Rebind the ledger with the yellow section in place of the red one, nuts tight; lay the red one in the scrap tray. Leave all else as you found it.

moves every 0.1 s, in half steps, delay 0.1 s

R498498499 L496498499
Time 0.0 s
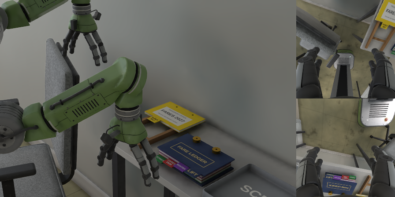C526 R484663481500600500417500556126t518426647i518574647m482574647r482426647e413628469 L443632600500600500583500444126t518574647i518426647m482426647r482574647e379589560

Lt500502499i500498499m500498499r500502499
Lt500510495i500490495m500490495r500510495
L498500499t500519488i500480489m500480489r500520489
Lt500522484i500476485m500476485r500524485
Lt500517486i500481487m500481487r500519487
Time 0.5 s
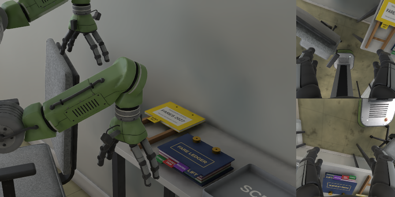C526 R484663481500600500417500556126t518426647i518574647m482574647r482426647e413628469 L443632600500600500583500444126t518588638i518412640m482412640r482588640e379589560

hold
Li500496496m500496496r500504496
hold
hold
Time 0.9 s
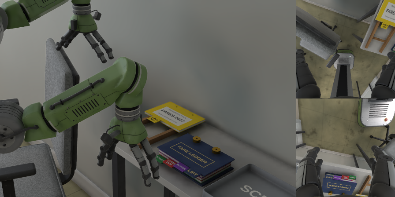C526 R484663481500600500417500556126t518426647i518574647m482574647r482426647e413628469 L443632600500600500583500444126t518601627i518398629m482398629r482602629e380589560

Rt500498499i500503499m500503499r500497499
Rt500490495i500510495m500510495r500490495
Rt500481488i500520489m500520489r500480489
Rt500477483i500524484m500524484r500476484
Rt500482485i500519486m500519486r500481486
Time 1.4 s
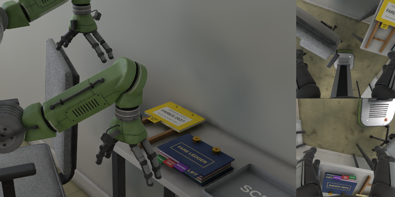C526 R484663481500600500417500556126t518416641i518583642m482583642r482417642e413628469 L443632600500600500583500444126t518601627i518398629m482398629r482602629e380589560

Rt500491491
Rt500498497
hold
hold
R496494501 L496494499
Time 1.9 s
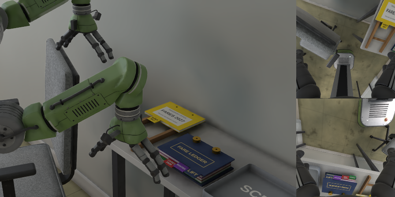C526 R484663481500600500417500556126t518400627i518601629m482601629r482399629e413628469 L443632600500600500583500444126t518601627i518398629m482398629r482602629e380589560

R496482501e500484500 L496480499e501482502
R498464499e502468499 L498464499e502466501
R498450499e502454501 L498450499e502454501
R498450499e502452501 L496450499e502454501
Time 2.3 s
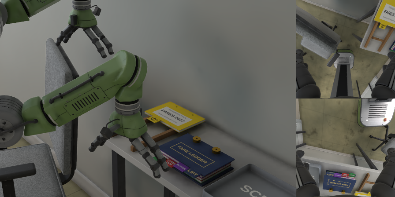C526 R484658481500600500417500556126t518400627i518601629m482601629r482399629e413624469 L443627600500600500583500444126t518601627i518398629m482398629r482602629e380585560

R498450499e502452501 L496450501e501452502
R498454499e502456499 L496454501e501456502
R498456501e502458499 L498456499e502458501
R498456501e502458499 L498456499e502458501
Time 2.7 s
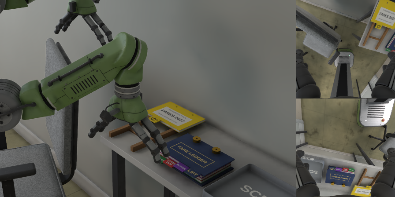C526 R484648481500600500417500556126t518400627i518601629m482601629r482399629e413614469 L443617600500600500583500444126t518601627i518398629m482398629r482602629e380575560

R498460499e500462500 L498460499e501460502
R496472499e498472501 L496472499e498468501
Le500486500
hold
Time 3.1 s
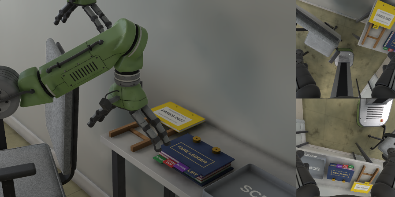C526 R484641481500600500417500556126t518400627i518601629m482601629r482399629e413606469 L443610600500600500583500444126t518601627i518398629m482398629r482602629e379567560

R498498501e502500499 Le501500502
hold
hold
R494498502500502500500t500504504i500496502m500496502r500504502 L490500494500490500500t500496503i500504503m500504503r500496503
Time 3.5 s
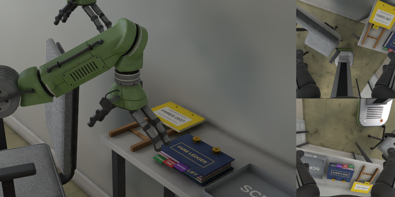C526 R484641481500600500417500556126t518400627i518601629m482601629r482399629e413606469 L443610600500600500583500444126t518601627i518398629m482398629r482602629e379566560

Rt500510509i500490506m500490506r500510506 L483504492500480500500t500491507i500510506m500510506r500490506
R494498502t500512510i500487508m500487508r500513508 L486504495500484500500t500489509i500513508m500513508r500487508
R496498501t500513509i500487508m500487508r500513508 Lt500488509i500512508m500512508r500488508
Rt500512509i500489508m500489508r500511508 Lt500488509i500511508m500511508r500489508
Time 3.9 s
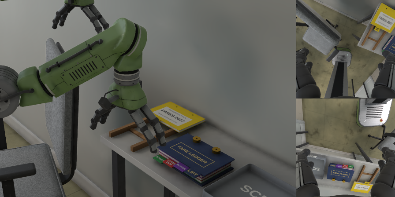C526 R484641481500600500418500557126t518411637i518590636m482590636r482410636e413606469 L441611599500600500588500452126t518591635i518409635m482409635r482591635e378568559

Rt500510507i500489508m500489508r500511508 L498498499t500496503i500506504m500506504r500494504
Rt500509506i500489507m500489507r500511507 Lt500496503i500506504m500506504r500494504
Rt500509503i500487504m500487504r500513504 Lt500498500i500506503m500506503r500494503
R495496497t500509501i500486502m500486502r500514502 L493498498t500489504i500519507m500519507r500481507
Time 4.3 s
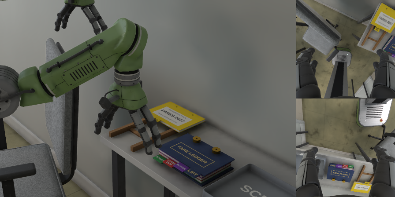C526 R484641481499600500418500557126t518424646i518577645m482577645r482423645e413606469 L441611599500600500588500452126t518583641i518417642m482417642r482583642e378568559

R493496498i500489501m500489501r500511501 L493496498t500501500i500502501m500502501r500498501
Rt500503500i500489500m500489500r500511500 Lt500494503i500511504m500511504r500489504
Rt500503500i500488500m500488500r500512500 Lt500503500i500492497m500492497r500508497
Rt500506500i500488500m500488500r500512500 L496498499t500502499i500493497m500493497r500507497
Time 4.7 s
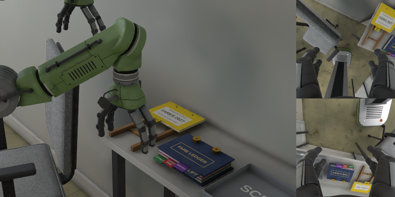C526 R484641481500600500418500557113t518432646i518561647m482561647r482439647e413605469 L441610599500600500588500452126t518577644i518428646m482428646r482572646e378568559

Rt500510500i500488500m500488500r500512500
Rt500511500i500488500m500488500r500512500
Rt500510500i500488500m500488500r500512500
Rt500510500i500488500m500488500r500512500
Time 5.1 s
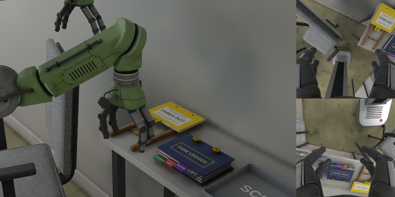C526 R484641481500600500418500557086t518444647i518546647m482546647r482454647e413605469 L441610599500600500588500452126t518581642i518420643m482420643r482580643e378568559

Rt500510500i500488500m500488500r500512500
Rt500510500i500488500m500488500r500512500
Rt500510500i500490500m500490500r500510500
Rt500510500i500495500m500495500r500505500
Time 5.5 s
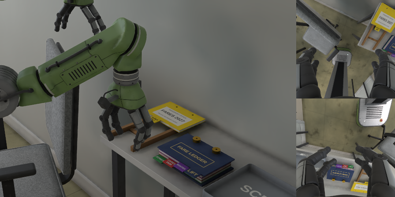C526 R484641481500600500418500557059t518457647i518532647m482532647r482468647e413605469 L441610599500600500588500452126t518581642i518420643m482420643r482580643e378568559

Rt500512500i500496500m500496500r500504500
Rt500512500
Rt500504499i500491498m500491498r500509498
Rt500513496i500477492m500477492r500523492
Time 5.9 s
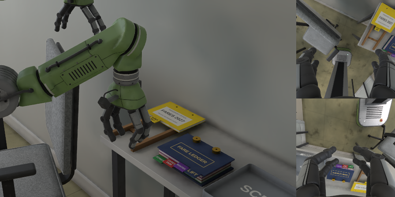C526 R484641481500600500418500557040t518471647i518526647m482526647r482474647e413605469 L441610599500600500588500452126t518581642i518420643m482420643r482580643e378568559

R498498501500502500500t500502500i500498500m500498500r500502500
R504500509500508500500i500508502m500508502r500492502 L491502496500490500500
R513504519499518498500i500513504m500513504r500487504 L483506492500478500500
R519508534499530498500t500499501e523506508 L472512487500462500500
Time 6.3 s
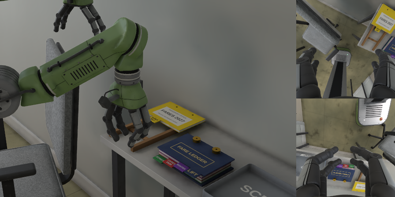C526 R485641483499600500420500561032t518474646i518522646m482522646r482478646e413606469 L440611599500600500590500457126t518581642i518420643m482420643r482580643e377568559

R521510548501540498500 L462516483500446500500
R508512562502548499500e521508515 L456520481500434500500
R490512571502552499500e508506514 L450524476500424500500e459526478
R465508573501552498500e488504509 L448524474500420500500e454516475
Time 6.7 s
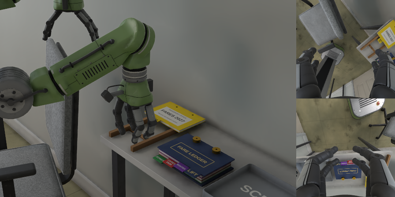C526 R488644494500600500443500582036t518474647i518526647m482526647r482474647e418607472 L432615595500600500600500498126t518581642i518420643m482420643r482580643e371576555

R445506572501552498500e474504505 L446524475498420501500
R430506572502552499500e469504500 L446524475498420501500e481516491
R424506574502552499500 L448526474498420501500
R425506576502552499500e475498498 L448526474500420500500e461548477
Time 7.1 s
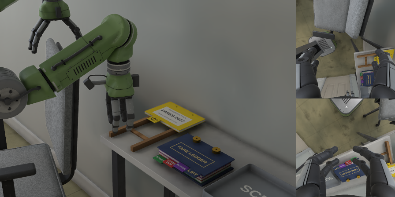C526 R476646510501600500478500598036t518474647i518526647m482526647r482474647e414608473 L421620589500600500583500555126t518581642i518420643m482420643r482580643e361581549

R424506574501552502500e481490499 L448526474500418500500
R498498499500500500500e500498500 L498498499500500500500
R531496467e509504502
Re506502500
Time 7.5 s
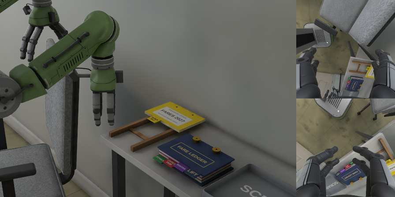C526 R469646517502600499494501600036t518474647i518526647m482526647r482474647e410608473 L416622587502600501567498574126t518581642i518420643m482420643r482580643e355588546

hold
L498498499
hold
R501500504500502500500 L491500498500494500500
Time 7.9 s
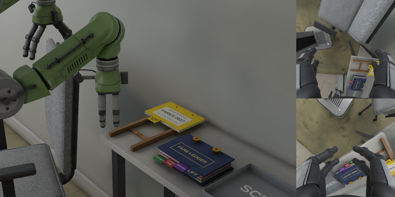C526 R470647516501600500493500600036t518474647i518526647m482526647r482474647e411608473 L417622587501600500569499573126t518581642i518420643m482420643r482580643e357587547

R511502518500506500500e516496512 L489504497500484500500
R519506532500512500500e526490522 L484510494500472500500
R524508545501516502500e532490529 L477514492500456500500
R513508550502520501500 L468518490500442500500
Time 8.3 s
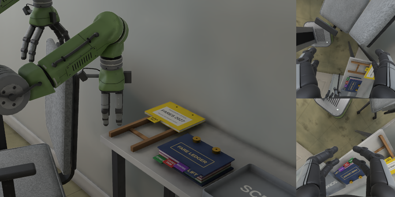C526 R473648521500600499499501600036t518474647i518526647m482526647r482474647e414607476 L415624586501600500556499583126t518581642i518420643m482420643r482580643e355588546

R495504551502526499500 L462520487500432500500
R463502555501532498500 L457522485498426501500
R433498559501538498500e486506510 L454524483498422501500
R414498560502540499500e479500506 L455522485498422501500
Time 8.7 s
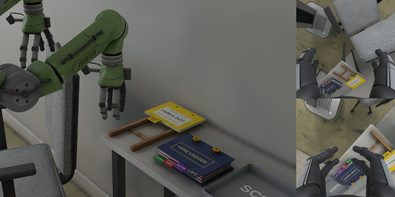C526 R470649534500600499520500598036t518474647i518526647m482526647r482474647e418608481 L407629584501600500507500600126t518581642i518420643m482420643r482580643e349594542

R409500561502542499500e480498509 L457524485498422501500
R414500560502540499500 L459524486500424500500
R424500551501536502500e490500515 L459524486500424500500
R444498539501528502500e493496514 L463522487498430501500
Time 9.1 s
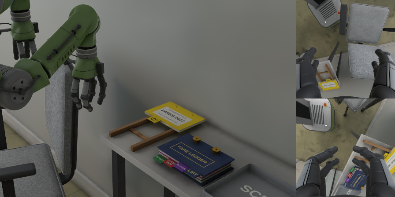C526 R451649547501600500548500588036t518474647i518526647m482526647r482474647e413609483 L398634581501600501451500587126t518581642i518420643m482420643r482580643e341600538

R462498527502518501500 L468518488498440501500
R477498514502510501500 L475514490499454502500
L481510492499468502500
L490504494500484500500
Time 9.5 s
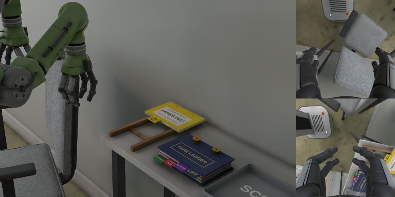C526 R444649552500600500559500581036t518474647i518526647m482526647r482474647e412609485 L392638578500600500420500560126t518581642i518420643m482420643r482580643e336603534

L497500497500494500500
R499500498
hold
hold
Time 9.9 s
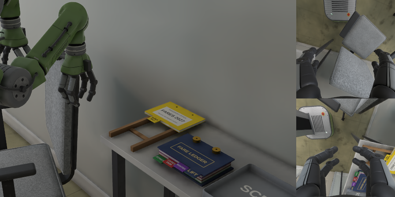C526 R444649552500600500559500581036t518474647i518526647m482526647r482474647e412609485 L391638578500600500417500556126t518581642i518420643m482420643r482580643e335604533

hold
hold
R499500498 L499500498
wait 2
R499498498
B503498498
B510492493
B519484486
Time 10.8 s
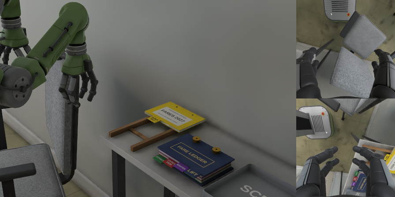C526 R445649552500600500559500581036t518474647i518526647m482526647r482474647e413609485 L392638578501600500418501557126t518581642i518420643m482420643r482580643e335604534

B529475479
B537468473
B543463469
B546460467
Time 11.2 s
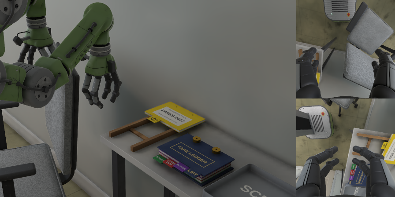C526 R467649549501600500564500577036t518474647i518526647m482526647r482474647e428609485 L416638580501600500422501562126t518581642i518420643m482420643r482580643e353604538

B548459465
B548459465
B545461466
B541464469
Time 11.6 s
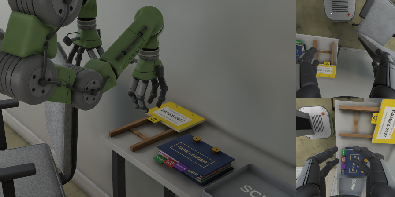C526 R501649544500600500572500569036t518474647i518526647m482526647r482474647e454609484 L453638579500600500429500570126t518581642i518420643m482420643r482580643e386604544

B535469473
B528476479
B520483486
B511492493
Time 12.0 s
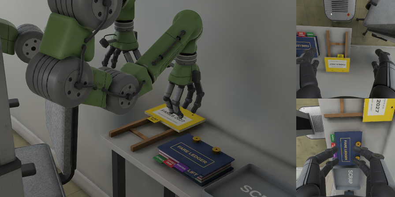C526 R525650536500600500577500564036t518474647i518526647m482526647r482474647e474609480 L480638575500600500434500575126t518581642i518420643m482420643r482580643e411604546

hold
hold
hold
hold
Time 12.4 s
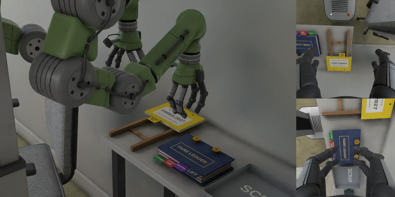C526 R525649536500600500577500563036t518474647i518526647m482526647r482474647e477609480 L480638576500600500435500576126t518581642i518420643m482420643r482580643e415604547

hold
hold
hold
hold
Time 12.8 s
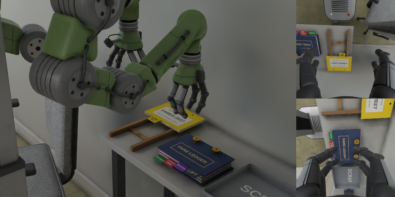C526 R526649536500600500577500563036t518474647i518526647m482526647r482474647e478609480 L482638576500600500435500576126t518581642i518420643m482420643r482580643e415604547

hold
R496498499 L496500499
R502508501500502500500 L504510493
R511518503500506500500 L513524486
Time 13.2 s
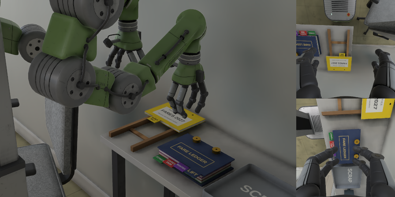C526 R526649536500600500578500563036t518474647i518526647m482526647r482474647e478609480 L481639575500600500435500576126t518581642i518420643m482420643r482580643e415604547

R520532507500510500500e505508503 L522542475e507524496
R525544510500512500500e505498503 L529556468e507524494
R528552513500516500500e505494503 L533566460502502499500e509526494
R530556513502518499500e508494506 L534570458e513532495
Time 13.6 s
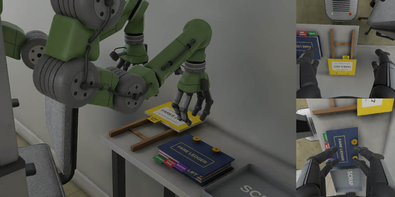C526 R531658538500600500582500557036t518474647i518526647m482526647r482474647e480610482 L487649570499600500435500576126t518581642i518420643m482420643r482580643e417608546

R530554513502516499500 L534570458
R526548512500514500500 L534570458
R519534509499510498500 L533568460500500500500
R512522505501506498500 L530562465
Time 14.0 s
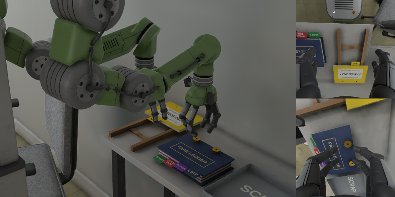C526 R537669541499600499588501547036t518474647i518526647m482526647r482474647e484610485 L495665561499600501435499576126t518581642i518420643m482420643r482580643e421616545

R504510501 L522546474501502498500
L511528480
L503512489499500498500
hold
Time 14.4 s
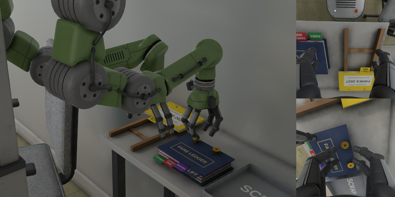C526 R538671542500600500589500546036t518474647i518526647m482526647r482474647e485612486 L499673556499600502436498577126t518581642i518420643m482420643r482580643e424620544

L498500501
hold
hold
hold
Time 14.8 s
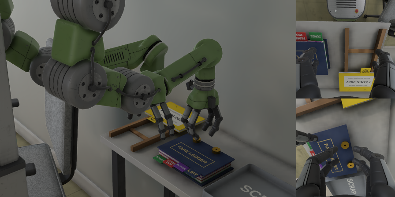C526 R538671542500600500589500546036t518474647i518526647m482526647r482474647e485612486 L499674556499600501436499577126t518581642i518420643m482420643r482580643e424620544

hold
R498508499 L498512499
R498518499 L498526499
R498526499 L498530499
R497530497 L498528499
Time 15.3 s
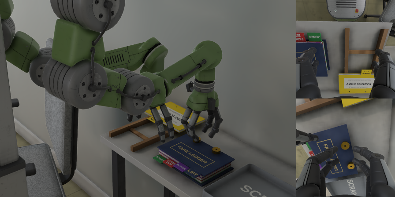C526 R538673542500600500589500546036t518474647i518526647m482526647r482474647e485612486 L499677556499600501436499577126t518581642i518420643m482420643r482580643e424621544

R498526499 L496524499
R498518499 L496518501
R498514499 L494518502
R500512500 L492520502
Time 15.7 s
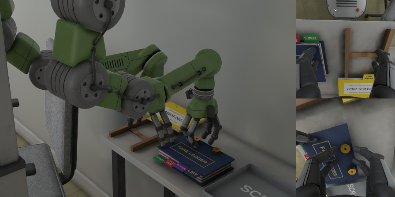C526 R538679541500600500589500546036t518474647i518526647m482526647r482474647e484614486 L499681556500600501436500577126t518581642i518418642m482419642r482580643e423623544

L494518502
Li500503502
hold
Rm500501500 L496514499i500505503m500504503
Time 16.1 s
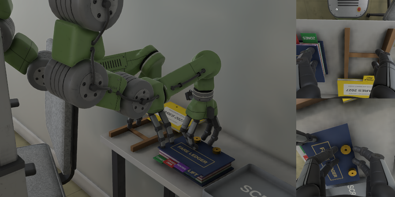C526 R538680542500600500589500546037t518473647i518526647m482526647r482473647e485615486 L499682556502600499436502577126t518581642i518416641m482416641r482580643e422623544

Rt500503500i500497500m500497500r500503500 Lm500505503
R498502499t500509500i500495500m500495500r500508500 L496512499i500506503
R498498499t500506500i500495500r500511500 L496510499i500507504m500506503
R500498500t500506500i500495500m500495500r500505500
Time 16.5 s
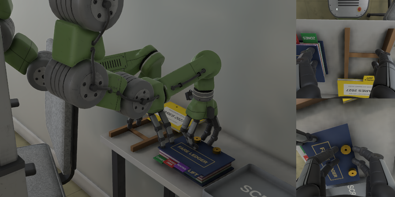C526 R538679542500600500589500546031t518476647i518524647m482524647r482476647e485615486 L499682556502600499436503577126t518581642i518416641m482416641r482580643e422623544

Rt500504500i500500499m500495500r500505500 Li500507504m500507503
Rt500501500i500499500m500498500r500501500 Li500508504
R499498498t500508497i500488496m500490496r500512496 Lm500507503
Rt500515493i500477491m500480491r500521490
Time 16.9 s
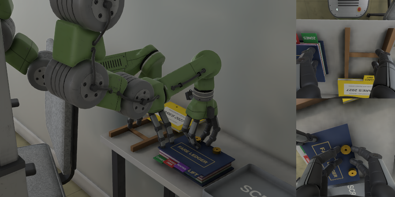C526 R538679542500600500589500546024t518482647i518521646m482518647r482483647e485615486 L499682556502600499436502577126t518581642i518417642m482418642r482580643e422623544

Rt500519491i500472487m500476488r500525487 Li500508504
Rt500517492i500475489m500485493r500514493 Li500509504m500507504
Rt500517493i500476490m500489495r500511495
Rt500516494i500477491m500490496r500510496
Rt500515494i500478491m500491496r500509496 Lm500508503
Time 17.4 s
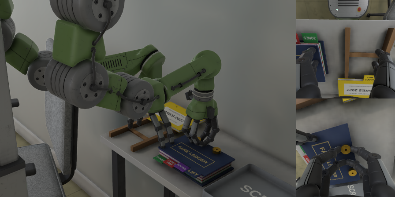C526 R538679541500600500589500546019t518483646i518518646m482507642r482496642e485615486 L499682556502600499436502577126t518581642i518418642m482418643r482580643e422623544

Rt500514495i500479492m500492497r500508497 Li500509503
Rt500513495i500481493m500494498r500506498
R500498500t500512496i500483494m500495499r500505499 Li500509504
Rt500511496i500485495m500496499r500503499 Li500509504
R500498500t500509496i500487495m500498499r500501499 Lm500508504
Rt500508497i500489497m500501500r500499500 Li500510504
Rt500506498i500492498m500503501r500497501
hold
Rt500512495i500484494m500494497r500506497 Li500510505
Rt500519492i500474489m500484492r500516492
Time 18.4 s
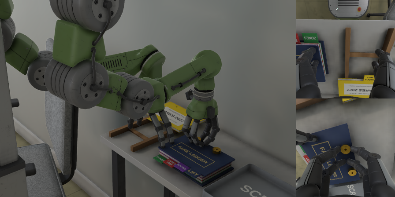C526 R538679542500600500589500546021t519482647i518519647m482510644r482493644e485615486 L499682556502600499436502577126t518581642i518419642m482419642r482580643e422623544

R502498501500482500500t500522490i500471486m500482490r500518490
R505498505500448500500t500522490i500470486m500482491r500517491
R508498508500418500500
R509498512500396500500
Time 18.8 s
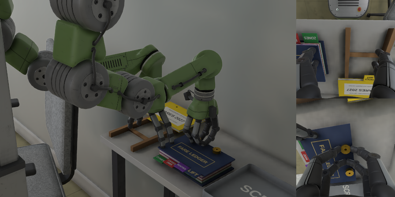C526 R539679542500600500580500561019t519483647i518518646m482507642r482496642e485614486 L499682556502600499436502577126t518581642i518418642m482419642r482580643e422623544

R508498514500386500500i500470485e512478515 Lm500508504e506502498
R505498517500382500500
R501498518500382500500
R496498518500382500500 Li500511505
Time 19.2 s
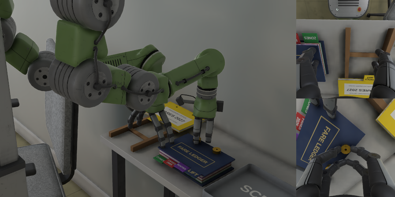C526 R541679545500600500510500600019t519483647i518518646m482506642r482496642e488610489 L499682556502600499436502577126t518581642i518419642m482419643r482580643e422623544

R491498515500382500500
R489498513500382500500e500482508 Le506502498
R487498512500382500500e497480505 Lm500509503e506504498
R484498508500382500500e495484503 Le506504498
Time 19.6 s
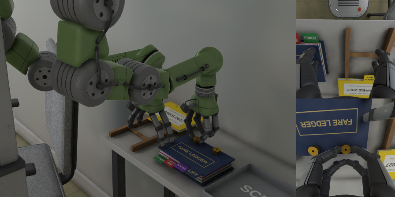C526 R539679549500600500429500571019t519484646i518518646m482506642r482496642e488607492 L499682556502600498436503577126t518581642i518419643m482419643r482580643e422624544

R482498503500382500500
R481498499500382500500 L492512502i500511504
R481498497500380500500
R481498492500380500500
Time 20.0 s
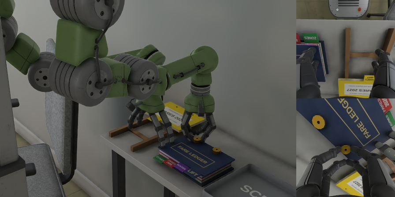C526 R536679550500600500401500490019t519483646i518518646m482506642r482496642e487605491 L499682556502600498436503577126t518581642i518419643m482419642r482580643e422624544

R485498490500382500500 Lm500508504
R488498487499382498500
R492498484499382498500
R495498483500382500500
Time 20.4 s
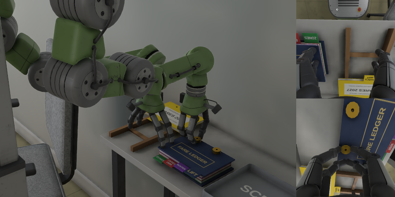C526 R532679548500600500445500416019t519483646i518518646m482506642r482496642e484603489 L499682556502600499436502577126t518581642i518419642m482419643r482580643e422624544

R499498482500382500500e495500489
R502498483500382500500e495504489 Li500510505
R506498484499382498500e497508490
R510498485499382498500e500502494
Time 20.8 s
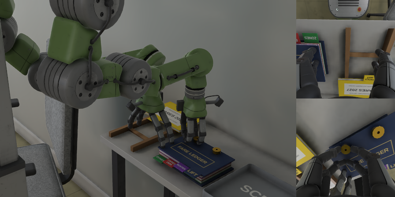C526 R532679544500600500530500405019t519483646i518518646m482506642r482496642e483602486 L499682556502600499436502577126t518581642i518419642m482419643r482580643e422624544

R512498489500390500500e503504497
R513498493500404500500e504504499
R509498496500432500500
R506498498500468500500 Li500510504
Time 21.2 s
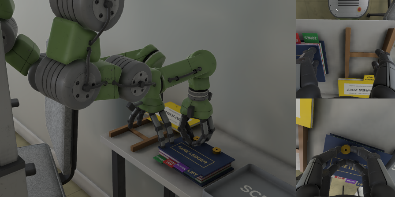C526 R534679542500600500590500456019t519483647i518518646m482506642r482496642e483603485 L499682556502600499436502577126t518581642i518419643m482419643r482580643e422625544

R502498499499492498500
hold
hold
Rt500511496i501484494m500491496r500509496
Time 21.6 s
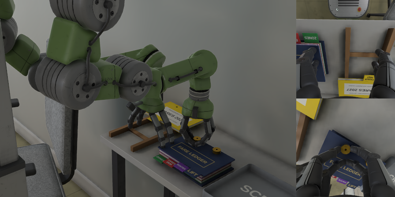C526 R535679541500600500595500470019t519483647i518518646m482506642r482496642e483603485 L499682556502600499436502577126t518581642i518419643m482419643r482580643e422625544

Rt499500500i500499500m500499500r500501500
Rt500499500i500501500m500501500r500499500
Rt500499500i500502500m500501500r500499500 Lm500507503
Rt500499499m500502499r500498499
Rt500498500i500502500m500502500r500498500
Rt500496500i500504500m500509502r500489502
Ri500503500m500511503r500487503 Li500509504
Rt500499500m500510503r500488503
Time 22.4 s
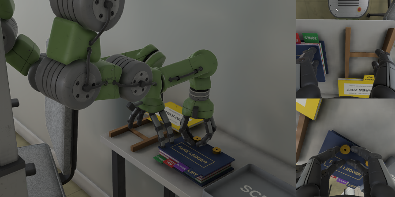C526 R535679541501600500595499469027t518478647i518521647m482511644r482491643e483603485 L499682556502600499436502577126t518581642i518419643m482419643r482580643e422625544

Rm500506502r500492502
R496500501500518500500m500504501
R492500502500550500500
R489500505500580500500 Li500509503
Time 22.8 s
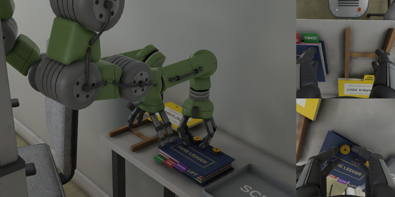C526 R535679541501600500593500464030t518477647i518523647m482521646r482479646e483603485 L499682556502600499436502577126t518581642i518419643m482419643r482580643e422625544

R486498510500602500500
R487498514500612500500
R490500515500614500500
R494500518502616499500 Li500509504
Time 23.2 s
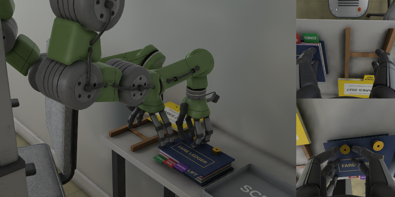C526 R532679543500600500548500412030t518477647i518523647m482523647r482478646e482606486 L499682556502600499436502577126t518581642i518419642m482419643r482580643e422625544

R499500519502616499500
R502500516500616500500e509506512
R506498515500616500500
R507500513500616500500
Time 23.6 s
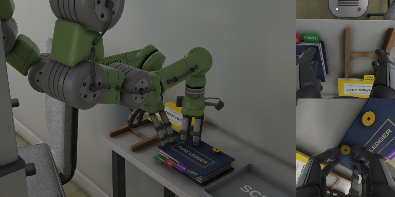C526 R532679547500600500464500407030t518477647i518523647m482523647r482478646e483609488 L499682556502600499436502577126t518581642i518419642m482419643r482580643e422625544

R511500512500616500500 Li500509505
R515498509502614499500
R516498506502616499500e505510503 Le506486498
R517500502500616500500e512508507
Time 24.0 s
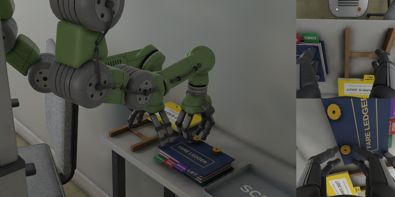C526 R535679550500600500406500466030t518477647i518523647m482523647r482478646e486612490 L499682556502600499436502577126t518581642i518419643m482419643r482580643e422625544

R516500498500614500500e512506505 Li500509504
R514500492500616500500
R514498490500616500500
R513498486500616500500
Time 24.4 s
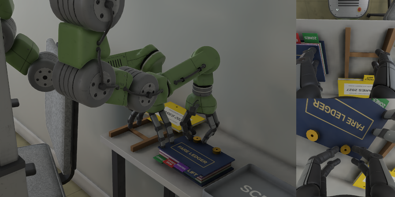C526 R538679549500600500413500550030t518477647i518523647m482523647r482478646e488613491 L499682556502600498436503577126t518581642i518419643m482419643r482580643e422624544

R509500485500616500500 Lm500507503
R504500484500614500500
R502498483500616500500
R497498482500616500500
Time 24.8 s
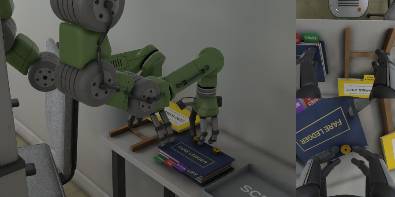C526 R541679546500600500482500598030t518477647i518523647m482523647r482478646e488617490 L499682556502600499436502577126t518581642i518419643m482419643r482580643e422624544

R493500483500616500500 Li500509503
R490500484500608500500t500506499i500495500m500495500r500504500e491510488
R491500488500592500500e491506490
R492500494500564500500t500506500i500495500m500495500r500504500e494504493
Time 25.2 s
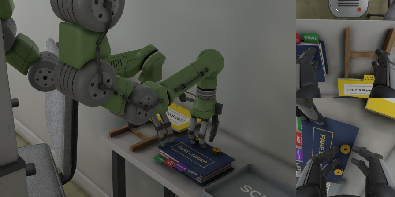C526 R540679543500600500562500579028t518478647i518522647m482522647r482478646e486620487 L499682556502600499436502576126t518581642i518419642m482419643r482580643e422624544

R495500497500530500500t500501500i500498500m500498500r500501500
R501500502500488500500t500504498i500493498m500494498r500505498 Li500508504
R504500507500450500500t500508496i500488495m500490496r500510496 Lm500506503
R507500511500420500500t500509497i500487495m500489496r500511496
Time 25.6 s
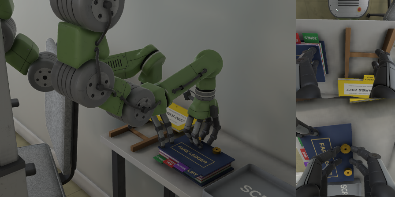C526 R539679542500600500579500562022t518481647i518519647m482516646r482482646e486620487 L499682556502600499436502576126t518581642i518419642m482419643r482580643e422624544

R507498513500400500500t500510497i500487495m500492497r500508497
R504498515500388500500
R501498518499386498500r500502500
R496498518500384500500
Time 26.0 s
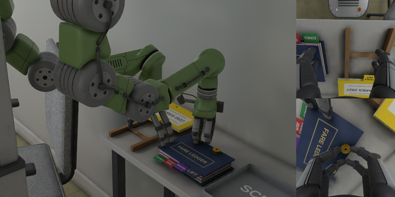C526 R541679545500600500521500598020t518482646i518518646m482507643r482492642e488618489 L499682556502600499436502577126t518581642i518419642m482419643r482580643e422624544

R494498516500384500500
R490500515500384500500e500482506 Le506502498
R487498512500384500500
R484498508500386500500 Lm500507503
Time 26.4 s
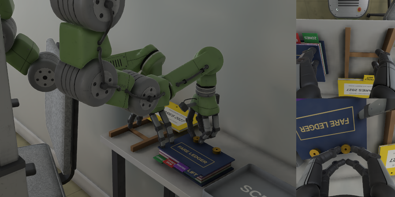C526 R540679548500600500438500579020t518483646i518518646m482507643r482493643e488615491 L499682556502600499436502577126t518581642i518419642m482419643r482580643e422624544

R483500505500386500500
R482500501500384500500
R481498499500384500500
R482500494500384500500
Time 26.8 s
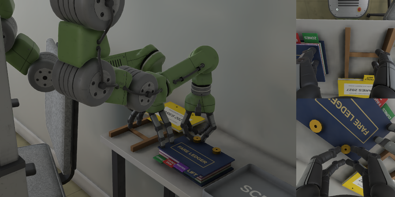C526 R536679550500600500400500505020t518483646i518519646m482507643r482493643e487612491 L499682556502600499436502577126t518581642i518419642m482419643r482580643e422624544

R483500490500384500500
R486500487500384500500
R490500484500384500500
R493498483499386498500
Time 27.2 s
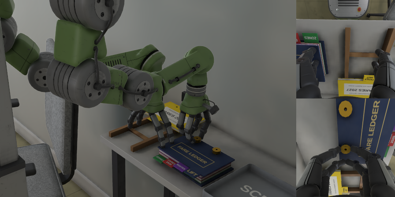C526 R533679549500600500432500427020t518483646i518518646m482507643r482493643e484611489 L499682556502600499436502577126t518581642i518419642m482419642r482580643e422624544

R497498480499384498500
R501500481500384500500
R504500482498384501500
R508498483499386498500
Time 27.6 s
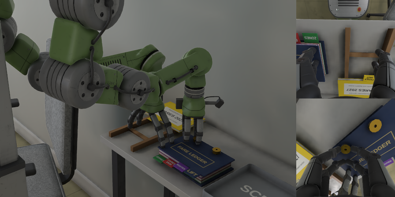C526 R532679545500600500512500401020t518483646i518519646m482507643r482493643e482609486 L499682556502600499436502577126t518581642i518419642m482419642r482580643e422624544

R512498484500384500500
R513498488500392500500t500505499i500493498m500499500r500501500 Li500509504
R514498492499406498500t500501500i500500501m500499500r500501500
R511500495499434498500t500499500i500501500m500501500r500499500
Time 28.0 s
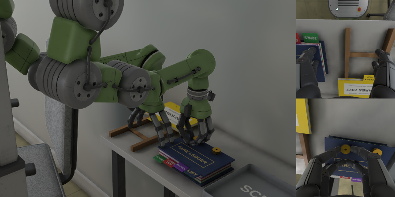C526 R533679542500600500582500443020t518482647i518519646m482507643r482492643e483606485 L499682556502600499436502577126t518581642i518419643m482419643r482580643e422624544

Rt500499500i500502500m500502500r500498500
R498500501500512500500t500499499i500502499m500503500r500497500
R492500502500550500500t500498499i500503499m500503500r500497500
R489500505500580500500t500497499i500503500m500504500r500496500
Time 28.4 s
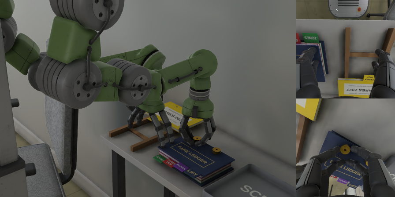C526 R535679541500600500593500464025t518480647i518521647m482509643r482491643e483606485 L499682556502600499436502577126t518581642i518419643m482419643r482580643e422624544

R488498509500600500500t500497500i500501500
R489500513500610500500t500499500m500507501r500494501
R492500517500616500500m500508502r500492502
R494498518500616500500m500508503r500492503
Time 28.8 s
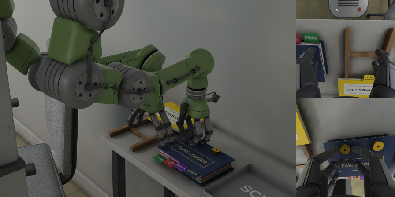C526 R532679543500600500548500412030t518477646i518523646m482513643r482486643e482609485 L499682556502600499436502577126t518581642i518419643m482419643r482580643e422624544

R498498517500616500500m500506502
R502498516502616499500r500497501 Li500508504
R506500515502616499500m500502501r500498501
R507500513500616500500
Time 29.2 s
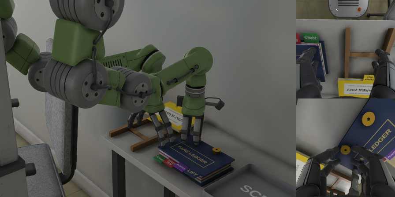C526 R532679547500600500464500407030t518477646i518523646m482521646r482479646e483612488 L499682556502600499436502577126t518581642i518419643m482419643r482580643e422624544

R511498512500614500500
R515498509500616500500m500501500
R516500504500616500500
R517500502500616500500
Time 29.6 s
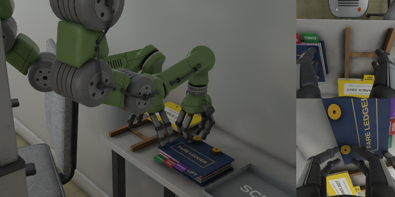C526 R535679550500600500406500466030t518477646i518523646m482522647r482477647e486614490 L499682556502600499436502577126t518581642i518419643m482419643r482580643e422624544

R516500498500616500500
R515500494500616500500
R514498490500614500500
R511498487500614500500
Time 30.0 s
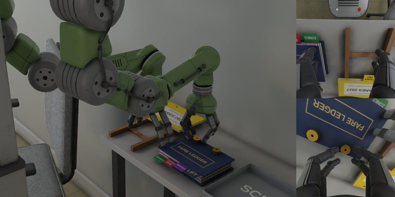C526 R538679549500600500414500550030t518477646i518523646m482523646r482477647e488617491 L499682556502600499436502577126t518581642i518419643m482419643r482580643e422624544

R509500485500616500500
R506500484500616500500
R501500481500616500500
R498500486500590500500
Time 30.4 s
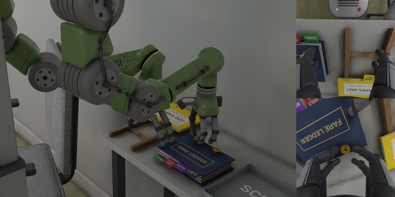C526 R541679546500600500482500598030t518477646i518523646m482523646r482477647e488619490 L499682556502600499436502577126t518581642i518419643m482419643r482580643e422624544

R498500492500544500500 Lm500506503
Li500508503
Re500502500 Le506490498
hold
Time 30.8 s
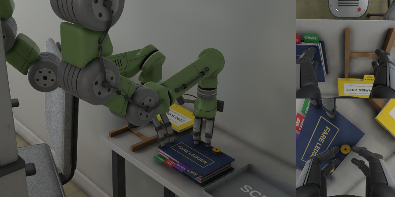C526 R541679544500600500523500597030t518477646i518523646m482523646r482477647e487621489 L499682556502600499436502577126t518581642i518419643m482419643r482580643e422624544

hold
hold
R496498493500548500500
R493498487500594500500t500502500i500498500m500498500r500503500
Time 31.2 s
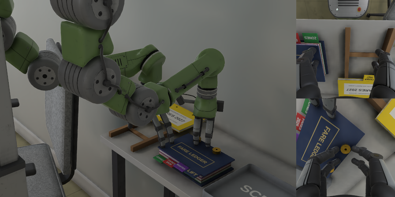C526 R541679544500600500523500597030t518477646i518523646m482523646r482477647e487621489 L499682556502600499436502577126t518581642i518419642m482419643r482580643e422623544

R491500488500598500500t500504500i500496500m500495500r500505500
R489500490500582500500r500505500 Lm500507503
R493500496500548500500t500504500i500496500m500495500r500504500
R498500499t500501500i500499500m500499500r500502499
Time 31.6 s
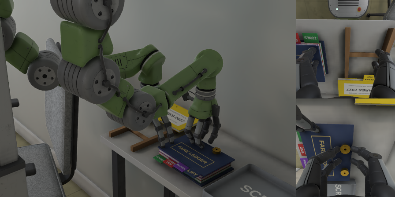C526 R539679542500600500578500563024t518480646i518520646m482520646r482481647e486624487 L499682556502600499436502577126t518581642i518419642m482419643r482580643e422623544

Rt500503499i500494498m500495498r500506498 Li500508504
Rt500507497i500489496m500490496r500511496
Rt500508497i500488496m500489496r500511496
Rt500509497i500487496m500491497r500509497
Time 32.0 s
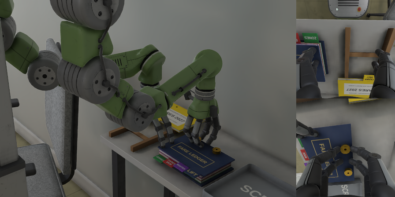C526 R539679542500600500582500557021t518481646i518518646m482514645r482488645e486624487 L499682556502600499436502577126t518581642i518419643m482419643r482580643e422623544

R501498502500482500500
R505498505500450500500t500509497
R506500509500420500500
R507500513500400500500
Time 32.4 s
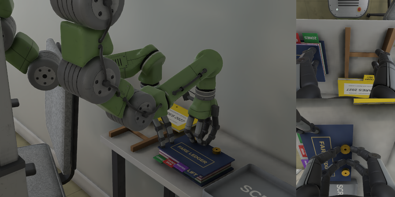C526 R539679542500600500571500570020t518482646i518518646m482507643r482494643e486623487 L499682556502600499436502577126t518581642i518419643m482419643r482580643e422623544

R504498515500388500500
R503498518500384500500
R498500517500384500500
R494498516500384500500
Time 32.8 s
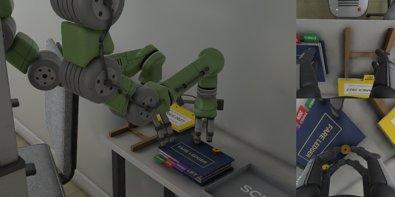C526 R541679546500600500499500600020t518482646i518518646m482507643r482494643e488621490 L499682556502600499436502577126t518581642i518419643m482419643r482580643e422623544

R491500515500384500500
R487500512500384500500
R484498508500384500500e494486500 Le506502498
R483500507500386500500e491486498 Le506504498
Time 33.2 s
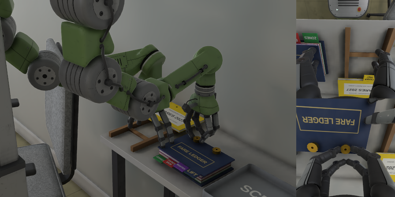C526 R539679549500600500423500564020t518482646i518518646m482507643r482494643e488619491 L499682556502600499436502577126t518581642i518419643m482419643r482580643e422623544

R482500503500386500500e491488496 Le506504498
R481498499500384500500
R482500494500384500500
R485500491500384500500
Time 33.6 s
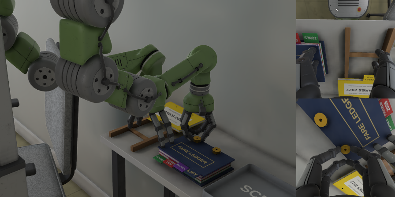C526 R535679550500600500401500483020t518482646i518518646m482507643r482494643e486616491 L499682556502600499436502577126t518581642i518419643m482419643r482580643e422624544

R486500487500384500500
R488500487500384500500
R492500484500386500500
R495500483500386500500
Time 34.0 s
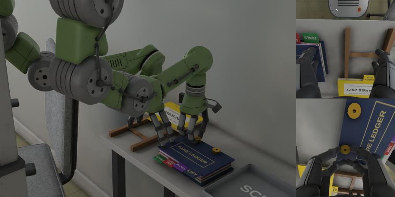C526 R532679548500600500449500414020t518482646i518518646m482507643r482494643e484615488 L499682556502600499436502576126t518581642i518419643m482419643r482580643e422624544

R499500482500384500500
R503500481500384500500
R508500483500384500500
R510500485500384500500
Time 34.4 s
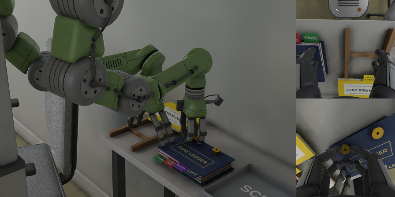C526 R532679544500600500532500405020t518482646i518518646m482507643r482494643e482613485 L499682556502600499436502576126t518581642i518419643m482419643r482580643e422624544

R512498489500392500500t500505499i500493498m500499500r500501500
R512498491500406500500t501500500i500499500m500499500r500501500 Li500509503
R509500496500434500500t500499500i500501500m500501500r500499500
R502500499500472500500t500499500i500502500m500502500r500498500
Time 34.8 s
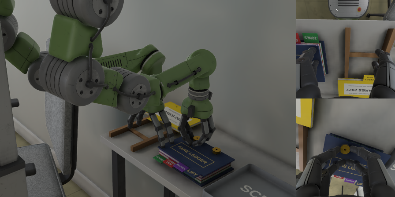C526 R534679541500600500590500457021t518481647i518518646m482508643r482494643e483611485 L499682556502600499436502576126t518581642i518419643m482419643r482580643e422624544

R496500501500512500500t500499500i500502500m500503500r500497500
R492500502500548500500t500498500i500503500m500503500r500497500 Li500508504
R489500507500580500500t500497500m500503500r500497500e496500501 Le506502498
R487498512500602500500m500503500r500497500
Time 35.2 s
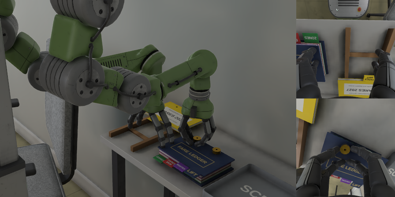C526 R534679541500600500589500454026t518479647i518520647m482511643r482491643e482611484 L499682556502600499436502576126t518581642i518419642m482419643r482580643e422624544

R487498514500612500500t500500499i500501500m500507502r500491502
R491500515500614500500t500501500i500501500m500508503r500490503
R494500516500616500500m500508503r500491503 Li500508504
R498500517500616500500r500494501
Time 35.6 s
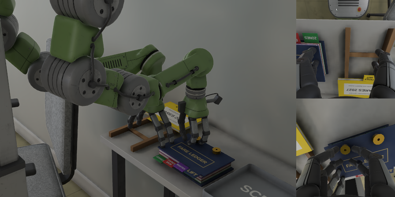C526 R532679544500600500528500404029t518477646i518522647m482517645r482484645e482612485 L499682556502600499436502576126t518581642i518419642m482419643r482580643e422624544

R503498518500616500500m500503501
R506498515500616500500r500498500
R510500514500614500500t500499500
R511500512500616500500m500501500
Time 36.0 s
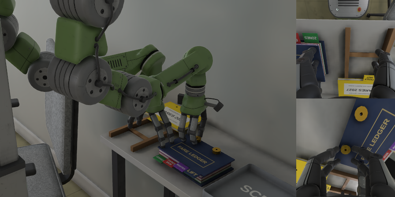C526 R533679548500600500445500416029t518478647i518523647m482522647r482478646e484615488 L499682556502600499436502577126t518581642i518419643m482419643r482580643e422624544

R515498509500616500500
R516500504500616500500
R516500500502614499500
R515500496502614499500
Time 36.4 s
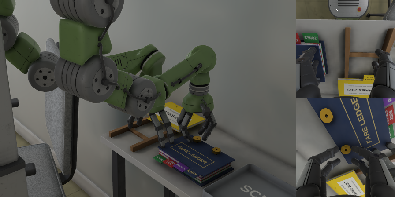C526 R536679550500600500401500488030t518477647i518523647m482523647r482478646e486617491 L499682556502600499436502577126t518581642i518419643m482419643r482580643e422624544

R515498494500616500500
R514498490500616500500
R511498487500616500500
R508500483500616500500
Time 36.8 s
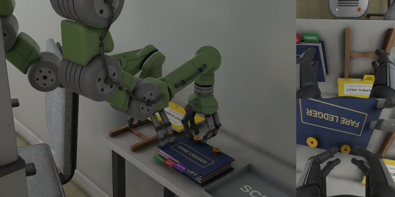C526 R539679549500600500426500568030t518477647i518523647m482523647r482478646e488619491 L499682556502600499436502577126t518581642i518419643m482419643r482580643e422624544

R506500484500614500500
R502500483500614500500
R497500482500616500500
R493500483500616500500
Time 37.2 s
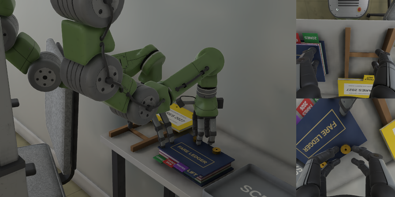C526 R541679545500600500503500600030t518477647i518523647m482523647r482478646e488621489 L499682556502600499436502577126t518581642i518419643m482419643r482580643e422624544

R490498486500608500500t500505500i500495500m500495500r500504500
R489500488500594500500
R492500492500564500500t500505500i500495500m500495500r500504500 Lm500506503
R497500497500528500500t500501500i500499500m500496500r500504501
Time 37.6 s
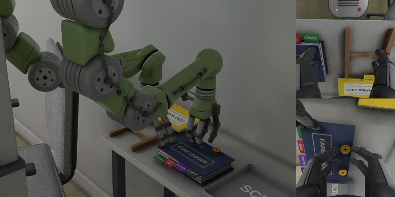C526 R539679542500600500574500568024t518480647i518520647m482519647r482480646e486624487 L499682556502600499436502577126t518581642i518419643m482419643r482580643e422624544

R501500502500488500500t500503498i500494498m500496498r500503499
R505500505500452500500t500507497i500490496m500492496r500508497
R507500511500420500500t500510496i500486494m500489495r500510495
R508498514500398500500t500509497i500487495
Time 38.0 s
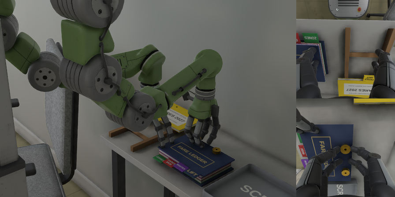C526 R539679542500600500571500570021t518481646i518519646m482514645r482485645e486624487 L499682556502600499436502576126t518581642i518419643m482419643r482580643e422624544

R504498515500388500500t500509497
R500498516500386500500i500487496m500498500r500502500
R498498517500386500500
R494498516500384500500
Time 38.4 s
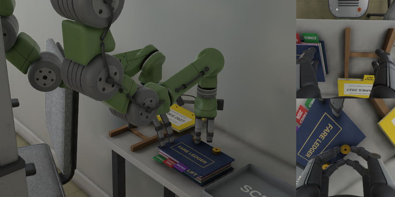C526 R541679546500600500499500600020t518482646i518518646m482506642r482492642e488621490 L499682556502600499436502577126t518581642i518419643m482419643r482580643e422624544

R491498515500384500500
R487498512500384500500
R484498508500384500500
R483498507500384500500
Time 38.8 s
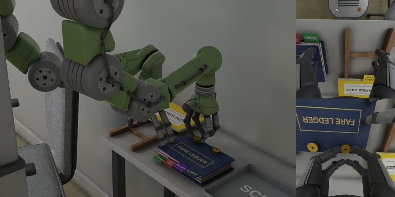C526 R539679549500600500423500564020t518482646i518518646m482506643r482492643e488619491 L499682556502600499436502577126t518581642i518419643m482419643r482580643e422624544

R482500503500384500500 Lm500507503
R481500499500386500500
R482498494500386500500
R485498491500384500500
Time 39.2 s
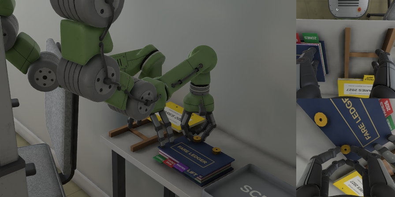C526 R535679550500600500401500483020t518482646i518518646m482506643r482492643e486618491 L499682556502600499436502577126t518581642i518419643m482419643r482580643e422624544

R486500487500384500500
R488498485500384500500
R492498484500384500500
R497500482500386500500
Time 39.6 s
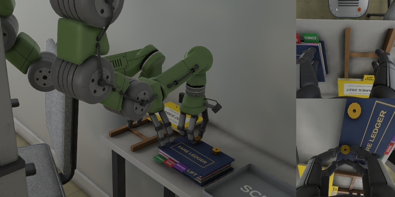C526 R532679548500600500449500414020t518482646i518518646m482506643r482492643e484617488 L499682556502600499436502577126t518581642i518419643m482419643r482580643e422624544

R499498482500386500500
R504498482500384500500
R508500483500384500500
R510500485500384500500
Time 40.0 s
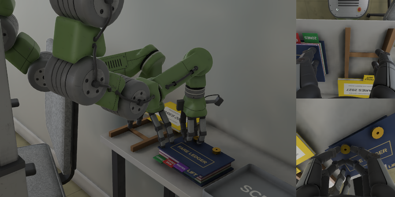C526 R532679544500600500532500405020t518482646i518518646m482506643r482492643e482615485 L499682556502600499436502577126t518581642i518419643m482419643r482580643e422624544

R510498489500410500500
R505498495500456500500 Li500508503
hold
hold
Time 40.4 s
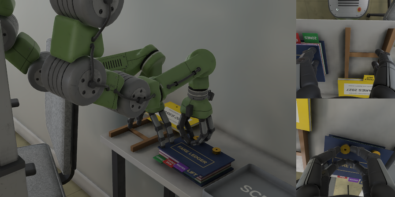C526 R533679542500600500582500442020t518482646i518518646m482506643r482492643e482613485 L499682556502600499436502577126t518581642i518419643m482419643r482580643e422624544

R504500499501468498500
R509500496501440498500
R505498497500454500500
hold
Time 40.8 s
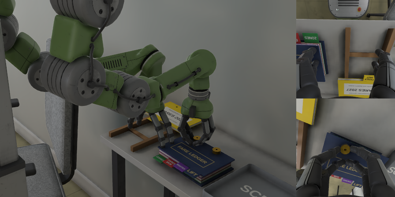C526 R534679541500600500593500462020t518482646i518517646m482506643r482492643e482613484 L499682556502600499436502576126t518581642i518419642m482419643r482580643e422624544

R500500500 Li500507504
hold
R500496500
R500488500
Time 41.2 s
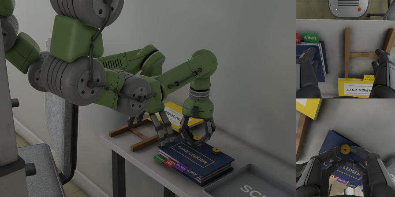C526 R535679541500600500595500469020t518482646i518517646m482506643r482492643e483612485 L499682556502600499436502577126t518581642i518419643m482419643r482580643e422624544

R500480500
R500474500
R498470501
R496486499t500505499i500493498m500498500r500502500
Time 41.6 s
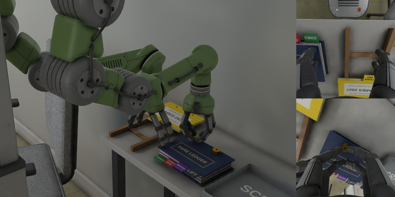C526 R535675541500600500595500469003t518489644i518508643m482506643r482492643e483611485 L499682556502600498436502577126t518581642i518419643m482419643r482580643e422624544

Rt500504500i500496499m500496499r500504499
R500500500t500496503i500505504m500505504r500495504
Rt500499503i500503504m500503504r500498504 Li500508503
Rt500500502i500501503m500501503r500499503
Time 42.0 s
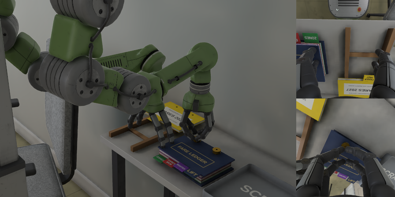C526 R535674541500600500595500469002t518489645i518507645m482508645r482490645e483611484 L499682556502600499436502576126t518581642i518419643m482419643r482580643e422624544

Rt500503501i500497501m500497501r500504501 L500500500500500500500
Rt500505500i500496500m500495500r500506500
Rt500505500 L498500501i500505502m500504502
Rt500503499i500496498m500496498r500505498 Lm500502501
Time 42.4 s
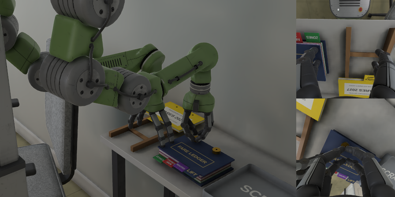C526 R535674541500600500595500469000t518493647i518507647m482507647r482493647e483611484 L500681556503600497436504576126t518581642i518423644m482422644r482580643e422624544

Rt500506497i500490496m500489495r500511495 Li500502501
Rt500504498i500493497m500493497r500507497 L496504499503500503500i500501501m500501500
Ri500493498 L492510500505500505500
L490514501508500506500i500501500m500500499
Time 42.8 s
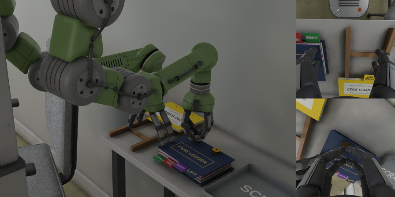C526 R535674541500600500595500469000t518494647i518506647m482506647r482494647e483611484 L500681556502600498436503577126t518581642i518422644m482422644r482580643e422624544

L492514500506500507500i500501500
Ri500494497r500506497 Lm500501501
Rt500503498 Li500503502
Rm500494497
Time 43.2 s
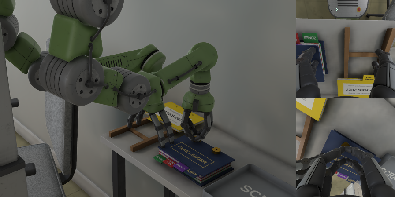C526 R535674541500600500595500469000t518493647i518505647m482506647r482494647e483611484 L499682557501600499436502576126t518581642i518419642m482418642r482580643e423624544

Rt500502499i500496498m500495498r500505498 Lm500503502
Rt500496499i500504499m500504499r500497499
Rt500485500i500516500m500515500r500485500 Li500505502m500504502
Rt500481500i500521501m500521500r500480500
Ri500518501 Li500505503
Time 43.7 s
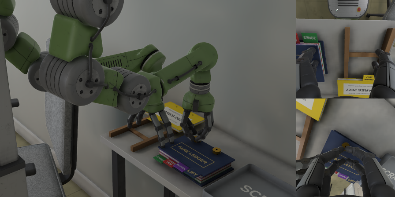C526 R535674541500600500595500469007t518487646i518510646m482510646r482490646e483611484 L499682556502600499436502576126t518581642i518418642m482418642r482580643e422624544

Lm500504502
Ri500504500
Ri500501500m500501500
Rt500501500i500499500m500499500
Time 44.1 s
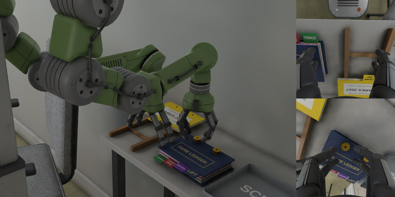C526 R535674541500600500595500469037t518473646i518526647m482527647r482473647e483611484 L499682556502600499436502576126t518581642i518418643m482418642r482580643e422624544

Rm500499500
Lm500504503
hold
Li500506502m500505502
R498500501500510500500 Lm500505502
R494500502500542500500
R489502505500574500500
R486504510500598500500 Li500505503
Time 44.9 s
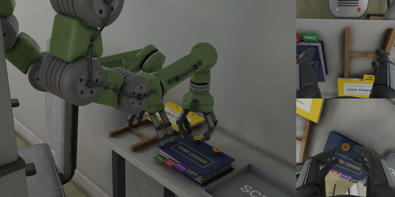C526 R534674541500600500590500457036t518474646i518526647m482526647r482473647e482611484 L499682556502600499436502576126t518581642i518419642m482419643r482580643e422624544

R487502514500612500500
R491502515500618500500 Lm500505502
R494504516500618500500
R498504517500618500500
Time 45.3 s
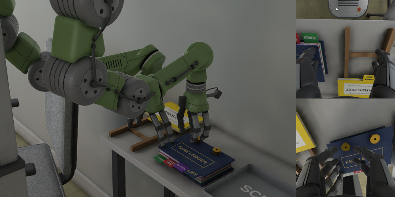C526 R532674544500600500532500405036t518474646i518526647m482526647r482473647e482614486 L499682556502600499436502576126t518581642i518419642m482419643r482580643e422624544

R502502516502618499500
R506504515502618499500
R508504514500618500500
R511502512500618500500 Li500506503
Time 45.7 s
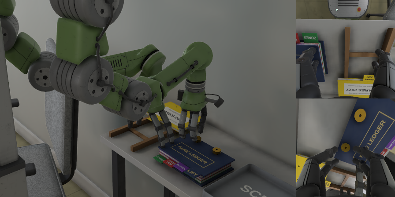C526 R532675548500600500447500415036t518474646i518526647m482526647r482473647e484617488 L499682556502600499436502577126t518581642i518419643m482419642r482580643e422624544

R515502509500618500500
R518504504500620500500
R518504499500618500500
R517502495500618500500
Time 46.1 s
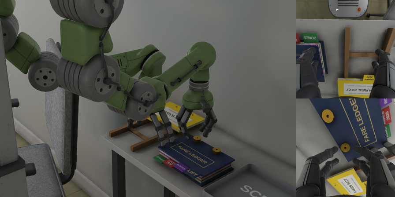C526 R536676550500600500401500488036t518474646i518526647m482526647r482473647e486619491 L499682556502600499436502577126t518581642i518419643m482419642r482580643e422624544

R515502494502618499500
R514504490502618499500
R511504487500618500500
R508502483500618500500
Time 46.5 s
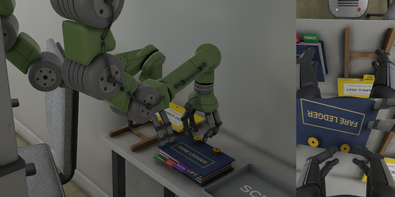C526 R539677549500600500428500569036t518474646i518526647m482526647r482473647e488621491 L499682556502600499436502577126t518581642i518419643m482419642r482580643e422624544

R504502482500618500500
R501504481500618500500
R497504482500618500500
R493504481500618500500
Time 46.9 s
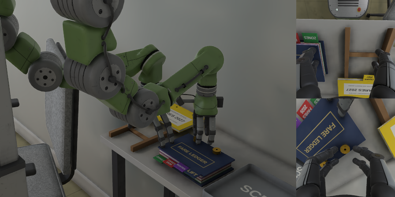C526 R541678545500600500508500600036t518474646i518526647m482526647r482473647e488623489 L499682556502600499436502577126t518581642i518419643m482419642r482580643e422624544

R490502484500614500500
R489502488500600500500 Lm500505503
R490502492500580500500t500503500i500495500m500496500r500504500
R495502495500544500500t500504500i500494500m500495500r500505500
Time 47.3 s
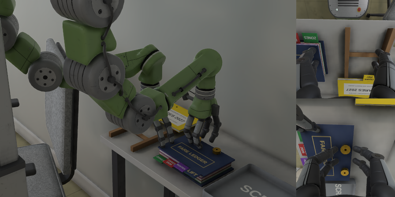C526 R539679542500600500579500562036t518474646i518526647m482526647r482473647e486626487 L499682556502600499436502576126t518581642i518419643m482419642r482580643e422624544

Rt500504500i500494500m500495500r500505500
Rt500504500i500494500m500495500r500505500
Rt500504500i500494500m500495500r500505500 Li500507502m500506502
R498498501t500504500i500499500m500495500r500505500
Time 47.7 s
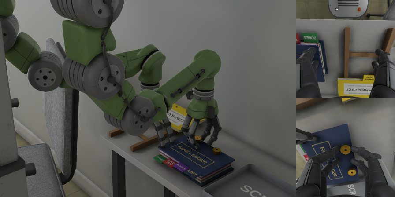C526 R538679541500600500589500545025t518479646i518520647m482521647r482479647e485626486 L499682556502600499436502576126t518581642i518419643m482419643r482580643e422624544

Rt500499500m500495500r500505500
Rt500499500i500500499m500495500r500505500 Li500506503
Rm500495500r500505500
Rm500495500r500506500
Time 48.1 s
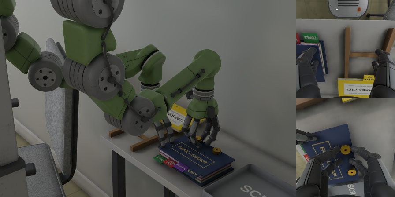C526 R538679541500600500589500545025t518479647i518520647m482515647r482484647e485626486 L499682556502600499436502576126t518581642i518419642m482419642r482580643e422624544

Rm500495500r500506500
Rm500495500r500506500 Lm500505503
Rm500495500r500506500
Rm500495500r500505500 Li500506504
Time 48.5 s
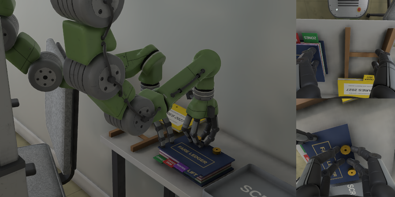C526 R538679542500600500589500545025t518479647i518520647m482509647r482491647e485626486 L499682556502600499436502576126t518581642i518419642m482419642r482580643e422624544

Rt500504499i500494498m500496498r500504497
Rt500507498i500489496m500491495r500509495
Rt500509497i500486495m500489493r500511493
Rt500507497i500488496m500491495r500510495
R500500500500490500500t500507497i500488496m500490495r500511495
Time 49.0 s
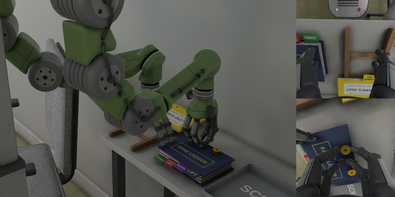C526 R538679542500600500589500545021t518481646i518518646m482506646r482494646e485626486 L499682556502600499436502577126t518581642i518419643m482419643r482580643e422624544

R505500503500458500500i500487496
R508498506500426500500t500508498 Li500507502
R509498510500402500500m500489495r500511495
R508500514500388500500i500486495r500512494
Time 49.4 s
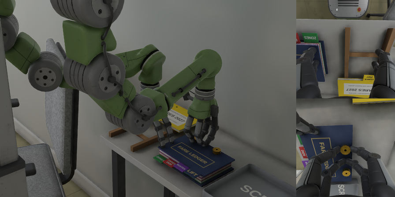C526 R539679542500600500572500569021t518482646i518518646m482506645r482495646e486626487 L499682556502600499436502577126t518581642i518419643m482419643r482580643e422624544

R505498517500382500500r500512495 Li500506503
R501498518500380500500t500509497
R498500517500380500500
R494500516500382500500e502484508 Le506502498
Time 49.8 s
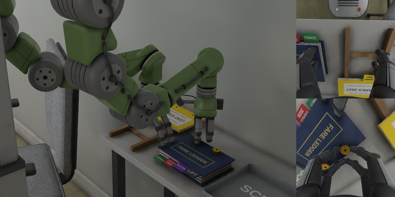C526 R540679546500600500494500600020t518481647i518517646m482506645r482495646e488623490 L499682556502600499436502576126t518581642i518419642m482419643r482580643e422624544

R490500515500382500500
R487500512500382500500 Lm500506502
R484500508500384500500
R483500507500382500500
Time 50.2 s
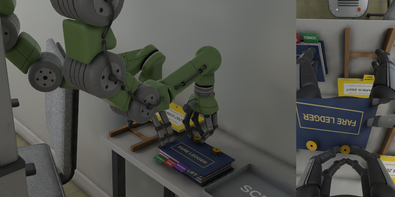C526 R539679549500600500419500558020t518481646i518517646m482506645r482495646e488621492 L499682556502600499436502577126t518581642i518419642m482419643r482580643e422624544

R482498503500380500500
R481498499500382500500
R482500494502382499500
R483500490500382500500
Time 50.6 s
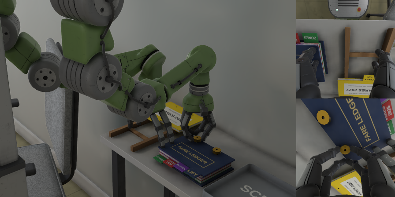C526 R535679550500600500403500474020t518481646i518517646m482506645r482495646e486620491 L499682556502600499436502577126t518581642i518419642m482419642r482580643e422624544

R486500487500382500500
R490500486500382500500
R493500483500382500500 Lm500505503
R495500483500382500500
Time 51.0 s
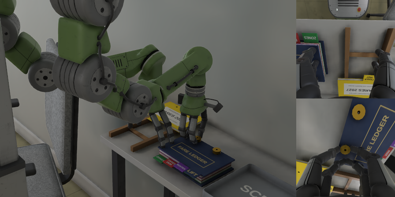C526 R532679547500600500459500409020t518481646i518518646m482506645r482495646e483619488 L499682556502600499436502577126t518581642i518419642m482419642r482580643e423624544

R499500482500380500500
R504500482500382500500
R509500485500382500500
R509500487498386501500
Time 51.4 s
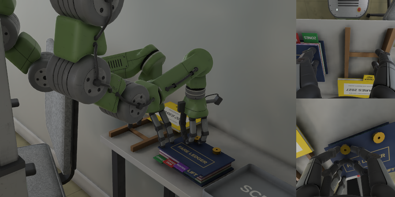C526 R532679543500600501545500411020t518481646i518518646m482506645r482495646e482617485 L499682556502600499436502576126t518581642i518419642m482419643r482580643e422624544

R510500489499398498500
R509500494500422500500e504482499 Le506502498
R505498497500458500500
Rt500508497i500488496r500511495
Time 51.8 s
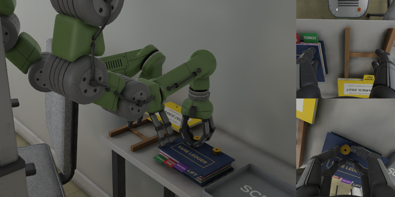C526 R535679541500600500593500464020t518482646i518518646m482506645r482495646e482614484 L499682556502600499436502577126t518581642i518419642m482419643r482580643e422624544

R498500501500498500500t500506498i500493498m500493498r500507497 Lm500506503
R498500501t500504499i500495499m500496499r500504498
Rm500495498
hold
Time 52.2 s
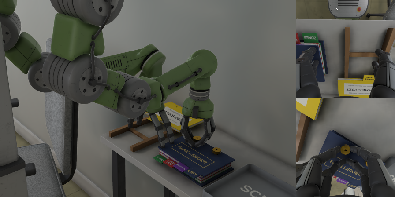C526 R535679541500600500595500470021t518482646i518519647m482507646r482495646e483614485 L499682556502600499436502577126t518581642i518419642m482419643r482580643e422624544

Lm500506502
hold
R498502499
hold
Ri500493498r500506498
Rt500505498i500491497m500493497r500507497
Rt500506497i500489496m500491496r500509496
R500494500t500507497i500488495m500490495r500510495
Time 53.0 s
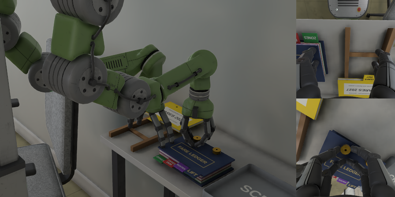C526 R535679541500600500595500470021t518482646i518519647m482506646r482494646e482614484 L499682556502600499436502577126t518581642i518419642m482419642r482580643e423624544

R500484500t500508497i500487495m500489494r500511494 Lm500505503
R498476501t500506498i500490497m500492496r500508496 Li500507504
R498474501t500503499i501494498m500496498r500505498
R500482500
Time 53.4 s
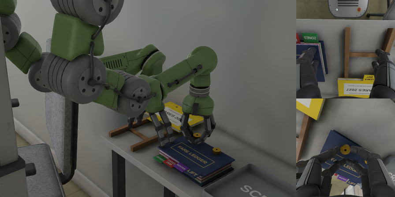C526 R534676541500600500595500470021t518482646i518518646m482506645r482495646e482613484 L499682556502600499436502577126t518581642i518419643m482419643r482580643e423624544

Rt500504499 Li500507503
Rr500505498
hold
hold
R502498501500512500500
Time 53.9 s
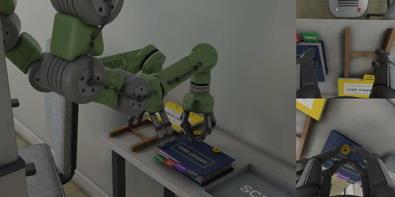C526 R535674541500600500595500470021t518481646i518518646m482507646r482494646e483612484 L499682556502600499436502577126t518581642i518419643m482419643r482580643e423624544

R508498506500526500500
R514500513500548500500
R521502517500570500500
R526500520500584500500t500506498i501494498m500494498r500506498
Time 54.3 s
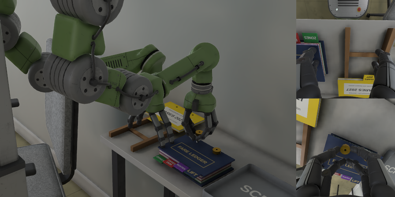C526 R536674543500600500587500451021t518481646i518518646m482507646r482494646e484612486 L499682556502600499436502577126t518581642i518419643m482419643r482580643e423624544

R528500521500590500500i501492498m500492497r500507497
R529500523499594498500t500507497i501491497m500491496r500509496 Li500507502
R529500523499594498500t500508497i501489496m500490495r500510495
R529500523502592499500t500509497i501487496m500489495r500511495
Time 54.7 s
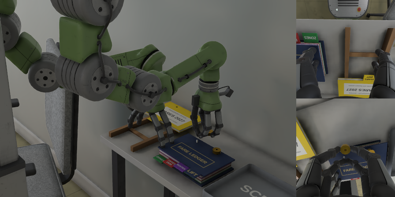C526 R543675547500600500539500408021t518481646i518518646m482506646r482494646e490613492 L499682556502600499436502577126t518581642i518419643m482419643r482580643e423624544

R528500521502592499500i501486495m500488495r500512494 Lm500505502
R528500521500594500500i501487495
R529500523499594498500i501487495 Li500506503
R526506520499586498500i501487496
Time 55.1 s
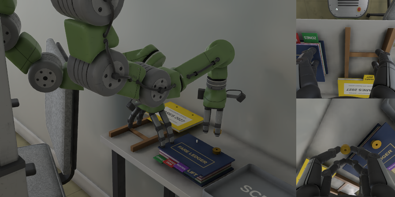C526 R549675553499600500470500405020t518482646i518518646m482506646r482495646e496612497 L499682556502600499436502577126t518581642i518419642m482419643r482580643e422624544

R521512517502578499500 Li500506504
R514528513502552499500
R506544507499522498500
R501546502
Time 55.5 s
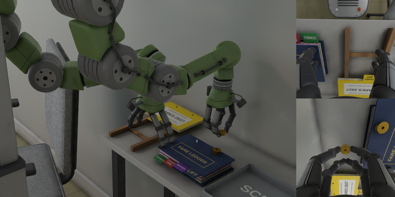C526 R554678557500600500425500434020t518482646i518518647m482506646r482495646e500611501 L499682556502600499436502577126t518581642i518419643m482419642r482580643e422624544

R499538498 Li500507503
R498528499502500499500
R499520498t500507498i501490496m500491496r500509496
R500510500t500504499i501494498m500495498r500505498 Li500507503
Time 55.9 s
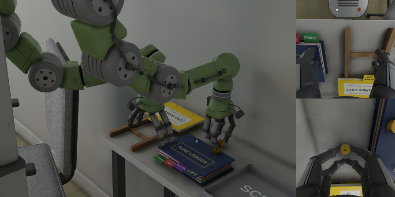C526 R554687557500600500423500436020t518482646i518518647m482506646r482495646e501612502 L499682556502600499436502577126t518581642i518419643m482419642r482580643e422624544

Ri501495498m500496498
Ri501495498r500505498
R498500499i501494498
Rt500504499i501494498r500504498
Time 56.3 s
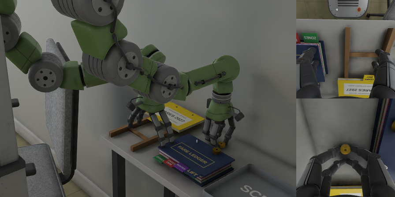C526 R554689557500600500423500436021t518481646i518519647m482507646r482494646e501612502 L499682556502600499436502577126t518581642i518419643m482419642r482580643e422624544

Rt500502499i500497499m500498499r500502499
Rt500499500i500501500m500501500r500499500
hold
Rt500498500i500502500m500502500r500498500 Lm500505503
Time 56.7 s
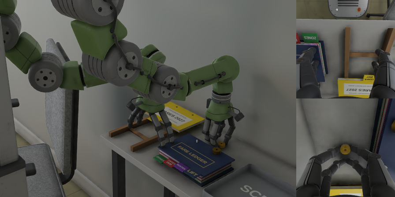C526 R554689557500600500424500436023t518480647i518519647m482508646r482493646e501612502 L499682556502600499436502577126t518581642i518419643m482419642r482580643e422624544

Rt500498500i500503500m500502500r500498500
Rt500496500i500505500m500504500r500496500
Rt500491500i500510500m500515500r500485500 Lm500506503
Rt500494500i500510500m500516500r500483500 Li500507503
Rt500498500i500508500
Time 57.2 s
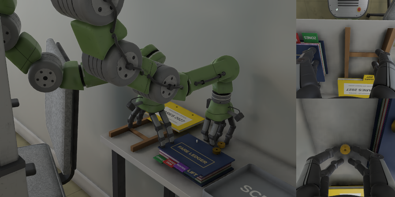C526 R554689557500600500424500436038t518473647i518526646m482517646r482484646e501612502 L499682556502600499436502577126t518581642i518419643m482419643r482580643e422624544

Rt500502500i500506500
R500488500
R500474500i500502500
R499452498i500497500 Lm500506502
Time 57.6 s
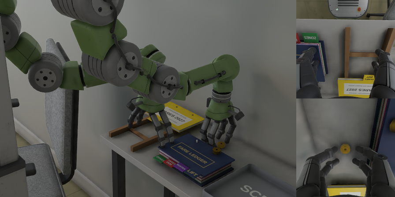C526 R554687557500600500424500436044t518473647i518533646m482526646r482474646e501612502 L499682556502600499436502577126t518581642i518419643m482419643r482580643e422624544

R500432500i500494500
R499430496500512500500i500494500
R497438490498528501500
R495460483499556502500
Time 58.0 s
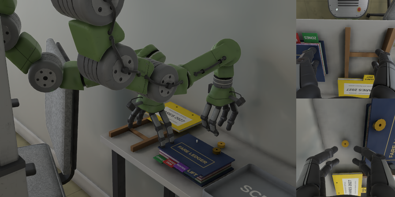C526 R554674556501600500420501441038t518473647i518528646m482526646r482474646e500611501 L499682556502600499436502577126t518581642i518419643m482419642r482580643e422624544

R496484476501582502500
R496498470500596500500 Lm500505503
R496500468498600501500
R496500470500600500500
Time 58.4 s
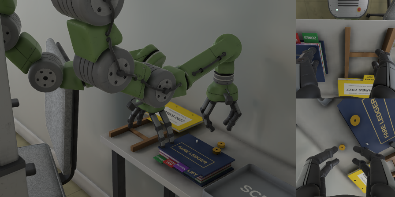C526 R553670551501600500400501498038t518473647i518527646m482526646r482474646e498613498 L499682556502600499436502577126t518581642i518419642m482419643r482580643e422624544

R496500470500600500500
R494502469501600502500
R496500470500600500500
R496500470500600500500
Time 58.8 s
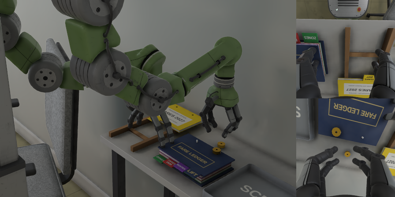C526 R553670544500600501426500567038t518473647i518527646m482526646r482474646e496617493 L499682556502600499436502577126t518581642i518419642m482419643r482580643e422624544

R496500468500602500500
R496498468501600502500
R494500470501600502500
R496500470498600501500
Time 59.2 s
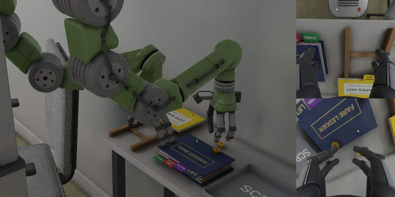C526 R552670537500600501492499600038t518473647i518527646m482526646r482474646e493620489 L499682556502600499436502577126t518581642i518419643m482419643r482580643e422624544

R494500470498602501500 Lm500505502
R494500470500600500500
R496500470500600500500
R496500470500592500500
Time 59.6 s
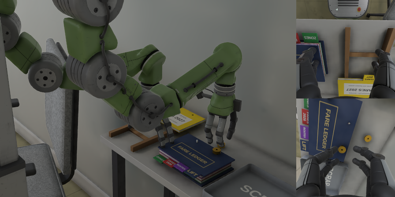C526 R551670531500600500562500578038t518473647i518527646m482526646r482474646e491623486 L499682556502600499436502577126t518581642i518419642m482419643r482580643e422624544

R495500474500582500500
R495500483500562500500 Lm500505502
R497498488500542500500 Li500506504
R498500492500524500500
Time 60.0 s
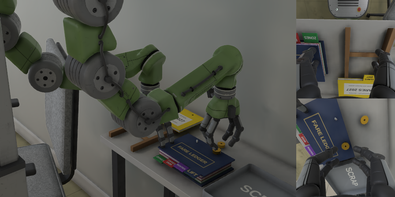C526 R551670526500600500594500534038t518473647i518527646m482526646r482474646e489625483 L499682556502600499436502577126t518581642i518419643m482419642r482580643e423624544

hold
Li500507503
hold
hold
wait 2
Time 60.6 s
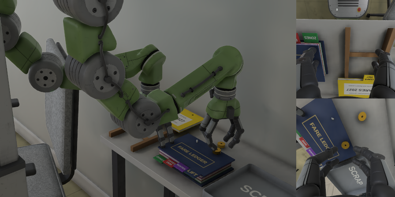C526 R551671525500600500596500528038t518473647i518527646m482526646r482474646e489625482 L499682556502600499436502577126t518581642i518419643m482419642r482580643e423624544

R498512501 Li500507502
R498526501
R499532498
R499528498
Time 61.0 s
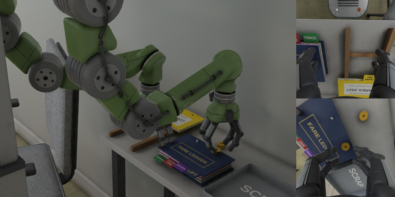C526 R550674526500600500596500528037t518473647i518527646m482526646r482474646e489626482 L499682556502600499436502577126t518581642i518419642m482419642r482580643e423624544

R500524500
R498518501
R498510501 Li500506504m500504503
hold
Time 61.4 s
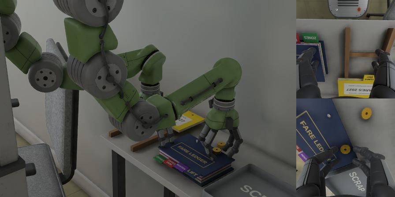C526 R550679525500600500596500528037t518473647i518527646m482526646r482474646e488627482 L499682556502600499436502577126t518581642i518419642m482419642r482580643e423624544

hold
Rt500503500i500498500m500498500r500502500
Rt500509500i500492500m500493500r500508500 Li500507503m500505502
Rt500503500i500498500m500499500r500501500
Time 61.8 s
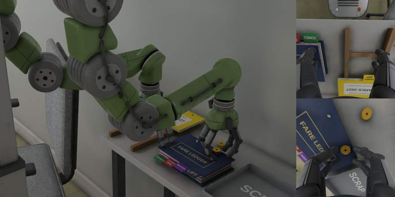C526 R550679526500600500596500528035t518475647i518526646m482525646r482475646e488627482 L499682556502600499436502577126t518581642i518419643m482419643r482580643e422624544

Rt500506498i500491498m500491498r500509498 Lm500505502
Rt500502500i500498500m500499500r500502500
Rt500504501i500496501m500497501r500503501
Rt500498500i500502501m500498501r500502501
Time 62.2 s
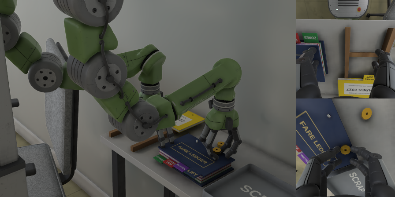C526 R550679526500600500596500528023t518481647i518520646m482520646r482481646e488627482 L499682556502600499436502577126t518581642i518419643m482419643r482580643e422624544

Rt500498500m500497501
Rt500509497i500490497m500491497r500509497
Rt500517494i500478491m500482492r500519492
Rt500522491i500471486m500475487r500526487
Ri500472487m500483491r500518490
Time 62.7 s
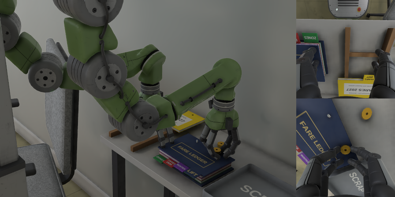C526 R550679526500600500596500528020t518482646i518518646m482510643r482491644e488627482 L499682556502600499436502577126t518581642i518419643m482419643r482580643e423624544

Rt500520492i500473488m500487494r500513494 Li500507502m500505502
Rt500518493i500476490m500489495r500510495
Rt500517493i500477491m500491496r500509496
Rt500516494i500479492m500493497r500507497 Lm500505502
Rt500514495i500481493m500495498r500505498
Rt500515494i500479492m500493497r500507497
Rt500521491i500472487m500486493r500514492 Li500507504
R500500500500494500500t500522490i500471486m500485492r500515491
R504500501500466500500 Li500507504
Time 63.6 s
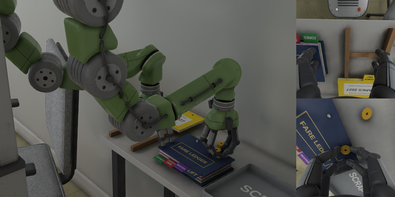C526 R550679526500600500596500528019t518483647i518518646m482506642r482495642e488627482 L499682556502600499436502577126t518581642i518419642m482419642r482580643e423624544

R509498504500434500500r500515492
R510498508500406500500
R511498512500390500500 Lm500505503
R508500514500384500500
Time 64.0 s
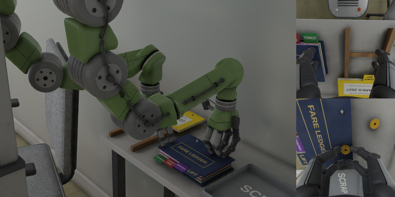C526 R552679526500600500574500567019t519483646i518518646m482506642r482495642e489626483 L499682556502600499436502577126t518581642i518419642m482419642r482580643e423624544

R505498517500382500500
R501498518500382500500
R498498517500382500500
R494498516500382500500
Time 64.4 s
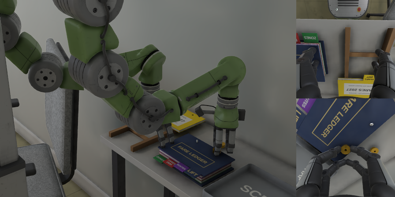C526 R554679530500600500496500600019t519483646i518518646m482506642r482495642e492624485 L499682556502600499436502577126t518581642i518419643m482419643r482580643e423624544

R490500515500382500500
R487498512500382500500
R484498508500382500500
R483500505500382500500 Lm500505502
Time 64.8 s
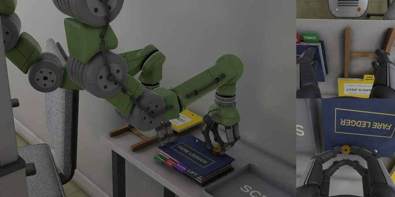C526 R552679533500600500420500560019t519483646i518518646m482506642r482495642e491623486 L499682556502600499436502577126t518581642i518419643m482419643r482580643e422624544

R480498503500382500500
R481498499500382500500
R482500494500384500500
R483500490500382500500
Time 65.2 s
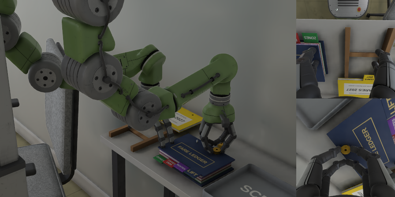C526 R548679534500600500403500476019t519483646i518518646m482506642r482495642e489622485 L499682556502600499436502577126t518581642i518419643m482419643r482580643e422624544

R484498488500382500500
R488498485500382500500
R492500484498382501500
R495500483498382501500
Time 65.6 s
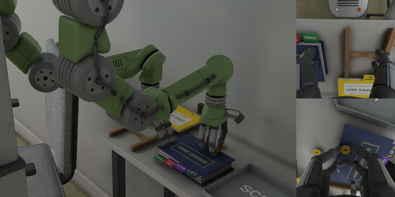C526 R545679532500600500456500410019t519483646i518518646m482506642r482495642e486621482 L499682556502600499436502577126t518581642i518419643m482419642r482580643e422624544

R499498482500382500500
R504498482500382500500
R506500484500384500500
R509498487500396500500
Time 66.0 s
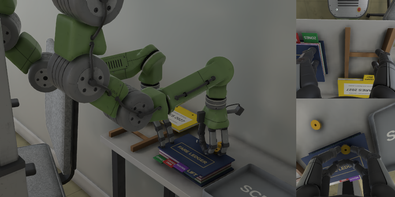C526 R545679528500600500542500409019t519483646i518518646m482506642r482495642e484620481 L499682556502600499436502577126t518581642i518419643m482419642r482580643e423624544

R508498492500416500500
R505498497500450500500
hold
hold
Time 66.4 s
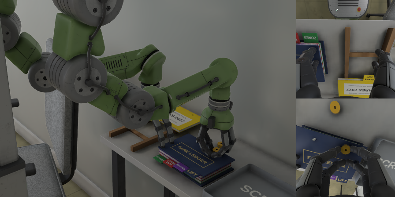C526 R547679526500600500586500449019t519483646i518518646m482506642r482495642e485618480 L499682556502600499436502577126t518581642i518419643m482419642r482580643e423624544

R500500500
Rt500516493i500478490m500489494r500511494
Rt500506498i500492497m500496498r500504498
Rt500499500i500501500m500501500r500499500 Lm500505503
Rt500499500i500501500m500501500r500499500
Rt500499500i500501500m500502500r500499500
Rt500498500i500502500m500502500r500498500
Rt500496500i500505500m500507501r500493501
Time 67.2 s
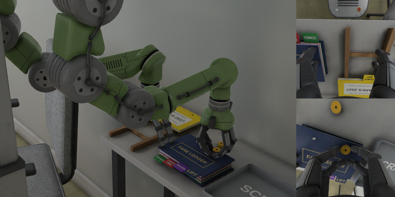C526 R547679526500600500587500450024t519480647i518520646m482508642r482493642e485618480 L499682556502600499436502577126t518581642i518419643m482419643r482580643e423624544

Rt500496500i500504500m500510503r500489503 Lm500506502
Rt500498500i500501500m500510503r500489503
Rm500508503r500491503
R498498501500504500500m500505502
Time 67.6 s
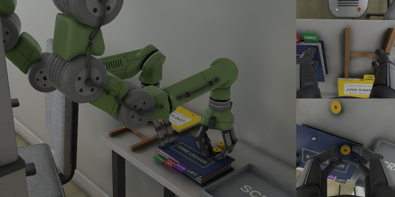C526 R547679526500600500587500450031t519477647i518523646m482518645r482482645e485618480 L499682556502600499436502577126t518581642i518419643m482419642r482580643e423624544

R494498502500532500500m500503501r500496501
R489498505500564500500m500502500
R488500509500590500500
R491500513500606500500m500501500
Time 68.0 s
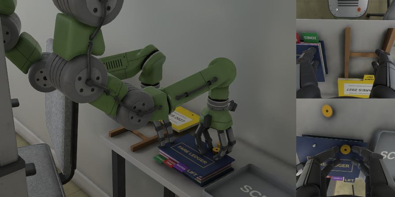C526 R546679527500600500566500425030t519477647i518523646m482522646r482478646e485619480 L499682556502600499436502577126t518581642i518419643m482419642r482580643e423624544

R494500516500612500500
R496500518500612500500 Lm500505503
R498498517500612500500
R502498516500612500500
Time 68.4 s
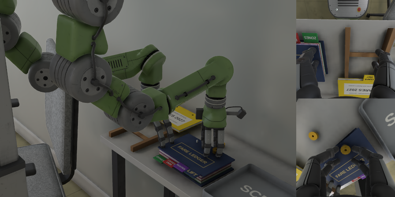C526 R545679530500600500489500401030t519477647i518523646m482523646r482477646e485621481 L499682556502600499436502577126t518581642i518419643m482419643r482580643e423624544

R506500515500612500500
R510500514500614500500
R513498511500614500500
R514498507500612500500
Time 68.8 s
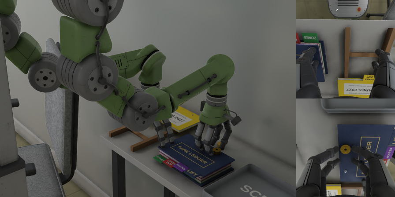C526 R547679533500600500418500442030t519477647i518523646m482523646r482477646e487622484 L499682556502600499436502577126t518581642i518419643m482419643r482580643e423624544

R515500502500612500500
R516500500500614500500
R516498498500612500500
R515498494500612500500 Lm500506502
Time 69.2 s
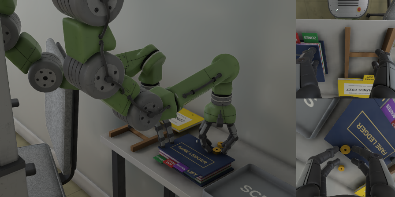C526 R550679534500600500403500523030t519477647i518523646m482523646r482477646e490622486 L499682556502600499436502577126t518581642i518419643m482419643r482580643e422624544

R512500491500614500500
R511500487500612500500
R509500485500612500500
R504498484500612500500
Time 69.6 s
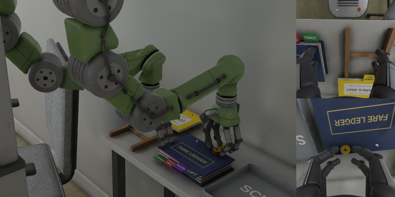C526 R553679532500600500452500588030t519477647i518523646m482523646r482477646e492623486 L499682556502600499436502577126t518581642i518419643m482419642r482580643e422624544

R502498483499612498500
R497500482499612498500
R493500483500614500500
R492498486500612500500t500504500i500498500m500498500r500502500
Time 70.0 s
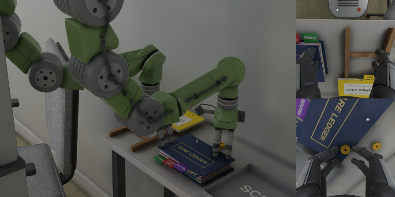C526 R553679528500600500534500594030t519477647i518523646m482523646r482477646e491625484 L499682556502600499436502577126t518581642i518419643m482419642r482580643e423624544

R491500488500598500500t500506500i500495500m500495500r500505500 Lm500505503
R490500492500580500500t500506500
R493500496500544500500t500501499i500495500m500495500r500505500
R498498501500508500500t500503499i500497499m500498499r500502499 Li500508503
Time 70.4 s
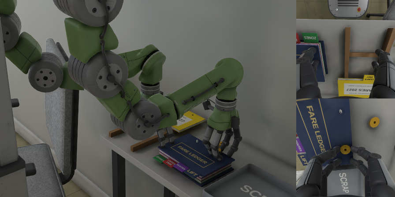C526 R552679526500600500585500553023t518481647i518520647m482518646r482481646e489626482 L499682556502600499436502577126t518581642i518419643m482419643r482580643e423624544

R503498503500470500500t500507497i500492497m500494497r500506497 Lm500506503
R506498507500436500500t500511496i500488495m500490496r500510496
R507498511500410500500m500491497r500509497
R508498514500396500500i500487496m500494498r500507498
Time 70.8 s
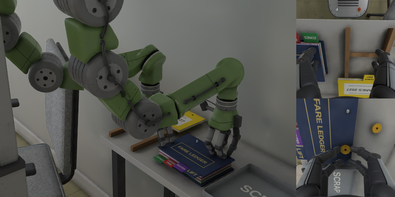C526 R553679527500600500565500576020t518482646i518518646m482511643r482489643e490626483 L499682556502600499436502577126t518581642i518419642m482419643r482580643e423624544

R505498517500388500500r500503499 Li500507504
R501498518500388500500
R496498518500388500500i500487495
R494498516500388500500 Li500507503
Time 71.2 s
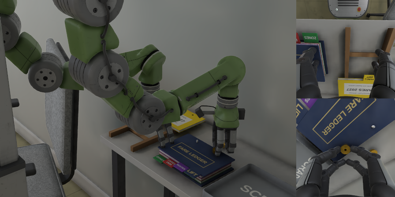C526 R554679530500600500488500599020t518482646i518518646m482507642r482493642e492624485 L499682556502600499436502577126t518581642i518419643m482419643r482580643e422624544

R491498515500386500500 Lm500505502
R487498514500386500500
R484498510500388500500
R483500507500388500500
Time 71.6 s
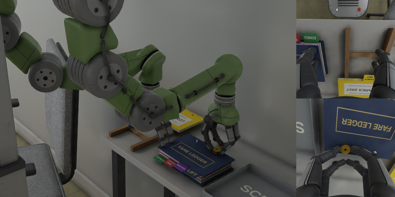C526 R552679533500600500418500557020t519482646i518518646m482507642r482493642e491623486 L499682556502600499436502577126t518581642i518419643m482419643r482580643e422624544

R482498503500388500500
R482498501500388500500 Li500506503
R482498496500388500500
R483498492500388500500
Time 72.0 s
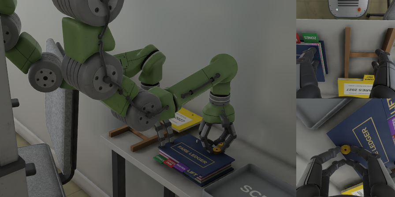C526 R548679534500600500403500476020t519482646i518518646m482507642r482493642e489622485 L499682556502600499436502577126t518581642i518419643m482419643r482580643e422624544

R485500490500388500500
R487498489500388500500
R490498486500388500500
R493500483500388500500 Li500507503
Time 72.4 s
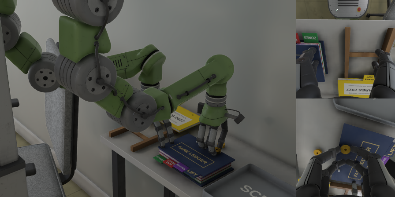C526 R545679532500600500453500412020t519482646i518518646m482507642r482493642e486622483 L499682556502600499436502577126t518581642i518419643m482419643r482580643e423624544

R497498482499388498500
R500498484499388498500
R504498484500386500500
R507498486500388500500
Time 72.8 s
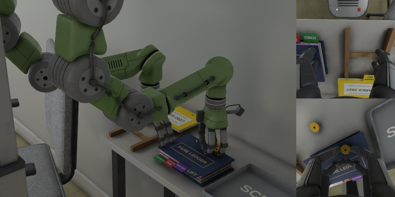C526 R545679528500600500535500406020t519482646i518518646m482507642r482493642e484620481 L499682556502600499436502577126t518581642i518419643m482419643r482580643e423624544

R509498487500402500500
R508498492500420500500
R505500497500452500500
hold
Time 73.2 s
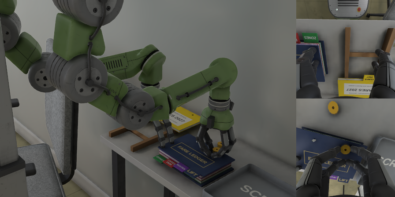C526 R547679526500600500585500448020t519482646i518518646m482507642r482493642e485618480 L499682556502600499436502577126t518581642i518419643m482419643r482580643e423624544

hold
R498498501
Rt500507498i500490497m500499500
Rt500502499i500497499
Rt500499500i500501500m500501500r500499500
Rt500499500i500501500m500502500r500498500
Rt500498500i500501500m500503500r500498500 Li500506503
Rt500498500i500502500m500503500r500497500
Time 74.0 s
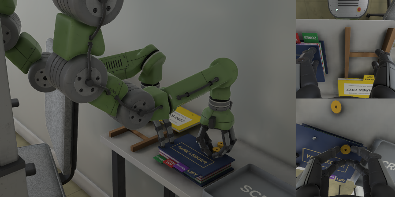C526 R547679526500600500587500450024t519481647i518520647m482509642r482492642e485618480 L499682556502600499436502577126t518581642i518419643m482419643r482580643e423624544

Rt500497500i500503500m500503501r500496501
Rt500498500
Ri500501500m500507502r500492502
Rm500509503r500491503
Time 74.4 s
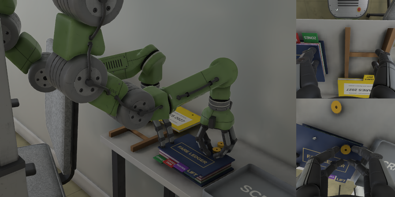C526 R547679526500600500587500450029t519478647i518523647m482512643r482488643e485618480 L499682556502600499436502577126t518581642i518419643m482419643r482580643e423624544

R498500499499504498500m500509503r500492503
R494500502499532498500r500495502
R491500506500564500500m500503501r500497501
R490498511500590500500m500502500
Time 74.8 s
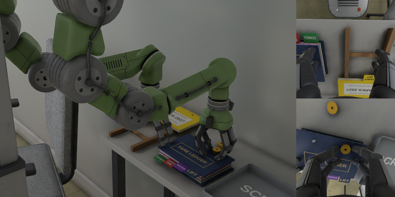C526 R546679526500600500577500436029t519478647i518523647m482521646r482479646e484619480 L499682556502600499436502577126t518581642i518419643m482419643r482580643e423624544

R491498515500606500500 Lm500505503
R494500516500610500500r500499500
R496500516500612500500 Li500507503
R500498516500612500500
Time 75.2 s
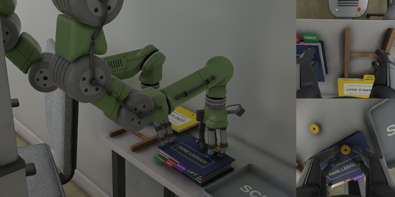C526 R545679529500600500510500401029t519478647i518523647m482523646r482478647e485620481 L499682556502600499436502577126t518581642i518419643m482419643r482580643e423624544

R502500516500614500500
R506500515500614500500 Lm500505502
R510498514500614500500
R513498511502612499500 Lm500505502
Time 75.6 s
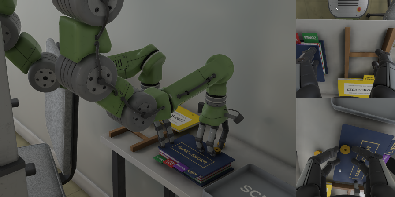C526 R546679533500600500432500427029t519478647i518523647m482523646r482477647e487622483 L499682556502600499436502577126t518581642i518419643m482419643r482580643e422624544

R514500507502612499500
R515500502500612500500
R516500500500612500500
R516498498500612500500
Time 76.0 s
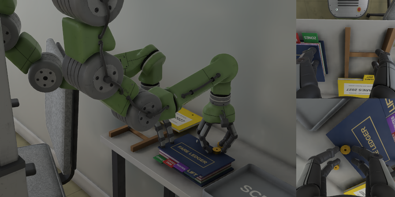C526 R549679534500600500400500501029t519478647i518523647m482523646r482477647e489622485 L499682556502600499436502577126t518581642i518419643m482419643r482580643e422624544

R515498494500614500500
R512498491500614500500
R511500487500612500500
R506500484500612500500
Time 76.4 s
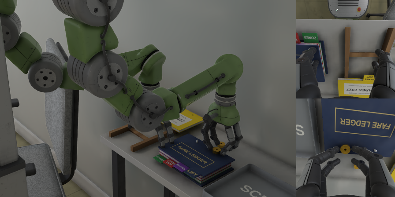C526 R553679532500600500435500576029t519478647i518523647m482523646r482477647e492623486 L499682556502600499436502577126t518581642i518419643m482419643r482580643e422624544

R504498484500612500500
R502500483500612500500
R500500484500612500500 Li500506503
R493500483500614500500
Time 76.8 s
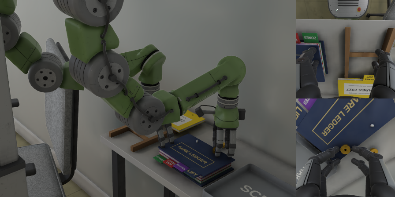C526 R554679529500600500513500599029t519478647i518523647m482523646r482477647e491624485 L499682556502600499436502577126t518581642i518419643m482419643r482580643e422624544

R490500484500610500500t500503500i500497500m500498500r500503500
R489498488500598500500t500505500i500495500m500496500r500505500
R490498492500580500500t500505500i500495500m500496500r500505500
R495500495500546500500t500504500i500499500m500496500r500504500
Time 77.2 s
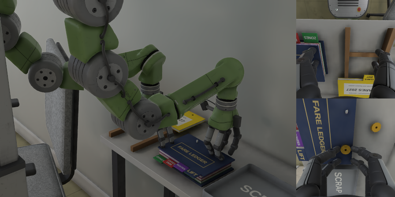C526 R552679526500600500579500562024t518481647i518520647m482520646r482481647e489626482 L499682556502600499436502577126t518581642i518419643m482419643r482580643e422624544

R498500501500508500500t500502499i500496499r500502499
R503500503500468500500t500505498i500491497m500494498r500506498
R508500506500436500500t500509497i500486495m500490496r500511496
R509498510500412500500t500509497i500486495m500490496r500510496
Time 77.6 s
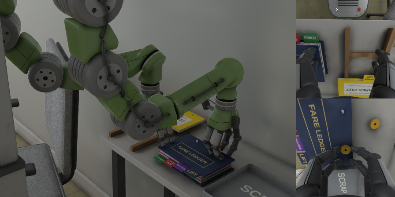C526 R552679526500600500576500565021t518482646i518519647m482515645r482486645e489627482 L499682556502600499436502577126t518581642i518419643m482419643r482580643e423624544

R508498514500396500500t500510496i500486495m500492497r500508497 Li500507503
R505498517500388500500m500496499
R501498518500386500500
R498498517500388500500
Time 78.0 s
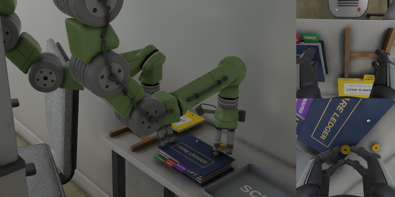C526 R554679529500600500508500600020t518482646i518518646m482507643r482494642e491625484 L499682556502600499436502577126t518581642i518419643m482419643r482580643e423624544

R494498516500388500500 Lm500505502
R490498515500388500500
R487498514500388500500
R484498510502388499500
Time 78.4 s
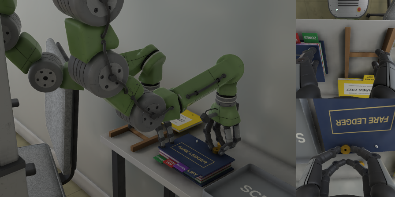C526 R552679533500600500431500573020t518482646i518518646m482507643r482494642e492623486 L499682556502600499436502577126t518581642i518419643m482419642r482580643e422624544

R483498507502388499500
R482498503500388500500 Li500506503
R482500501500388500500
R481500497500388500500
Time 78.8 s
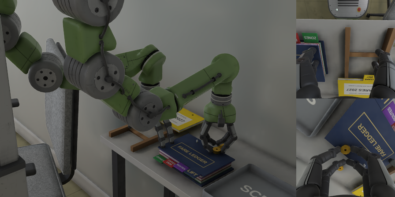C526 R549679534500600500400500497020t518482646i518518646m482507643r482494642e490623486 L499682556502600499436502577126t518581642i518419642m482419642r482580643e422624544

R481498492500386500500
R485498490500388500500
R486498487500388500500
R490498486500388500500
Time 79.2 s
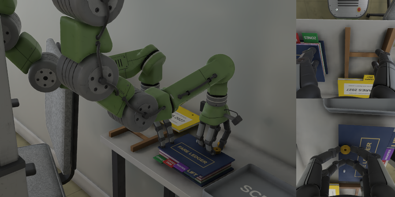C526 R546679532500600500436500423020t519482646i518518646m482507643r482494642e487622484 L499682556502600499436502577126t518581642i518419642m482419642r482580643e423624544

R493500483500388500500
R497500482499388498500 Li500507503m500505503
R500498484499388498500
R504498484500386500500
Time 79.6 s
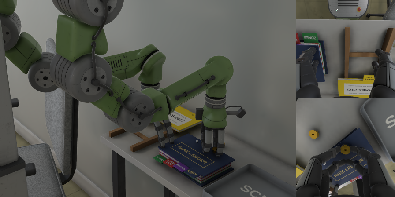C526 R545679529500600500514500401020t519482646i518518646m482507643r482494642e485621481 L499682556502600499436502577126t518581642i518419642m482419642r482580643e423624544

R507500486500390500500
R509498487500402500500
R508498492500420500500
R505500495500452500500
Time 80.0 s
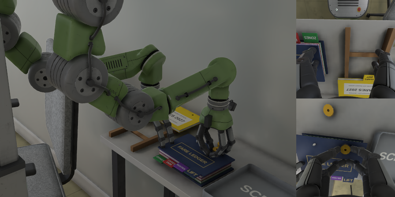C526 R546679526500600500579500439020t519482646i518518646m482507643r482494642e485619480 L499682556502600499436502577126t518581642i518419643m482419643r482580643e423624544

hold
Lm500506502
hold
Rt500508498i500490497m500499500r500501500
Rt500503499i500496499
Rt500499500i500501500m500501500r500499500
Rt500499500i500501500r500499500
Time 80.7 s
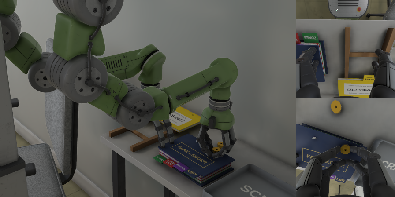C526 R547679526500600500587500450022t519481647i518519647m482508643r482493643e485618480 L499682556502600499436502577126t518581642i518419642m482419642r482580643e423624544

Rt500498500i500502500m500502500r500498500 Lm500505503
Rt500498500i500502500m500503500r500497500
Rt500496500i500503500m500504500r500496500
Rt500498500i500502500m500507502r500492502
Rm500509503r500490503
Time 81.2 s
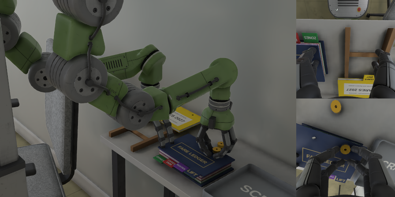C526 R547679526500600500587500450029t519477647i518522647m482512643r482489643e485618480 L499682556502600499436502577126t518581642i518419642m482419643r482580643e423624544

Rm500509503r500491503
R498498501500504500500r500493502
R495498503500532500500m500504501
R491498506500564500500
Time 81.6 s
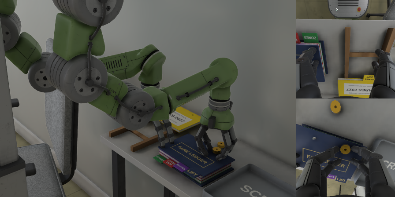C526 R547679526500600500584500446030t519477647i518523647m482521646r482479646e485618480 L499682556502600499436502577126t518581642i518419642m482419643r482580643e423624544

R490500511500590500500r500498500
R489500513500606500500m500501500 Li500506504
R492500517500610500500
R496500518500612500500
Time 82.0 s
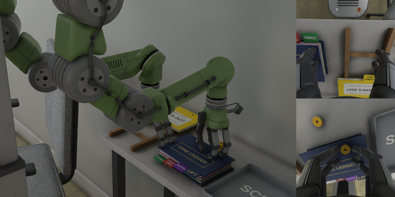C526 R545679528500600500530500405030t519477647i518523647m482522647r482477646e484620480 L499682556502600499436502577126t518581642i518419643m482419643r482580643e423624544

R500500516500612500500 Li500507503
R504498515500614500500 Lm500506502
R508498514500614500500
R509500512500612500500
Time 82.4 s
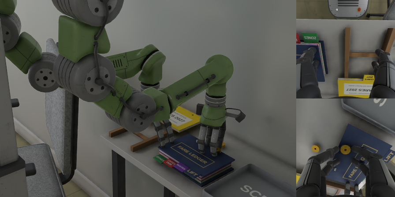C526 R545679532500600500449500414030t519477647i518523647m482523647r482477646e486622483 L499682556502600499436502577126t518581642i518419643m482419643r482580643e423624544

R511500512500612500500
R515498509500612500500
R516498504500612500500 Li500507502
R515500500500612500500 Lm500505503
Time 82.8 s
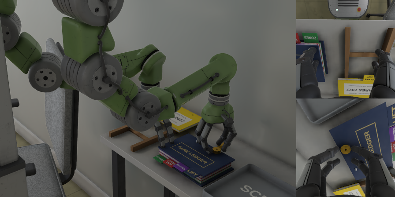C526 R548679534500600500402500481030t519477647i518523647m482523647r482477646e489622485 L499682556502600499436502577126t518581642i518419643m482419642r482580643e423624544

R515500496500612500500
R515498494500612500500
R512498491500612500500 Li500506503
R511498487500614500500
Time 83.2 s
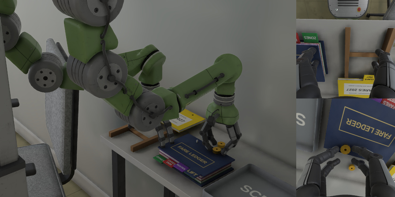C526 R552679533500600500420500560030t519477647i518523647m482523647r482477646e491623486 L499682556502600499436502577126t518581642i518419642m482419643r482580643e423624544

R508500483500612500500
R504500484499612498500
R500500484500612500500
R497500482500612500500 Li500507504
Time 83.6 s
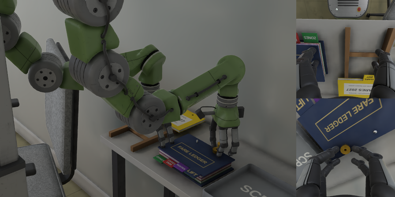C526 R554679530500600500492500600030t519477647i518523647m482523647r482477646e492624485 L499682556502600499436502577126t518581642i518419642m482419643r482580643e422624544

R495498483500612500500
R492500486500610500500t500503500i500497500m500497500r500502500
R489500488500598500500t500505500i500495500m500495500r500504500
R490500492500580500500t500505500i500495500m500495500r500504500
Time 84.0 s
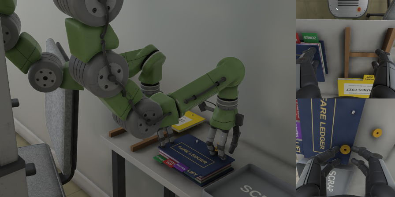C526 R553679527500600500568500573027t519479647i518521647m482521647r482478646e490626483 L499682556502600499436502577126t518581642i518419643m482419643r482580643e422624544

R495498495500546500500t500504500i500499500m500496500r500504500
R498498499500510500500t500502499i500498499m500499500r500501500
R503500503500470500500t500505498i500493498m500495498r500504499 Li500507503
R508500506500436500500t500508497i500487496m500490497r500509497
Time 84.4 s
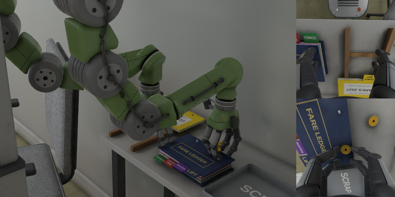C526 R552679526500600500584500555023t519481647i518520647m482517646r482481646e489627482 L499682556502600499436502577126t518581642i518419643m482419643r482580643e423624544

R509498510500410500500t500510497i500485495m500488496r500511496 Lm500506502
R508498514500394500500m500492497
R505498517500388500500t500511496i500485495m500495498r500505498
R500498516500388500500
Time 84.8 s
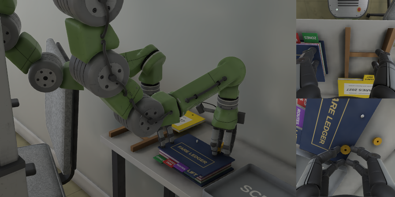C526 R553679528500600500529500596020t519482647i518518647m482506643r482492643e491625484 L499682556502600499436502577126t518581642i518419643m482419642r482580643e423624544

R498498517500388500500i500486495
R494498516500388500500
R490498515500388500500t500510497m500499500r500501500 Lm500505503
R487498514500388500500
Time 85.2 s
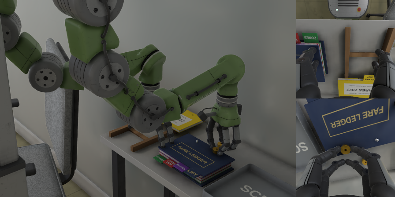C526 R553679532500600500448500585020t519482647i518518647m482506643r482492643e492624486 L499682556502600499436502577126t518581642i518419643m482419642r482580643e423624544

R486500510500388500500i500487496m500499500
R483500507500388500500t500509497i500488496m500501500r500500501
R482498503500388500500i500489497m500502501r500499501
R482500501500388500500t499507497i500491497m500503501r500497501
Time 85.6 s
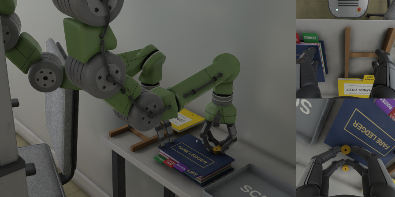C526 R550679534500600500402500518020t519482647i518518647m482507643r482491644e491623486 L499682556502600499436502577126t518581642i518419643m482419643r482580643e423624544

R481500497500388500500t499506498i500492497m500504501r500496501
R481500492500388500500t500505498i500493498m500504501r500496501
R485500490501388502500t500507497i500492497m500501500r500499500
R487498489501388502500t500510497i500488496m500496499r500504499
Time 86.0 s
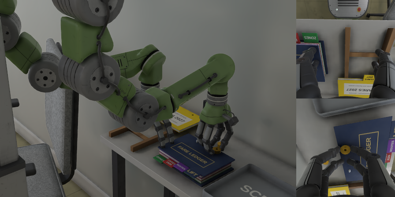C526 R546679533500600500421500439021t518481647i518518647m482511644r482488645e488622484 L499682556502600499436502577126t518581642i518419643m482419643r482580643e422624544

R490498486500388500500t500511496i500486495m500494498r500506498
R493500483500388500500t500511496
R497500482500386500500 Li500506502
R499498482500386500500t500509497i500488496m500500499r500500499
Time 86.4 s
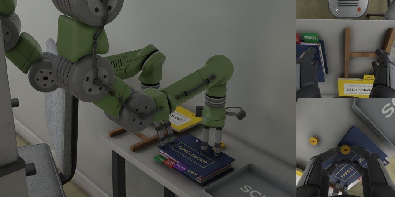C526 R545679530500600500493500400020t519482647i518518647m482506643r482492643e485621482 L499682556502600499436502577126t518581642i518419643m482419643r482580643e423624544

R504498482500388500500i500489496m500501500r500499500
R507500486500390500500t500508497 Li500506503
R509500487499402498500t500509497
R508498492500418500500i500488496m500499500r500501500
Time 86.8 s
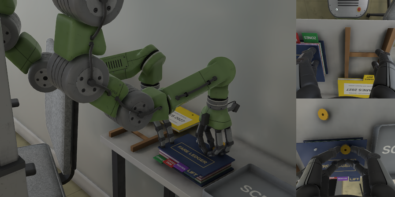C526 R546679527500600500569500427020t519482647i518518647m482507643r482491643e485619480 L499682556502600499436502577126t518581642i518419642m482419643r482580643e422624544

R505498495500452500500t500510497
hold
Rt499507497i500491497m500503501r500497501 Lm500506502
Rt499505498i501494498m500506502r500494502
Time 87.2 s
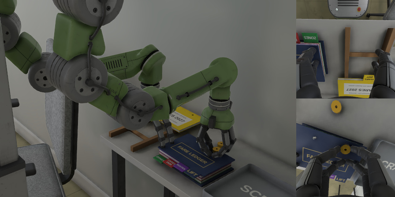C526 R547679526500600500587500450020t519482647i518518647m482507643r482492643e485618480 L499682556502600499436502577126t518581642i518419642m482419643r482580643e422624544

Rt500504499i500496499m500504502r500496502
Rt500502500i500498500m500499500r500501500
Rt501500500i500500499m500496498r500504498 Li500507504
Rt500499500i500501500m500498499r500502499
Rt500498499i500502499m500501499r500499499
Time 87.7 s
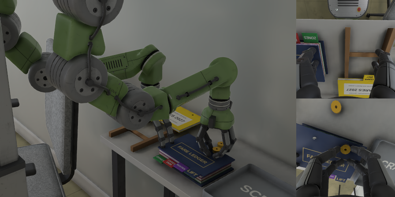C526 R547679526500600500587500450023t519481647i518519647m482509644r482489644e485618480 L499682556502600499436502577126t518581642i518419642m482419642r482580643e423624544

Rt500498500i500502500m500503500r500497500 Lm500505503
Rt500496500i500504500m500508501r500493501 Li500507503
Rt500498500i500502500m500510502r500491502
Rm500510502r500492502
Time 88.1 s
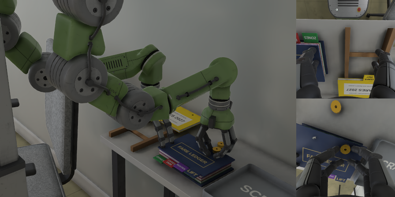C526 R547679526500600500587500450030t519477647i518523647m482513644r482486644e485618480 L499682556502600499436502577126t518581642i518419643m482419643r482580643e423624544

Rm500507502r500494502
R498500501500504500500
R495500503500532500500m500503501r500498501
R491500506500564500500
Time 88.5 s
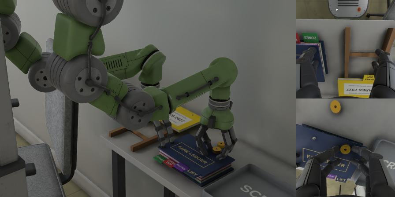C526 R547679526500600500584500446030t519477647i518523647m482521646r482479646e485618480 L499682556502600499436502577126t518581642i518419643m482419643r482580643e423624544

R490500511500590500500r500499500
R489500513500604500500r500499500
R492498517500612500500
R496498518500614500500
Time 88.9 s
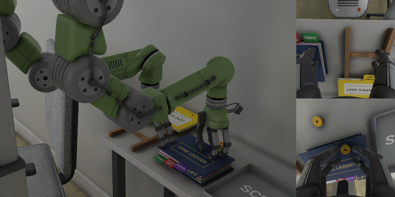C526 R545679528500600500531500405030t519477647i518523647m482523646r482478646e484620481 L499682556502600499436502577126t518581642i518419643m482419643r482580643e423624544

R500500516500614500500
R504500515500612500500
R506500515500612500500
R510498514500612500500
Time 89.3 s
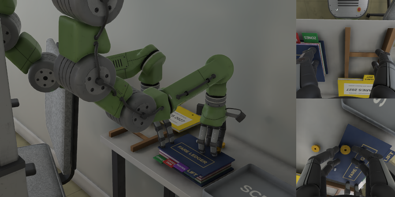C526 R545679532500600500449500414030t519477647i518523647m482523646r482477646e486622483 L499682556502600499436502577126t518581642i518419643m482419643r482580643e423624544

R513498511500614500500 Lm500506503
R514498507500614500500
R515500502500612500500
R515500500500612500500
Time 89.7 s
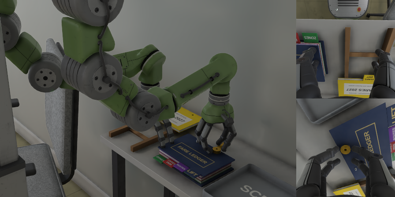C526 R548679534500600500402500481030t519477647i518523647m482523646r482477646e489622485 L499682556502600499436502577126t518581642i518419643m482419643r482580643e423624544

R516500498500612500500
R515498494499614498500 Li500507502
R512498491500612500500
R511500487500612500500
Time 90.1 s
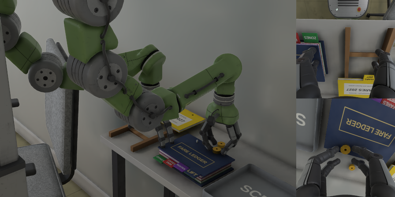C526 R552679533500600500421500561030t519477647i518523647m482523646r482477646e491623486 L499682556502600499436502577126t518581642i518419642m482419643r482580643e422624544

R509500485500612500500
R504500484500614500500 Li500506503m500506502
R500498484500612500500
R497498482500612500500
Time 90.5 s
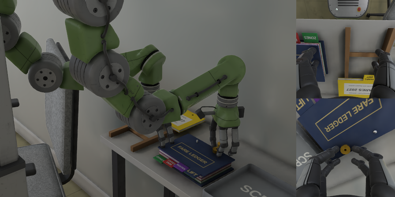C526 R554679530500600500492500600030t519477647i518523647m482523646r482477646e492624485 L499682556502600499436502577126t518581642i518419642m482419642r482580643e422624544

R493500483500612500500 Li500506504
R492500486500610500500t500504500i500497500m500498500r500502500
R491500488500598500500t500506500i500495500m500496500r500505500
R489500490500580500500t500506500i500495500m500496500
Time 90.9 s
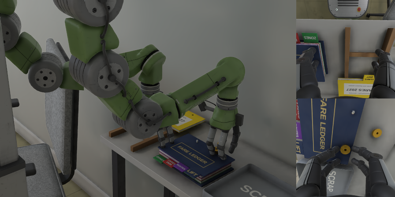C526 R553679527500600500568500574026t519479647i518522647m482522646r482478646e490626483 L499682556502600499436502577126t518581642i518419643m482419642r482580643e422624544

R493498496500546500500t500501499i500495500m500496500r500505500 Li500507503m500505503
R498500501500510500500t500503499i500498499m500499500r500501500
R503500503500470500500t500506498i500492497m500495498r500505498
R506498507500436500500t500510496i500488495m500490496r500510496
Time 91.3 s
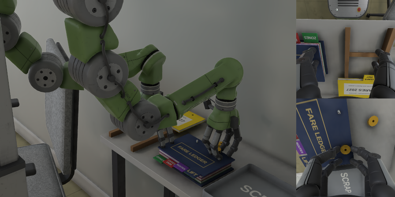C526 R552679526500600500584500555022t519481647i518519647m482518646r482483646e489627482 L499682556502600499436502577126t518581642i518419643m482419643r482580643e423624544

R509498510500410500500t500511496i500486495m500489496r500511496
R508498514500394500500
R505498517500388500500
R501498518500388500500
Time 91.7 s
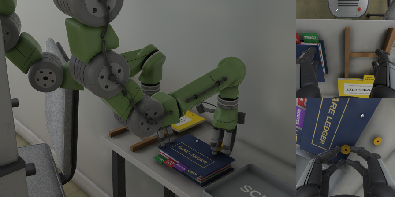C526 R553679528500600500529500596020t519483646i518519646m482508642r482493643e491625484 L499682556502600499436502577126t518581642i518419643m482419643r482580643e423624544

R498498517500388500500
R494498516500388500500
R490498515500388500500
R487498514500388500500
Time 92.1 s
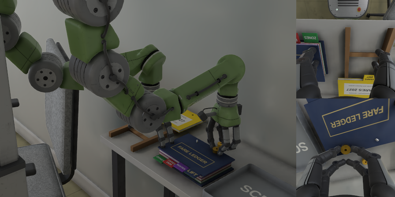C526 R553679532500600500448500585020t519483646i518518646m482508642r482493643e492624486 L499682556502600499436502577126t518581642i518419643m482419643r482580643e422624544

R484498510500388500500
R483498507500388500500
R482500503500388500500
R482500501500388500500
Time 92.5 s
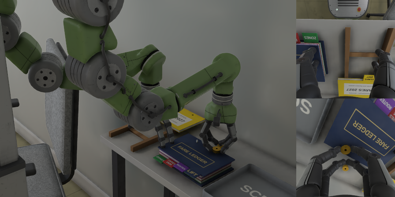C526 R550679534500600500402500518020t519483646i518518646m482508642r482493643e491623486 L499682556502600499436502577126t518581642i518419643m482419643r482580643e422624544

R481500497500388500500
R481500492500388500500
R485498490500388500500
R486498487500386500500
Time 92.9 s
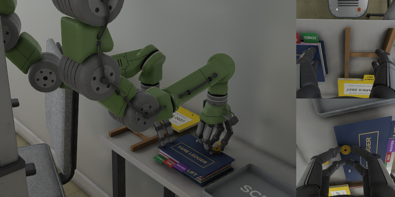C526 R546679533500600500421500439020t519483646i518518646m482508642r482493643e488622484 L499682556502600499436502577126t518581642i518419643m482419643r482580643e422624544

R490500486500386500500
R493500483500388500500
R497498482500388500500 Li500507502
R502498483500388500500
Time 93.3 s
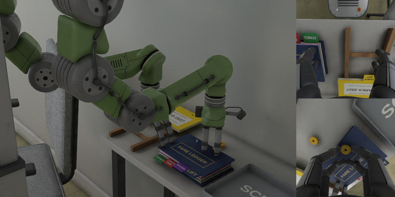C526 R545679530500600500493500400020t519483646i518518646m482508642r482493643e485622482 L499682556502600499436502577126t518581642i518419643m482419643r482580643e423624544

R504500484500388500500
R506500484500390500500 Li500506503
R509498487500400500500
R508498492500418500500
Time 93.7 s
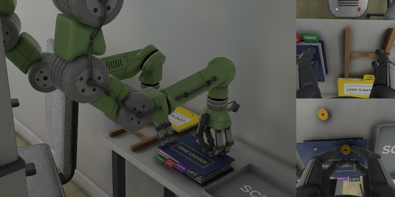C526 R546679526500600500569501427020t519483646i518518646m482508642r482493643e484620480 L499682556502600499436502577126t518581642i518419642m482419643r482580643e423624544

R505500497499454498500
R501500498499484498500
Li500506504
hold
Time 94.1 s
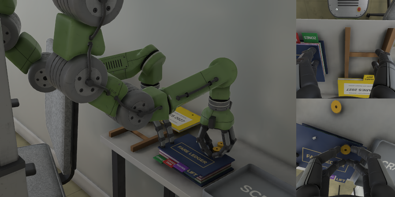C526 R547679526500600500587500450020t519483646i518518646m482508642r482493643e485619480 L499682556502600499436502577126t518581642i518419642m482419643r482580643e422624544

hold
Li500507503
Lm500506502
R500498500
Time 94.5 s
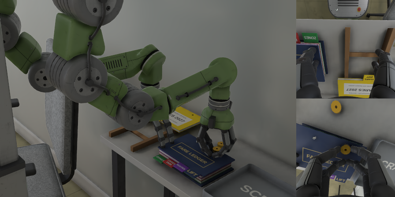C526 R547679526500600500587500450020t519483646i518518646m482508642r482493643e485619480 L499682556502600499436502577126t518581642i518419643m482419642r482580643e423624544

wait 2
R500488500
R500478500
R498476501 Lm500505503
R498478501
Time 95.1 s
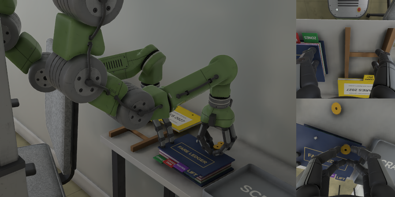C526 R547676526501600500587500450020t519483646i518518646m482508642r482493643e485618480 L499682556502600499436502577126t518581642i518419643m482419642r482580643e423624544

R498486501
hold
hold
hold
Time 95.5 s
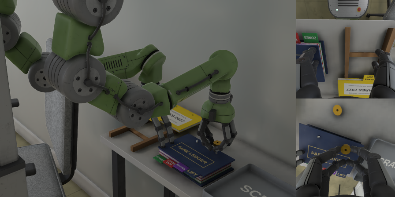C526 R547673526500600500587500450020t519483646i518518646m482508642r482493643e485617480 L499682556502600499436502577126t518581642i518419643m482419643r482580643e423624544

R505500505500516500500 L494504500
R513500509500536500500 L495494497
R521500517500562500500 L497480497i500507502
R529500523500582500500 L496466501
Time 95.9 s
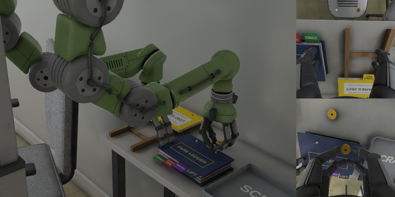C526 R549674527500600500576500435020t519483646i518518646m482508642r482493643e486617481 L499680556500600500436500576126t518581642i518422644m482422644r482580643e423624544

R532498527500592500500 L498458507502506501500i500498499m500498499
R532498527500596500500 L500460515501516502500i500494498m500496498
R532500527500598500500 L505478528501532502500i500494498m500496498
R534500526499598498500 L511494541500546500500
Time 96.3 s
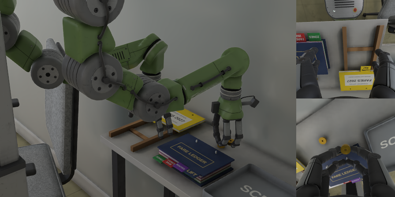C526 R556674533499600500517500401020t519483646i518518646m482508642r482493643e494617487 L499673558499600501442499582126t518581642i518422644m482421644r482580643e424622544

R534500528499600498500 L515502550500554500500
R532502527501598498500 L516502552500558500500
R529506525501592498500 L515502550500558500500
R524514521500582500500 L515502548500558500500
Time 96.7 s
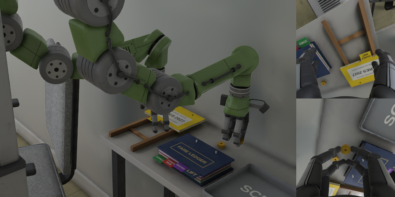C526 R564675539500600500447500415020t519483646i518518646m482508642r482493643e501615493 L503673569499600501480499598126t518581642i518420643m482420643r482580643e429619548

R513532511500550500500 L513502550500558500500
R505546505 L513502550499558498500
R500548500501502498500 L515502548499558498500
R498540499 L515502550500558500500
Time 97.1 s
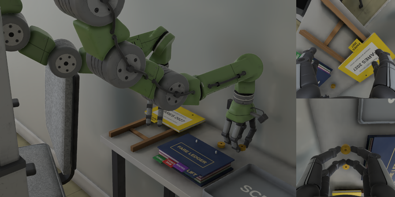C526 R567683542499600500424499435020t519483646i518518646m482508642r482493643e506614496 L506674580500600500523500597126t518581642i518420643m482420643r482580643e434617552

R498528499 L513502550502558499500
R498516501 L513502548501556498500
R498508499 L511502543499550498500
L510500537500542500500
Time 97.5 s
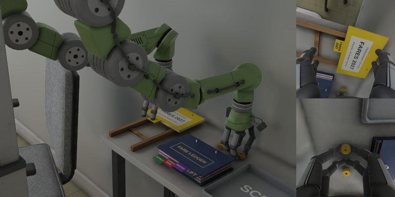C526 R567689542500600500424500435020t519483646i518518646m482508642r482493643e506614496 L510675591500600500562500579126t518581642i518420643m482420643r482580643e439613557

L507500525500530500500
L504500515502518499500
L500498506502508499500
hold
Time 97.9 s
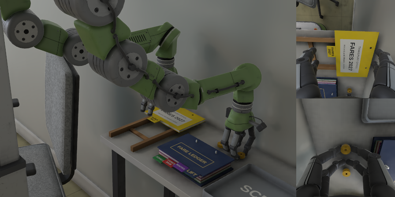C526 R567689542500600500424500435020t519483646i518518646m482508642r482493643e506615496 L512675596499600500576500565126t518581642i518420643m482420643r482580643e442611561

hold
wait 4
Rt500505499i500493498m500499500 L500506492
Rt500499500i500499500m500499500r500501500 L500516484
Ri500501500m500501500r500499500 L502524475
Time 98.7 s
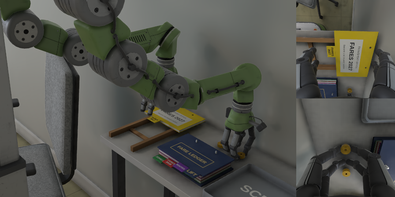C526 R567689542500600500424500435020t519483647i518519646m482508642r482493643e506615496 L512676595500600500576500565126t518581642i518420643m482420643r482580643e442611561

Rt500498500i500501500m500502500r500498500 L504530468
Rt500498500i500502500m500503500r500497500 L503530470
R498498501t500497500i500503500m500504500r500496500 L501526479499500498500
R498486501t500492500i500509500m500512502r500487502 L499522488
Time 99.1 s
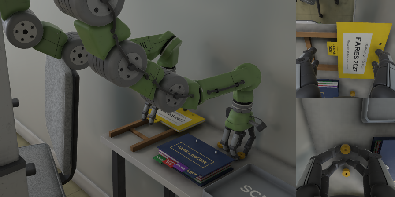C526 R567689542500600500424500435024t519480647i518520646m482509643r482492643e506615496 L513682590499600501576500565126t518581642i518420643m482420643r482580643e442613558

R498468499t500491500i500510500m500513503r500486503 L497516495
R498444499t500496500i500505500m500512503r500488503 L492510494
R497428497i500499500m500507502r500493502 L487504489
R498424484i500498500m500504501r500496501 L482500486t500499501
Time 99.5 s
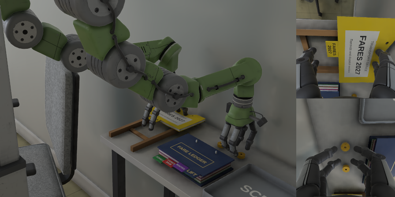C526 R567682542500600500424500435041t519472647i518529646m482522645r482478645e505614495 L513685588500600500576499565126t518582642i518420643m482420643r482582642e441614557

R495432466t500498500i500502500m500505501r500494501 L482500486
R493446436t500492500i500508500m500510500r500489500 L482500488t500498501
R493460409t500487500i500514500m500515500r500485500 L485498490t500498501r500498501
R493466396t500484500i500517500m500518500r500483500 L490488494
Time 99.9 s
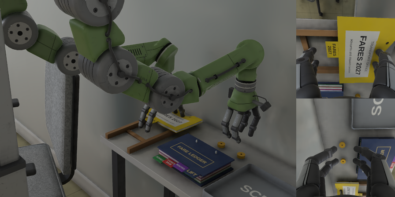C526 R567668534501600501424501435044t519470647i518530646m482529647r482471647e502614491 L509685585501600501576499565126t518582642i518420643m482420643r482582642e438616555

R491468395t500483500i500518500m500518500r500482500 L498472501
R492470405t500482500i500518500m500518500r500482500 L507458511
R493474419t500482500i500518500m500518500r500482500 L511452518
R495482441t500484500i500518500m500518500r500482500 L511456520t500501500r500501500
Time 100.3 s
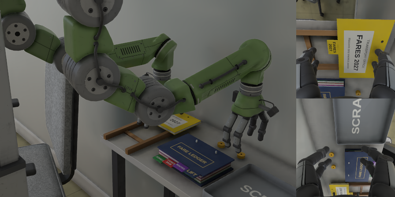C526 R565661513501600501424501435087t519448647i518551647m482551647r482449647e497616480 L509680585500600500576500565126t518580643i518420643m482420643r482580643e437615555

R496488462t500485500i500518499m500518499r500482499 L508470516
R497494482t499485497i500518496m500518496r500482496 L504484509
R497498495t499487496 L501494502
Rt500491496
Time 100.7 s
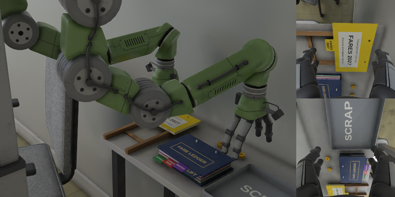C526 R565659504500600501424500435126t519427646i518574646m482574646r482426646e495615477 L511674588500600500576500565126t518581643i518420643m482420643r482582643e440612558

hold
Rt500500499
Rt500501500
hold
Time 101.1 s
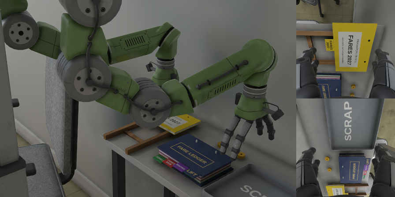C526 R565659504500600500424500435126t518419642i518580643m482580643r482420643e495615477 L512673588500600500576500565126t518581643i518420643m482420643r482582643e440612558

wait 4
R496498499
hold
hold
hold
L501498487t500504497i500495497m500495497r500504497
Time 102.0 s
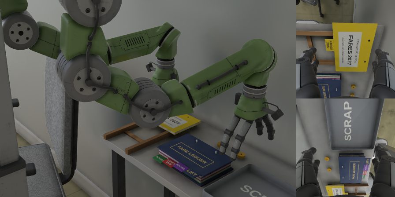C526 R565659504500600500424500435126t518419643i518580643m482580643r482420643e494615477 L512673588500600500576500565126t518581643i518420643m482420643r482582643e440612558

L505498474
L513498453
L516498436t500501499
L522498420
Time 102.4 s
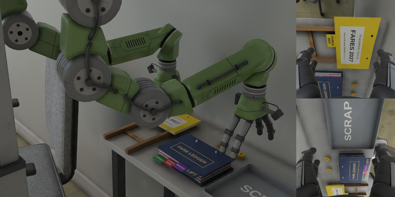C526 R565659504500600500424500435126t518419643i518580643m482580643r482420643e495615477 L513673583500600500576500565126t518585640i518415640m482415640r482585640e441612555

L526498410
L528498404
L528496404
L528496404
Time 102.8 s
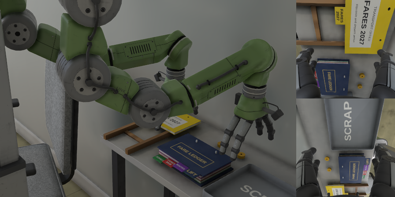C526 R565659504500600500424500435126t518419643i518580643m482580643r482420643e495615477 L519673564500600501576500565126t518585640i518415640m482415640r482585640e443612549

L525498407498502501500
L523498415
L519496431
L512498449
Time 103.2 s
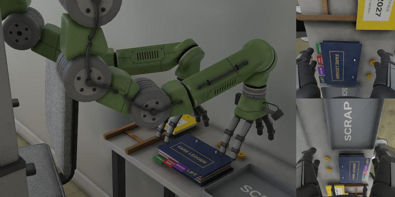C526 R565659504500600500424500435126t518419643i518580643m482580643r482420643e495615477 L526673544499600501577500564126t518585640i518415640m482415640r482585640e449611542

L506498469
L503498487
L499498496
hold
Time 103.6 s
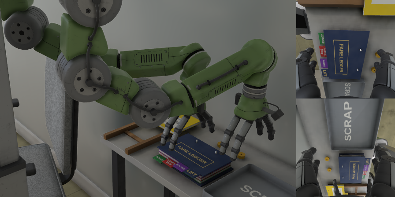C526 R565659504500600500424500435126t518419643i518580643m482580643r482420643e494615477 L528673536499600500577500564126t518585640i518415640m482415640r482585640e451610539

hold
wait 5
L497498503
hold
hold
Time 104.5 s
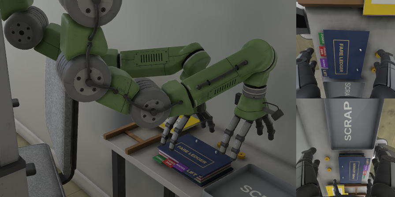C526 R565659504500600500424500435126t518419643i518580643m482580643r482420643e495615477 L528673536500600500577500564126t518585640i518415640m482415640r482585640e451610539

hold
L498508501
L498516501
L496524501499502498500
L497526503
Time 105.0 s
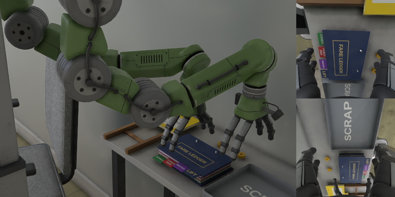C526 R565659504500600500424500435126t518419643i518580643m482580643r482420643e495615477 L528675536499600500577500564126t518585640i518415640m482415640r482585640e451610539

L497524503
L498520501
L498518501
L498516501
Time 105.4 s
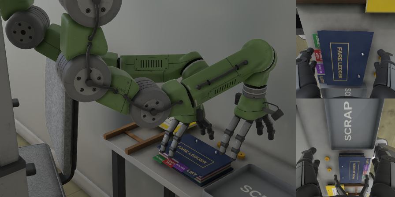C526 R565659504500600500424500435126t518419643i518580643m482580643r482420643e495615477 L528680537500600500577500564126t518585640i518415640m482415640r482585640e451611539

L498508501
hold
hold
Lt500496502i500504502m500504502r500497502
Lt500491506i500510506m500510506r500491506
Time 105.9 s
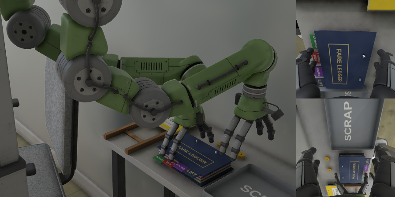C526 R565659504500600500424500435126t518419643i518580643m482580643r482420643e495615477 L528683537500600500577500564126t518585640i518415640m482415640r482585640e451612539

Lt500488506i500513506m500513506r500488506
Lt500490504i500512504m500512504r500487504
Lt500492502i500511502m500511502r500488502
Lt500502499i500503501m500503501r500497501
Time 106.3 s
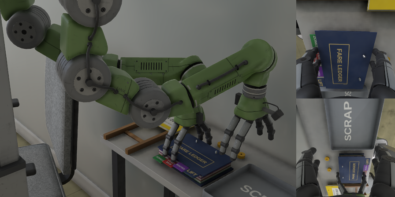C526 R565659504500600500424500435126t518419643i518580643m482580643r482420643e495615477 L528683537500600500577500564126t518574646i518426646m482426646r482574646e451612539

Lt500501500i500513505m500513505r500488505
Lt500493502i500524506m500524506r500476506
Lt500486504i500532506m500532506r500467506
Li500529505m500529505r500466506
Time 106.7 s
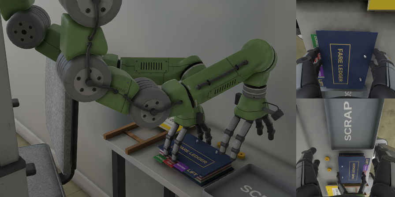C526 R565659504500600500424500435126t518419643i518580643m482580643r482420643e495615477 L528682537500600500577500564126t518575645i518430647m482429647r482574646e451612539

Lt500486504
Lr500467506
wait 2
L496492501
L496484501
L498476499
L498474499
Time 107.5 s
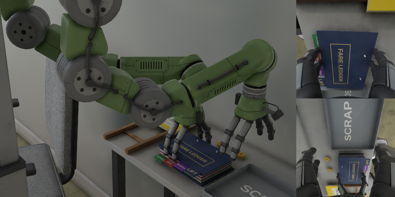C526 R565659504500600500424500435126t518419643i518580643m482580643r482420643e495615477 L528681537500600500577500564126t518574646i518430647m482430647r482573646e451612539

L496474499
L498474501
L498482501
hold
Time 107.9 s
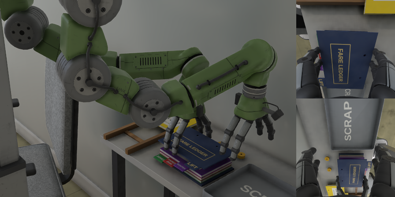C526 R565659504500600500424500435126t518419643i518580643m482580643r482420643e495615477 L528676537500600500577500564126t518574646i518430647m482430647r482573646e450611539

hold
hold
L485498506
L473498515
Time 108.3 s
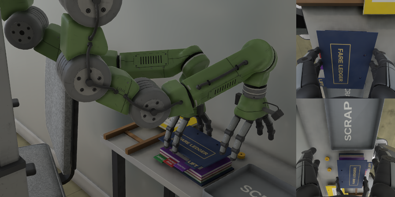C526 R565659504500600500424500435126t518419643i518580643m482580643r482420643e495615477 L528675537500600500577500564126t518574646i518430647m482430647r482573646e450611539

L453498527
L437498535
L422500543
Re502502501 L414498550t500485504i500527505m500528505r500466506e425516514
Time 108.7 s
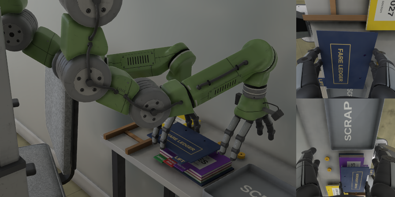C526 R565659504500600500424500435126t518419643i518580643m482580643r482420643e495615477 L517675543501600500577500563126t518574646i518430647m482430647r482573646e441615541

L408498551501498502500
L408500551
L408502553
L410500553
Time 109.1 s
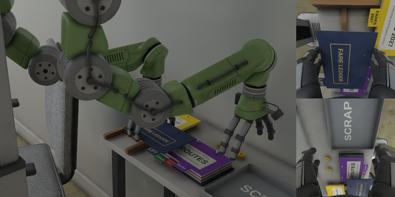C526 R565659504500600500424500435126t518419643i518580643m482580643r482420643e495615477 L498675554501600500577500564126t518574646i518430647m482430647r482573646e423619543

L414502550
L422508543
L447524528
L473540515
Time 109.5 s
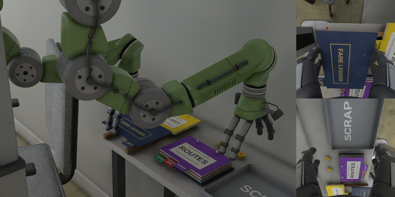C526 R565659504500600500424500435126t518419643i518580643m482580643r482420643e495615477 L481676564501600500577500564126t518574646i518430647m482430647r482573646e408620542

L489542507
L496536501
L498526499
L498518499
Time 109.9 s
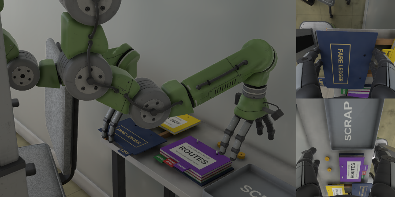C526 R565659504500600500424500435126t518419643i518580643m482580643r482420643e495615477 L479685565500600500577501564126t518574646i518430647m482430647r482573646e405622542

hold
Li500527505m500527505r500465506
L498502501500498500500
hold
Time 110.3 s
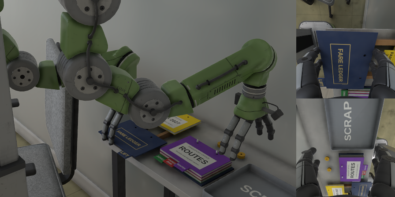C526 R564659504500600500424500435126t518419643i518580643m482580643r482420643e495615477 L479686565500600500577500564126t518574646i518430647m482430647r482573646e405623542

hold
L498498501
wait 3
L498500499t500487503i500522504m500523504r500470506
Lt500495502i500509503m500509503r500488504
Lt500501500i500499500m500499500r500501500
Lr500501500
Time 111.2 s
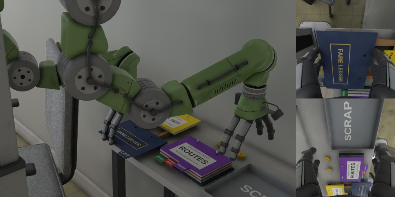C526 R565659504500600500424500435126t518419643i518580643m482580643r482420643e495615477 L479686565500600500576500565126t518575645i518428647m482428646r482574646e405623542

Lt500502500i500499500m500499500r500501500
Lt500502500i500498500m500498500r500501500
Lt500504499i500496499m500496499r500504499
Lt500503498i500495498m500495498r500503498
Lt500501499r500502499
hold
Lt500499500
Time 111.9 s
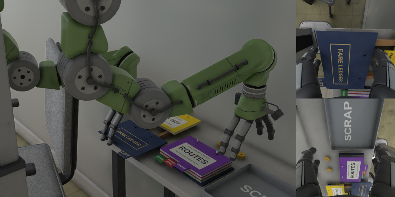C526 R565659504500600500424500435126t518419643i518580643m482580643r482420643e495615477 L479686565500600500576500565126t518579644i518422645m482422645r482579644e405623542

Lr500499500
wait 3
L498490501
L498476499
L499458498
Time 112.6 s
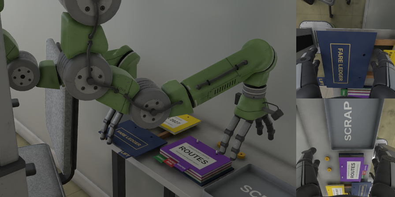C526 R565659504500600500424500435126t518419643i518580643m482580643r482420643e495615477 L479685565500600500576500565126t518579644i518422644m482422644r482578644e405623542

L505446495
L528456480
L557474464502502499500t500501500i500498499m500498499r500502500
L577490455
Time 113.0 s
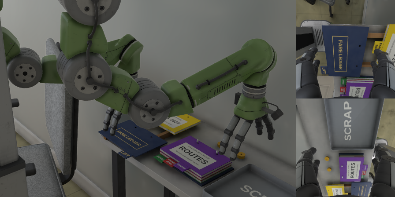C526 R564659504500600500424500435126t518419643i518580643m482580643r482420643e495615477 L484675562500600500576500565126t518579644i518422644m482422644r482578644e408620542

L588498448499502498500m500499499
L591500445
L591502443501502498500
L591502445
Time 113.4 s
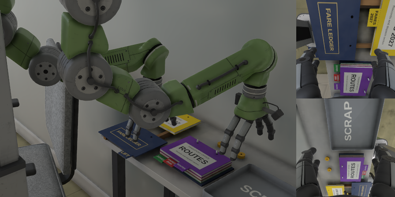C526 R565659504500600500424500435126t518419643i518580643m482580643r482420643e495615477 L503675551500600501577499564126t518580644i518420644m482420643r482580644e424619543

L589500446501502496500
L580498450
L569500457
L553500467
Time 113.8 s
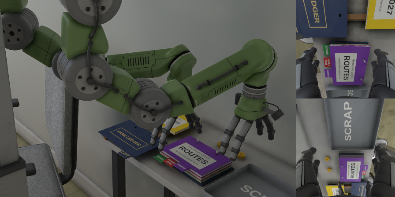C526 R565659503500600500424500435126t518419643i518580643m482580643r482420643e495615477 L522676540501600502578498563126t518580644i518420644m482420643r482580644e442614540

L534500481499500496500
L514500490
L501498498
hold
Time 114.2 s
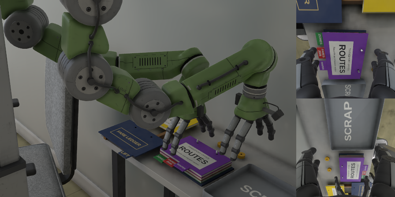C526 R565659504500600500424500435126t518419643i518580643m482580643r482420643e495615477 L529676536502600502578497563126t518580644i518420644m482420643r482580644e450611538

hold
hold
L498500501
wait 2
L496510501t500497502i500503502m500501501r500496502
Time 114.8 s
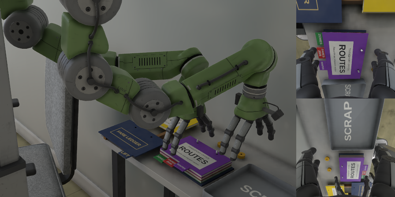C526 R565659504500600500424500435126t518419643i518580643m482580643r482420643e495615477 L529676536503600502578497563126t518580644i518420644m482420643r482580644e450611538

L494522502500498500500t500497501i500504501r500494502
L494524502t500494502i500509503m500507503r500489504
L496520501t500496502i500504502m500504503r500497502
L498520501t500499501i500502502m500504502r500497502
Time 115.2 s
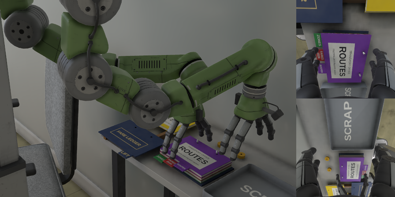C526 R565659504500600500424500435126t518419643i518580643m482580643r482420643e495615477 L528680536502600502577497563126t518576645i518425645m482422644r482574646e450612538

L498520501t500496502i500507503m500509503r500492503
L496520501t500501499i500501500m500502500r500500499
L496518501t500500499i500499499
L494518500t500499500m500505501r500504499
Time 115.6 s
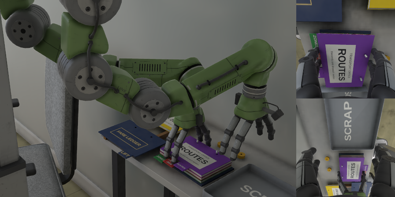C526 R565659504500600500424500435126t518419643i518580643m482580643r482420643e495615477 L528683536502600502577497563126t518572647i518428647m482425646r482571648e450612538

Lt500492500m500510501
Lt500489500m500509502r500501500
Lt500498500m500511502
Lt500503501m500513504
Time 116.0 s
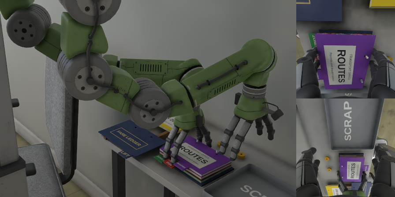C526 R565659504500600500424500435126t518419643i518580643m482580643r482420643e495615477 L528685536502600500577499563126t518569646i518426646m482424643r482575647e451612539

Lm500513504
Lt500498501i500504501m500511504r500498500
Lt500492502i500509503m500516506r500492503
Lt500489502i500515504m500522506r500486504
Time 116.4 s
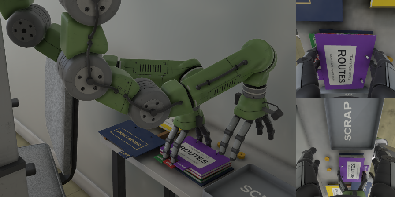C526 R564659503500600500424500435126t518419643i518580643m482580643r482420643e495615477 L528685536501600500577499563126t518572647i518427646m482425643r482573647e451612539

L496508501t500488502i500516504m500524506r500485504
L496508501r500487503
Lr500489503
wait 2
L496502501
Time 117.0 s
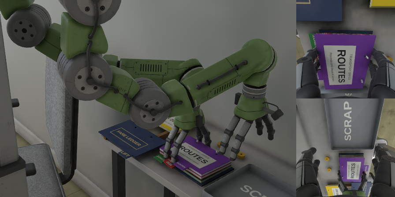C526 R565659504500600500424500435126t518419643i518580643m482580643r482420643e495615477 L528685536501600500577499563124t518569647i518429647m482426644r482570648e451612539

L496496501t500491503i500514504m500522506r500491503
L496492501m500520505
L496490501i500513504m500517505
L496492501t500490502m500515504
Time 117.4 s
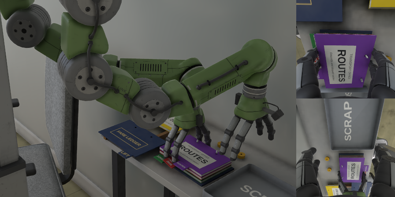C526 R565659504500600500424500435126t518419643i518580643m482580643r482420643e495615477 L528684536501600501577499563124t518570647i518429647m482430645r482570648e450612539

Lm500514503
hold
hold
Lm500512503
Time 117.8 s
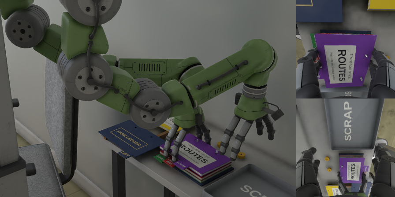C526 R565659504500600500424500435126t518419643i518580643m482580643r482420643e495615477 L528683536502600502577497563124t518570647i518430647m482430646r482571648e450612538

hold
hold
L496494501489500490500
L497490503476500481500
L495486505474500478500
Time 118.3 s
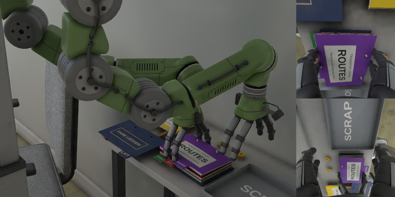C526 R565659503500600500424500435126t518419643i518580643m482580643r482420643e495615477 L528682536507600496577497564124t519570647i518430647m482430646r482571648e448613539

L495484503478500481500
L496484501487500489500
L500482500
L501480498
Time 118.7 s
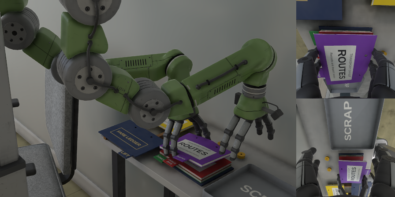C526 R564659504500600500424500435126t518419643i518580643m482580643r482420643e495615477 L528679537517597483577497564124t519570647i518430647m482430646r482571648e440618542

L499478498
L498472501
L498468501
L498470501
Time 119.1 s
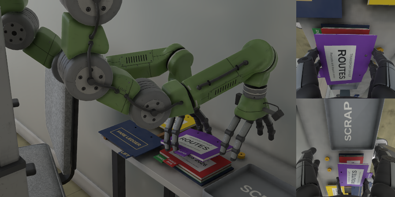C526 R565659503500600500424500435126t518419643i518580643m482580643r482420643e495615477 L529674536517597484577497564124t519570647i518430647m482430646r482571648e440617542

L496474499
L498484501
hold
hold
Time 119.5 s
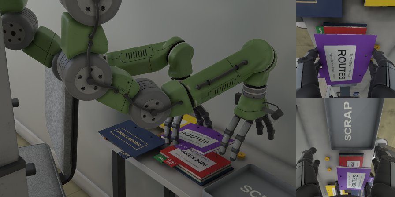C526 R565659504500600500424500435126t518419643i518580643m482580643r482420643e495615477 L529670536517597484577497564124t519570647i518430647m482430646r482571648e441616542

hold
L489488505502500499500
R494498502 L480478511502500501500
R487496507 L468468521505500505500
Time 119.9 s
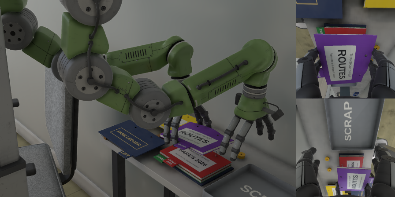C526 R565659504500600500424500435126t518419643i518580643m482580643r482420643e495615477 L527669537517597484577497564124t519570647i518430647m482430646r482571648e440616542

R477496516 L458464530508500506500
R462498527 L446470539505500505500
R450498538 L437478545
R437498550 L433488551
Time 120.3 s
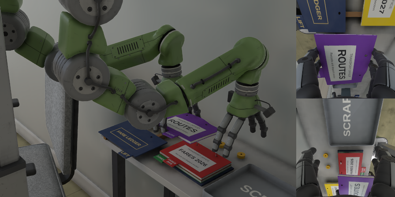C526 R559659508500600500424500435126t518419643i518580643m482580643r482420643e492616477 L518663544514598488577497564124t519570647i518430647m482430646r482571648e435616543

R426500557 L429496554
R427506554 L429500552
R437514550 L429500552
R451532540501502502500 L429500552
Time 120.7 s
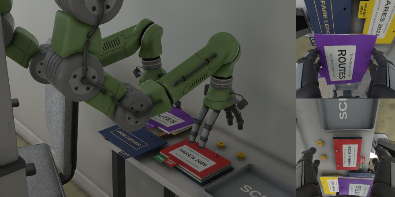C526 R544659520501600500424500435126t518419643i518580643m482580643r482420643e484618478 L503662555514598488577497564124t519570647i518430647m482430646r482571648e423618545

R463548526m500501499r500499499 L429500552
R479556514 L431500551
R489554507 L431500551
R496544501502502499500 L429500552
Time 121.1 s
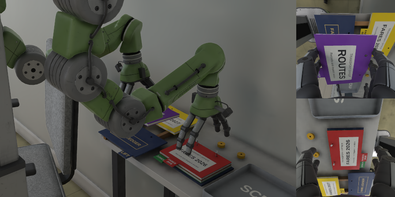C526 R538670525500600499423499436126t518419643i518580643m482581643r482419643e480622477 L489662566514598488577497564124t519570647i518430647m482430646r482571648e412619545

R498530499 L429500552
R498512499 L434500548
R498502499 L441498542
L455500533
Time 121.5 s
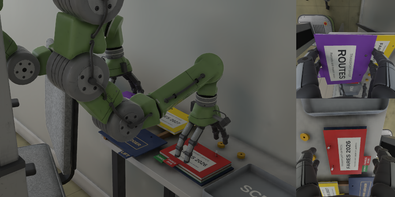C526 R537676525500600500423500437126t518419643i518580643m482581642r482419642e479625477 L474662577514598488577497564124t519570647i518430647m482430646r482571648e404618542

L470500520
L484500510
hold
L499498498
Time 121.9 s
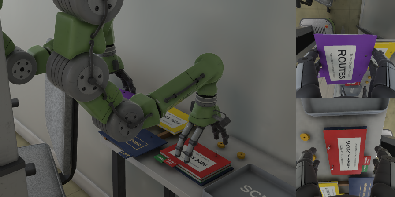C526 R538676525500600500423500437126t518419643i518580643m482581642r482419642e479625477 L469662581514598488577497564124t519570647i518430647m482430646r482571648e402618541

hold
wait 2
Lt500489503i501513504m500512503
hold
R499500498
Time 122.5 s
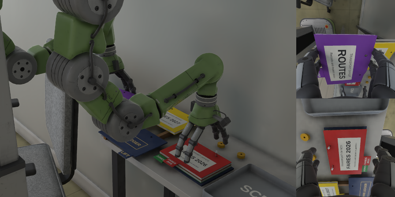C526 R538676525500600500423500437126t518419643i518580643m482581642r482419642e479625477 L469662581514598488577497564124t519570647i518429647m482430646r482570648e402618541

hold
R499500498
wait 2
R499508498
R499520498
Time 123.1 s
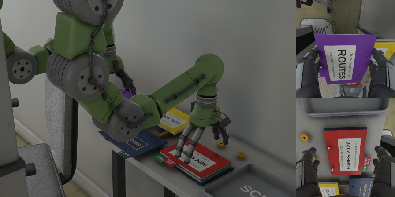C526 R538676525500600500423500437126t518419643i518580643m482581642r482419642e479625477 L469662581514598488577497564124t519570647i518429647m482430646r482570648e402618541

R498530499 L499500498
R498534499
R499528498
R499522498
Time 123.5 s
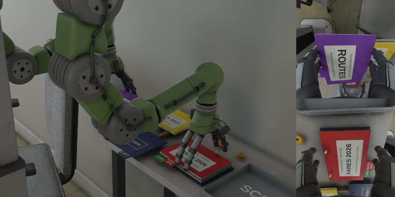C526 R538683525500600500423500437126t518419643i518580643m482581642r482419642e478626476 L469662581514598488577497564124t519570647i518429647m482430646r482570648e402618541

R498520499
R498516499
R498510499
Lt499489503i501514504r501490503
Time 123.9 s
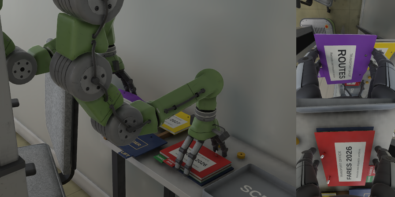C526 R538687525500600500423500437126t518419643i518580643m482581642r482419642e478627476 L469662581514598488577497564124t519570647i518429647m482430646r482570648e402618541

R500498500
Rt500503502i500496502m500498501r500502501
Rt500509504i500491503m500493504r500507504
Rt500512503i500487503m500489504r500511504
Rt500509502m500490503r500510503
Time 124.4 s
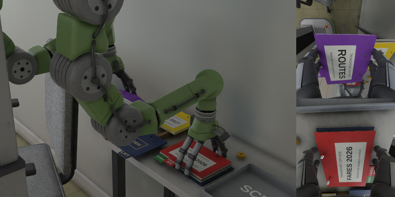C526 R538687525500600500423500437126t518423645i518577645m482579644r482421644e478627476 L469662581514598488577497564124t518570647i518429647m482430646r482570648e402618541

Ri500496500m500492501r500510501
Rt500492498i500496501m500498501r500502501
Rt500495499i500490503m500492503r500507503
Rt500501501i500485504m500486504r500514504
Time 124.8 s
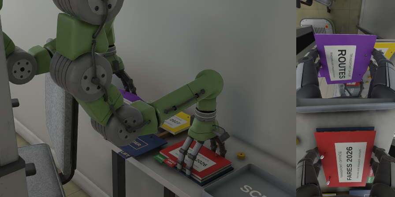C526 R538687525500600500423500437126t518428646i518571645m482571646r482429646e478627476 L469662581514598488577497564124t518570647i518429647m482430646r482570648e402618541

Rt500507502i500482504m500483504r500518504
Rt500506502r500518505
hold
hold
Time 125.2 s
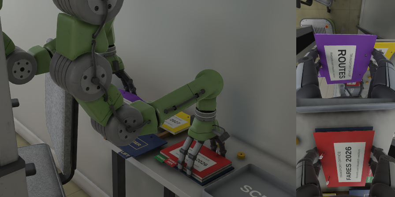C526 R538687525500600500423500437125t518427646i518567647m482568647r482428646e478627476 L469662581514598488577497564124t518570647i518429647m482430646r482570648e402618541

R498492499t500504501i500485503m500486503
R499486498501500502500t500503501i500486503m500487503r500517504
R501482498508500506500m500488503
R499480498515502510500i500487503
R499476496513500509500
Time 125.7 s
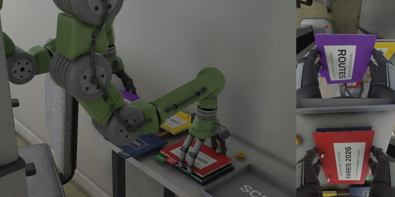C526 R538685525498600502423500437125t518426646i518567647m482567647r482428646e479627476 L469662581514598488577497564124t518570647i518429647m482430646r482570648e402618541

R499472496506500507500i500488503
R499470498m500489503
R498468501
R498470501
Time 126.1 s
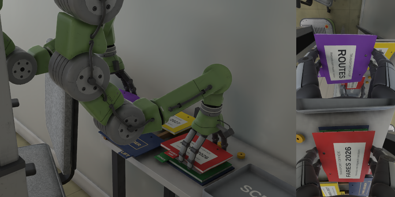C526 R538679524493599508422500437125t518426646i518567647m482568648r482428646e480626476 L469662581514598488577497564124t518570647i518429647m482430646r482570648e402618541

R500474500
R498484499
R498494499
hold
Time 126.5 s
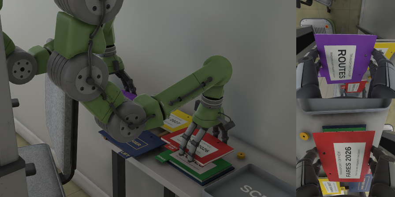C526 R538674525493599508422500437125t518426646i518567647m482568648r482428646e480624476 L469662581514598488577497564124t518570647i518429647m482430646r482570648e402618541

hold
R507498488
R518498473
R533498454
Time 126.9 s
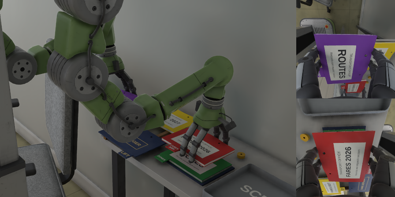C526 R539674523493599508422499437125t518426646i518567647m482568648r482428646e480624476 L469662581514598488577497564124t518570647i518429647m482430646r482570648e402618541

R546498438
R557498425502498499500
R563498417
R566498412
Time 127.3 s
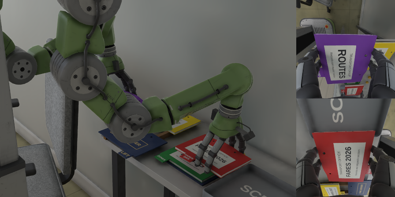C526 R550675509492599509423500436125t518426646i518567647m482568648r482428646e484623474 L469662581514598488577497564124t518570647i518429647m482430646r482570648e402618541

R566498412m500489502
R566496414
R564496415498498501500
R560500422
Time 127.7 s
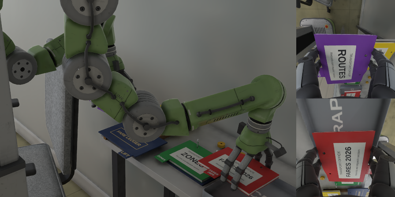C526 R565675490492599509423500436125t518426646i518567647m482568647r482428646e493621471 L469662581514598488577497564124t518570647i518429647m482430646r482570648e402618541

R551504433
R530516457499500498500
R513528478
R502536493
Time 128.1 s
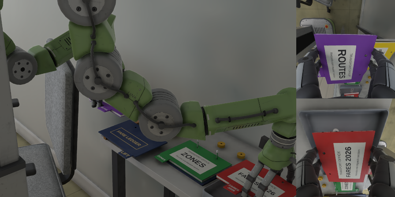C526 R575678478491599509424499435125t518426646i518567647m482568647r482428646e503618468 L469662581514598488577497564124t518570647i518429647m482430646r482570648e402618541

R498536501497500497500
R497528503494500493500
R496518501491500490500
R494514502489500490500
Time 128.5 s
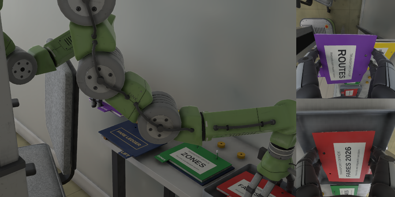C526 R575685478495600506424500435125t518426646i518567647m482568647r482428646e502620468 L469662581514598488577497564124t518570647i518429647m482430646r482570648e402618541

R495514503489500490500
hold
hold
R498498499
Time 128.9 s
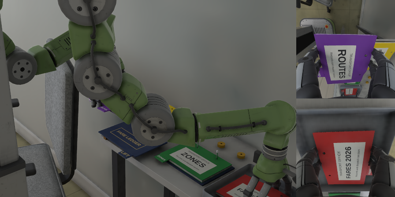C526 R575688478500600500424500435125t518426646i518567647m482568647r482428646e498622469 L469662581514598488577497564124t518570647i518429647m482430646r482570648e402618541

hold
Rt500503501i500491502m500492502r500513504
R498498501t500501501i500497501m500497501r500504502
Rt500499500i500501500m500501500r500499500
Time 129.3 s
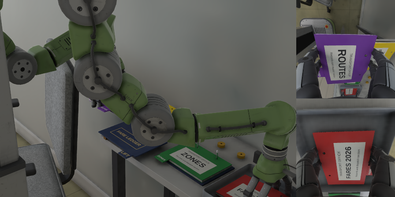C526 R575688478500600500424500435125t518426646i518567647m482568647r482427646e498622469 L469662581514598488577497564124t518570647i518429647m482430646r482570648e402618541

Rt500499500i500501500m500501500r500499500
Rt500498500i500502500m500502500r500499500
Rt500498499i500502500m500502500r500498500
Rt500498500i500505500m500504500
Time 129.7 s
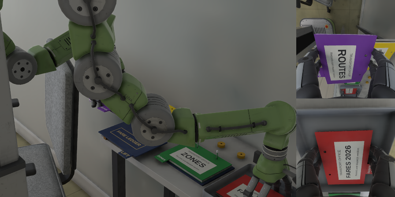C526 R575688478500600500424500435126t518424645i518570647m482570647r482425646e498622469 L469662581514598488577497564124t518570647i518429647m482430646r482570648e402618541

Rt500500501m500504499
Rt500501501r500501501
Rt500502501i500501500
R498496499
R498484499t500501500r500501500
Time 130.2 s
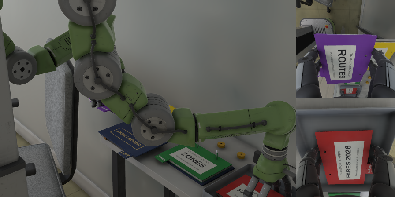C526 R575688478500600500424500435126t518424646i518575647m482574646r482424646e498622469 L469662581514598488577497564124t518570647i518429647m482430646r482570648e402618541

R498470501
R498452501
R495442505t500499499i500502499m500502499r500498499
R483452529t500496498i500504498m500505498r500496498
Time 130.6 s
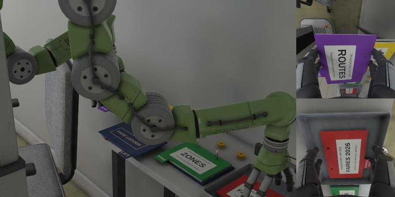C526 R575680478500600500424500435126t518425646i518575647m482574646r482425646e498621469 L469662581514598488577497564124t518570647i518429647m482430646r482570648e402618541

R470470558i500504497m500504498
R461486579
R455496588i500501499
R452500593
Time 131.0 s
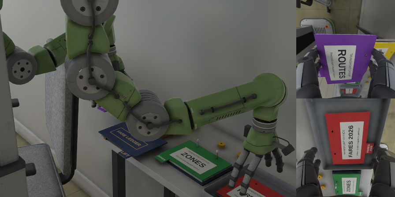C526 R568675491500600500424500435126t518421644i518579644m482578644r482422644e495621472 L469662581514598488577497564124t518570647i518429647m482430646r482570648e402618541

R452502593500500500500
R454502593
R454502593
R454500591
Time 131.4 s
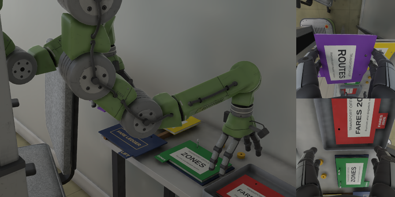C526 R558675512500600499424500435126t518421644i518579644m482579644r482421644e490622477 L469662581514598488577497564124t518570647i518429647m482430646r482570648e402618541

R452500591
R452500593
R454500593
R454500593
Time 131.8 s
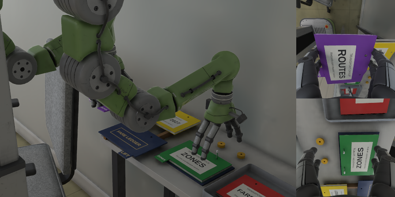C526 R548676532500600499424500435126t518421644i518579644m482579644r482421644e488622483 L469662581514598488577497564124t518570647i518429647m482430646r482570648e402618541

R454502591
R454502591 Lt500489502r500489503
R452500591
R452500593
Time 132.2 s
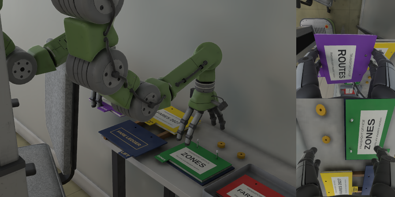C526 R538676552500600499424499435126t518421644i518579644m482579644r482421644e489620492 L469662581514598488577497564124t518570647i518429647m482430646r482570648e402618541

R454500591
R454498593
R455500588
R459500579
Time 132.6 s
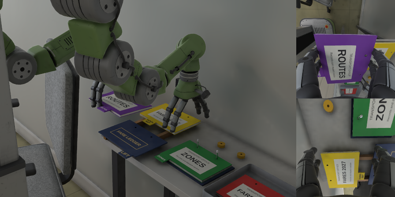C526 R528677573500600499424499435126t518421644i518579644m482579644r482421644e489616505 L469662581514598488577497564124t519570647i518429647m482430646r482570648e402618541

R466500567
R477498547
R485498529
R493498512
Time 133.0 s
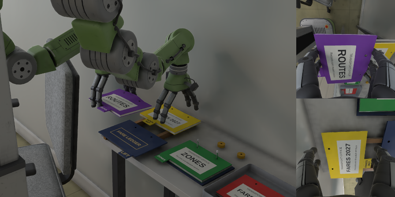C526 R522677586500600499424499435126t518421644i518579644m482579644r482421644e489610516 L469662581514598488577497564124t519570647i518429647m482430646r482570648e402618541

hold
hold
hold
hold
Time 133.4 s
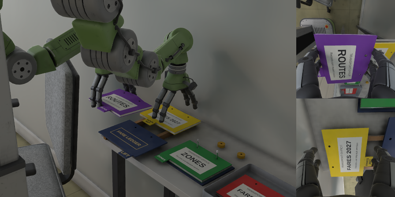C526 R521677587500600500424500435126t518421644i518579644m482579644r482421644e489609517 L469662581514598488577497564124t519570647i518429647m482430646r482570648e402618541

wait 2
R499506498
R499516496500498500500
R499524496
R499526498
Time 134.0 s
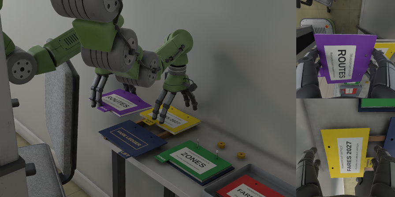C526 R521679587500600500424500435126t518421644i518579644m482579644r482421644e489609517 L469662581514598488577497564124t519570647i518429647m482430646r482570648e402618541

R499524498
R499520498
R499518496
R499512498
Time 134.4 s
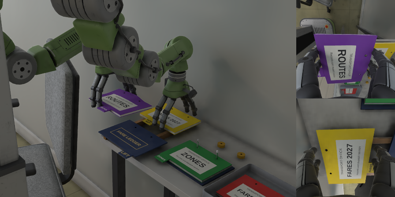C526 R521685587500600499424499435126t518421644i518579644m482579644r482421644e489609518 L469662581514598488577497564124t519570647i518429647m482430646r482570648e402618541

R499506498
hold
hold
Rt500506503i500497502m500497502r500504502
Rt500511503i500492503m500491503r500509503
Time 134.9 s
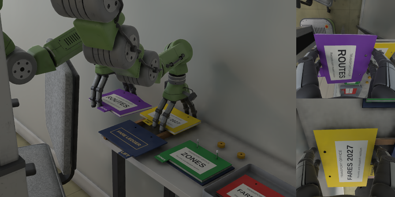C526 R521687587500600500424500435126t518421644i518579644m482579644r482421644e489609518 L469662581514598488577497564124t519570647i518429647m482430646r482570648e402618541

Rt500513502i500488502m500487502r500513502
Ri500489501m500489501r500511501
Rt500498499i500498501m500498501r500501500
Rt500498501i500493504m500492504r500506503
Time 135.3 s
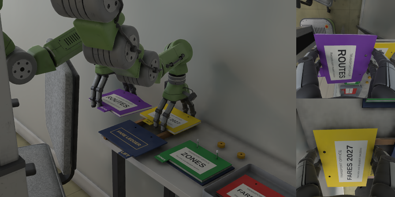C526 R521687587500600500424500435125t518431646i518571645m482571645r482430646e489609518 L469662581514598488577497564124t519570647i518429647m482430646r482570648e402618541

Rt500503502i500487505m500486505r500512505
Ri500488504m500488504
R499500496t500505502i500491503m500490503
hold
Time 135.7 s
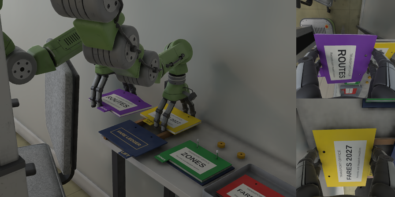C526 R521687587500600500424500435126t518428646i518570647m482569647r482429647e489609518 L469662581514598488577497564124t519570647i518429647m482430646r482570648e402618541

Rt500505502
hold
hold
R499492498
R499486498502500501500
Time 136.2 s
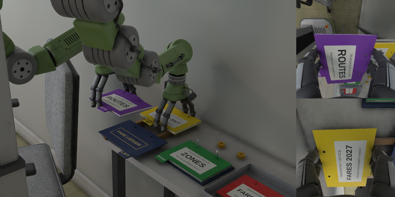C526 R521686587500600500424500435126t518428647i518570647m482570647r482429647e489609518 L469662581514598488577497564124t519570647i518429647m482430646r482570648e402618541

R501480498510500506500
R501478496513500511500
R501476496511500510500
R501472496
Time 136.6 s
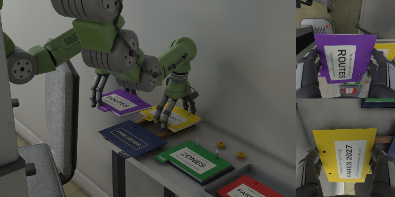C526 R521683587495600506424500435126t518428647i518570647m482570647r482429647e490611515 L469662581514598488577497564124t519570647i518429647m482430646r482570648e402618541

R499468498502500501500
R498468499
R500470500
R499476498
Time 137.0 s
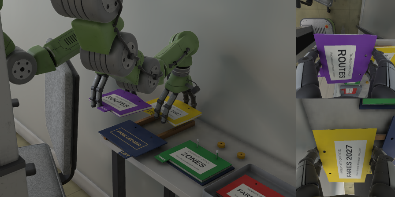C526 R521677587494600508424500435126t518428647i518570647m482570647r482429647e490612513 L469662581514598488577497564124t519570647i518429647m482430646r482570648e402618541

R499484498
hold
hold
R502496485
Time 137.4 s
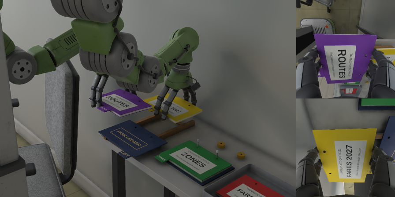C526 R521674587494600507424500435126t518428647i518570647m482570647r482429647e490611513 L469662581514598488577497564124t519570647i518429647m482430646r482570648e402618541

R506496469
R512498451
R516498434
R521498416t500506502i500492502m500490503r500514504
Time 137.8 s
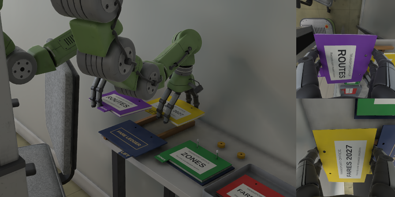C526 R523674579494600508424500435126t518428647i518570647m482570647r482429647e489614509 L469662581514598488577497564124t519570647i518429647m482430646r482570648e402618541

R523496405
R524496401500502500500
R525498400
R525500400498502501500
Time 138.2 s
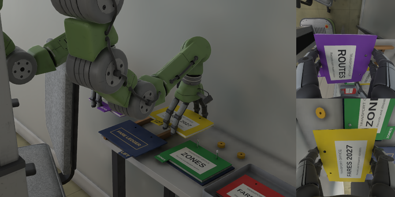C526 R529674559494599509424501435126t518429647i518571647m482571647r482430647e486620495 L469662581514598488577497564124t519570647i518429647m482430646r482570648e402618541

R525498400
R524498401
R524498403
R521500416498502501500
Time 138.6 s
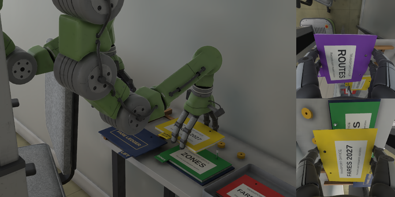C526 R534673538494599508423501436126t518429647i518571647m482571647r482430647e483623482 L469662581514598488577497564124t519570647i518429647m482430646r482570648e402618541

R518502433
R510508458
R503514481
R500510494
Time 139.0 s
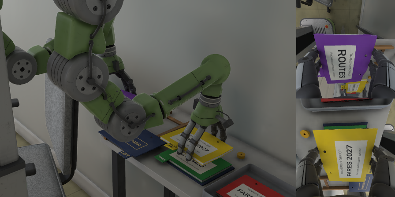C526 R538675526494599508423500437126t518429647i518571647m482571647r482430647e480624476 L469662581514598488577497564124t519570647i518429647m482430646r482570648e402618541

Ri500490503r500512503
hold
R498498499
R498500499
R498504499
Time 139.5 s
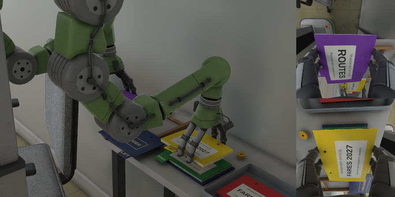C526 R538676526494600507423500437126t518429647i518571647m482571647r482430647e480625476 L469662581514598488577497564124t519570647i518429647m482430646r482570648e402618541

R498508501
R498510501502500501500
R498510499
R499508498
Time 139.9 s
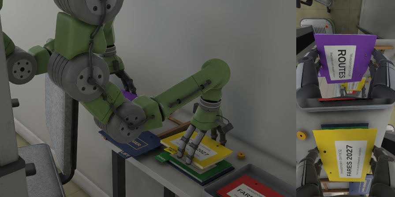C526 R538678526493599508423500437126t518429647i518571647m482571647r482430647e480625476 L469662581514598488577497564124t519570647i518429647m482430646r482570648e402618541

R498506499
R498508499
R498508499
R501504498 Lr501488503
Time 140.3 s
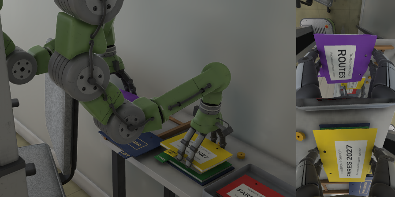C526 R538680526493599508423500437126t518429647i518571647m482571647r482430647e479626476 L469662581514598488577497564124t519570647i518429647m482430646r482570648e402618541

R501500496
R500500500
R499500504
R495498505
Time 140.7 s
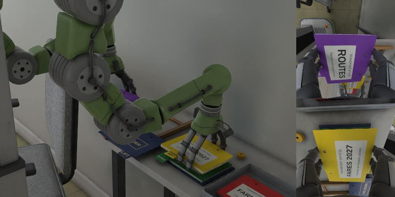C526 R538681526493599508423500437126t518429647i518571647m482571647r482430647e480626476 L469662581514598488577497564124t519569647i518429647m482430646r482570648e402618541

R492498502
R493498496
R496500493
R500500494
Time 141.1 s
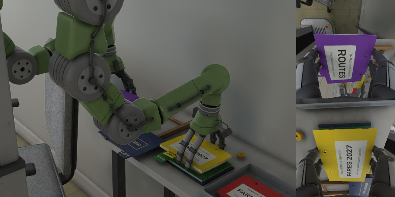C526 R537681526493599508423500437126t518429647i518571647m482571647r482430647e479626476 L469662581514598488577497564124t519569647i518429647m482430646r482570648e402618541

R503500497
R502504501
R499508502498500499500
R496512501495500495500
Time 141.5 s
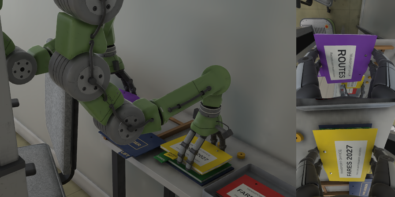C526 R538682526493599508423500437126t518429647i518571647m482571647r482430647e479626476 L469662581514598488577497564124t519569647i518429647m482430646r482570648e402618541

R498514499495500495500
R498516499497500495500
R498514501497500497500
R498506501498500499500
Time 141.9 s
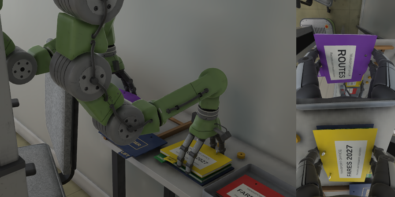C526 R538685526496600505423500437126t518429647i518571647m482571647r482430647e479627476 L469662581514598488577497564124t519569647i518429647m482430646r482570648e402618541

hold
hold
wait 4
R498500499t500503501i500495502m500495502r500506502
Rt500501500i500500501m500500501r500500501
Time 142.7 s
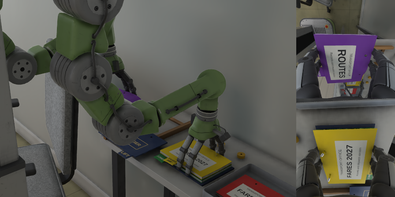C526 R537686526497600503423500437126t518429647i518571647m482571647r482430647e479627476 L469662581514598488577497564124t519569647i518429647m482430646r482570648e402618541

Rt500499500i500501500m500501500r500499500
Rt500498500i500501500m500501500r500499500
Rt500497500i500501500m500502500r500498500
Rt500497499i500502499m500503499r500497499
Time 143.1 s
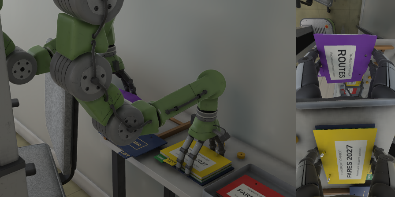C526 R537687526497600503423500437126t518428647i518573647m482573647r482428647e479627476 L469662581514598488577497564124t519569647i518429647m482430646r482570648e402618541

Ri500503499
hold
Rm500501499r500499499
hold
Rt500499500
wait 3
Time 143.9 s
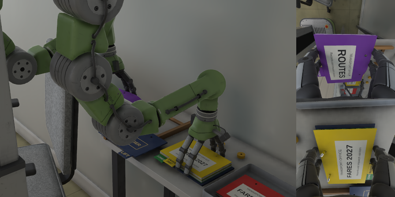C526 R537687526497600503423500437126t518424646i518577646m482576646r482425646e479627476 L469662581514598488577497564124t519569647i518429647m482430646r482570648e402618541

hold
Lr501489503
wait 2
R499492498 L505498495
R499478498 L515500486
R498462501 L531502475
R498446501t500500499m500501500r500499500 L548504461
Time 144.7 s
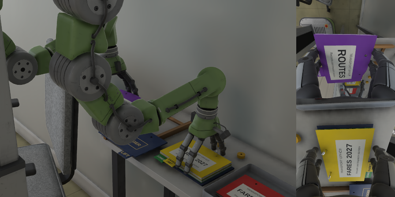C526 R537684526497600503423500437126t518424646i518577646m482576645r482425646e479626476 L472663579513598488577497564124t519569647i518429647m482430646r482570648e402618542

R499438498i500500499 L563506450e525504510
R501436498t500499499r500499499e510488506 L575510441e534502512
R506442492 L582510435
R513450486 L584510434
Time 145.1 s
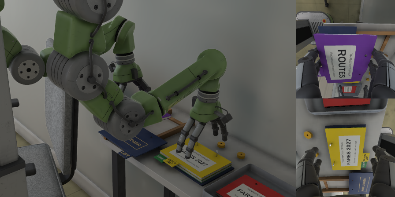C526 R538671526497600504423500437126t518423645i518576645m482577645r482424645e480624477 L486665568513598488577497564124t519569647i518429647m482430646r482570648e408619544

R527456476t500508501i500496501m500492501r500506501 L584508434
R546468463498500499500t500513502i500491502m500487501r500509502 L582510435
R563474448495500497500t500513501i500489501r500511501 L582510435499500496500
R573480439t500510500i500487501m500489500r500513501 L584508434
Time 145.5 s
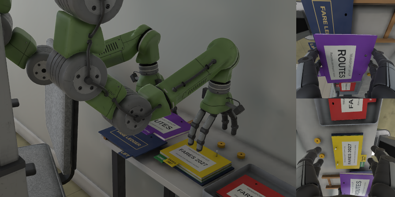C526 R546662519498600503423500437121t518433647i518570646m482567647r482431646e483620478 L505668554513598488577497564124t519569647i518429647m482430646r482570648e421619545

R571484440498500499500t500507500i500488500m500488500r500512500 L583508437
R564486446497500497500t500505500i500488500m500488500r500512500 L579508440
R549488458t500504500i500488500m500488500r500512500 L567510447
R532492471497500497500t500505500i500488500m500488500r500512500 L548512463
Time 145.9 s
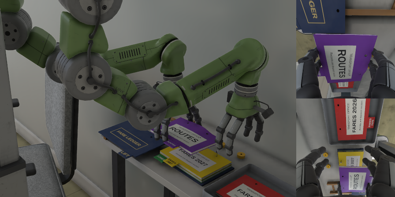C526 R561659507499600501423500437096t518443647i518555646m482553647r482446647e492617477 L523670541513598488577497564124t519569647i518429647m482430646r482570648e436617543

R514494484t500506500i500488500m500488500r500512500 L527518478
Rt500508500i500488500m500488500r500512500 L510520491
R498496501t500509500i500488500m500488500r500512500 L499516498
Rt500510500i500488500m500488500r500512500 L496508501
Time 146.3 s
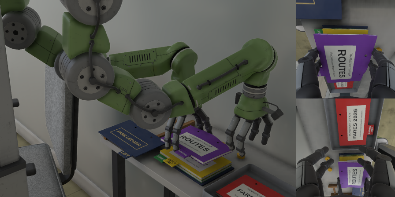C526 R565659504500600500423500437073t518451647i518540647m482538647r482461647e495616477 L529674536514598488577497564124t519569647i518429647m482430646r482570648e443615541

Rt500509500i500488500m500490500r500511500
Rt500510500i500495500m500495500r500505500
Rt500512500i500495500m500496500r500504500
Rt500512500m500498500
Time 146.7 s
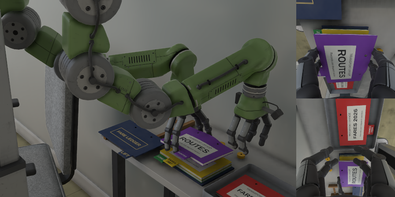C526 R565659504500600500423500437049t518464647i518529647m482528647r482471647e495616477 L529675536514598488577497564124t519569647i518429647m482430646r482570648e442616542

Rt500502500i500493499m500493499r500508499
R494496502t500502500i500499500m500499500r500501500 L496496501
Rt500502500m500501500
R496498501
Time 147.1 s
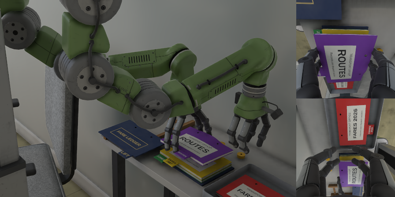C526 R565658504500600500423500437038t518471647i518525646m482524646r482476646e495616477 L529675537514598488577497564124t519569647i518429647m482430646r482570648e442616542

Rt500502500 Lr501489503
Lr501489503
Li501514504r501489503
L496502501498500499500i501514504r501489503
L496508501i501514504r501489503
L496510501i501514504r501489503
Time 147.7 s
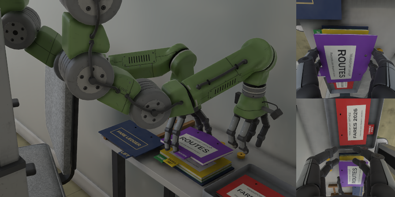C526 R565658504500600500423500437037t518474647i518526647m482526646r482474647e495616477 L529675537514598488577497564124t519569647i518429647m482430646r482570648e442616542

L498510501499500498500i501514504r501489503
L498508501i501514504r501489503
L498508501i501514504r501489503
L498506501i501514504r501489503
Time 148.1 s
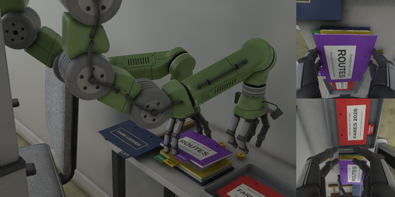C526 R565658504500600500423500437037t518474647i518526647m482526646r482474647e495616477 L528678537515598487577497564124t519569647i518429647m482430646r482570648e442616542

L496506501i501514504r501489503
L498502499i501514504r501489503
L499500498i501514504r501489503
L500498500i501514504r501489503
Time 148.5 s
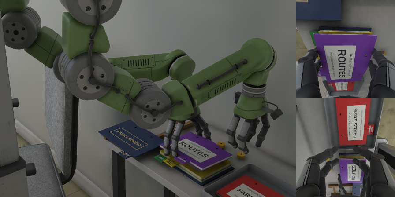C526 R565658504500600500423500437037t518474647i518526647m482526646r482474647e495616477 L528680537515598487577497564124t519569647i518429647m482430646r482570648e442617542

L499498502i501514504r501489503
L495500503i501514504r501489503
L492500502i501514504r501489503
L494498500i501514504r501489503
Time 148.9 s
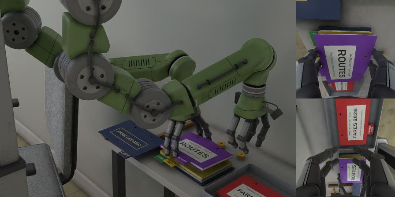C526 R565658504500600500423500437037t518474647i518526647m482526646r482474647e495616477 L529680537515598487577497564124t519569647i518429647m482430646r482570648e442617542

L497498497i501514504r501489503
Li501514504r501489503
L499500498i501514504r501489503
L500504500503500503500i501514504r501489503
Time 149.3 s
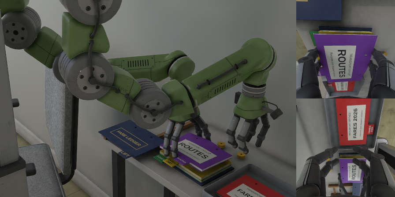C526 R565658504500600500423500437037t518474647i518526647m482526646r482474647e495616477 L528680536515598487577497564124t519569647i518429647m482430646r482570648e441617542

L500510500508500508500i501514504r501489503
L498514499513500509500i501514504r501489503
L499514498513500509500i501514504r501489503
Li501515504r501489503
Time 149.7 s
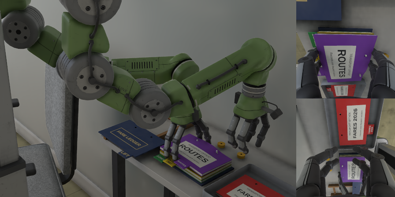C526 R564658504500600500423500437037t518474647i518526647m482526646r482474647e495616477 L529683536510599492577497564125t519569647i518429647m482430645r482570648e445615541

L496504501502500501500r501489503
Lr501489503
L496504501i501515504r501489503
Li501515504r501489503
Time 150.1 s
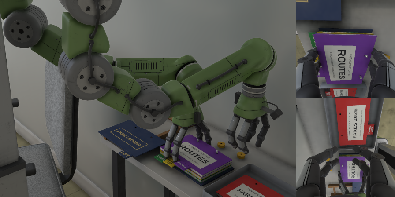C526 R564658504500600500423500437037t518474647i518526647m482526646r482474647e495616477 L529683536507600495577498564125t519569647i518428647m482429645r482570648e447614540

Li501515504r501489503
Li501515504r501489503
Li501515504r501489503
Li501515504r501489503
Lr501489503
L498498501500500500500r501489503
Lr501489503
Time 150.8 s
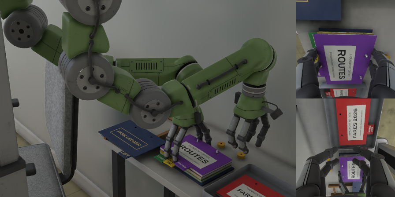C526 R564658504500600500423500437037t518474647i518526647m482526646r482474647e495616477 L529683536507600495577498564125t519569647i518428647m482429645r482570648e447614540

Lr501489503
Lr501489503
Lr501489503
L498498501500500500500r501489503
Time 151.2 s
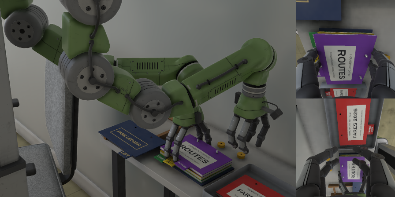C526 R565658504500600500423500437037t518474647i518526647m482526646r482474647e495616477 L529683536506600495577499564124t519569647i518428647m482429645r482570648e448613540

Lr501489503
Lr501489503
Lr501489503
Lt500493502i500511503m500510502r501492502
Lt500498501i500504501m500503501r500497501
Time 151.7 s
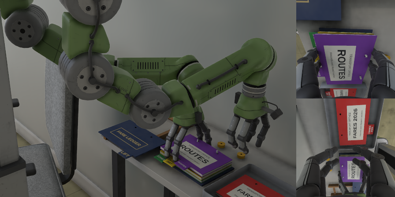C526 R565658504500600500423500437037t518474647i518526647m482526646r482474647e495616477 L529683536505600495577499564124t519569647i518429647m482429645r482570648e448613540

Lt500501500i500499500m500499500r500501500
Lt500501500m500499500r500501500
Lt500501500i500498500m500498500r500501500
Lt500502500i500498499m500498500r500502499
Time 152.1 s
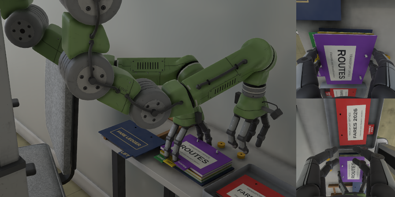C526 R565658504500600500423500437037t518474647i518526647m482526646r482474647e495616477 L529683536505600495577499564126t519571646i518427646m482428645r482571647e448613540

Lt500505498i500495497m500494499r500505497
Lt500505499i500494497
Li500496498m500498500r500503499
Li500500501
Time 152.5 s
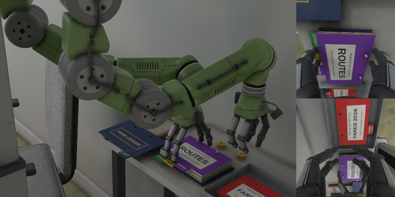C526 R564658504500600500423500437037t518474647i518526647m482526646r482474647e495616477 L529683536506600495577499564126t519576645i518423644m482422644r482575645e448613540

Lr500501500
Li500502501
hold
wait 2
L496494499504500499500
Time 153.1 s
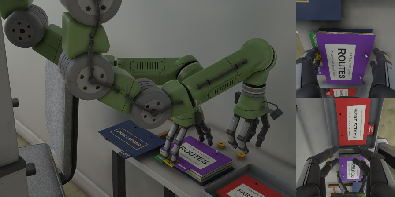C526 R565658504500600500423500437037t518474647i518526647m482526646r482474647e495616477 L529683536506600495577499564126t519577645i518423645m482422645r482577645e448613540

L494486502506500498500
L496476501507502502500
L496468499507502504500
L498468499505500505500
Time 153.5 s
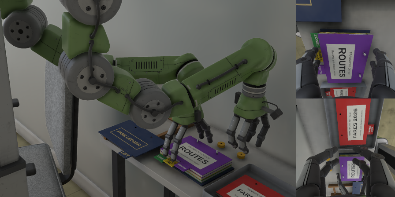C526 R564658504500600500423500437037t518474647i518526647m482526646r482474647e495616477 L528681537505600498577497563126t519577645i518423645m482422645r482577645e448613539

L498480501505500505500
L500488500
hold
hold
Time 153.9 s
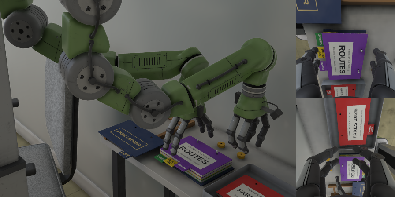C526 R565658504500600500423500437037t518474647i518526647m482526646r482474647e495616477 L529676537503600502578496563126t519577645i518423645m482422645r482577645e450611538

hold
hold
L496498501
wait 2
L485500506t500502498i500497498m500498499r500502498
L471500514t500507495i500492495m500493496r500508495
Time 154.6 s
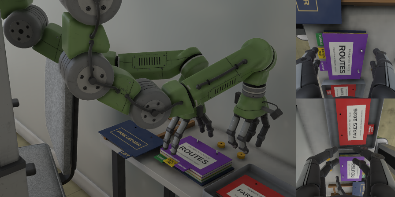C526 R565658504500600500423500437037t518474647i518526647m482526646r482474647e495616477 L528676537503600502578497563126t519577645i518423645m482422645r482577645e449611538

L453498527498500501500
L439498537t500505497
L423500545r500502499
L412502550499498502500
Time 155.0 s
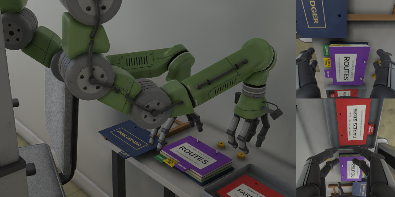C526 R565658504500600500423500437037t518474647i518526647m482526646r482474647e495616477 L518676543503600501578497563126t519584640i518416640m482416641r482584641e440615541

L408502553
L408502553
L408502553
L410502553501498504500
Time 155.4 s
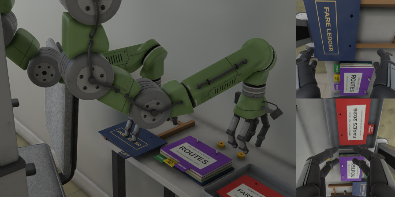C526 R564658504500600500423500437037t518474647i518526647m482526646r482474647e495616477 L498676554502600500577498564126t519585640i518415640m482415641r482585640e423620543

L419500546499498504500
L432502539
L452502529
L470500518
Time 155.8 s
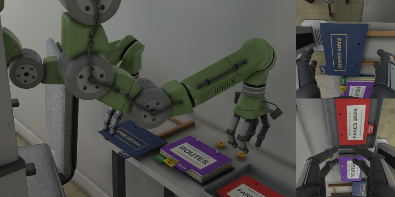C526 R564658504500600500423500437037t518474647i518526647m482526646r482474647e495616477 L482677564501600499577500564126t519585640i518415640m482415641r482585640e409621543

L484500508
hold
hold
hold
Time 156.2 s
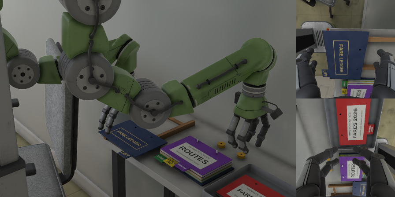C526 R564658504500600500423500437037t518474647i518526647m482526646r482474647e495616477 L479677565500600500577500564126t519585640i518415640m482415641r482585640e406621542

hold
hold
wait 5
L500510500
L500520500
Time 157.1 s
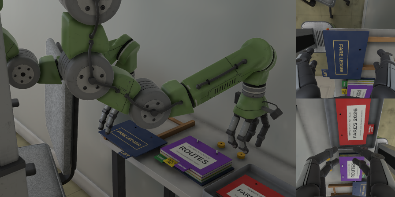C526 R564658504500600500423500437037t518474647i518526647m482526646r482474647e495616477 L479677565500600500577500564126t519585640i518415640m482415641r482585640e406621542

L498524501
L498526499
L498526501
L498522501
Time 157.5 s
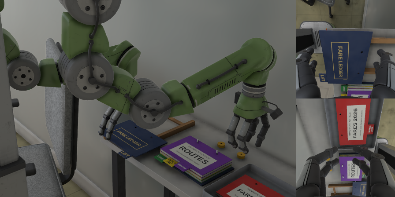C526 R564658504500600500423500437037t518474647i518526647m482526646r482474647e495616477 L480683565500600500577500564126t519585640i518415640m482415641r482585640e406622542

L498518501
L498516499
hold
hold
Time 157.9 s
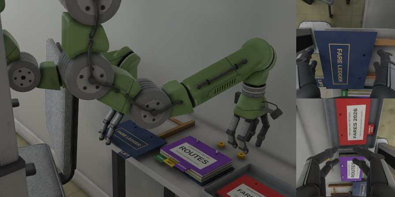C526 R564658504500600500423500437037t518474647i518526647m482526646r482474647e495616477 L479687565500600500577500564126t519585640i518415640m482415641r482585640e406623542

hold
Lt500493504i500505503m500508504r500493504
Lt500488506i500511506m500513506r500488506
Lt500488505i500511506m500513505r500487505
Lt500492503i500510504m500510503r500489503
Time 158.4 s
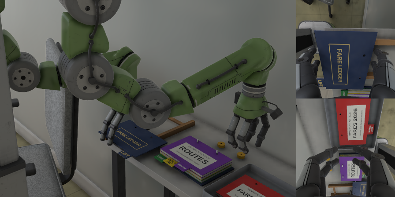C526 R564658504500600500423500437037t518474647i518526647m482526646r482474647e495616477 L480687565500600500577500564126t519576645i518422644m482424645r482577645e406624542

Lt500498500i500509501m500503501r500495501
Lt500505498i500507503m500508503r500493503
Lt500497501i500518505m500520505r500480505
Lt500487504i500528507m500530506r500467506
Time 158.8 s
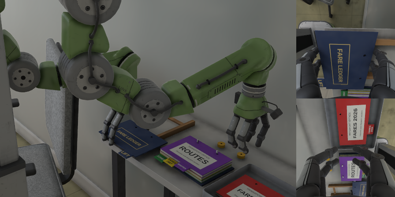C526 R564658504500600500423500437037t518474647i518526647m482526646r482474647e495616477 L479687565500600500577500564126t519576645i518428646m482428646r482574645e406624542

L498494501t500484505i500533506m500534505r500463506
L498482501
L500468500i500531505
L499456498
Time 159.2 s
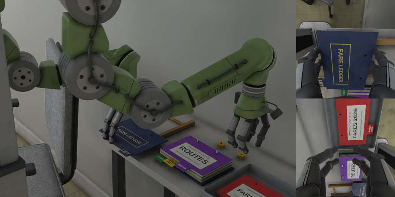C526 R564658504500600500423500437037t518474647i518526647m482526646r482474647e495616477 L479684565500600500577500564126t519574645i518431647m482430647r482574645e406623542

L498456499
L498464499i500530505
L498476501
hold
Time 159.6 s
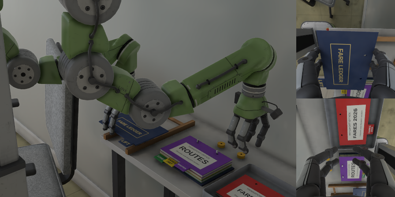C526 R564658504500600500423500437037t518474647i518526647m482526646r482474647e495616477 L480676565500600500577500564126t519575645i518430647m482430647r482574645e406621542

hold
hold
L509498494
L521498484500502500500
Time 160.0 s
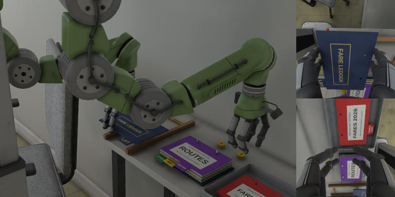C526 R564658504500600500423500437037t518474647i518526647m482526646r482474647e495616477 L480675565500600500577500564126t519575645i518430647m482430647r482574645e406621542

L539498475
L555496467
L571494456
L580494450
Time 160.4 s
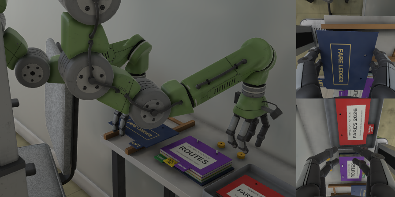C526 R564658504500600500423500437037t518474647i518526647m482526646r482474647e495616477 L490675559500600500577500564126t519575645i518430647m482430647r482574645e413621543

L584494449
L586494448r500462506
L586494448499502498500
L584494449
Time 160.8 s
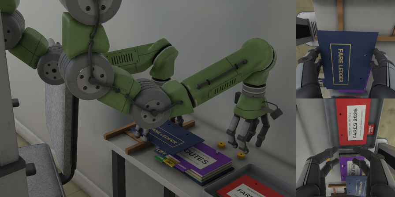C526 R565658504500600500423500437037t518474647i518526647m482526646r482474647e495616477 L509674548499600500577500564126t519575645i518430647m482430647r482574645e430618543

L578494452
L571496456
L552504468
L530512482
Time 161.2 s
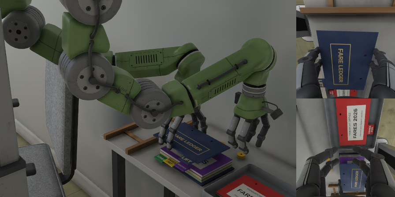C526 R565658504500600500423500437037t518474647i518526647m482526646r482474647e495616477 L526674538499600500578500563126t519575645i518430647m482430647r482574645e447612540

L511518493
L502520499
L498512501
hold
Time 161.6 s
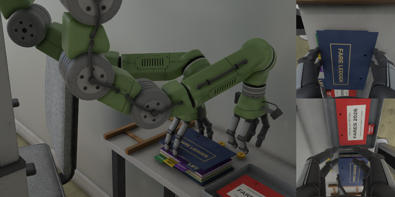C526 R564658504500600500423500437037t518474647i518526647m482526646r482474647e495616477 L529678537499600500578500563126t519575645i518430647m482430647r482574645e451610539

hold
L498500501
L497502503499502498500t500486504i500529505r500461506
L497504503
L496506501
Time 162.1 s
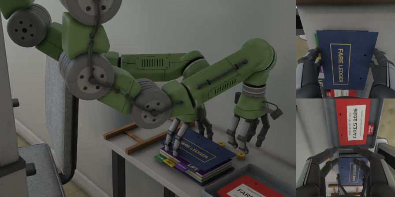C526 R565658504500600500423500437037t518474647i518526647m482526646r482474647e495616477 L529679537500600500578500563126t519575645i518430647m482430647r482574645e451611539

L498508501
L498510501
L498510501
L496512499
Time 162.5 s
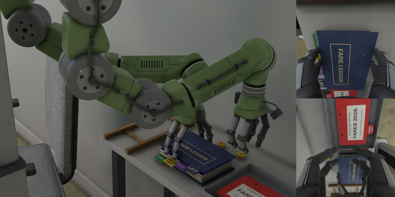C526 R564658504500600500423500437037t518474647i518526647m482526646r482474647e495616477 L529681537500600500578500562126t519574645i518430647m482430647r482574645e451611539

hold
hold
hold
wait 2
Li500528505r500460506
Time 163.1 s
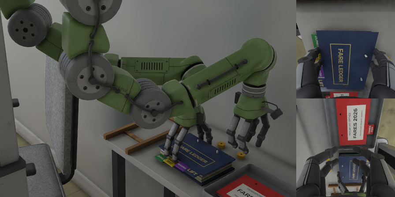C526 R565658504500600500423500437037t518474647i518526647m482526646r482474647e495616477 L529683537500600500578500562126t519574645i518430647m482430647r482574645e451612539

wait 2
L498500501500500500500t500493502i500514503m500516503r500480505
Lt500501500i500500501m500500501r500500501
Li500499500m500499500r500501500
Lt500502500i500499500m500499500r500501500
Lt500502500i500499500m500499500r500501500
Lt500502499i500498499m500498500r500502499
Lt500504498i500494497m500493497r500505498
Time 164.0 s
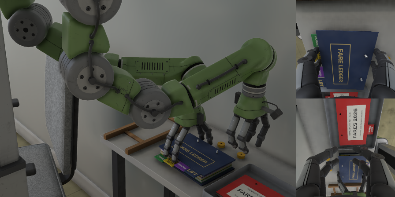C526 R564658504500600500423500437037t518474647i518526647m482526646r482474647e495616477 L529683537500600500578500562126t519578645i518427647m482427646r482577645e452611539

Lt500502498r500503498
Lt500501499r500502499
Li500498499
hold
Lr500499501
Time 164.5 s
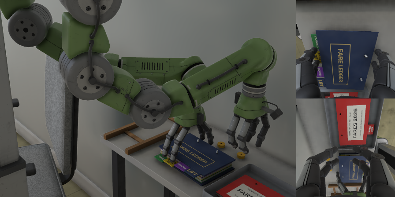C526 R565658504500600500423500437037t518474647i518526647m482526646r482474647e495616477 L529683537500600500578500562126t519580643i518421644m482421643r482580643e451611539

hold
Lr500499500
R498498507 L498490501
R497498521 L498478501
R501498541 L494468502500496500500
R502498564 L491462504500490500500
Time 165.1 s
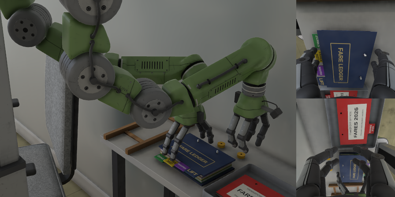C526 R565658506500600500423500437037t518474647i518526647m482526646r482474647e495615478 L529681537500600500578500563126t519580643i518421644m482420643r482579643e451611539

R503500582500502500500 L483468513500476500500t500501500i500498499m500499499r500502499
R504506592 L469484523500456500500
R505516590 L460496527500440500500
R503526576 L456498530501434502500m500499500
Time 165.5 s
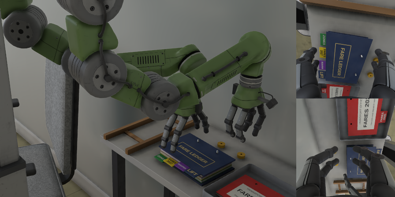C526 R566659523499600499422499437037t518474647i518526647m482526646r482474647e501614486 L525675539501600500565500576126t519581643i518420643m482420643r482580643e447613540

R500536562 L456500530501432502500
R501544551 L456500530500432500500
R501542541 L456500530500432500500
R499532529 L457498532501432502500
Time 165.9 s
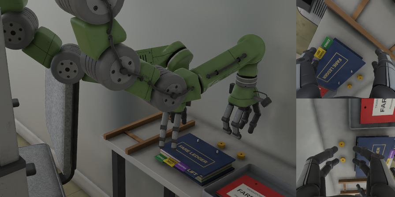C526 R567667537499600499422499437037t518474647i518526647m482526646r482474647e504613493 L516675546500600500519500598126t519581643i518420643m482419643r482581642e439617542

R498520517 L456498530501432502500
R498508507 L456500530502434501500
L460500527502438501500
L465500524500446500500
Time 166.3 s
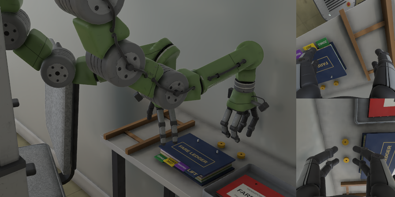C526 R567672542500600499422499437037t518474647i518526647m482526646r482474647e505613496 L507675553500600501469499595126t519581643i518420643m482419643r482581642e431621544

L472500518500458500500
L481500513501472502500
L487500507501484502500
hold
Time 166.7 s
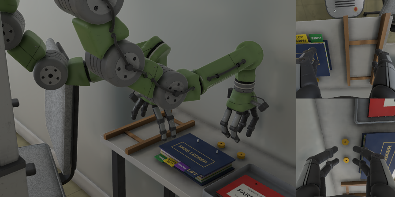C526 R567672542500600500422500437037t518474647i518526647m482526646r482474647e505613496 L501675557499600501440499580126t519581643i518420643m482419643r482581642e426623544

hold
hold
hold
R498512499 L498510501
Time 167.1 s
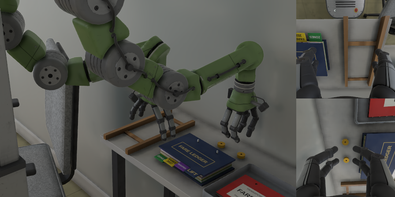C526 R567672542500600500422500437037t518474647i518526647m482526646r482474647e505613496 L501675557499600501438499578126t519581643i518420643m482419643r482581642e426623544

R499528498 L498520501
R499544498 L498524501
R500552500 L498522499
R500544500 L498520501
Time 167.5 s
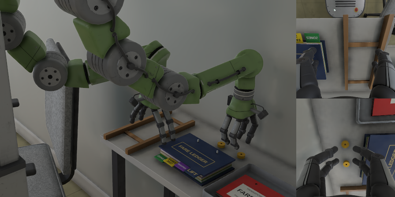C526 R567680541499600500422499437037t518474647i518526647m482526646r482474647e505614496 L501679557499600501438498578126t519581643i518420643m482419643r482581642e426623544

R498532499 L496516501
R498524499 L494514502
R498520499 L493518504
R498512501
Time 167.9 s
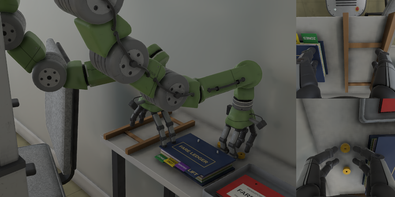C526 R567687542500600500422500437037t518474647i518526647m482526646r482474647e506614496 L501682558500600500438500578126t519581643i518417642m482417642r482581642e425624544

Lm500504501
L496512499i500504502m500505502
Rt500503500i500497500m500497500r500503500 Li500505503m500506503
R499498498t500509500i500492500m500492500r500509500 Li500506503
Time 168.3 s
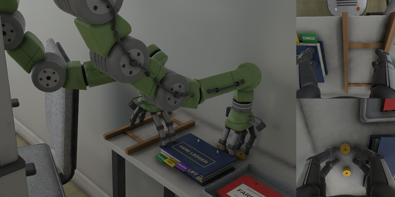C526 R567688542500600500422500437036t518474647i518526647m482526646r482474647e506614496 L501682558501600499438502578126t519581643i518416641m482416640r482581642e424625545

Rt500502499i500497499m500497499r500503499 Lm500507504
Rt500506498i500492498m500492498r500508498 Li500506503
Rt500504500i500496500m500497500r500504500 Li500507503m500508504
Rt500503501m500497501 Lm500508504
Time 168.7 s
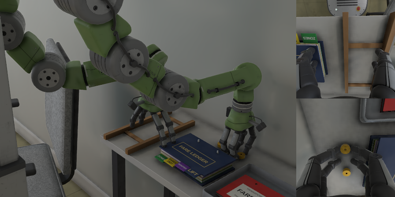C526 R567688541500600500422500437023t518480646i518519645m482519645r482481646e506614496 L501682558501600498438502578126t519581643i518417641m482416641r482581642e424625545

Rt500497501i500503501m500498501r500502501 Li500507503m500508504
Rt500502499i500496499m500498499r500502499 Li500507504m500509504
Rt500506497i500491497m500493497r500507497 Li500507504
Rt500511496i500485495m500488495r500512495 Li500508504m500509504
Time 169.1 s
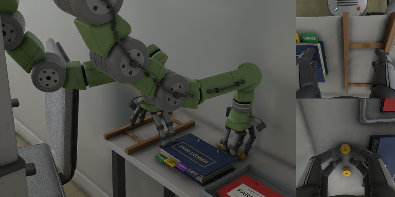C526 R567688541500600500422500437023t518481646i518519646m482516646r482484646e506614496 L501682558501600498438502578126t519581643i518418642m482417642r482581642e424625545

Rt500510497
Rm500494498r500506498 Lm500509505
Rm500498500 Li500508504m500510505
hold
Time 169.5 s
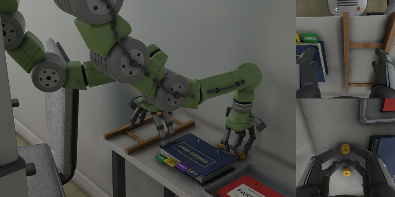C526 R567688541500600500422500437020t518482646i518518646m482507642r482493642e506614496 L501682558501600498438502578126t519581643i518418642m482418642r482581642e424625545

Li500508504
hold
R498496501 Lm500510504
R498488501
R500480500 Li500509503m500510504
R500466500 Lm500510504
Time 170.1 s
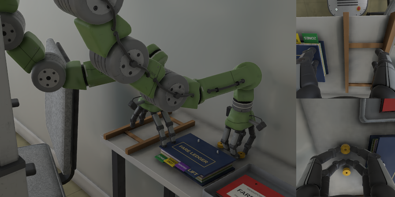C526 R567687541500600500422500437020t518482646i518518646m482507643r482493643e506614496 L501682558502600498438503578126t519581643i518418643m482418642r482581642e424625545

R498452501
R498446501 Li500508504m500510504
R498450501500500500500
R498460501
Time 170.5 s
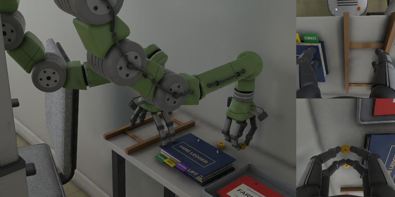C526 R567678541500600500422500437020t518482646i518518646m482507643r482493643e505614495 L501682557502600498438502578126t519581643i518419642m482419642r482581642e424625545

R498474501
R498488501
hold
hold
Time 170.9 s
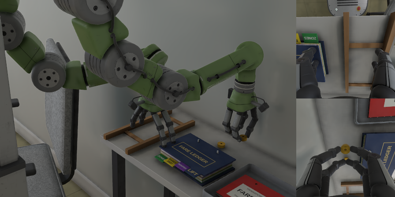C526 R567672541500600500422500437020t518482646i518518646m482507643r482493643e505613495 L501682558502600498438502578126t519581643i518419642m482419642r482581642e424625545

Lm500510505
hold
R500500500
hold
R500500500 Lm500511504
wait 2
R495498497500490500500
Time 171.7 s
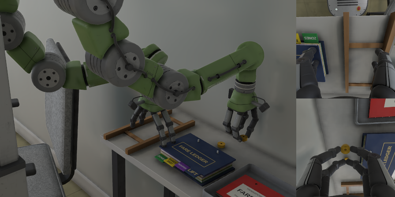C526 R568672541500600500422500437020t518482646i518518646m482507643r482493643e506613496 L501682558502600498438502578126t519581643i518419643m482419643r482581642e424625545

R490498492500476500500
R482498486500460500500
R477496483500444500500
R472494479500428500500
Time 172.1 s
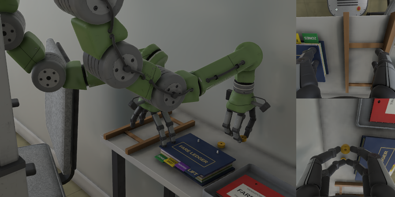C526 R566672540500600500434500425020t518482646i518518646m482507643r482493643e504614494 L501682558502600498438503578126t519581643i518419643m482419642r482581642e424625545

R469494475500418500500
R466496474500412500500
R466496474500410500500
R466496472498410501500
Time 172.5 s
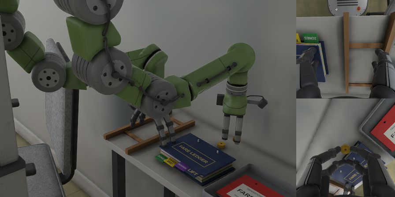C526 R559671535500600501487501401020t518482646i518518646m482507643r482493643e497616489 L501682558502600498438502578126t519581643i518419643m482419642r482581642e424625545

R466496472498410501500
R466496474500410500500
R467496476500414500500
R472496479500424500500 Lm500510505
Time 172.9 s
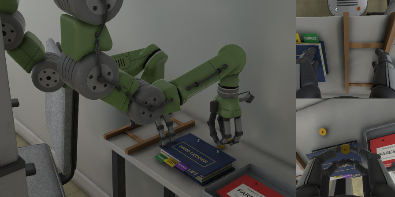C526 R552671528500600500552500414020t518482646i518518646m482507643r482493643e490617484 L501682558502600498438502578126t519581643i518419643m482419642r482581642e424625545

R476496481498436501500
R482496486498454501500
R488498493500470500500
R495500497500486500500
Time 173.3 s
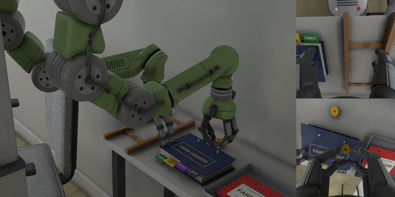C526 R547670524500600500585500448020t518482646i518518646m482507643r482493643e485617480 L501682558502600498438502578126t519581643i518419643m482419643r482581642e424625545

R498500499 Lm500510504
hold
hold
R498498501500500500500
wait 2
R501510504 Li500507503
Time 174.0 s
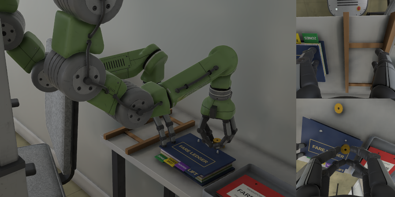C526 R547670524500600500588500453020t518482646i518518646m482507643r482493643e484617479 L501682558502600498438503578126t519581643i518419643m482419643r482581642e424625545

R504518507
R505524511
R505524511
R502522506
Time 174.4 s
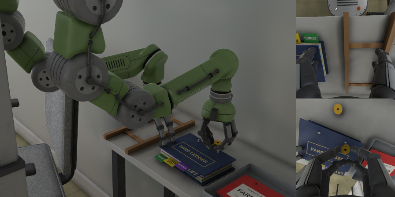C526 R547673525500600500588500453020t518482646i518518646m482507643r482493643e485618480 L501682558502600498438502578126t519581643i518419643m482419643r482581642e424625545

R501514504
R499510502
R498510501
R499510498
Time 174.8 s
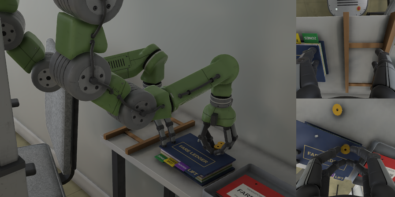C526 R548677526500600500588500453020t518482646i518518646m482507643r482493643e486619481 L501682558502600498438503578126t519581643i518419643m482419643r482581642e424625545

R500508500
R498504501 Lm500510503
hold
hold
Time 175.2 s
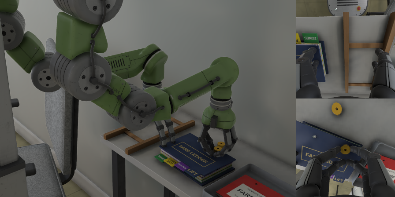C526 R548679526500600500588500453020t518482646i518518646m482507643r482493643e486619481 L501682558502600498438502578126t519581643i518419643m482419643r482581642e424625545

Li500506503m500509504
R498502501500504500500
R494502502500532500500
R491502504500564500500
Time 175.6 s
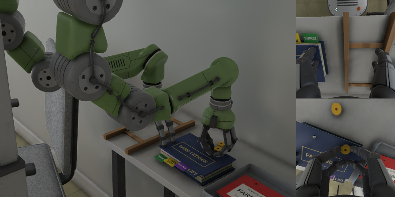C526 R548679526500600501586500450020t518482646i518518646m482507643r482493643e486619481 L501682558501600498438502578126t519581643i518419642m482419642r482581642e425625545

R488502509500590500500
R489502513501604502500
R492502517501612502500
R494502516499614502500 Lm500509505
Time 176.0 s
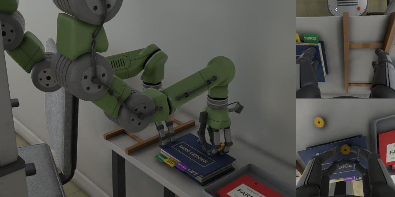C526 R546679529500600501535501406020t518482646i518518646m482507643r482493643e485621481 L501682558501600498438502578126t519581643i518419642m482419642r482581642e424625545

R498502517500614500500
R502502516500614500500
R506502515500612500500
R508502514501612502500
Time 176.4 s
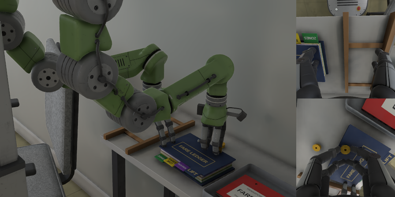C526 R546679532501600500454501411020t518482646i518518646m482507643r482493643e486622483 L501682558502600498438502578126t519581643i518419642m482419643r482581642e424625545

R511502512501614502500
R515502509501614502500
R514502505500612500500 Li500507503
R515502500500612500500
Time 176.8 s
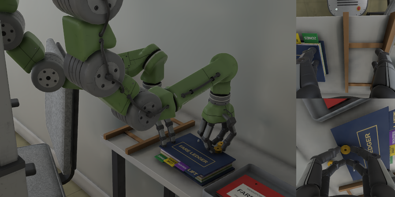C526 R549679534500600500403500475020t518482646i518518646m482507643r482493643e489622486 L501682558502600498438502578126t519581643i518419643m482419643r482581642e424625545

R516502498500614500500
R515502494500614500500
R512502491500614500500 Lm500509503
R511502487500612500500
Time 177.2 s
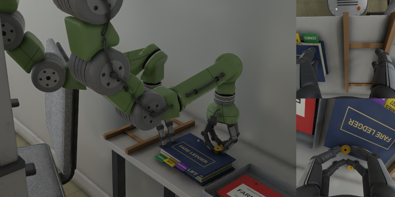C526 R553679534500600500417500556020t518482646i518518646m482507643r482493643e492622487 L501682558502600498438503578126t519581643i518419643m482419643r482581642e424625545

R509502485502612499500
R504502484500614500500
R502502483500614500500
R497502482500612500500
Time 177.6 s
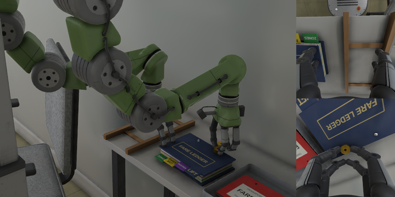C526 R554679531500600500486500599020t518482646i518518646m482507643r482493643e493623486 L501682558502600498438502578126t519581643i518419643m482419642r482581642e424625545

R493502483500612500500
R492502484500614500500
R488502485500614500500 Lm500508504
R484502488500612500500t500507498i500490497
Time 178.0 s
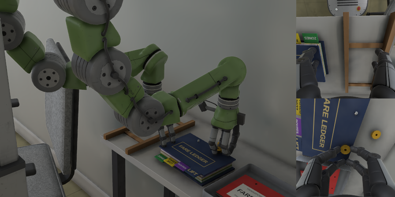C526 R554679527500600500564500577020t518482646i518518646m482507643r482493643e491625484 L501682558502600498438502578126t519581643i518419643m482419642r482581642e424625545

R485502491500598500500t500502499i500496499m500499500r500501500
R486502495500580500500t500499500i500501500m500501500r500499500
R491502496500548500500t500499500i500501500m500502500r500499500
R498502499500510500500t500498500i500502500m500502500r500498500
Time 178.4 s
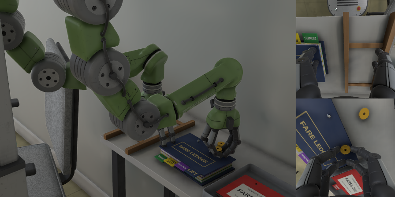C526 R551679526500600500598500521023t518481646i518519646m482508643r482493643e489627482 L501682558502600498438502578126t519581643i518419643m482419643r482581642e424625545

R502500501500470500500t500497500i500502500m500503500r500497500
R507500504498436501500t500497500i500503500m500504500r500496500 Li500506503
R512498507498410501500t500499500m500503500
R513498511500394500500i500501500m500506501r500493501
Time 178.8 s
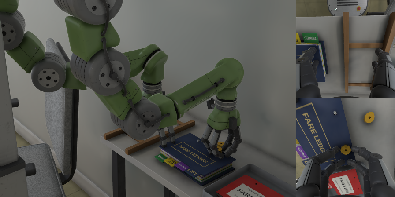C526 R552679526500600500587500549028t518478646i518522646m482511643r482489643e489626482 L501682558502600498438502578126t519581643i518419643m482419643r482581642e424625545

R510498514502388499500m500508503r500492503
R506500515500386500500m500508503r500492503
R502500516500386500500t500499500m500506502r500494502
R500498516500388500500m500504501r500496501
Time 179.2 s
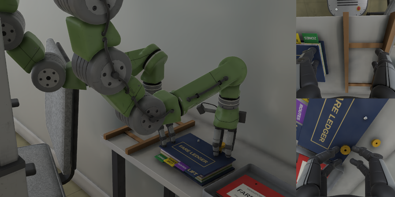C526 R554679529500600500522500598029t518478646i518523646m482519646r482481646e492624484 L501682558502600498438502578126t519581643i518419643m482419643r482581642e424625545

R496498516499386498500r500497501
R494498516499386498500
R490502515500386500500
R487500514500388500500
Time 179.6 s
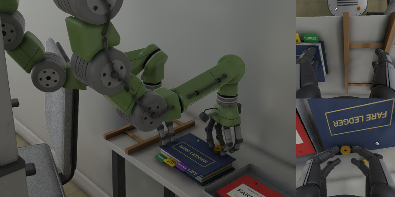C526 R554679533500600500441500580030t518477646i518523646m482522646r482478647e492623486 L501682558502600498438502578126t519581643i518419643m482419643r482581642e424625545

R484500508500388500500
R483498507500386500500
R482498503500386500500
R483500498500386500500
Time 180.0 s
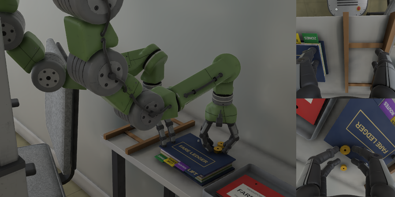C526 R550679535500600500400500509030t518477646i518523646m482522646r482478647e491622486 L501682558502600498438502578126t519581643i518419643m482419643r482581642e424625545

R482500494500388500500
R483500492500388500500
R487500489500386500500
R488500487500386500500
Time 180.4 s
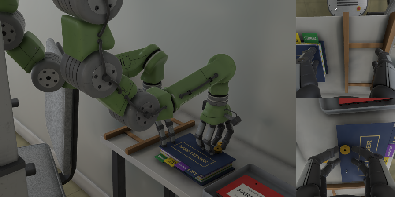C526 R547679533500600500428500431030t518477646i518523646m482522646r482478647e488622485 L501682558502600498438502578126t519581643i518419643m482419643r482581642e424625545

R492498484500388500500
R495500483500388500500
R500500484500386500500
R502500483500386500500
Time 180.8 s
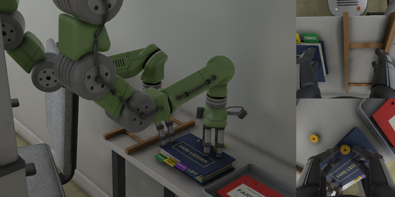C526 R546679530500600500504500400030t518477646i518523646m482522646r482478647e486621482 L501682558502600498438502578126t519581643i518419643m482419643r482581642e424625545

R504500484500386500500
R509498485500390500500t500502500i500498500m500498500r500503500
R510500489499402498500t500505500i500495500m500496500r500505500e504498499
R511500493499418498500m500496500r500505500e504500501
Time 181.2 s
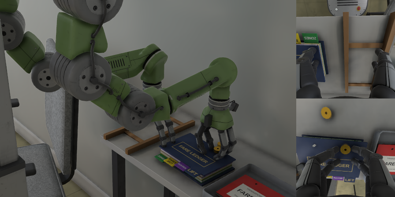C526 R547679527500600500576500435028t518478646i518522646m482521646r482479647e485620481 L501682558502600498438502578126t519581643i518419643m482419643r482581642e424625545

R505500497500452500500t500505500i500495500m500496500r500504500
R502498499500484500500t500502499i500497499m500498499r500503499
R500498500500498500500t500505498i500492497m500494498r500507497
Rt500508496i500487495m500490496r500511495
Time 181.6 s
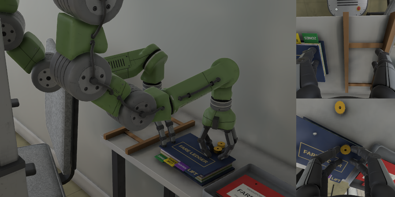C526 R548679526500600500592500461022t518481647i518519647m482517646r482484646e486619481 L501682558502600498438502578126t519581643i518419643m482419643r482581642e424625545

Rm500490496r500510496
R498498501500506500500t500509497i500486496m500493498r500507498
R495498503500534500500 Li500507504
R489498507500564500500r500502500
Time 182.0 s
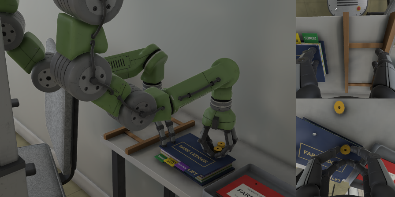C526 R548679526500600500590500457020t518482646i518518646m482508643r482494642e486619481 L501682558502600498438502578126t519581643i518419643m482419643r482581642e424625545

R488498509500590500500i500487495
R489498513500606500500 Li500507503
R490500515500614500500
R494500516500614500500
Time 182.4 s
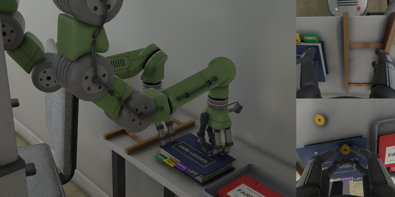C526 R546679528500600500541500409020t518482646i518518647m482508643r482494643e485621481 L501682558502600498438503578126t519581643i518419643m482419643r482581642e424625545

R498498517500614500500
R500498516500612500500
R504498515500612500500 Li500507502
R510498514500614500500 Lm500508503
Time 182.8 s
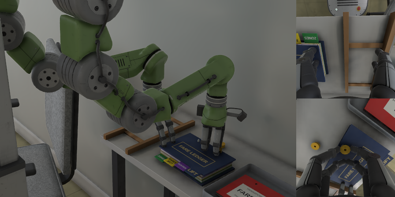C526 R546679532500600500459500409020t518481646i518518646m482508643r482494643e486622483 L501682558502600498438503578126t519581643i518419643m482419643r482581642e424625545

R511498512500614500500
R513498509500614500500 Li500506503
R516500506500614500500
R517498502500614500500
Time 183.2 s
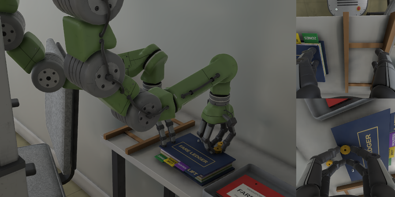C526 R549679534500600500404500471020t518482646i518518646m482508643r482494643e489623485 L501682558502600498438502578126t519581643i518419642m482419642r482581642e424625545

R516498498499614498500 Lm500508504
R515498494499614498500
R514498490500614500500
R512500489501614502500 Lm500508504
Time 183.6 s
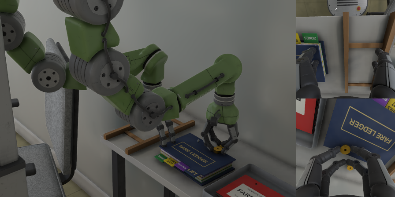C526 R552679534500600500415500553020t518482646i518518646m482508643r482494643e491623486 L501682558502600498438502578126t519581643i518419642m482419642r482581642e424625545

R509498487500612500500
R506498484500612500500
R502498483500614500500
R498498484500614500500
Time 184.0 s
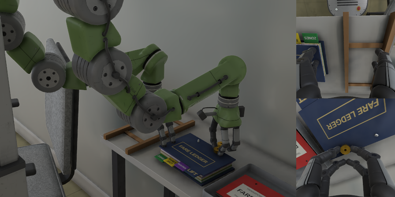C526 R555679531500600500484500599020t518482646i518518646m482508643r482494643e492624486 L501682558502600498438502578126t519581643i518419642m482419643r482581642e424625545

R493498483500614500500
R492498484500614500500 Li500506504
R488498487501614502500
R485498490501610502500t500507498i500490497
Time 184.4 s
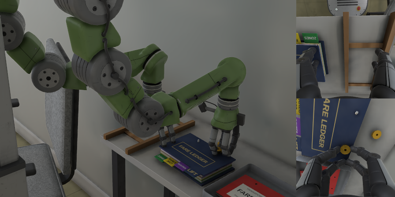C526 R554679527500600500564500577020t518482646i518518646m482508643r482494643e491625484 L501682558502600498438502578126t519581643i518419643m482419643r482581642e424625545

R486498493500598500500t500502499i500497499m500499500r500501500 Li500507503
R486498495500582500500t500499500i500501500m500501500r500499500
R491500498500548500500t500499500i500501500r500498500
R498500501500510500500t500498500i500501500m500502500r500498500
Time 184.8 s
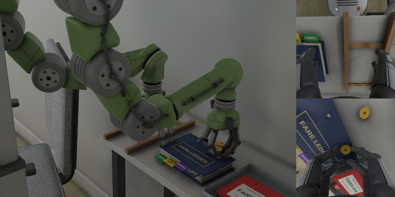C526 R551679526500600500598500521024t518480647i518520647m482508643r482493643e489627482 L501682558502600498438503578126t519581643i518419643m482419643r482581642e424625545

R505498503500468500500t500497500i500502500m500503500r500497500 Li500506502
R509498504500436500500t500497499i500503499m500504500r500496500
R512500507500410500500t500499500m500506501r500494501
R511500510500394500500i500501500m500508502r500490502
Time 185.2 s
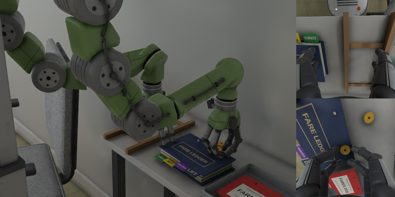C526 R552679526500600500587500549029t518477646i518522646m482512643r482490643e489626482 L501682558502600498438502578126t519581643i518419643m482419643r482581642e424625545

R509498512500388500500m500508503r500490503
R506498515500386500500m500507502
R502500516500386500500r500495501
R501500518499386498500m500503501r500497501
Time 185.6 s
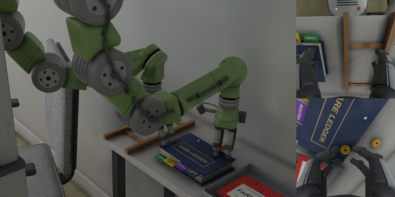C526 R554679529500600500522500598029t518478647i518523647m482521646r482480646e492625484 L501682558502600498438502578126t519581643i518419642m482419643r482581642e424625545

R496500518499388498500 Lm500508503
R494498516500388500500
R489500513500386500500
R487498512500386500500 Li500506503
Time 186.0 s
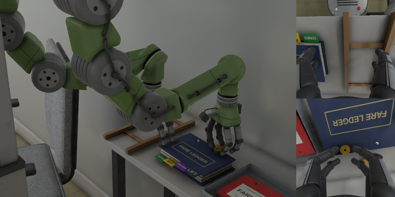C526 R554679533500600500441500581029t518478647i518523647m482523647r482477647e493623486 L501682558502600498438502578126t519581643i518419642m482419642r482581642e424625545

R484500508500386500500
R483498507500386500500
R482500503500386500500
R481500499500386500500
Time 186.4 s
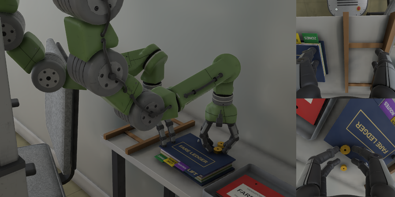C526 R550679535500600500400500509029t518478647i518523647m482523647r482477647e491623486 L501682558502600498438502578126t519581643i518419642m482419642r482581642e424625545

R482500494500388500500
R485498491500388500500
R487498489500386500500
R488500487500386500500
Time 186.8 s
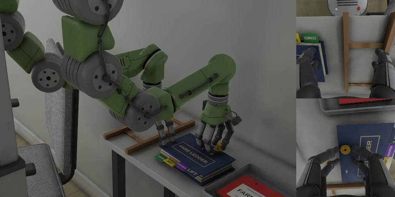C526 R547679533500600500428500431029t518478647i518523647m482523647r482477647e488622485 L501682558502600498438502578126t519581643i518419642m482419642r482581642e424625545

R492500484500386500500
R495500483500386500500
R498500484500388500500
R502500483500388500500
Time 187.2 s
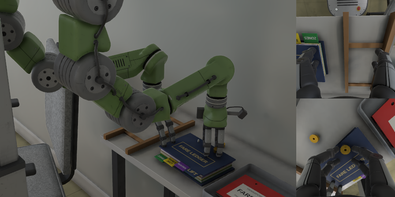C526 R546679530500600500504500400029t518478647i518523647m482523647r482477647e486622482 L501682558502600498438502578126t519581643i518419642m482419642r482581642e424625545

R506500484500386500500
R509498485500388500500t500503500i500497500m500497500r500503500 Li500507504
R510498489500400500500t500505500i500495500m500495500r500505500
R509500494499420498500t500505500i500495500m500495500r500505500
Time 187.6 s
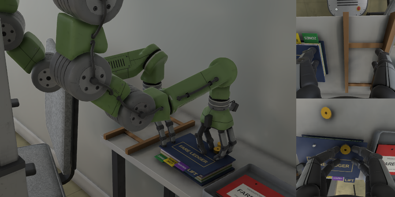C526 R547679527500600500576500436026t518479647i518521647m482521647r482478647e485620481 L501682558502600498438502578126t519581643i518419643m482419642r482581642e424625545

R505500497499452498500t500501500i500499500m500499500r500501500 Li500507503m500507504
Rt500503498i500494498m500495498r500505498
Rt500507497i500489496m500490496r500509496
R500500500500500500500t500509497i500486495m500488496r500512496
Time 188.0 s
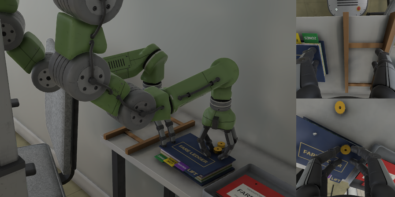C526 R548679526500600500592500461022t518481646i518519647m482516646r482484646e486619481 L501682558502600498438502578126t519581643i518419643m482419643r482581642e424625545

Ri500487495m500492497r500508497
R498498501500506500500t500509497i500487495m500495498r500505498
R494498502500534500500m500498499r500502499
R489500507500564500500
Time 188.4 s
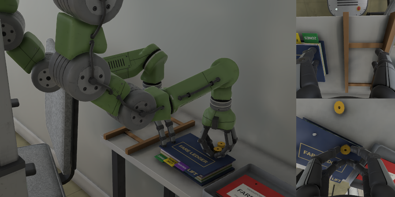C526 R548679526500600500590500456020t518482646i518518646m482507642r482493642e486619481 L501682558502600498438503578126t519581643i518419643m482419643r482581642e424625545

R488500509500590500500
R489498513500606500500
R491498515500612500500
R494500516500614500500 Lm500508503
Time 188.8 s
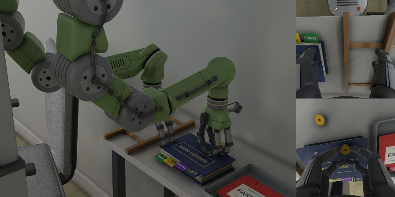C526 R546679528500600500541500409020t518482646i518518646m482507642r482493642e485620481 L501682558502600498438503578126t519581643i518419643m482419643r482581642e424625545

R498500517500614500500
R501498518500614500500 Li500506502
R505498517502614499500
R508498514502614499500 Lm500507503
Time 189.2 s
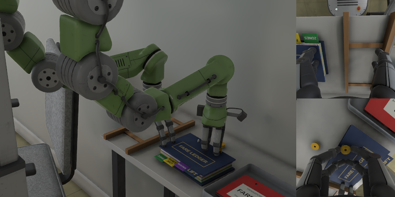C526 R546679532500600500459500409020t518482646i518518646m482507642r482493642e487622483 L501682558502600498438502578126t519581643i518419643m482419643r482581642e424625545

R511498512500614500500
R513498509500614500500 Li500506503
R514498507500614500500
R515500502500614500500
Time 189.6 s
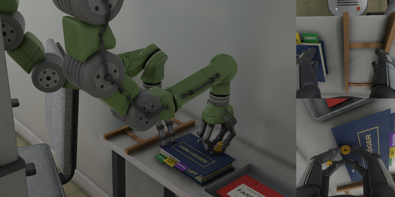C526 R549679534500600500404500471020t518482646i518518646m482507642r482493642e489622485 L501682558502600498438502578126t519581643i518419642m482419642r482581642e424625545

R516500498500614500500
R515498496500612500500
R513498493500614500500
R512498489500614500500
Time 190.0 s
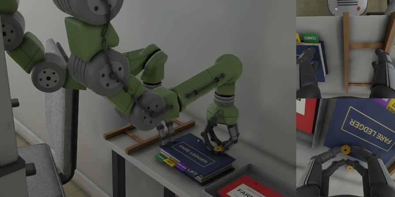C526 R552679534500600500415500553020t518482646i518518646m482507642r482493642e492623486 L501682558502600498438502578126t519581643i518419642m482419642r482581642e424625545

R509498487500614500500
R507498486500614500500
R502498483500614500500
R499498482500612500500
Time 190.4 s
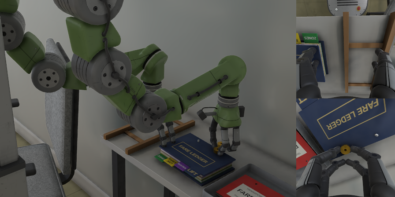C526 R554679531500600500484500599020t518482646i518518646m482507642r482493642e492623486 L501682558502600498438502578126t519581643i518419642m482419642r482581642e424625545

R495500483500612500500
R492500484500614500500
R488498487500614500500
R487498489500610500500t500507498i500490497m500499500r500501500
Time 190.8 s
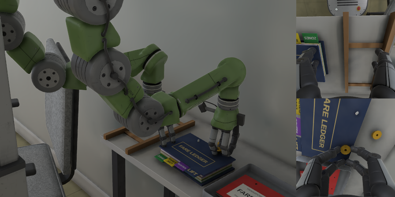C526 R553679527500600500564500577020t518482646i518518646m482507642r482493642e491625484 L501682558502600498438502578126t519581643i518419642m482419642r482581642e424625545

R485498491500600500500t500502499i500497499 Li500506504
R486498495500582500500t500499500i500501500m500501500r500499500
R493500498500546500500i500501500
R498500501500510500500t500498500i500501500m500502500r500498500 Li500507503
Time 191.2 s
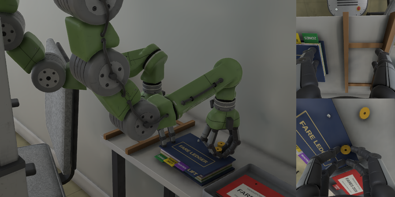C526 R551679526500600500598500521023t518481646i518520646m482507643r482492643e488627482 L501682558502600498438502578126t519581643i518418643m482419642r482581642e424625545

R504500501500470500500t500498500i500502500m500503500r500497500
R509500504500436500500t500497500i500503500m500504500r500496500
R510498508500410500500t500499500i500502500m500507501r500494501
R511498510500394500500t500499500m500507502r500494502
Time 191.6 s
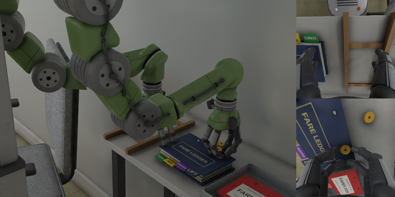C526 R552679526500600500587500549028t518478646i518522646m482511643r482489642e489626482 L501682558502600498438502578126t519581643i518419643m482419642r482581642e424625545

R509500512500388500500m500507502r500494502
R508500514500386500500m500506502r500494502
R505498517500386500500m500505502r500495502 Lm500507504
R500498516500386500500r500496502
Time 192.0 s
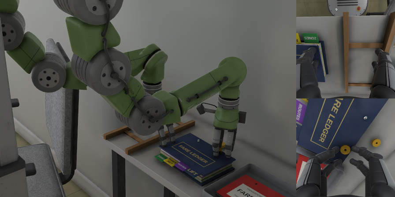C526 R554679529500600500522500598029t518478646i518523646m482519645r482481645e492625484 L501682558502600498438502578126t519581643i518419643m482419643r482581642e424625545

R496498518500386500500m500502501r500497501
R492500517500386500500 Li500507502
R489500513500386500500m500502500
R487500512500386500500
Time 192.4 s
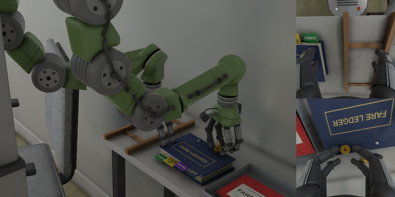C526 R554679533500600500441500580029t518478646i518523646m482521646r482478646e493623486 L501682558502600498438503578126t519581643i518419643m482419643r482581642e424625545

R486498510500388500500m500501500
R483500507500388500500 Lm500507503
R482500501500386500500
R483498498502386499500 Li500506503
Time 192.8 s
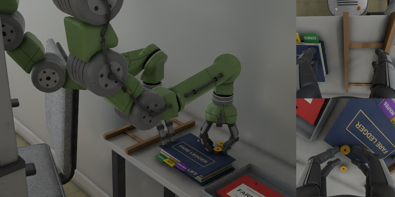C526 R550679535500600500400500509029t518478646i518523646m482523646r482478646e491622486 L501682558502600498438502578126t519581643i518419642m482419643r482581642e424625545

R482500496500388500500
R483500492500386500500
R487500489500386500500 Lm500508502
R488500487500386500500
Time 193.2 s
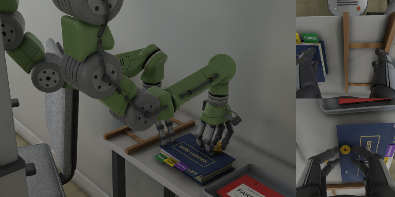C526 R547679533500600500428500431029t518478646i518523646m482523646r482478646e488622485 L501682558502600498438502578126t519581643i518419642m482419643r482581642e424625545

R492500484500388500500 Li500507504
R495498483500388500500e491502488
R499498482500386500500e494502491 Lm500507504
R502500483500386500500
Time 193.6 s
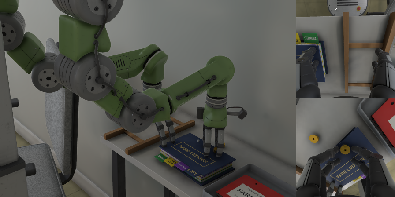C526 R546679530500600500504500400029t518478646i518523646m482523646r482478646e486622482 L501682558501600498438502578126t519581643i518419643m482419642r482581642e424625545

R504500484500386500500
R507500486500388500500t500502500i500498500m500498500r500502500
R510498491500402500500t500505500i500495500m500496500r500504500
R509500494500420500500r500504500
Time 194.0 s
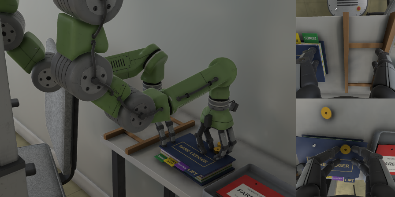C526 R547679527500600500577500436027t518479646i518522646m482522646r482479646e485621481 L501682558501600498438502578126t519581643i518419643m482419642r482581642e424625545

R505500497500452500500t500504500i500495500m500496500r500504500
Rt500501500i500499500m500499500r500501500
R499500498500498500500t500504499i500494498m500496499r500504499
Rt500507497i500489496m500492497r500508497
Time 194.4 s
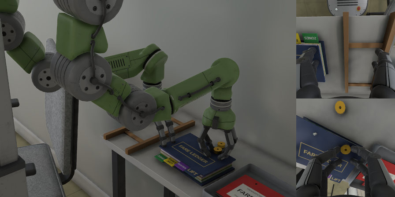C526 R548679526500600500592500461023t518481647i518520647m482518646r482482646e486620481 L501682558502600498438502578126t519581643i518419643m482419642r482581642e424625545

Rt500510496i500486495m500489496r500511496 Lm500507504
R498500501500506500500t500511496i500484494m500489496r500511496
R495500503500534500500t500514494i500480492m500489495r500512495
R491500504500566500500i500479491m500492496
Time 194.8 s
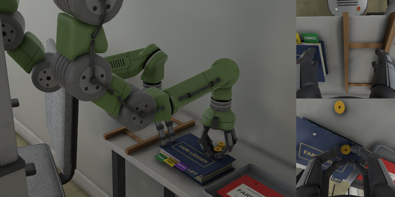C526 R548679526500600500590500456020t518483646i518519646m482507642r482493642e486620481 L501682558502600498438502578126t519581643i518419643m482419643r482581642e424625545

R490500509500594500500t500516494i500477491m500491496r500509496
R489500513500610500500
R492498517500616500500
R494500516500616500500 Lm500508503
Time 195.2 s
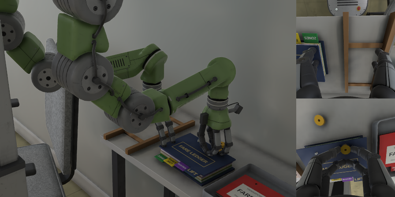C526 R546679528500600500539500408019t518483646i518518646m482506642r482495642e485621481 L501682558502600498438502578126t519581643i518419643m482419643r482581642e424625545

R498500517500616500500
R502500516500616500500
R506500515500616500500 Li500508503
R510500514500618500500
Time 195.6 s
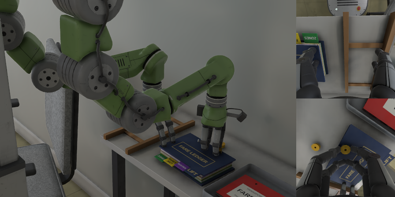C526 R546679532500600500455500411019t518483647i518518646m482506642r482495642e486622483 L501682558502600498438502578126t519581643i518419643m482419643r482581642e424625545

R513500511500618500500 Lm500507503
R515500509500616500500 Li500507503
R516500504500616500500
R516500500500618500500
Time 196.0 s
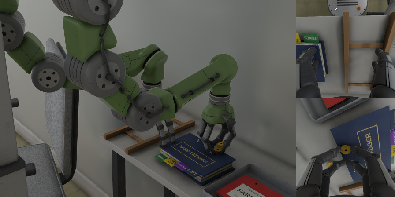C526 R549679534500600500403500477019t518483647i518518646m482506642r482495642e489623486 L501682558502600498438502578126t519581643i518419643m482419643r482581642e424625545

R515500496500618500500
R515500494500616500500
R512500491502616499500
R509498487502614499500
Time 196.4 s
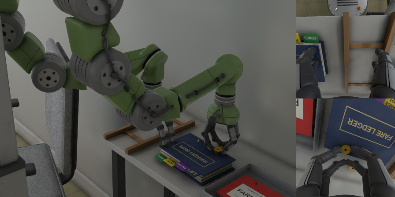C526 R553679534500600500420500560019t518483647i518518646m482506642r482495642e492623487 L501682558502600498438502578126t519581643i518419642m482419643r482581642e424625545

R507500486500602500500
R503500489500584500500
R500500494500550500500
hold
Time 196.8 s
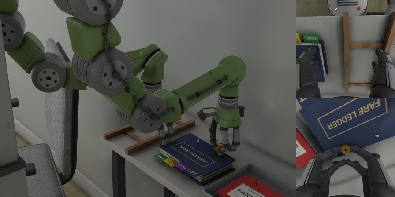C526 R554679531500600500476500597019t518483647i518518646m482506642r482495642e492624486 L501682558502600498438502578126t519581643i518419643m482419643r482581642e424625545

hold
hold
R499500496500526500500
R500500492500552500500
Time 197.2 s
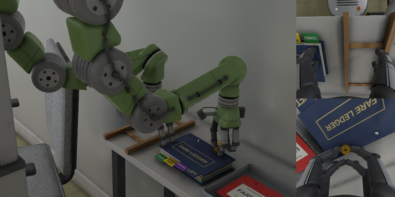C526 R554679531500600500481500598019t518483647i518518646m482506642r482495642e493624486 L501682558502600498438502578126t519581643i518419643m482419643r482581642e424625545

R497500490500572500500
R497500488500580500500 Li500506503m500506503
R495500489500576500500
R496500491500562500500
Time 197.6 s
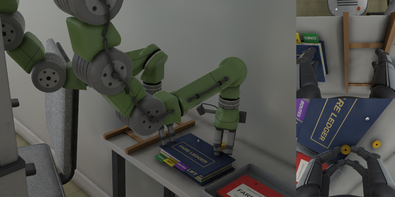C526 R554680528500600500534500594019t518483647i518518646m482506642r482495642e492625485 L501682558502600498438502578126t519581643i518419642m482419643r482581642e424625545

R497500495500536500500
hold
R498500501500502500500
Lm500507503
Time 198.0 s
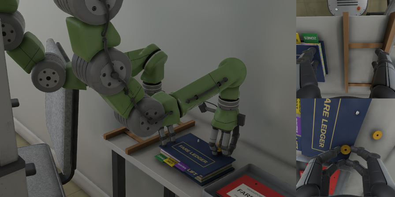C526 R554680527500600500555500584019t518483647i518518646m482506642r482495642e491625484 L501682558502600498438502578126t519581643i518419642m482419642r482581642e424625545

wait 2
R497498497500526500500 Li500507503
R494498493500554500500
R490500494500572500500
R488500493499580498500
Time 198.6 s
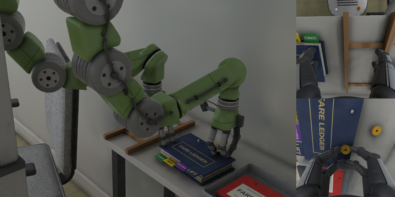C526 R553679527500600500570500572019t518483647i518518646m482506642r482495642e491626483 L501682558502600498438502578126t519581643i518419642m482419642r482581642e424625545

R488498495500574500500
R491500496500562500500
R493500498500538500500
hold
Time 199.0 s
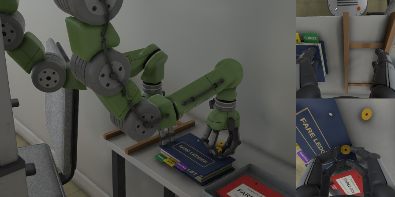C526 R551680526500600500597500526019t518483647i518518647m482506642r482495642e489627482 L501682558502600498438502578126t519581643i518419642m482419642r482581642e424625545

R500500500
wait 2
Rt500508497i500488496m500496498r500504498 Li500507504
Rt500499500i500499500m500499500r500501500 Lm500507504
Ri500501500m500501500r500499500
Rt500499500i500502500m500502500r500498500
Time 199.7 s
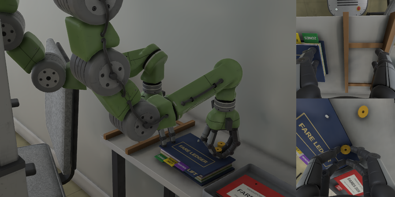C526 R551679526500600500598500520022t518481647i518519647m482507642r482494643e488627482 L501682558502600498438502578126t519581643i518419643m482419643r482581642e424625545

Rt500499500i500502500m500502500r500498500 Lm500507503
Rt500498500i500503500m500503500r500497500 Li500507503
Rt500495500i500505500m500508502r500491502
Ri500505500m500510503r500489503
Rt501496500m500510503r500490503
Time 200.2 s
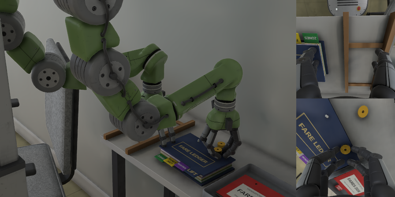C526 R551679526500600500598500520029t518478647i518523646m482513643r482487643e488627482 L501682558502600498438503578126t519581643i518419643m482419643r482581642e424625545

Ri500503500m500507502r500493502
R501498502500482500500i500499500
R505498503500452500500i500498500m500503501r500497501
R510498506500422500500t500501500 Li500506502
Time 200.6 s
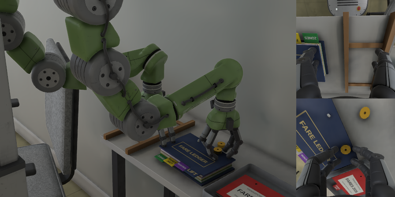C526 R551679526500600500595500530034t519475647i518525647m482521646r482479646e489627482 L501682558502600498438503578126t519581643i518419643m482419643r482581642e424625545

R512500507500402500500t500502500 Lm500506502
R511500512500392500500i500499500
R508498514499390498500
R504500515499390498500
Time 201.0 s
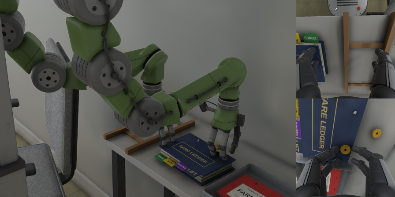C526 R554679528500600500551500586030t519477647i518523646m482523646r482477647e491625484 L501682558502600498438502578126t519581643i518419642m482419642r482581642e424625545

R502500516500390500500
R500498516500388500500
R496498516500388500500
R491500515500390500500 Lm500506503
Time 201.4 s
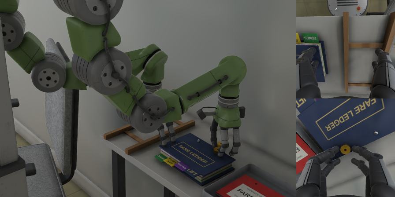C526 R554679531500600500471500596030t519477647i518523646m482523646r482477647e493624486 L501682558502600498438502578126t519581643i518419642m482419642r482581642e424625545

R487500514500390500500
R485498512500388500500 Li500507504m500506504
R484500508500388500500 Lm500507504
R485500504500390500500
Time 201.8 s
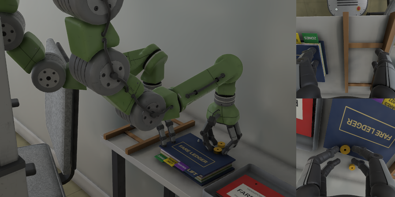C526 R552679534500600500409500542030t519477647i518523646m482523646r482477647e492623487 L501682558502600498438502578126t519581643i518419642m482419643r482581642e424625545

R484500500500390500500
R482498496500390500500
R482500494500388500500
R485500491500388500500 Lm500507503
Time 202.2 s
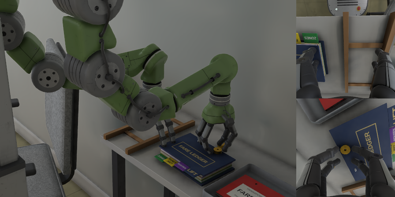C526 R548679534500600500408500462030t519477647i518523646m482523646r482477647e489622486 L501682558502600498438503578126t519581643i518419643m482419643r482581642e424625545

R487500489500388500500
R490498486500390500500 Li500507503
R493500483500390500500
R495500483500396500500t500505500i500495500m500496500r500505500
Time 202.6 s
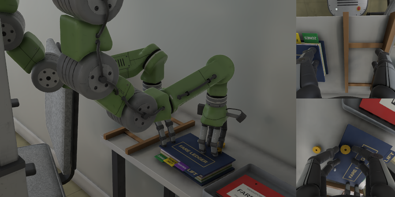C526 R546679532500600500466500406030t519477647i518523646m482523646r482477647e487622483 L501682558502600498438503578126t519581643i518419643m482419643r482581642e424625545

R498500486500410500500
R500500492500436500500t500505500i500495500m500495500r500505500
R499500496500470500500t500501500i500499500m500498500r500501500
Rt500504498i500495498m500496498r500505498
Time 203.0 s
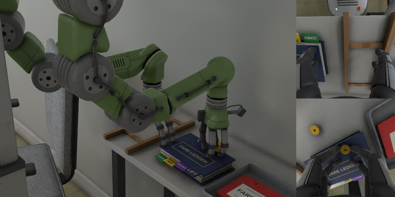C526 R546679529500600500523500403023t519481647i518519647m482518646r482482647e485621482 L501682558502600498438503578126t519581643i518419643m482419643r482581642e424625545

Rt500508497i500489496m500492497r500509496
Rt500510496i500486495m500489496r500512495
R499498502500514500500t500513495i500481493m500486495r500514494 Lm500506502
R497498505500538500500t500514494i500480492m500488495r500511495
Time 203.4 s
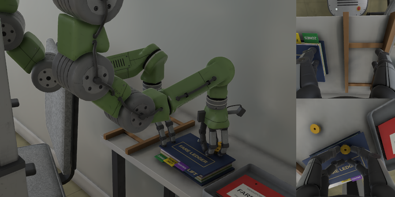C526 R546680529500600500523500403020t519482646i518518646m482509643r482492642e485621481 L501682558502600498438503578126t519581643i518419643m482419643r482581642e424625545

R498500509500562500500t500516494i500478491m500490496r500509496
R499500513500578500500
R501498512500580500500
R503498510500572500500 Li500507503
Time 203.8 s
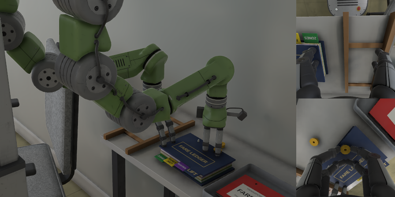C526 R546680531500600500475500403019t519482646i518518646m482506642r482495641e486622482 L501682558502600498438502578126t519581643i518419643m482419642r482581642e424625545

R502498508500550500500
R499498504500524500500 Lm500506503
R498498501
hold
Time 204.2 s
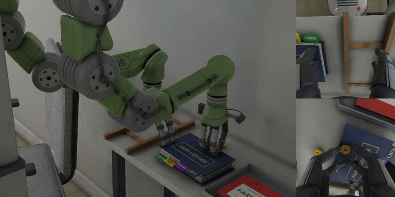C526 R546679532500600500447500415020t519482646i518518646m482506642r482495641e487622484 L501682558501600498438502578126t519581643i518419643m482419642r482581642e424625545

hold
hold
R501500502500526500500
R503500505500554500500 Li500507503m500506504
R506498509500572500500
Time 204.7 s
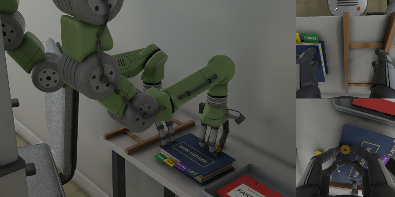C526 R547680533500600500437500422020t519482646i518518646m482506642r482495641e487622484 L501682558502600498438502578126t519581643i518419642m482419642r482581642e424625545

R508498508500580500500
R508500506500576500500 Lm500507503
R507498504500564500500
R505498503500536500500
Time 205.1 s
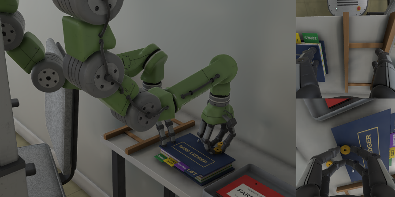C526 R548680534500600500406500467019t519482646i518517646m482506642r482495641e489622485 L501682558502600498438503578126t519581643i518419643m482419643r482581642e424625545

R501500502500514500500
hold
hold
Li500506503
Lm500506502
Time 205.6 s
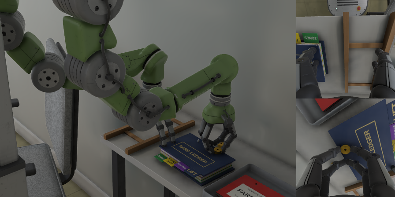C526 R549680534500600500403500477019t518482646i518518646m482506642r482495641e490622486 L501682558502600498438502578126t519581643i518419642m482419643r482581642e424625545

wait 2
R502498499500520500500t500520491i500473487m500486492r500514493
R504498501500538500500t500521491i500471487m500485492r500515493
R506500500500546500500i500471486
R506498500500544500500r500515492
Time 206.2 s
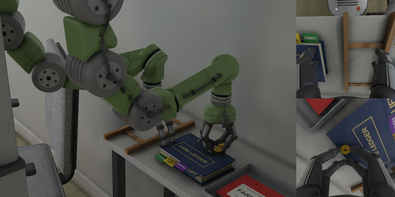C526 R550680535500600500400500495019t518482646i518517646m482506642r482495642e490623486 L501682558502600498438502578126t519581643i518419642m482419642r482581642e424625545

R502498499500528500500
hold
Lm500507503
hold
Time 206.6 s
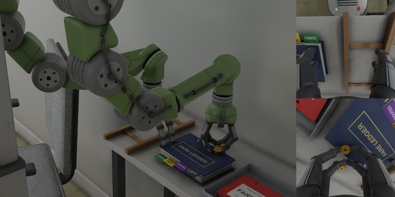C526 R551680534500600500401500512019t518483646i518517646m482506642r482495642e491623486 L501682558502600498438502578126t519581643i518419642m482419642r482581642e424625545

hold
R502498499500520500500
R504498499500540500500
R506498498500548500500
R506500498500544500500i499472486 Lm500506503
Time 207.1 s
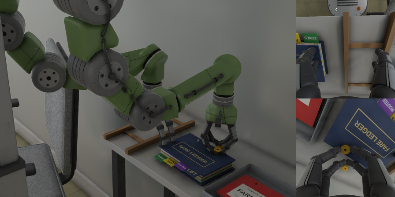C526 R551680534500600500405500530019t518482646i518517646m482506642r482495642e491623486 L501682558502600498438502578126t519581643i518419642m482419642r482581642e424625545

R504498499500528500500i499471486 Lm500506503
R499498498i498471486 Lm500506504
Ri498471486
Ri498472486
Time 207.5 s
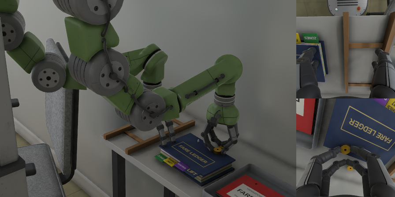C526 R552680534500600500411500545019t518483646i518517646m482506642r482495642e492623486 L501682558502600498438502578126t519581643i518419642m482419643r482581642e424625545

Ri498472486
Ri498472486 Lm500507503
Ri498471486
Ri498471486
R500498500500504500500i498471486
R502498499500520500500i497472486
R503498497500538500500i497471486
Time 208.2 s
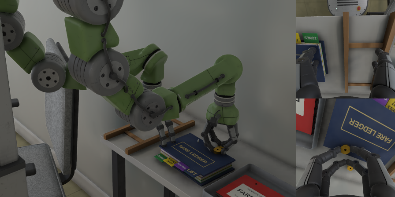C526 R552680534500600501411500546019t518483646i518517646m482506642r482495642e492623486 L501682558502600498438503578126t519581643i518419643m482419643r482581642e424625545

R505498495500546500500i497472486
R503500495500544500500i497472486
R501500498498528501500i497471486
R500498500i497472486 Lm500507502
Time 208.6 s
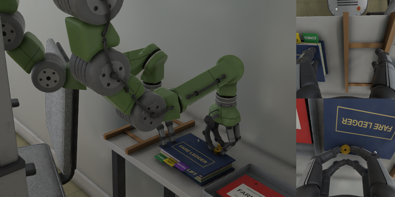C526 R553680533500600501428500570019t517483646i518517646m482506642r482495642e492623486 L501682558502600498438503578126t519581643i518419643m482419643r482581642e424625545

R498498501500502500500i497471486
Ri497472486
Ri496472486
R498498501500502500500i496472486
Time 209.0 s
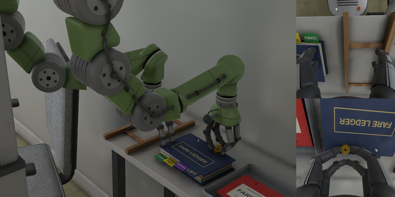C526 R553680533500600500431500573019t517483646i518517646m482506642r482495642e492623486 L501682558502600498438503578126t519581643i518419643m482419642r482581642e424625545

Ri496472486
Ri496472486 Lm500506503
R500498500500504500500t502521490i496472486
R501498498500520500500i496472486
R501498496500538500500i496471486
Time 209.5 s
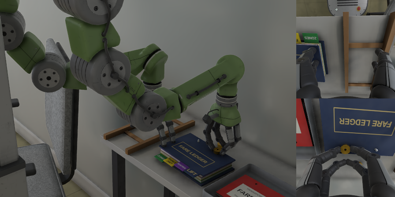C526 R553680533500600500433500575019t518483646i518517646m482506642r482495642e492623486 L501682558501600498438503578126t519581643i518419643m482419642r482581642e424625545

R503498495500546500500i496471486 Lm500507503
R502500493500546500500i495472486 Lm500507504
R499498496500528500500i495472486
Ri495471486
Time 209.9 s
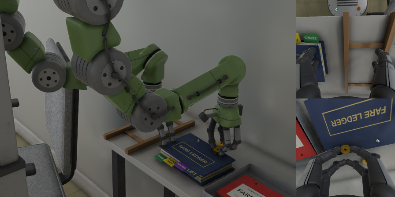C526 R554680532500600500459500591019t518483646i518517646m482506642r482495642e492623486 L501682558502600498438503578126t519581643i518419643m482419642r482581642e424625545

Rt501521491i495471486
R498498501500502500500i495471486
Ri495471486
Ri495472486
Ri495472486
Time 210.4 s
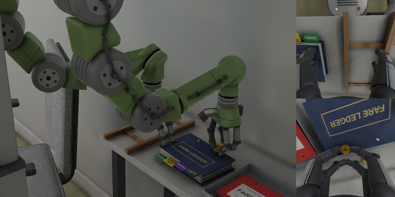C526 R554680532500600500460500592019t518483646i518517646m482506642r482495642e492623486 L501682558502600498438503578126t519581643i518419643m482419643r482581642e424625545

Ri495472486
R498498501500504500500i495472486
R499498498500522500500i495472486
R501500496500540500500i495472486
R500500494500546500500i495472486
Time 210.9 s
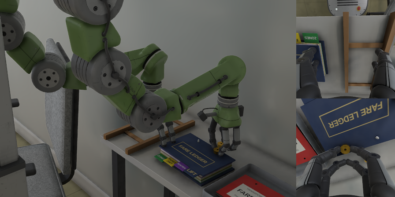C526 R554680531500600500470500595019t518482647i518517646m482506642r482495642e492623486 L501682558502600498438503578126t519581643i518419643m482419643r482581642e424625545

R498498494500544500500i495472486
R497498497501530502500i495472486
R498500499i495472486
Rt501521490i495472486 Li500506503m500506502
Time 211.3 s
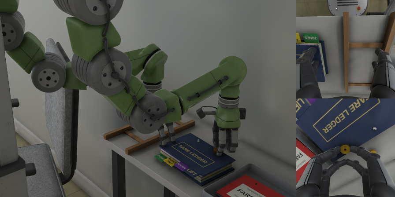C526 R555680530500600500494500600019t518482647i518517646m482506642r482495642e492624485 L501682558502600498438503578126t519581643i518419643m482419643r482581642e424625545

Ri494472486
Ri494472486
Ri494472486 Lm500506503
Ri494472486
Ri494472486
R498498501500506500500i494472486 Li500506503
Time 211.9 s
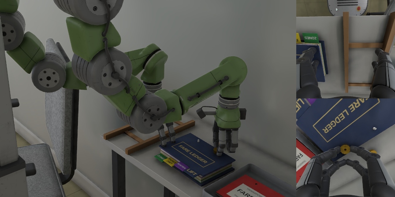C526 R555680530500600500494500600019t518482646i518517646m482506642r482495642e492624485 L501682558502600498438503578126t519581643i518419643m482419642r482581642e424625545

R497498497500522500500i494472486
R497498495500540500500i494472486
R497498495500548500500i494472486
R497498495500546500500i494472486
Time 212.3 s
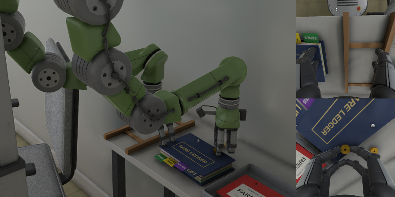C526 R555680530500600500508500600019t518482646i518517646m482506642r482495642e492624485 L501682558502600498438503578126t519581643i518419643m482419643r482581642e424625545

R497498497500530500500i494472486
Ri493472486
Ri493472486
Ri493472486
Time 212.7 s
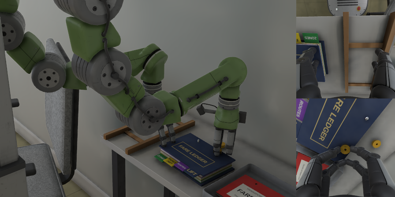C526 R554680529500600500529500596019t518482646i518517646m482506642r482495642e492625484 L501682558502600498438503578126t519581643i518419643m482419643r482581642e424625545

Ri493472486
Rt502521490i493472486
Ri493472486
Ri493472486
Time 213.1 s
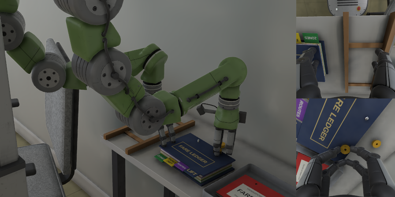C526 R554680529500600500529500596019t518482646i518517646m482506642r482495642e492624484 L501682558502600498438503578126t519581643i518419643m482419643r482581642e424625545

R498498501500506500500i493472486
R497498497500522500500i492472486
R495498495500542500500i492472486 Li500505503
R494498493500552500500i492472486
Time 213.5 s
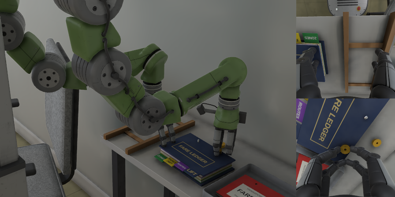C526 R554680528500600500535500594019t518482646i518517646m482506642r482495642e492625484 L501682558502600498438503578126t519581643i518419643m482419643r482581642e424625545

R494498493500550500500i492472486 Lm500506503
R495498497500532500500i492472486
Ri492472486
Ri492472486 Li500506502
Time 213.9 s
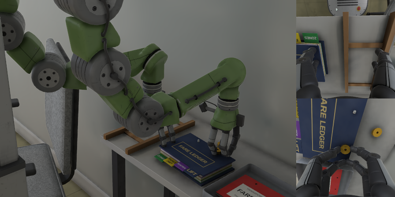C526 R554680527500600500562500579019t518483646i518517646m482506642r482495642e491625483 L501682558502600498438503578126t519581643i518419643m482419643r482581642e424625545

Ri492472486
Ri492472486
Ri492472486
Ri492472486
Ri492472486
R498498501500506500500i492472486
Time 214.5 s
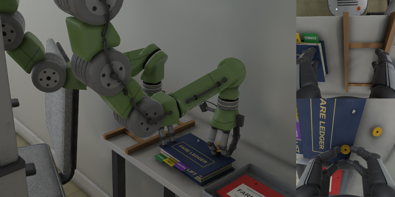C526 R554680527500600500562500578019t518483646i518517646m482506642r482495642e491625483 L501682558502600498438503578126t519581643i518419642m482419643r482581642e424625545

R496498499500522500500i491472486
R493498498502540499500i491472486
R493498496502550499500i491472486
R497498495500550500500i491472486
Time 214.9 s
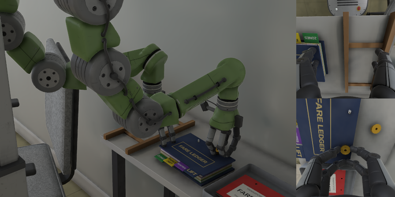C526 R553680527500600500573500568018t519483646i518517646m482506642r482495642e490626483 L501682558502600498438503578126t519581643i518419642m482419643r482581642e424625545

R499498496500532500500i491472486 Li500506503
R501498498t500520491i491473487
Ri491475488 Li500507504
Ri492476488 Lm500509504
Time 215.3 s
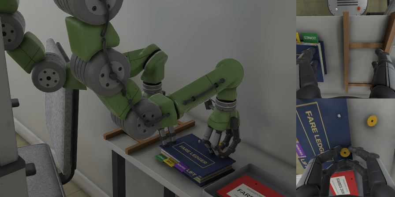C526 R552680526500600500587500549014t520484646i518514645m482506642r482495642e489626482 L501682558502600498438502578126t519581643i518418642m482417642r482581642e424625545

Ri492476488 Li500508504
Ri492475488 Lm500510504
Ri492475488
Ri492475488 Li500509504m500510504
R500500500500500500500i492475488 Lm500510504
Ri492475488 Lm500510504
R499498498i492476488 Li500509504m500510504
Ri492476488
R498500501i492476488 Lm500510505
Ri493476488 Li500509504
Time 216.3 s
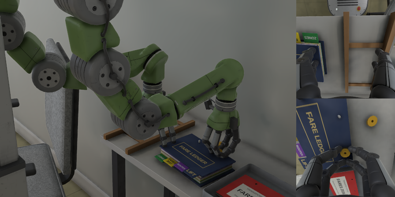C526 R551680527499600500587500549013t520485645i518514645m482506642r482495642e489626482 L501682558501600498438502578126t519581643i518418642m482418642r482581642e425625545

Rt500519492i493475488m500483492r500516492 Lm500511505
Rm500484492r500515492
Rt500518492m500485492r500514492
Rt500508496i500488495m500494496r500506496
Rt500499500i500499500m500502500r500498500 Li500509504
Ri500501500m500504500r500497500
Rt500499500i500501500m500504500r500496500
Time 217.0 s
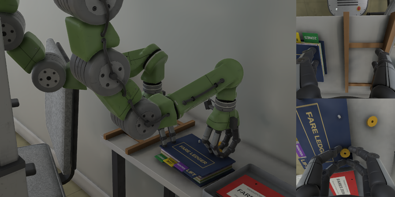C526 R551680527500600500587500549015t520484646i518515646m482508643r482494642e489626482 L501682558502600498438502578126t519581643i518419642m482419642r482581642e425625545

Rt500499499i500502499m500503500 Li500509504
R500500500t500498499i500503499m500503500r500497500
Rt499490500i500510500m500512502r500487503
Rt498488501i500510501m500513503r500485504 Li500510504
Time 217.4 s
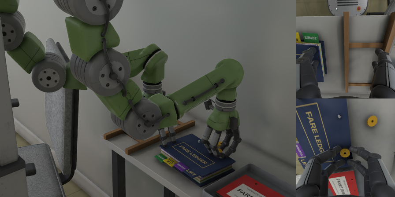C526 R552680527499600500587500549021t520481645i518518645m482512643r482490642e489626482 L501682558502600498438503578126t519581643i518419642m482419642r482581642e424625545

Rt499492501i500506501m500512503r500487503
Rt499496501i500502501m500507502r500492502 Lm500511504
Ri500501501 Li500509504
Rr500498501
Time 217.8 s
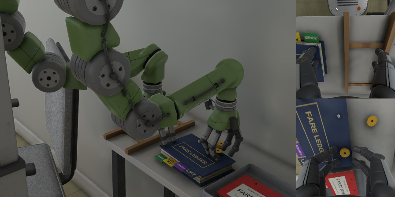C526 R552680527499600500587500549038t518472646i518526646m482525646r482475646e489626482 L501682558502600498438503578126t519581643i518419643m482419643r482581642e424625545

R499490498t500501500i500498500m500498500r500501500
R501478498t500507499i500490498m500490498r500509498
R502468499499492498500t500512497i500483495m500483495r500516495 Lm500510505
R500466506499480498500t500500501i500503501m500503501r500497501
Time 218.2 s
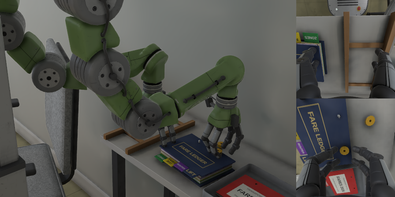C526 R552677526500600500587500550029t518476646i518521645m482520645r482480645e490626483 L501682558502600498438503578126t519581643i518419643m482419642r482581642e425625545

R500474515500456500500i500509502
R500488523498430501500m500511503
R501498529498414501500t500498500
R502500531500408500500 Li500508504
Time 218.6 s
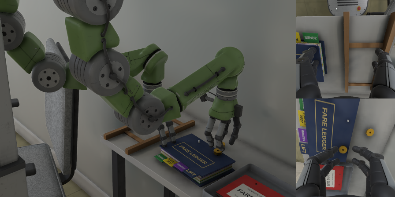C526 R552673530500600500561500579035t518474647i518525646m482525647r482475646e491624485 L501682558502600498438502578126t519581643i518419643m482419643r482581642e424625545

R502498532500406500500
R500498531500406500500r500499500
R500498531502406499500
R502500531502406499500
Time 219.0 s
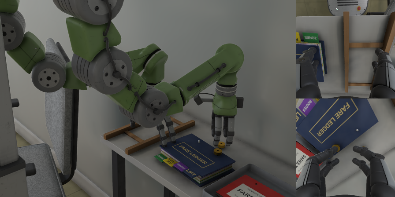C526 R553673537500600500495500600037t518474647i518526646m482526647r482474646e494622488 L501682558502600498438503578126t519581643i518419643m482419643r482581642e424625545

R502500531500406500500 Lm500510504
R500498531500408500500
R502498531500406500500
R501498529500406500500
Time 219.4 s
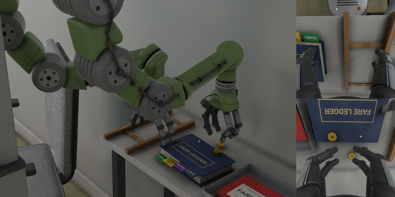C526 R553673543500600500431500573037t518474647i518526646m482526647r482474646e496619492 L501682558502600498438503578126t519581643i518419643m482419643r482581642e424625545

R500498531502406499500
R500498531502406499500
R502500531499406498500
R502498531499408498500
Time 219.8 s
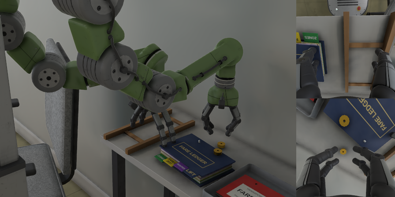C526 R554673550500600500401500510037t518474647i518526646m482526647r482474646e498616497 L501682558502600498438503578126t519581643i518419643m482419643r482581642e424625545

R499498527500416500500
R500498523502426499500
R500500516502442499500 Li500508503m500510503
R501498512500462500500
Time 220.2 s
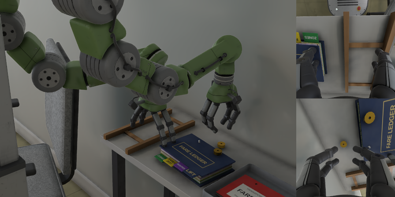C526 R554673556500600500412500452037t518474647i518526646m482526647r482474646e500612501 L501682558502600498438503578126t519581643i518419643m482419643r482581642e424625545

R500498506500480500500
R499500502500492500500
Lm500509504
hold
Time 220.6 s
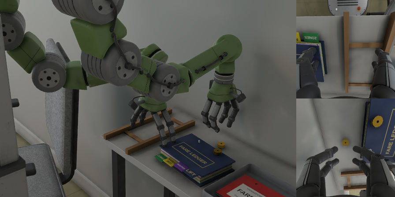C526 R555673557500600500420500441037t518474647i518526646m482526647r482474646e501611502 L501682558502600498438503578126t519581643i518419642m482420642r482581642e424625545

hold
hold
Lm500509505
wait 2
R498502499 Li500507504m500509504
R498514501
R498528501
R498542501
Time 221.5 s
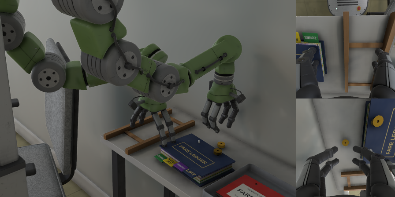C526 R554674557500600500419500441037t518474647i518526646m482526647r482474646e501612502 L501682558502600498438503578126t519581643i518419643m482419643r482581642e424625545

R500552500
R499546498
R500532500
R498526499
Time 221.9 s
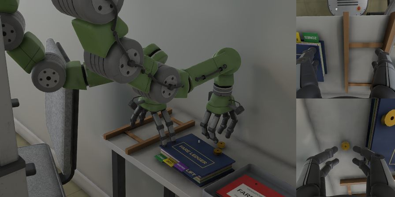C526 R555684557500600499419499441037t518474647i518526646m482526647r482474646e501613503 L501682558502600498438503578126t519581643i518419643m482419643r482581642e424625545

R498522499 Li500508503
hold
R498502501 Lm500508503
hold
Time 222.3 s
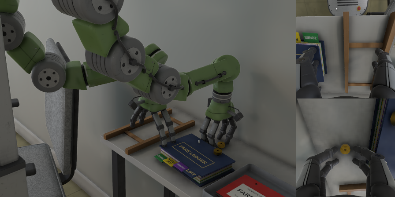C526 R554688557500600500419500441037t518474647i518526646m482526647r482474646e501613503 L501682558502600498438503578126t519581643i518419643m482419643r482581642e424625545

Rt500503500i500498500m500497500r500502500
Rt500508500i500492500m500495500r500508500
Ri500490500m500495500r500510500
Rt500505500i500495500m500495500r500505500
Rm500495500r500505500
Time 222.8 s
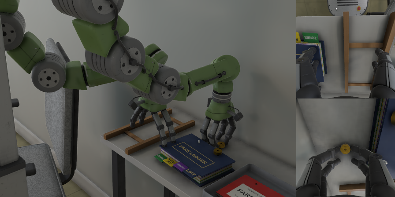C526 R554688557500600500419500441024t518480647i518520647m482522647r482480647e501613503 L501682558502600498438503578126t519581643i518419642m482419643r482581642e424625545

Ri500498500m500499500r500501500
Rt500505498i500492498m500495498r500506498
Rt500508497i500487495m500491496r500510496
R500498500t500510496i500485494m500489495r500512495
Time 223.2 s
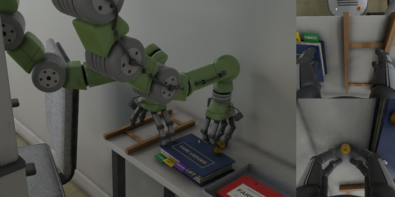C526 R554688557500600500419500441022t518481647i518519647m482518646r482484646e501613503 L501682558502600498438503578126t519581643i518419642m482419643r482581642e424625545

R500490500i500486495m500492497r500508497
R500478500t500510497 Li500507504m500507504
R498464499
R498452499
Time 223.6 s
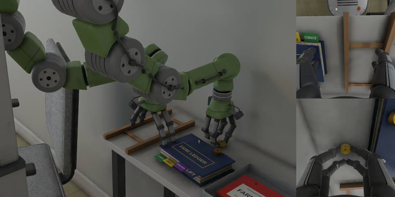C526 R555686557500600500419500441020t518482646i518518646m482508642r482494642e501613502 L501682558502600498438503578126t519581643i518419643m482419643r482581642e424625545

R500448500
R500450500 Li500508503m500508503
R499462498
R500474500
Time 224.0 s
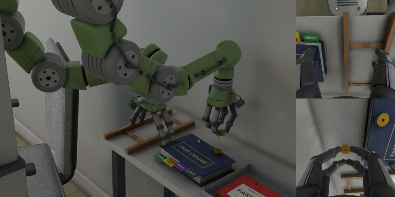C526 R554676557500600500419500441020t518482647i518518646m482508642r482494642e500612502 L501682558502600498438503578126t519581643i518419643m482419643r482581642e424625545

R500486500500500500500
hold
hold
hold
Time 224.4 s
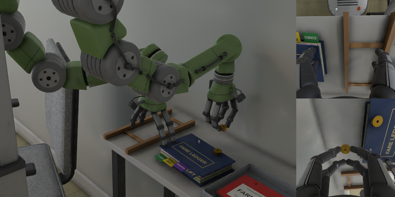C526 R554672557500600500419500441020t518482647i518518646m482508642r482494642e501611502 L501682558502600498438503578126t519581643i518419643m482419643r482581642e424625545

R495498497500488500500
R492498494500474500500
R486498487500458500500
R483496484500444500500
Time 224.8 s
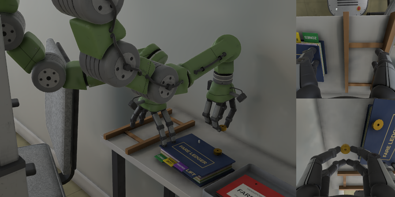C526 R553672556500600500428500431020t518482647i518518646m482508642r482494642e500612501 L501682558502600498438503578126t519581643i518419643m482419643r482581642e424625545

R480496478500428500500 Lm500507503
R477496477500416500500
R474498474500410500500
R477496475500408500500
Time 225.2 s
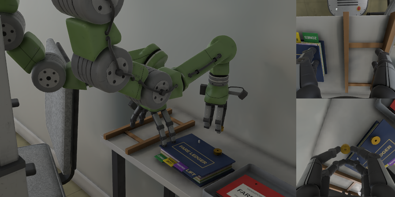C526 R549672552500600500476500403020t518482647i518518646m482508642r482494642e496614497 L501682558502600498438503578126t519581643i518419643m482419643r482581642e424625545

R477496475498408501500
R474496474498408501500
R475496476500410500500
R475496476500408500500
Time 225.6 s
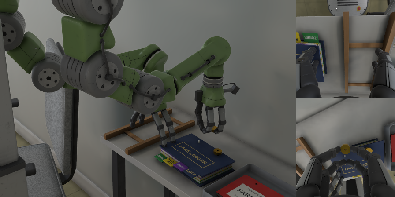C526 R544671546500600500543500410020t518482647i518518646m482508642r482494642e491614492 L501682558502600498438503578126t519581643i518419642m482419643r482581642e424625545

R477496475500408500500
R477496475500412500500
R480498478500422500500
R483498482498436501500
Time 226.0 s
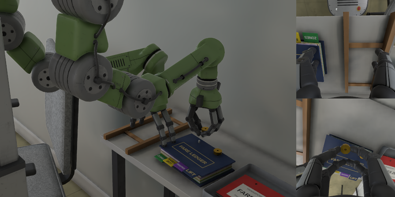C526 R539670541500600500590500456020t518482647i518518646m482508642r482494642e486614486 L501682558502600498438503578126t519581643i518419642m482419643r482581642e424625545

R486498487498454501500
R490498492500470500500
R495498497500484500500
hold
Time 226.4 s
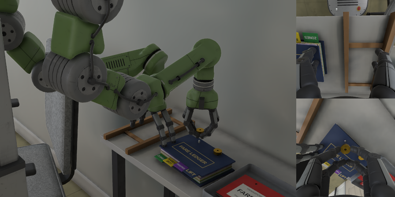C526 R537670538500600500599500486020t518482647i518518646m482508642r482494642e483614483 L501682558502600498438503578126t519581643i518419642m482419643r482581642e424625545

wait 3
Li500508504
hold
hold
R499510502
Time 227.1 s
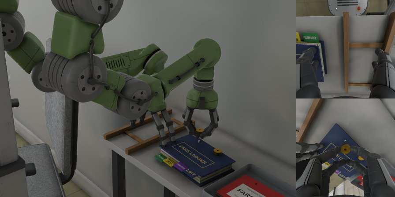C526 R537670538500600500599500486020t518482647i518518646m482508642r482494642e483614484 L501682558502600498438503578126t519581643i518419643m482419643r482581642e424625545

R500518508
R501524510
R501524512
R500522506
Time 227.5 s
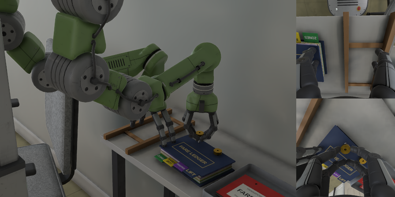C526 R537674540500600500599500486020t518482647i518518646m482508642r482494642e483615484 L501682558502600498438503578126t519581643i518419643m482419643r482581642e424625545

R499514502
R498510501
R500510500
R499510498
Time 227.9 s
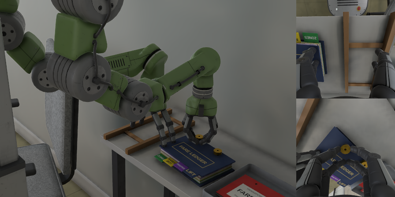C526 R537677541500600500599500486020t518482647i518518646m482508642r482494642e484616485 L501682558502600498438503578126t519581643i518419643m482419643r482581642e424625545

R499508498
R500504500
hold
hold
R494502502500534500500 Li500509503
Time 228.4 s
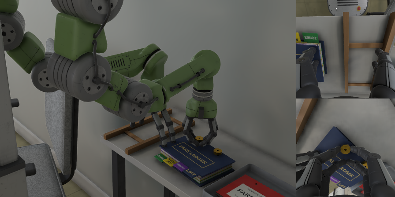C526 R537679541500600500599500486020t518482647i518518646m482508642r482494642e484616485 L501682558502600498438503578126t519581643i518419643m482419643r482581642e424625545

R488502503500568500500
R485502506500592500500
R486502510500608500500 Li500509504
R487502514500616500500
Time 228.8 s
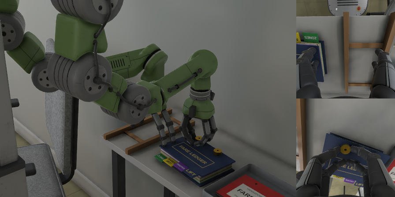C526 R535679541500600500578500438020t518482647i518518646m482508642r482494642e483618485 L501682558502600498438502578126t519581643i518419642m482419642r482581642e424625545

R490502515500616500500
R494502516501616502500
R498500517501616502500
R502502516500616500500 Lm500507504
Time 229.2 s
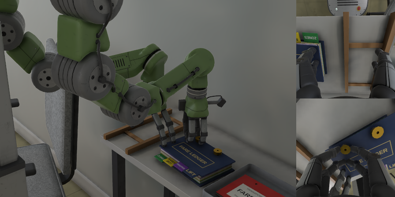C526 R533679545500600500504500400020t518482647i518518646m482508642r482494642e483620486 L501682558502600498438502578126t519581643i518419642m482419642r482581642e424625545

R504502515500616500500
R508500514500614500500 Li500509505
R511502512501616502500
R515502509501616502500
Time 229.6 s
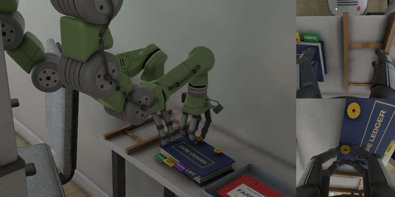C526 R535679548500600500427500432020t518482647i518518646m482508642r482494642e485621489 L501682558502600498438503578126t519581643i518419642m482419643r482581642e424625545

R516502506500614500500
R515502502500614500500
R516500498500614500500
R515502494500614500500 Lm500507503
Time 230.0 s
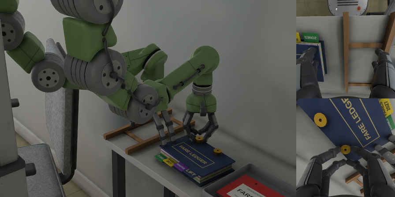C526 R538679550500600500401500511020t518482647i518518646m482508642r482494642e487621491 L501682558502600498438503578126t519581643i518419643m482419643r482581642e424625545

R514502490500616500500
R511500487500616500500
R509502485500614500500 Li500509503
R506502484502614499500 Lm500507502
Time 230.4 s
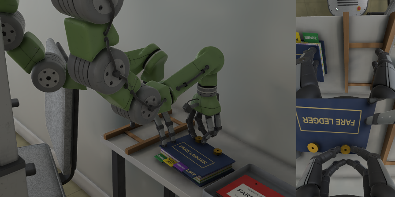C526 R541679548500600500443500582020t518482647i518518646m482508642r482494642e489622492 L501682558502600498438503578126t519581643i518419643m482419643r482581642e424625545

R504500482502614499500
R497500482500616500500
R495502483500614500500
R492502484500614500500
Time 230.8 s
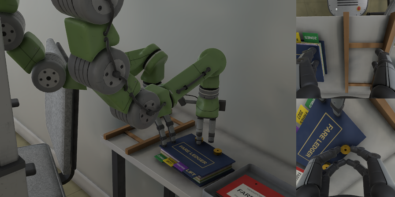C526 R542679544500600500526500597020t518482647i518518646m482508642r482494642e488623489 L501682558502600498438503578126t519581643i518419642m482419642r482581642e424625545

R488500485500612500500t500508497i500490497
R487500489500600500500t500503499i500497499m500499500r500501500
R488502493500582500500t500499500i500501500m500501500r500499500 Li500509504
R493502496500548500500t500498500m500502500r500498500
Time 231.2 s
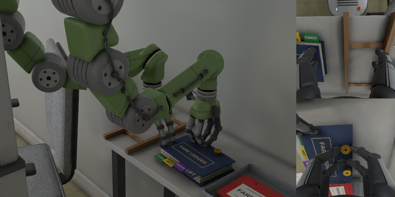C526 R540679541500600500586500551022t518482647i518519647m482508643r482494642e486626487 L501682558502600498438503578126t519581643i518419642m482419642r482581642e424625545

R498500499500510500500t500498500i500501500m500502500r500498500
R505500503500468500500t500497500i500502500m500503500r500497500 Lm500506503
R508500506500436500500t500497500i500503500m500504500r500496500 Lm500506504
R509498510500410500500m500505501r500495501
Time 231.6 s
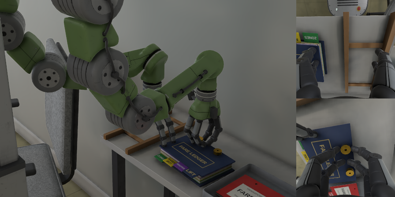C526 R540679541500600500584500554027t518479647i518521647m482511642r482491642e486626487 L501682558502600498438503578126t519581643i518419642m482419642r482581642e424625545

R509498512500394500500i500501500m500507503r500491503 Li500509505
R508498514500388500500m500507503r500490503
R505500517500388500500m500506503r500492503
R501500518499386498500m500505502r500495502 Lm500507503
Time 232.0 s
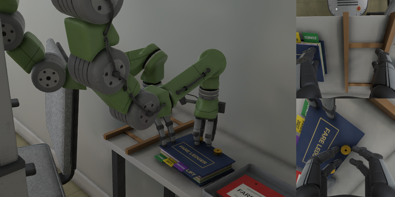C526 R542679544499600500522500598030t518477647i518523647m482519645r482482645e488624489 L501682558502600498438503578126t519581643i518419643m482419643r482581642e424625545

R498498517500386500500m500503501r500497501 Li500509504
R491500515500388500500
R490498515502386499500m500501500
R486500510500386500500r500499500
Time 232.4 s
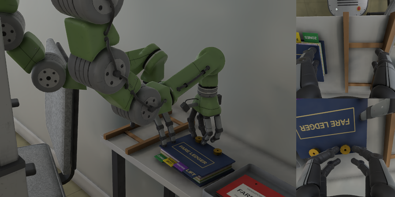C526 R541679548500600500441500581030t518477647i518523647m482522647r482478647e489622491 L501682558502600498438503578126t519581643i518419643m482419643r482581642e424625545

R486498510500386500500 Li500509503
R483500507500388500500
R482500503500388500500 Lm500506502
R483498498500386500500
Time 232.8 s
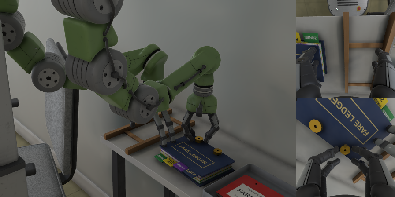C526 R538679550500600500400500509030t518477647i518523647m482523647r482477647e488621492 L501682558502600498438503578126t519581643i518419643m482419643r482581642e424625545

R482500494500386500500
R483500492500386500500
R487500489500386500500
R490500486500388500500
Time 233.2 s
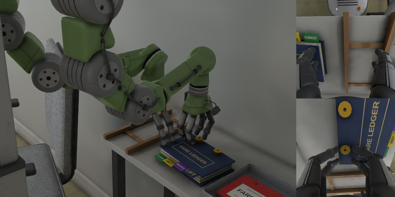C526 R534679548500600500428500431030t518477647i518523647m482523647r482477647e485621490 L501682558502600498438503578126t519581643i518419642m482419642r482581642e424625545

R492500484500386500500
R495498483500386500500
R497498482500386500500
R502500483500386500500 Li500509504
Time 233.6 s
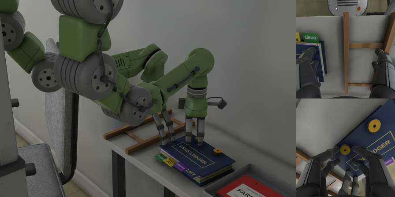C526 R533679545500600500504500400030t518477647i518523647m482523647r482477647e483620487 L501682558502600498438503578126t519581643i518419642m482419642r482581642e424625545

R506500484500386500500
R509500485500386500500
R512500489500390500500t500503500i500497500m500497500r500503500 Lm500507503
R513500493500402500500t500505500i500495500m500495500r500505500
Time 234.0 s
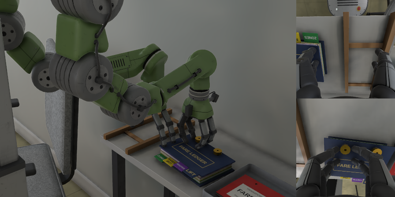C526 R535679541500600500578500437030t518477647i518523647m482523647r482477647e483619485 L501682558502600498438503578126t519581643i518419642m482419642r482581642e424625545

R511500495500418500500t500505500i500495500m500495500r500505500
R505498497500452500500t500502500i500498500m500498500r500502500 Li500509505
Rt500503498i500495498m500496498r500504498 Lm500506504
Rt500507497i500490496m500491496r500509496 Li500509505
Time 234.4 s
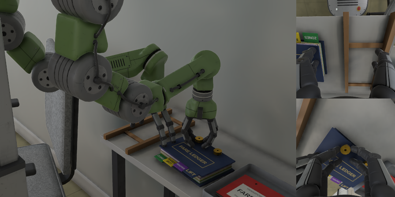C526 R537679541500600500598500481023t518481647i518520647m482518647r482482647e484617485 L501682558502600498438503578126t519581643i518419643m482419642r482581642e424625545

Rt500509497i500487495m500488496r500511496
R498498501500506500500m500492497 Li500509504m500507503
R494498502500532500500t500509497i500486495m500495498r500505498
R490498503500564500500t500509497m500497499r500503499
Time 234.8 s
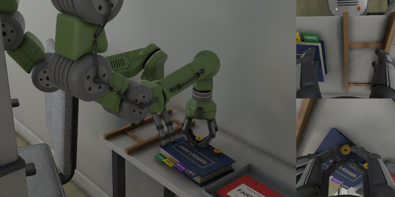C526 R537679541500600500597500476020t518482646i518518646m482507642r482492643e484617485 L501682558502600498438503578126t519581643i518419643m482419643r482581642e424625545

R487498507500592500500
R486500510500606500500
R488500511500612500500 Li500509503
R491498515500614500500 Lm500506502
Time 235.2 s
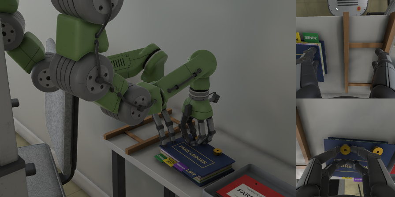C526 R534679542500600500559500420020t518482646i518518646m482507642r482493642e483619485 L501682558502600498438503578126t519581643i518419643m482419643r482581642e424625545

R494498516500614500500
R498498517499614498500
R502498516500614500500
R504498515500614500500
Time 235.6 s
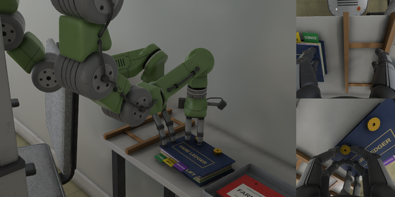C526 R533679546500600500479500402020t518482646i518518646m482507642r482493642e483620487 L501682558502600498438503578126t519581643i518419642m482419642r482581642e424625545

R508498514500614500500
R511500512500614500500
R515498509500614500500
R516498506500614500500
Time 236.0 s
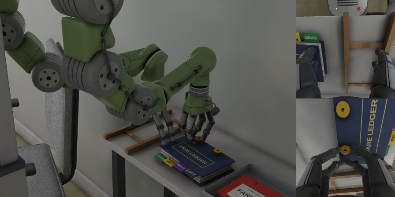C526 R536679549500600500412500452020t518482646i518518646m482507642r482493642e486621490 L501682558502600498438503578126t519581643i518419642m482419642r482581642e424625545

R517498502500612500500 Lm500506503
R516498498500612500500
R515498494499614498500
R514498492500614500500
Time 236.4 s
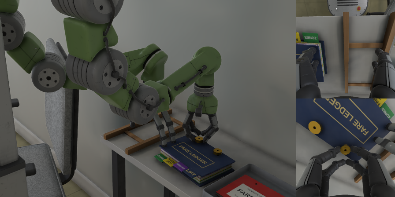C526 R539679549500600500406500534020t518482646i518518646m482507642r482493642e488621491 L501682558502600498438503578126t519581643i518419642m482419642r482581642e424625545

R512498489500614500500
R509498485500614500500
R506498484500612500500
R504498482500612500500
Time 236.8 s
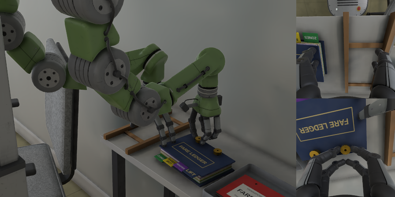C526 R542679547500600500464500593020t518482646i518518646m482507642r482493642e489623491 L501682558502600498438503578126t519581643i518419642m482419642r482581642e424625545

R499498482500612500500
R495498483500614500500
R492498484501614502500 Li500509505m500507504
R490500486501612502500t500507498i500490497m500499500
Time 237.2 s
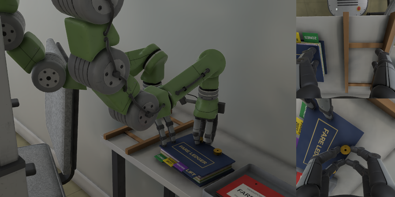C526 R542679543500600500546500589020t518482646i518518646m482507642r482493642e488624489 L501682558502600498438503578126t519581643i518419642m482419642r482581642e424625545

R489498488500600500500t500502499i500496499r500501500
R488498493500582500500t500499500i500501500m500501500r500499500
R493500496500546500500t500499500i500501500m500501500r500498500
R498500499500508500500t500498500i500502500m500502500r500498500 Li500509504m500507503
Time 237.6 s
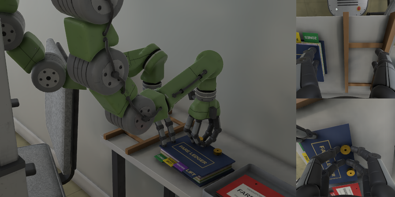C526 R539679541500600500591500541023t518481647i518520647m482507643r482492643e486626487 L501682558502600498438503578126t519581643i518419643m482419643r482581642e424625545

R502500501500468500500t500498500i500502500m500503500r500497500
R508500506500436500500t500497499i500503499m500504500r500496500
R511498510500410500500t500499499r500497500 Li500509503
R509498512500394500500t500499500i500501500m500507502r500494502 Lm500506502
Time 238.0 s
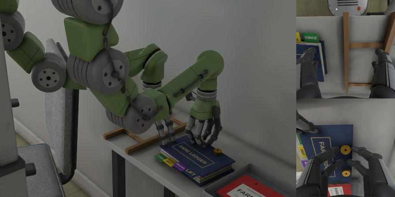C526 R541679542500600500575500566028t518478646i518522646m482511643r482489643e486626487 L501682558502600498438503578126t519581643i518419643m482419643r482581642e424625545

R506500515500388500500m500509503r500492503
R505500517500388500500m500509503r500492503
R500498516500386500500m500506502r500494502
R496498518500386500500m500504501 Li500508504
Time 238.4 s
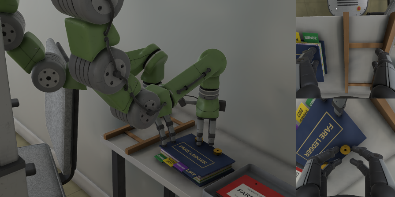C526 R542679545500600500501500600030t518477646i518523646m482520646r482481646e489624490 L501682558502600498438503578126t519581643i518419642m482419642r482581642e424625545

R492500517500386500500r500498501
R489500513499386498500
R488500509499386498500r500499500
R486498508500386500500
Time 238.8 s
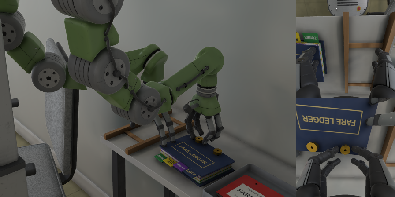C526 R540679548500600500425500566030t518477646i518523646m482522646r482478647e489622491 L501682558502600498438503578126t519581643i518419642m482419642r482581642e424625545

R483498507501388502500 Li500509504
R482500503500388500500
R483500498500386500500 Lm500507503
R482500494500386500500
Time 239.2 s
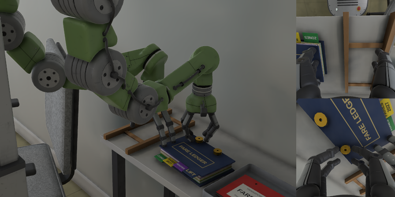C526 R537679549500600500401500488030t518477646i518523646m482522646r482478646e487621491 L501682558502600498438503578126t519581643i518419642m482419642r482581642e424625545

R483498492500386500500
R485500490500386500500
R488500487500386500500 Lm500506504
R492500484500386500500
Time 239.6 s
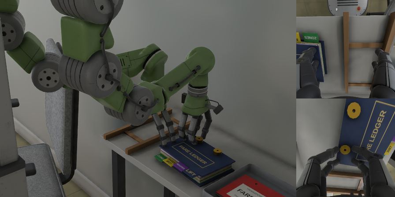C526 R534679548500600500444500417030t518477646i518523646m482522646r482478646e485621489 L501682558502600498438503578126t519581643i518419642m482419642r482581642e424625545

R497498482500386500500
R500500484500386500500 Lm500507503
R502500483500388500500
R506500484500388500500 Li500509504
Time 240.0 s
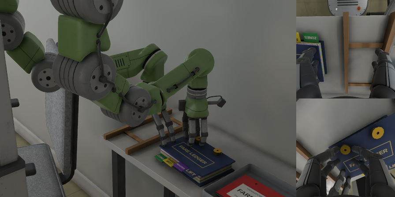C526 R533679544500600500525500403030t518477646i518523646m482522646r482478646e483620486 L501682558502600498438503578126t519581643i518419643m482419643r482581642e424625545

R510500485500386500500
R511500487500388500500t500502500i500497500m500498500r500502500
R511498493500400500500t500505500i500495500m500496500r500504500
R509498496500418500500m500496500r500504500
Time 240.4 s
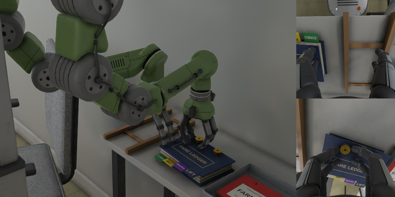C526 R536679541500600500588500453027t518478646i518521647m482521646r482478646e483618485 L501682558502600498438503578126t519581643i518419643m482419643r482581642e424625545

R505500497500452500500t500505500i500495500m500496500r500504500
Rt500502499i500497499m500498499r500502499
Rt500505498i500492497m500494498r500506498
Rt500508497i500487495m500490496r500510496 Lm500507502
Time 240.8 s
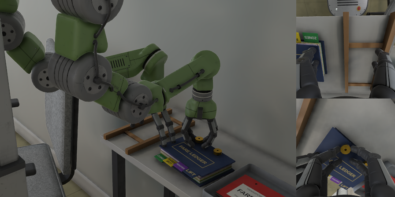C526 R537679541500600500598500481022t518481647i518519647m482517646r482483646e484617485 L501682558502600498438503578126t519581643i518419643m482419643r482581642e424625545

R498500501500506500500i500487495m500490497r500510497
R494500502500532500500t500510497i500486496m500492498r500508498
R490498503500564500500m500496499 Lm500507503
R487498507500592500500i500486495
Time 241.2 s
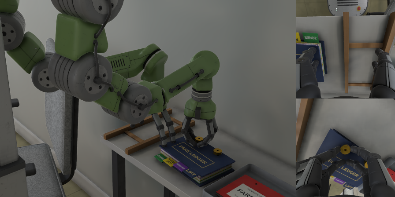C526 R536679541500600500594500465020t518482646i518518646m482507643r482493643e483617485 L501682558502600498438503578126t519581643i518419643m482419642r482581642e424625545

R486500510500606500500
R489500513500612500500
R491500515500612500500
R496500516500614500500
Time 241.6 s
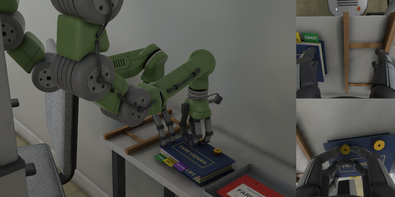C526 R534679543500600500541500409020t518482647i518518646m482507643r482493643e483619485 L501682558502600498438503578126t519581643i518419643m482419642r482581642e425625545

R498500517500614500500t500509497i500487496m500499500r500501500
R502498516500614500500 Lm500506504
R506498515500614500500 Li500510504
R510500514500614500500i500488496m500500499r500500499 Lm500507504
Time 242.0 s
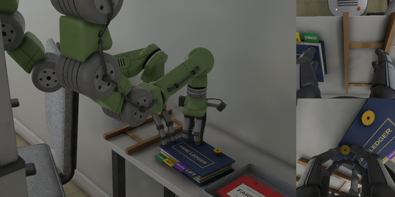C526 R534679547500600500458500409020t518482647i518518647m482507643r482493643e484621488 L501682558502600498438503578126t519581643i518419643m482419642r482581642e425625545

R511500512500614500500t501508497i500489496m500501500r500499500
R515500509500614500500
R516500504500612500500t500509497 Li500509504
R517500502500614500500i500487495m500498499r500502499
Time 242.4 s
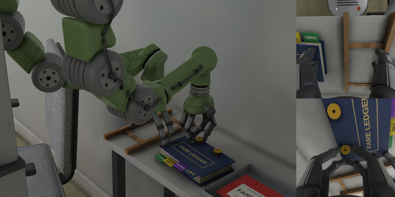C526 R536679549500600500404500471020t518482647i518518647m482508643r482492643e486621491 L501682558502600498438503578126t519581643i518419643m482419643r482581642e424625545

R516500498500614500500t500510496i500486495 Lm500507503
R515498494500612500500
R514498490500614500500
R512500489500614500500
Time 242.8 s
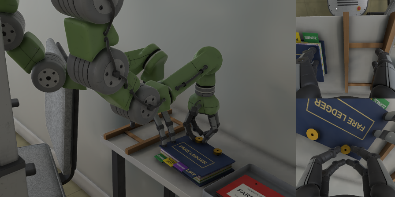C526 R540679549500600500415500553020t518482646i518518647m482507643r482493643e489622492 L501682558502600498438503578126t519581643i518419643m482419643r482581642e424625545

R509500485500614500500
R506498484500614500500
R502498483500614500500
R497500482500614500500
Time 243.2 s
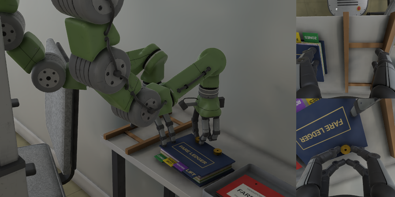C526 R542679546500600500484500599020t518482646i518518647m482507643r482493643e489623491 L501682558502600498438503578126t519581643i518419643m482419643r482581642e424625545

R495500483500614500500 Lm500507502
R492498484500612500500
R490498486500610500500t500507498i500489497
R489500490500600500500t500502499i500496499m500499500r500501500 Lm500506503
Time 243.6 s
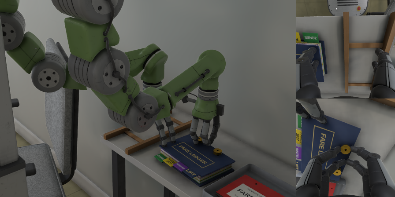C526 R541679542500600500563500577020t518482646i518518647m482507643r482493643e487625488 L501682558502600498438503578126t519581643i518419643m482419642r482581642e424625545

R488500493500582500500t500499500i500501500m500501500r500499500
R493498496500546500500t500499500m500502500r500498500
R498500499500510500500t500499500i500502500m500503500r500497500
R503500503498470501500t500498499i500502499m500503500r500497500
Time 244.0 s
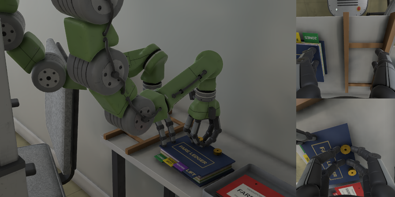C526 R539679541500600500592500539024t518480647i518520647m482508643r482492643e486626486 L501682558502600498438503578126t519581643i518419642m482419642r482581642e424625545

R508500506498436501500t500496499i500504499m500504500r500496500
R511498510500410500500t500498500i500503500m500506501r500494501
R509498512502394499500i500501500m500508502r500492502
R506500515500388500500m500508503r500492503
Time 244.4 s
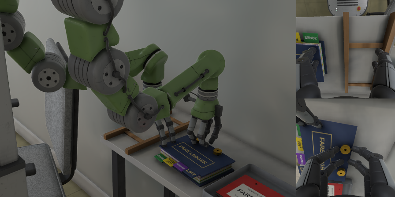C526 R541679542500600500560500580030t518477646i518523646m482514643r482486643e487625488 L501682558502600498438503578126t519581643i518419642m482419642r482581642e424625545

R504500515500386500500m500507502r500493502
R503498518500386500500m500504502r500495502
R496498518500386500500m500503501
R492498517500386500500
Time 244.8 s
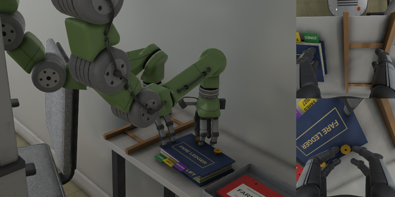C526 R542679546500600500480500598029t518478646i518523646m482522646r482478646e489623490 L501682558502600498438503578126t519581643i518419642m482419642r482581642e424625545

R489500513500386500500 Lm500506504
R487500512500386500500
R484500508500386500500
R483498507502388499500
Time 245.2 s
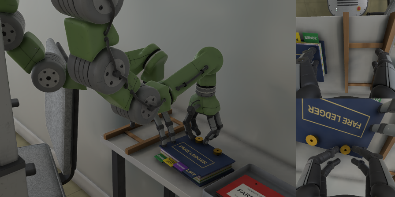C526 R540679549500600500413500549029t518478646i518523646m482522646r482478647e489622492 L501682558502600498438503578126t519581643i518419643m482419643r482581642e424625545

R482500503500386500500 Lm500507503
R483500498500386500500
R484500494500386500500
R485500491500388500500
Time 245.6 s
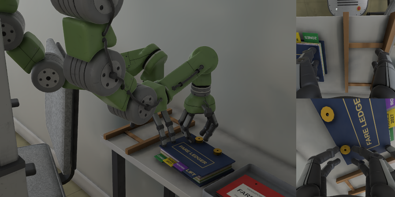C526 R536679549500600500406500467029t518478646i518523646m482523646r482478647e487621491 L501682558502600498438503578126t519581643i518419643m482419643r482581642e424625545

R485500490500388500500
R488500487500386500500 Lm500507502
R492500484500386500500
R495498483500386500500
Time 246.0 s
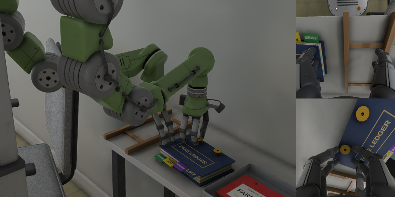C526 R533679547500600500462500407029t518478646i518523646m482523646r482478647e484621488 L501682558502600498438503578126t519581643i518419642m482419643r482581642e424625545

R499498482500386500500 Li500509505
R502500483500386500500
R504500484500386500500
R509500487500386500500 Li500509504m500506503
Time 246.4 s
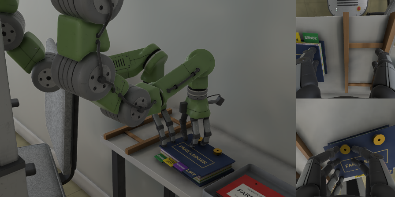C526 R534679543500600500545500411029t518478646i518523646m482523646r482478647e483620486 L501682558502600498438503578126t519581643i518419643m482419642r482581642e424625545

R513500488500390500500t500503500i500498500m500498500r500503500
R512498491500402500500t500505500i500495500m500496500r500505500
R511500493500420500500t500505500r500505500
R505500497500452500500t501500500i500495500m500496500r500504500
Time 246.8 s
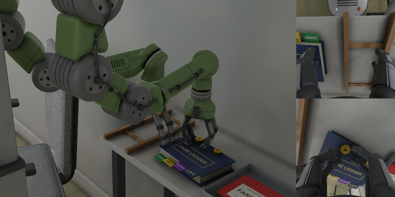C526 R536679541500600500595500467024t518481647i518520646m482520646r482481647e483618485 L501682558501600498438503578126t519581643i518419643m482419642r482581642e425625545

Rt500502499i500498499m500499499r500502499
Rt500506498i500494498m500495498r500506498
Rt500510497i500489496m500490497r500510496 Li500509503
R498500501500506500500t500510497i500487496m500489497r500511496 Lm500506503
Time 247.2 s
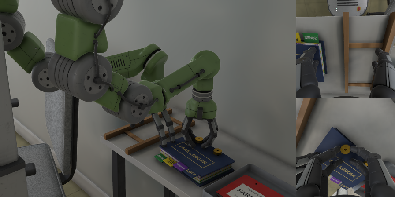C526 R537679541500600500598500481022t519481646i518519646m482516645r482486645e484617485 L501682558502600498438503578126t519581643i518419643m482419642r482581642e425625545

R494500502500532500500t500510496i500486495r500508497
R490500503500564500500 Lm500506504
R487500507500592500500
R488500509500608500500t500510497 Li500509504
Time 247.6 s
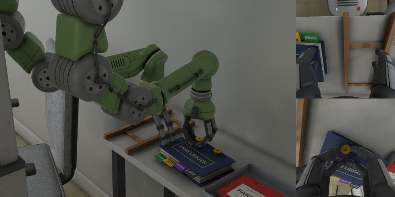C526 R535679541500600500587500450020t519482646i518518646m482508643r482494642e483618485 L501682558502600498438503578126t519581643i518419642m482419643r482581642e424625545

R489498513500612500500 Lm500507503
R491500515500612500500
R496500516500614500500
R498500517500614500500
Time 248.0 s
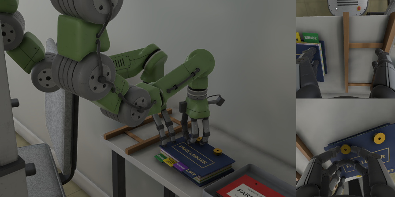C526 R533679544500600500521500402020t519482647i518518646m482508643r482494642e483620486 L501682558502600498438503578126t519581643i518419642m482419643r482581642e424625545

R502500516500614500500
R506500515500614500500
R510500514500614500500
R511498512500614500500
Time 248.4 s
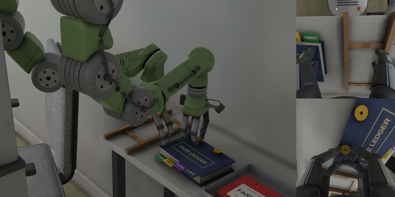C526 R534679548500600500440500420020t519482647i518518646m482508643r482494642e484621488 L501682558502600498438503578126t519581643i518419642m482419643r482581642e424625545

R514498507500614500500
R516500504500614500500
R517500502500614500500
R516498498500614500500
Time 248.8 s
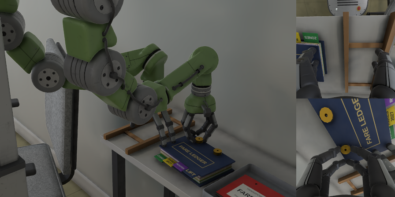C526 R537679549500600500400500492020t519482647i518518646m482508643r482494642e487621491 L501682558502600498438503578126t519581643i518419642m482419643r482581642e424625545

R515500494500614500500 Li500509504m500507502
R514500492500614500500 Li500509504
R512498489500614500500 Li500509505
R509498485500614500500 Lm500507503
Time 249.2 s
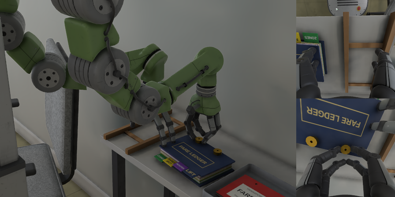C526 R541679548500600500428500570020t519482647i518518646m482508643r482494642e489622492 L501682558502600498438503578126t519581643i518419642m482419642r482581642e424625545

R506500484500614500500
R502500483500614500500
R497500482500614500500
R495498483500614500500
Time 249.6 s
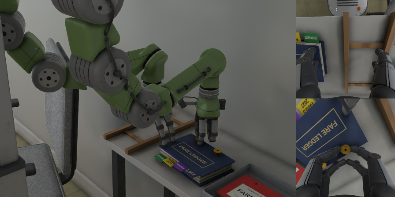C526 R542679545500600500505500600020t519482647i518518646m482508643r482494642e489623490 L501682558502600498438503578126t519581643i518419643m482419642r482581642e424625545

R492500484500614500500 Li500509504
R488500487500610500500t500507497i501490497r500501500
R487498491500598500500t500502499i500497499m500499500
R490498492500582500500t500499500i500501500m500501500r500499500
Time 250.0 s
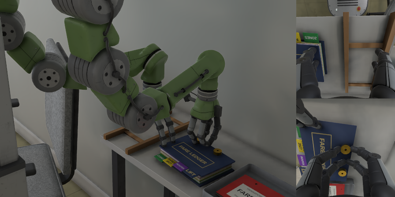C526 R540679541500600500577500564021t518482647i518519646m482508643r482494643e487625487 L501682558501600498438503578126t519581643i518419643m482419642r482581642e424625545

R493500496500548500500t500499500i500501500m500502500r500499500 Li500509503
R498500501500510500500t500498500i500501500m500502500r500498500 Lm500506504
R503500503500468500500t500498500i500502500m500503500r500497500
R508500506500436500500t500496500i500504500m500504500r500496500
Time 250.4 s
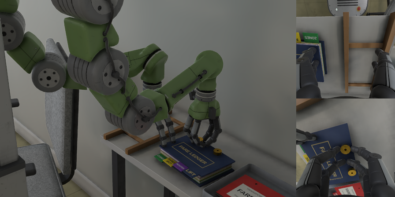C526 R540679541500600500590500543025t518480647i518520647m482510643r482492643e486626486 L501682558501600498438503578126t519581643i518419642m482419643r482581642e425625545

R510500508500410500500t500498500
R511498512500394500500i500502500m500506502r500492502
R508498514500388500500i500499500m500507503r500491503
R505498517500386500500m500507503r500491503
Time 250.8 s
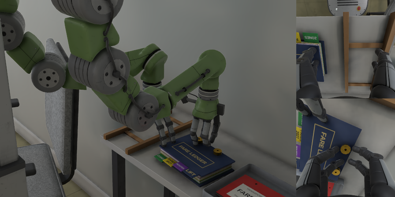C526 R542679543500600500542500591031t518477647i518524647m482515644r482486644e488625488 L501682558502600498438503578126t519581643i518419642m482419643r482581642e424625545

R501500518500386500500i500499500m500505502r500494502
R496500518500386500500m500504501r500496501
R492498517502386499500 Lm500506503
R489500513502388499500
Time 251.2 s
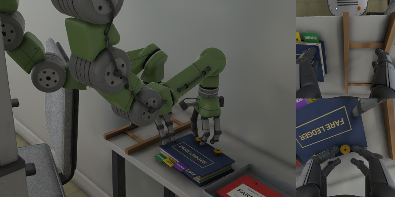C526 R542679547500600500459500591030t518477647i518523647m482521647r482479646e489623491 L501682558502600498438503578126t519581643i518419642m482419643r482581642e424625545

R486500510500386500500 Li500508504m500507502
R486500508500386500500r500499500
R485498506500388500500
R482500503499388498500
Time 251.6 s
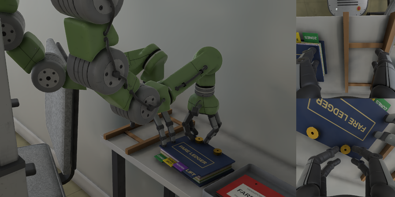C526 R539679549500600500404500530030t518477647i518523647m482522647r482478646e488622492 L501682558502600498438503578126t519581643i518419643m482419642r482581642e424625545

R481500499500386500500 Lm500506503
R482498496500386500500
R483498492500386500500
R484500488500386500500
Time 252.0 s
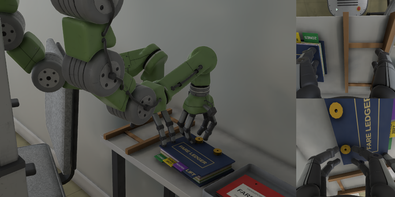C526 R535679549500600500415500448030t518477647i518523647m482522647r482477646e486621490 L501682558502600498438503578126t519581643i518419642m482419642r482581642e424625545

R490500486500386500500
R493500483500388500500 Li500509504
R495500483500386500500
R497500482500386500500
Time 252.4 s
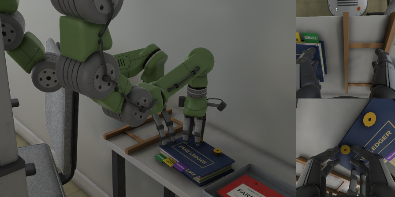C526 R533679546500600500483500402030t518477647i518523647m482522647r482477646e484621488 L501682558502600498438503578126t519581643i518419642m482419642r482581642e424625545

R502500483500386500500
R506500484500386500500
R511498487500388500500 Lm500507504
R512500489500390500500t500503500i500497500m500497500r500502500
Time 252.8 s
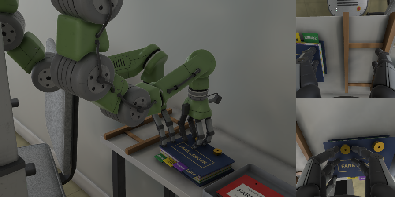C526 R534679542500600500563500422030t518477647i518523647m482522647r482477646e483620485 L501682558502600498438503578126t519581643i518419642m482419642r482581642e424625545

R510500491500400500500t500506500i500495500m500495500r500504500
R511500493500418500500i500495500m500495500r500504500
R507500496500452500500t500501500i500495500m500496500r500504500 Li500509504
R502498499t500503499i500498499m500498499r500501500
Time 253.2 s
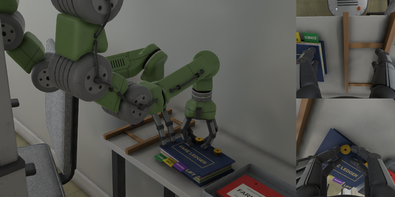C526 R537679541500600500598500478023t518481647i518519647m482518647r482481646e483618485 L501682558502600498438503578126t519581643i518419643m482419643r482581642e424625545

Rt500507497i500493497m500494497r500505498 Lm500507503
Rt500511496i500489495m500489496r500510496
R498500501500506500500t500513495i500483494m500486495r500514495
R494500502500530500500t500519492i500475489m500481491r500519491
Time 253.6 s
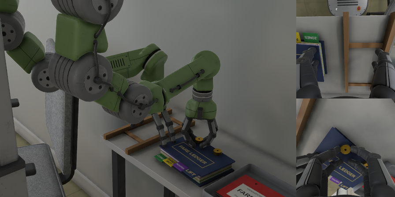C526 R537679541500600500598500481020t519482647i518518646m482510644r482488644e484617485 L501682558502600498438503578126t519581643i518419643m482419643r482581642e424625545

R490500503500560500500t500521491i500472487m500483491r500517492
R489500505500584500500t500522490i500470486m500484491r500516492
R488500509500598500500m500485492
R488498511500604500500
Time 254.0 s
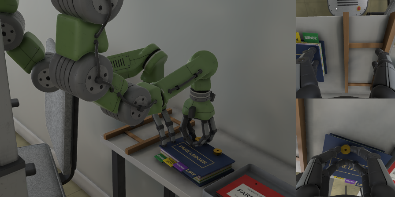C526 R535680542500600500577500437019t519483646i518518646m482504642r482494642e483619485 L501682558502600498438503578126t519581643i518419643m482419643r482581642e424625545

R491498513500604500500
R493500514500604500500
R498500515500606500500
R500498515500606500500 Lm500507502
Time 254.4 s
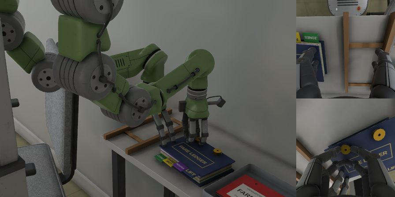C526 R533680545500600500511500401019t518483646i518518646m482504642r482494642e483620486 L501682558502600498438503578126t519581643i518419643m482419643r482581642e424625545

R502498514500604500500
R505500513500604500500
R507500513500606500500
R511498510500606500500 Lm500506503
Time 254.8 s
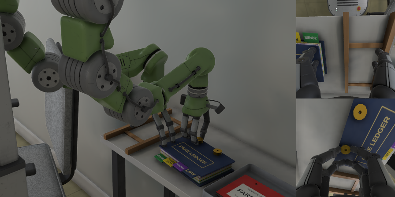C526 R534680548500600500437500422019t518483646i518518646m482504642r482494642e485621489 L501682558502600498438503578126t519581643i518419643m482419642r482581642e424625545

R512498507500602500500
R512500505500592500500
R509498504500576500500
R504498501500544500500
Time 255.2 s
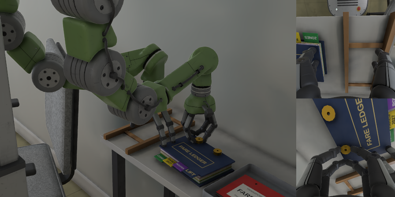C526 R537680549500600500402500482019t518483646i518518646m482504642r482494642e487621491 L501682558501600498438503578126t519581643i518419643m482419642r482581642e424625545

R500498500500516500500
Li500508504m500506504
hold
hold
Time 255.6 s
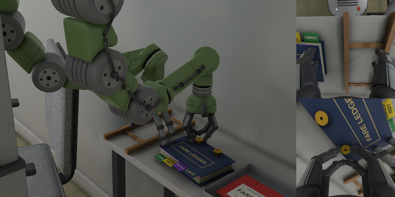C526 R537679549500600500400500495019t518483646i518518646m482504642r482494642e487621491 L501682558502600498438503578126t519581643i518419643m482419643r482581642e424625545

Lm500506503
R498500501500504500500
R502500499500522500500
R504498499500540500500 Li500508503m500506502
R506498498500548500500
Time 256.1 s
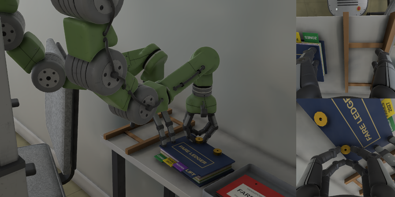C526 R538680549500600500400500502019t518483646i518518646m482504642r482494642e487621491 L501682558502600498438503578126t519581643i518419643m482419643r482581642e424625545

R506498498500548500500
R504498499500532500500
hold
hold
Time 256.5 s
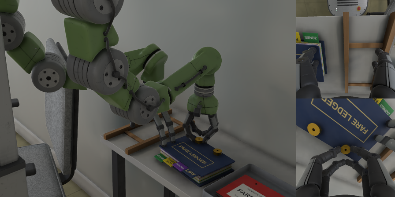C526 R539680549500600500405500532019t518483646i518518646m482504642r482494642e488622492 L501682558502600498438503578126t519581643i518419643m482419643r482581642e424625545

hold
Li500507503
hold
hold
R502498499500522500500
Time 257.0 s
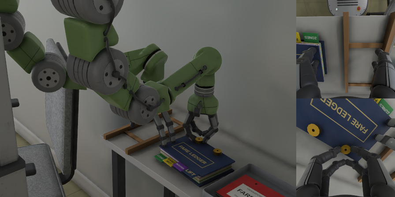C526 R539680549500600500405500532019t518483646i518518646m482504642r482494642e488622492 L501682558502600498438503578126t519581643i518419642m482419643r482581642e424625545

R503498497500544500500
R505498497500550500500
R505500497500548500500 Li500507504
R501498498500530500500
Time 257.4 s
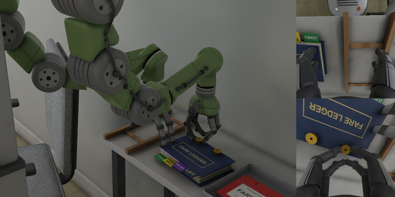C526 R540680549500600500419500558019t518483646i518518646m482504642r482494642e489622491 L501682558502600498438503578126t519581643i518419642m482419643r482581642e424625545

R500498500
R500500500500502500500
hold
R498498501i499470486
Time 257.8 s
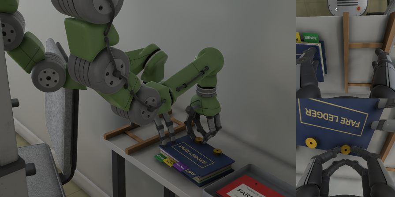C526 R541680548500600500424500565019t518483646i518518646m482504642r482494642e489622491 L501682558502600498438503578126t519581643i518419643m482419643r482581642e424625545

Ri499470486
Ri499470486
Ri499470486 Li500507503m500505503
R500498500500506500500i498470486
R501498498500522500500i498470486
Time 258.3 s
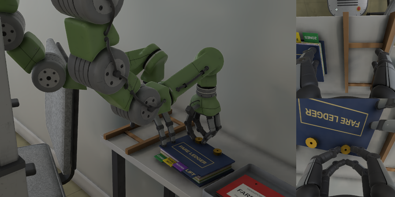C526 R541680548500600500424500565019t518483646i518518646m482504642r482494642e489622491 L501682558502600498438503578126t519581643i518419643m482419643r482581642e424625545

R503498495500542500500i498470486
R503500495500550500500i498470485
R505498495500548500500i498470486 Lm500506502
R505498497500532500500i498470486
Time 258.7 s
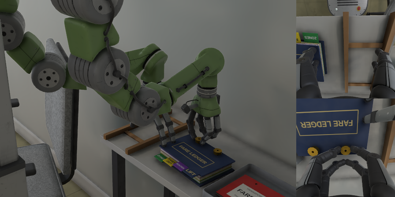C526 R541680547500600500445500584019t518483646i518518646m482504642r482494642e489622491 L501682558502600498438502578126t519581643i518419643m482419643r482581642e424625545

Ri498470486
Rt501521491i498470485 Li500507502
Ri498470485
Ri498470485
Ri498470485 Li500507503
Ri498470485
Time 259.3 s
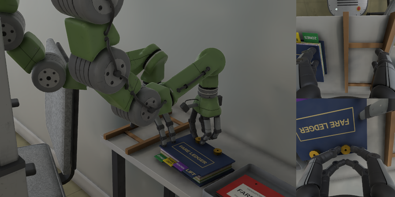C526 R542679547500600500454500589019t518483646i518518646m482504642r482494642e489623491 L501682558502600498438502578126t519581643i518419642m482419642r482581642e424625545

Ri498470485 Li500507504
Rt501516493i498477490m500488494r500512494
Rt500506498i499492497m500496498r500504498 Lm500506503
Rt500499500i500501500m500501500r500499500 Li500508504
Rt500499500i500501500m500501500r500499500
R498500501t500498500i500501500m500501500r500499500
Rt500498500i500501500m500502500r500498500
Rt500495500i500505500m500508501r500493501 Lm500506503
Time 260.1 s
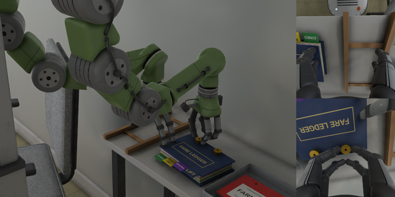C526 R542679547500600500454500589024t518481647i518520647m482507642r482492642e489623491 L501682558502600498438502578126t519581643i518419642m482419642r482581642e424625545

Rt500493500i500507500m500515503r500487503
Rt500495500i500505500m500515503r500487503
Rm500511503r500490503
Rm500507502r500494502
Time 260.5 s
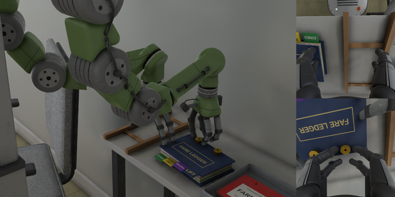C526 R542679547500600500454500589036t518474647i518526647m482519645r482481645e489623491 L501682558502600498438502578126t519581643i518419642m482419642r482581642e424625545

Rr500496501
hold
hold
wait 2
R499496498t500498500i500502500m500503500r500497500 L494512500
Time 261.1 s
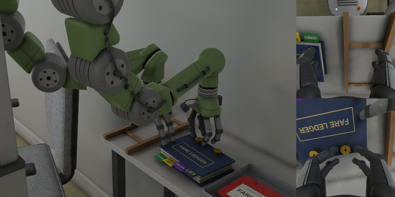C526 R542679547500600500454500589037t518474647i518526647m482526647r482474647e489623491 L501682558502600498438502578126t519581643i518419642m482419642r482581642e424625545

R499486498t500492500i500508500m500508500r500492500 L494502500i500508504
R500470500t500487500i500513500m500513500r500487500 L492488500
R498446501t500484500i500516500m500517500r500484500 L491472504505500505500m500506503
R499428496t500486500i500515500m500515500r500485500 L488458511m500502502
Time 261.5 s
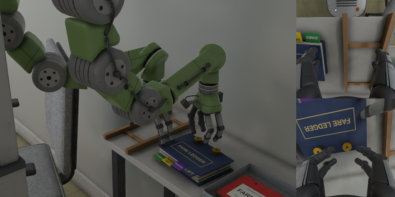C526 R542675547500600500454500589056t518464647i518536647m482535647r482465647e489622491 L500680558500600499438500578126t519581643i518424645m482423645r482581642e424624545

R504424484 L480452528i500497498m500497498
R512432468 L472456544i500494497m500495497
R524454442 L462462562i500494497
R535478420 L456466569i500496498
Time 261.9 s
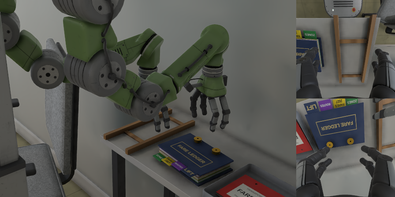C526 R544660542500600501454499589079t518453647i518548647m482547647r482453647e490619491 L496670566499600500438499578126t519581643i518422644m482421643r482581642e423623546

R542494408 L458470567
R545498403 L465476557
R546500401 L474482542
R545500403 L482490525
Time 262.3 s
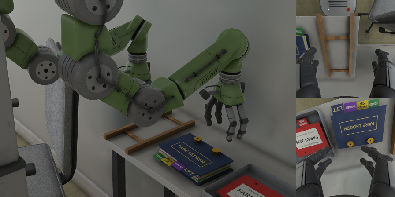C526 R554658522500600501454499589079t518452647i518548647m482547647r482453647e491618483 L488664579500600500438499578126t519581643i518420643m482419643r482581642e420621548

R539500411 L491494513
R532500425
R523500446 L498500499
R514498467
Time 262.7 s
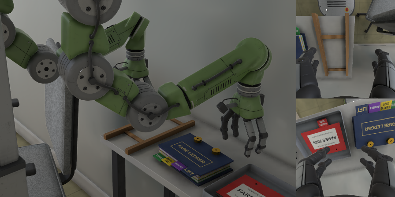C526 R562659505499600501454499589080t518452647i518548647m482547647r482452647e493618477 L486663582499600501438499578126t519581643i518419643m482419642r482581642e419620549

R506498484
hold
hold
hold
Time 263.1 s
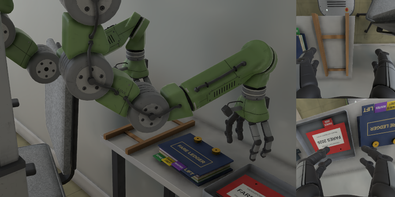C526 R564659502500600500454499589080t518452647i518548647m482547647r482452647e494617476 L486664582499600501438499578126t519581643i518419643m482419642r482581642e419620549

hold
hold
hold
hold
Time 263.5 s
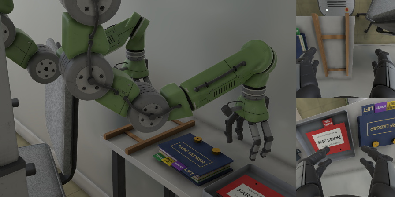C526 R564659502500600500454500589080t518452647i518548647m482547647r482452647e494617476 L486664581499600501438499578126t519581643i518419643m482419642r482581642e419620549

hold
hold
hold
hold
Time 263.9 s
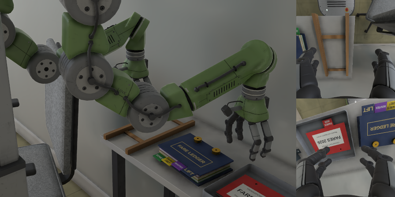C526 R564659502500600500454500589080t518452647i518548647m482547647r482452647e494617476 L486664582499600501438499578126t519581643i518419643m482419642r482581642e419620549

done
